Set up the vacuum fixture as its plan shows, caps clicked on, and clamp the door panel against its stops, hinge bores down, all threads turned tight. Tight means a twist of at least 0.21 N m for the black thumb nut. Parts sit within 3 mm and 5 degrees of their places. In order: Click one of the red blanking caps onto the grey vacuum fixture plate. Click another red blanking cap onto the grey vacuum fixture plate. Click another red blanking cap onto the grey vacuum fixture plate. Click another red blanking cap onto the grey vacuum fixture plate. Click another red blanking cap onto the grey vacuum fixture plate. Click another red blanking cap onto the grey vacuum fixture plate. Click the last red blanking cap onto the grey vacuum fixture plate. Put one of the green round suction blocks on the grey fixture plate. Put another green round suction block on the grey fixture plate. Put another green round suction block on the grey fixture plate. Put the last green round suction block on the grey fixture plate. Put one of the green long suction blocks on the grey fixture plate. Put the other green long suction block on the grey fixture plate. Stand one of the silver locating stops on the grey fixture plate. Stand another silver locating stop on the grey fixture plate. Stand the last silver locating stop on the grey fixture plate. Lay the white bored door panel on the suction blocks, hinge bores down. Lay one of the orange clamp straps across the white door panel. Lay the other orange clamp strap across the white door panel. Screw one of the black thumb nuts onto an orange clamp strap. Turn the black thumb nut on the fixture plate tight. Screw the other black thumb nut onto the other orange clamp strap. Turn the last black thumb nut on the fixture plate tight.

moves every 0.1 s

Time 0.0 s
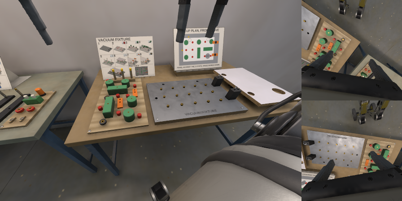C542 R532519337500600500413500451110e589483296 L428517313500600500413500451110e416477243 E470542

hold
R500498500 L500498500
R500492500e500492500 L500492500e500492500
R500484500e500483500 L500484500e500483500
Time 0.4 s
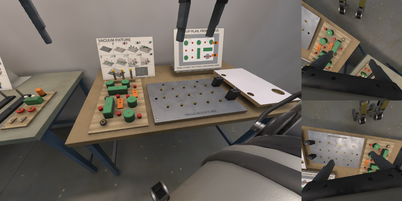C542 R532518337500600500413500451110e589484296 L428517313500600500413500451110e416478243 E470543

R500477500e500478500 L500478500e500479500
R500474500e498477499 L500474500e501479501
R500477500e499479500 L500476500e501479501
R500479500e500480500 L500479500e500479500
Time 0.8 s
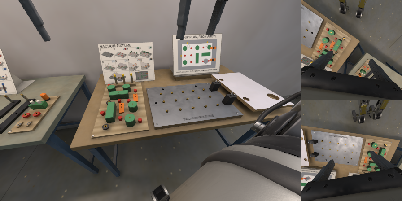C542 R532517337500600500413500451110e588483296 L428515313500600500413500451110e417478243 E470542

R500480500e500480500 L500480500e500479500
R500480500e500479500 L500480500e500480500
R500480500e500480500 L500480500e500480500
R500482500e501481500 L500482500e499480500
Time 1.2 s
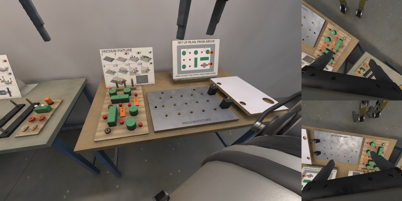C542 R532517337500600500413500451110e588483296 L428515313500600500413500451110e417478243 E470542

R500488500e502483501 L500488500e498481499
hold
hold
hold
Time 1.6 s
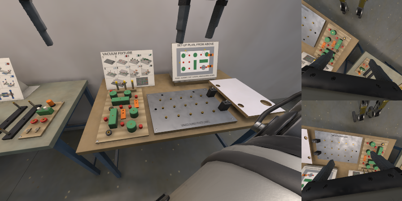C542 R532519337500600500413500451110e589483296 L428518313500600500413500451110e416477243 E470542

hold
hold
R500499500
B500500496
B500500490
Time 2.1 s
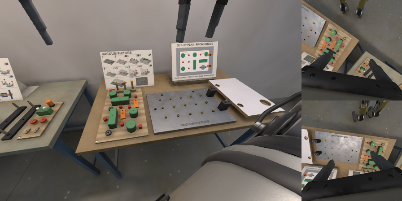C542 R532519337500600500413500451110e589483297 L428517313500600500413500451110e416477243 E470542

B500500484
B500500478
R501500500 B500500471
B500500465
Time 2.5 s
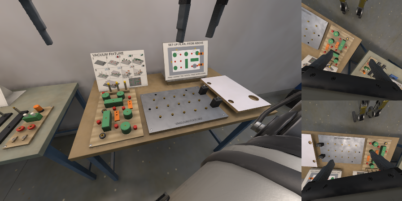C542 R533519337500600500413500451110e589483296 L428517313500600500413500451110e416477243 E470542

L501499501 B500500459
B500500454
L501500500 B500500449
B500500444
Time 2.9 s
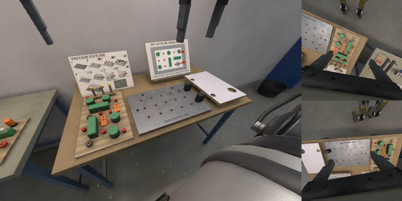C542 R533519337500600500413500451110e588483298 L428517313500600500413500451110e416477241 E470542

B500500439
B500500435
R501500500 B500500431
B500500428
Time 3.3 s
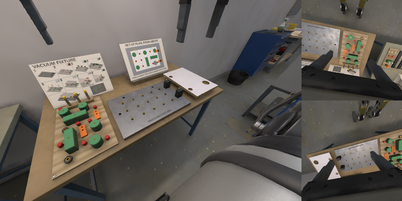C542 R533519337500600500413500451110e587483299 L428517313500600500413500451110e416477241 E470542

B500500425
B500500422
B500500419
L501500501 B500500418
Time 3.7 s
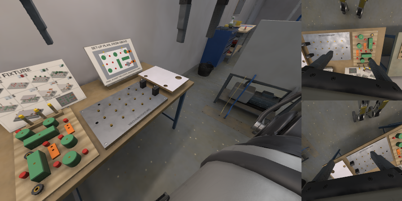C542 R533519337500600500413500451110e587483299 L428517313500600500413500451110e416477241 E470542

B500500417
L500500500 B500500417
B500500417
B500500417
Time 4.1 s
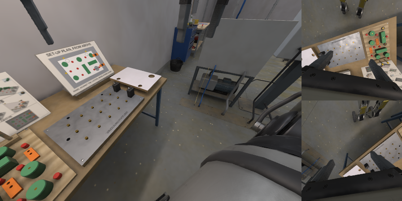C542 R533519337500600500413500451110e587483299 L428517313500600500413500451110e416477241 E470542

B500500417
B500500419
B500500421
B500500423
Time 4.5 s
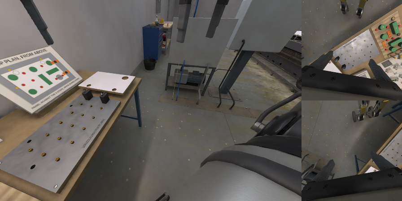C542 R533519337500600500413500451110e587483299 L428517313500600500413500451110e416477241 E470542

B500500426
B500500430
B500500433
B500500437
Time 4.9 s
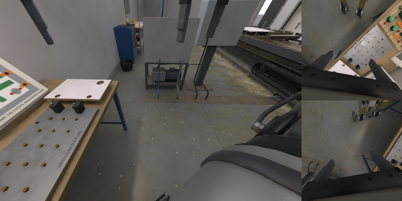C542 R533519337500600500413500451110e587483298 L428517313500600500413500451110e416477241 E470542

B500500442
B500500447
L499500499 B500500451
B500500456
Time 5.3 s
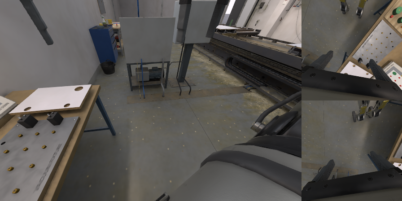C542 R533519337500600500413500451110e588483298 L428517313500600500413500451110e416477242 E470542

B500500463
R499500500 B500500469
B500500475
B500500481
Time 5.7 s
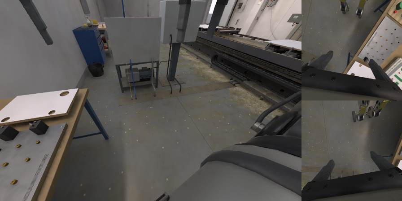C542 R533519337500600500413500451110e589483297 L428517313500600500413500451110e416477243 E470542

B500500487
R499500500 L499500499 B500500493
B504500498
B514500498
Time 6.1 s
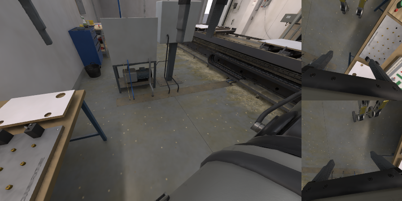C542 R532518337500600500413500451110e589483296 L428517313500600500413500451110e416477243 E470542

B527500496
B540500495
B550500494
B556499492
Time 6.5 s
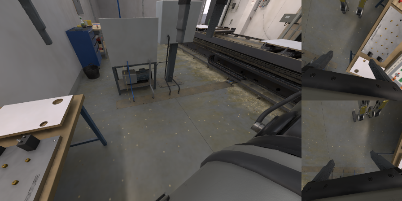C542 R532519337500600500413500451110e590483294 L428517313500600500413500451110e418477240 E470542

B560499491
B561500492
B558500492
B551500493
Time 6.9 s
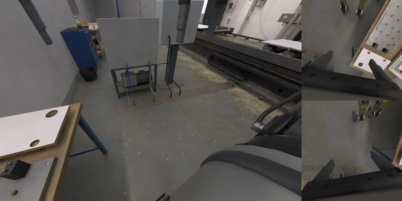C542 R532519337500600500413500451110e589483296 L428517313500600500413500451110e416477243 E470542

B542500494
B531500496
B519499497
B507499500
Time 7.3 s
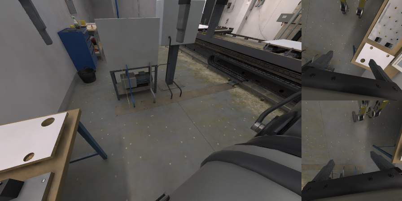C542 R533519337500600500413500451110e589483295 L428517313500600500413500451110e417477242 E470542

B501500506
B501501516
B504500526
B507500535
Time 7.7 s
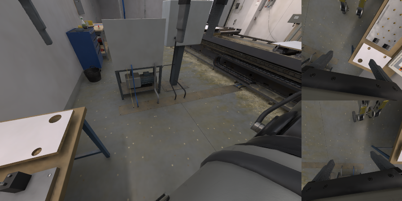C542 R532519337500600500413500451110e590483295 L428517313500600500413500451110e417477244 E470542

R499500501 B509500543
B511501551
L498500499 B512501558
B512501564
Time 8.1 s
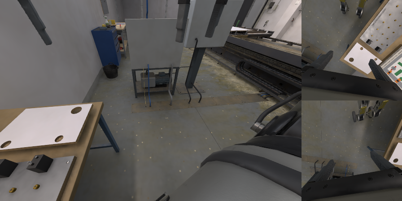C542 R532518337500600500413500451110e591483294 L428517313500600500413500451110e417477244 E470542

B513500569
R500500500 B514501574
B514501577
B514501579
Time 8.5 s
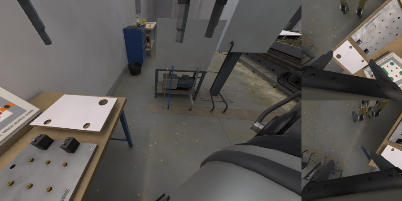C542 R532519337500600500413500451110e591482293 L428517313500600500413500451110e417477245 E470542

R499500499 B515501579
B515501579
B515501577
B514501574
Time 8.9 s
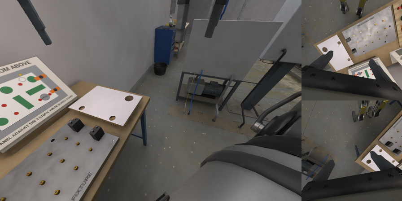C542 R532519337500600500413500451110e591482293 L428517313500600500413500451110e417477245 E470542

B513501570
B512501565
B511501558
R501500500 B509500551
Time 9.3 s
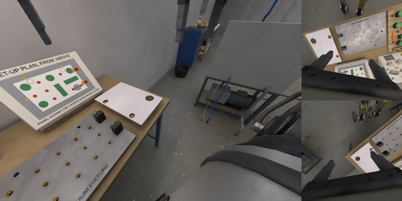C542 R532519337500600500413500451110e589482296 L428517313500600500413500451110e416477243 E470542

B508500543
B507500535
L501500500 B505500526
R501500500 B503500517
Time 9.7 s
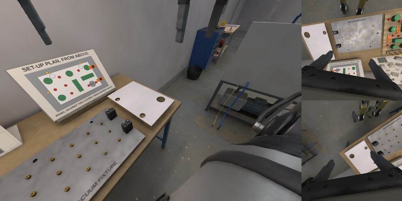C542 R532519337500600500413500451110e589482296 L428517313500600500413500451110e416477243 E470542

L502500500
hold
hold
hold
hold
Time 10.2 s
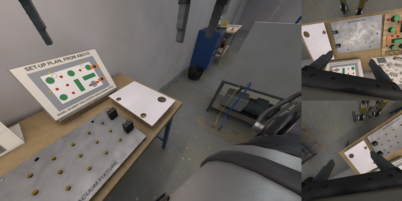C542 R532519337500600500413500451110e589483296 L428517313500600500413500451110e416477243 E470542

E507501
E528504
E560508
E593512
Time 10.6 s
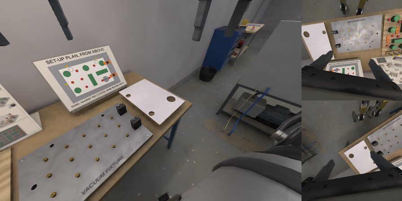C543 R548518331500600500407500465110e597482282 L441517323500600500406500465110e418476256 E478544

E617515
E627516
E619516
E595513
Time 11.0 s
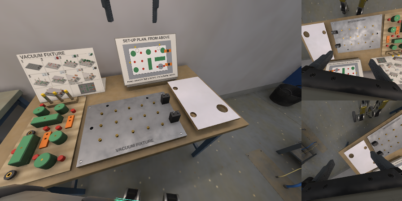C547 R590517293500600500401500516110e609481226 L494516340500600500401500516110e441475294 E509548

E559508
hold
hold
hold
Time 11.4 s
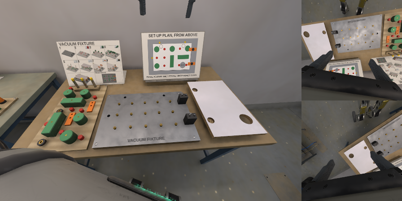C548 R598517279500600500405500531110e606481210 L510515340500600500405500531110e450475302 E517549

hold
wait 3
R500501501500501501500
R498504503502503505500
R496508506504507511500
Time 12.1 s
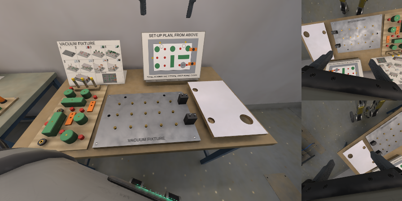C548 R598518280495600502406494534110e607482210 L510515340500600500405500531110e450475302 E517549

R494512509506512518500e511514494
R492514513507516524500e513518492
R490512518507521530500e517525491
R490509522506525537500e519531491
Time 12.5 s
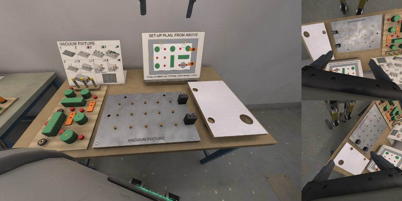C548 R594523287459589519429456555110e613490207 L510515340500600500405500531110e450475302 E517549

R492506526505529542500e519536490
R498502530502533547500e519542489
R506499534498535553500e518547491
R516499536493535557500e515550492
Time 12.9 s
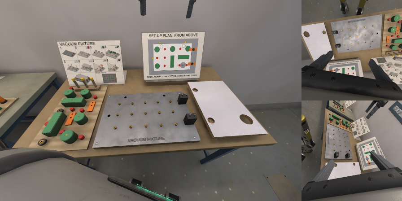C548 R594524299427550547498429571110e621508203 L510516340500600500405500531110e450475302 E517549

R528504537489534561500e511552493
R538512536485533564500e508556496
R544525534481530565500e504557497
R545540532479526565500e500554500
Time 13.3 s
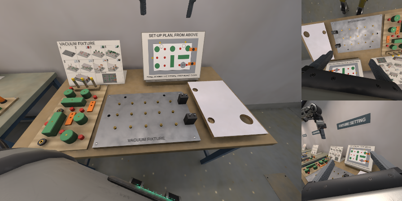C548 R612532316444490582583499556110e625531201 L510515340500600500405500531110e450475302 E517549

R542555529478523563500
R533565525478519560500
R521573519478515556500
R509573515479512551500
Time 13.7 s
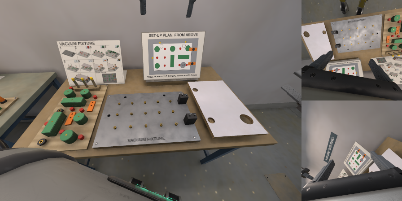C548 R624561326481486597555581522110e622553202 L510515340500600500405500531110e450475302 E517549

R499570511481510544500e490530505
R493561507483507537500e491524505
R489549504486505528500e491520504
R490535503490503520500
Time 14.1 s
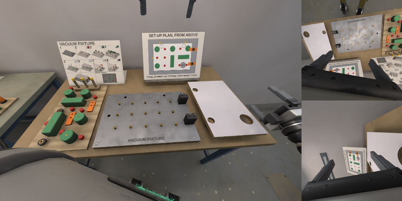C548 R622584328494501600511599500110e617565204 L510515340500600500405500531110e450475302 E517549

R493520501495502511500
R497508500498501504500
R499501500
hold
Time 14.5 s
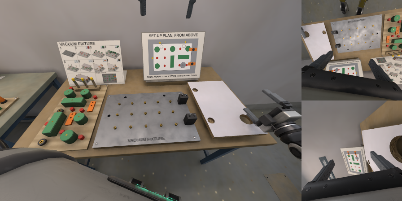C548 R620589329495505600500600495110e616567205 L510516340500600500405500531110e450475302 E517549

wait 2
L501500499
L503502498498499498500
L506504497496497495500
L508506496494496492500
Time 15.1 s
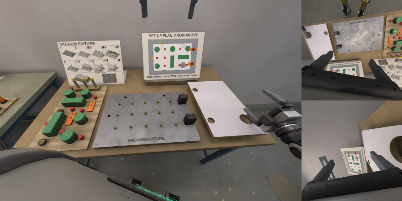C548 R620589329495505600500600495110e616567205 L511517339504600497404504529110e450476303 E517549

L511507494491494490500
L514507492489492488500
L516506490486490486500
L518503489482488484500
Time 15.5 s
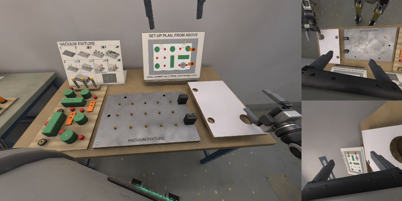C548 R620589329495505600500600495110e616567205 L517519336522596482404525515110e445480307 E517549

L520500488479486483500
L520495489476483482500
L519489491472480481500
L517483494467479481500
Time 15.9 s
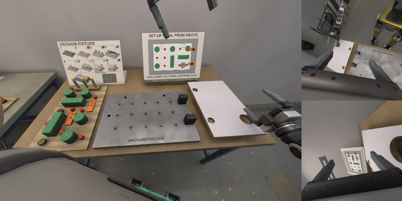C548 R620589329495505600500600495110e616567205 L526517331553574460415548477110e437487313 E517549

L514477500463478482500
L509471508458477483500
L503467517454476484500
L494466527450476484500
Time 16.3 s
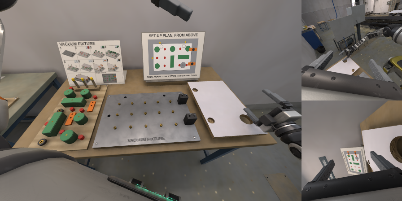C548 R620589329495505600500600495110e616567205 L530505334583527452445533423110e427499318 E517549

L485467538445478484500
L476472549441480485500
L466480557438482485500
L456491563436484484500
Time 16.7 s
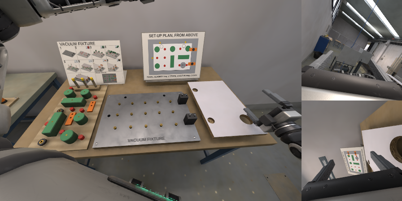C548 R620589329495505600500600495110e616567205 L520493355595475482473462412110e413513318 E517549

L447505566434486483500
L441519565433488481500
L436533560432490479500
L433546552433492476500
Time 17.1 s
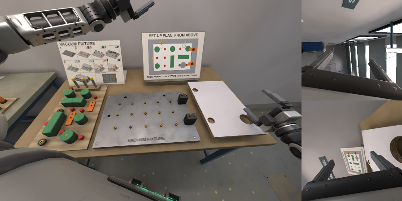C548 R620589329495505600500600495110e616567205 L495501383584460537465408480110e399525311 E517549

L432556541434493474500
L434566528434493472500e471518470
L435574515434491472500e473514467
L438579503438489477500e477507467
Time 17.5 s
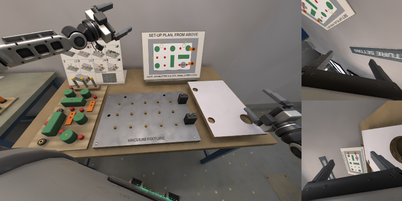C548 R620589329495505600500600495110e617567205 L466529397566490575431451554110e387532298 E517549

L444575494447488486500e482502471
L449569489456488496500
L450561487464489504500
L449554485469489508500
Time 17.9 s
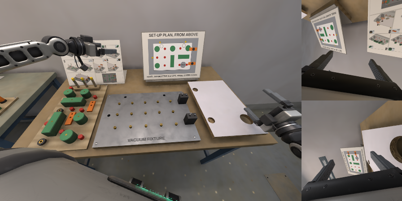C548 R620589329495505600500600495110e616567205 L442559393552539576418499557110e380532287 E517549

L449549481472489510500
L449545477473489510500
L450540472474488509500
L451535468475488508500
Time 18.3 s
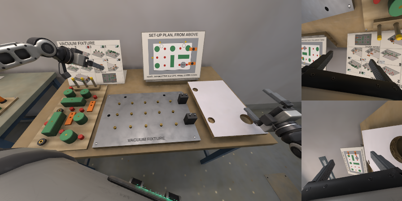C548 R620589329495505600500600495110e617567205 L420579383532574560409507540110e378532282 E517549

L454529466476488507500
L459525465478488507500
L462521465479488506500
L466516466481489505500
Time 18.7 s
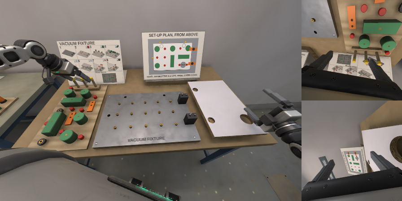C548 R620589329495505600500600495110e617567205 L401591368514592536402508519110e376532278 E517549

L471512467483490505500
L474510469484491505500
L478508472486492504500
Re499500500 L482506475488493503500e499504496
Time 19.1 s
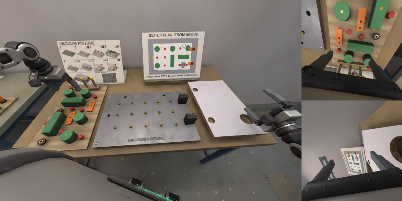C548 R620589329495505600500600495110e616567205 L389595354504599514400504504110e375531276 E517549

L485504479490494502500
L488503482492495502500
L492503486493496502500
L496501492496498501500
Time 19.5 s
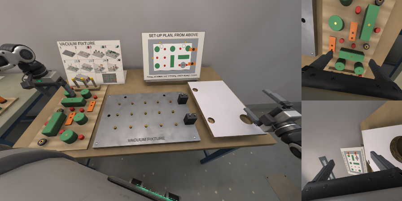C548 R620589329495505600500600495110e616567205 L383597346500600502400500496110e375533274 E517549

L498500497498499500500
hold
L500500500
hold
hold
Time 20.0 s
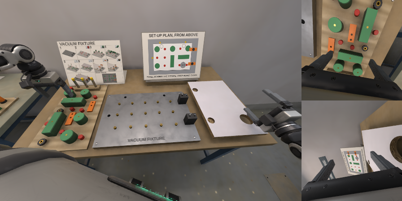C548 R620589329495505600500600495110e616567205 L383597345500600500400500495110e375533274 E517549

L500493500
L500488500500500500460
L500494500500500500460
L500507500500501500460
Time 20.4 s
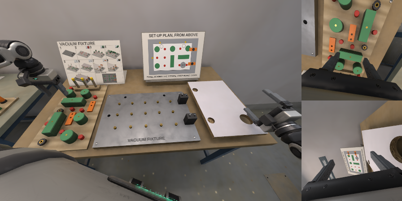C548 R620589329495505600500600495110e616567205 L383595345500600500400500495061e375533274 E517549

L500526500500501500467
L500539500
L500535500
L500524500
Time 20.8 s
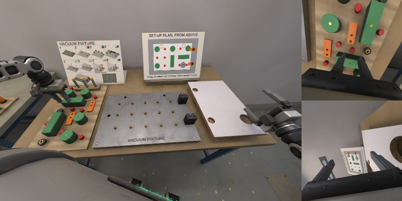C548 R620589329495505600500600495110e616567205 L383609345500600500400500496038e376533276 E517549

L500514500
L500508500
L500504500
hold
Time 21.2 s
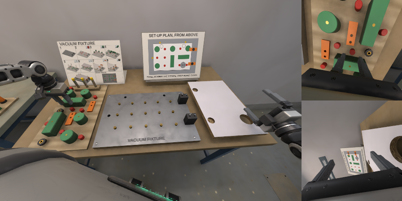C548 R620589329495505600500600495110e616567205 L383612345500600500400500496038e376533278 E517549

hold
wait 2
L499505500
L499512500
L499520500
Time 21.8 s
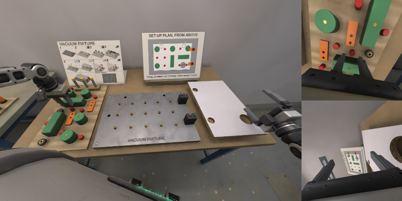C548 R620589329495505600500600495110e616567205 L382616345500600500400500495038e376533278 E517549

L499525501
L499523501
L499517500
L500510499
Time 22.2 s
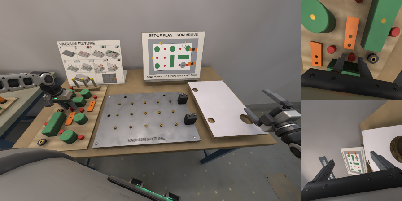C548 R620589329495505600500600495110e616567205 L382624346500600500400500496038e378534282 E517549

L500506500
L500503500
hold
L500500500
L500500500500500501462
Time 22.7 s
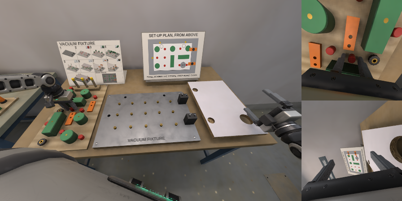C548 R620589329495505600500600495110e616567205 L382626345500600500400500496038e378535283 E517549

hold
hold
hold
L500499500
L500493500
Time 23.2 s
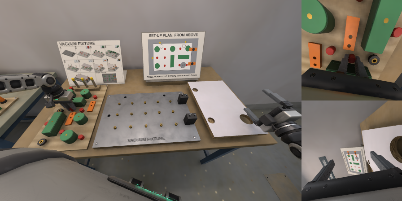C548 R620589329495505600500600495110e616567205 L382626345499600500400499496021e378534283 E517549

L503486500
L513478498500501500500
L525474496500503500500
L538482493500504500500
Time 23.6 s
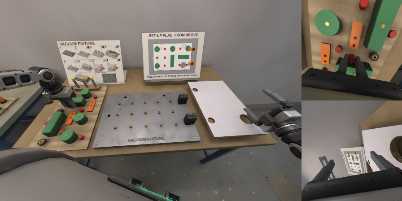C548 R620589329495505600500600495110e616567205 L388617345499600500400499498022e377533279 E517549

L548494491500505500500
L553500491499506499500
L554501491499506499500
L554500491500506500500
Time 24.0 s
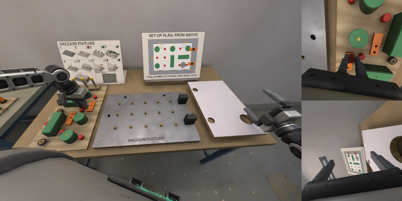C548 R620589329495505600500600495110e616567205 L410615340500600500400500506021e378534282 E517549

L554500491500506500500e508500520
L553500490500506499500e511499525
L553501491500506499500e514498529
L553500491500506500500
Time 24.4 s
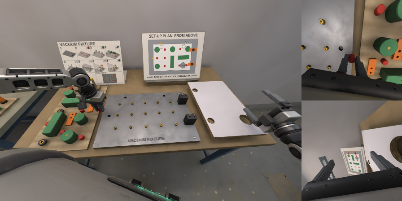C548 R620589329495505600500600495110e616567205 L434616336500600500401500515021e383534292 E517549

L553500491500507500500
L553500490500507499500
L553500491500506499500
L554500491500506500500e536503535
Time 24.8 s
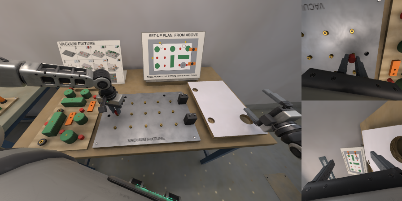C548 R620589329495505600500600495110e616567205 L457615331500600501403500525021e395535307 E517549

L554501491500506500500e540501534
L553500491500506499500e542501530
L553500491499506499500
L553500491499506500500
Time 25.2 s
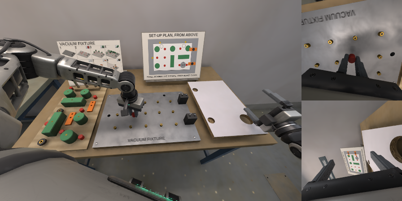C548 R620589329495505600500600495110e616567205 L481616327500600500406500534021e414535320 E517549

L553500491500506500500
L553500491501506499500
L553500490500506499500e551505511
L553500491500506500500e552502508
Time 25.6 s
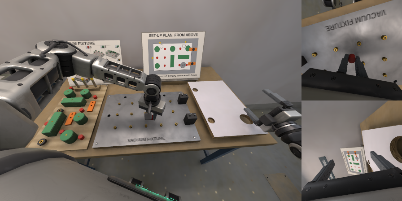C548 R620589329495505600500600495110e616567205 L504616322500600500409500542021e436538327 E517549

L553500491500506500500e553505503
L550500491500506499500e548506499
L545500492500505499500e543505496
L534501494500504499500e534505495
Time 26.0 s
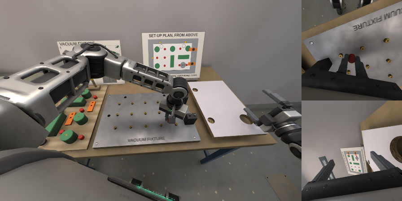C548 R620589329495505600500600495110e616567205 L526616318499600500413500550021e458541327 E517549

L524499497
L514500498501502500500
L507500499
L503500500
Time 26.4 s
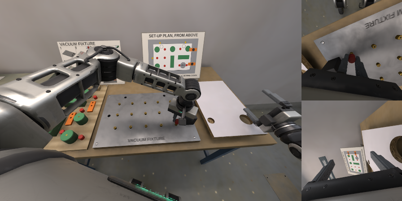C548 R620589329495505600500600495110e616567205 L534616317499600500415499553021e465541325 E517549

hold
hold
hold
hold
L499505500
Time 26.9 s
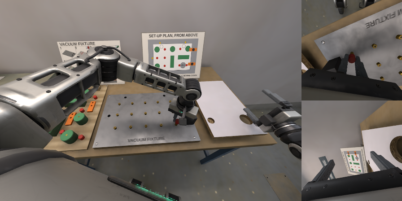C548 R620589329495505600500600495110e616567205 L534616317500600501415499553021e465542325 E517549

L499509500
L499512501
L500513501
L500513500500500499500
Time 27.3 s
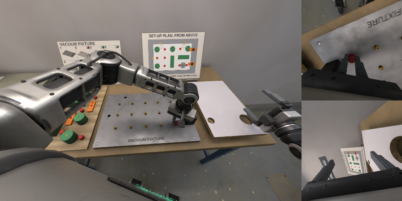C548 R620589329495505600500600495110e616567205 L534622317500600500415499553021e466544325 E517549

L500512500
L500509500
L500509500
hold
L499508500
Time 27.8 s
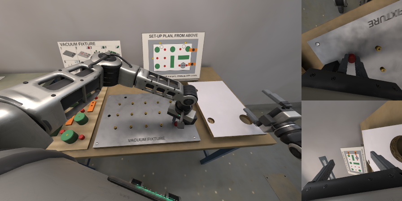C548 R620589329495505600500600495110e616567205 L534623318500600501415500553021e466546325 E517549

L499502500
L499496500
L500494500
hold
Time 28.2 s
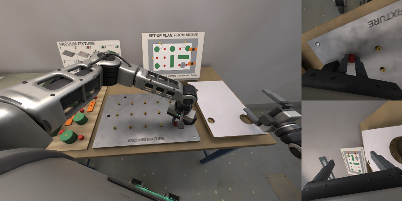C548 R620589329495505600500600495110e616567204 L533623317500600500415500553021e465546324 E517549

hold
hold
L500494500500500500513
hold
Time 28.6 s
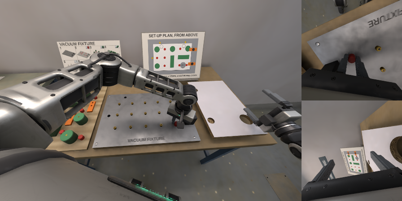C548 R620589329495505600500600495110e616567205 L534622317500600500415500553034e465545324 E517549

hold
L500500500
L500499500
L500493500
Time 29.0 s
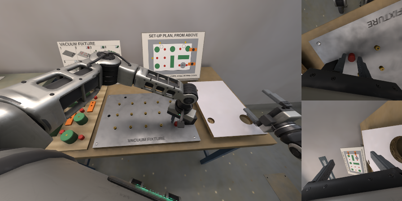C548 R620589329495505600500600495110e616567205 L534621317500600500415500553034e465545325 E517549

L497487500
L484484500500503500500e484485506
L468484500500505501500
L456489501500507500500
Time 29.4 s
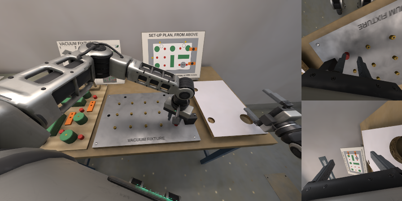C548 R620589329495505600500600495110e616567205 L526614317500600501417499556034e458539327 E517549

L449496501499508500500
L445500501499508501500
L445500501500508501500e448493495
L445500499500509500500e449490491
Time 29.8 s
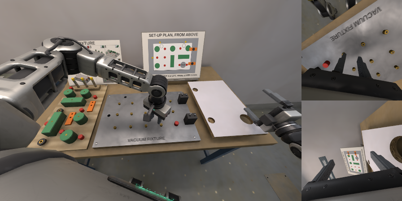C548 R620589329495505600500600495110e616567205 L506613318500600500424500564034e435536327 E517549

Re501499501 L446500498500509500504
L446499496500508501500
L446499496500508501500
L446500493499508501500
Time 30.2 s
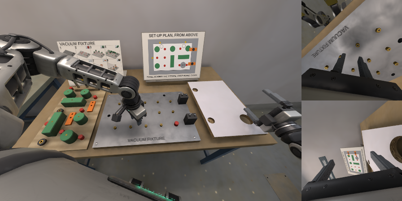C548 R620589329495505600500600495110e617567205 L479613317500600501434500575038e411533319 E517549

L446500491499507500500
L446500490500507500500
L447500489500507501500
L447500487500507501500
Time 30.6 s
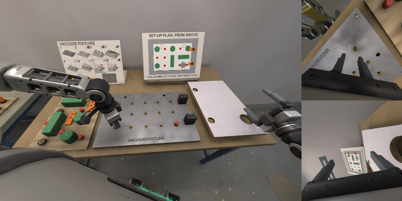C548 R620589329495505600500600495110e617567205 L455613313500600500443500582038e389533300 E517549

L447500486500507501500
L447499485500507501500
L448499486500507501500
L450500487500507500500
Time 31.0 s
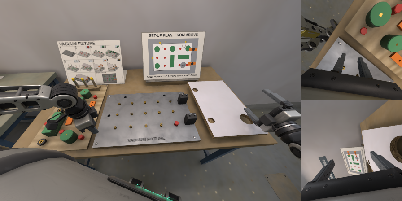C548 R620589329495505600500600495110e617566205 L432612307500600500452500588038e374534271 E517549

L454500488500506500500e494503440
L465500491500505501500e498502457
L477500494500504501500e501501475
L486500496
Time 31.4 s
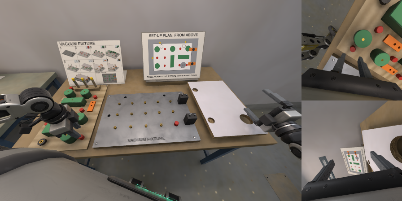C548 R620589329495505600500600495110e617567205 L417612304500600500458500591038e372535251 E517549

L491500498
hold
hold
hold
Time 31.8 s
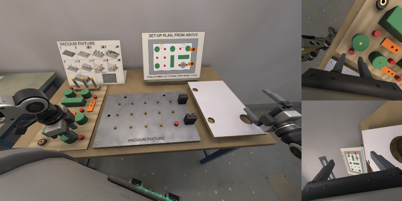C548 R620589329495505600500600495110e617567205 L414612303500600500459500591038e372535248 E517549

hold
hold
L500506500
L501512500
L501520500
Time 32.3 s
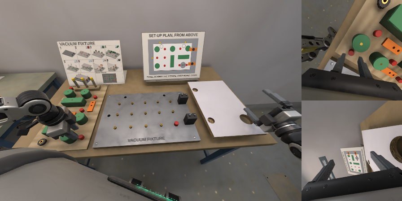C548 R620589329495505600500600495110e617567205 L414615303500600500459499591038e372534250 E517549

L501525500
L500522500
L500516500e500496515
L500510500
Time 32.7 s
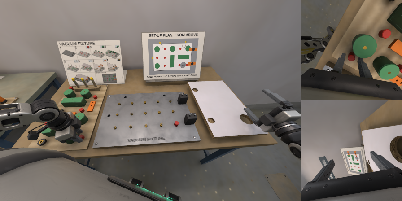C548 R620589329495505600500600495110e617567205 L414624303500600500459500591038e372533257 E517549

L500506500
L500503500
hold
L500500500
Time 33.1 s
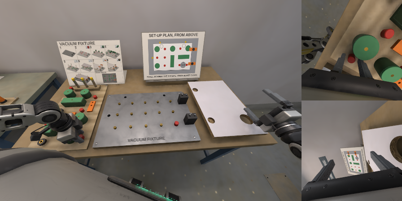C548 R620589329495505600500600495110e617567205 L414626303500600500459500591038e372533258 E517549

L500500500500501500462
hold
hold
hold
L500499500
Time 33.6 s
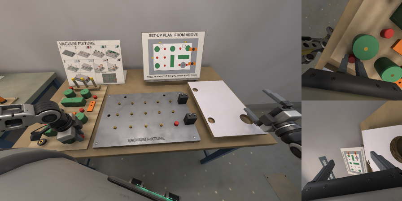C548 R620589329495505600500600495110e617567205 L414626303500600500460500592021e372533258 E517549

L500494500
L502488501
L512485506
L524484514
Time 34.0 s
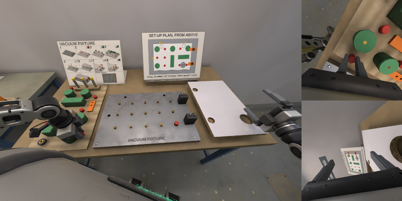C548 R620589329495505600500600495110e617567205 L418621305500600501460499592021e372533258 E517549

L535490520
L542496524
L545498525
L545498525
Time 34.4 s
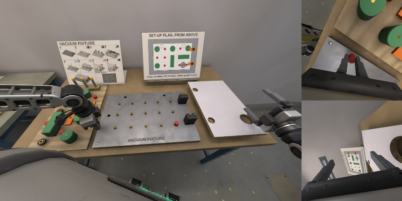C548 R620589329495505600500600495110e617567205 L437618315499600500460500592021e377534281 E517549

L544498525e528498557
L544498525
L543498526
L544499525
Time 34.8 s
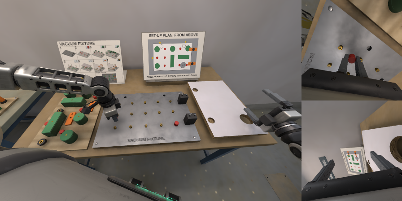C548 R620589329495505600500600495110e617567205 L456618326499600500460500592021e391534304 E517549

L544499525
L544498525
L544498525
L544498525e543500525
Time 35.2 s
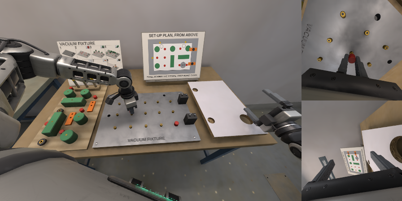C548 R620589329495505600500600495110e617567205 L476617336499600500460500592021e409535318 E517549

L544499525e542499521
L544498525
L544498525
L543498525
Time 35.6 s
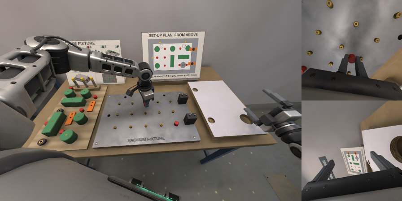C548 R620589329495505600500600495110e617567205 L496616347500600500460500592021e429535326 E517549

L540499522
L535499520
L526499515
L517499510
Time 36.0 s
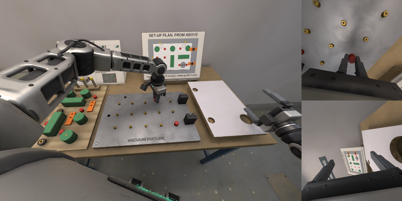C548 R620589329495505600500600495110e616567205 L510616355500600500460500592021e446538328 E517549

L510499506
L506500504
hold
hold
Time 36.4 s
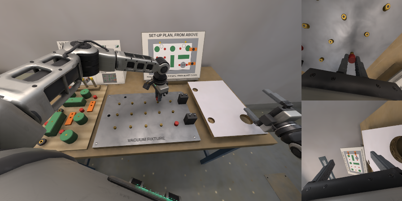C548 R620589329495505600500600495110e617567205 L512616356500600500460500592021e449539328 E517549

hold
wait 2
L500504500
L501508500
L501512500
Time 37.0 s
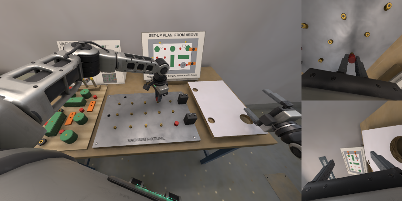C548 R620589329495505600500600495110e617567205 L512618356500600500460500592021e450540328 E517549

L500514501e504504499
L499514501
L500512500
L500508499
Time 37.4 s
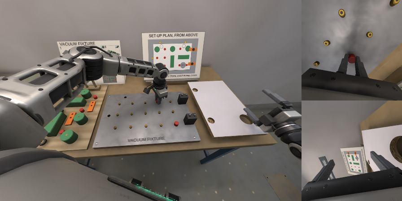C548 R620589329495505600500600495110e617567205 L512623356500600500460500592021e451542327 E517549

L500508499
hold
L500507499
L500501499
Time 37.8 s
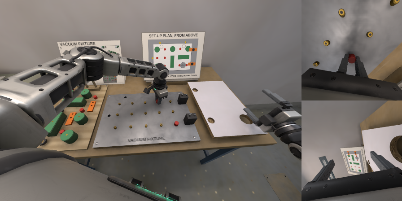C548 R620589329495505600500600495110e617567205 L512623357500600501460499592021e452543327 E517549

L500495499
L500493499
hold
hold
hold
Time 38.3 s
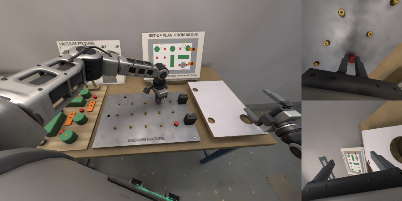C548 R620589329495505600500600495110e616567204 L512623356500600500460500592021e451542327 E517549

L500493499500500500513
hold
hold
hold
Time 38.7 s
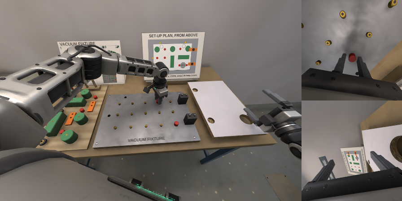C548 R620589329495505600500600495110e617567205 L512621356500600501460499592034e450542328 E517549

L500500501
L500494500
L499487499
L492478497
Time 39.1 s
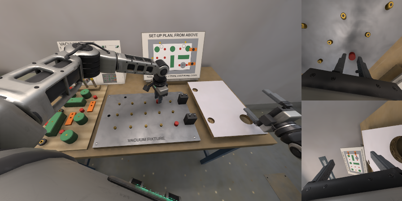C548 R620589329495505600500600495110e616567205 L511617356500600500460500592034e450540328 E517549

L482472494
L468480488500501500500e464482499
L457492483499502500500
L452500481499503500500
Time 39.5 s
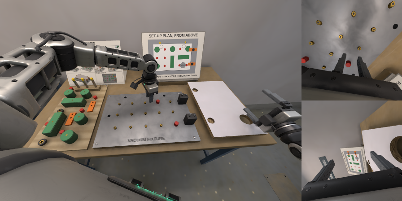C548 R620589329495505600500600495110e617567205 L496611350500600500462500592034e434534327 E517549

L452501481
L452501482500502500500
L452501481500502501500
L452502481499502501500e457496478
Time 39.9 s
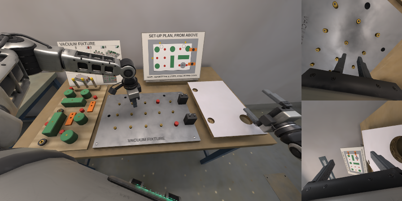C548 R620589329495505600500600495110e617567205 L477611343500600501464499593034e413533320 E517549

L452502481499503500500e458497474
L453501482e458500469
L453501481500502501504e461501467
L452501481500503501500e463501462
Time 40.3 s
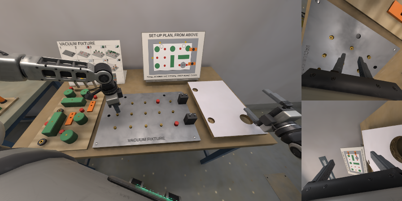C548 R620589329495505600500600495110e617567205 L454611334500600501468499595038e394532307 E517549

L452501481e465501459
L452501482499502500500
L452501482499502500500
L452501482500502501500
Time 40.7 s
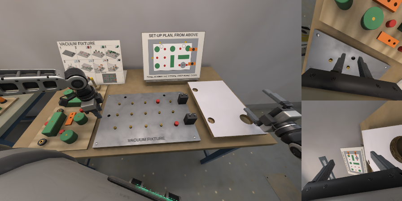C548 R620589329495505600500600495110e617567205 L432611326500600500471500596038e380533286 E517549

L452501481500502501500
L453501481500502500500
L452502481500503500500
L452502481e495503453
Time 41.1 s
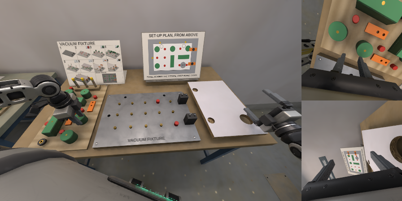C548 R620589329495505600500600495110e617567205 L411612318500600500475500597038e373534264 E517549

L453501482500502501500e498503456
L457501483500502501500e501502464
L461501485499502500500e502501471
L471500489
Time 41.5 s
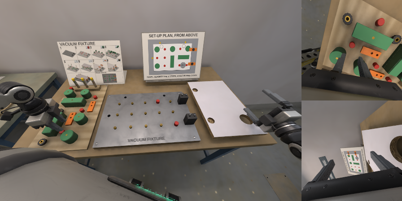C548 R620589329495505600500600495110e617567205 L392613311501600500478500597038e373536247 E517549

L481500493500501501500
L488501495
L493500498
L497500499
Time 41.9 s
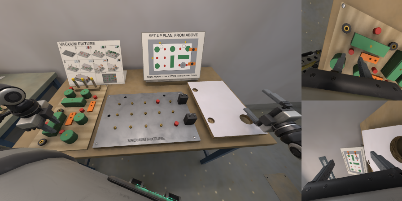C548 R620589329495505600500600495110e617567205 L388613310500600500479500598038e373535243 E517549

hold
L500500500
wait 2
L500505500
L500512499
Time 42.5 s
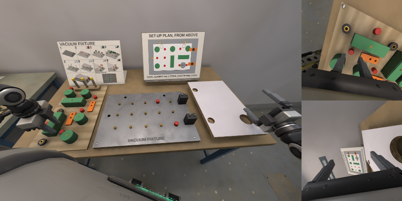C548 R620589329495505600500600495110e616567205 L388614310500600500479500598038e373535243 E517549

L500520499
L501525500
L501523500e499504508
L500516500
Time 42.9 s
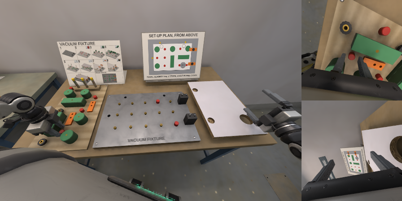C548 R620589329495505600500600495110e617567205 L388623309500600500478500598038e373535247 E517549

L500510500
L500506500
L500503500
hold
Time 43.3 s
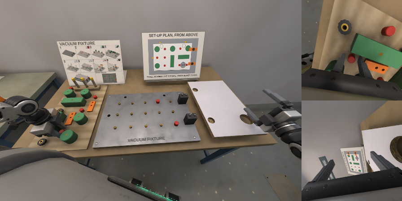C548 R620589329495505600500600495110e617567205 L388626310500600500478500598038e372536248 E517549

hold
L500500500500500500462
hold
hold
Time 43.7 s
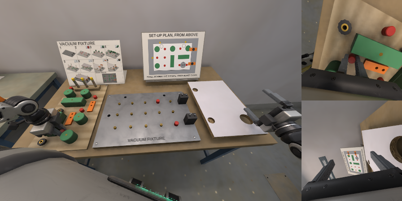C548 R620589329495505600500600495110e617567205 L388626309499600500478500598021e372536249 E517549

hold
L500499500
L500494500
L500486500
L501474500
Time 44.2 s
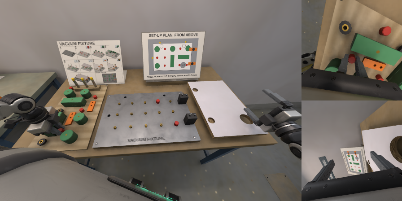C548 R620589329495505600500600495110e617567205 L388621310500600500478500598021e373535247 E517549

L503464500e502500486
L516465501
L532472502
L543486503
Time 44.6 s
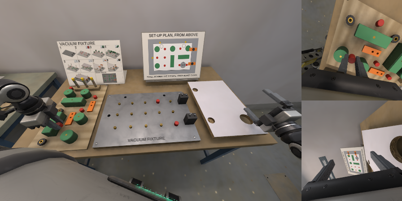C548 R620589329495505600500600495110e617567205 L397608310499600500478499598021e373535244 E517549

L549498504e497501525
L552504504e498502534
L552504504e499500539
L552504503
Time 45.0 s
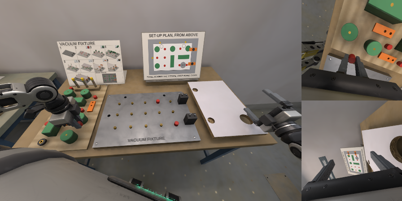C548 R620589329495505600500600495110e617567205 L420609311499600500479500598021e372535259 E517549

L552504503500500499500
L552504503
L552504504
L552503504
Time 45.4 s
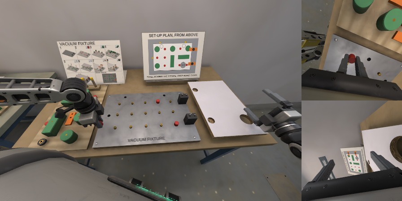C548 R620589329495505600500600495110e617567205 L443611312499600500479500598021e378534283 E517549

L551503504e533497559
L551504503
L552504504
L552504503
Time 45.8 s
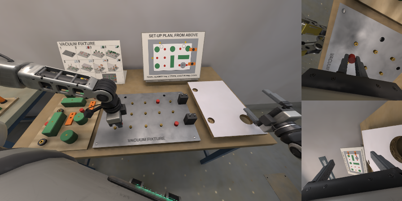C548 R620589329495505600500600495110e616567205 L466613314499600500478500598021e396534308 E517549

L552503503e548504538
L552503503e552502533
L551503503
L551503504
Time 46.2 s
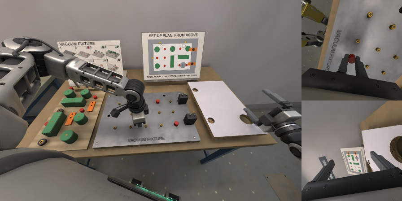C548 R620589329495505600500600495110e616567205 L489615315499600500478500598021e419535323 E517549

L551504504
L548504503
L542503502
L531501502
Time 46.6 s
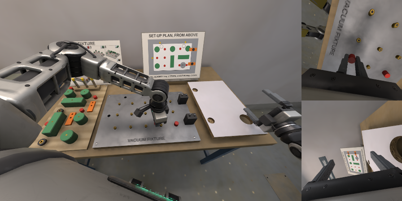C548 R620589329495505600500600495110e616567205 L509616315499600500478500598021e440539327 E517549

L520501502
L512501501e512498501
L507501501
L504500501
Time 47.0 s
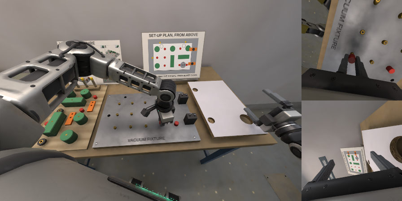C548 R620589329495505600500600495110e617567205 L514616316500600500478500598021e446539328 E517549

hold
hold
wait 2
L499504500
L499509501
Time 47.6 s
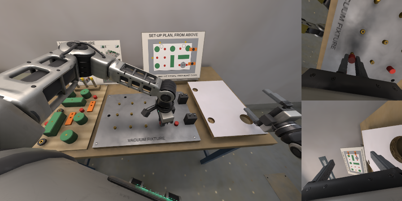C548 R620589329495505600500600495110e617567205 L514617316500600500478500598021e446539328 E517549

L499512501
L500513500
L500513500
L499513500
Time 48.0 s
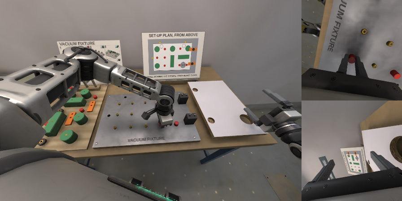C548 R620589329495505600500600495110e617567205 L514623316500600500478500598021e447542327 E517549

L500509500
L499508500
L499509500
L499508500
L499502500
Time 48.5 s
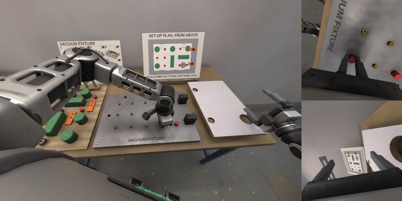C548 R620589329495505600500600495110e617567205 L514623317500600500479500598021e447543328 E517549

L499495500
L499494500
hold
hold
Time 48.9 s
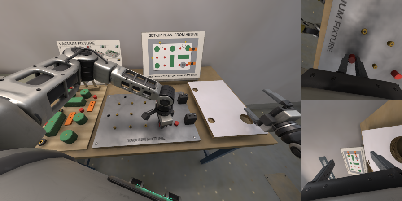C548 R620589329495505600500600495110e616566205 L514623316500600500478500598021e447543327 E517549

hold
L499494500500500500513
hold
hold
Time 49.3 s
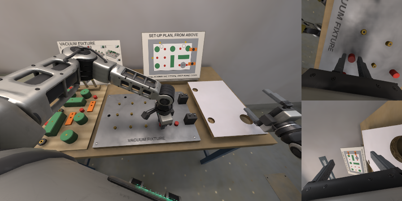C548 R620589329495505600500600495110e617567205 L514621316500600500478500598034e446542327 E517549

hold
L500499500
L500493500
L499486500
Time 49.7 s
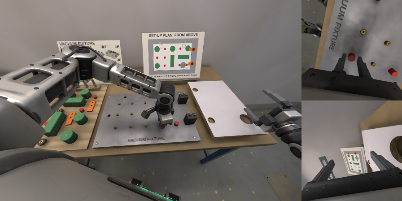C548 R620589329495505600500600495110e617567205 L513619316500600500478500598034e446542327 E517549

L490477500
L477472500500499500500
L462481501e462484496
L451494501500498500500e453489492
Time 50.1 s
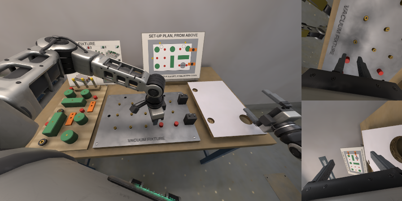C548 R620590329495505600500600495110e616567205 L501611317500600500477500597034e435536327 E517549

L447500501
L447501501500498501500
L446500502500498501500
L446502501499498501500e448496471
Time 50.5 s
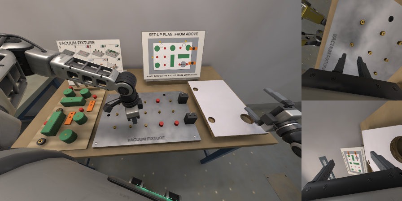C548 R620588329495505600500600495110e617566205 L477610318500600500474500597034e411533319 E517549

L446501501500498500500e452494466
L446501501500498500500e453497460
L447501501500498500500
L447501501500498501504
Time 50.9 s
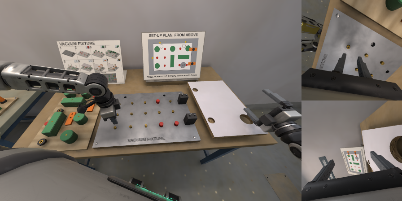C548 R620589329495505600500600495110e617567205 L457611318501600500472500596034e390533302 E517549

L446501501500498501500
L446501501500498501500
L446501501500498501500
L446501501500498500500
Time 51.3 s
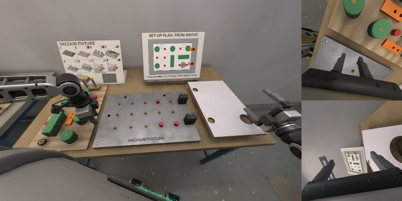C548 R620589329495505600500600495110e617566205 L430611319500600500468500595038e377534279 E517549

L447501501500498500500
L447501501500498501500e493503461
L446501502500498501500e495503466
L446501502500498500500e498504472
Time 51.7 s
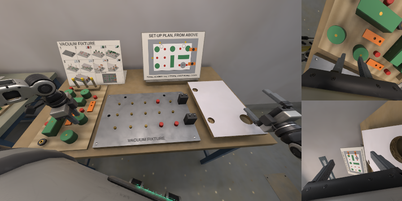C548 R620589329495505600500600495110e617566205 L406612320500600500465500594038e373535262 E517549

L446501501500498500500
L447501501500498501500
L447501501500498501500
L447500501500498500500e500501491
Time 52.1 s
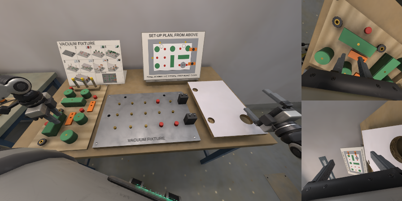C548 R620589329495505600500600495110e617566205 L382612321500600500462500593038e372534253 E517549

L450500501500498500500e500503496
L455501501500498501500e500502501
L466501501e500500504
L477500501500499501500e500500504
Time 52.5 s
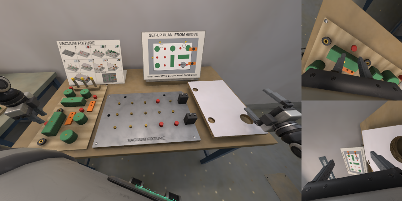C548 R620588329495505600500600495110e617566205 L366612321500600500460500592038e372535253 E517549

L486500501e500500503
L492501500e500502502
hold
hold
hold
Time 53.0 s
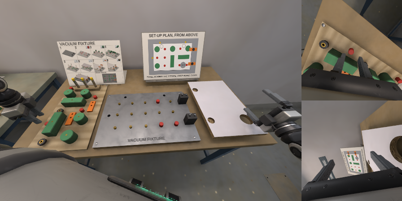C548 R620589329495505600500600495110e617567205 L362613322500600500460500592038e372536254 E517549

hold
hold
L500505499
L500511499
L500520499
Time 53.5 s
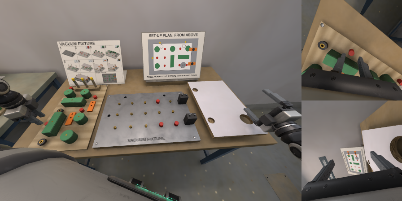C548 R620589329495505600500600495110e617567205 L362615322500600500460500592038e372536254 E517549

L500525499
L499522499
L500516500
L500511500
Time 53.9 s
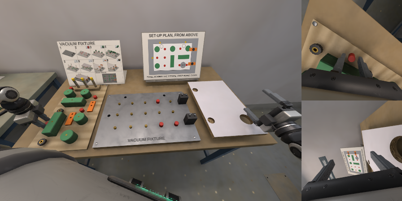C548 R620589329495505600500600495110e617567205 L362625321500600500460500592038e372536258 E517549

L500506500
L500503500
hold
hold
L500500500500500500462
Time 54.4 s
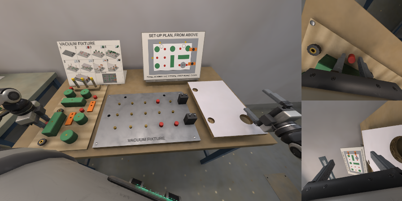C548 R620589329495505600500600495110e617567205 L362626321500600500460500592038e372536259 E517549

hold
hold
hold
L500498500
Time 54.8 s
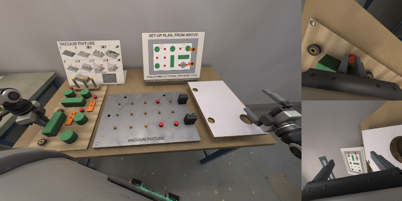C548 R620589329495505600500600495110e617567205 L362626321500600500460500592021e372536259 E517549

L500493500
L500486500
L500474500
L503464501e500501485
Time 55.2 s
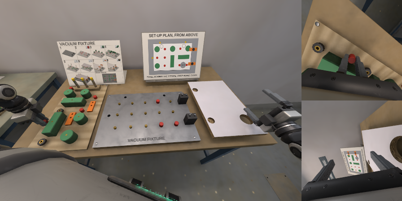C548 R620589329495505600500600495110e617567205 L362619321500600500460499592021e372535256 E517549

L516465504
L531473510
L542487513
L548499515
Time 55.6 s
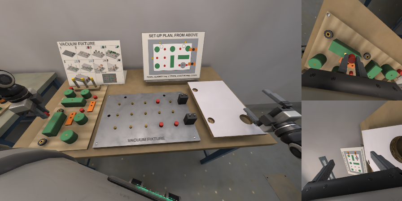C548 R620589329495505600500600495110e616567205 L374608325499600500460500592021e372535255 E517549

L549504516
L550504516
L550504516
L550504516
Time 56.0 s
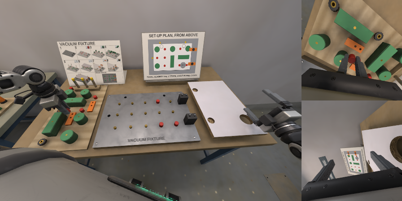C548 R620589329495505600500600495110e616567205 L396610331499600500460500592021e373534266 E517549

L549504515
L549504515
L550504516
L550504516
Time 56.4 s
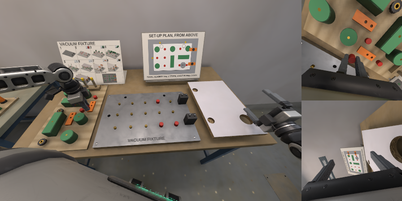C548 R620589329495505600500600495110e617567205 L418612338499600500460500592021e378533283 E517549

L549504516
L549504516e523497541
L549504515e527497540
L549503516e530498538
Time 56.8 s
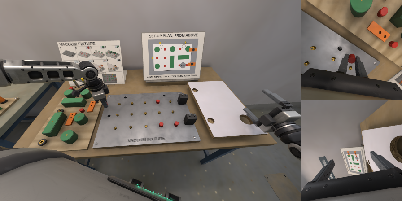C548 R620589329495505600500600495110e616567205 L440614344499600500460500592021e389533301 E517549

L549504516e534501536
L549504515e537501534
L546504514
L541503513
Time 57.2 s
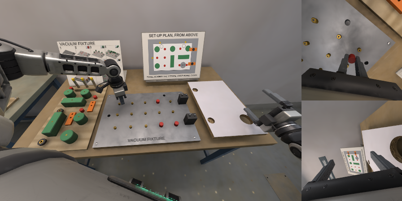C548 R620589329495505600500600495110e616567205 L461615351499600500460500592021e405533315 E517549

L530502509
L520501506
L512501504
L507501503
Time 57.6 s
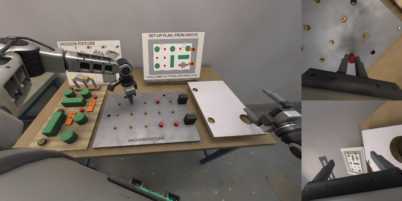C548 R620589329495505600500600495110e617567205 L471616354499600500460500592021e413534320 E517549

hold
hold
L500500500
hold
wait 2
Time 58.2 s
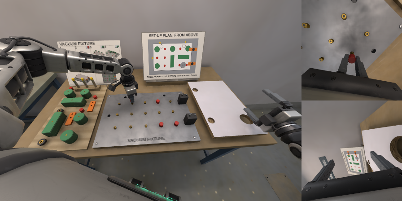C548 R620589329495505600500600495110e617567205 L472616354500600500460500592021e414535321 E517549

L499504500
L499509500
L500512500
L500513500
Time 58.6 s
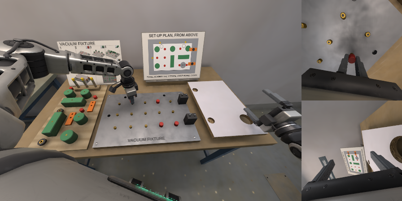C548 R620589329495505600500600495110e617567205 L472619354500600500460500592021e415536321 E517549

L500513500
L500512500
L500509500
L500508500
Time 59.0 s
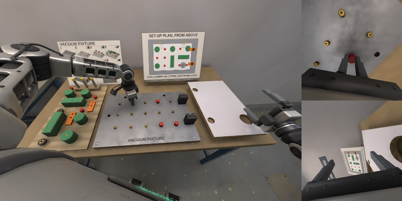C548 R620589329495505600500600495110e617567205 L472623355500600500460500592021e416538321 E517549

hold
L500507500
L500501500
L500495500
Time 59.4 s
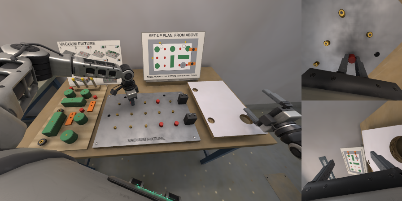C548 R620589329495505600500600495110e617567205 L472623354499600500460500592021e416538321 E517549

L500494500
hold
hold
hold
L500493500500500500513
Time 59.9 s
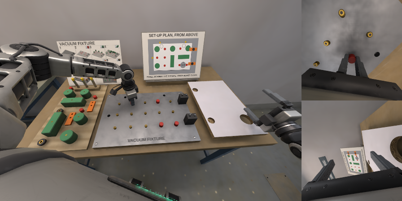C548 R620589329495505600500600495110e617567204 L472623354500600500460500592021e415538321 E517549

hold
hold
hold
L500501500
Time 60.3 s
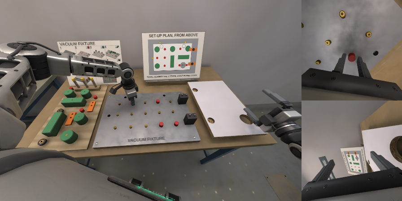C548 R620589329495505600500600495110e617567205 L472621354500600500460500592034e415537321 E517549

L500495500e501494501
L498488500500498500500
L488483503500491500500
L474483506500482500500
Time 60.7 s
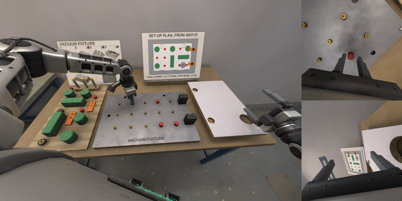C548 R620589329495505600500600495110e616567205 L471618355500600500457500590034e413534320 E517549

L462489509500473500500
L455495511500467500500
L451499511500465500500
L450500511500465500504e478499483
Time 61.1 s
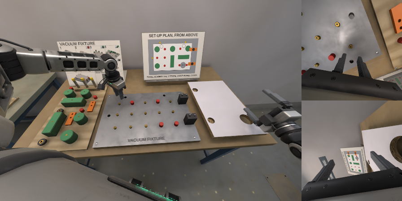C548 R620589329495505600500600495110e617567205 L451613360500600500419500559034e402534313 E517549

L451499512500464500500e482497485
L451498512500464500500e484498485
L451499512500465500500e487499488
L451500512500465500500
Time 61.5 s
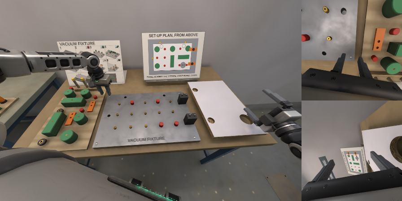C548 R620589329495505600500600495110e617567205 L429613365500600500400500508038e395533307 E517549

L455499511500468501500
L461499509500472501500
L471499507500479500500
L481500505500486500500
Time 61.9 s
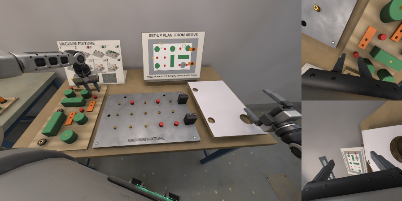C548 R620589329495505600500600495110e617567205 L413612369500600500405500468038e392533305 E517549

L488500503501491500500
L493500502501495500500
hold
hold
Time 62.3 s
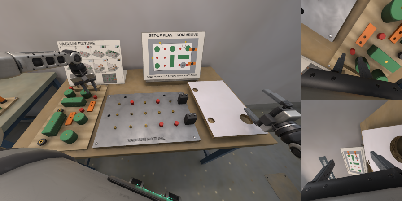C548 R620589329495505600500600495110e617567205 L409612371500600500410500457038e392534304 E517549

L500500500
hold
hold
L499505499
L499512499
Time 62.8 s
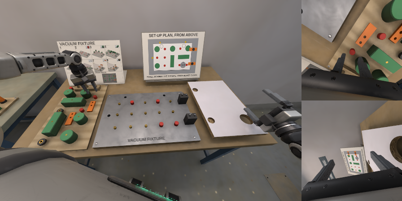C548 R620589329495505600500600495110e617567205 L408614370500600501410500457038e392534304 E517549

L499520499
L499525500
L500523499
L500517499
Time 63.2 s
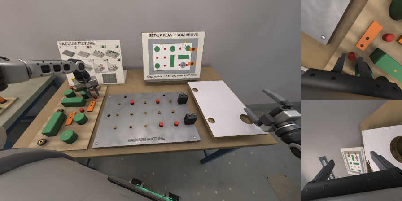C548 R620589329495505600500600495110e617567205 L408623370500600500410500457038e394537306 E517549

L500510500
L500506501
L500503500
hold
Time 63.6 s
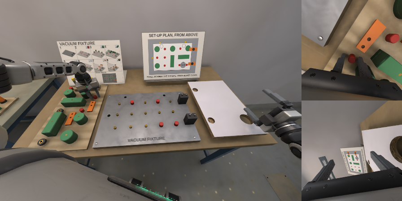C548 R620589329495505600500600495110e617567205 L408626370500600500410500457038e395539307 E517549

hold
hold
L500500500500500500462
hold
hold
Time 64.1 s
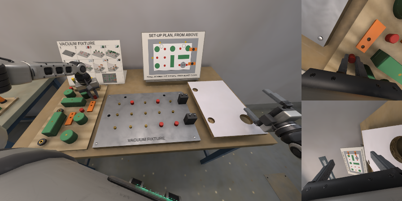C548 R620589329495505600500600495110e617567205 L408626370500600501410500457021e395539307 E517549

hold
L500496500
L500490500
L508485496e496491498
L523484488e494487495
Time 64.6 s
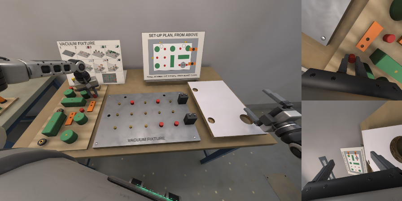C548 R620589329495505600500600495110e617566205 L408623370500600501410500457021e393537305 E517549

L536487481e494491495
L544493476
L548496474499500500500
L548497474
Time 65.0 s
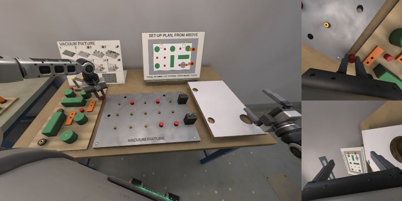C548 R620589329495505600500600495110e617567205 L428618359500600501410500457021e392534304 E517549

L548498474
L549498474
L549498474e513497514
L548498474
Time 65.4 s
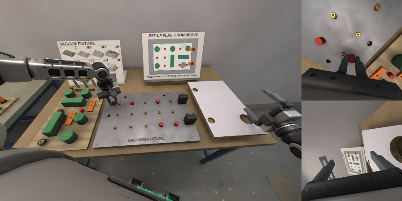C548 R620589329495505600500600495110e617567205 L449617347500600500409500457021e396533308 E517549

L547497476
L545498477
L537498480
L526499485
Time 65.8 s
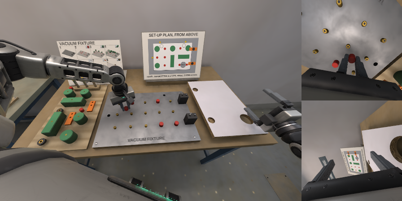C548 R620588329495505600500600495110e617566205 L468616337499600500410500457021e405534315 E517549

L517499491
L510499495
L505500497
hold
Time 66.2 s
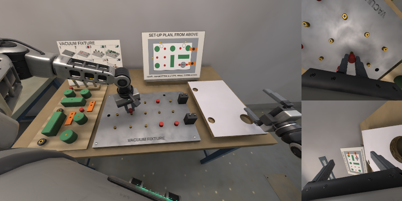C548 R620589329495505600500600495110e617566205 L473615334500600500410500457021e408534317 E517549

L500500500
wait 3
L500504501
L499509501
L499513501e504503502
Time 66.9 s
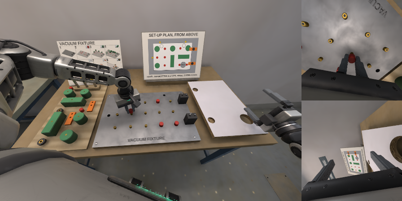C548 R620588329495505600500600495110e617566205 L473617334500600500410500457021e408535317 E517549

L500514501e505501503
L501513501e504504502
L500512500
L500509500
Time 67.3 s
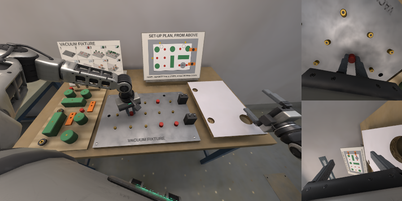C548 R620589329495505600500600495110e617567205 L473623335500600500410500457021e410537318 E517549

L500509501
hold
L500508501
L500502501
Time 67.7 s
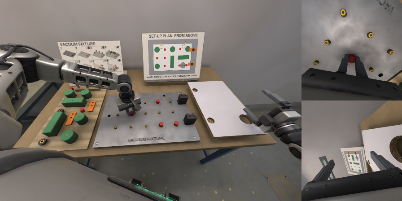C548 R620589329495505600500600495110e616567205 L473623335500600500410500457021e410538319 E517549

L500496501
L500494501
hold
hold
hold
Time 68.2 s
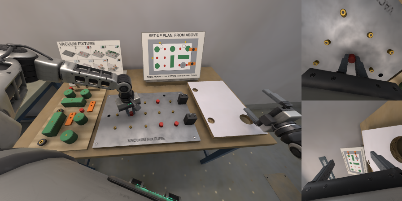C548 R620589329495505600500600495110e617567205 L473623334500600500410500457021e409537318 E517549

L500494501501500500513
hold
hold
hold
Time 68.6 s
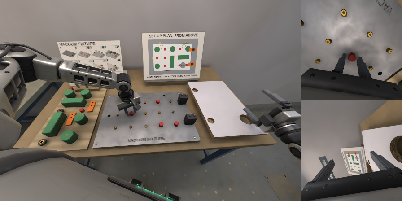C548 R620589329495505600500600495110e617567205 L473622335500600501410500457034e409537318 E517549

L500500500
L500494499
L498488500500499500500
L488484501500497500500
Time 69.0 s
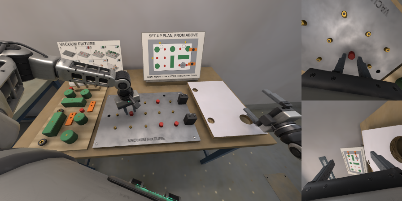C548 R620589329495505600500600495110e616567205 L472618335500600501410500456034e408536317 E517549

L475483502499494500500
L462488504499492500500
L453495505500490500500
L451499505500489500500
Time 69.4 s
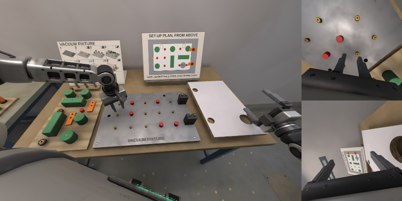C548 R620589329495505600500600495110e617567205 L454614337500600500417500445034e396534308 E517549

L450499505500488500500
L450499505500488501500
L450499505500488501500
L450500505500489500500
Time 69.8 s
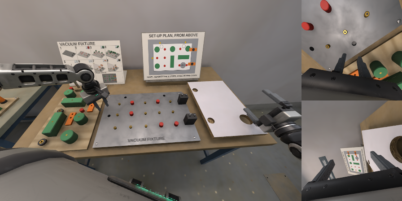C548 R620589329495505600500600495110e617567205 L435613339500600500427500432034e384534294 E517549

L450500504500489500500
L449499505500488500500
L450499505500488500500
L455499505500490501500
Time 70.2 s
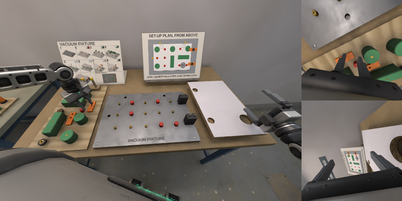C548 R620589329495505600500600495110e617567205 L410613342500600500441500419034e378533283 E517549

L461499504500491501500
L470499503500493500500
L480500502500496500500
L488500501500498501500
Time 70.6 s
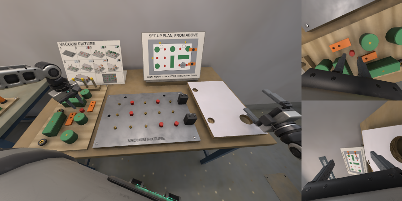C548 R620589329495505600500600495110e617567205 L399613343500600500449500414034e377533279 E517549

L493500501500498501500
hold
hold
hold
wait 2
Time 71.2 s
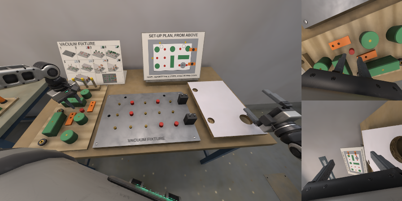C548 R620589329495505600500600495110e616567205 L397613343500600500450500413034e376533279 E517549

L500506500
L501512500
L501520500
L500525500
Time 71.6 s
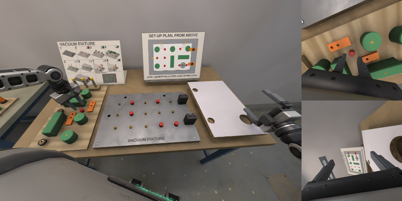C548 R620589329495505600500600495110e616567205 L398616343500600500450500414034e377534281 E517549

L499523500
L500516500
L500510500
L500507500
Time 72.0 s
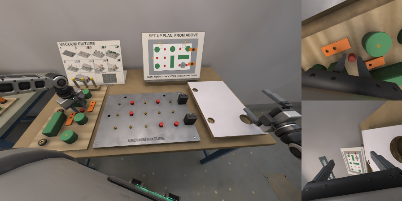C548 R620589329495505600500600495110e616567205 L398626343500600500450500414034e379535284 E517549

hold
hold
L500500500500500500466
hold
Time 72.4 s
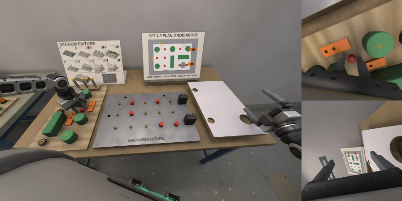C548 R620589329495505600500600495110e616567205 L398626343500600500450500413029e379535284 E517549

hold
hold
L500499500
L501493500
L503485500
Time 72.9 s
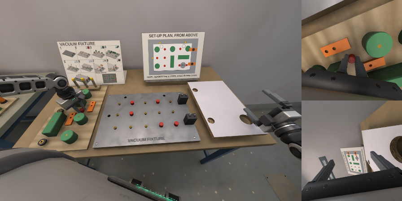C548 R620589329495505600500600495110e617567205 L398625343500600500450500414021e379535284 E517549

L512478498500501500500
L525474497500502500500
L539483496500503500500
L550494495500504500500
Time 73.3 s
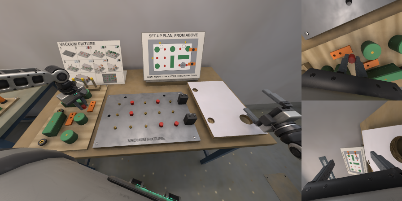C548 R620589329495505600500600495110e617567205 L408616342500600501447500415021e378534282 E517549

L554500492500504500500
L554500490500504499500
L553500487500504499500
L551501484499504500500e514502525
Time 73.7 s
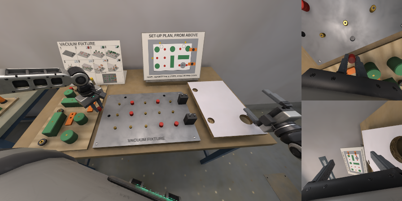C548 R620589329495505600500600495110e617567205 L432616337500600501442500418021e382535291 E517549

L550501480499504500500e515500525
L549500477500504500500
L548500474500504499500
L547500473500503499500
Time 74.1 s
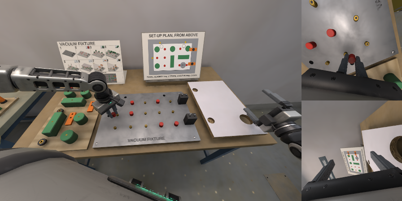C548 R620589329495505600500600495110e616567205 L453616327500600500437500422021e390536302 E517549

L544500474500503500500
L540500476500503500500e528505526
L530500482
L520500488500501500500
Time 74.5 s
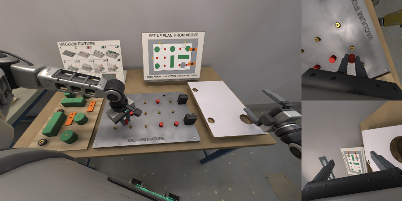C548 R620589329495505600500600495110e616567205 L470616317499600501435500424021e402539313 E517549

L512500492
L507500495500501499500
hold
L501500500
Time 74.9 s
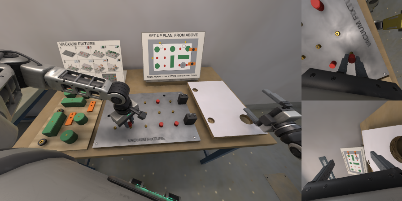C548 R620589329495505600500600495110e617567205 L474616314500600501434501425021e405540315 E517549

hold
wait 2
L500505500
L500509501
L500512501
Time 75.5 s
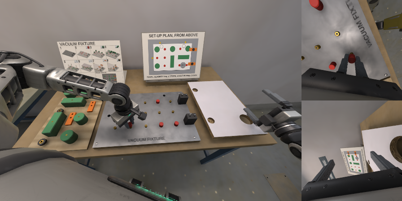C548 R620589329495505600500600495110e617567205 L474618314500600501434500425021e405541315 E517549

L500514501
L499514500
L500512500
L500509500
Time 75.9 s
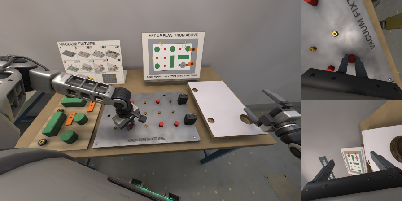C548 R620589329495505600500600495110e617567205 L474623314500600501434500425021e406543315 E517549

L500509501
hold
L500508500
L500502500
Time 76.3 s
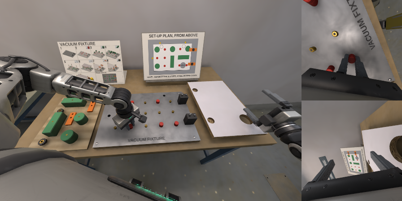C548 R620589329495505600500600495110e616567205 L474623315500600501434501425021e406544315 E517549

L500496500
L500494500
hold
hold
hold
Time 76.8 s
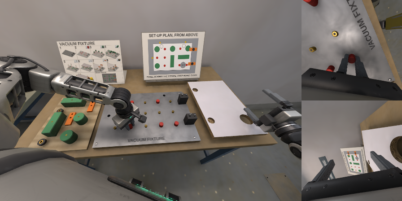C548 R620589329495505600500600495110e617567205 L474623314500600500434500425021e406543315 E517549

L500494500500500500513
hold
hold
hold
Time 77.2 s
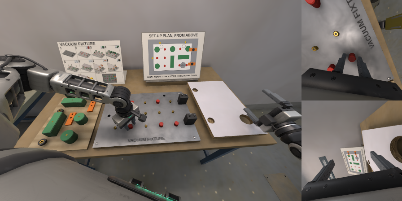C548 R620589329495505600500600495110e617567205 L474621315501600501434501425034e405543315 E517549

L500501500
L500495500e502494502
L498487501
L491479506500499501500
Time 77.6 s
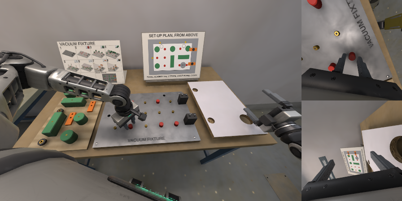C548 R620589329495505600500600495110e616567205 L474619315500600500434501425034e405540315 E517549

L481475513500498501500
L471476521501498502500
L463480526502497502500
L460482528501496502500
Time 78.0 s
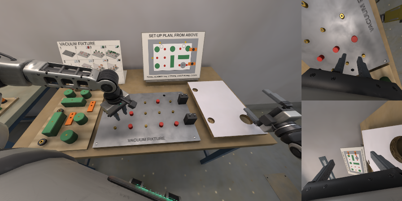C548 R620589329495505600500600495110e617567205 L464609322498600502436500423034e395535307 E517549

L460483529501497502500
L460482529502497503500
L460482528502497503504
L460482528501497502500
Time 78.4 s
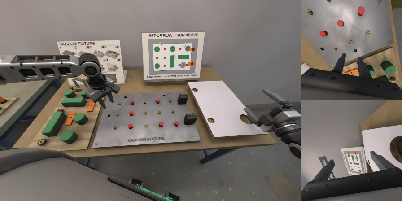C548 R620589329495505600500600495110e617567205 L444600336495600504440500420038e386532297 E517549

L460483529501496502500
L460482529502496503500
L460482529502497503500
L460482528502497502500e499495496
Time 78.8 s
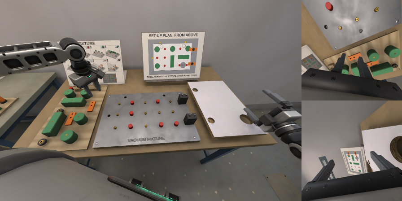C548 R620589329495505600500600495110e617567205 L427592349491599506444500417038e383531293 E517549

L461482528502496502500e501495499
L464484526501497503500e502496502
L468486523501498503500e503497504
L476489517501498502500
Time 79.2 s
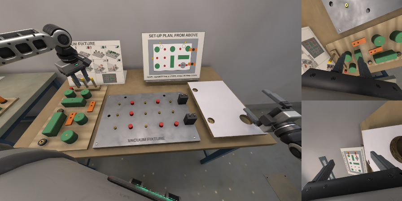C548 R620589329495505600500600495110e616567205 L411585361488599507448500415038e384530293 E517549

L484493511501498501500
L490495507
L494497505
hold
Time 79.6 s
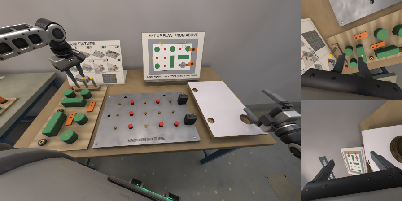C548 R620589329495505600500600495110e616567205 L406583364488599507450500414038e384529294 E517549

hold
hold
B500500497
B499500491
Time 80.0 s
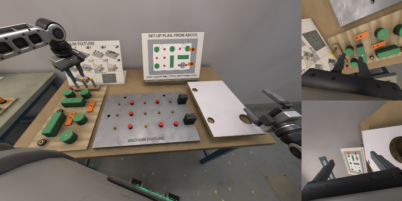C548 R620589329495505600500600495110e617567205 L406583365487599508450500414038e384529294 E517549

B498500481
B498500471
R501500499 B497500461
L501500501 B496500453
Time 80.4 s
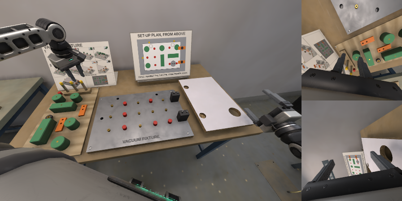C548 R620589329495505600500600495110e617567207 L406583365487599508450500414038e383529292 E517549

R501500499 B496500445
B496500438
L501500501 B495501432
B494501427
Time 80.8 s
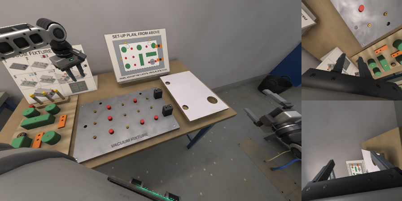C548 R620589328495505600500600495110e617566208 L406583365487599507450500414038e383529292 E517549

R500500499 B494500424
B494500422
B494501421
B494501422
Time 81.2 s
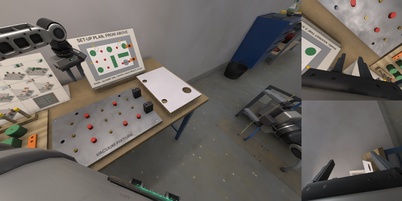C548 R620590328495505600500600495110e617566204 L406583365487599507450500414038e384529295 E517549

B494500424
B495500426
B495500430
B495500436
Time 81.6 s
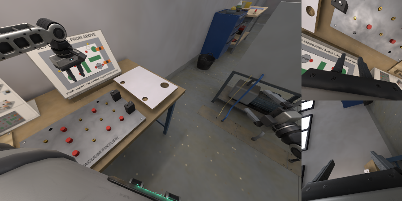C548 R620590328495505600500600495110e617566208 L406583365487599507450500414038e383529292 E517549

B496500444
B496501451
R499500501 L499500500 B497501459
R499499501 B498500468
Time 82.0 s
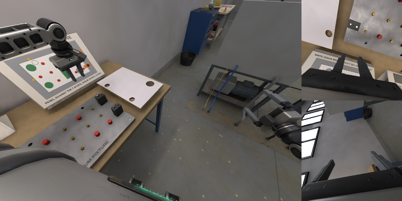C548 R620589328495505600500600495110e617566206 L406583365487599507450500414038e384529293 E517549

L499500499 B498500478
R500500501 B499500488
R499500501 L498500499 B498500497
L499501500 B491500505
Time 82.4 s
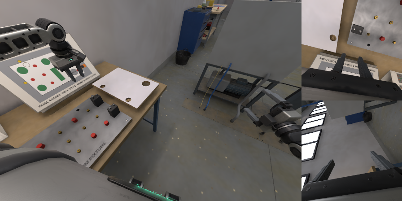C548 R620589329495505600500600495110e617567205 L405583365487599508450500414038e384529294 E517549

B479500511
B467499516
R499498498 B456499520
L499499498 B448499524
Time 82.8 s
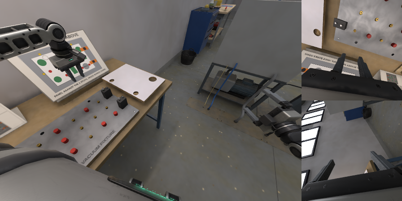C548 R620590329495505600500600495110e617567206 L406583364487599507450500414038e386529298 E517549

R499499500 B442499528
B438498530
B436498531
B436498531
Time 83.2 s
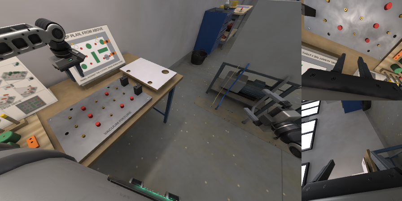C548 R620589329495505600500600495110e617567207 L405583364487599508450500414038e386529299 E517549

B439498530
B443498528
B449499525
B457499521
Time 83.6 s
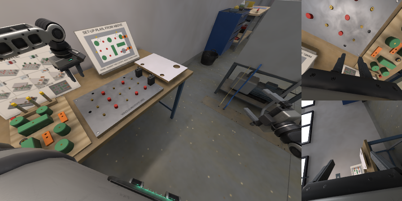C548 R620589329495505600500600495110e617567207 L405583365488599508450501414038e385529297 E517549

B467500516
R501502500 L501501502 B478500511
B490500505
R501501501 B501500505
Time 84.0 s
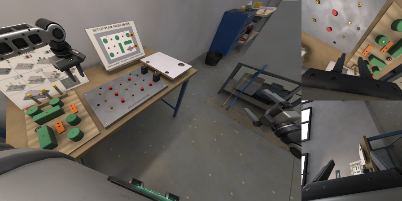C548 R620589329495505600500600495110e617567205 L406583365488599508450501414038e384529294 E517549

B509500513
B516500526
R499500501 L499500500 B522501539
R499500502 L499500500 B528501550
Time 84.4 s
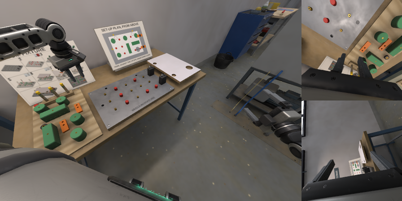C548 R620589329495505600500600495110e615567201 L405583365487599508450500414038e385529295 E517549

L499501500 B534502558
B538502565
R499500501 B541503571
L499500500500499500500 B543503575
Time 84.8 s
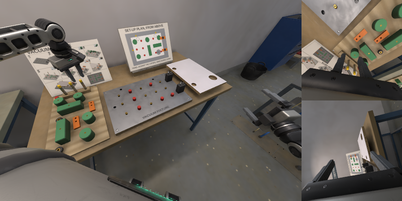C548 R619589329495505600500600495110e615567199 L405583364487599508450500414038e385529295 E517549

B543503575
B543503574
B541503571
B538503565
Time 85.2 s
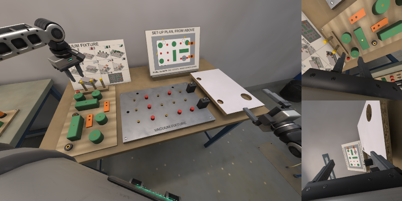C548 R619589329495505600500600495110e615567200 L405583364487599508450500413038e385529294 E517549

B533502557
B528501548
R501500498 L501500500 B522501538
B515500527
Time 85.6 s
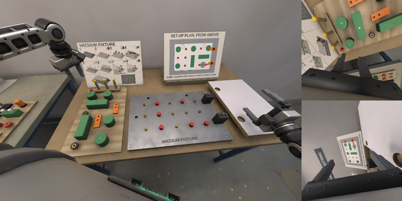C548 R619589329495505600500600495110e616567203 L405583364487599508450500413038e384529294 E517549

B508500514
R501499498 L501499499500501501500
hold
L500500500500500500500
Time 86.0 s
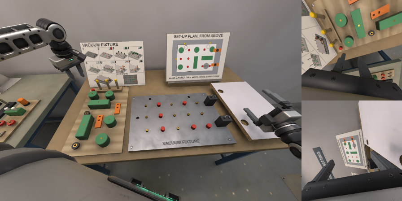C548 R620589329495505600500600495110e616567205 L406583365487599508450500414038e384529294 E517549

L500500500
hold
hold
L498504505
L495510512
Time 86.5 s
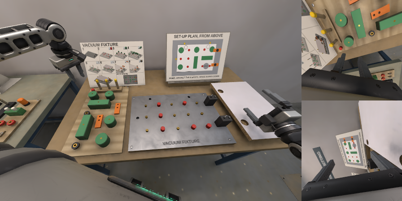C548 R620589329495505600500600495110e616567205 L405584365487599508450500413038e384529295 E517549

L492518523
L489525532
L487531537
L486535537
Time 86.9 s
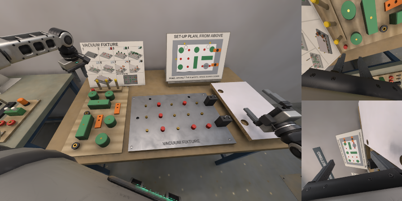C548 R620589329495505600500600495110e616567205 L401594378487599507450500413038e392531304 E517549

L489537530
L493537520
L496529510
L498520504
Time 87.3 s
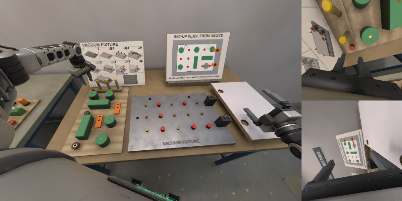C548 R620589329495505600500600495110e616567205 L398609387487599507450500413038e402538313 E517549

L499511501
L501506500
L501503500
L500501500
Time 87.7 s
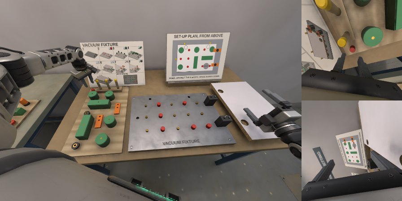C548 R620589329495505600500600495110e616567205 L398613388487599508450500413038e403540314 E517549

hold
hold
hold
L500505500
L499512500
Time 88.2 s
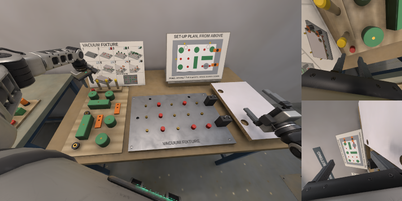C548 R620589329495505600500600495110e616567205 L398614388487599508450500413038e404540314 E517549

L499520500
L500525501
L500523500
L500517500
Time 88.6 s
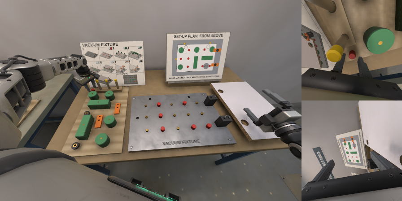C548 R620589329495505600500600495110e616567205 L397624388487599507450500413038e407545315 E517549

L500511500
L500507500
hold
hold
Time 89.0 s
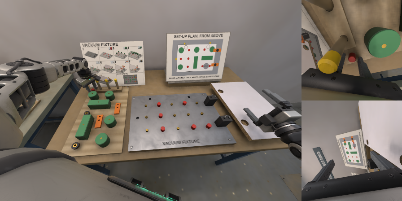C548 R620589329495505600500600495110e617567205 L397626388487599508450500413038e409547316 E517549

L500500500500500500462
hold
hold
hold
L500498500
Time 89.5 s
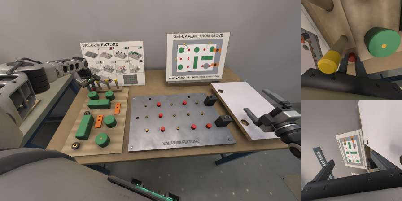C548 R620589329495505600500600495110e617567205 L397626388487599508450500413021e409547316 E517549

L500493500e497493500
L500485500e494488499
L502471498e486482495
L504459495e480476490
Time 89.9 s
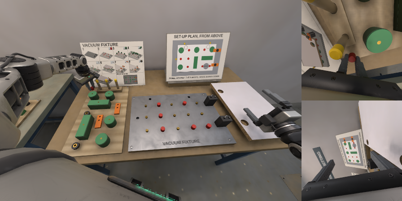C548 R620589329495505600500600495110e616567205 L398619387487599508450500413021e405542315 E517549

L508453490
L514453485
L521457479
L525461474
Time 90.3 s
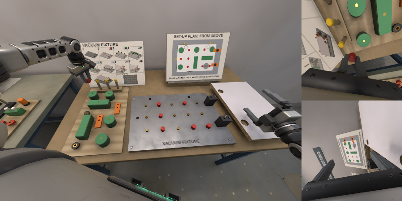C548 R620589329495505600500600495110e616567205 L404599381487599508450500414021e395533307 E517549

L526465473
L524470475
L518477481
L512485487
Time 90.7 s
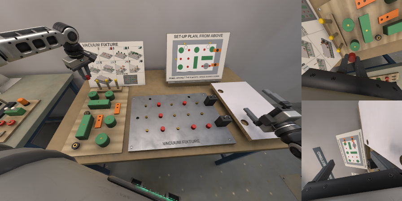C548 R620589329495505600500600495110e616567205 L413586370487599508450500414021e389529301 E517549

L508491492
L505495495
L503498498
hold
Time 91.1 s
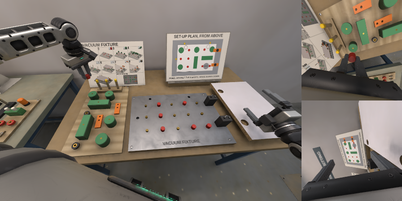C548 R620589329495505600500600495110e617567205 L416583368487599508450500413021e388529300 E517549

hold
hold
B499500499
B495500493
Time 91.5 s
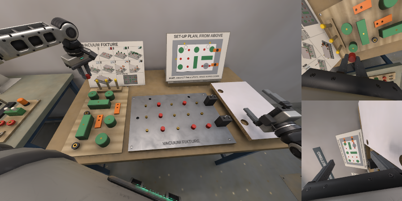C548 R620589329495505600500600495110e617567205 L416583368487599508450500413021e389529300 E517549

B489500482
B481501470
R501500498 L501499499 B473501458
B466501447
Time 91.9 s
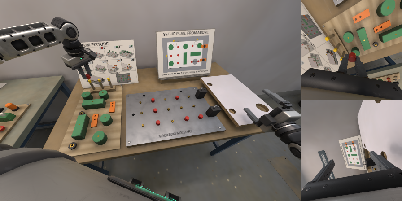C548 R620589329495505600500600495110e617567204 L416583368487599507450500413021e389529300 E517549

R501499498 L501499500 B461502439
B457503432
B454503428
B453503426
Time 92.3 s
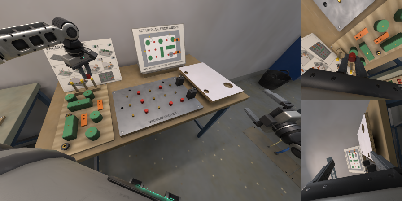C548 R620589328495505600500600495110e617566204 L416583368487599507450500413021e389529301 E517549

B453503426
R500500500 B454503427
B457503432
L500500500 B462503439
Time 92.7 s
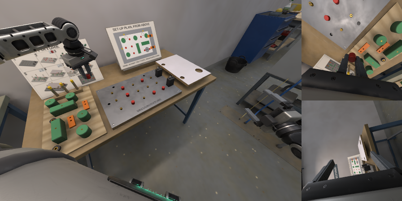C548 R620589328495505600500600495110e618566210 L416583368487599508450500413021e388529300 E517549

B467502447
R499501502 B473501457
L499500500 B480501469
B488500481
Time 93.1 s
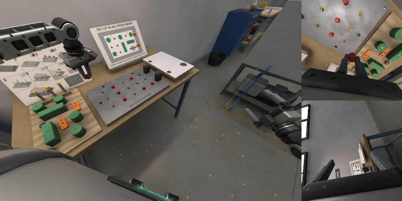C548 R620589329495505600500600495110e617566206 L416583368487599508450500413021e388529301 E517549

R499500502 B497500492
L499501500 B507500495
B519500490
R500501502 B531499482
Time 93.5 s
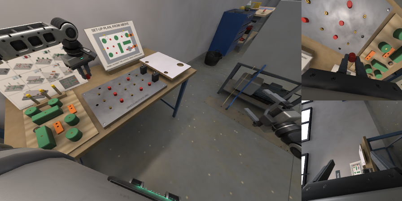C548 R620589329495505600501600495110e616567204 L416583368487599508450500413021e388529298 E517549

B541499475
R501502501 L502501502 B549499470
R501500500 B556498466
R501500500 L501500501 B561498463
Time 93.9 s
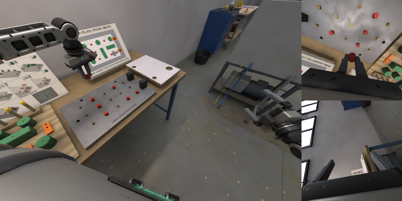C548 R620589329495505600501600495110e616567203 L416583368487599508450500413021e387529296 E517549

B563498462
B563498462
B560498463
B555498466
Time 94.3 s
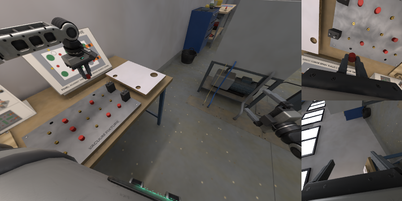C548 R620589329495505600500600495110e616566203 L416583368487599507450500413021e387529296 E517549

B548498471
B539499477
B528499483
R498499500 L498499498 B517500490
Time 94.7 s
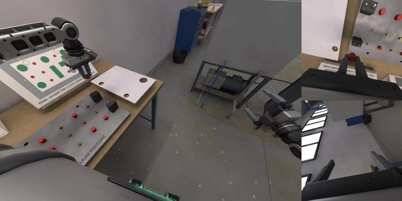C548 R620590329495505600500600495110e616566204 L416583368487599507450500413021e388529299 E517549

hold
R499499499 B500500506
B500500516
B503500527
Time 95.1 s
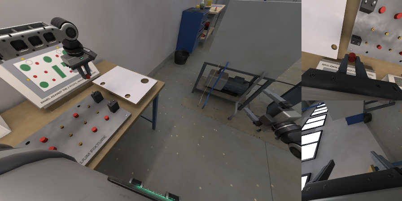C548 R620589329495505600500600495110e616567204 L416583368487599508450500413021e389529301 E517549

R500500502 L499501501 B504500536
L499501500 B505500544
R499500500 L499500499 B506500552
B506500560
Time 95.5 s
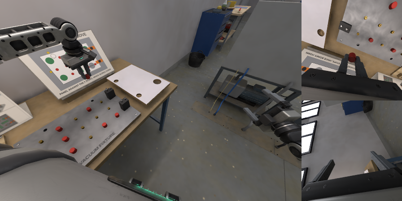C548 R619589329495505600500600495110e616567202 L415583368487599508450500413021e390529302 E517549

R499500501 B507501566
L499500499 B507501571
B507501575
B507500577
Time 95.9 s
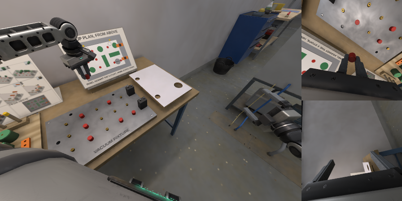C548 R619589329495505600500600495110e616567201 L415583367487599508450500413021e390529302 E517549

B508500578
B508500579
B508501578
B507501575
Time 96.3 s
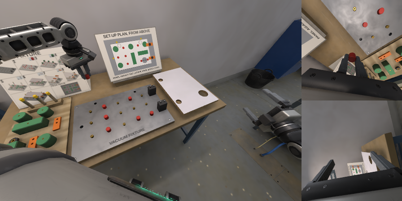C548 R619589329495505600500600495110e616567201 L415583367487599508450500413021e390529302 E517549

B507501571
B506500567
B506500561
B505500554
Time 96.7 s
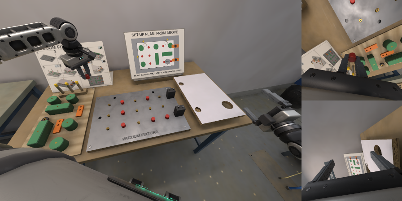C548 R619589329495505600500600495110e616567202 L415583367487599508450500413021e390529302 E517549

B504500546
R501500499 L501500501 B504500537
B503500527
B502500518
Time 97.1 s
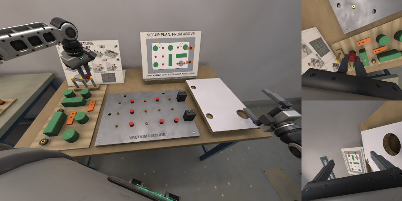C548 R620589329495505600500600495110e616567204 L415583368487599508450500414021e389529300 E517549

R501500499 L501500500
hold
hold
hold
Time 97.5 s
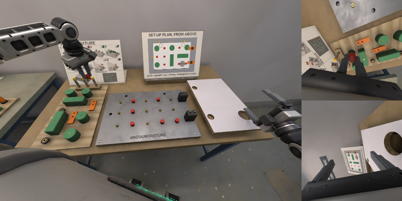C548 R620589329495505600500600495110e616567205 L416583368487599508450500413021e388529300 E517549

hold
L504503497
L509508493
L516514487
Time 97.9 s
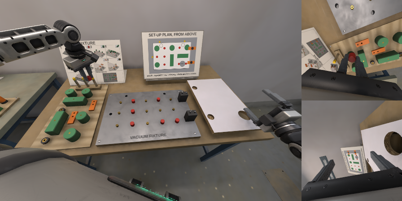C548 R620589329495505600500600495110e616567205 L418585366487599508450500413021e388529300 E517549

L524520481
L529525477
L532528476
L533528475
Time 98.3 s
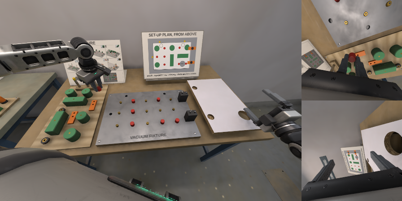C548 R620589329495505600500600495110e617567205 L431597355487599508450500413021e388532300 E517549

L533528474
L533528474
L533528475e511504513
L530525477500499499500e512504513
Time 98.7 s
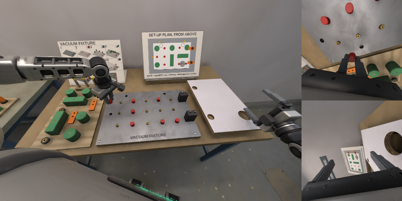C548 R620589329495505600500600495110e617567205 L444608345487599507450500413021e392535304 E517549

L526521480
L519516484
L512511490
L507507494
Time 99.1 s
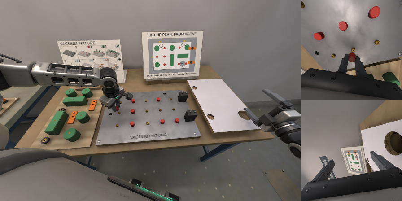C548 R620589329495505600500600495110e617567205 L453615338487599508451500413021e396537308 E517549

L505504496
hold
hold
hold
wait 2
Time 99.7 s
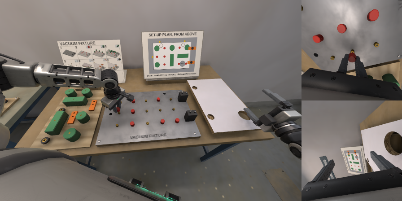C548 R620589329495505600500600495110e617567205 L454616337487599508451500413021e397538309 E517549

L500505500
L499509500
L499513500
L500514500
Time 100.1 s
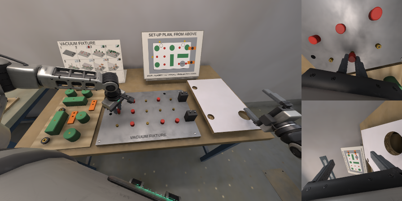C548 R620589329495505600500600495110e617567205 L454620337487599507451500413021e397539309 E517549

L500514500
L500512500
L500509500
L500509500
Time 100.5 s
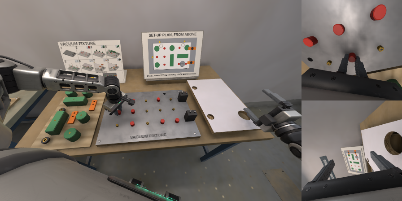C548 R620589329495505600500600495110e616567205 L454623338487599508451500413021e398541310 E517549

hold
L500508500
L500502500
L500496500
L500495500500500500500
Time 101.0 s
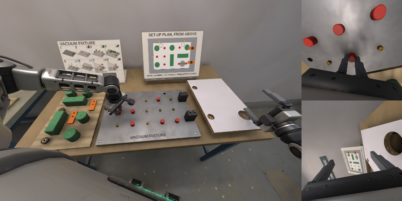C548 R620589329495505600500600495110e617567205 L454623337487599507451500413021e398541309 E517549

hold
hold
hold
L500494500500500500513
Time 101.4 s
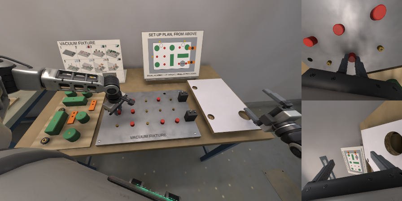C548 R620589329495505600500600495110e617567205 L454623337487599507451500413021e398541309 E517549

hold
L500497499
hold
L500500500
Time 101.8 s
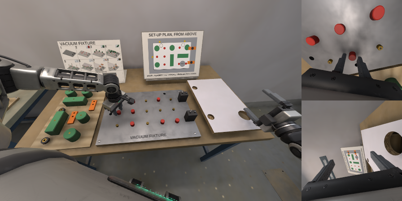C548 R620589329495505600500600495110e617567205 L454621337487599507451500413034e398540309 E517549

L500494500
L498487499
L485482497499503499500
L470482494498507498500
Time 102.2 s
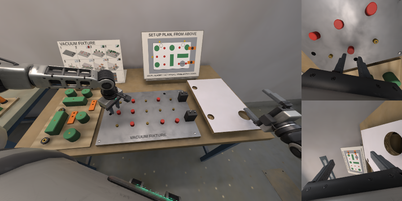C548 R620589329495505600500600495110e616567205 L449615336488599507448500415034e394538306 E517549

L458487492498510497500
L451493490497512496536
L448495490497513496500
L448496490497513497500
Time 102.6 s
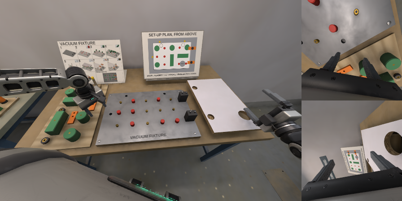C548 R620589329495505600500600495110e617567205 L428612333495600505433500426070e380534287 E517549

L450496491496512497500
L455497491496511497500
L465498493498508498500
L476498496499506499500
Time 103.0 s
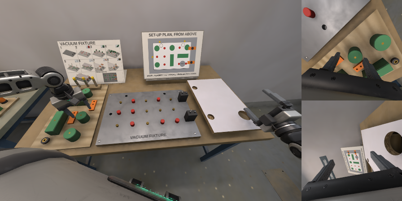C548 R620589329495505600500600495110e617567205 L410610329500600501423500436070e374532272 E517549

L486498498499504500500
L492499499499502500500
L497500499
hold
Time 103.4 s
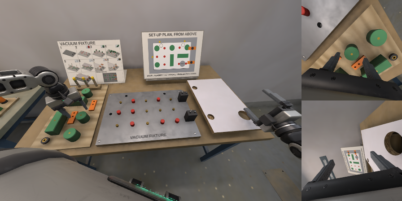C548 R620589329495505600500600495110e617567205 L407610329500600500421500438070e374531269 E517549

hold
L500500500
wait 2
L500505500
L500511500
L500519500
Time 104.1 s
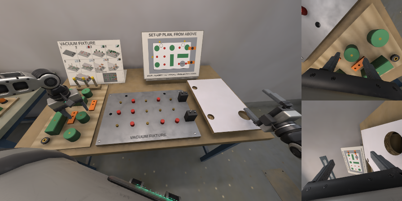C548 R620589329495505600500600495110e617567205 L407613329500600500421500438070e374531270 E517549

L500523500
L500520500
L500515500
L500510500
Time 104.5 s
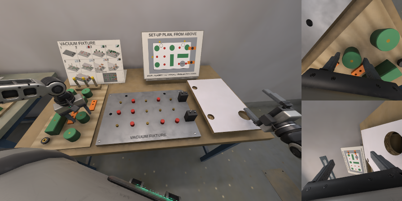C548 R620589329495505600500600495110e617567205 L407621329500600500421500438070e375532274 E517549

L500506500
hold
hold
L500500500500500500460
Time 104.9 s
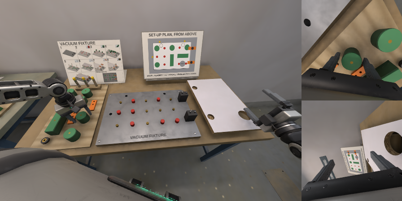C548 R620589329495505600500600495110e617567205 L407623329500600500421500438070e375532275 E517549

L500500500500500500460
L500500500500500500460
L500500500500500500490
L500499500500500500490
L500494500500500500490
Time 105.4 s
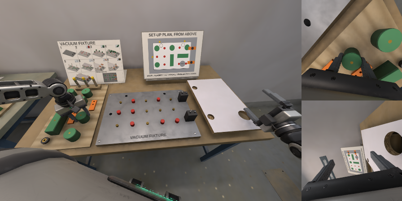C548 R620589329495505600500600495110e617567205 L407622329500600500421500438052e375532274 E517549

L502487501
L510478503
L521473506
L534480509
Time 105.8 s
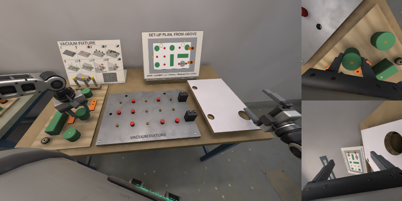C548 R620589329495505600500600495110e617567205 L411614330500600500421500438052e375532274 E517549

L545491512
L550497514
L550499514e518504541
L550499514e522502541
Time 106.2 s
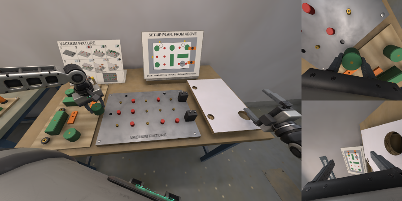C548 R620589329495505600500600495110e616567205 L432612335500600499421499438052e381535290 E517549

L550498514e525501540
L550498513e529501539
L549498514
L549498514
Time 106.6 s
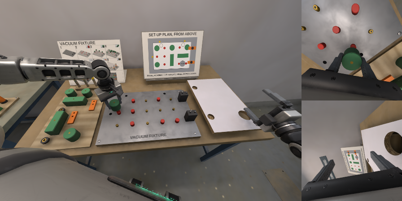C548 R620589329495505600500600495110e617567205 L454611341500600500421499438052e395535307 E517549

L550498514
L550498514
L550498513
L550499513
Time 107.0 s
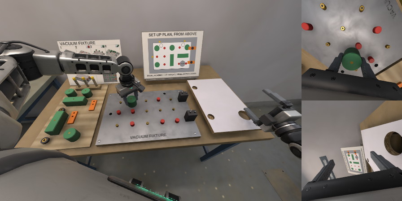C548 R620589329495505600500600495110e617567205 L476610347500600499421499438052e413537320 E517549

L550499514
L549498514e547502516
L549498514e549501513
L550498514e550502509
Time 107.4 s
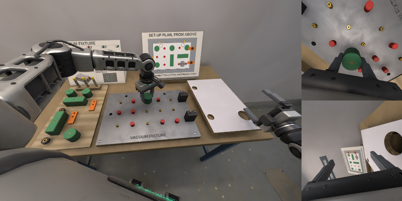C548 R620589329495505600500600495110e616567205 L499610353500600499421499438052e434539327 E517549

L550498514e551503505
L549498514e552502501
L548498513
L544498513
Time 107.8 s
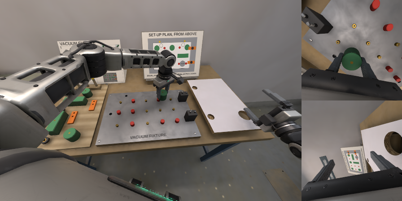C548 R620589329495505600500600495110e617567205 L521609358500600499421499438052e458540327 E517549

L538500511
L525504508
L513508504
L504508503
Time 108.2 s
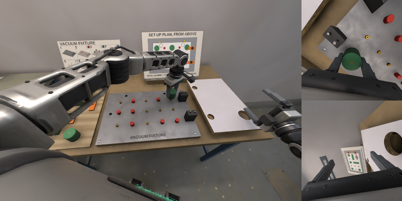C548 R620589329495505600500600495110e616567205 L533611361500600499421500438052e474543322 E517549

L501506502
hold
hold
hold
hold
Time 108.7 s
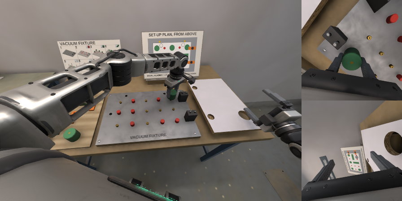C548 R620589329495505600500600495110e617567205 L533613362500600500421500438052e475544322 E517549

hold
L500505500
L500510500
L500513499
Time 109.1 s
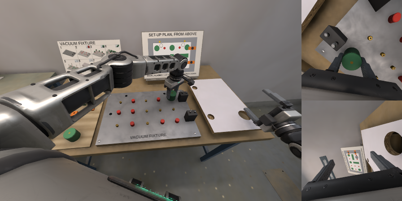C548 R620589329495505600500600495110e617567205 L533616362500600500421500438052e475545321 E517549

L500513500
L500511500
L500507500
hold
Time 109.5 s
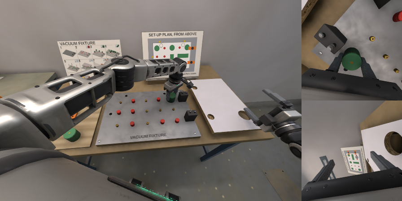C548 R620589329495505600500600495110e617567205 L533619362500600500421500438052e477547320 E517549

hold
hold
L500503500500500500513
hold
L500501500
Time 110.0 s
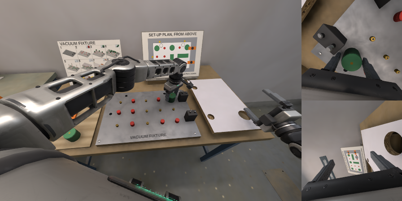C548 R620589329495505600500600495110e617567205 L533620362500600500421500438065e477548320 E517549

hold
L500496500
L500490500
L500479500
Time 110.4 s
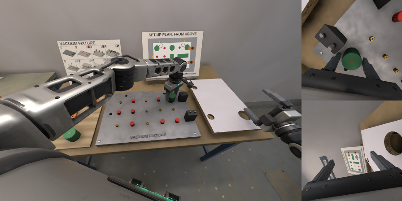C548 R620589329495505600500600495110e617567205 L533618362500600500421500438065e476547320 E517549

L500466500e491479507
L491461501500501500500
L475466502500504500500
L461479503499506500500
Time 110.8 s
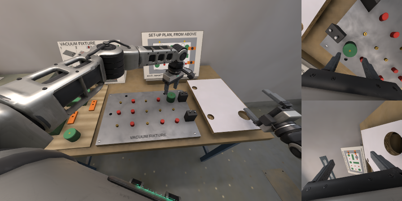C548 R620589329495505600500600495110e616567205 L528603362500600500420500440065e467538325 E517549

L452492505499508500500
L448501505500509500500e450496506
L448504505500509500500e450496501
L448505504499508500500e453498497
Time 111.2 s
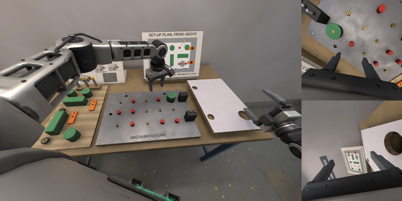C548 R620589329495505600500600495110e617567205 L506601365500600501413501451065e445536328 E517549

L447505504499508500500
L447504505500509501500
L447504505500509501500
L448504505500508500500
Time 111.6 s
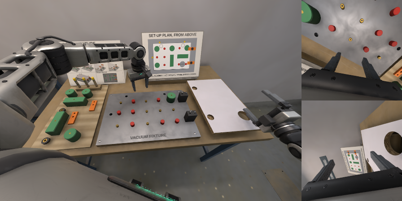C548 R620590329495505600500600495110e616567205 L486604367500600500408500462065e425537325 E517549

L448504505499508500500
L448504505499509500504e467497485
L448504505500509500500e470496485
L447503505500508501500
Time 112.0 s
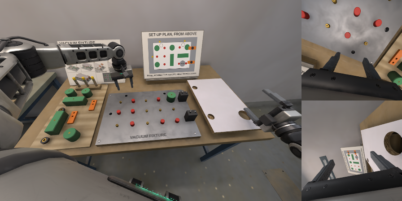C548 R620589329495505600500600495110e617567205 L460605370501600500403501476069e410535319 E517549

L447504504500508501500
L447505504500509500500
L448504505500509500500
L448503505500508500500
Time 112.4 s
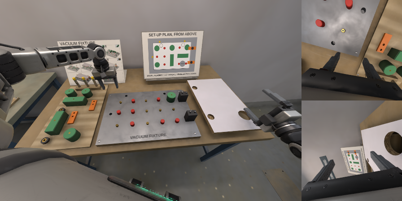C548 R620589329495505600500600495110e617567205 L436607372500600500401500489069e400536312 E517549

L448504505500508501500
L448504505500509501500e489498489
L448504505500509500500e492499492
L449503505500508500500e494501493
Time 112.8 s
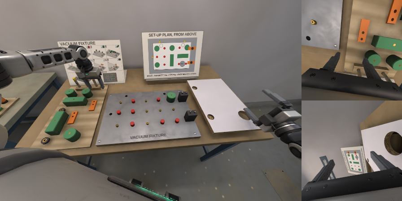C548 R620589329495505600500600495110e616567205 L416609374500600500400500500069e395537307 E517549

L452504504500508500500e497502497
L461503504500507501500
L474501503501504501500
L484501502500503500500
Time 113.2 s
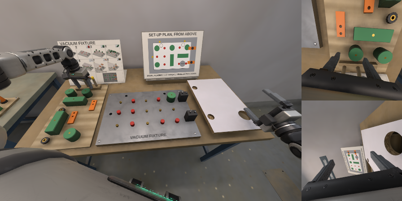C548 R620589329495505600500600495110e617567205 L397610376500600500401500511069e394537306 E517549

L489501501500502500500
L495501501
L498500500
hold
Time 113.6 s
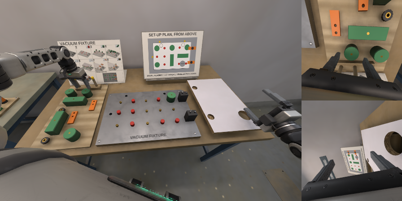C548 R620589329495505600500600495110e617567205 L393610377500600500401500513069e395538307 E517549

hold
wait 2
L500505500
L500511500
L501518500
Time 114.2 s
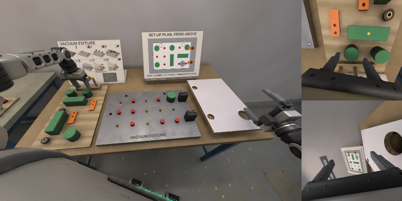C548 R620589329495505600500600495110e617567205 L393612377500600500401500513069e395539307 E517549

L501523500
L500521500
L500515500
L501509500
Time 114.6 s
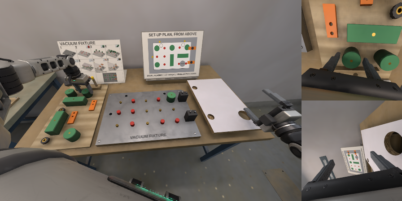C548 R620589329495505600500600495110e617567205 L393620376500600500401500513069e397542308 E517549

L500506501
hold
hold
hold
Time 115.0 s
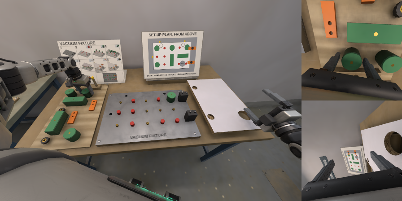C548 R620589329495505600500600495110e617567205 L393623377500600500401500513069e398543309 E517549

L500500500500500500460
L500500500500500500460
L500500500500500500460
L500500500500500500490
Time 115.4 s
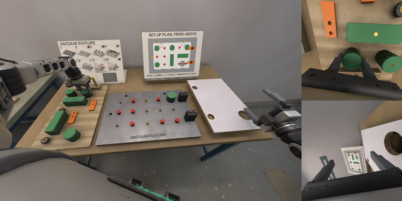C548 R620589329495505600500600495110e617567205 L393623377500600500401500513053e398543309 E517549

L500496500500500500490
L501490500500500500490
L509485499
L523482496
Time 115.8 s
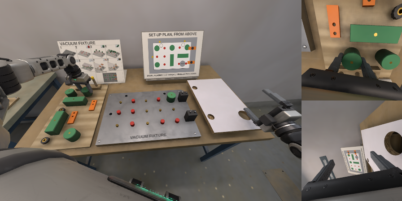C548 R620589329495505600500600495110e617567205 L396618376500600500401500513053e397541308 E517549

L536484494
L546491492e497492499
L551496492e502493503
L552496492
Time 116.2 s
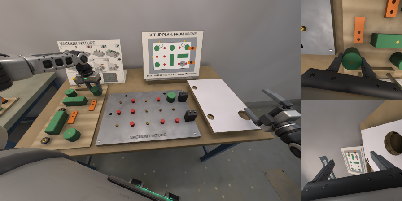C548 R620589329495505600500600495110e617567205 L417614373500600500401500513053e395538307 E517549

L552496491
L552496491
L552496492
L552496492e517497515
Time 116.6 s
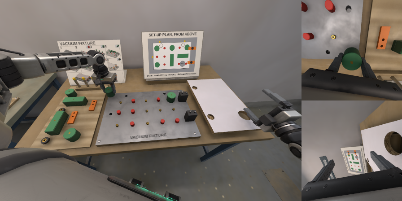C548 R620589329495505600500600495110e617567205 L437613369500600500401500513053e399538311 E517549

L552496492e519498515
L552496492e522502516
L552497491e524501516
L552496491
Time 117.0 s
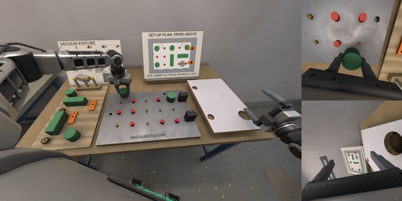C548 R620589329495505600500600495110e617567205 L460612365500600500401500513053e409538317 E517549

L551496492
L552496492
L549497492
L544497493e531500511
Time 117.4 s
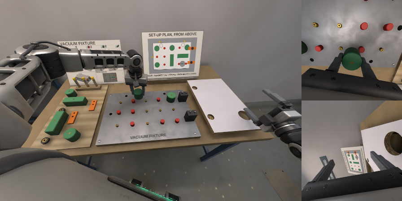C548 R620589329495505600500600495110e616567205 L484610361500600500401500513053e423539324 E517549

L534500495e525498508
L522505497
L510508498
L503506499
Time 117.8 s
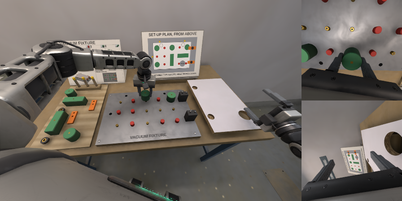C548 R620589329495505600500600495110e617567205 L493612359500600500401500513053e431539326 E517549

L501504500
hold
hold
hold
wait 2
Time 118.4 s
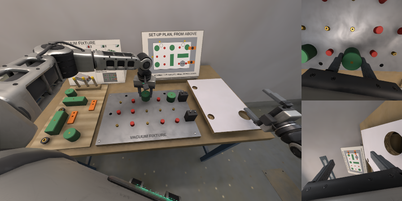C548 R620589329495505600500600495110e617567205 L493613359500600500401500513053e431540326 E517549

L500504500
L500510500
L500513500
L500513500
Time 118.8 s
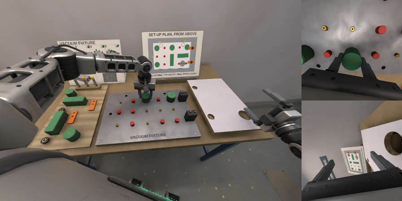C548 R620589329495505600500600495110e617567205 L493617359500600500401500513053e432542326 E517549

L500510500
L500507500
hold
hold
hold
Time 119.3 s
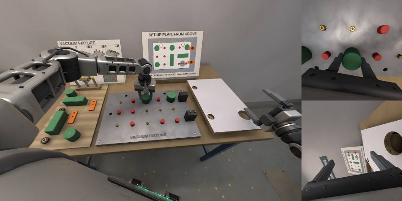C548 R620589329495505600500600495110e617567205 L493619359500600500401500513053e433543326 E517549

L500502499500500500513
hold
hold
hold
L500496500
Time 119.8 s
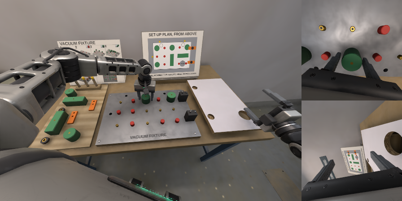C548 R620589329495505600500600495110e617567205 L493620359500600500401500513066e432543326 E517549

L500491500
L499481500
L497469498
L487468492
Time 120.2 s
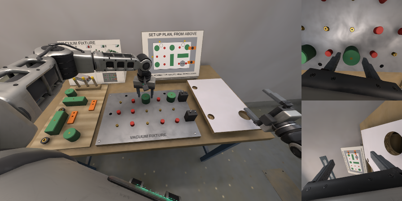C548 R620589329495505600500600495110e617567205 L492611359500600500401500513066e430540326 E517549

L472478482e467486491
L461490476e457488485
L457499473
L457503472
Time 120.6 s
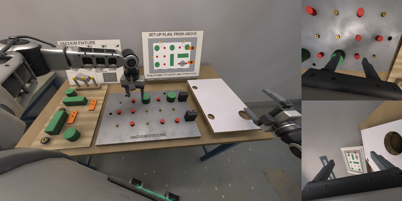C548 R620589329495505600500600495110e617566205 L477605350500600500401500513066e413535320 E517549

L458503473
L457503472
L457503472
L457503473499500501504
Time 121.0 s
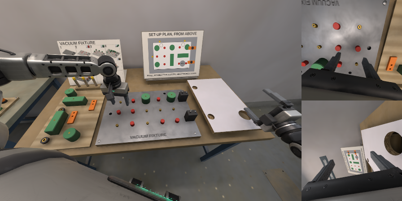C548 R620589329495505600500600495110e617566205 L458606338501600500401501513066e395535307 E517549

L457503473
L457503473
L457503473500500500500
L458503472
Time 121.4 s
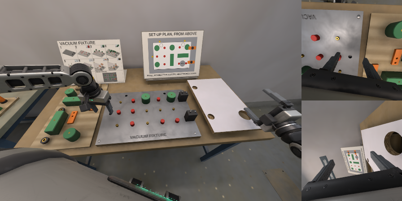C548 R620589329495505600500600495110e617566205 L439607326500600500401500513070e380534288 E517549

L458502472
L457502473
L457503473
L460503474
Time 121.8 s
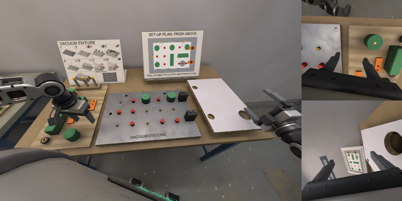C548 R620589329495505600500600495110e617566205 L420609314500600500401500513070e373531264 E517549

L463502477e497494453
L470501481
L479501487
L487502492
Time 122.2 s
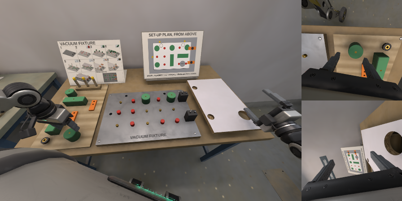C548 R620589329495505600500600495110e617567205 L407610306500600500401500513070e372528248 E517549

L492501495
L495500497
hold
hold
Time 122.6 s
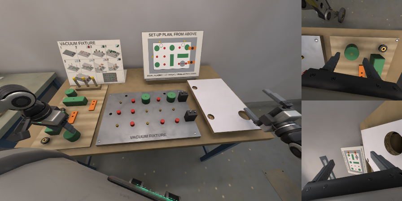C548 R620589329495505600500600495110e617567205 L404610304500600500401500513070e373528245 E517549

hold
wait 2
L500505500
L500511500
L500519500
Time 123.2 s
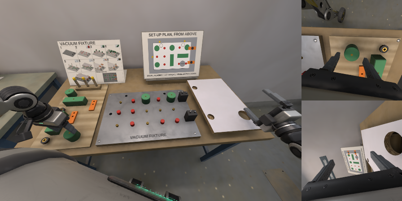C548 R620589329495505600500600495110e617567205 L404612304500600500401500513070e373528247 E517549

L501523500
L500520500
L500515500e499503507
L500510500e500505505
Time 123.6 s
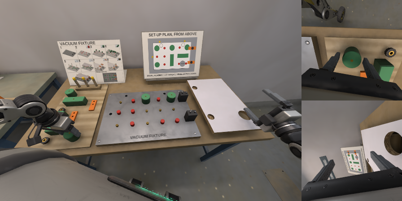C548 R620589329495505600500600495110e617567205 L404621304500600500401500513070e372529251 E517549

L500506500
hold
hold
L500500500500500500460
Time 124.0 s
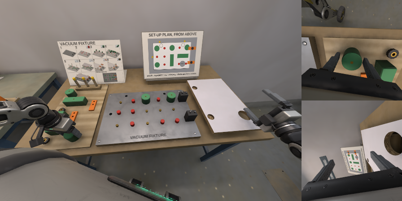C548 R620589329495505600500600495110e617567205 L404623304500600500401500513070e372529252 E517549

L500500500500500500460
L501500500500500500460
L500500500500500500490
L500499500500500500490
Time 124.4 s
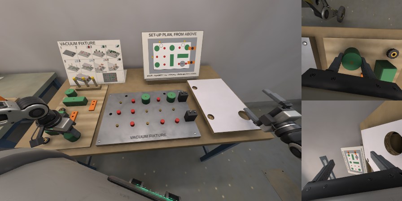C548 R620589329495505600500600495110e617567205 L404623304500600500401500513052e372529252 E517549

L500494500500500500490
L502487503
L511483512
L522484524
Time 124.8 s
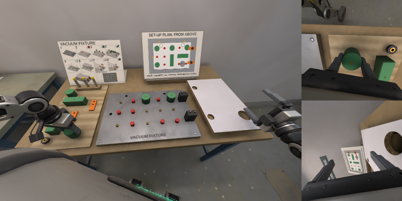C548 R620589329495505600500600495110e617567205 L408617308500600500401500513052e372529253 E517549

L530489533
L534495538
L536497539
L536497540
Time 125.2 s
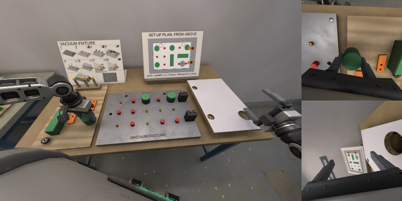C548 R620589329495505600500600495110e617567205 L423615324500600500401500513052e375533274 E517549

L536497540
L536497539
L536497539e526501547
L535497539
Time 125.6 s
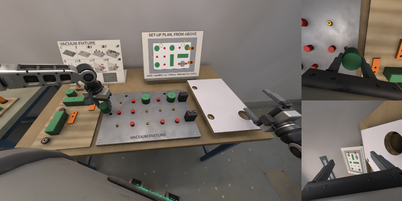C548 R620589329495505600500600495110e617567205 L439614341500600500401500513052e385535296 E517549

L533497538
L530498533
L523498524
L516498516
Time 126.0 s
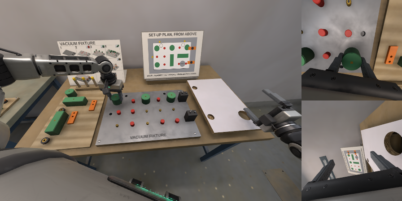C548 R620589329495505600500600495110e616567205 L450613353500600499401500513052e398535309 E517549

L509499510
L505499506
hold
L500500501
hold
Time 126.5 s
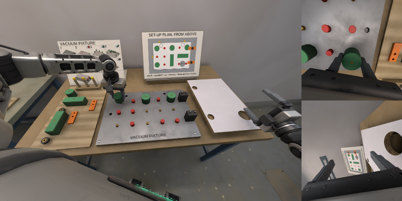C548 R620589329495505600500600495110e617567205 L453613356500600500401500513052e401536312 E517549

hold
hold
L500504500
L500510500
L500513500
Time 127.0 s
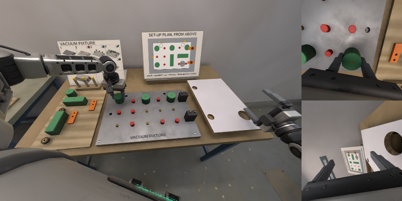C548 R620589329495505600500600495110e617567205 L453614356500600500401500513052e401537312 E517549

L501513500
L501510500
L500507500
hold
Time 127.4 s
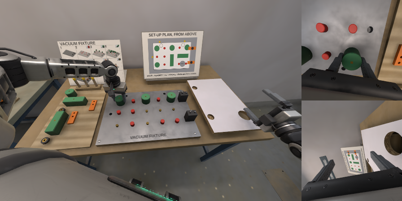C548 R620589329495505600500600495110e617567205 L453619357500600500401500513052e402539313 E517549

hold
hold
L499502500500500500513
hold
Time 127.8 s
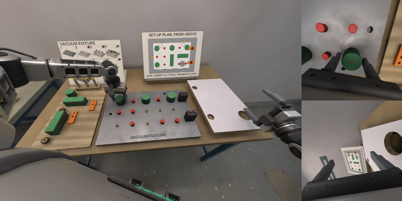C548 R620589329495505600500600495110e617567205 L453620357500600500401500513065e402539313 E517549

hold
hold
L500496500
L500491500e499493500
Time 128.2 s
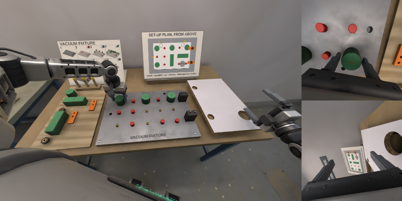C548 R620589329495505600500600495110e617567205 L453619357500600500401500513065e402539313 E517549

L500480500
L500468500
L493463502501499500500
L480466505502497500500
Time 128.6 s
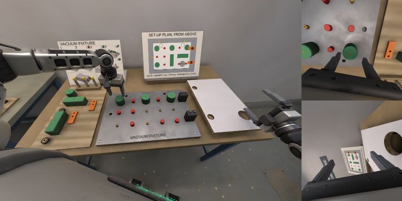C548 R620589329495505600500600495110e616567205 L452607357500600501401500513065e399534311 E517549

L466477508503496500500
L456493510504494500500
L451503511504493500500
L450506512505494500500
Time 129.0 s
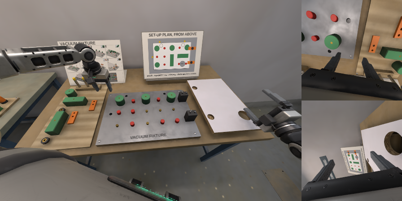C548 R620589329495505600500600495110e617567205 L434602361500600506400500504065e390533302 E517549

L451506512505494500500
L450506511505493501500
L450506512505493501504
L450506512505494500500
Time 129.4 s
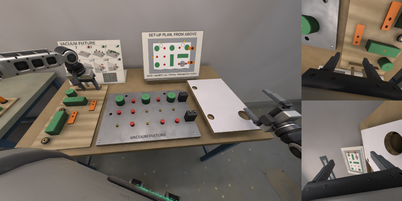C548 R620589329495505600500600495110e617567205 L409605368499599515400500493069e385534295 E517549

L450506511505494500500
L450505512505493501500
L450505512505493501500e497498498
L450506512505493502500
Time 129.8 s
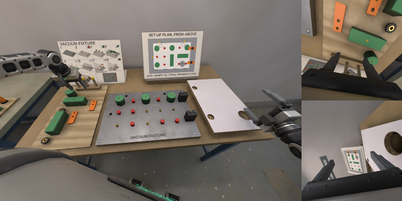C548 R620589329495505600500600495110e617567205 L387607373496598522401500483069e383534292 E517549

L452505511505494502500
L457505509505495501500
L465503508504495501500
L476502506503496501500
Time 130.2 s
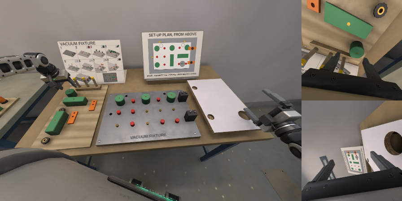C548 R620589329495505600500600495110e617567205 L370609377493596527403500475069e384535294 E517549

L485502504
L490501502501499500500
L495501501
L498500501
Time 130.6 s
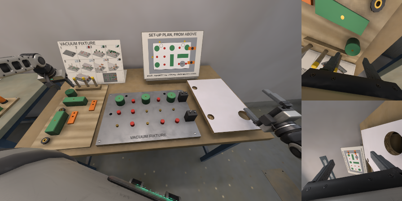C548 R620589329495505600500600495110e617567205 L366610378493596528404500474069e385536295 E517549

hold
hold
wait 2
L501505500
L501511501
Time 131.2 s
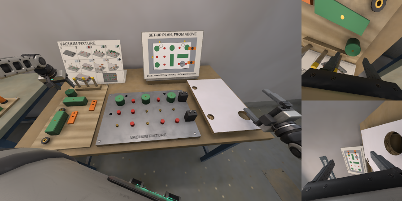C548 R620589329495505600500600495110e616567205 L366611378493596528403500474069e385536295 E517549

L501519501
L500524500
L500521500
L500515500
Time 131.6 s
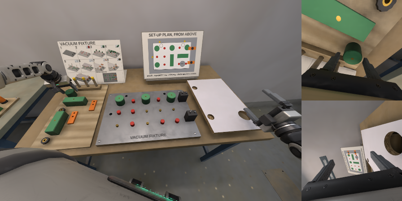C548 R620589329495505600500600495110e617567205 L366620378493596528403500474069e388540298 E517549

L500509500
L500506500
hold
hold
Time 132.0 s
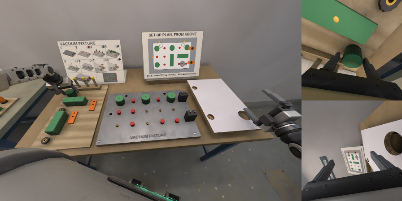C548 R620589329495505600500600495110e617567205 L366622378493596528403500474069e388541299 E517549

L500500500500500500460
L500500500500500500460
L500500500500500500460
L500500500500500500490
L500499500500500500490
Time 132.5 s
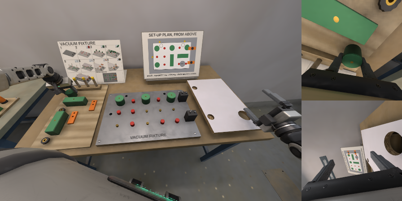C548 R620589329495505600500600495110e617567205 L366622378493596528404500474052e388541299 E517549

L500494500500500500490
L501486500
L504473497500499500500
L510464493500498500500
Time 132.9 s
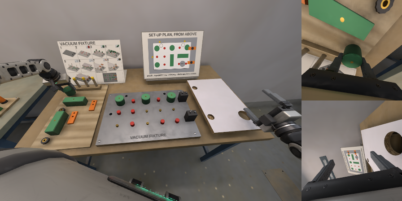C548 R620589329495505600500600495110e617567205 L368614377492596528404500473052e386538296 E517549

L520465486500496500500
L531474479500494500500
L539487475500492500500
L542498472500492500500
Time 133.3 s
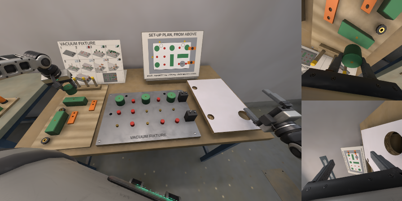C548 R620589329495505600500600495110e617567205 L382605368489595528407500463052e379533285 E517549

L543504471500492500500
L544505471499491499500
L544505471499491499500
L543505471499492499500
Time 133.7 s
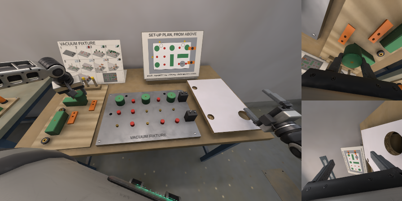C548 R620589329495505600500600495110e616567205 L401607355485595526412500452052e377533280 E517549

L543505471500492500500
L543505471500492500500
L543505471499491499500
L543504472499491499500
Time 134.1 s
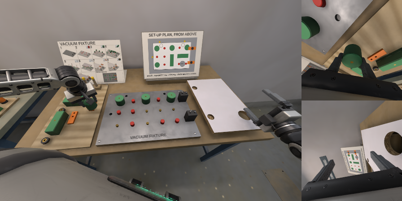C548 R620589329495505600500600495110e617567205 L419609342483596524419500441052e378533282 E517549

L543504472500492500500e509503522
L543505471500492500500e513502527
L544505471500491500500e517504532
L543504472500491500500e520506534
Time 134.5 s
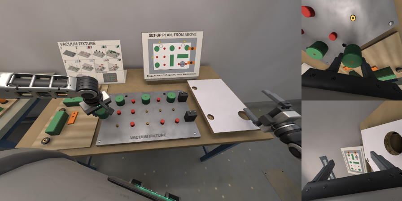C548 R620590329495505600500600495110e616567205 L438611329479595522427500431052e384535293 E517549

L539503474500492499500e523507532
L535504476499493499500
L526503482499495500500
L518502488500496500500
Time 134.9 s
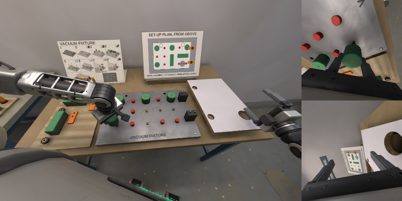C548 R620589329495505600500600495110e616567205 L452612320477595520434500425052e394538306 E517549

L511501493
L506500496
L503500498
hold
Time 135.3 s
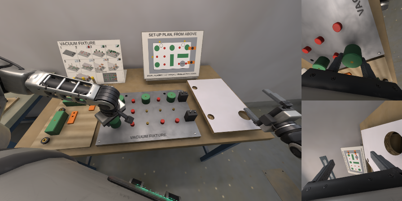C548 R620589329495505600500600495110e617567205 L454612318477596519435500424052e397540309 E517549

hold
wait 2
L500505500
L500510500
L500513500
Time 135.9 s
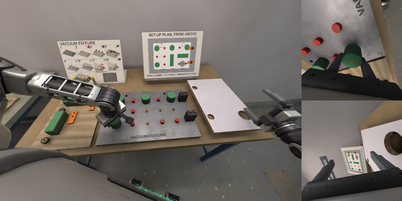C548 R620589329495505600500600495110e617567205 L454614318477595519435500424052e398541309 E517549

L501513500
L501510500
L500506500
hold
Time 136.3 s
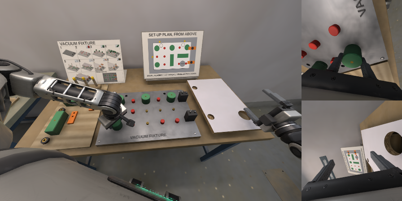C548 R620589329495505600500600495110e617567205 L454619318478596519435500424052e399543310 E517549

L500502500
hold
hold
L500502500500499500513
hold
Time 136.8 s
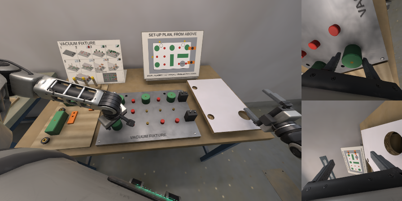C548 R620589329495505600500600495110e617567205 L454619318478596519436500424065e399543309 E517549

hold
hold
L500497500
L500491500
L498480500500501500500
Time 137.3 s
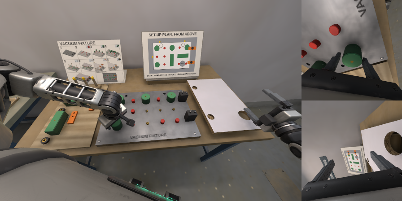C548 R620589329495505600500600495110e617567205 L454618318478596519436500423065e398542309 E517549

L495468500500502500500e490483493
L484468501498504499500
L468479502497509498500
L456490502496513497500
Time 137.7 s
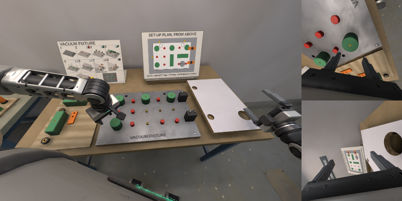C548 R620590329495505600500600495110e616567205 L447606318481596518430499429065e388535299 E517549

L451497501496514497500
L450500501496514497500
L450501502495515497500
L449502502495515497491e489496445
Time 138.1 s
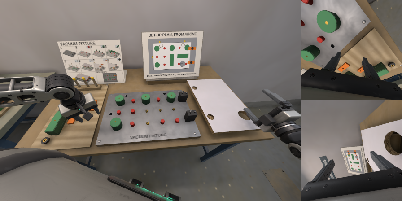C548 R620589329495505600500600495110e617567205 L425605320490598515416499446065e374532271 E517549

L449502501495515498500e494498454
L450501501495515498500e497499464
L450501501495515498500e498499473
L450501501495515498500
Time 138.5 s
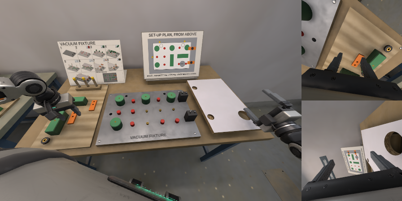C548 R620589329495505600500600495110e617567205 L406606320496599510407500463056e372532254 E517549

L449501501495515499500
L452501501495514499500
L458501501495513499500
L468504500497510500500
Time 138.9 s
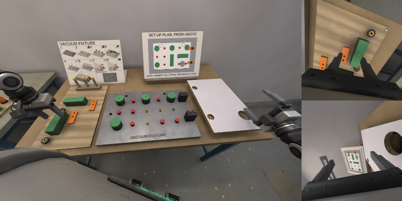C548 R620589329495505600500600495110e617567205 L382606321500600502401500486056e372530252 E517549

L481508500498506500500e499503502
L491509500
L497507501
L499504500
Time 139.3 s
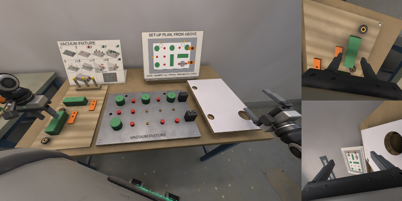C548 R620589329495505600500600495110e617567205 L377610321501600500400500491056e372531253 E517549

hold
hold
hold
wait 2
L500505501
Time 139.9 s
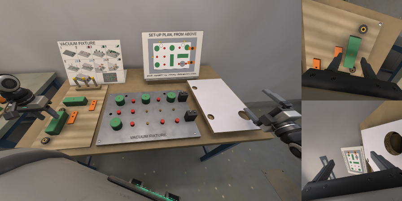C548 R620589329495505600500600495110e616567205 L376610321500600500400500491056e372531253 E517549

L501512501
L501519501
L500523501
L500521500
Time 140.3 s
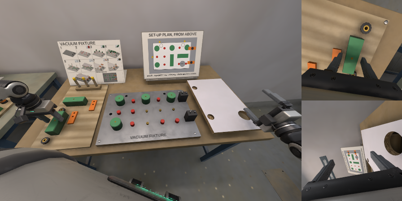C548 R620589329495505600500600495110e617567205 L377619322500600500400500491056e372531257 E517549

L500515500
L500509500
L500506500
hold
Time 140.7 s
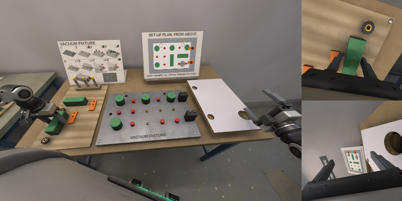C548 R620589329495505600500600495110e617567205 L377623322500600500400500491056e372532259 E517549

hold
L500500500500501500460
L500500500500501500460
L500500500500500500460
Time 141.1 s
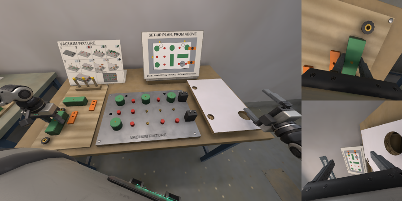C548 R620589329495505600500600495110e617567205 L377623322500600500400500492039e372532259 E517549

L500500500500500500490
L500499500500500500490
L500494500500500500490
L502486500
L508473501500502500500
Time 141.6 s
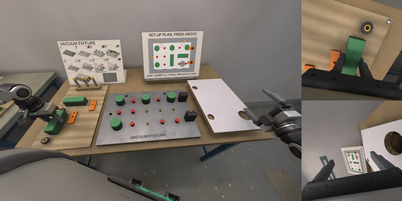C548 R620589329495505600500600495110e617567205 L377620322500600500400500492039e372531258 E517549

L516465503500505500500e499501489
L531471505500509500500e499503497
L544482507500513500500
L550490508500516500500
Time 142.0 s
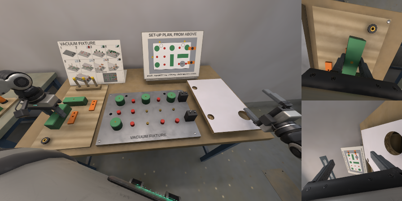C548 R620589329495505600500600495110e617567205 L390608323500600500400500505039e372531257 E517549

L552495508500516500500
L552497508500516500500
L552497507500516500500
L552497507500516499500
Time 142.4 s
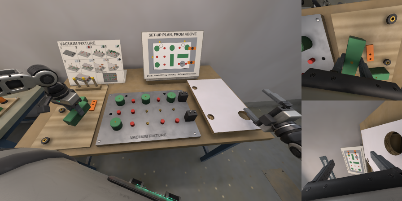C548 R620589329495505600500600495110e617567205 L413607326499600500404499529039e374532269 E517549

L552497508500516499500
L552497508500516500500
L553497508500516500500
L552496508500516500500
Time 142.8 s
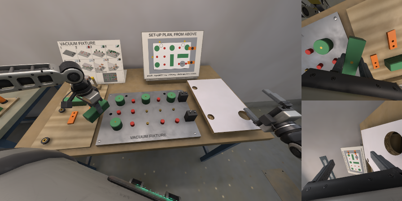C548 R620589329495505600500600495110e617567205 L433606329500600500413500549039e380534287 E517549

L552496507500516500500e526499545
L552497508500516499500e530500542
L552496508500516499500e534502540
L552497507500516500500e537502538
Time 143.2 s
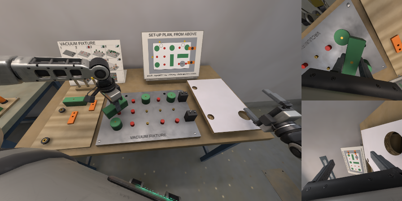C548 R620589329495505600500600495110e616567205 L459605332500600500430500571039e394535306 E517549

L552497508500516500500e542500536
L552497508500516499500e542500531
L552496508500516499500e543499527
L552496507500516500500
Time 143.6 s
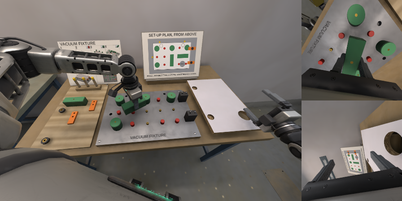C548 R620589329495505600500600495110e617567205 L482604336500600499450500586039e413535320 E517549

L552496508501516500500
L552497508501516499500
L551497508500516499500
L551498507500516500500
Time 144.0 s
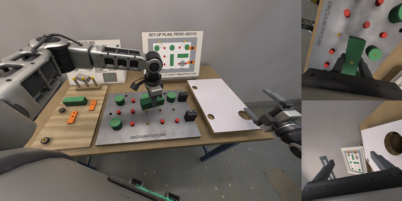C548 R620589329495505600500600495110e617567205 L502602338500600500470500595039e435536327 E517549

L550501507501516500500e549502504
L540512506501513499500e542504501
L527521505500508499500e528512498
L513521503500504500500e517512498
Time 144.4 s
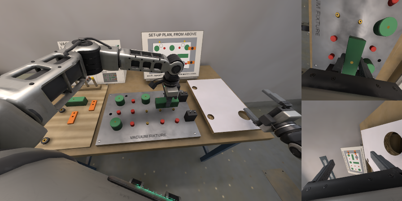C548 R620589329495505600500600495110e616567205 L523607341500600499491501600039e453539327 E517549

L505516502501502500500
L501510501
L499505500
hold
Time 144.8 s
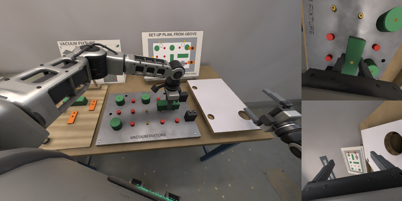C548 R620589329495505600500600495110e617567205 L524612341500600500493500600039e456541327 E517549

hold
hold
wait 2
L501504500
L501510500
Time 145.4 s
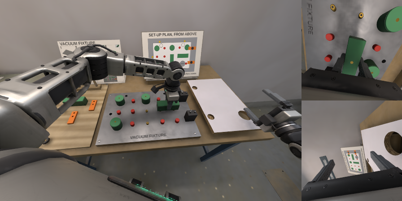C548 R620589329495505600500600495110e617567205 L524613341500600500493500600039e456542327 E517549

L501513499
L500513500
L500510500
L500506500
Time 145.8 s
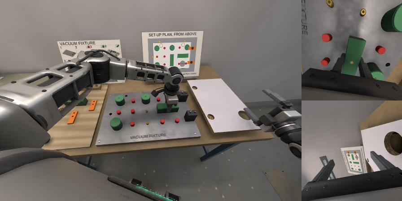C548 R620589329495505600500600495110e617567205 L525619341500600500493500600039e457545326 E517549

L500502500
hold
hold
L499502500500500500513
hold
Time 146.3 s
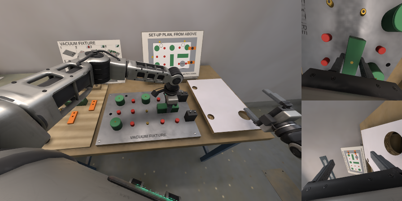C548 R620589329495505600500600495110e617567205 L525619341500600500493500600044e457545326 E517549

hold
hold
L500497500
L500491500
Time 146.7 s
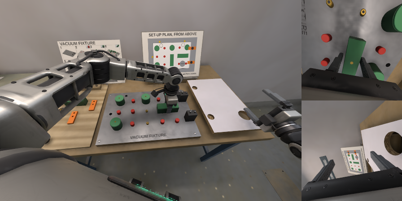C548 R620589329495505600500600495110e617567205 L524619341500600500493500600052e457545326 E517549

L498480500
L495468500
L483467502
L466479504e464484502
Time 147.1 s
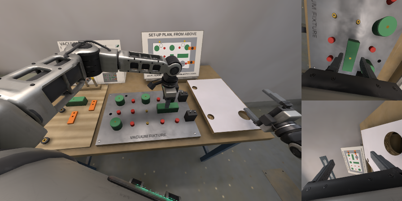C548 R620589329495505600500600495110e616567205 L519607342500600500493500600052e451540328 E517549

L453491505e457489500
L449498505e453495496
L448501505e452499492
L448502506e454496489
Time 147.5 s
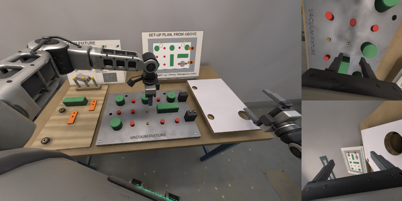C548 R620589329495505600500600495110e617567205 L496606344500600500493500600052e431536326 E517549

L448503506
L449502505
L448502505
L448502505
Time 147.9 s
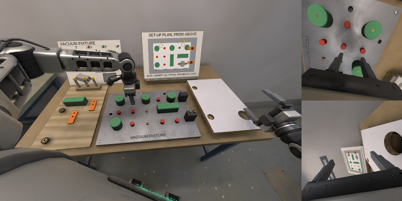C548 R620589329495505600500600495110e617567205 L473607347500600500493500600052e411536319 E517549

L448502505
L449502505
L449501506500501500504
L448501506
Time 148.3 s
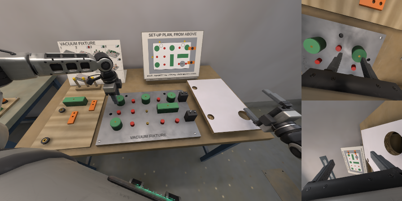C548 R620589329495505600500600495110e617567205 L451608350501600500494500600056e396535308 E517549

L448502506e477496476
L448502505e481496478
L448502505e483497479
L448502505500500501500
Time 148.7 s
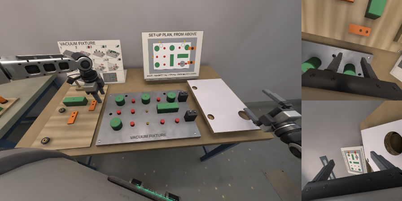C548 R620589329495505600500600495110e617567205 L428608353501600500494500600056e387534298 E517549

L448502506
L448502506
L448502505
L449501505
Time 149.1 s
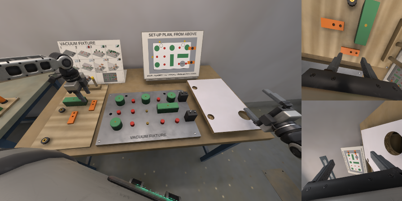C548 R620589329495505600500600495110e617567205 L405609355500600500494500600056e382534291 E517549

L451501505
L454502505
L462502504
L474501503
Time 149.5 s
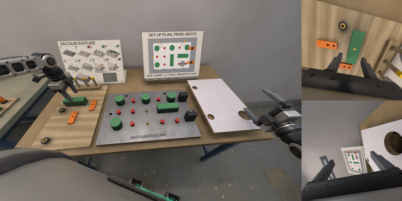C548 R620589329495505600500600495110e617567205 L386610358500600500494500600056e381534289 E517549

L484500502
L490500501
L494500501
hold
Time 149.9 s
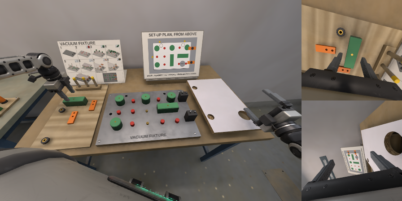C548 R620589329495505600500600495110e617567205 L382610358500600500494500600056e381534289 E517549

hold
hold
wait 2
L501505500
L501511500
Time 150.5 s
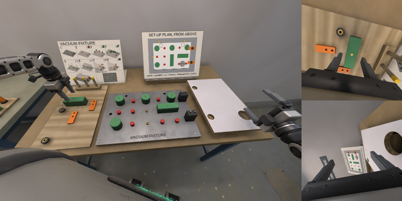C548 R620589329495505600500600495110e617567205 L382611358500600500494500600056e381534289 E517549

L501519501
L502524501
L501521500
L500515500
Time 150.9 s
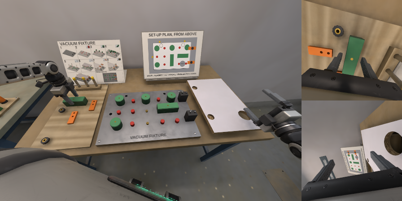C548 R620589329495505600500600495110e617567205 L383620358500600500494500600056e383536292 E517549

L500510500
L500506500
hold
L500501500
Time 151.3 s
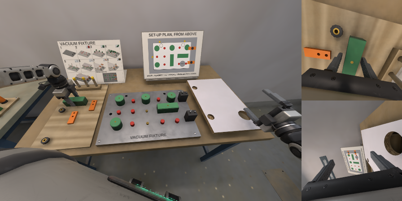C548 R620589329495505600500600495110e617567205 L383623358500600500494500600056e384537293 E517549

L500500500500500500460
L500500500500500500460
L500500500500500500460
hold
L500499501
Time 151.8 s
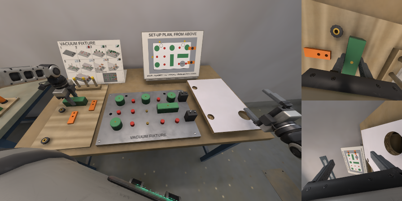C548 R620589329495505600500600495110e617567205 L383623358500600500494500600039e384537293 E517549

L500493501
L501484500
L505470498500498500500
L512461497500495500500
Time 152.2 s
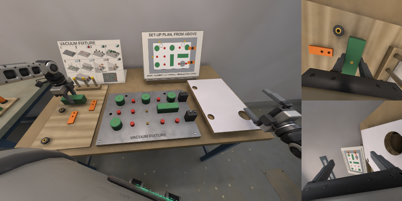C548 R620589329495505600500600495110e617567205 L384616358500600500493500600039e382536290 E517549

L525463494500490500500
L537472491500485500500
L544485489500483500500
L546495489499482499500
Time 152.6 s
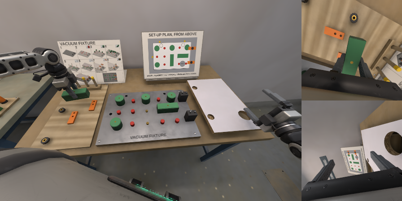C548 R620589329495505600500600495110e617567205 L396604355499600501476499597039e380533286 E517549

L546499489499481499500
L547500489500481499500e503498508
L547500488500481500500e504498511
L547500489500481500500e506499514
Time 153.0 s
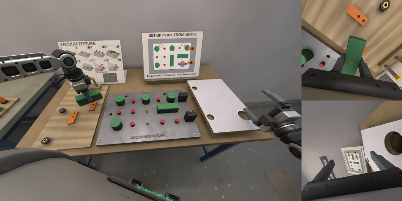C548 R620590329495505600500600495110e616567205 L419604349500600500447500585039e381533289 E517549

L547500489500481499500e509500516
L546500488500481499500
L546500488500481500500
L546500489500481500500
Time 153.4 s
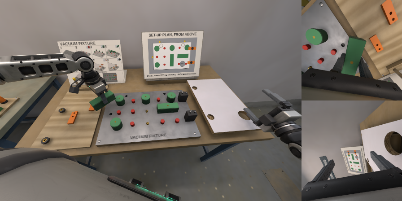C548 R620589329495505600500600495110e617567205 L439604344500600500425499566039e386534297 E517549

L547500489500481500500
L546500488499481499500
L546500488500481499500e524501525
L546500489500481500500e527499526
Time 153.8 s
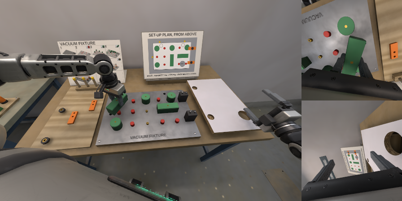C548 R620589329495505600500600495110e617567205 L460605338500600500409500542039e396535308 E517549

L547499489500481500500e531501526
L546500488500481500500e533504524
L546500488500481499500e535505522
L545500489500481499500e537504520
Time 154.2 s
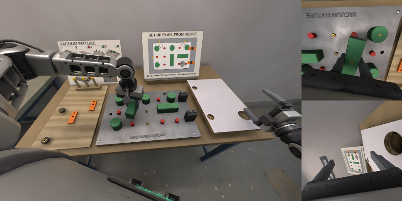C548 R620589329495505600500600495110e617567205 L480605333500600500401500514039e411536319 E517549

L541505490500483500500e536506517
L534511492500486500500e530509512
L520514495500492499500e519509506
L508513498500497499500e508506502
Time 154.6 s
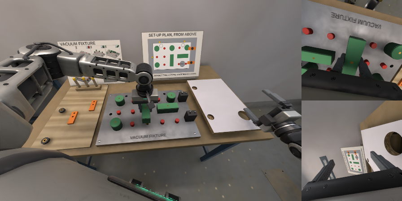C548 R620590329495505600500600495110e616567205 L494609329499600500400499495039e424540324 E517549

L502510499
L500505500
L500502500
hold
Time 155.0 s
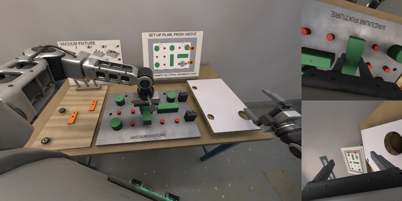C548 R620589329495505600500600495110e616567205 L495613329500600500400500493039e425541324 E517549

hold
hold
hold
L500504500
L500510500
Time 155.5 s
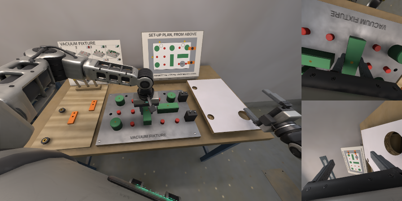C548 R620589329495505600500600495110e617567205 L495614329500600500400500493039e425541324 E517549

L500513500500499500500
L500513500
L501510500
L500507500
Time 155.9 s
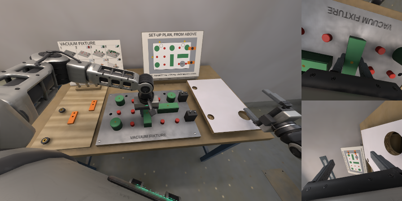C548 R620589329495505600500600495110e617567205 L495620329500600500400500493039e426544324 E517549

hold
hold
hold
L500502500500500500513
hold
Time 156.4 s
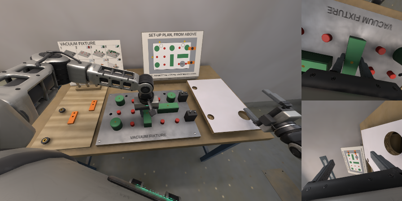C548 R620589329495505600500600495110e617567205 L495620329500600500400500493041e426545324 E517549

hold
hold
L500496500
L500491500
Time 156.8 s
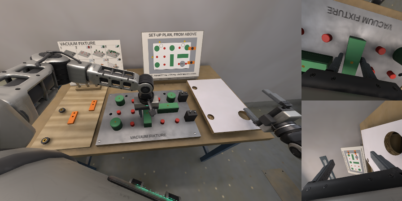C548 R620589329495505600500600495110e617567205 L495619329500600500400500493052e426545324 E517549

L498480501
L496468503
L487467509501500500500
L474475519503500501500e476481493
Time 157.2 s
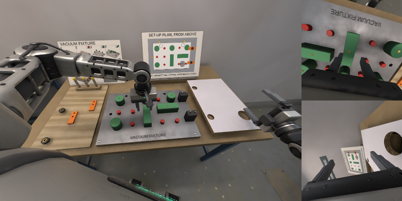C548 R620589329495505600500600495110e616567205 L491607332500600501400500493052e422539324 E517549

L463485527504500501500
L459491529503500500500
L458495530503500500500
L458496530504500501500
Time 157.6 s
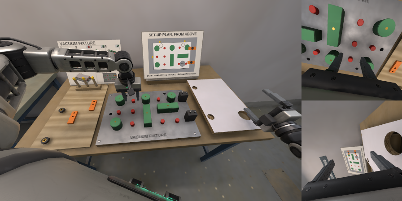C548 R620589329495505600500600495110e617567205 L473603345500600507400500493052e408535317 E517549

L457496530504500501500
L457496530504500501500
L458496531504500501480e482494486
L458496531504500501500
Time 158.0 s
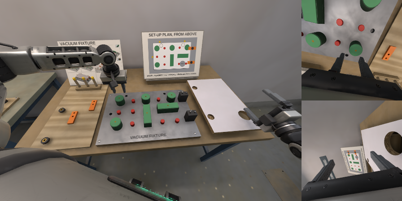C548 R620589329495505600500600495110e617567205 L455601359499599513400500493032e399533311 E517549

L458496530505500500500
L458497529505500500500
L457496530504500501500
L458495531504500501500
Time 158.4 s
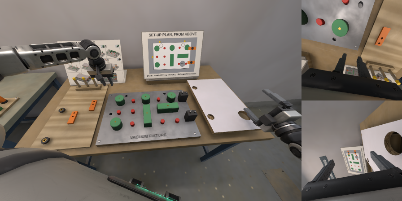C548 R620589329495505600500600495110e617567205 L436599373499598519400500493032e394533306 E517549

L458496530504500500500
L457496529504500501500
L458495530504500501500e502497503
L459496530504500501500
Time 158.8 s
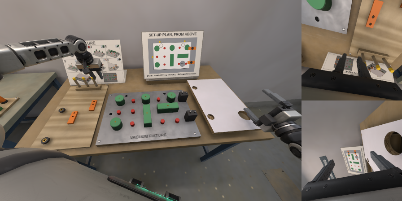C548 R620589329495505600500600495110e617567205 L417597386498597524400500493032e393533306 E517549

L461496529505500501500
L465497525504500500500
L473500519503500500500
L484505512
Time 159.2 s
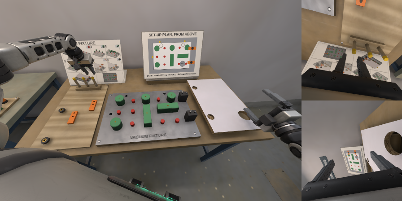C548 R620589329495505600500600495110e617567205 L405596396499596529400501493032e397534309 E517549

L493508506
L498507503
L499505501
L500502500
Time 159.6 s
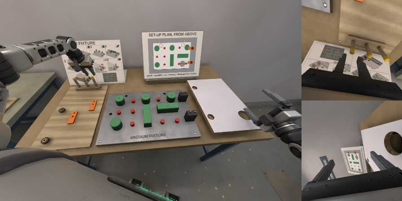C548 R620589329495505600500600495110e617567205 L402599397498596529400500493032e398536310 E517549

hold
hold
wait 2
L501506500
L501514500
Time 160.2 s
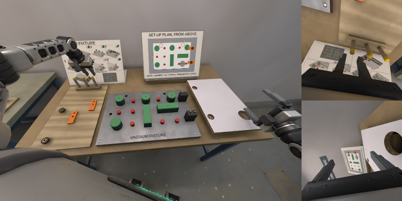C548 R620589329495505600500600495110e617567205 L403600397498596529400500493032e398536310 E517549

L501523501
L501529501
L501526500
L500519500
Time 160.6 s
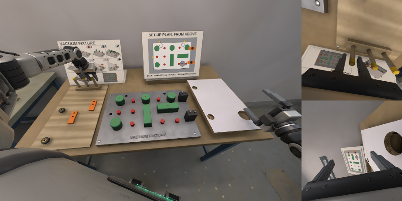C548 R620589329495505600500600495110e617567205 L403611397498596529400500493032e401541312 E517549

L500512500
L500508500
hold
hold
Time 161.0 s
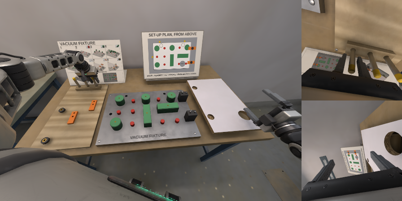C548 R620589329495505600500600495110e617567205 L403615398498596529400500493032e402543312 E517549

L500500500500500500467
hold
hold
hold
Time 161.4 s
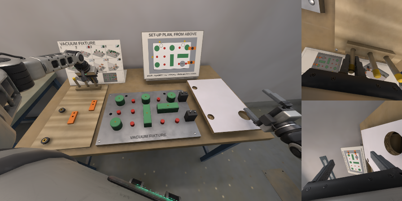C548 R620589329495505600500600495110e617567205 L403615398498596529400500493015e402543312 E517549

L500499500
L500494500
L501486500
L506475499e493485495
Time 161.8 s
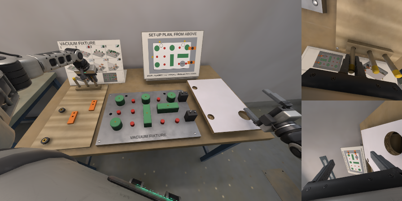C548 R620589329495505600500600495110e617567205 L403611397498596529400500493015e401541312 E517549

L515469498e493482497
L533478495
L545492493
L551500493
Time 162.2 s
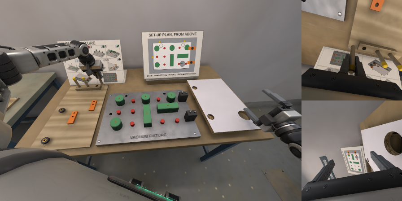C548 R620589329495505600500600495110e617567205 L419604395498596529400500493015e399536311 E517549

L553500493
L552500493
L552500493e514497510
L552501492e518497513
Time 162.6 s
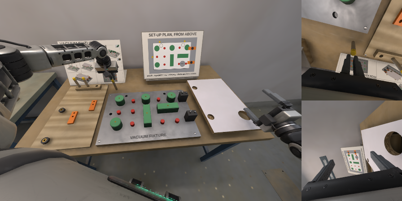C548 R620589329495505600500600495110e617567205 L439604392498596529400500493010e404536315 E517549

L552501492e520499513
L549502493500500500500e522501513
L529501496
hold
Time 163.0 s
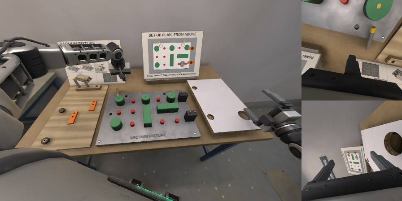C548 R620590329495505600500600495110e616567205 L458605389497596529400499493000e412536320 E517549

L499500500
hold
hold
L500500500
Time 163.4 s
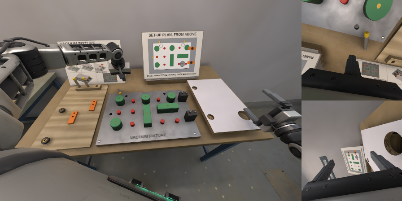C548 R620589329495505600500600495110e616567205 L458605389498596529400500493000e413536320 E517549

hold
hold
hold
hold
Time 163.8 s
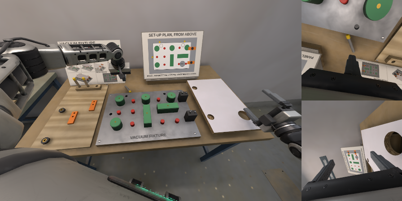C548 R620589329495505600500600495110e616567205 L458605389498596529400500493000e413536320 E517549

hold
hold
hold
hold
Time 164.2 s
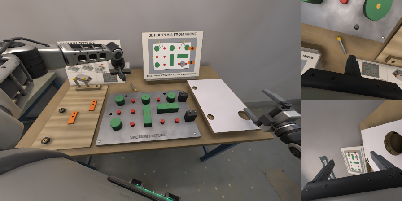C548 R620589329495505600500600495110e616567205 L458605389498596529400500493000e413536320 E517549

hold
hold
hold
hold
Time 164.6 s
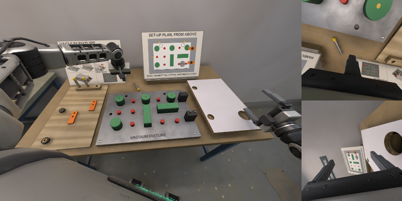C548 R620589329495505600500600495110e617567205 L458605389498596529400500493000e413536320 E517549

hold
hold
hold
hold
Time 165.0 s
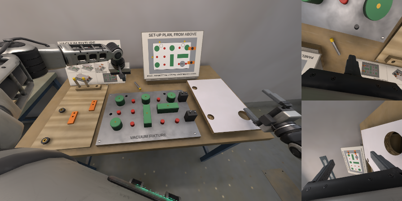C548 R620589329495505600500600495110e617567205 L458605389498596529400500493000e413536320 E517549

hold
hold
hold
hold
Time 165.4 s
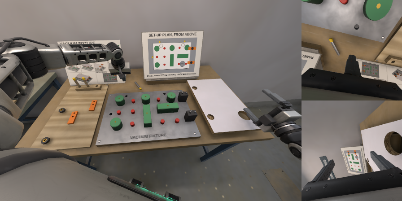C548 R620589329495505600500600495110e617567205 L458605389498596529400500493000e413536320 E517549

L504502502501498500535
L508505504502495500500
L515509507503491501500
L521512510504487501500
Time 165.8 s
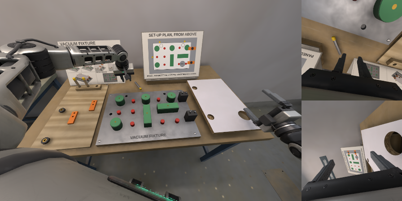C548 R620589329495505600500600495110e617567205 L463607391494594532401500483035e417537322 E517549

L526515512504485501500
L527516513505483502500
L526516513505484502500
L523514511505486502500
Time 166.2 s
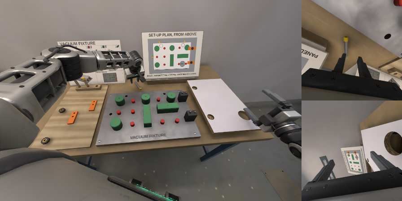C548 R620589329495505600500600495110e616567205 L474614397484592536408499460035e434542326 E517549

L517510508504489501500
L511506506503493501500
L507504504502496501500
L504503501501498500500
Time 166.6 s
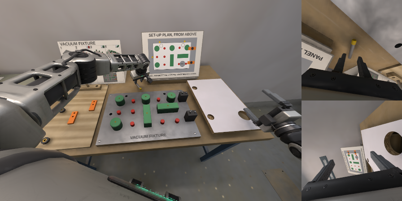C548 R620589329495505600500600495110e616567205 L479617399479590537413500451035e445545327 E517549

L502501500500499500500
hold
hold
hold
hold
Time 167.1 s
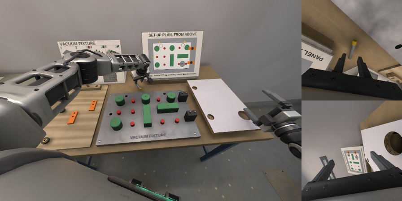C548 R620589329495505600500600495110e616567205 L479617399478590537413500450035e446546327 E517549

L499505502500499500500
L499511503
L499518503500499500500
L498522504
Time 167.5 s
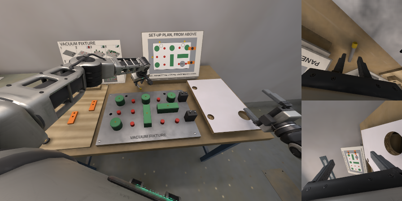C548 R620589329495505600500600495110e616567205 L478623400478590537414500449035e448549326 E517549

L498520504
L498515503
L499509502
L499506501
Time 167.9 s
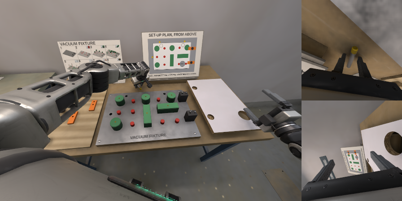C548 R620589329495505600500600495110e617567205 L478629401478590537414500449035e453553325 E517549

L500503501
hold
hold
L500500500500499500465
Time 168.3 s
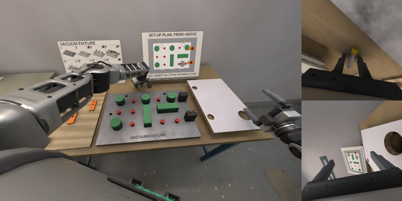C548 R620589329495505600500600495110e616567205 L478630401478590537414500449035e454554324 E517549

hold
L500500500500500500500
hold
L500499500
L500494500
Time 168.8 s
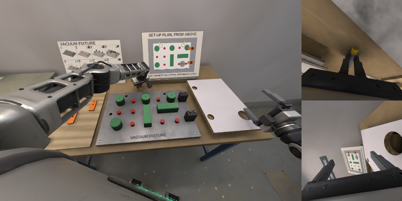C548 R620589329495505600500600495110e616567205 L478629401478590537414500448015e454554324 E517549

L500485500
L499471499e484479507
L499461497498499498500
L494461489494498496500
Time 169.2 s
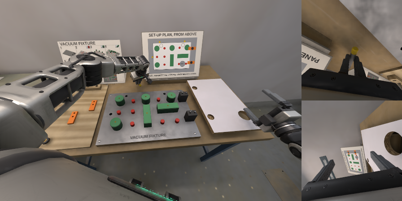C548 R620589329495505600500600495110e616567205 L477618401478591536415500448015e447546327 E517549

L491467481490496493500
L488477476487495491500
L488484474485495490500
L488488474485495489500
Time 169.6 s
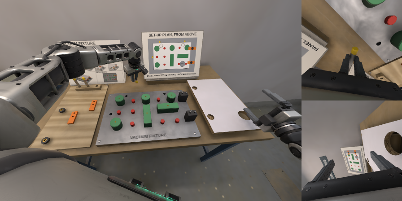C548 R620589329495505600500600495110e617567205 L473608393486597521418501443015e434540327 E517549

L487488474486495489500
L487489474486494489500
L487489474486494489500e477495494
L487490474486495489500
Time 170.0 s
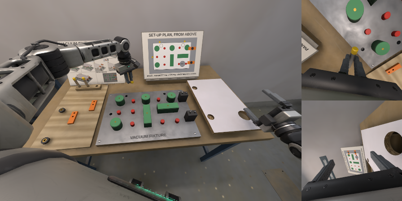C548 R620589329495505600500600495110e617567205 L467602380504600496424501436015e423539324 E517549

L488489474486495488500
L487490474487495488500
L487491474487495488500
L487491474487495487500
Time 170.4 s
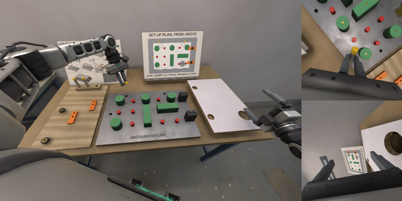C548 R620589329495505600500600495110e617567205 L461598369522595478429500430015e412539319 E517549

L487491474488495487500
L487492474488495487500
L487493475488494487500
L487494475489495487500
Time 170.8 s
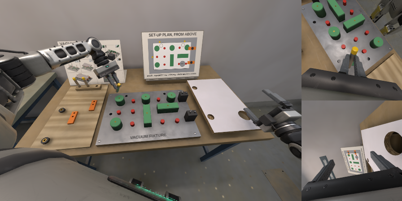C548 R620589329495505600500600495110e617567205 L456595359540585465434501425015e402542312 E517549

L487495475489495486500
L487498475489495486500
L486502475489495486500
L486505475490495486500
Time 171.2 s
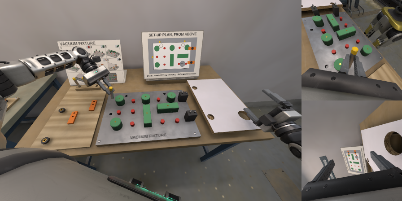C548 R620589329495505600500600495110e617567205 L449594346562565456441500419015e393544304 E517549

L487507475490495486500
L488511478491495487500
L490515482493496490500
L493516489496498494500
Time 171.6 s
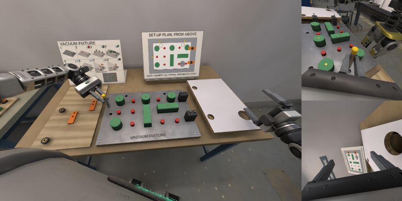C548 R620589329495505600500600495110e617567205 L444599337576546453447500415015e388546297 E517549

L497515495498500497500e503503502
L500511498
L500506500500500500500
hold
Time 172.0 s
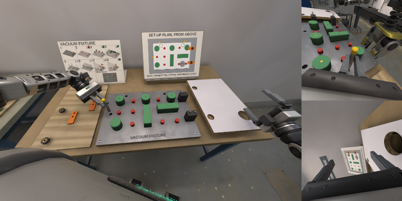C548 R620589329495505600500600495110e616567205 L443604335577543453448500415015e389548298 E517549

hold
hold
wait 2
L500505500
L500511500
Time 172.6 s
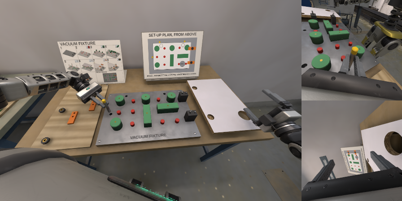C548 R620589329495505600500600495110e616567205 L443605336577543453448500415015e389548298 E517549

L500516500
L500518500
L500517500
L500516500
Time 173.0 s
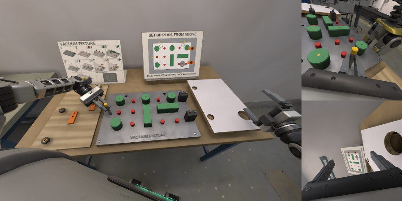C548 R620589329495505600500600495110e616567205 L443613335577543453448500415015e392552300 E517549

L500513500
L500507500
L500503500
hold
hold
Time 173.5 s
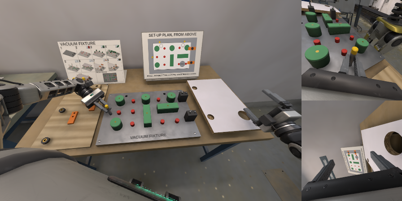C548 R620589329495505600500600495110e616567205 L443615336577543453448500415015e393554301 E517549

L500502500500500500513
hold
L501501500
hold
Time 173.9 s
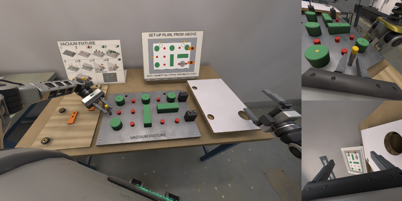C548 R620589329495505600500600495110e616567205 L443616335577543453448500415028e394554301 E517549

L500498500
L500494500
L500486500
L500473500
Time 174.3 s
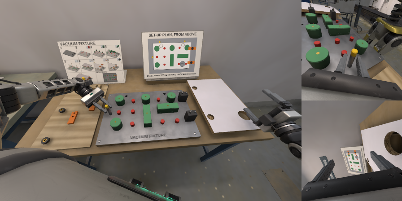C548 R620589329495505600500600495110e616567205 L443613335577543453448500415028e392552300 E517549

L498462501501500501500
L493462506504503503500
L488470511507507506500
L485483515509509509500
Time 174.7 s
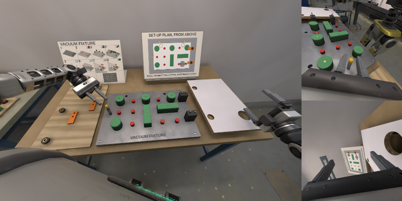C548 R620589329495505600500600495110e616567205 L440598338572550452444502417028e388545298 E517549

L482496517510510510500
L481502518510510510500
L481503518511510510500
L481502518511511510500
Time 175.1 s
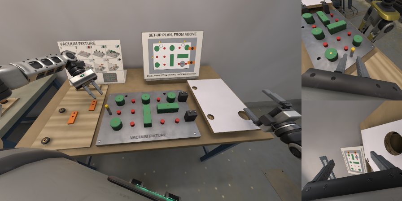C548 R620589329495505600500600495110e616567205 L432597346556567452431505428028e392544303 E517549

L481501518511511510500e508492510
L481501519511510510500
L481501519511510511500
L481501519511510511500
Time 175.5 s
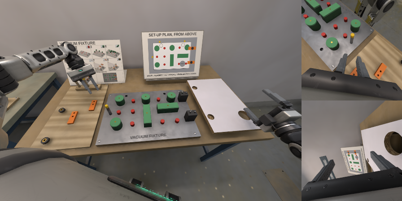C548 R620589329495505600500600495110e617567205 L425597353540580456421506439028e396541307 E517549

L481501519511510510500
L480501520512511510500
L480501521513511509504
L481500521513510507500
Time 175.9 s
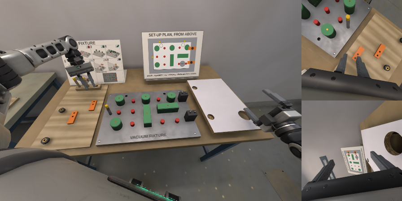C548 R620589329495505600500600495110e617567205 L415598363518593469411503455028e397539309 E517549

L482500521514510506500
L482500521515510505500
L482499522515510504500
L482499522515510503500
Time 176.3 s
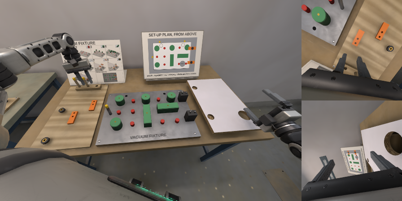C548 R620589329495505600500600495110e617567205 L407597373508599488405504470032e396538308 E517549

L483499521515510502500
L484499521515510503500
L483499521515510503500
L483499522515511503500
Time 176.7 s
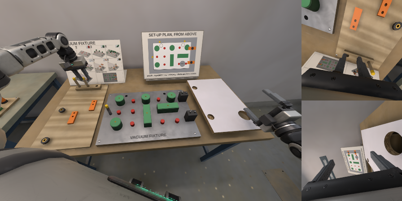C548 R620589329495505600500600495110e617567205 L400597382504599510401505487032e393538305 E517549

L483498522515510502500
L484498521515510502500
L484498521514510503500
L485498519513509503500
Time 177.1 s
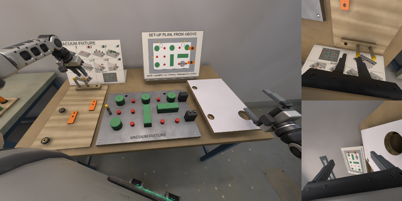C548 R620589329495505600500600495110e617567205 L393596392504595530400503504032e392538303 E517549

L488499517512508502500e497498496
L491503511509505501500
L494507507505503501500
L498509503
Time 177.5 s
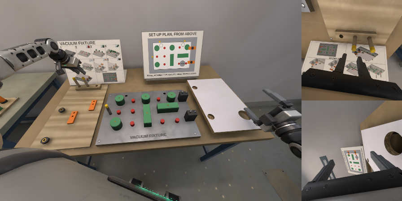C548 R620589329495505600500600495110e617567205 L389597397505590542401500513032e391538303 E517549

L501507501
L500503500
hold
hold
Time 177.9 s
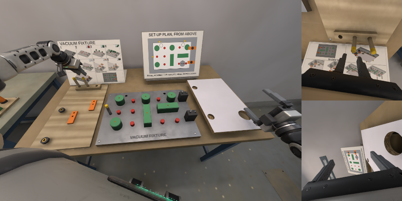C548 R620589329495505600500600495110e617567205 L389599398505590543401500513032e391539303 E517549

hold
hold
L500506500
L499514499
L499523499
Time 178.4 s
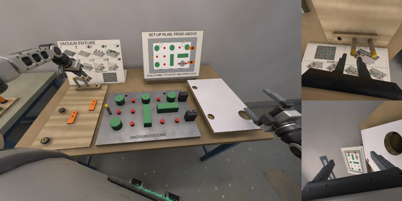C548 R620589329495505600500600495110e617567205 L388603397505590543401500513032e392540303 E517549

L500528500
L500525500501500500500
L500519500
L500512500
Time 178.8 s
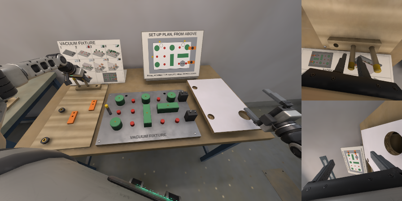C548 R620589329495505600500600495110e617567205 L388613397505590543401500513032e394544304 E517549

L500508500
hold
hold
L500500500500500500468
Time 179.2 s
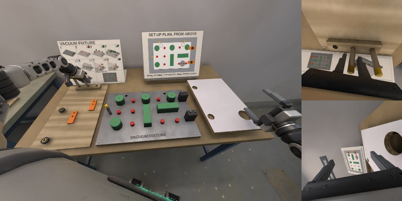C548 R620589329495505600500600495110e617567205 L388614397505590543401500513032e394545305 E517549

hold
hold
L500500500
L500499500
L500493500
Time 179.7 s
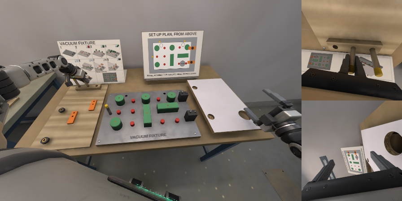C548 R620589329495505600500600495110e617567205 L388614397505590543401500513015e394545305 E517549

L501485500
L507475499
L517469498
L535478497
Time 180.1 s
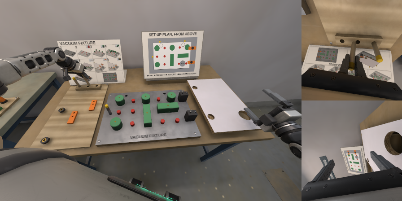C548 R620589329495505600500600495110e617567205 L394603397505590544401499513017e391541302 E517549

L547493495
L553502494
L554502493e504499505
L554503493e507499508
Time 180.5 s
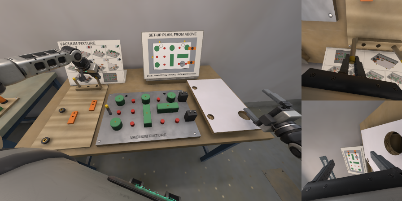C548 R620589329495505600500600495110e617567205 L414603394505590543401499513015e391541302 E517549

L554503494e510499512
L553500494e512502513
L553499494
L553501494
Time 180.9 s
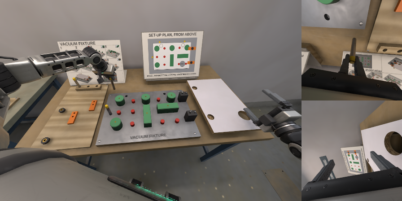C548 R620589329495505600500600495110e617567205 L440604391505590543401499513015e396541308 E517549

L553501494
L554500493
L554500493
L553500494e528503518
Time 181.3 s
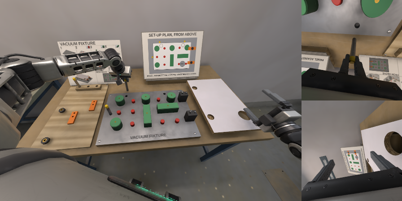C548 R620589329495505600500600495110e616567205 L461605388505590543401499513015e406544315 E517549

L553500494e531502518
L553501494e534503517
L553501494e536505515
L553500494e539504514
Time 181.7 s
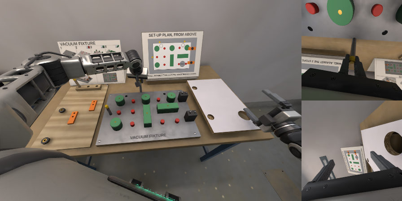C548 R620590329495505600500600495110e616567205 L487605384505590543401500513015e421546322 E517549

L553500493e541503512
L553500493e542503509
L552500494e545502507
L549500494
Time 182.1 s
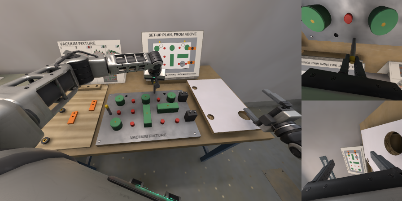C548 R620589329495505600500600495110e616567205 L510605381505590543401499513015e441547326 E517549

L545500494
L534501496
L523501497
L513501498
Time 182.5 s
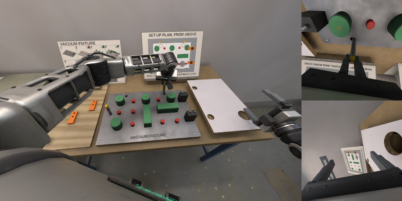C548 R620589329495505600500600495110e616567205 L523605380505590543401499513015e455548326 E517549

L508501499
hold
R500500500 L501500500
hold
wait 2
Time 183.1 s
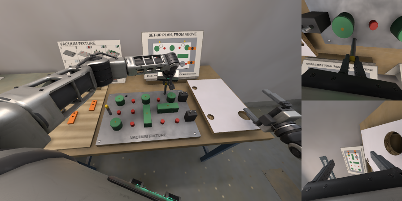C548 R620589329495505600500600495110e616567205 L525606379505590543401500513015e457548326 E517549

L499505500
L499511499
L499517499
L500517499
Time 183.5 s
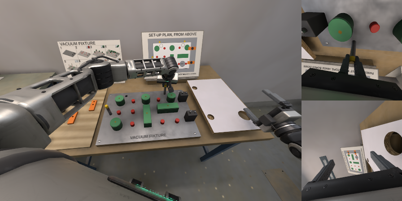C548 R620589329495505600500600495110e616567205 L525610380505590544401500513015e457550325 E517549

L500516499
L500521499
L500524499
L499527499
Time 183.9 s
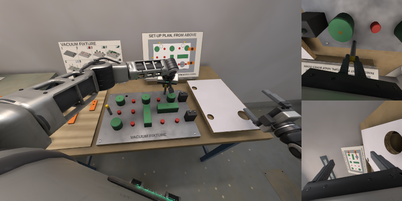C548 R620589329495504600500600496110e617567206 L526611381505589545401500513015e459551326 E517549

hold
hold
hold
hold
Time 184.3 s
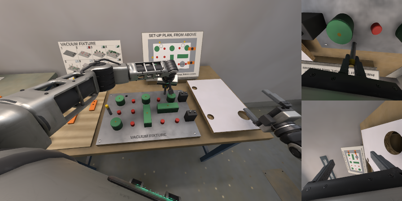C548 R620589329495505600500600495110e617567206 L525613381505589545401499513015e459552325 E517549

L499513498
L499507498e497498500
L499499499
L499490499
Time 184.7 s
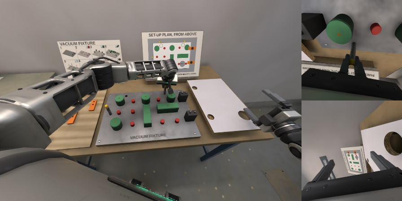C548 R620589329495505600500600495110e616567205 L525612379506590544401500513015e458551325 E517549

L500483499
L500482499
L500488499
L500493500
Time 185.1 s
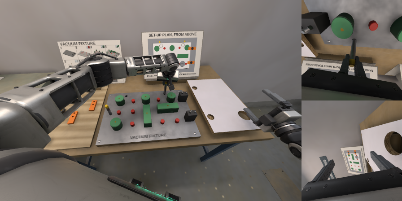C548 R620589329495505600500600495110e617567205 L525606379505590543401500513015e457548326 E517549

L499496500
hold
hold
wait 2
L501506500
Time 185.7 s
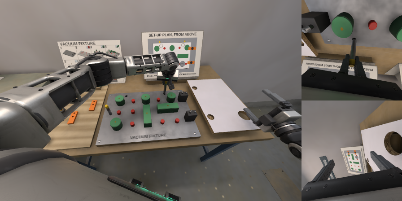C548 R620589329495505600500600495110e616567205 L525605379505590543401500513015e457548326 E517549

L501512500
L501516500
L501517500
L500518499
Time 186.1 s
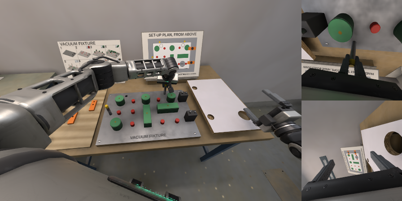C548 R620589329495505600500600495110e616567205 L525612380505590543401500513015e458551325 E517549

L500515499
L500515499
L500518499
hold
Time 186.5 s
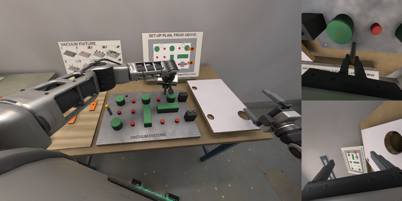C548 R620589329495505600500600495110e617567206 L526613380505589545401499513015e459552325 E517549

L499519499
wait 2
L499513499
L499507499
L499499499e498495502
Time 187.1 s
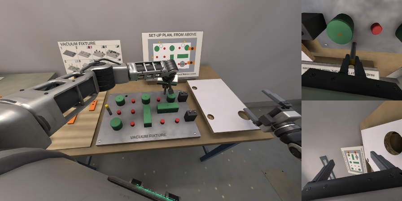C548 R620589329495505600500600495110e617567205 L525613380505589544401499513015e458552325 E517549

L500490499
L500483499
L500482499
L500488499
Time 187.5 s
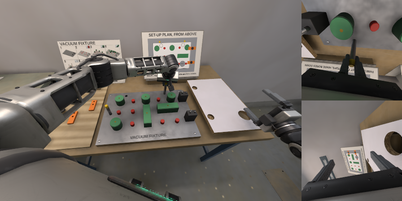C548 R620589329495505600500600495110e617567205 L525607379505590543401500513015e457549325 E517549

L500492500
hold
hold
hold
hold
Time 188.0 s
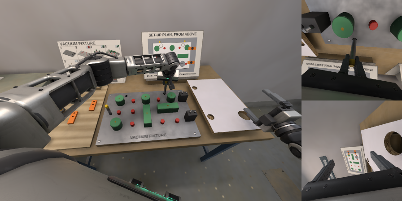C548 R620589329495505600500600495110e617567205 L525605379505590543401500513015e457548326 E517549

hold
L499505500
L499511500
L500516500
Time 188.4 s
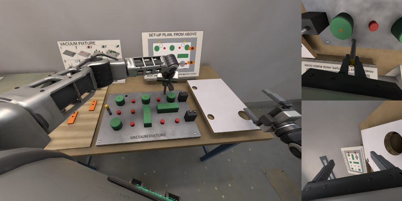C548 R620589329495505600500600495110e617567205 L525608379505590543401500513015e457549325 E517549

L500517500
L499518499
L499516499
L499515499
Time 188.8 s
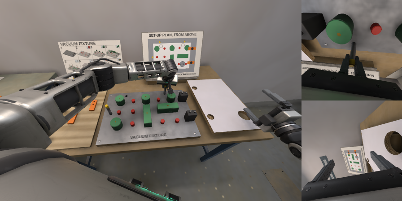C548 R620589329495505600500600495110e617567206 L525613380506589544401500513015e458552325 E517549

L499518499
hold
hold
L499509500
L500502500498500500513
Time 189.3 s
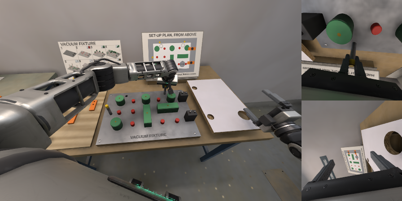C548 R620589329495505600500600495110e617567205 L525613380506589544401500513015e458552325 E517549

L500501500
L500499500
hold
L500498500
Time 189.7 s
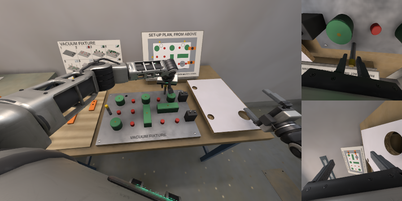C548 R620589329495505600500600495110e617567205 L525613380505590543401500513028e458552325 E517549

L500493500e499493502
L500485500
L500471500
L497461500
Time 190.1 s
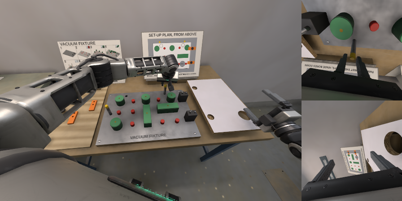C548 R620589329495505600500600495110e616567205 L525606380506590543401500513028e457548326 E517549

L483462502
L466471504501499500500
L454485505501498500500e456490501
L449496505501498500500
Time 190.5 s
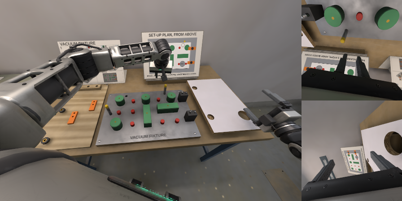C548 R620589329495505600500600495110e617567205 L512593381505589544401500512028e443542327 E517549

L447501506501498500500
L446502506501498500500
L446501506502498500500
L446501505502498500500e459496486
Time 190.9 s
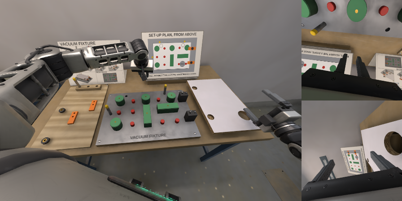C548 R620590329495505600500600495110e616567205 L488593384504588547400500509028e423543323 E517549

L446501506501498500500
L446501506501498500500
L446502505501498500500
L446501505501497500504
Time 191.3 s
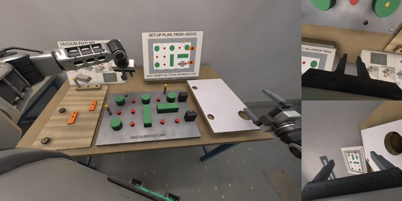C548 R620589329495505600500600495110e617567205 L464594387503587549400500506028e406541315 E517549

L447501506501497500500
L446501506502498501500
L446501505502498501500e476494478
L446501505501498500500e480492481
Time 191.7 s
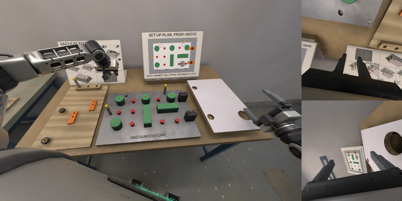C548 R620590329495505600500600495110e616567205 L441594389501586551400500502032e394540306 E517549

L446501506501498500500
L446501506502498500500
L446500506502498500500
L446501505502498500500
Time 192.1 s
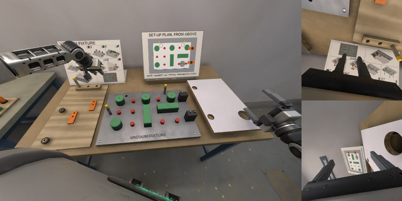C548 R620589329495505600500600495110e617567205 L417594393499585553400500499032e387537298 E517549

L447501505502498500500
L446501505501498500500
L446500506501497500500
L447501506502498501500
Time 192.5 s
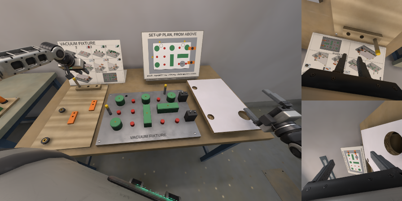C548 R620589329495505600500600495110e617567205 L393595395498584554400500496032e385537295 E517549

L451501505502498501500
L457501504
L471506503501499500500
L484509502
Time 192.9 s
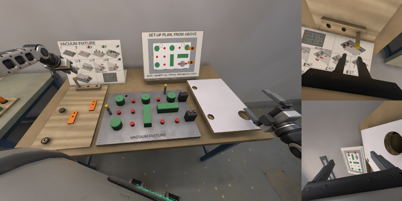C548 R620589329495505600500600495110e617567205 L375596397497583556400500494032e386539296 E517549

L493509501
L498506500
L500503500
hold
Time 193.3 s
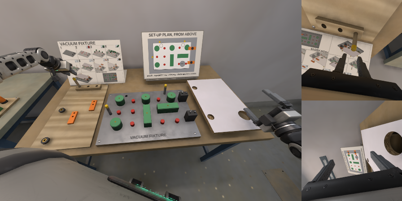C548 R620589329495505600500600495110e616567205 L373599398496582557400500494032e386540297 E517549

hold
hold
hold
L500506500
L500514500
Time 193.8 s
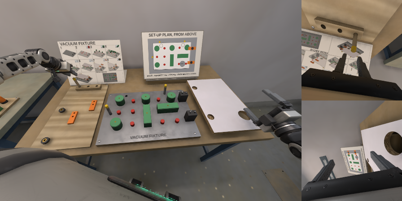C548 R620589329495505600500600495110e616567205 L373601398496582556400500494032e386540297 E517549

L500523500e504505505
L500528500e506506506
L500525500
L499520499
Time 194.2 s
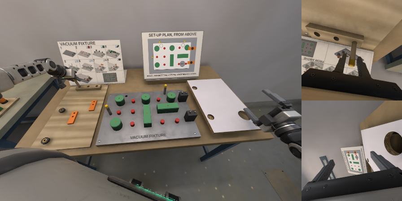C548 R620589329495505600500600495110e616567205 L373611397496583556400500494032e389543299 E517549

L500513500
L500507500
L500503500
hold
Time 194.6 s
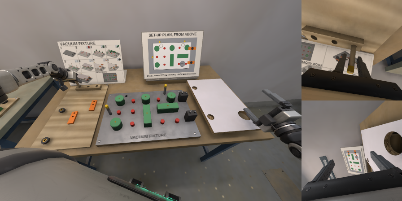C548 R620589329495505600500600495110e616567205 L373614397496582556400500494032e390545300 E517549

hold
L501500500500500500468
hold
hold
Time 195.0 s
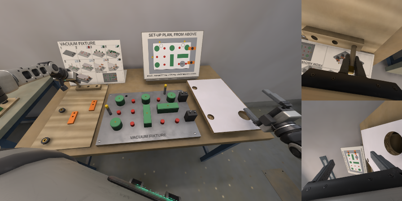C548 R620589329495505600500600495110e616567205 L373615397496582556400500494015e390545300 E517549

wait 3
L499499500
L499496500
L500493500
L501490500
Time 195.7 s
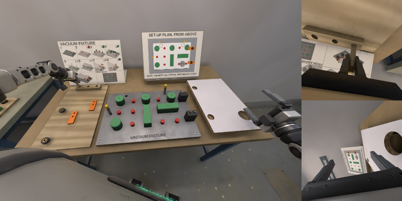C548 R620589329495505600500600495110e617567205 L373613397496583556400500494015e389544300 E517549

L500488500
L499486500
L500486500
L501486500
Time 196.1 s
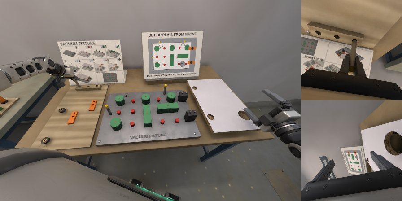C548 R620589329495505600500600495110e617567205 L373608397496582556400500493015e388542298 E517549

L504486499
L516487496
L530489493
L541494490
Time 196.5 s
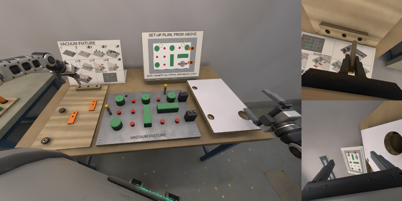C548 R620589329495505600500600495110e617567205 L380602396496582557400500493015e385539295 E517549

L547499489
L549502489
L549503489
L550502489
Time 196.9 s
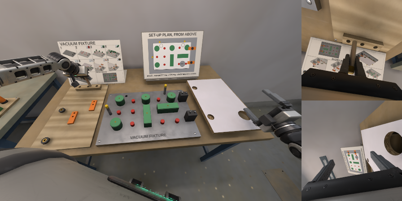C548 R620589329495505600500600495110e617567205 L401603390496582557400500493015e383538293 E517549

L550501488
L550502488e506500510
L549502489e509503513
L550501489e511505515
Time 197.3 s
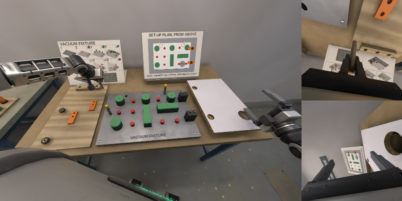C548 R620589329495505600500600495110e616567205 L420603386496582557400500494015e386539296 E517549

L549503488
L549501489
L549502488
L545502489
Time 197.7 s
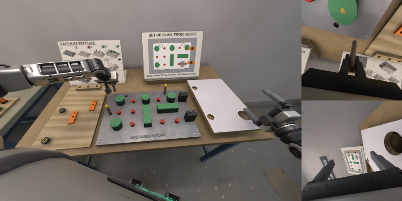C548 R620590329495505600500600495110e616567205 L444604380496582556400500493015e392542304 E517549

L539501491
L529501494
L520501495
L512500497
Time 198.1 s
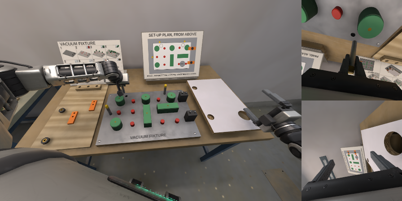C548 R620590329495505600500600495110e616567205 L458605376496582556400500493015e399546309 E517549

L507500498
hold
hold
L500499500
hold
hold
L500500500
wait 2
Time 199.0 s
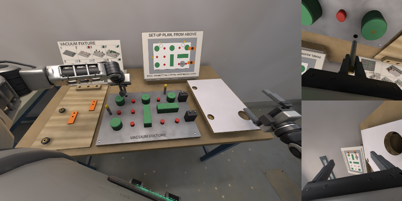C548 R620590329495505600500600495110e616567205 L460605376496582556400500494015e400546310 E517549

L500505499
L500511498e502502501
L500516498e503502502
L501516499500500500500
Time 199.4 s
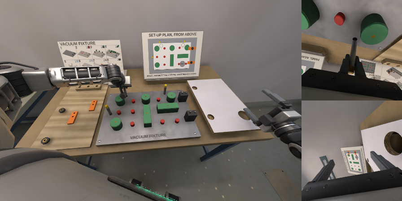C548 R620589329495505600500600495110e617567205 L459608375496583556400500493015e401547310 E517549

L500516500
L500515500
L500512499
L500508499
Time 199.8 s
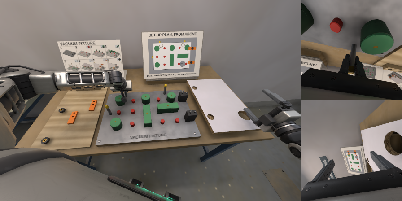C548 R620589329495505600500600495110e617567205 L460616375496583556400500493015e402549310 E517549

hold
hold
hold
L500502500500500500513
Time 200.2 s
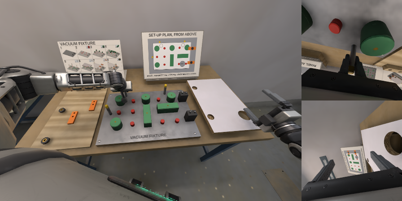C548 R620589329495505600500600495110e617567205 L460616375496582557400500493018e402549310 E517549

hold
hold
hold
L500497500
L500493500
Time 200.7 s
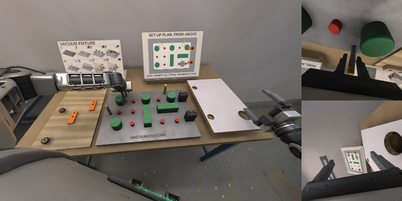C548 R620589329495505600500600495110e617567205 L460616375496582557400500493028e402550310 E517549

L500484500
L500473500
L500466500
L500464500
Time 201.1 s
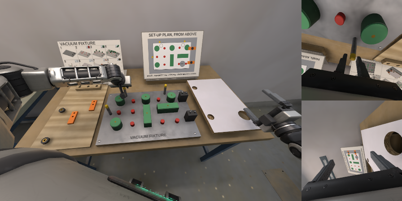C548 R620589329495505600500600495110e617567205 L460606375496582557400500493028e400546310 E517549

L500470500
L500479500
L500488501
hold
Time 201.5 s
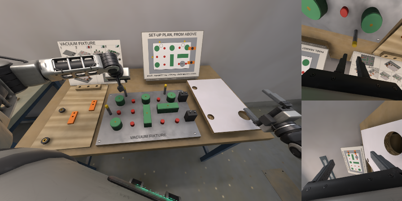C548 R620589329495505600500600495110e617567205 L460596375496582557400500493028e399543310 E517549

hold
hold
B496500500
B485500500
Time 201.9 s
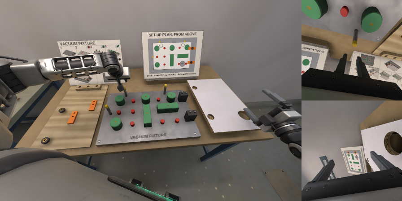C548 R620590329495505600500600495110e616567205 L460596375496582556400500493028e399543309 E517549

B471500500
L499498497 B457500500
B448500501
B443500501
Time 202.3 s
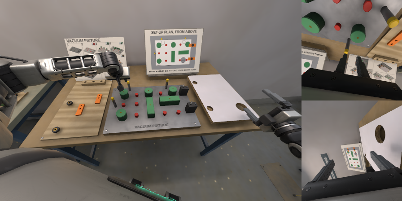C548 R620589329495505600500600495110e616567205 L460596375496582556400500493028e399543310 E517549

B445500500
B451500500
B462500500
B475500501
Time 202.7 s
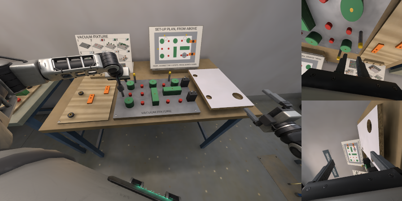C548 R620589329495505600500600495110e617567205 L460595375496582557400500493028e399543310 E517549

hold
hold
L501502502499500500500
hold
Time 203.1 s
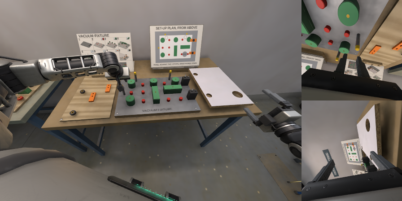C548 R620590329495505600500600495110e616567205 L460596375496583556400500493028e399543309 E517549

hold
hold
hold
R500506501500500500460
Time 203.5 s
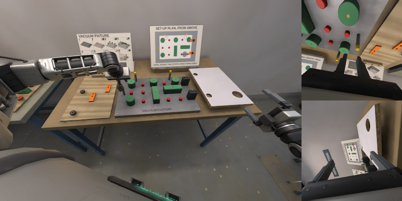C548 R620589329495505600500600495110e616567205 L460596375496583556400500493028e399543310 E517549

R501514502500500500460
R502527504500499500460
R502538507500499500485
R501541512
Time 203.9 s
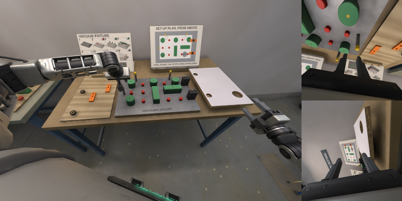C548 R620600331494505600501600495062e615571210 L460596375496583556400500493028e399543310 E517549

R501538516
R500527516
R499516514499499500500
R499509510
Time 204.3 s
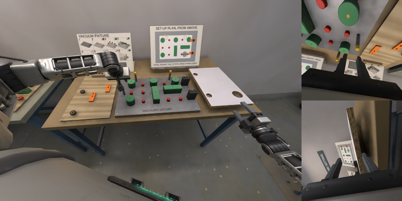C548 R620612337494504600500600496062e611577220 L460596375496583556400500493028e399543310 E517549

R500505506
R500503503
hold
hold
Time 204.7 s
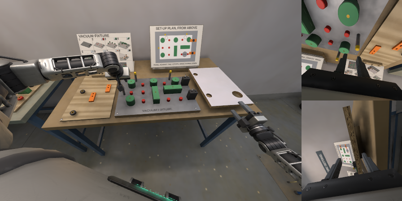C548 R620614339493505600501600495062e611578222 L460596375496583556400500493028e399543310 E517549

hold
hold
R500500505
R499500512
R498500519
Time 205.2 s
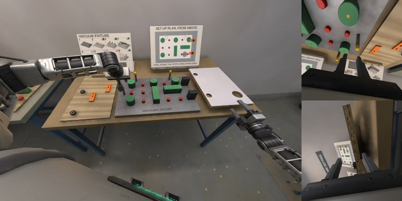C548 R620614343493505600501600495062e610578224 L460596375496583556400500493028e399543310 E517549

R498501524
R499501526
R498501526
R498501526500501500500
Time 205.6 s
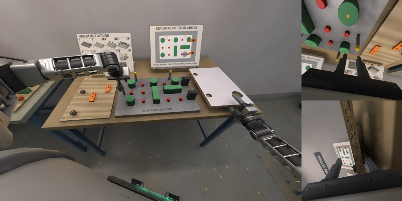C548 R620615354493505600501600495062e607579236 L460596375496583556400500493028e399543310 E517549

R498502526
R498501521
R498500516
R499500511
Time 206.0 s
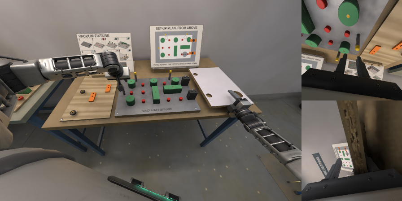C548 R619615362494505600500600495062e603579247 L460596375496583556400500493028e399543310 E517549

R499501507
hold
hold
R501500500500500500460
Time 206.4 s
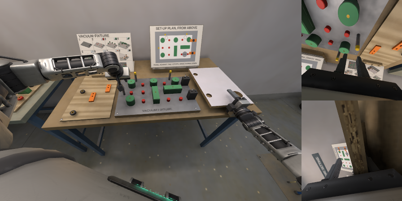C548 R619615364494505600500600495062e602579249 L460596375496583556400500493028e399543310 E517549

R501500500500500500460
R500500500500500500460
R500498501500500500476
hold
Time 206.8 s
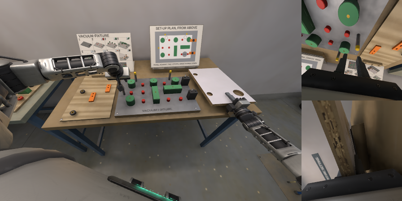C548 R619616364494505600500600495018e602579249 L460596375496583556400500493028e399543310 E517549

hold
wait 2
R499494500503500500500
R499489500505500500500
R499481500508500501500
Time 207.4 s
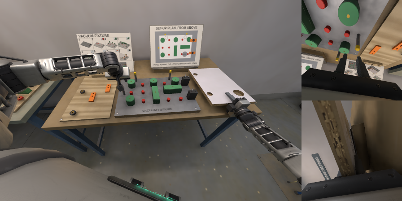C548 R619615364494506600500600494018e602578248 L460596375496583556400500493028e399543309 E517549

R499474499512500501500
R498468498516499501500
R496469498516499501500
R497468498517499502500
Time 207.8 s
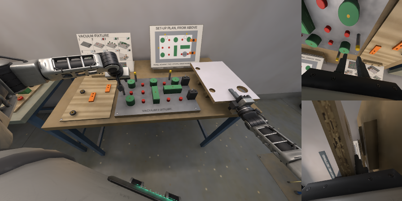C548 R619607363494497600500600503018e603579245 L460596375496583556400500493028e399543309 E517549

R498468497518500502500e497501500
R497466496519499502500e498501499
R497466496518499501500e496502498
R496465495517499501500e495502498
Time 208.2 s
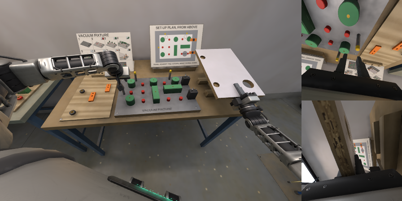C548 R618594362494477597498597523018e604579244 L460595375496583556400500493028e399542309 E517549

R497464494518499501500e494502498
R497463493519499502500e494502499
R497461492520500502500e493502499
R497460490520500501500e493502498
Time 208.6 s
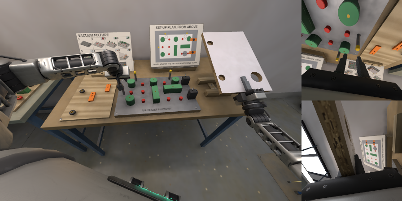C548 R617580360495458591497591541018e603580243 L460595375496583556400500493028e399542309 E517549

R497459488520499501500e493502499
R497458486521499502500e493501499
R497457483522500502500e493501499
R497456480523500502500e493502499
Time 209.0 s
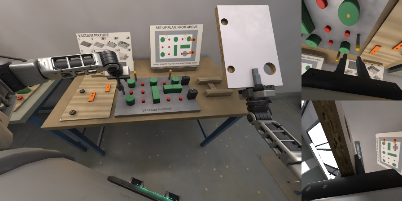C548 R617566355495441580496581559018e603581242 L460595375496583556400500493028e399542309 E517549

R498455478524499501500e494501500
R498456476524499501500e493501500
R498459474523500502500e493501500
R498462472523500502500e493501499
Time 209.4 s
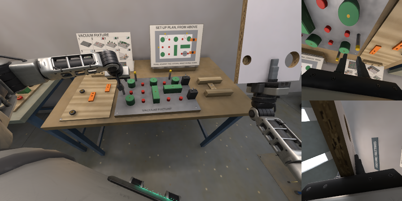C548 R616547344497418557494558582018e601582242 L460595375496583556400500493028e399542309 E517549

R498464472523500501500e494501500
R498465471522500501500e494500500
R498466470521500502500e495499499
R498469469521499502500e495500499
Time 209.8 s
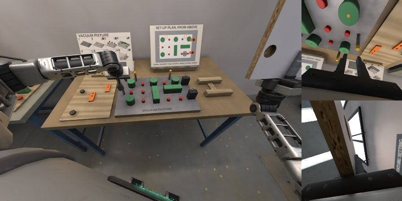C548 R615534331499405530494530595018e600583244 L460595375496583556400500493028e399543310 E517549

R498471470521499501500e495500500
R499472472519500500500e496499499
R499476475516500501500e497499497
R499485485509500501500e498500495
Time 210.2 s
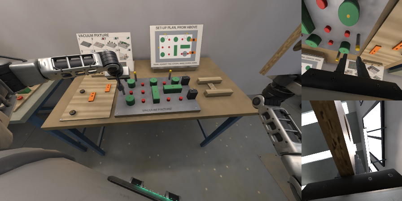C548 R615524319500400502493502600018e598583247 L460595375496583556400500493028e399543310 E517549

Re500501493
hold
hold
R499496500499500499500
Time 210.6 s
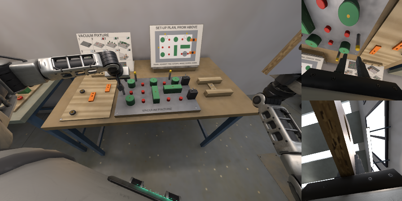C548 R615523318500400500493500600018e598583247 L460595375496583556400500493028e399543310 E517549

R499496499498500500500
R499496499498500500500
R500496499499501500500
hold
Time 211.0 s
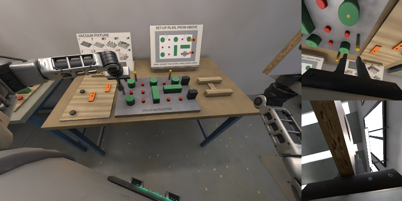C548 R615523318500400503493503600018e599583245 L460595375496583556400500493028e399543310 E517549

R499495499500500500500
hold
hold
hold
hold
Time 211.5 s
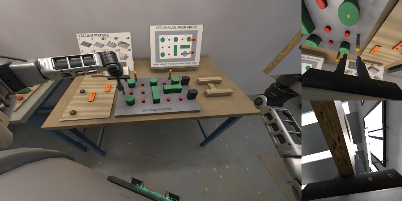C548 R615523318500400504493504600018e599583245 L460595375496583556400500493028e399543310 E517549

hold
R499495500
R499495500500500500500
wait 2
R499493495503500500500
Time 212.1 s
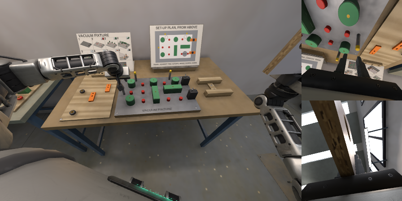C548 R615523318500400504493504600018e599583245 L460595375496583556400500493028e399543310 E517549

R499491492504496500500
R499491493504477500500
R499494497501457500500
R499496500499449500500
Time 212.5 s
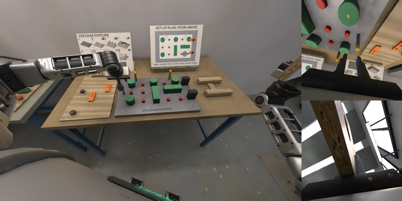C548 R614521315500400499469499595018e601582245 L460595375496583556400500493028e399543310 E517549

R500496500499449500500 L500500499500500500522
R499496499500449499500 L501498498502503501500
R499495499501448499500e509487500 L503497497504506503500
R499495500500448500500e509487500 L504496497505508504500
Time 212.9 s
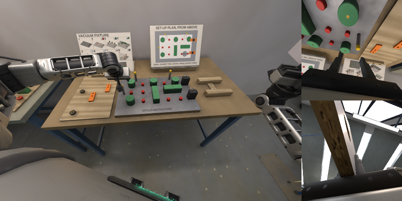C548 R614522316500400500406500533018e605578244 L460595375497581559400498498050e398543309 E517549

R500496500500448500500e508490499 L505495496505509505500
R500497500499448500500e509491499 L506494494506511506500
R500496499500448500500 L508493494508513507500
R499495499500448500500 L508493494509514507500
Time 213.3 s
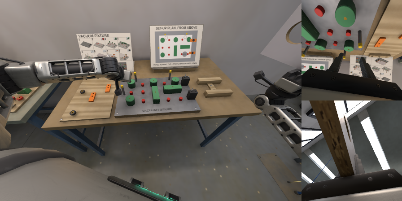C548 R615522316500400500407499463018e608575243 L463593373500576565401490511050e397542308 E517549

R498495499500448499500 L509493493509514507500
R499495500500448499500 L509493493509514507500
R500495500500448500500e506491501 L509493493509514507500
R500496499500448501500e507490501 L509493493510514507500
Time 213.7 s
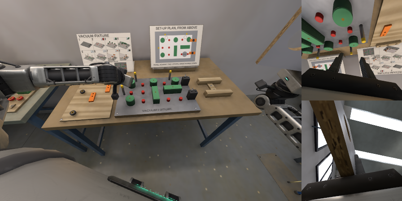C548 R615522316500400500473500404018e610571244 L468590370508565575409475532050e395542306 E517549

R499496499500447500500e506491500 L509494492510514507500
R499496499500447499500e505492501 L509494492510513507500
R499496500500448499500e504493501 L509493493510513507500
R499495500500448500500e504493501 L510494492510514507500
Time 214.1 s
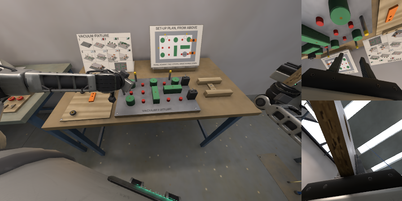C548 R615522316500400500543500410018e612568244 L471587367517555582419461543050e393543304 E517549

R499496500500451500500e503494501 L510495492510513507500
R495497501499470498500e502495501 L510495491511513507500
R490499505497491496500e501497501 L510494492511513507500
R483501510495499492500e501498502 L510495492511512507500
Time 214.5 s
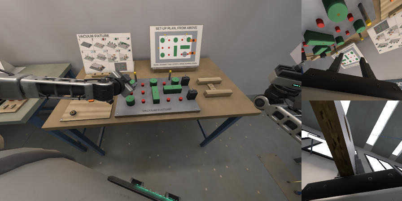C548 R613523317497400502585496448018e613567244 L477585363530543585436443551050e391543302 E517549

R477503513494500489500e501497503 L510495491511512507500
R472505516493500487500e501496504 L510495491511513507500
R470506517492500487500e500497504 L510495491512512507500
R470508517492500488500e500496505 L510496491512512507500
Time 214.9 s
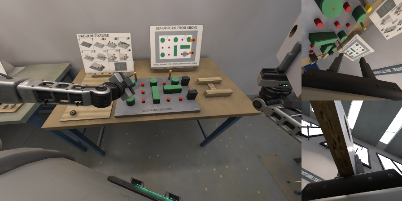C548 R603526323479403513583475450018e613565245 L481583360540533585450430551050e390544301 E517549

R472508516493500488500 L511496490512512507500
R473509515494500488500 L510497490512512507500
R473510515494500489500 L510497490512512507500
R474511514494500490500 L510497490513511507500
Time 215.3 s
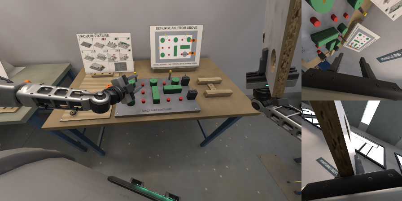C548 R591532331457413526574450455018e614563246 L485581355553523582467416544050e389544299 E517549

R475511514494500490500 L511497490513511506500
R477513513495499491500 L511497489513511506500
R478514512496499492500 L510498489513511506500
R480515511496500492500 L510498489513511506500
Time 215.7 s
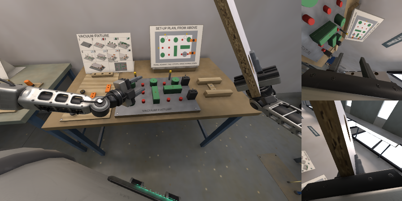C548 R579541338439430537560428464018e614561248 L491580350566512574484405529050e389546298 E517549

R482516510496500492500 L510498489513511506500
R484516508496500493500 L510499489513511506500
R485516507496500494500 L510499490512510505500
R487515507497500494500 L508499491510508504500
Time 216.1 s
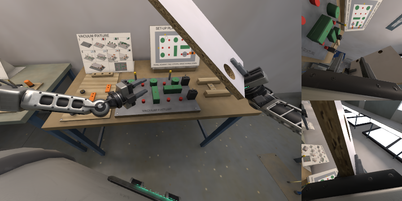C548 R572550343427448544545415473018e615559249 L495580346576504564496401511050e389547298 E517549

R488515506498500495500 L506499493508506503500
R489515506498500496500 L504500495506505502500
R489515505497500496500 L503500496505504501500
R490514505498500496500 L502499497
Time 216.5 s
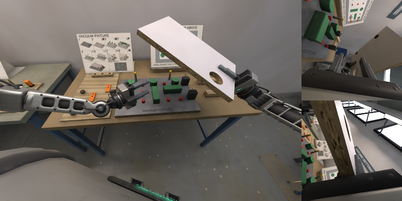C548 R567560346420464549531407482018e615557250 L497580343581500558500400501050e389547298 E517549

R491514504498500496500 L501499498
R491513504498499497500
R491514504498499497500
R492512504500500499500
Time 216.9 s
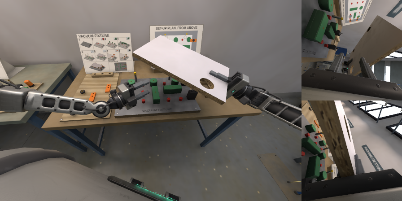C548 R563568348416479550518402490018e614555253 L498580343581500558500400500050e390548299 E517549

R493512503501500500500
R494512503501500500500
R494512502500499499500
R494508502500500500500
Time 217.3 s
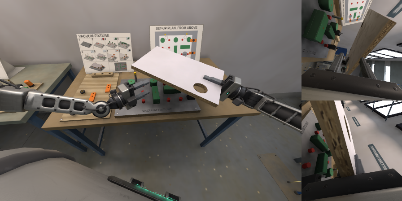C548 R561576350415489551509401494018e613555255 L498580343581500558500400500050e390548299 E517549

R495505502501500502500
R497503501502500503500
R498501500502499503500
R498499500
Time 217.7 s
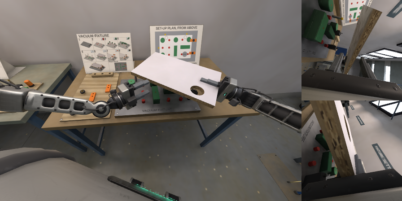C548 R560579351414495551505400497018e612555256 L498580343581500558500400500050e390548299 E517549

R498496499503500505500
hold
hold
hold
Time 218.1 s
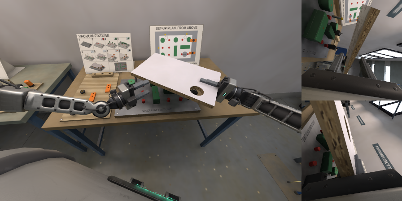C548 R559580351414495551505400497018e612555256 L498580343581500558500400500050e389548299 E517549

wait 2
R499494499
R499493499
R499493499
hold
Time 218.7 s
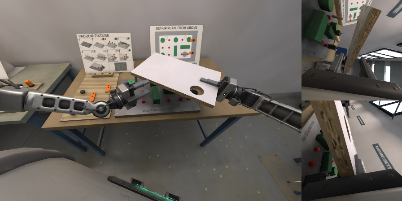C548 R559579351414495551505400497018e613555256 L498580343581500558500400500050e390548299 E517549

hold
L506496501501500502500e505497507
L513492504502500503500
L520491508502499503500
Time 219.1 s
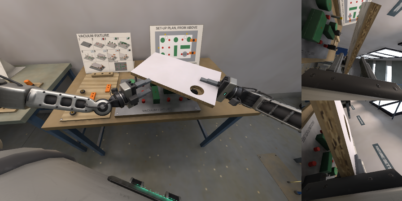C548 R559579351414495551505400497018e613555256 L500578344581501558502400499050e391547301 E517549

L524492512502499503500
L526495516
L525499518500500501500
L521500515
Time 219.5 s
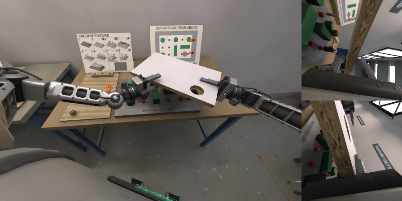C548 R559579351414495551505400497018e613555256 L512576351581503559505400497050e400549309 E517549

L517500512
L512500508
L507500504
L502499502
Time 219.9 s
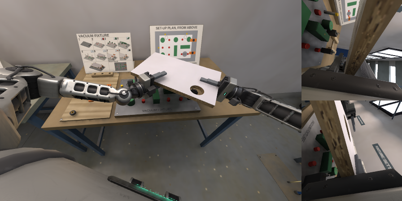C548 R559579351414495551505400497018e613555256 L518576355581503559505400498050e406550313 E517549

L500499500
hold
L500500499500500500460
L500500499500500500460
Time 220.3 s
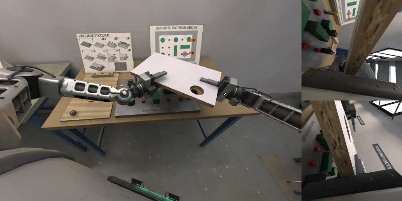C548 R559579351414495551505400497018e613555256 L518576355581503559505400498039e406550313 E517549

L500499499500500500461
hold
hold
hold
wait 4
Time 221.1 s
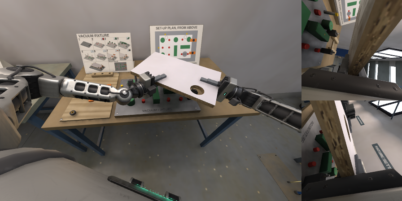C548 R559579351414494551506400497018e613555256 L518576355581503559505400498018e406550313 E517549

R499498499500500498532
hold
L500495499
hold
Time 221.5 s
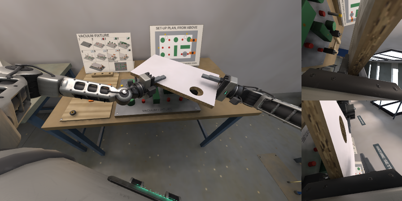C548 R559578351414496551504400498050e613554256 L517578355581507559508400501018e406549313 E517549

R503501498
R508502494
R518502489e506497493
R529502483e510494486
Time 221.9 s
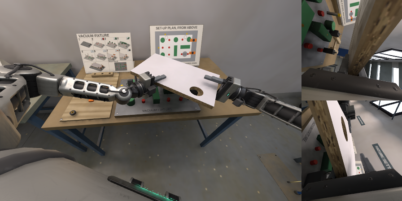C548 R562578349414495551504400497050e614553254 L518577355581507558509400500018e406548313 E517549

R538502478e512494481
R543502475500501500500
R546502478500505500500 L500495499503499496500
R547502483499511500500 L497497500503497496500
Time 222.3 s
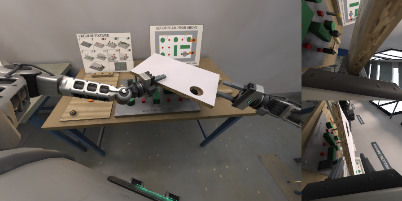C548 R581579339416495554504400497050e620551244 L517577355581507559508400500018e406549313 E517549

R546502486499515499500 L493500501503493495500
R546501488499517498500 L489502501503489495500e503509499
R544500490499517498500 L486506501503487494500
R540500491499516499500 L484509503503486494500
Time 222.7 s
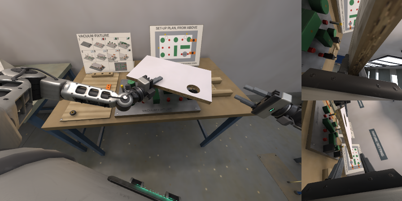C548 R602580333432498573501400499050e624549230 L513581356570504571505400501018e407552313 E517549

R533501492499513499500 L481514504503484495500
R523500494499509499500 L481517504504483496500
R515500496500506500500 L483519504504484496500
R509500498500503500500 L484519504504486497500
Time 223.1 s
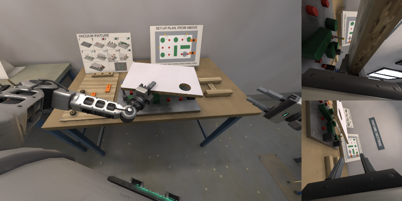C548 R613580331444500583500400500050e625547224 L505590358549502587502400501018e411562312 E517549

R505500499 L487517504504489498500e510515498
R502499499500501500500 L491511502504492498500e509510499
L494505501504495498500
L496502500
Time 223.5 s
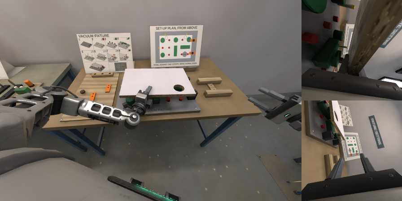C548 R614581331445500583500400500050e625547224 L500598359536503593501400502018e415567311 E517549

R499500499 L498499501505499499500
hold
hold
hold
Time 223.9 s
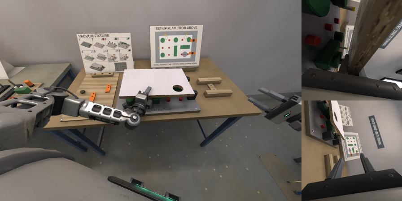C548 R614581331445500583500400500050e625547224 L500599359535502594502400502018e415567310 E517549

L500496499
hold
hold
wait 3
R501501499
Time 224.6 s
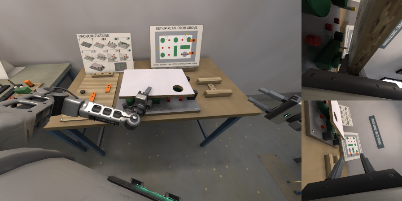C548 R614581331445500583500400500050e625547223 L499599359535502594502400502018e415567310 E517549

R501502499
hold
hold
hold
L502501499503499498500
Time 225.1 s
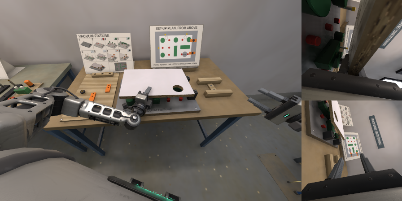C548 R614581330445500583500400500050e625547224 L499599359535502594502400502018e415567310 E517549

L504507498502498498500
L503513498501498498500
L501515499501499498500
L499515500502500499500
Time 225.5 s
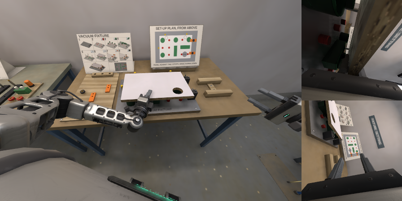C548 R614582330445500583500400500050e625547224 L500606359532506594501400506018e418571310 E517549

L499512501502501499500
L498505503
L498502503
L498500503
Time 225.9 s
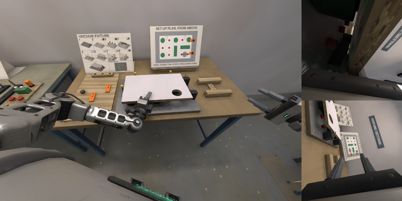C548 R614581331445500583500400500050e625547224 L500609360534504594500400505018e418572309 E517549

L498499501
hold
hold
hold
L499499500500498500500
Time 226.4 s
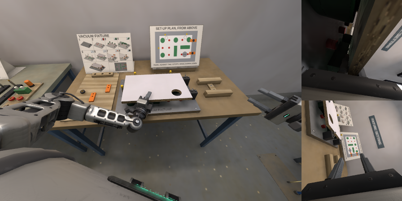C548 R614581331445500583500400500050e625547224 L500609360534504594500400505018e418572309 E517549

hold
hold
hold
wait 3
L499499500500499500510
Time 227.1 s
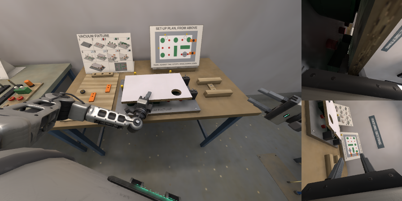C548 R614581331445500583500400500050e625547224 L500609361533504594500400505019e418572309 E517549

L499499500500499500508
hold
hold
L501499500500500500507
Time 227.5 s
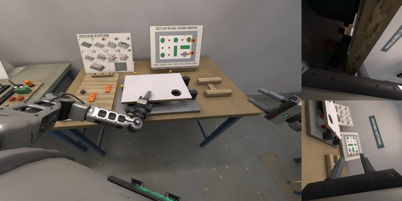C548 R614581331445500583500400500050e625547224 L499609361532504595500400504027e418573309 E517549

hold
hold
hold
L500499500499500500510
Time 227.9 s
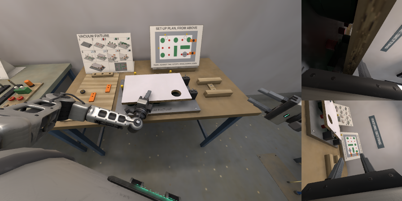C548 R614581331445500583500400500050e625547224 L499609361532503595500400504034e418573309 E517549

hold
hold
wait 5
L500501500
hold
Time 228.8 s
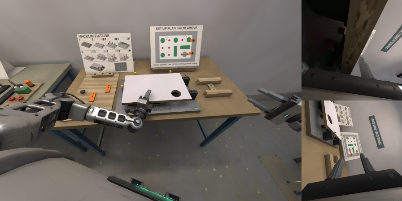C548 R614581331445500583500400500050e625547224 L499609361532504595500400505044e418572309 E517549

L500501500
hold
hold
L498500494500500500503e499498501
L496500486e496499499
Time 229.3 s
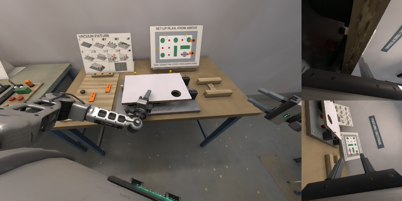C548 R614581331445500583500400500050e625547224 L499609360532504595500400505047e418572309 E517549

L492500475e492502495
L488500467
L486499464499499500500
L484499467496498499500
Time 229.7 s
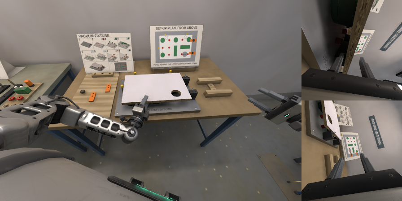C548 R614581331445500583500400500050e625547224 L494609347532505595500400506047e413573306 E517549

L482499480491496498500
L480498494486494497500
L480498501484493496500
L480498502484492496500e486484500
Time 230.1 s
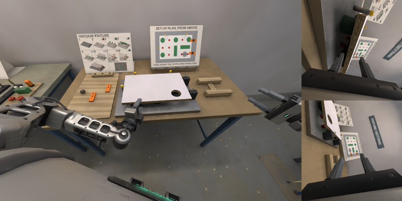C548 R614581331445500583500400500050e625547224 L486608342525522594494403524047e406570303 E517549

L479498502484492496500
L478498501484491496500
L478499501484491496500
L479499501484491496500
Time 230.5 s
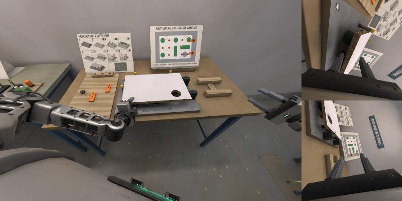C548 R614581331445500583500400500050e625547224 L477608342516541590486411543047e399563302 E517549

L478499500484490496500
L477499500485490496500
L477499501485490495500
L478500501485489495500
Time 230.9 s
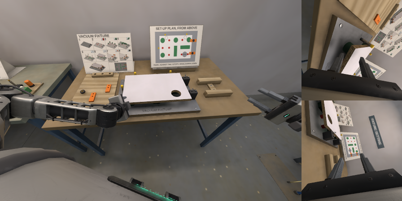C548 R614581331445500583500400500050e625547224 L466607343506563577471427562047e393555300 E517549

L478500500486489495500
L477500500486489495500
L476500500487488495500
L476500500487488495500
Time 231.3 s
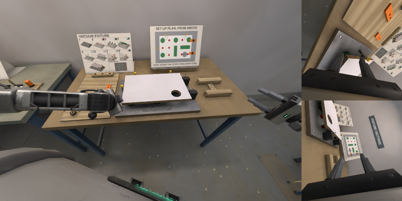C548 R614581331445500583500400500050e625547224 L456607343499578563454444569047e388548296 E517549

L477500500487487495500
L477501500488487495500
L476502500488487495500
L476501501489486495500
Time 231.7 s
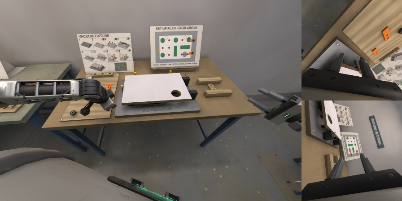C548 R614581331445500583500400500050e625547224 L446608343494589546437461567047e384542292 E517549

L477501501489486494500
L477502501490485494500
L476502501491485495500
L477502501491485495500
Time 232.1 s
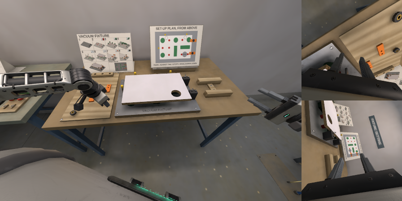C548 R614581331445500583500400500050e625547224 L435608344493595530420477556047e381538288 E517549

L477502501491484495500
L477503502492484495500
L477504502493484495500
L477504502493484496500
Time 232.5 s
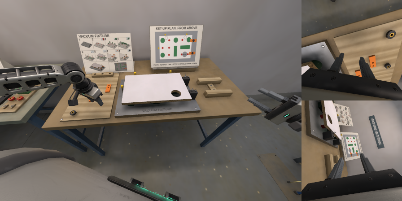C548 R614581331445500583500400500050e625547224 L425610345496599517408490537047e379536285 E517549

L476504502493483496500
L477504502494483496500
L478504502495483497500
L479504503495484498500
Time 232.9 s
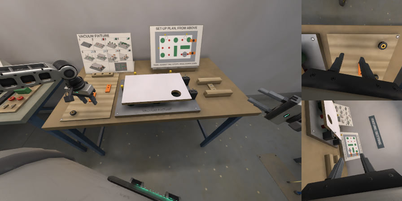C548 R614581331445500583500400500050e625547224 L415611346498600506401498512047e379535284 E517549

L483504502496487498500
L488504502497490499500
L490503501498492500500
L492502501498494500500
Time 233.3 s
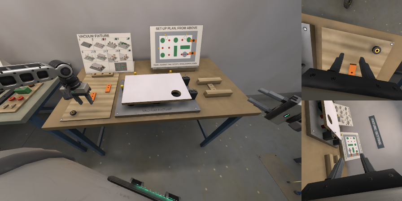C548 R614581331445500583500400500050e625547224 L409613347500600501400500497047e379536284 E517549

L495501501499496499500
hold
hold
hold
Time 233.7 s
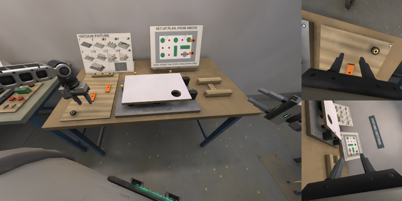C548 R614581331445500583500400500050e625547224 L408613347501600500400501492047e379536284 E517549

B504500500
B514500500
B528500500
B541500500
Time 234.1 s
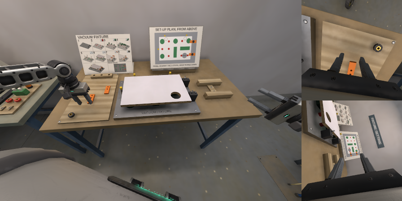C548 R614581331445500583500400500050e625547225 L408613347501600500400501492047e379536285 E517549

B551500500
B557500500
B559500501
B556500501
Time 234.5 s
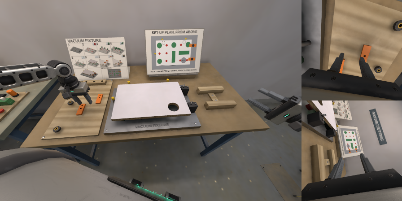C548 R614581331445500583500400500050e625547224 L408613347500600500400500492047e379536284 E517549

B549500500
B540500500
B527500500
B513500500
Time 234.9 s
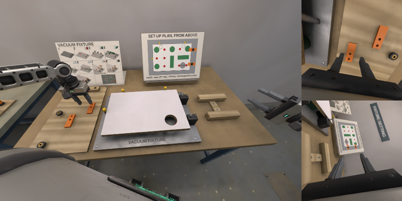C548 R614582330445500583500400500050e625547223 L408613346500600500400500492047e379536284 E517549

hold
hold
hold
hold
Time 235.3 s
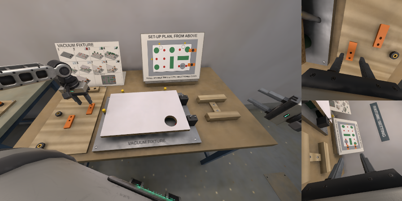C548 R614581331445500583500400500050e625547224 L408613347500600500400500492047e379536285 E517549

hold
hold
L501505501
L501512503
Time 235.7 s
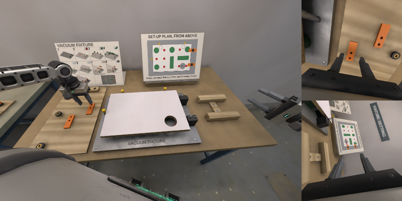C548 R614581331445500583500400500050e625547224 L408615347501600500400501492047e379536285 E517549

L501521503
L501526501500501501500
L501524501
L500518501
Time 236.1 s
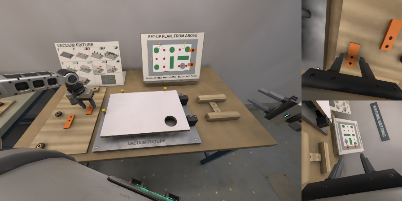C548 R614581331445500583500400500050e625547224 L408625348500600500400500493047e381540288 E517549

L500511500
L500507499
hold
hold
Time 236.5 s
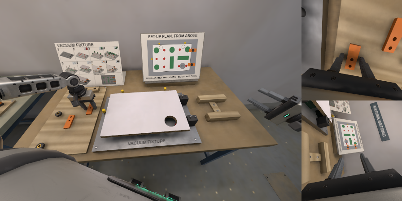C548 R614581331445500583500400500050e625547224 L408627348500600500400500493047e382541289 E517549

L500500500500500500460
L500500500500500500460
L500500500500500500470
hold
L500499501
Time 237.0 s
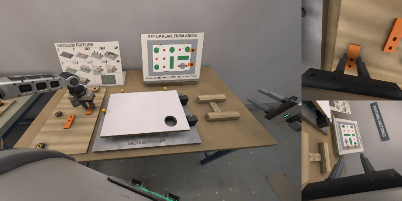C548 R614581331445500583500400500050e625547224 L408627348500600500400500493029e382541289 E517549

L500493501
L501485500
L505472500500501500500
L512462500500503500500
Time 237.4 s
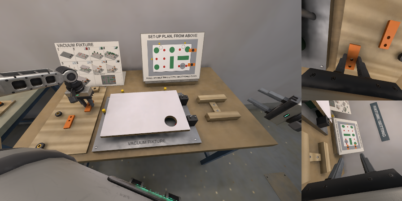C548 R614581331445500583500400500050e625547224 L409621348500600500400500493029e381539287 E517549

L524462501500508500500
L536468502500512500500
L545478503499515500500
L550487503499517500500
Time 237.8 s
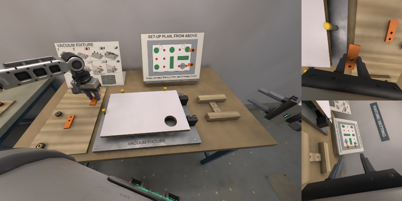C548 R614581331445500583500400500050e625547224 L427606349500600500401500514029e382540291 E517549

L553492503500517500500
L554494503500517499500e522512528
L553494503500518499500e525510529
L552494503500518500500
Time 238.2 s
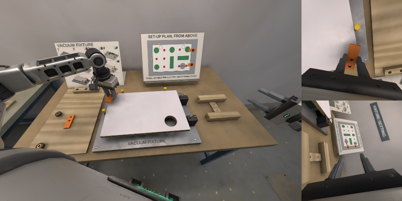C548 R614581331445500583500400500050e625547224 L450603349500600500408500540029e392545303 E517549

L552494503500517500500
L553494503500517500500
L553494503500518500500
L553494503500518499500
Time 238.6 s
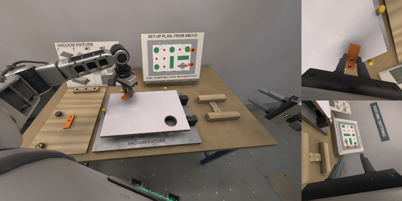C548 R614581331445500583500400500050e625547224 L471601350499600500420500560029e408550315 E517549

L553494503501517499500
L553494502501517500500
L553493502500517500500e545496517
L552493503500518500500
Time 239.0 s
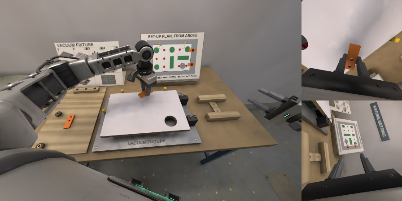C548 R614581331445500583500400500050e625547224 L497598351500600500441500581029e428550323 E517549

L552494503500518500500
L553494503500517499500
L553493503501517499500
L553494503501517500500
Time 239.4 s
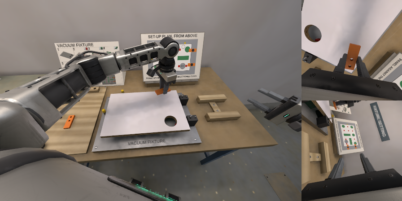C548 R614581331445500583500400500050e625547224 L520595352500600500465500594029e451548326 E517549

L553494503501518500500
L551495503500517499500
L545500502500515499500
L537507502501512499500
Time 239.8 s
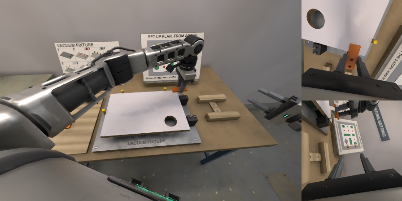C548 R614581331445500583500400500050e625547224 L539594353500600499487501599029e475543322 E517549

L522512502501507500500
L509513502501503500500
L502511501
L500507500
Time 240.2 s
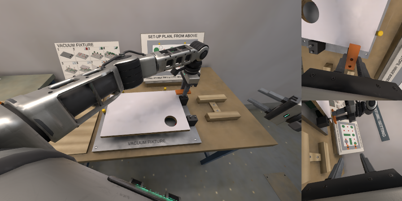C548 R614581331445500583500400500050e625547224 L546599353500600500494500600029e483544318 E517549

L500503500
hold
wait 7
L500499499
hold
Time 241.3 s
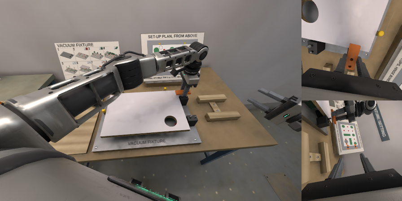C548 R614581331445500583500400500050e625547224 L546600353500600500494500600029e483544318 E517549

hold
hold
L501504500
L501508500500501500500
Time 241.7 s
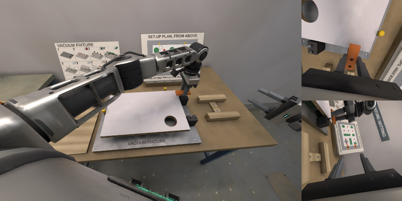C548 R614581331445500583500400500050e625547224 L546601353500600500494500600029e483545318 E517549

L501510500
L501510501
L500509500
L500506500
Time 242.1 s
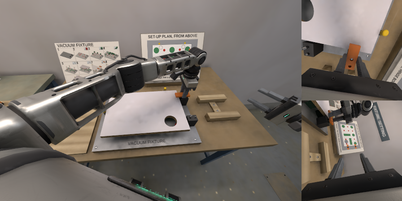C548 R614581331445500583500400500050e625547224 L546605353500600500494500600029e484547317 E517549

hold
hold
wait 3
L500501500
L500503499
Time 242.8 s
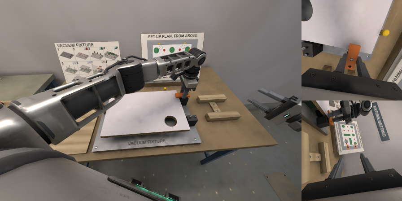C548 R614581331445500583500400500050e625547224 L546606353500600500494500600029e484547316 E517549

L500504499
L499503500
L499504500
L499505500
L499507500
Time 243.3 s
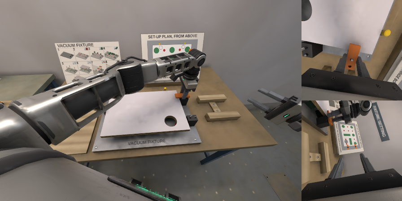C548 R614581331445500583500400500050e625547224 L546606353500600501495499600029e484547317 E517549

L499508500
L499510500
L499511500
hold
hold
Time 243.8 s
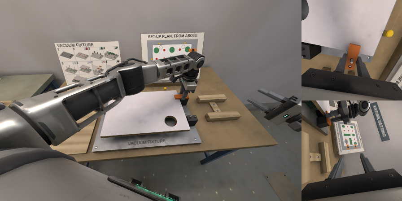C548 R614582331445500583500400500050e625547224 L546608353500600500494500600029e484548316 E517549

hold
hold
L500502500500500500513
hold
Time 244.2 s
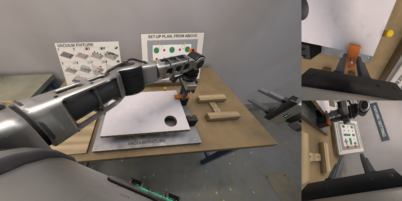C548 R614581331445500583500400500050e625547224 L546609353500600500494500600041e484549316 E517549

hold
hold
L500498500
L500493500
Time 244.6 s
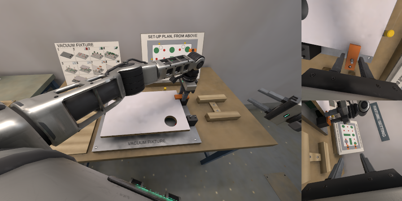C548 R614581331445500583500400500050e625547224 L546609353500600500494500600042e484549316 E517549

L499486500
L491477499499497500500e485488511
L480473497499494500500e469489517
L464481494500490500500e452501519
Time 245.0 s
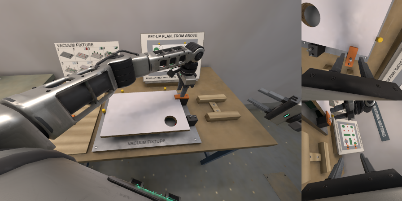C548 R614581331445500583500400500050e625547224 L540599352500600500488500599042e477545321 E517549

L453493491500486500500e443510516
L448499490499484500500e441510511
L448502489499484500500
L448502489499485500500
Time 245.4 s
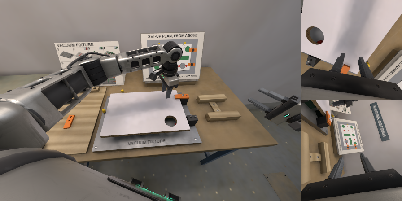C548 R614581331445500583500400500050e625547224 L517598348500600501466500594042e451549326 E517549

L448502490499485500500
L447502490499484501500
L448502490499484501500
L448502490499485500500
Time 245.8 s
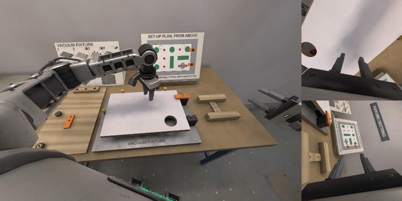C548 R614581331445500583500400500050e625547224 L495599344500600500445500583042e429551323 E517549

L448502490500485500500
L448502490500484501500e452494479
L448502490499484501504e454491476
L449501490499485500500
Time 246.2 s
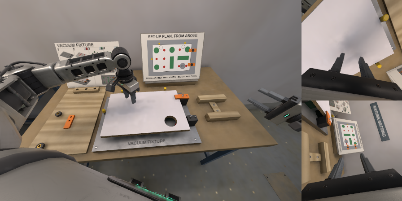C548 R614581331445500583500400500050e625547224 L471600340500600500427500568046e407550314 E517549

L449501491500485500500
L448502491500485500500
L448502490499485500500
L449501490499485500500
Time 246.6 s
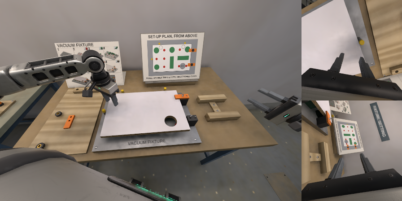C548 R614581331445500583500400500050e625547224 L449600336500600500413500549046e389544299 E517549

L449501490500485500500
L449501490500485501500
L449501490499485501500
L449502491500485500500
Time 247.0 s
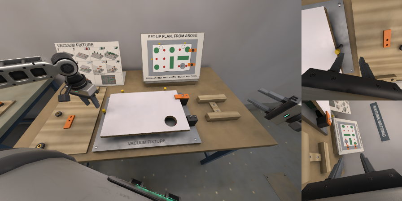C548 R614581331445500583500400500050e625547224 L426601332500600500404500528046e378533283 E517549

L448502490500484500500
L448501490500484500500
L449501491500485500500e495481470
L449503490500485500500e497488474
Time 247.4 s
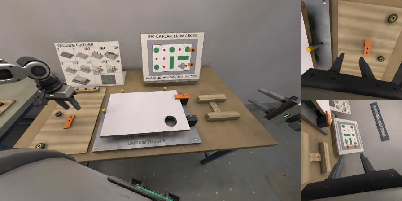C548 R614581331445500583500400500050e625547224 L403601328500600500400500504046e374523268 E517549

L451507491500486500500e498490478
L462516493500489501500e500493491
L475523495500492501500
L486521497
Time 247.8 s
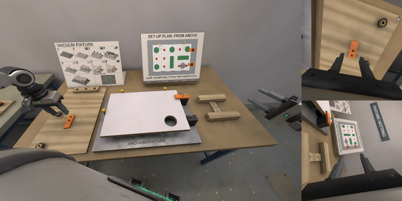C548 R614581331445500583500400500050e625547224 L388609325500600500401500489046e374520263 E517549

L495516499500499500500
L499510500
L500506500
hold
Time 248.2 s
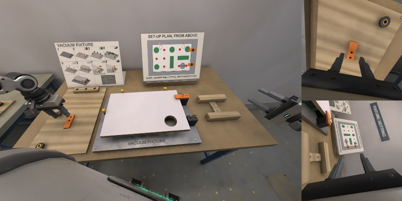C548 R614581331445500583500400500050e625547224 L387613325500600500401500488046e374521264 E517549

hold
L500500500
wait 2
L500505500
L500512501
L499522501
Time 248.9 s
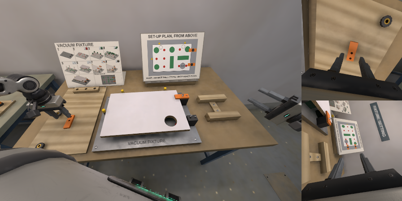C548 R614581331445500583500400500050e625547224 L387615325500600500401500488046e374522266 E517549

L499527500
L500524500
L500517500
L500511500
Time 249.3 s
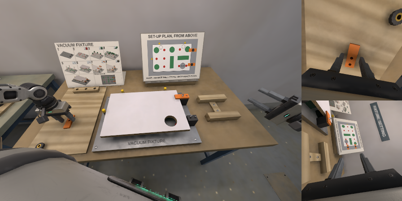C548 R614581331445500583500400500050e625547224 L387625325500600500401500488046e374525270 E517549

L500507500
L500503500
L500501500
hold
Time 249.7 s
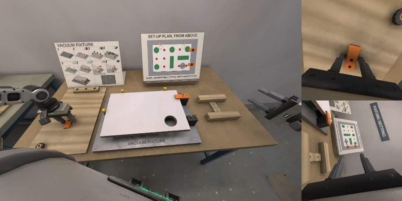C548 R614581331445500583500400500050e625547224 L387627325500600500401500488046e374526271 E517549

L500500500500500500460
L500500500500500500460
L500500500500500500462
hold
L500498500
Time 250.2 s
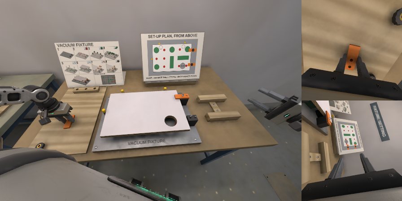C548 R614581331445500583500400500050e625547224 L387627325500600500401500488029e374526271 E517549

L500493500
L500485500
L502472500
L505461500500501500500
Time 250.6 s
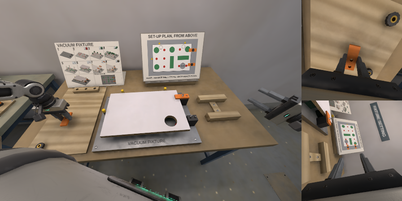C548 R614581331445500583500400500050e625547224 L388618325500600501401500489029e374523268 E517549

L515457500500504500500
L527460499499508500500
L539471499499512500500e499501497
L548484498500514500500e500510508
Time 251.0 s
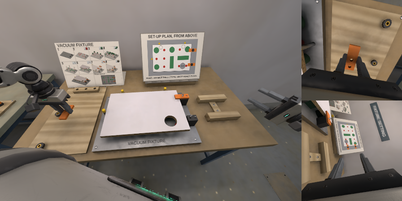C548 R614581331445500583500400500050e625547224 L399604325500600500400500500029e374520264 E517549

L552493498500515500500
L553497499500515499500
L554498499499515499500
L554498498499516500500
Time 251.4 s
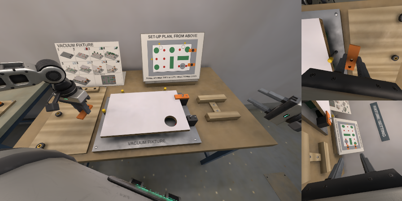C548 R614582331445500583500400500050e625547224 L425602324500600500403500526029e375527273 E517549

L553498498500516500500
L553497498500515500500
L554497499500515499500
L553498499500516499500
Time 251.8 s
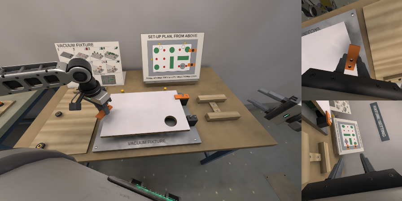C548 R614581331445500583500400500050e625547224 L448600323500600500412500548029e382539290 E517549

L553498498500516500500
L553497498500515500500
L554497498500515499500e542519539
L553498499500516499500e546514536
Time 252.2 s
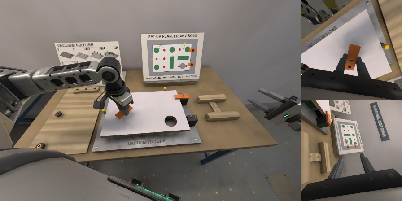C548 R614581331445500583500400500050e625547224 L472599321500600500426500567029e399549308 E517549

L553498499500516500500e549512533
L553497498500515500500
L553497498501515500500
L553498498500516499500
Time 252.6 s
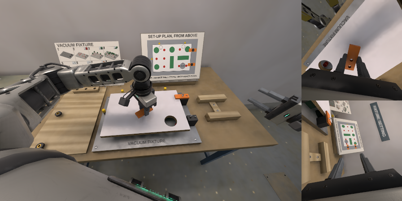C548 R614581331445500583500400500050e625547224 L496598320500600500444500583029e421554320 E517549

L553498498500516499500
L553497498500515500500
L554497498500515499500
L554497499500515499500
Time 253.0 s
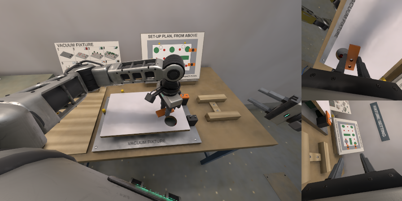C548 R614581331445500583500400500050e625547224 L519597319500600499466500594029e445554325 E517549

L553497499501515499500
L552497498501516499500
L548498498500515499500
L542500499500512499500
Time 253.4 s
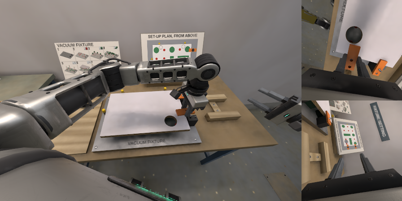C548 R614581331445500583500400500050e625547224 L541596318500600500488500599029e468551322 E517549

L529504500500508499500
L516508501501505499500
L506508501
L502506500500500500500
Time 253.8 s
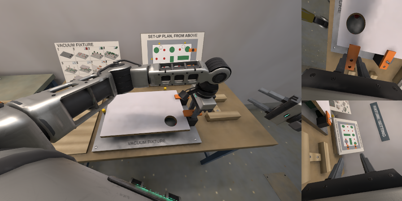C548 R614581331445500583500400500050e625547224 L548599318500600501494500600029e476551320 E517549

hold
L500501500
hold
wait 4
L500504500e501499500
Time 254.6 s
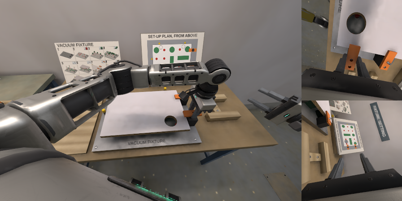C548 R614581331445500583500400500050e625547224 L548599318500600500494500600029e476551319 E517549

L500508500e499500500
L500510501
L499510501
L500508500
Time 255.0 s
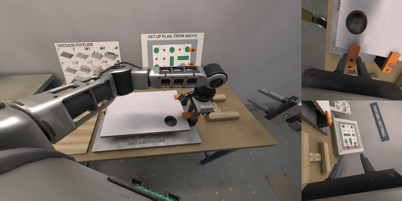C548 R614581331445500583500400500050e625547224 L548603318500600500494500600029e476552319 E517549

L500505500
hold
hold
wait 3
L500502500
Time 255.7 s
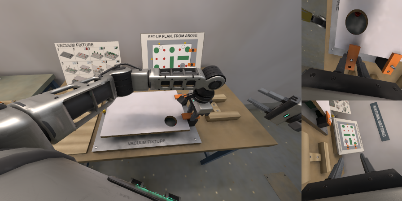C548 R614581331445500583500400500050e625547224 L548605318500600500494500600029e475553319 E517549

L500505500
L500507499
L500507499
L500505500
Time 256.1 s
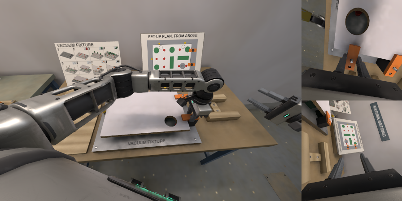C548 R614581331445500583500400500050e625547224 L548608318500600500494500600029e475554318 E517549

L500504500
hold
hold
L500502500500500500513
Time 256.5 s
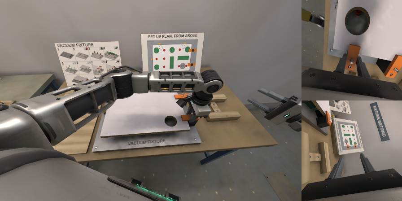C548 R614581331445500583500400500050e625547224 L548608318500600500494500600029e475555318 E517549

hold
hold
hold
L500496500
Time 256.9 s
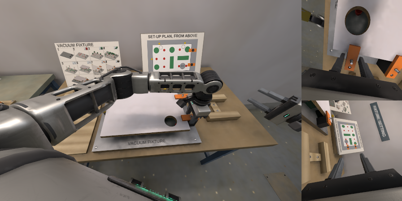C548 R614581331445500583500400500050e625547224 L548609318500600500494500600042e475555318 E517549

L500490500
L495482500500499500500
L485473499500497500500
L471476499500495500500
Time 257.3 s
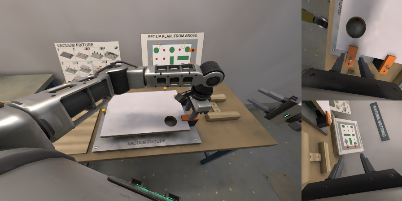C548 R614581331445500583500400500050e625547224 L543600318501600501491499600042e472552320 E517549

L458490498500492501500
L450500498499490501500
L447503497499489500500e448505506
L447504497499489500500
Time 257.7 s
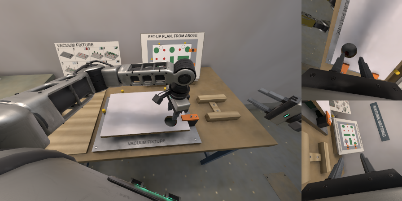C548 R614581331445500583500400500050e625547224 L524599317500600500478500598042e453554324 E517549

L447505497500490501500
L447505497500490501500
L447504497499489500500
L447504497499489500500
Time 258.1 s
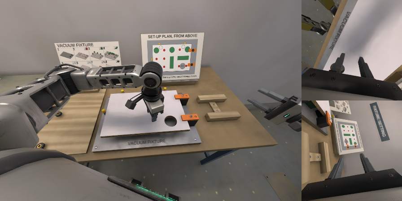C548 R614581331445500583500400500050e625547224 L498601316501600500461500592042e430555322 E517549

L447504496500490501500
L448504495500490501500
L448504495499490500500
L448504495499490500505
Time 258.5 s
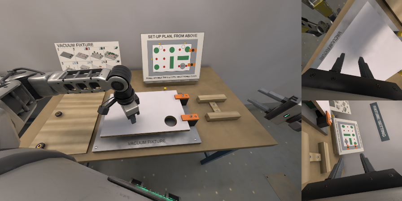C548 R614581331445500583500400500050e625547224 L475602314501600500447500585043e406553312 E517549

L448504493500490501500
L449503492500490501500
L449503491500490500500
L448503491500490500500
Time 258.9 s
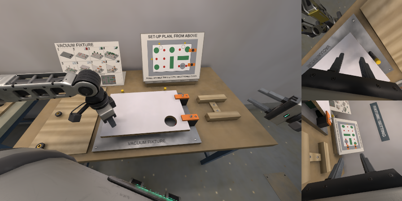C548 R614581331445500583500400500050e625547224 L455604312500600500436500577047e385543294 E517549

L448503490500490500500
L449503489499491500500
L449503488499491501500
L449503488500490501500e492465451
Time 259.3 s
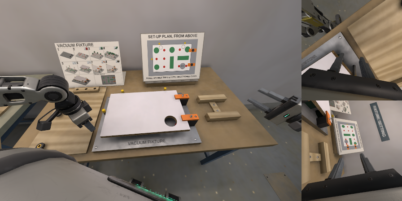C548 R614581331445500583500400500050e625547224 L429605307500600500424500566047e375525272 E517549

L449503487500490500500e497469451
L449503487500490500500
L450504487500491500500
L450504487500491500500
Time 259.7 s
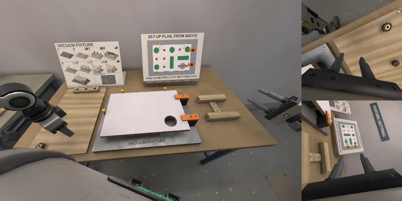C548 R614581331445500583500400500050e625547224 L407607301501600500416500554047e375512252 E517549

L449503487500490501500
L449503486500490501500e507488477
L450503486500491500500e505495478
L452503488500491500500
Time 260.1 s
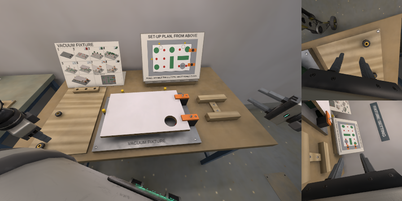C548 R614581331445500583500400500050e625547224 L385608296500600500409500541047e377507242 E517549

L457503489500492500500
L468505491500494501500
L480508495500496501500
L490509498
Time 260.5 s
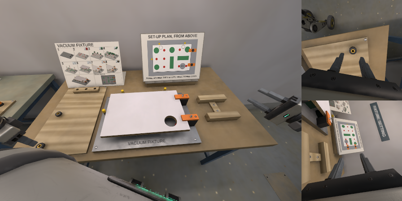C548 R614581331445500583500400500050e625547224 L372611293500600500406500533047e378507239 E517549

L496508500
L500505500
hold
hold
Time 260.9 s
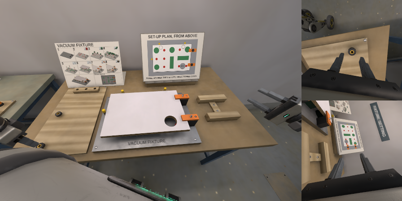C548 R614581331445500583500400500050e625547224 L372613292500600500406500533047e377508240 E517549

hold
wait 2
L499505500
L499512500
L499521500
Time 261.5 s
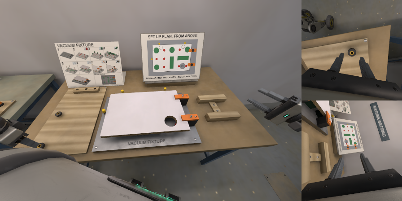C548 R614581331445500583500400500050e625547224 L372615292500600500406500533047e376509242 E517549

L499526500
L500524500
L500517500
L500511500
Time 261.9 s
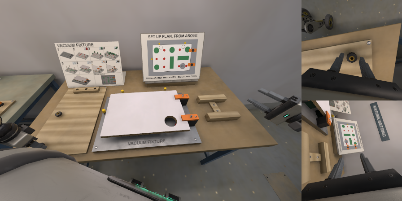C548 R614581331445500583500400500050e625547224 L372625292500600500406500533047e375514248 E517549

L500507500
L500503500
hold
L500500500500500500460
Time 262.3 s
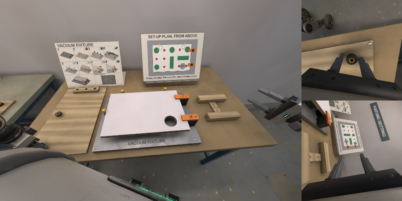C548 R614581331445500583500400500050e625547224 L372627292500600500406500533047e374514249 E517549

L500500500500500500460
L500500500500500500469
hold
L500499500
L500493500
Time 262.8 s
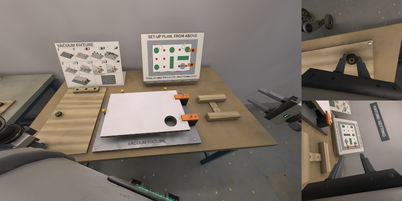C548 R614581331445500583500400500050e625547224 L371627292500600500406500533030e374514249 E517549

L502485500
L508474503500498500500e505489484
L516466506500495500500e506488482
L529470511500492500500
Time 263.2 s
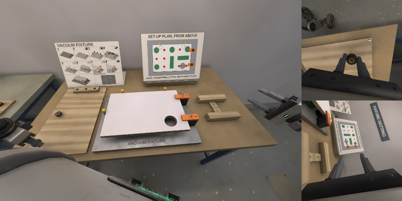C548 R614581331445500583500400500050e625547224 L375616294499600500405499530030e376510243 E517549

L542480515500489499500
L549489518500487499500
L550493519500487500500
L550495518500487500500
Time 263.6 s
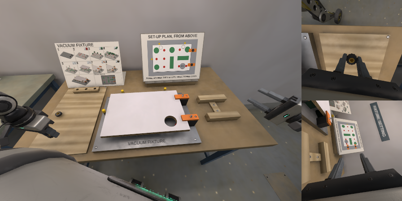C548 R614582331445500583500400500050e625547224 L395610301499600500401499512030e376510248 E517549

L551495518500486499500
L551494519500486499500e494525530
L551494519500487500500
L550494518500487500500
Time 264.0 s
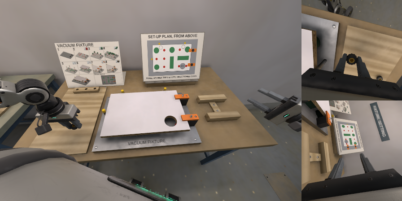C548 R614581331445500583500400500050e625547224 L418607309500600500400500492030e374520262 E517549

L550495518500486500500
L551495518500486499500
L551494519500486499500
L550494519500486500500
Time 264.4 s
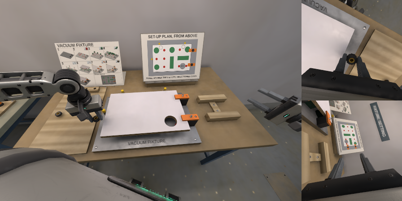C548 R614581331445500583500400500050e625547224 L440605316500600500404500472030e378534283 E517549

L550494518500487500500
L551494518501487500500
L551494518501486500500e539520545
L550494519500486499500
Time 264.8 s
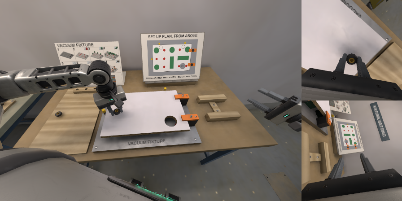C548 R614581331445500583500400500050e625547224 L463602324499600500412500452030e394546304 E517549

L550494518500487499500
L551494518500487500500
L551494518501487500500
L551494518501487499500
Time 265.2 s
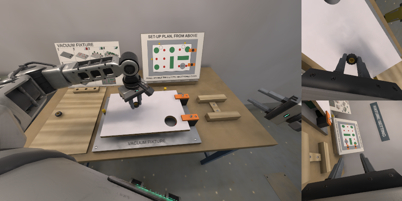C548 R614581331445500583500400500050e625547224 L485599332499600500424499436030e415551318 E517549

L550494518500487499500
L550494519500487500500
L550494518501487500500
L550494518501487499500
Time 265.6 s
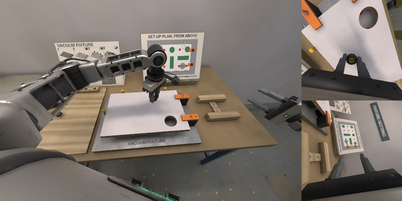C548 R614581331445500583500400500050e625547224 L508597339499600500438499421030e438552325 E517549

L550495519501487499500e551491505
L550494519501487500500
L550494519501487500500
L547495518501487499500
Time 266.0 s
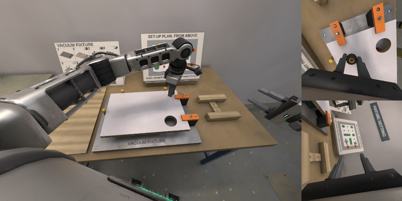C548 R614581331445500583500400500050e625547224 L530594347499600499455499411030e462548325 E517549

L543495516501489499500
L532496513501492499500
L522498509501495499500
L512499507501497499500
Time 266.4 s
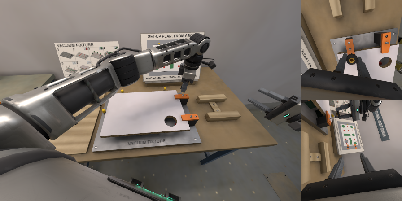C548 R614581331445500583500400500050e625547224 L545592352500600500468499405030e481543319 E517549

L507499504501498500500
L503499502
hold
hold
L500500500
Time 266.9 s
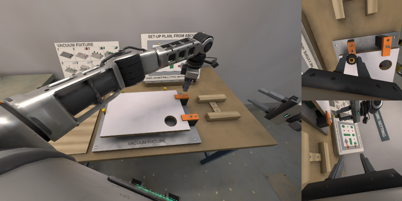C548 R614581331445500583500400500050e625547224 L547592353500600500469500405030e484541317 E517549

hold
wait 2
L500506500
L499512500
L499517501
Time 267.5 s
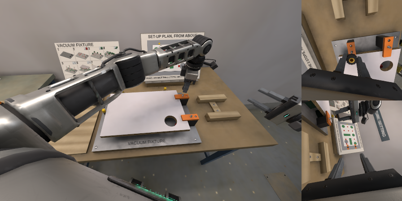C548 R614581331445500583500400500050e625547224 L546595353500600500469500405030e484543317 E517549

L500519501
L500519500
L500516500
L500512500
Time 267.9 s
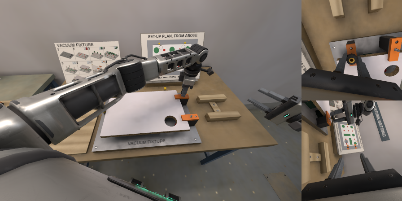C548 R614581331445500583500400500050e625547224 L546603353500600500469500405030e484547316 E517549

L500507500
L500503500
hold
hold
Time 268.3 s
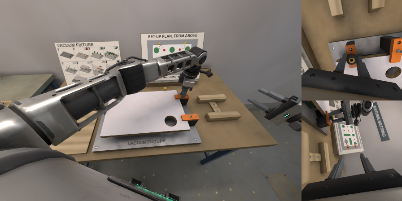C548 R614581331445500583500400500050e625547224 L546604353500600500469500405030e485547316 E517549

L500502500500522500500
L500502500500545500500e498498501
L500502500500553500500
L500502501500554500500
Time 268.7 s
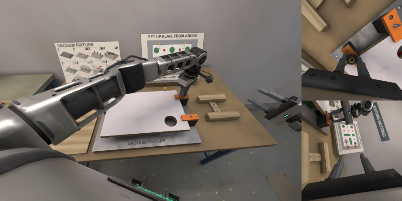C548 R614581331445500583500400500050e625547224 L546604353500600500419500441030e485547316 E517549

L500502501500554500500
L500502501500554500500
L500502500500554500500e500497502
L500502500500554500500
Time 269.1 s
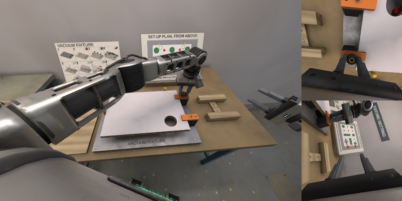C548 R614581331445500583500400500050e625547224 L546604353500600501402500518030e484546316 E517549

L500502500500554500500
L500502500500554500500
L500502500500554501500
L500502500500554501500
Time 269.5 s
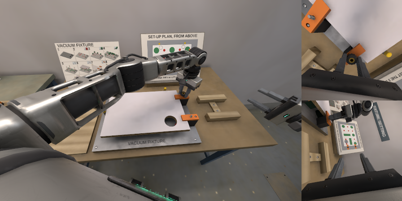C548 R614581331445500583500400500050e625547224 L546605353500600500446500584030e484546317 E517549

L500502500500554500500
L500502500500554500500e501497501
L500502500500554501500
L500502500500554501500
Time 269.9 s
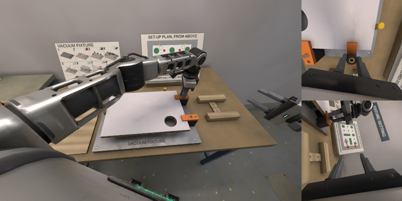C548 R614582331445500583500400500050e625548224 L547605353500600500523500597030e484545317 E517549

L500502500500554500500
L500502500500554500500
L500502500500554500500
L500502500500554500500e501496502
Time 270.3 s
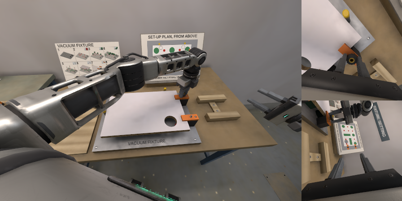C548 R614582331445500583500400500050e625548224 L546605353500600500587500550030e484545317 E517549

L500502500500554500500
L500502500500554500500
L500502500500554500500
L500502500500554500500
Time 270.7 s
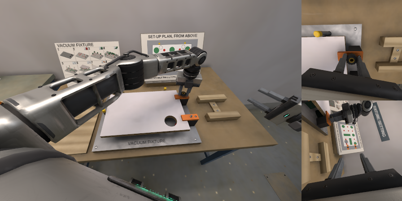C548 R614581331445500583500400500050e625547224 L546604353500600500598500481030e484544317 E517549

L500502500500554500500
L500502500500550500500
L500502500500531500500
L500502500500511500500
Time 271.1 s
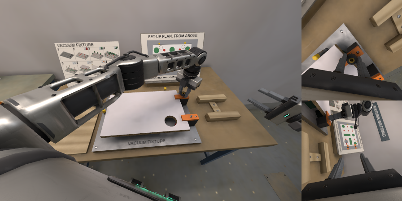C548 R614581331445500583500400500050e625547224 L546604353500600500565500424030e484544317 E517549

hold
hold
L500502500500495500512
L500501500500487500500
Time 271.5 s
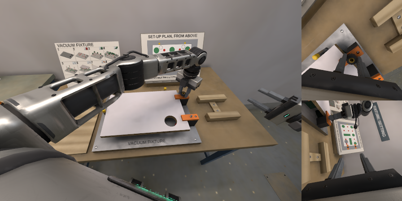C548 R614581331445500583500400500050e625547224 L546604353500600500567500426030e484544317 E517549

L500501500500470500500e501498501
L500501500500454500500
L500501500500447500500
L500500501500446500500
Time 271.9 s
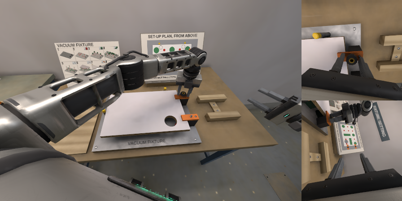C548 R614581331445500583500400500050e625547224 L546605353500600500599500487042e484544317 E517549

L500500500500447500500
L500500500500447500500e500500500
L500500500500446500500
L500500500500446500500
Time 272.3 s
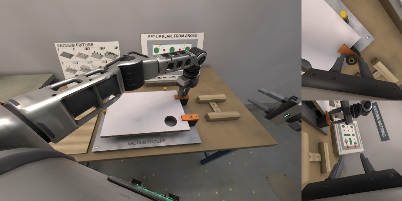C548 R614581331445500583500400500050e625547224 L546605353500600500577500564042e484544317 E517549

L500500499500447500500
L500500500500447500500e501498501
L500500500500446500500
L500500501500446500500
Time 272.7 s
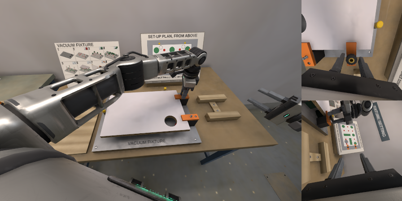C548 R614581331445500583500400500050e625547224 L546605353500600500507500600042e484544317 E517549

L500500500500446500500
L500500500500447500500
L500500499500447500500
L500500500500446500500
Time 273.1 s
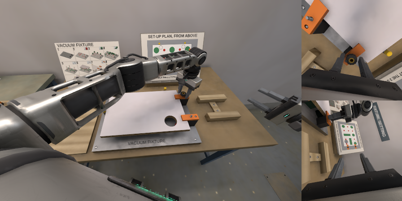C548 R614581331445500583500400500050e625547224 L546605353500600500432500573042e484546316 E517549

L500500500500446500500e501499500
L500500500500447500500
L500500500500447500500
L500500499500446500500
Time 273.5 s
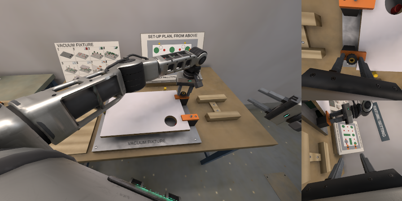C548 R614581331445500583500400500050e625547224 L546605353500600500400500501042e485546316 E517549

L500500500500446500500
L500500500500447500500e499501499
L500500500500447500500
L500500501501446500500
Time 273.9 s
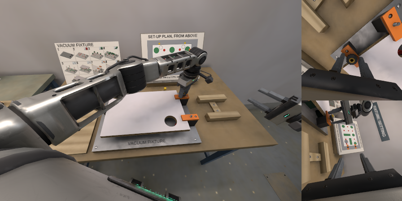C548 R614581331445500583500400500050e625547224 L546605353500600500431500428042e485547316 E517549

L500501500500446500500e499500500
L500500500500447499500
L500499501500447500500
L500500500500450500460
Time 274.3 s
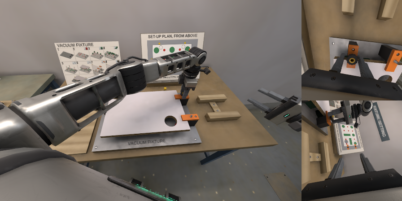C548 R614581331445500583500400500050e625547224 L547605353500600500504500400042e485547316 E517549

L500500499500468500460
L499501500500492500460
L500500500500521500490
L500500500500544500490
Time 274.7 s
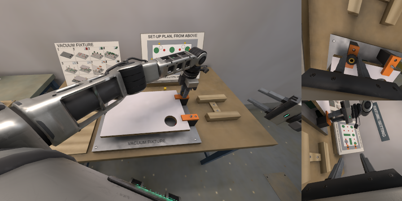C548 R614581331445500583500400500050e625547224 L547605353500600500500500400030e485548316 E517549

L500501500500553500490e499496501
L500501500500555500500
L500501501500555500500
L500501501500555500500
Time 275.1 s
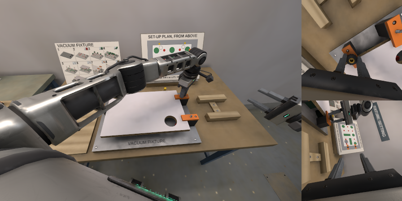C548 R614581331445500583500400500050e625547224 L547605353500600500426500433030e485547316 E517549

L500501501500555500500
L500501501500555500500
L500501501500555500500e499497501
L500501501500555500500
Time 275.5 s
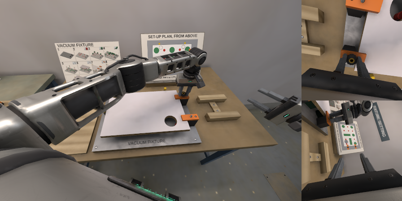C548 R614581331445500583500400500050e625547224 L546605353500600500401500510030e485546316 E517549

L500501501500555500500
L500501501500555500500
L500501501500555500500
L501501501500555500500e501496500
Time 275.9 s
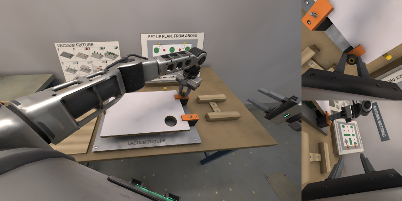C548 R614581331445500583500400500050e625547224 L546605353500600500441500581030e484546317 E517549

L501501501500555500500
L501501501500555500500
L501501501500555500500
L501501500500555500500
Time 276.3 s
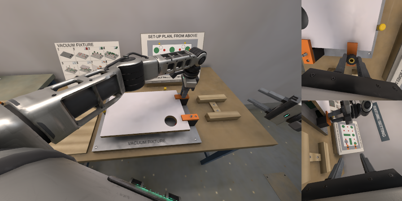C548 R614581331445500583500400500050e625547224 L546605353500600500510500600030e485545317 E517549

L501501500500555500500
L501501500500555500500e500496500
L501501500500555500500
L501501500500555500500
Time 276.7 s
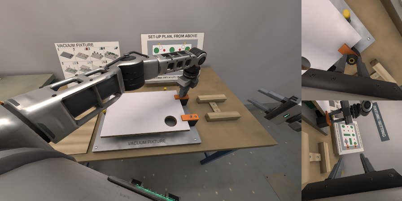C548 R614581331445500583500400500050e625547224 L546605353500600500586500551030e485544317 E517549

L501501500500555500500
L500501500500555500500
L500501500500555500500
L500501500500555500500
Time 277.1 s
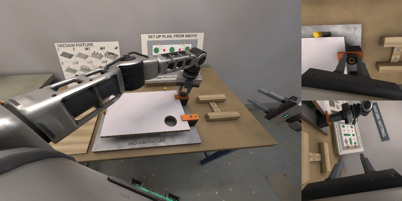C548 R614581331445500583500400500050e625547224 L546605353500600500595500470030e484544317 E517549

L500501500500555500500e500497501
L500501500500551500500
L500501500500532500500
hold
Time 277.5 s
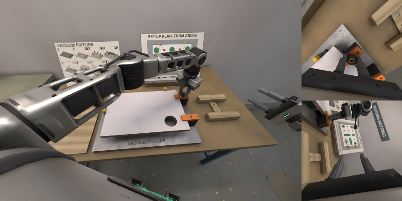C548 R614581331445500583500400500050e625547224 L547605353500600500562500422030e484543317 E517549

hold
hold
L500500500500494500512
L500499500500486500500
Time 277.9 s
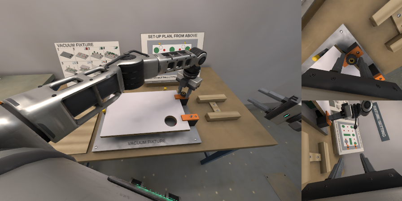C548 R614581331445500583500400500050e625547224 L547605353500600500567500426042e484543317 E517549

L500499500500470500500
L500499500500454500500
L500499500500447500500
L500500500500446500500e499499500
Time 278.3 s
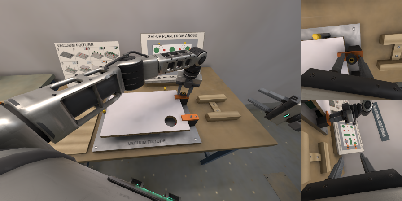C548 R614581331445500583500400500050e625547224 L546604353500600500599500485042e484544317 E517549

L500500500500446500500
L500500501500446500500
L500500500500446500500
L500500500500446500500
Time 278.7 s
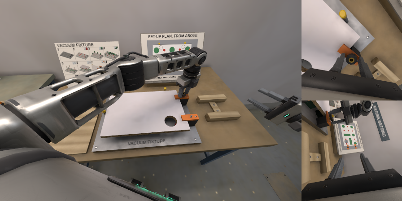C548 R614581331445500583500400500050e625547224 L547605353500600500578500562042e484544317 E517549

L500500500500446500500e499499500
L500500500500447500500
L500500500500447500500
L500501499500446500500
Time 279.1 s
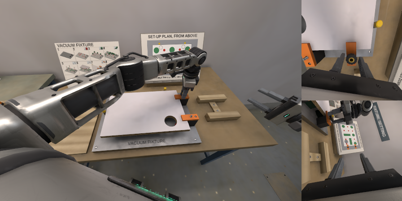C548 R614581331445500583500400500050e625547224 L546605353500600500509500600042e484545317 E517549

L500500500500446500500
L500499500500446500500e500499500
L500500500500446500500
L500500500500446500500
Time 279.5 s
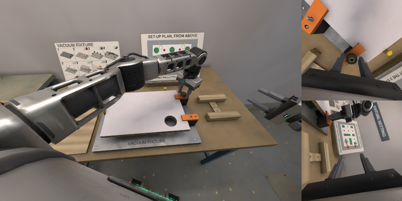C548 R614581331445500583500400500050e625547224 L547605353500600501433500574042e484545317 E517549

L500500500500446500500
L500500500500446500500
L500501500500446500500e499498500
L500500500500446500500
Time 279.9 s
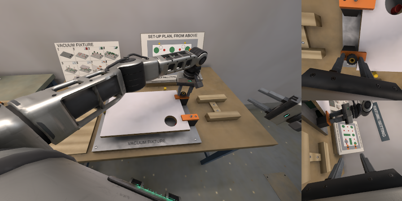C548 R614581331445500583500400500050e625547224 L547605353499600500400499501042e485545316 E517549

L499499501500446500500
L500500500500447499500
L500501500500447500500
L500500500500446500500
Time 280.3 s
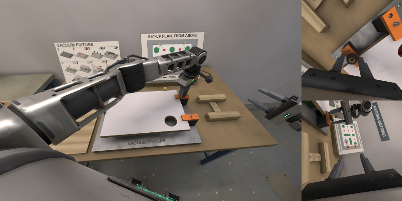C548 R614581331445500583500400500050e625547224 L547604353500600500431500428042e485546316 E517549

L500500499500446500500
L499500500500446500500
L500500500500446500500e500499500
L501500500501450500460
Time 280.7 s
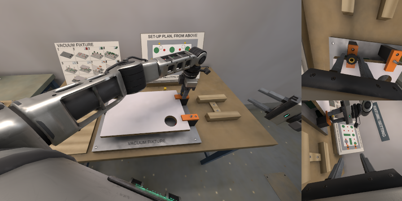C548 R614581331445500583500400500050e625547224 L546605353500600500505500400039e485547316 E517549

L500500500501468500460
L500500500500492500470
L500500500500521500500
L500500500500544500500
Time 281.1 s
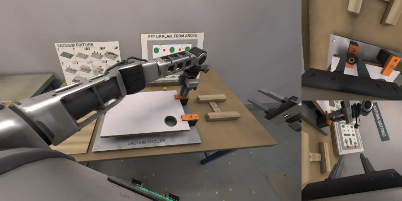C548 R614581331445500583500400500050e625547224 L546605353500600500510500400030e485547316 E517549

L500501500500553500500
L500501500500555500500
L500501500500555500500e501496502
L500501501500555500500
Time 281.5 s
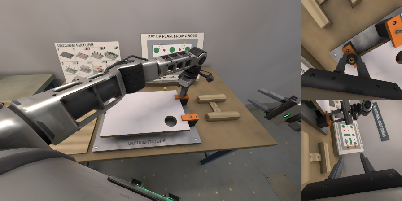C548 R614581331445500583500400500050e625547224 L547605353500600500426500433030e485547316 E517549

L500501501500555500500
L500501501500555500500
L500501501500555500500
L500501501500555500500
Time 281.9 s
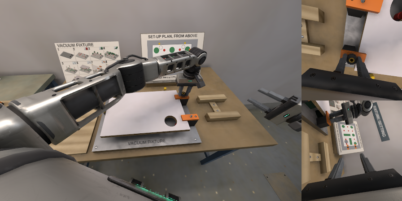C548 R614581331445500583500400500050e625547224 L546605353500600500400500510030e484546316 E517549

L500501501500555500500
L500501501500555500500e500495501
L500501501500555500500
L500501501500554500500
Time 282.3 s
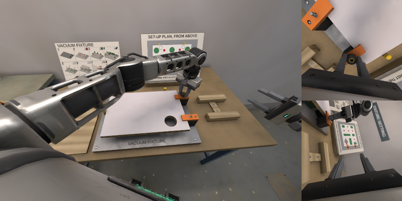C548 R614581331445500583500400500050e625547224 L546605353500600500440500580030e484545317 E517549

L500501501500554500500
L500501501500555500500
L501501501500555500500
L501501500500555500500
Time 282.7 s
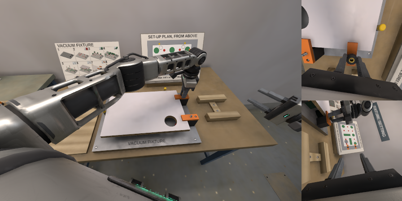C548 R614581331445500583500400500050e625547224 L546605353500600500519500598030e485545317 E517549

L501501500500555500500e501495501
L500501500500555500500
L500501500500555500500
L500501500500555500500
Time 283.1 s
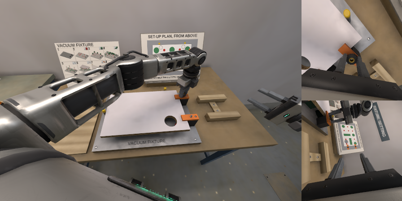C548 R614581331445500583500400500050e625547224 L546605353500600500586500552030e484544317 E517549

L500501500500555500500
L500501500500555500500
L500501500500555500500
L500501500500555500500
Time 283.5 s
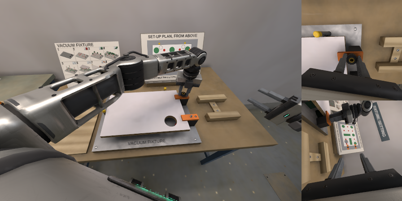C548 R614581331445500583500400500050e625547224 L546605353500600500596500471030e484544317 E517549

L500501500500555500500e500498500
L500501500500551500500
L500501500500532500500
hold
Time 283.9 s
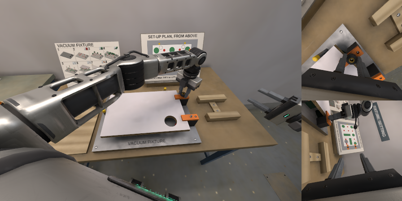C548 R614581331445500583500400500050e625547224 L546605353500600500563500422030e485544317 E517549

L500501500500502500500
hold
hold
L500500500500494500512
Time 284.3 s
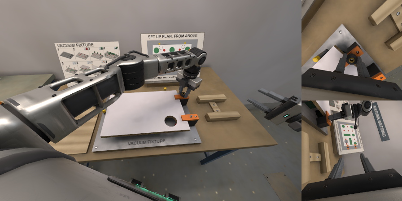C548 R614581331445500583500400500050e625547224 L546605353500600500563500422030e485544317 E517549

L500500500500485500500
L500500500500469500500
L500500500500454500500
L500500500500448500500e501498501
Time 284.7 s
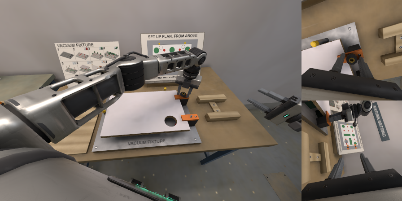C548 R614581331445500583500400500050e625547224 L546605353500600500590500456042e484544317 E517549

L500500500500446500500
L500499501501446500500
L500500500500446500500
L500500500500446500500
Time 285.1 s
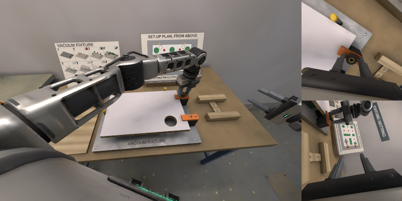C548 R614581331445500583500400500050e625547224 L546605353500600500589500545042e484544317 E517549

L500500500500446500500
L500500500500446500500e500499500
L500500500500446500500
L500500500500446500500
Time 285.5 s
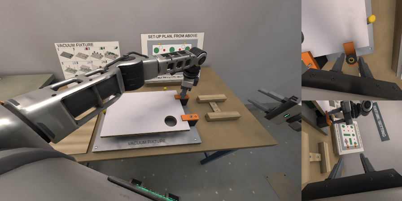C548 R614581331445500583500400500050e625547224 L546605353500600500528500596042e484544317 E517549

L500501499500446500500
L500500500500446500500
L500499500500447500500e501498500
L500500500500447500500
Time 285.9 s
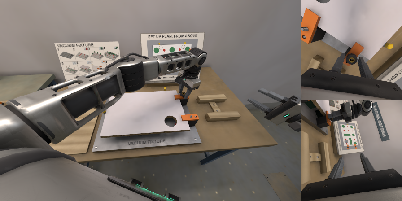C548 R614581331445500583500400500050e625547224 L546605353500600500458500591042e484545316 E517549

L500500500500446500500
L500500500500446500500
L500500500500446500500
L500500500500446500500
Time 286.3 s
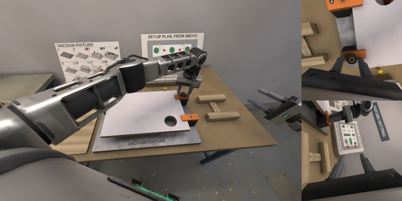C548 R614582331445500583500400500050e625547224 L546605353499600500405499531042e485546316 E517549

L500501500500446499500e498500502
L500500500500446500500
L500500500500446500500
L500500499500446500500
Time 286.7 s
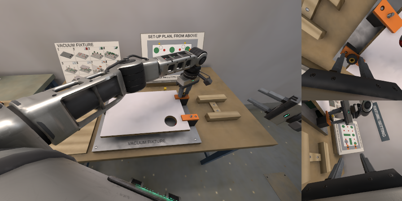C548 R614581331445500583500400500050e625547224 L547605353500600500418500443042e485546316 E517549

L499500501500446500500
L500500501500446500500
L500500500501446500500e498500501
L500500499501446500500
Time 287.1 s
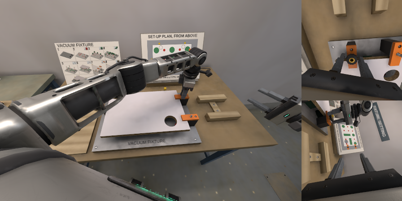C548 R614581331445500583500400500050e625547224 L546605353500600500476500403042e485547316 E517549

L500500500500450500460
L500500500500469500460
L500500500500492500463
L500500500500521500500
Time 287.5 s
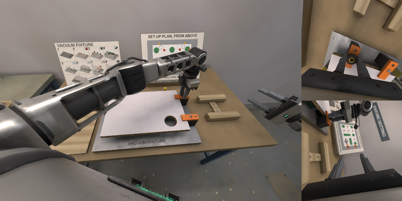C548 R614581331445500583500400500050e625547224 L546605353500600500519500402030e485548316 E517549

L500500500500544500500
L500500500500553500500
L500500500500555500500e500495502
L500500500500555500500
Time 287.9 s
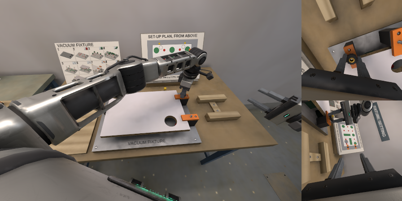C548 R614581331445500583500400500050e625547224 L546605353500600500442500418030e485547316 E517549

L500500500500555500500
L500500500500555500500
L500500500500555500500
L500500500500555500500
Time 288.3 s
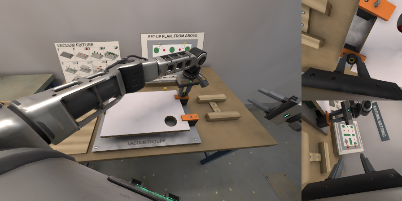C548 R614581331445500583500400500050e625547224 L546605353500600500403500478030e484546316 E517549

L500500500500555500500
L500500500500555500500e501497501
L500500500500555500500
L500500500500555500500
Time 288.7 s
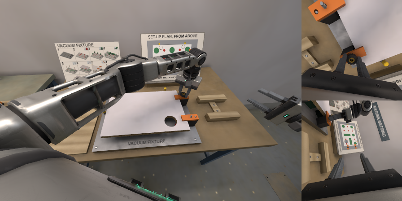C548 R614582331445500583500400500050e625548224 L546605353500600500418500557030e484546316 E517549

L500500500500555500500
L500500500500555500500
L500500500500555500500e502496501
L500500500500555500500
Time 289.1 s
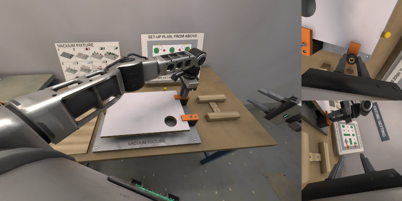C548 R614582331445500583500400500050e625548224 L546606353500600500498500600030e484546317 E517549

L500500500500555500500
L500500500500554501500
L500500500500555500500
L500500500500555500500
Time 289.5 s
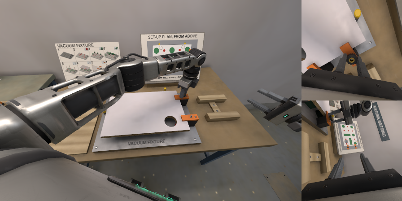C548 R614582331445500583500400500050e625548224 L546606353500600500573500569030e484545317 E517549

L500500500500555500500e501495502
L500500500500555500500
L500500500500555500500
L500500500500555500500
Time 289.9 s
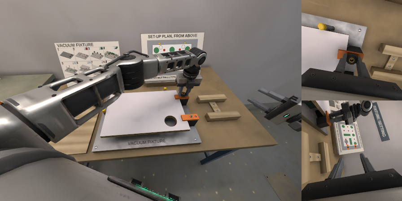C548 R614581331445500583500400500050e625547224 L546605353500600500600500492030e484544317 E517549

L500500500500555500500
L500500500500555500500
L500500500500551500500
L500500500500532500500
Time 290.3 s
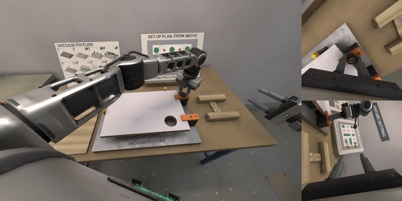C548 R614581331445500583500400500050e625547224 L546605353500600500567500425030e484544317 E517549

hold
hold
L500500500500500500500
L500500500500499500512
L500500500500495500500
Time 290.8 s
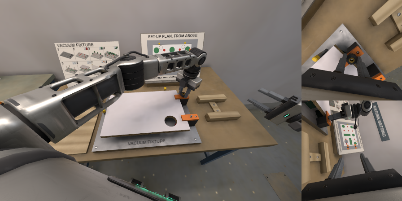C548 R614581331445500583500400500050e625547224 L546605353500600500564500423030e484544317 E517549

L500500500500487500500
L500500500500471500500e501497501
L500500500500456500500
L500499501500449500500
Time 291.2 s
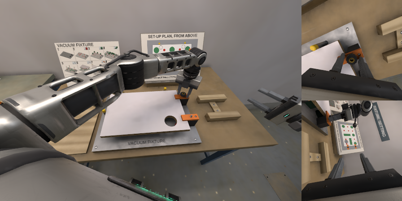C548 R614581331445500583500400500050e625547224 L546605353500600500590500456042e484543317 E517549

L500500500500448500500
L500500500500448500500
L500500500500448500500
L500500500500448500500e500500500
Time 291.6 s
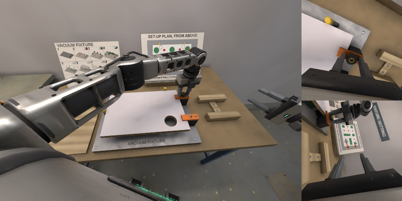C548 R614581331445500583500400500050e625547224 L546605353500600500597500523042e484544317 E517549

L500500499500448500500
L500500500500448500500
L500501500500448500500
L500500500500448500500e501498501
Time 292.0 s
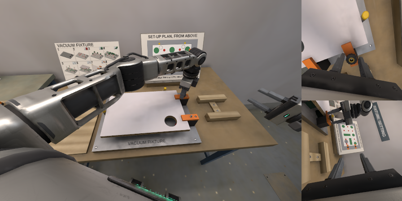C548 R614581331445500583500400500050e625547224 L546605353500600500552500586042e484545317 E517549

L500499500500448500500
L500499501500448500500
L500501500500448500500
L500501500500448500500
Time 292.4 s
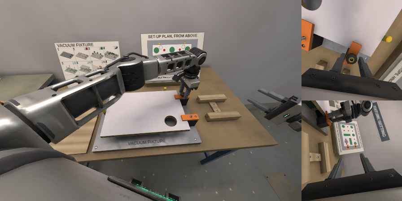C548 R614581331445500583500400500050e625547224 L546605353500600500466500594042e484545316 E517549

L500500499500448500500
L500500500500448500500
L500500500500448500500e500499500
L500500500500448500500
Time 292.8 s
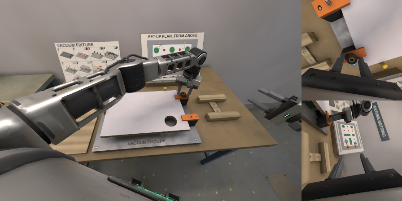C548 R614581331445500583500400500050e625547224 L547605353500600500414500550042e485546316 E517549

L500499500500448500500
L500500499500448500500
L500501500500448500500
L500500500500448499500e499501501
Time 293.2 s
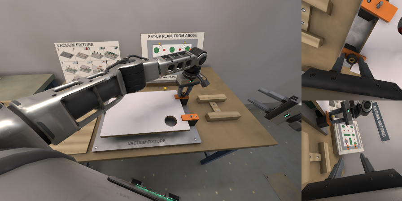C548 R614581331445500583500400500050e625547224 L547605353500600500407500464042e485546316 E517549

L500500500500452500460
L500500501500470500460
L500500500500492500460
L500500501500518500490
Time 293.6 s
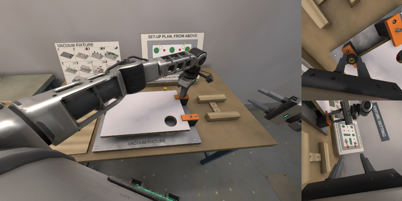C548 R614581331445500583500400500050e625547224 L546605353500600500432500427030e485547316 E517549

L500500501500539500490
L500500501500549500490
L500500501500551500500e497496501
L500500501500550500500
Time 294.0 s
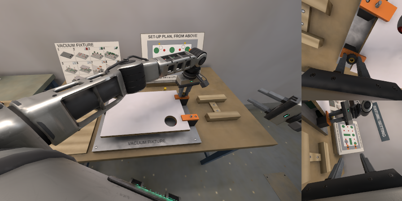C548 R614581331445500583500400500050e625547224 L546605353500600500401500485030e485546316 E517549

L500500501500549500500
L500500501500550500500
L500500501500550500500
L500500501500550500500
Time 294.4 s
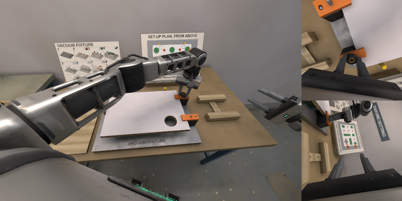C548 R614581331445500583500400500050e625547224 L546605353500600500417500556030e485546316 E517549

L500500501500550500500
L500500501500550500500e500497501
L500500501500550500500
L500500500499550500500
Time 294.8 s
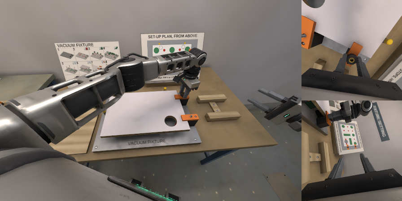C548 R614581331445500583500400500050e625547224 L546605353500600501479499598030e484545317 E517549

L501500500499549500500
L501500500499549500500
L500500500500550500500e500496502
L500500500500550500500
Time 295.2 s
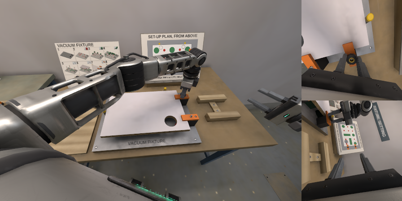C548 R614581331445500583500400500050e625547224 L546605353500600500551500586030e484544317 E517549

L500500500499550500500
L500500500499550500500
L500500500500547500500
L501500500500531500500
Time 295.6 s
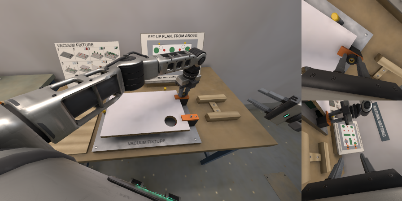C548 R614581331445500583500400500050e625547224 L546605353500600500595500531030e484544317 E517549

hold
hold
hold
L500500499500516500500
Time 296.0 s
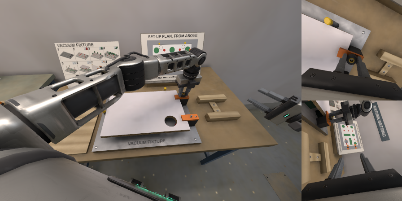C548 R614581331445500583500400500050e625547224 L546605353500600500598500522030e485544316 E517549

L500500499500528500500
L500500500500521500500
hold
hold
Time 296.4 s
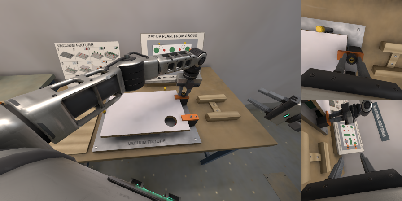C548 R614581331445500583500400500050e625547224 L546605353500600500600500496030e485544316 E517549

L500500500500501500513
hold
hold
hold
hold
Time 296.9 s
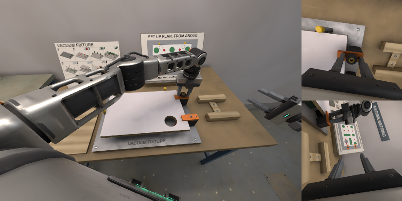C548 R614581331445500583500400500050e625547224 L546605353500600500600500495043e485544316 E517549

hold
L500499500
L500494500
L499486500
L493474499500497500500e486485510
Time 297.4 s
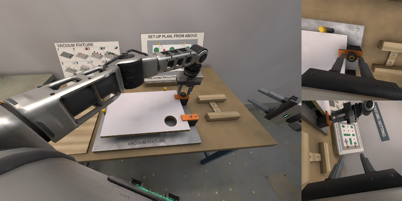C548 R614581331445500583500400500050e625547224 L546602353500600500600500495043e484543317 E517549

L484467499500492500500
L468476498500485500500
L455490495500480500500
L448500495500477500500
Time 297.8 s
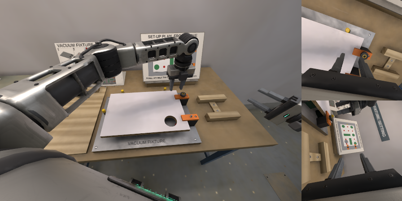C548 R614581331445500583500400500050e625547224 L531592352500600501598500519043e466539325 E517549

L447505494499476500500
L447508494499476500500e444506503
L447508495499476500500e447504499
L447508494499475501500e450504495
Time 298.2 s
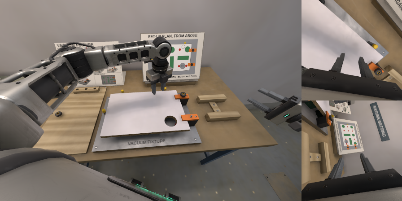C548 R614581331445500583500400500050e625547224 L507595350500600501585499553043e441542327 E517549

L448507494499475501500
L448507494499476500500
L447508495499476500500
L448507495500476500500
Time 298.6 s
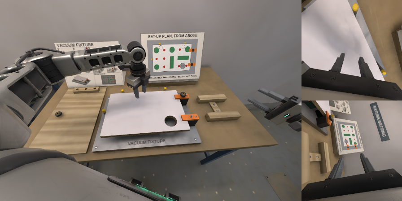C548 R614581331445500583500400500050e625547224 L484598348500600500559499581043e420544322 E517549

L448507494500476501500
L448507494499477501500
L448507495499477500504
L448507495500476500500
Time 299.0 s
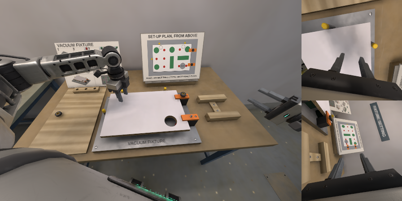C548 R614581331445500583500400500050e625547224 L461601345500600500527500596047e401543311 E517549

L448507494500476500500
L448506494500477500500
L448506495500477500500
L449507495499476500500
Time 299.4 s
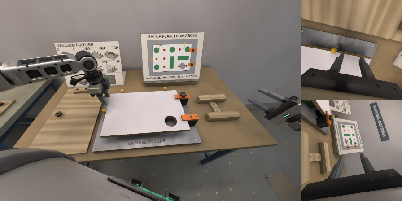C548 R614581331445500583500400500050e625547224 L438604343500600500490500600047e386540297 E517549

L448507494499476500500
L448507494500476501500
L448506494500476501500
L448506495500477500500
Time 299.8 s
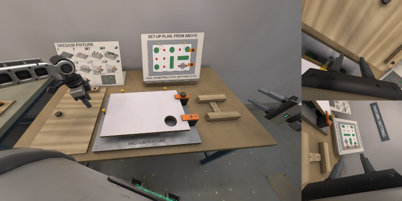C548 R614581331445500583500400500050e625547224 L415607341500600500455500589047e378534284 E517549

L448507495500477500500
L448507494500476500500
L448506494500476500500
L448506495500477500500
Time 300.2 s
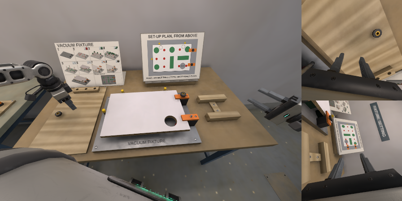C548 R614581331445500583500400500050e625547224 L395609339500600500429500571047e375529275 E517549

L449507495500477501500e497498490
L452506495500478501500
L457505495500480500500
L468504496500485500500
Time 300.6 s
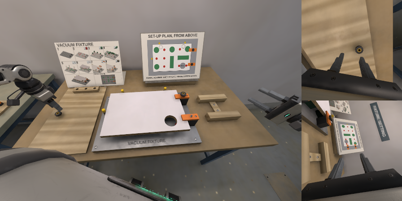C548 R614581331445500583500400500050e625547224 L372612337500600500409500540047e374528271 E517549

L479503498500490500500
L487502499500494501500
L492501499500497501500
L497500500500499500500
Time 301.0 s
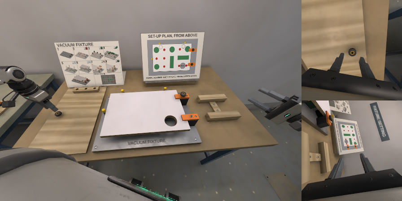C548 R614581331445500583500400500050e625547224 L367612337500600500406500533047e374528271 E517549

hold
hold
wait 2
L500506501
L499513502
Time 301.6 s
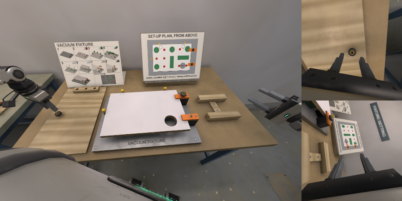C548 R614581331445500583500400500050e625547224 L367613337500600500406500533047e374528272 E517549

L499521501
L499526500
L500523501
L500517500
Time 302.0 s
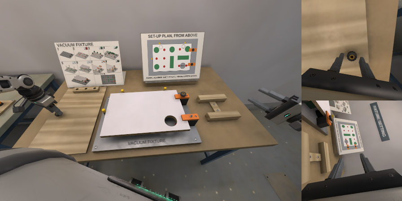C548 R614581331445500583500400500050e625547224 L367623338500600500406500533047e376531276 E517549

L500511500
L500507500
hold
hold
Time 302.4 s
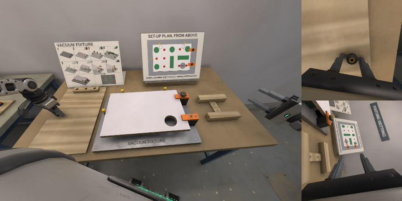C548 R614581331445500583500400500050e625547224 L367627337500600500406500533047e376532278 E517549

L500500500500500500460
L500500500500500500460
L500500500500500500470
hold
L500499500
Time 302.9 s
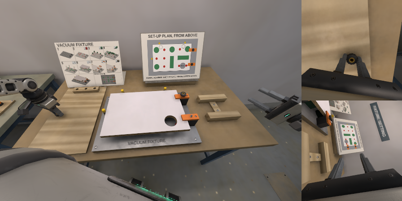C548 R614581331445500583500400500050e625547224 L367627337500600500406500533030e376532278 E517549

L500494500
L501486500
L504474499500499500500
L510464499500498500500
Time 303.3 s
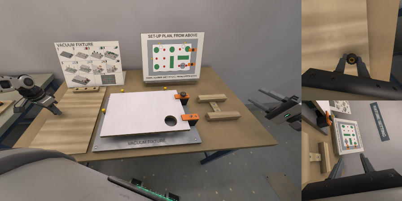C548 R614581331445500583500400500050e625547224 L367620337500600500405500532030e375530275 E517549

L523462498500496500500
L535467497500495500500
L544478497500494500500e498497492
L549488496499492499500e499502497
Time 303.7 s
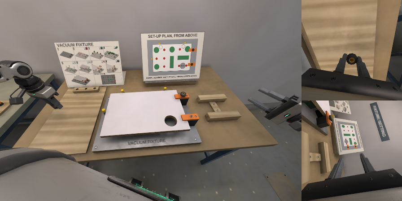C548 R614581331445500583500400500050e625547224 L378607336499600501404499527030e374526269 E517549

L552493496500492499500
L552495495500492500500
L552495495500492500500
L552495496500492499500
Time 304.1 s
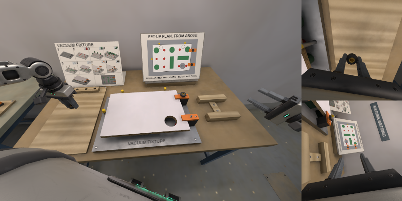C548 R614581331445500583500400500050e625547224 L404604334499600501401499513030e374528271 E517549

L552495495499491499500
L552495495499491499500
L552495496500492500500
L552494496500492500500
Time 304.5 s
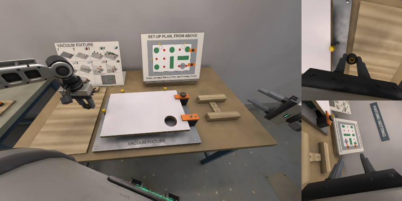C548 R614581331445500583500400500050e625547224 L427602331500600500400500501030e377532281 E517549

L551494495500492500500
L552495495500491499500
L552495496500491499500e524514537
L552495496500492500500e527512538
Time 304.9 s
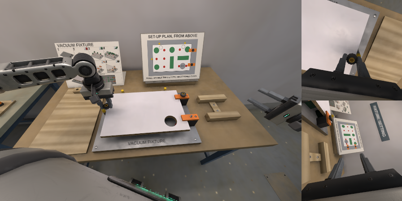C548 R614581331445500583500400500050e625547224 L450599329500600500401500488030e386539296 E517549

L552495495500492500500e532511538
L552495495500492499500
L551494496500492499500
L551494496500492500500
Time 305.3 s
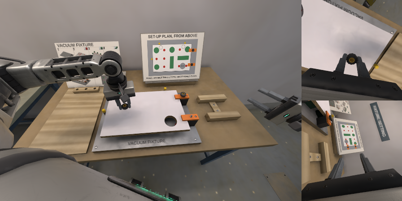C548 R614581331445500583500400500050e625547224 L473597326500600500403500476030e402544312 E517549

L552495495500492500500
L552495495500491500500
L552495495500491499500
L552495495500492499500e551499517
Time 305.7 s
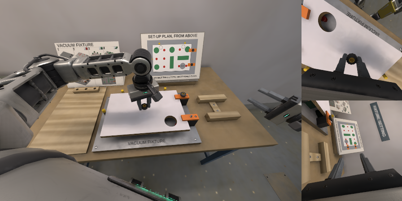C548 R614581331445500583500400500050e625547224 L496595324500600500407500463030e424548323 E517549

L552494496500492500500e551498513
L551494496500492500500e552499508
L551495495501492499500
L552495495501492499500
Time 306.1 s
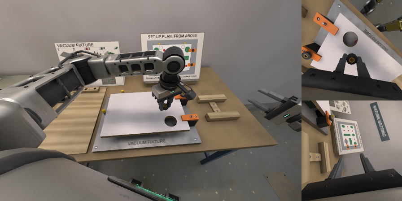C548 R614581331445500583500400500050e625547224 L516593322499600500412499453030e448547326 E517549

L552494495500492499500
L551494496500492499500
L546495496501493499500
L539497497501494499500
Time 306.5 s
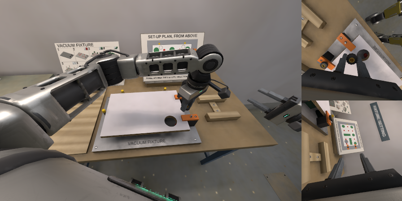C548 R614582331445500583500400500050e625547224 L541590319500600500419500442030e469546323 E517549

L527502498500496499500
L515507499500498500500
L506508500
L502506500
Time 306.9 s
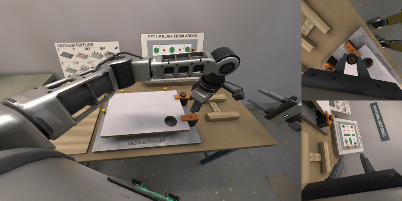C548 R614581331445500583500400500050e625547224 L549592318500600500421500438030e477546320 E517549

L500504501
hold
L500500500
hold
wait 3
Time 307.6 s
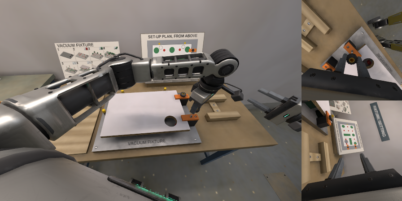C548 R614581331445500583500400500050e625547224 L549593318500600500421500438030e477546320 E517549

L499505500
L498511500e497502501
L499516500
L500518501
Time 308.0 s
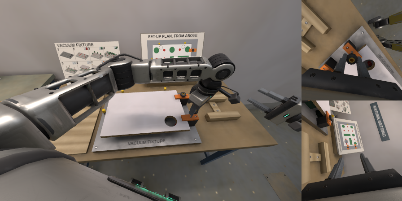C548 R614581331445500583500400500050e625547224 L548597318500600500421500438030e477547320 E517549

L500518500
L500516500
L499512500
L500507500
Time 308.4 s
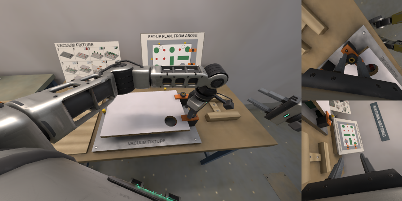C548 R614581331445500583500400500050e625547224 L548604318500600500421500438030e476551319 E517549

L500503500
hold
hold
L500501500500522500500
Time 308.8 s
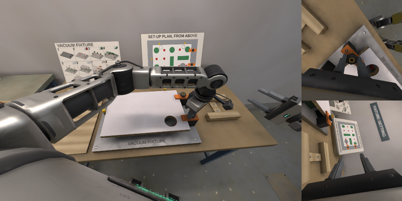C548 R614581331445500583500400500050e625547224 L548604318500600500419500442030e476551319 E517549

L500501500500544500500
L500501500500553500500e500493502
L500502500500553500500
L500502500500553500500
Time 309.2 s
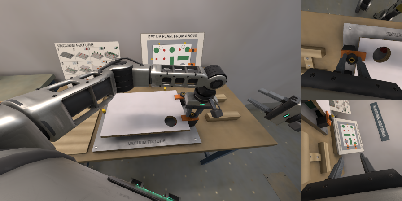C548 R614581331445500583500400500050e625547224 L549605318500600500401500517030e476549320 E517549

L500502500500553500500
L500502500500553500500e501492502
L500502500500553500500
L500502500500553500500
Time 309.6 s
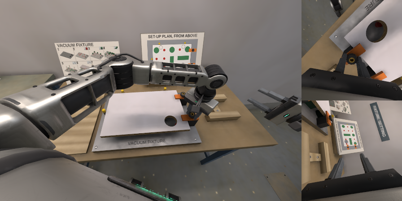C548 R614581331445500583500400500050e625547224 L549604318500600500436500577030e477546321 E517549

L500502500500553500500
L500502500500553500500
L500502500500553500500
L500502500500553500500e500494501
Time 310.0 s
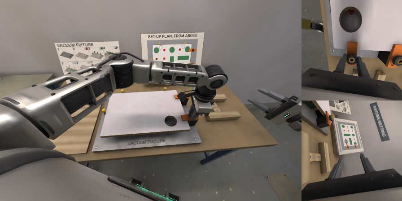C548 R614581331445500583500400500050e625547224 L549604318500600500521500598030e477545321 E517549

L499502500500553500500
L499502500500553500500
L499502500500553500500
L500502500500553500500
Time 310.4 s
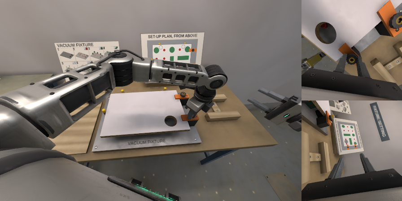C548 R614581331445500583500400500050e625547224 L549604318500600500585500553030e477543321 E517549

L500502500500553500500e502496500
L500502500500553500500
L500502501500553500500
L500502501500553500500
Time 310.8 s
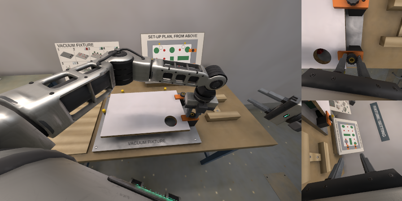C548 R614581331445500583500400500050e625547224 L549605318500600500597500475030e477542321 E517549

L500502501500553500500
L500502501500553500500e499494501
L500502501500553500500
L500502501500553500500
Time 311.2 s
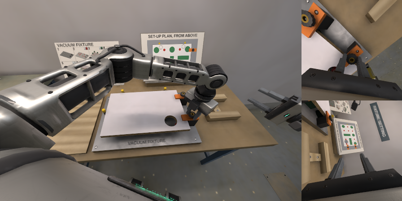C548 R614581331445500583500400500050e625547224 L548604318500600500549500413030e477540321 E517549

L500502501500549500500
L500502500500530500500
L500502500500511500500
hold
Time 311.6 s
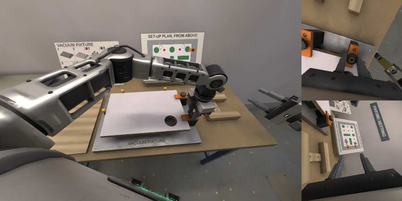C548 R614581331445500583500400500050e625547224 L548604318500600500513500401030e477540321 E517549

hold
L501501500500494500512
L501501500500485500500
L501500500500469500500e499498500
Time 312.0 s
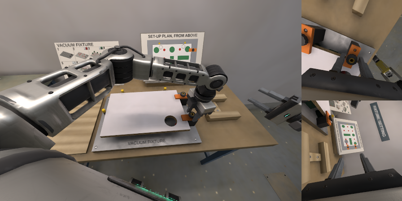C548 R614581331445500583500400500050e625547224 L549605318500600500529500404042e477541321 E517549

L500499500500454500500
L500500500501448500500
L500500501501447500500
L500500500500446500500
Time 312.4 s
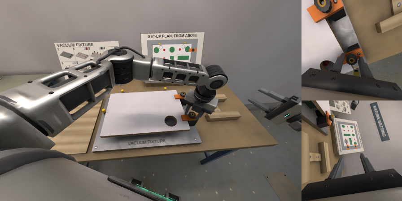C548 R614581331445500583500400500050e625547224 L549604318500600500588500453042e477541321 E517549

L500500500500446500500e499500500
L500500500500446500500
L500500500500447500500
L500500500500447500500
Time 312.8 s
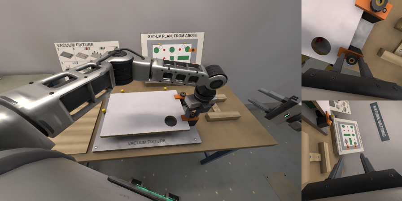C548 R614581331445500583500400500050e625547224 L549604318500600500595500532042e477542321 E517549

L500500500500446500500e500500500
L500500500500446500500
L500500500500447500500
L500501500500447500500
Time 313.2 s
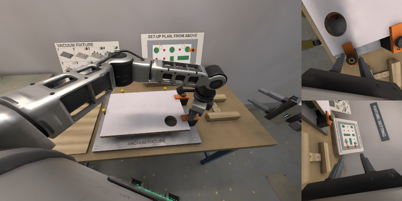C548 R614581331445500583500400500050e625547224 L549605318500600500541500591042e477544321 E517549

L500500500500446500500
L500500500500446500500
L500500500500447500500e500501500
L500500500500447500500
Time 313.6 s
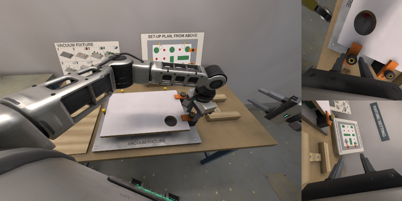C548 R614581331445500583500400500050e625547224 L549605318500600500462500593042e477545321 E517549

L500500500500446500500
L500500499500446500500
L500500500500447500500e500503499
L500500500500447500500
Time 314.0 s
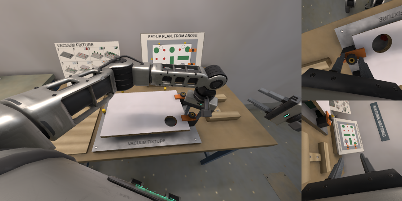C548 R614581331445500583500400500050e625547224 L549605318500600500411500545042e476547320 E517549

L500500500500446500500
L500500500500446500500
L500500500500446500500e500504499
L500500500500447500500
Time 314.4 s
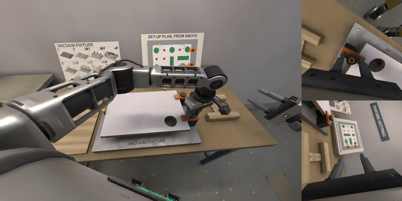C548 R614582331445500583500400500050e625547224 L549605318500600500410500456042e476550319 E517549

L500500500500447500500
L500501500500446500500
L500500500500450500460e500505499
L500500500500469500460
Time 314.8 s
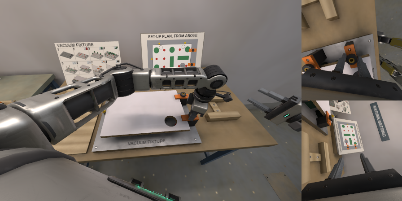C548 R614581331445500583500400500050e625547224 L549605318500600500464500407030e477553319 E517549

L500500500501492500466
L500500500501521500500
L500500500500544500500
L500500500500553500500
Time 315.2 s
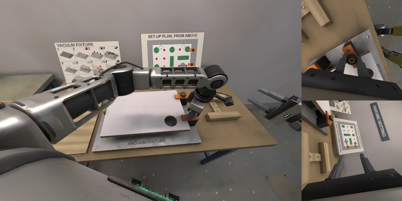C548 R614581331445500583500400500050e625547224 L549605318500600500431500428030e477552319 E517549

L500500500500555500500e498490503
L500500500500555500500
L500500500500555500500
L500500500500555500500
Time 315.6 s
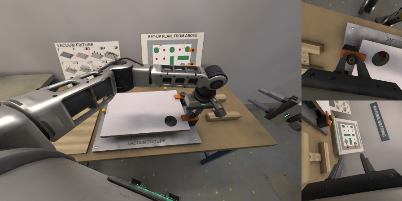C548 R614581331445500583500400500050e625547224 L549605318500600500400500503030e477549320 E517549

L500500500500555500500
L500500500500555500500e499492502
L500500500500555500500
L500500500500555500500
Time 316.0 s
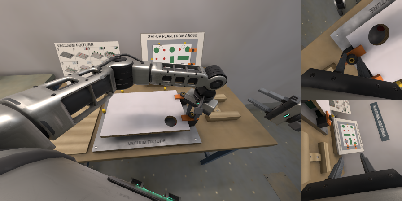C548 R614581331445500583500400500050e625547224 L549605318500600500435500576030e476546320 E517549

L500500500500555500500
L500500500500555500500
L500500500500555500500e501494501
L500500500500555500500
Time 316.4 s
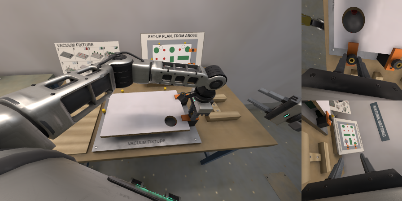C548 R614581331445500583500400500050e625547224 L549605318500600500513500599030e476545321 E517549

L500500500500555500500
L500500500500555501500
L500500500500555501500e501495500
L500500500500555500500
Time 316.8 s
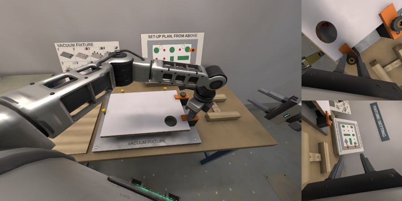C548 R614581331445500583500400500050e625547224 L549605318500600500583500556030e477543321 E517549

L500500500500555500500
L500500500500555500500
L500500500500555500500e502496500
L500500500500555500500
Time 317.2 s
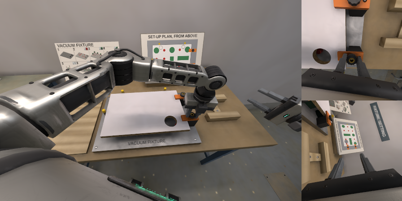C548 R614582331445500583500400500050e625548224 L549605318500600500597500477030e477543321 E517549

L500500500500555500500
L500500500500555500500
L500500500500555500500e500495501
L500500500500554500500
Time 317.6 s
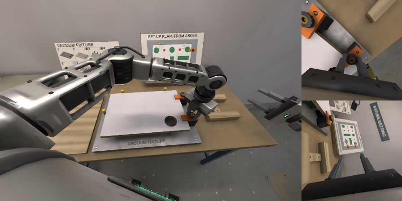C548 R614581331445500583500400500050e625547224 L549605318500600500548500412030e477541321 E517549

L500500500500551500500
L500500500500532500500
L500500500500511500500
hold
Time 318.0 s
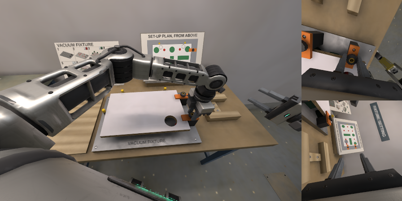C548 R614581331445500583500400500050e625547224 L549605318500600500511500401030e477540321 E517549

hold
L500499500500494500512
L500499500500486500500
L500499500500470500500e501498500
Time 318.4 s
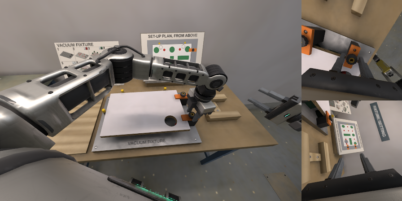C548 R614581331445500583500400500050e625547224 L549604318500600500527500404042e477540321 E517549

L500500500500455500500
L500500500500448500500
L500500500500446500500
L500500500500446501500e501501499
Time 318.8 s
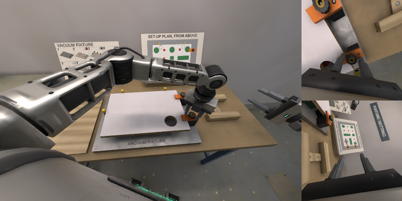C548 R614581331445500583500400500050e625547224 L549605318500600500587500451042e477542321 E517549

L500500500500446501500
L500500500500446500500
L500500500500446500500e500502500
L500500500500446500500
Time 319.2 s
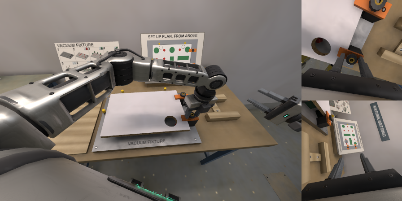C548 R614581331445500583500400500050e625547224 L549605318500600500595500531042e477542321 E517549

L500500500501446500500
L499500500500446500500e501502500
L500500500500447500500
L500500501500447500500
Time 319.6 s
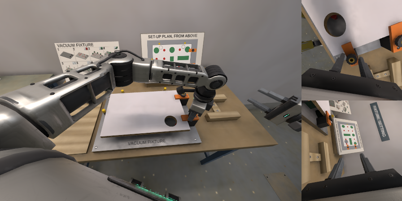C548 R614581331445500583500400500050e625547224 L549605318500600500543500590042e477544321 E517549

L500500500500446500500e500501500
L500500500500446500500
L500500500500446500500
L500500500500446500500
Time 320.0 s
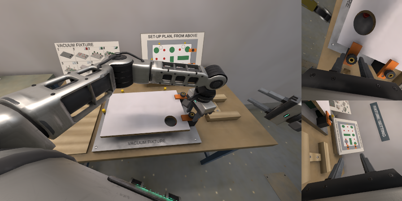C548 R614581331445500583500400500050e625547224 L549605318500600500463500593042e477545321 E517549

L500500500500446500500
L500500499500447500500e501504499
L500500500500447500500
L500500500500446500500
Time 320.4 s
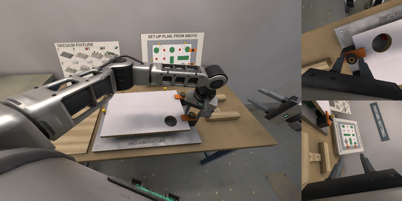C548 R614581331445500583500400500050e625547224 L549605318500600500407500537042e477547320 E517549

L500500500500446500500e500504499
L500500500500446500500
L500500500500446500500
L500500500500446500500e500504499
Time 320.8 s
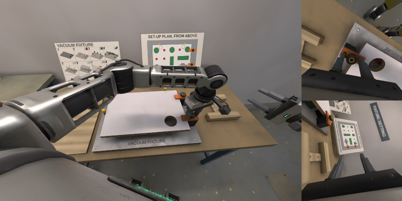C548 R614581331445500583500400500050e625547224 L549605318500600500410499457042e477550319 E517549

L500500500501447500500
L500500500501447500500
L500500500500450500460
L500500500500468500460e500503499
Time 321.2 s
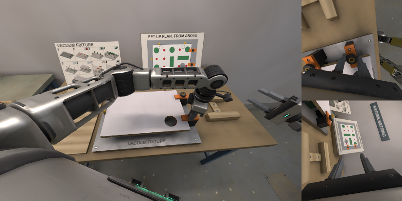C548 R614581331445500583500400500050e625547224 L549605318500600500463500407030e477552319 E517549

L500500500500492500466
L500500500500521500500
L500501500500544500500
L500501500500553500500e498491503
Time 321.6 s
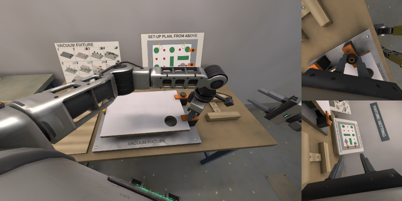C548 R614581331445500583500400500050e625547224 L549605318500600500438500422030e477551319 E517549

L500501500500555500500
L500501500500555500500
L500501500500555500500
L500501500500555500500
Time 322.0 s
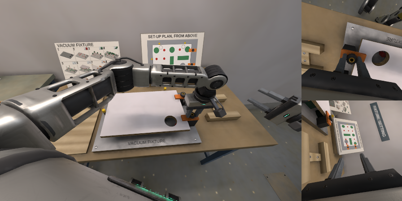C548 R614581331445500583500400500050e625547224 L549605318500600500400500504030e477548320 E517549

L500501500499555500500e499492502
L500501500500555500500
L500501500500555500500
L500501500500555500500
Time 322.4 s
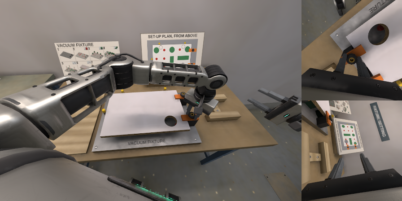C548 R614581331445500583500400500050e625547224 L549605318500600500436500577030e477546320 E517549

L500501500500555500500
L500501500500555501500
L500501500500555500500e501494501
L500501500500555500500
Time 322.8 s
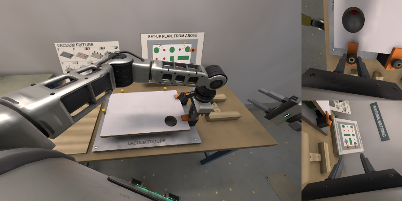C548 R614581331445500583500400500050e625547224 L549605318500600500514500599030e477544321 E517549

L500501500500555500500
L500501500500555500500
L500501500500555500500e502496500
L500501500500555500500
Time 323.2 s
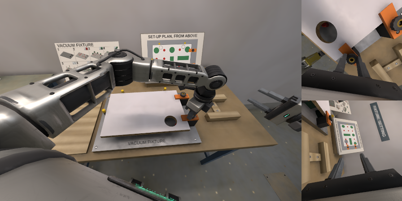C548 R614581331445500583500400500050e625548224 L549605318500600500583500556030e477543321 E517549

L500501501500555500500
L500501501500555500500
L500501501500554500500e502497500
L500501501500554500500
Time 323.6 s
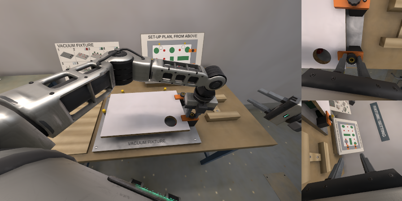C548 R614582331445500583500400500050e625548224 L549605318500600500597500477030e477542321 E517549

L500501501500555500500
L500501501500555500500
L500501501500555500500e500494501
L500501501500555500500
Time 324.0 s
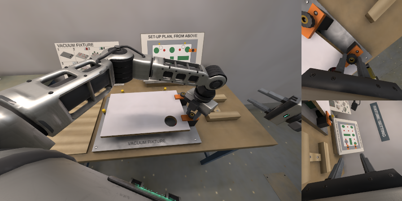C548 R614581331445500583500400500050e625547224 L549604318500600500548500412030e477540321 E517549

L500501500500551500500
L500501500500532500500
hold
L500501500500502500500
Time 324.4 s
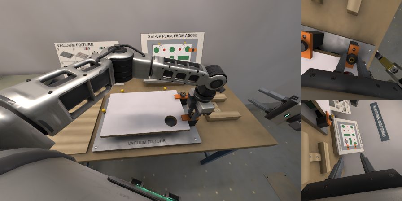C548 R614581331445500583500400500050e625547224 L549604318500600500511500401030e477540321 E517549

hold
hold
L500501500500494500512
L500501500500485500500
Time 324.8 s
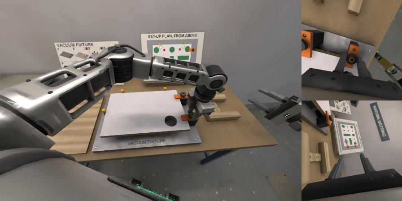C548 R614581331445500583500400500050e625547224 L548605318500600500516500401042e477540321 E517549

L500500500500469500500
L501499501501454500500
L500500500500447500500e500499500
L500500499500446500500
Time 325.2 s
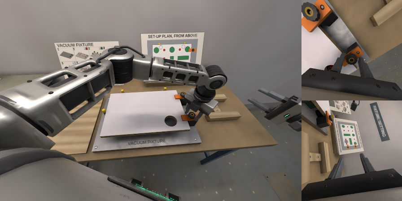C548 R614581331445500583500400500050e625547224 L549605318500600500568500427042e477541321 E517549

L500500500500446500500
L500500500500446500500
L500500501500446500500
L500500500500446500500e500500500
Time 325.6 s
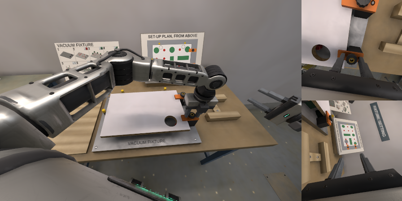C548 R614581331445500583500400500050e625547224 L549605318500600500599500510042e477542321 E517549

L500500500500446500500
L500500500500446500500
L500500500500446500500
L500500500500447500500e500501500
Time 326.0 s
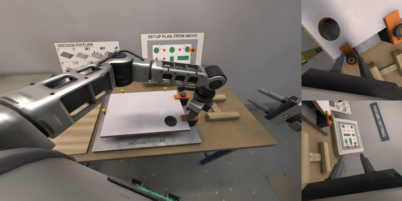C548 R614581331445500583500400500050e625547224 L549605318500600500560500580042e477544321 E517549

L500500500500447500500
L500500500500446500500
L500500500500446500500
L500500500500446500500e502503499
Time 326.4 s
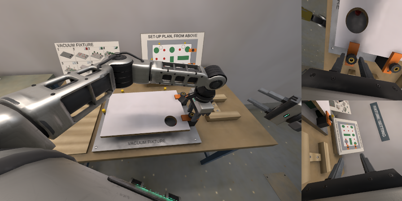C548 R614581331445500583500400500050e625547224 L549605318500600500483500599042e476545321 E517549

L500500499500446500500
L500500499500446500500
L500500500500446500500e499502500
L500500501500446500500
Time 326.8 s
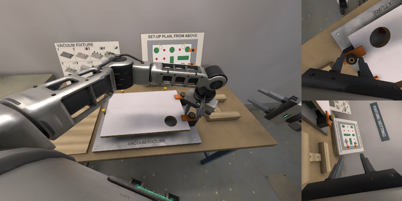C548 R614581331445500583500400500050e625547224 L549605318500600500416500554042e477546320 E517549

L500500500500446500500
L500500500500446500500
L500501500500447500500
L500500500500447500500e499503499
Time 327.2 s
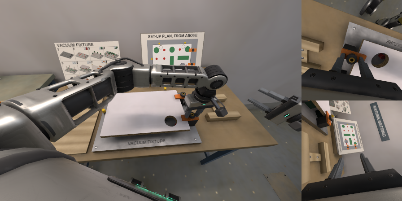C548 R614581331445500583500400500050e625547224 L549605318500600500401500486042e477549320 E517549

L500500500500446500500
L500500500500446500500
L500501500500446500500
L500500500501450500460e499504499
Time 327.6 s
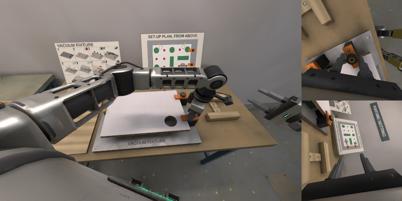C548 R614581331445500583500400500050e625547224 L549605318500600500451500413042e477552319 E517549

L500500500501468500460
L500500500500492500460
L500500500500521500500
L500500500500544500500
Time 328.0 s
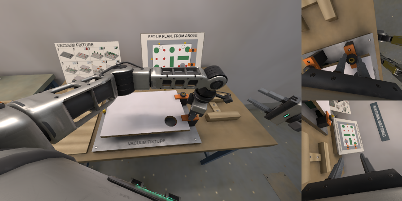C548 R614581331445500583500400500050e625547224 L549605318500600500447500415030e477552319 E517549

L500500500500553500500
L500500500500555500500e498491503
L500500500500555500500
L500500500500555500500
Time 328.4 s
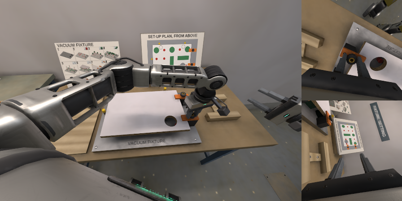C548 R614581331445500583500400500050e625547224 L549605318500600500402500482030e476549320 E517549

L500500500500555500500
L500500500500555500500
L500500500500555500500e502494501
L500500500500555500500
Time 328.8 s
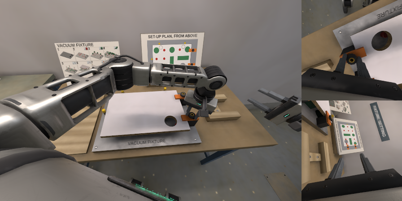C548 R614581331445500583500400500050e625547224 L549605318500600500421500561030e476547320 E517549

L500500500500555501500
L500500500500555501500e500493501
L500500500500555500500
L500500500500555500500
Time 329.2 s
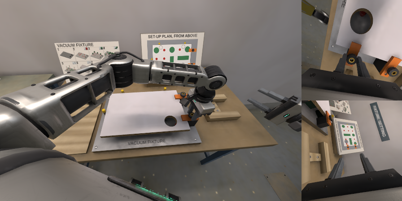C548 R614581331445500583500400500050e625547224 L549605318500600500493500600030e476545321 E517549

L500500500500555500500
L500500500500555500500
L500500500500555500500e500493501
L500500500500555500500
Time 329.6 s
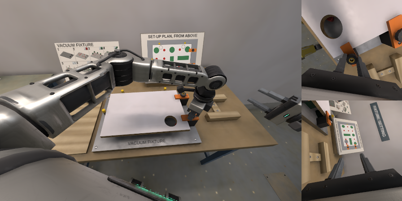C548 R614581331445500583500400500050e625547224 L549605318500600500569500572030e477543321 E517549

L500500500500555500500
L500500500500555500500
L500500500500555500500
L500500500500555500500e502496500
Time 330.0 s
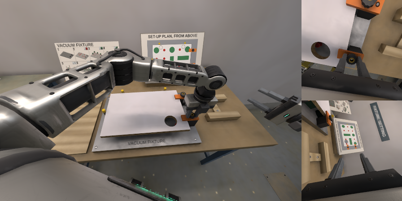C548 R614581331445500583500400500050e625547224 L549605318500600500600500497030e477543321 E517549

L500500500500555500500
L500500500500555500500
L500500500500555500500
L500500500500555500500e502496500
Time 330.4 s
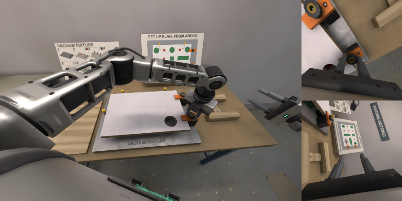C548 R614582331445500583500400500050e625547224 L549606318500600500565500424030e477542321 E517549

L500500500500555500500
L500500500500551500500
L500500500500531500500
L500500500500511500500
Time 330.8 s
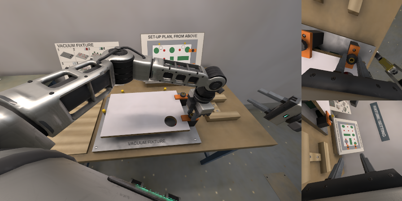C548 R614582331445500583500400500050e625548224 L549606318500600500512500401030e477541321 E517549

hold
hold
L500500500500494500512
L500499500500486500500
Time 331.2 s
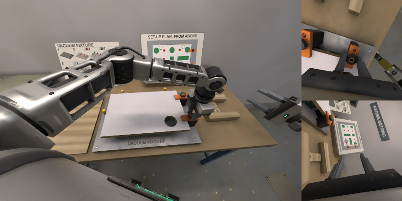C548 R614582331445500583500400500050e625548224 L549606318500600500517500402042e477541321 E517549

L500499500500470500500e499497501
L500500500500455500500
L500500501500449500500
L500499501500448500500
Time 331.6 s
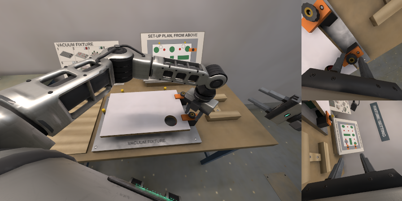C548 R614581331445500583500400500050e625547224 L549604318500600500574500433042e477540321 E517549

L500500500500448500500
L500501499500447500500e500499500
L500500500500447500500
L500500500500448500500
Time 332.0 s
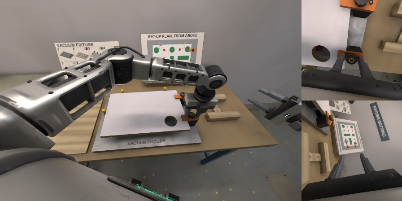C548 R614581331445500583500400500050e625547224 L549605318500600500600500507042e477541321 E517549

L500501500500448501500
L500500500500447501500
L500499500500447500500
L500500500500448500500e499500500
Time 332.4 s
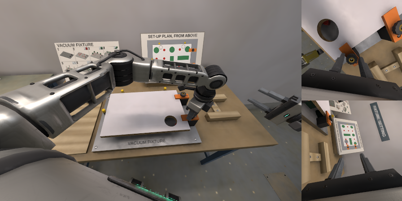C548 R614581331445500583500400500050e625547224 L549605318500600500564500577042e477543321 E517549

L500500500500448500500
L500500500500448500500
L500501500500447500500
L500500500500447500500e499501500
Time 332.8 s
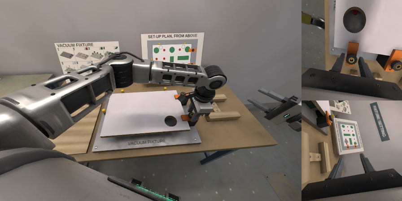C548 R614581331445500583500400500050e625547224 L549605318500600500490500599042e477545321 E517549

L500500500500448500500
L500500500500448500500
L500500500500447500500
L500500500500447500500
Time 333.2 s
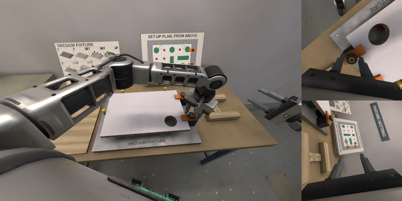C548 R614581331445500583500400500050e625547224 L549605318500600500422500562042e476546320 E517549

L500500500500448500500e500501500
L500500500500448500500
L500500500500448500500
L500500500500451500460
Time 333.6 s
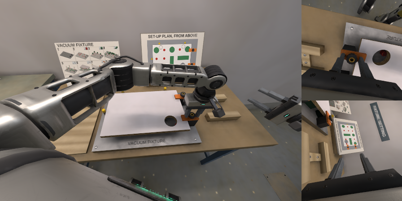C548 R614581331445500583500400500050e625547224 L549605318500600500401500488040e476548320 E517549

L500500500500469500460
L500500500500492500469
L500500500500519500500
L500500500500540500500
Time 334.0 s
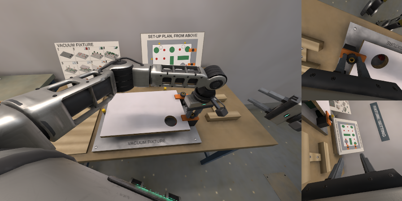C548 R614581331445500583500400500050e625547224 L549605318500600500401500483030e476549320 E517549

L500500500500549500500e501494501
L500500500500550500500
L500500500500550500500
L500500500500550500500e501495501
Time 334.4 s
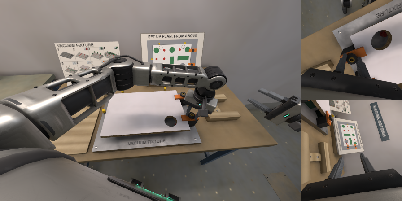C548 R614581331445500583500400500050e625547224 L549605318500600500422500562030e477547320 E517549

L500500500500550500500
L500500500500550500500
L500500500500550500500e500494501
L500500500500550500500
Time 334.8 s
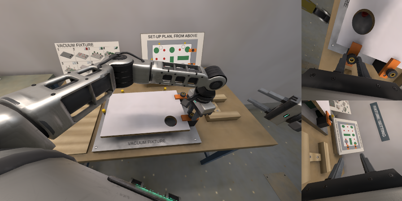C548 R614581331445500583500400500050e625547224 L549605318500600500486500599030e477545321 E517549

L500500500500550500500
L500500500500550500500
L500500500500550500500
L500500500500550500500e500495501
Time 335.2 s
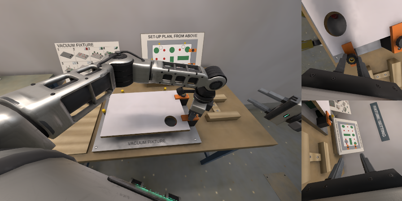C548 R614581331445500583500400500050e625547224 L549605318500600500558500581030e477544321 E517549

L500500500500550500500
L500500501500550500500
L500500501500550500500
L500500501500551500500e502496500
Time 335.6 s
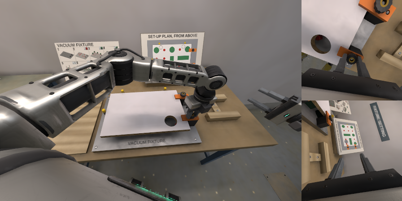C548 R614581331445500583500400500050e625547224 L549605318500600500598500519030e477542321 E517549

L500500501500551500500
L500500500500548500500
L500500499500531500500
hold
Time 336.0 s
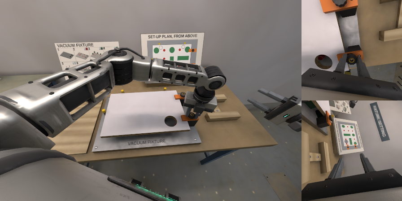C548 R614582331445500583500400500050e625547224 L549605318500600500594500466030e477542321 E517549

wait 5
L500500499
hold
hold
L500500499500516500500
L500500499500528500500
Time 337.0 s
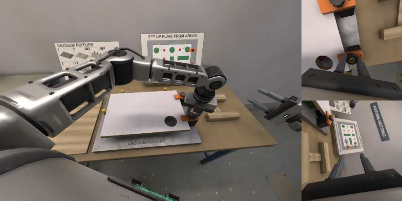C548 R614582331445500583500400500050e625547224 L549605318500600500591500458030e477542321 E517549

L500500499500522500500
hold
hold
L501500500500518500500e502496500
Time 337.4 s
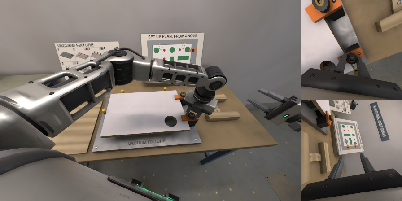C548 R614582331445500583500400500050e625547224 L548606318500600500582500443030e477542321 E517549

L501500500500532500500
L501500500500523500500
L501500500500508500500
hold
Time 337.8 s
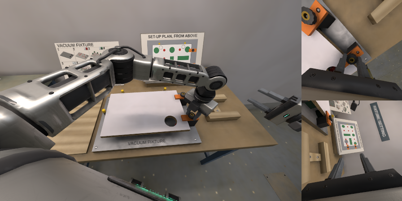C548 R614581331445500583500400500050e625547224 L549605318500600500562500421030e477541321 E517549

hold
L500500499500502500513
hold
L500500500
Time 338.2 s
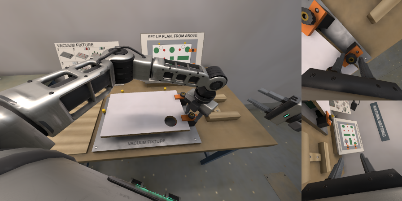C548 R614581331445500583500400500050e625547224 L549605318500600500561500421043e477541321 E517549

hold
L500496501
L500490500
L499479499
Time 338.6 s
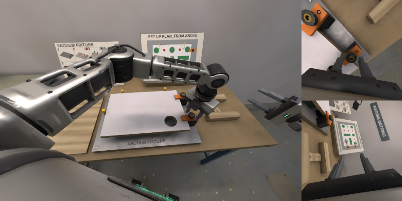C548 R614581331445500583500400500050e625547224 L549602318500600500560500420043e477540321 E517549

L496465498
L490458492
Re500501500 L481458484e482475507
L475462479
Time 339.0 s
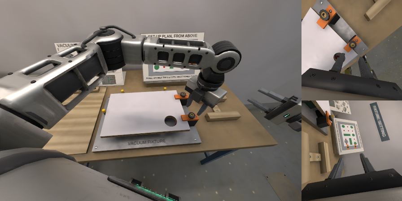C548 R614581331445500583500400500050e625547224 L543584313500600500560500420043e473531324 E517549

L473467477
L476474480
L482482485
L489489490
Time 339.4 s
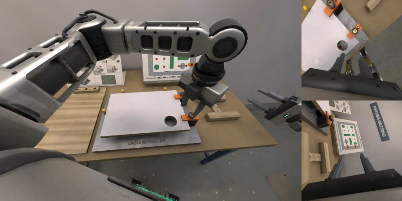C548 R614581331445500583500400500050e625548224 L534575306500600501560500420043e465525326 E517549

L494494494
L497496497
hold
L499500500
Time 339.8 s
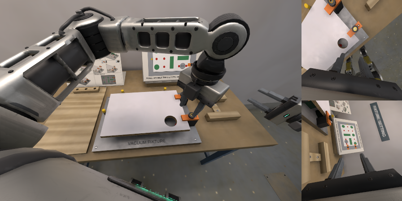C548 R614581331445500583500400500050e625548224 L532573304500600500560500420043e464524326 E517549

hold
hold
hold
hold
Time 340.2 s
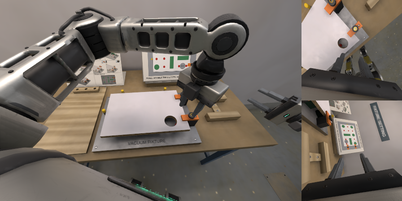C548 R614581331445500583500400500050e625547224 L532573304500600500560500420043e464524326 E517549

hold
hold
hold
hold
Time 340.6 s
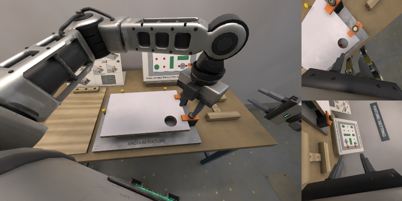C548 R614581331445500583500400500050e625547224 L532573304500600500560500420043e464524326 E517549

done
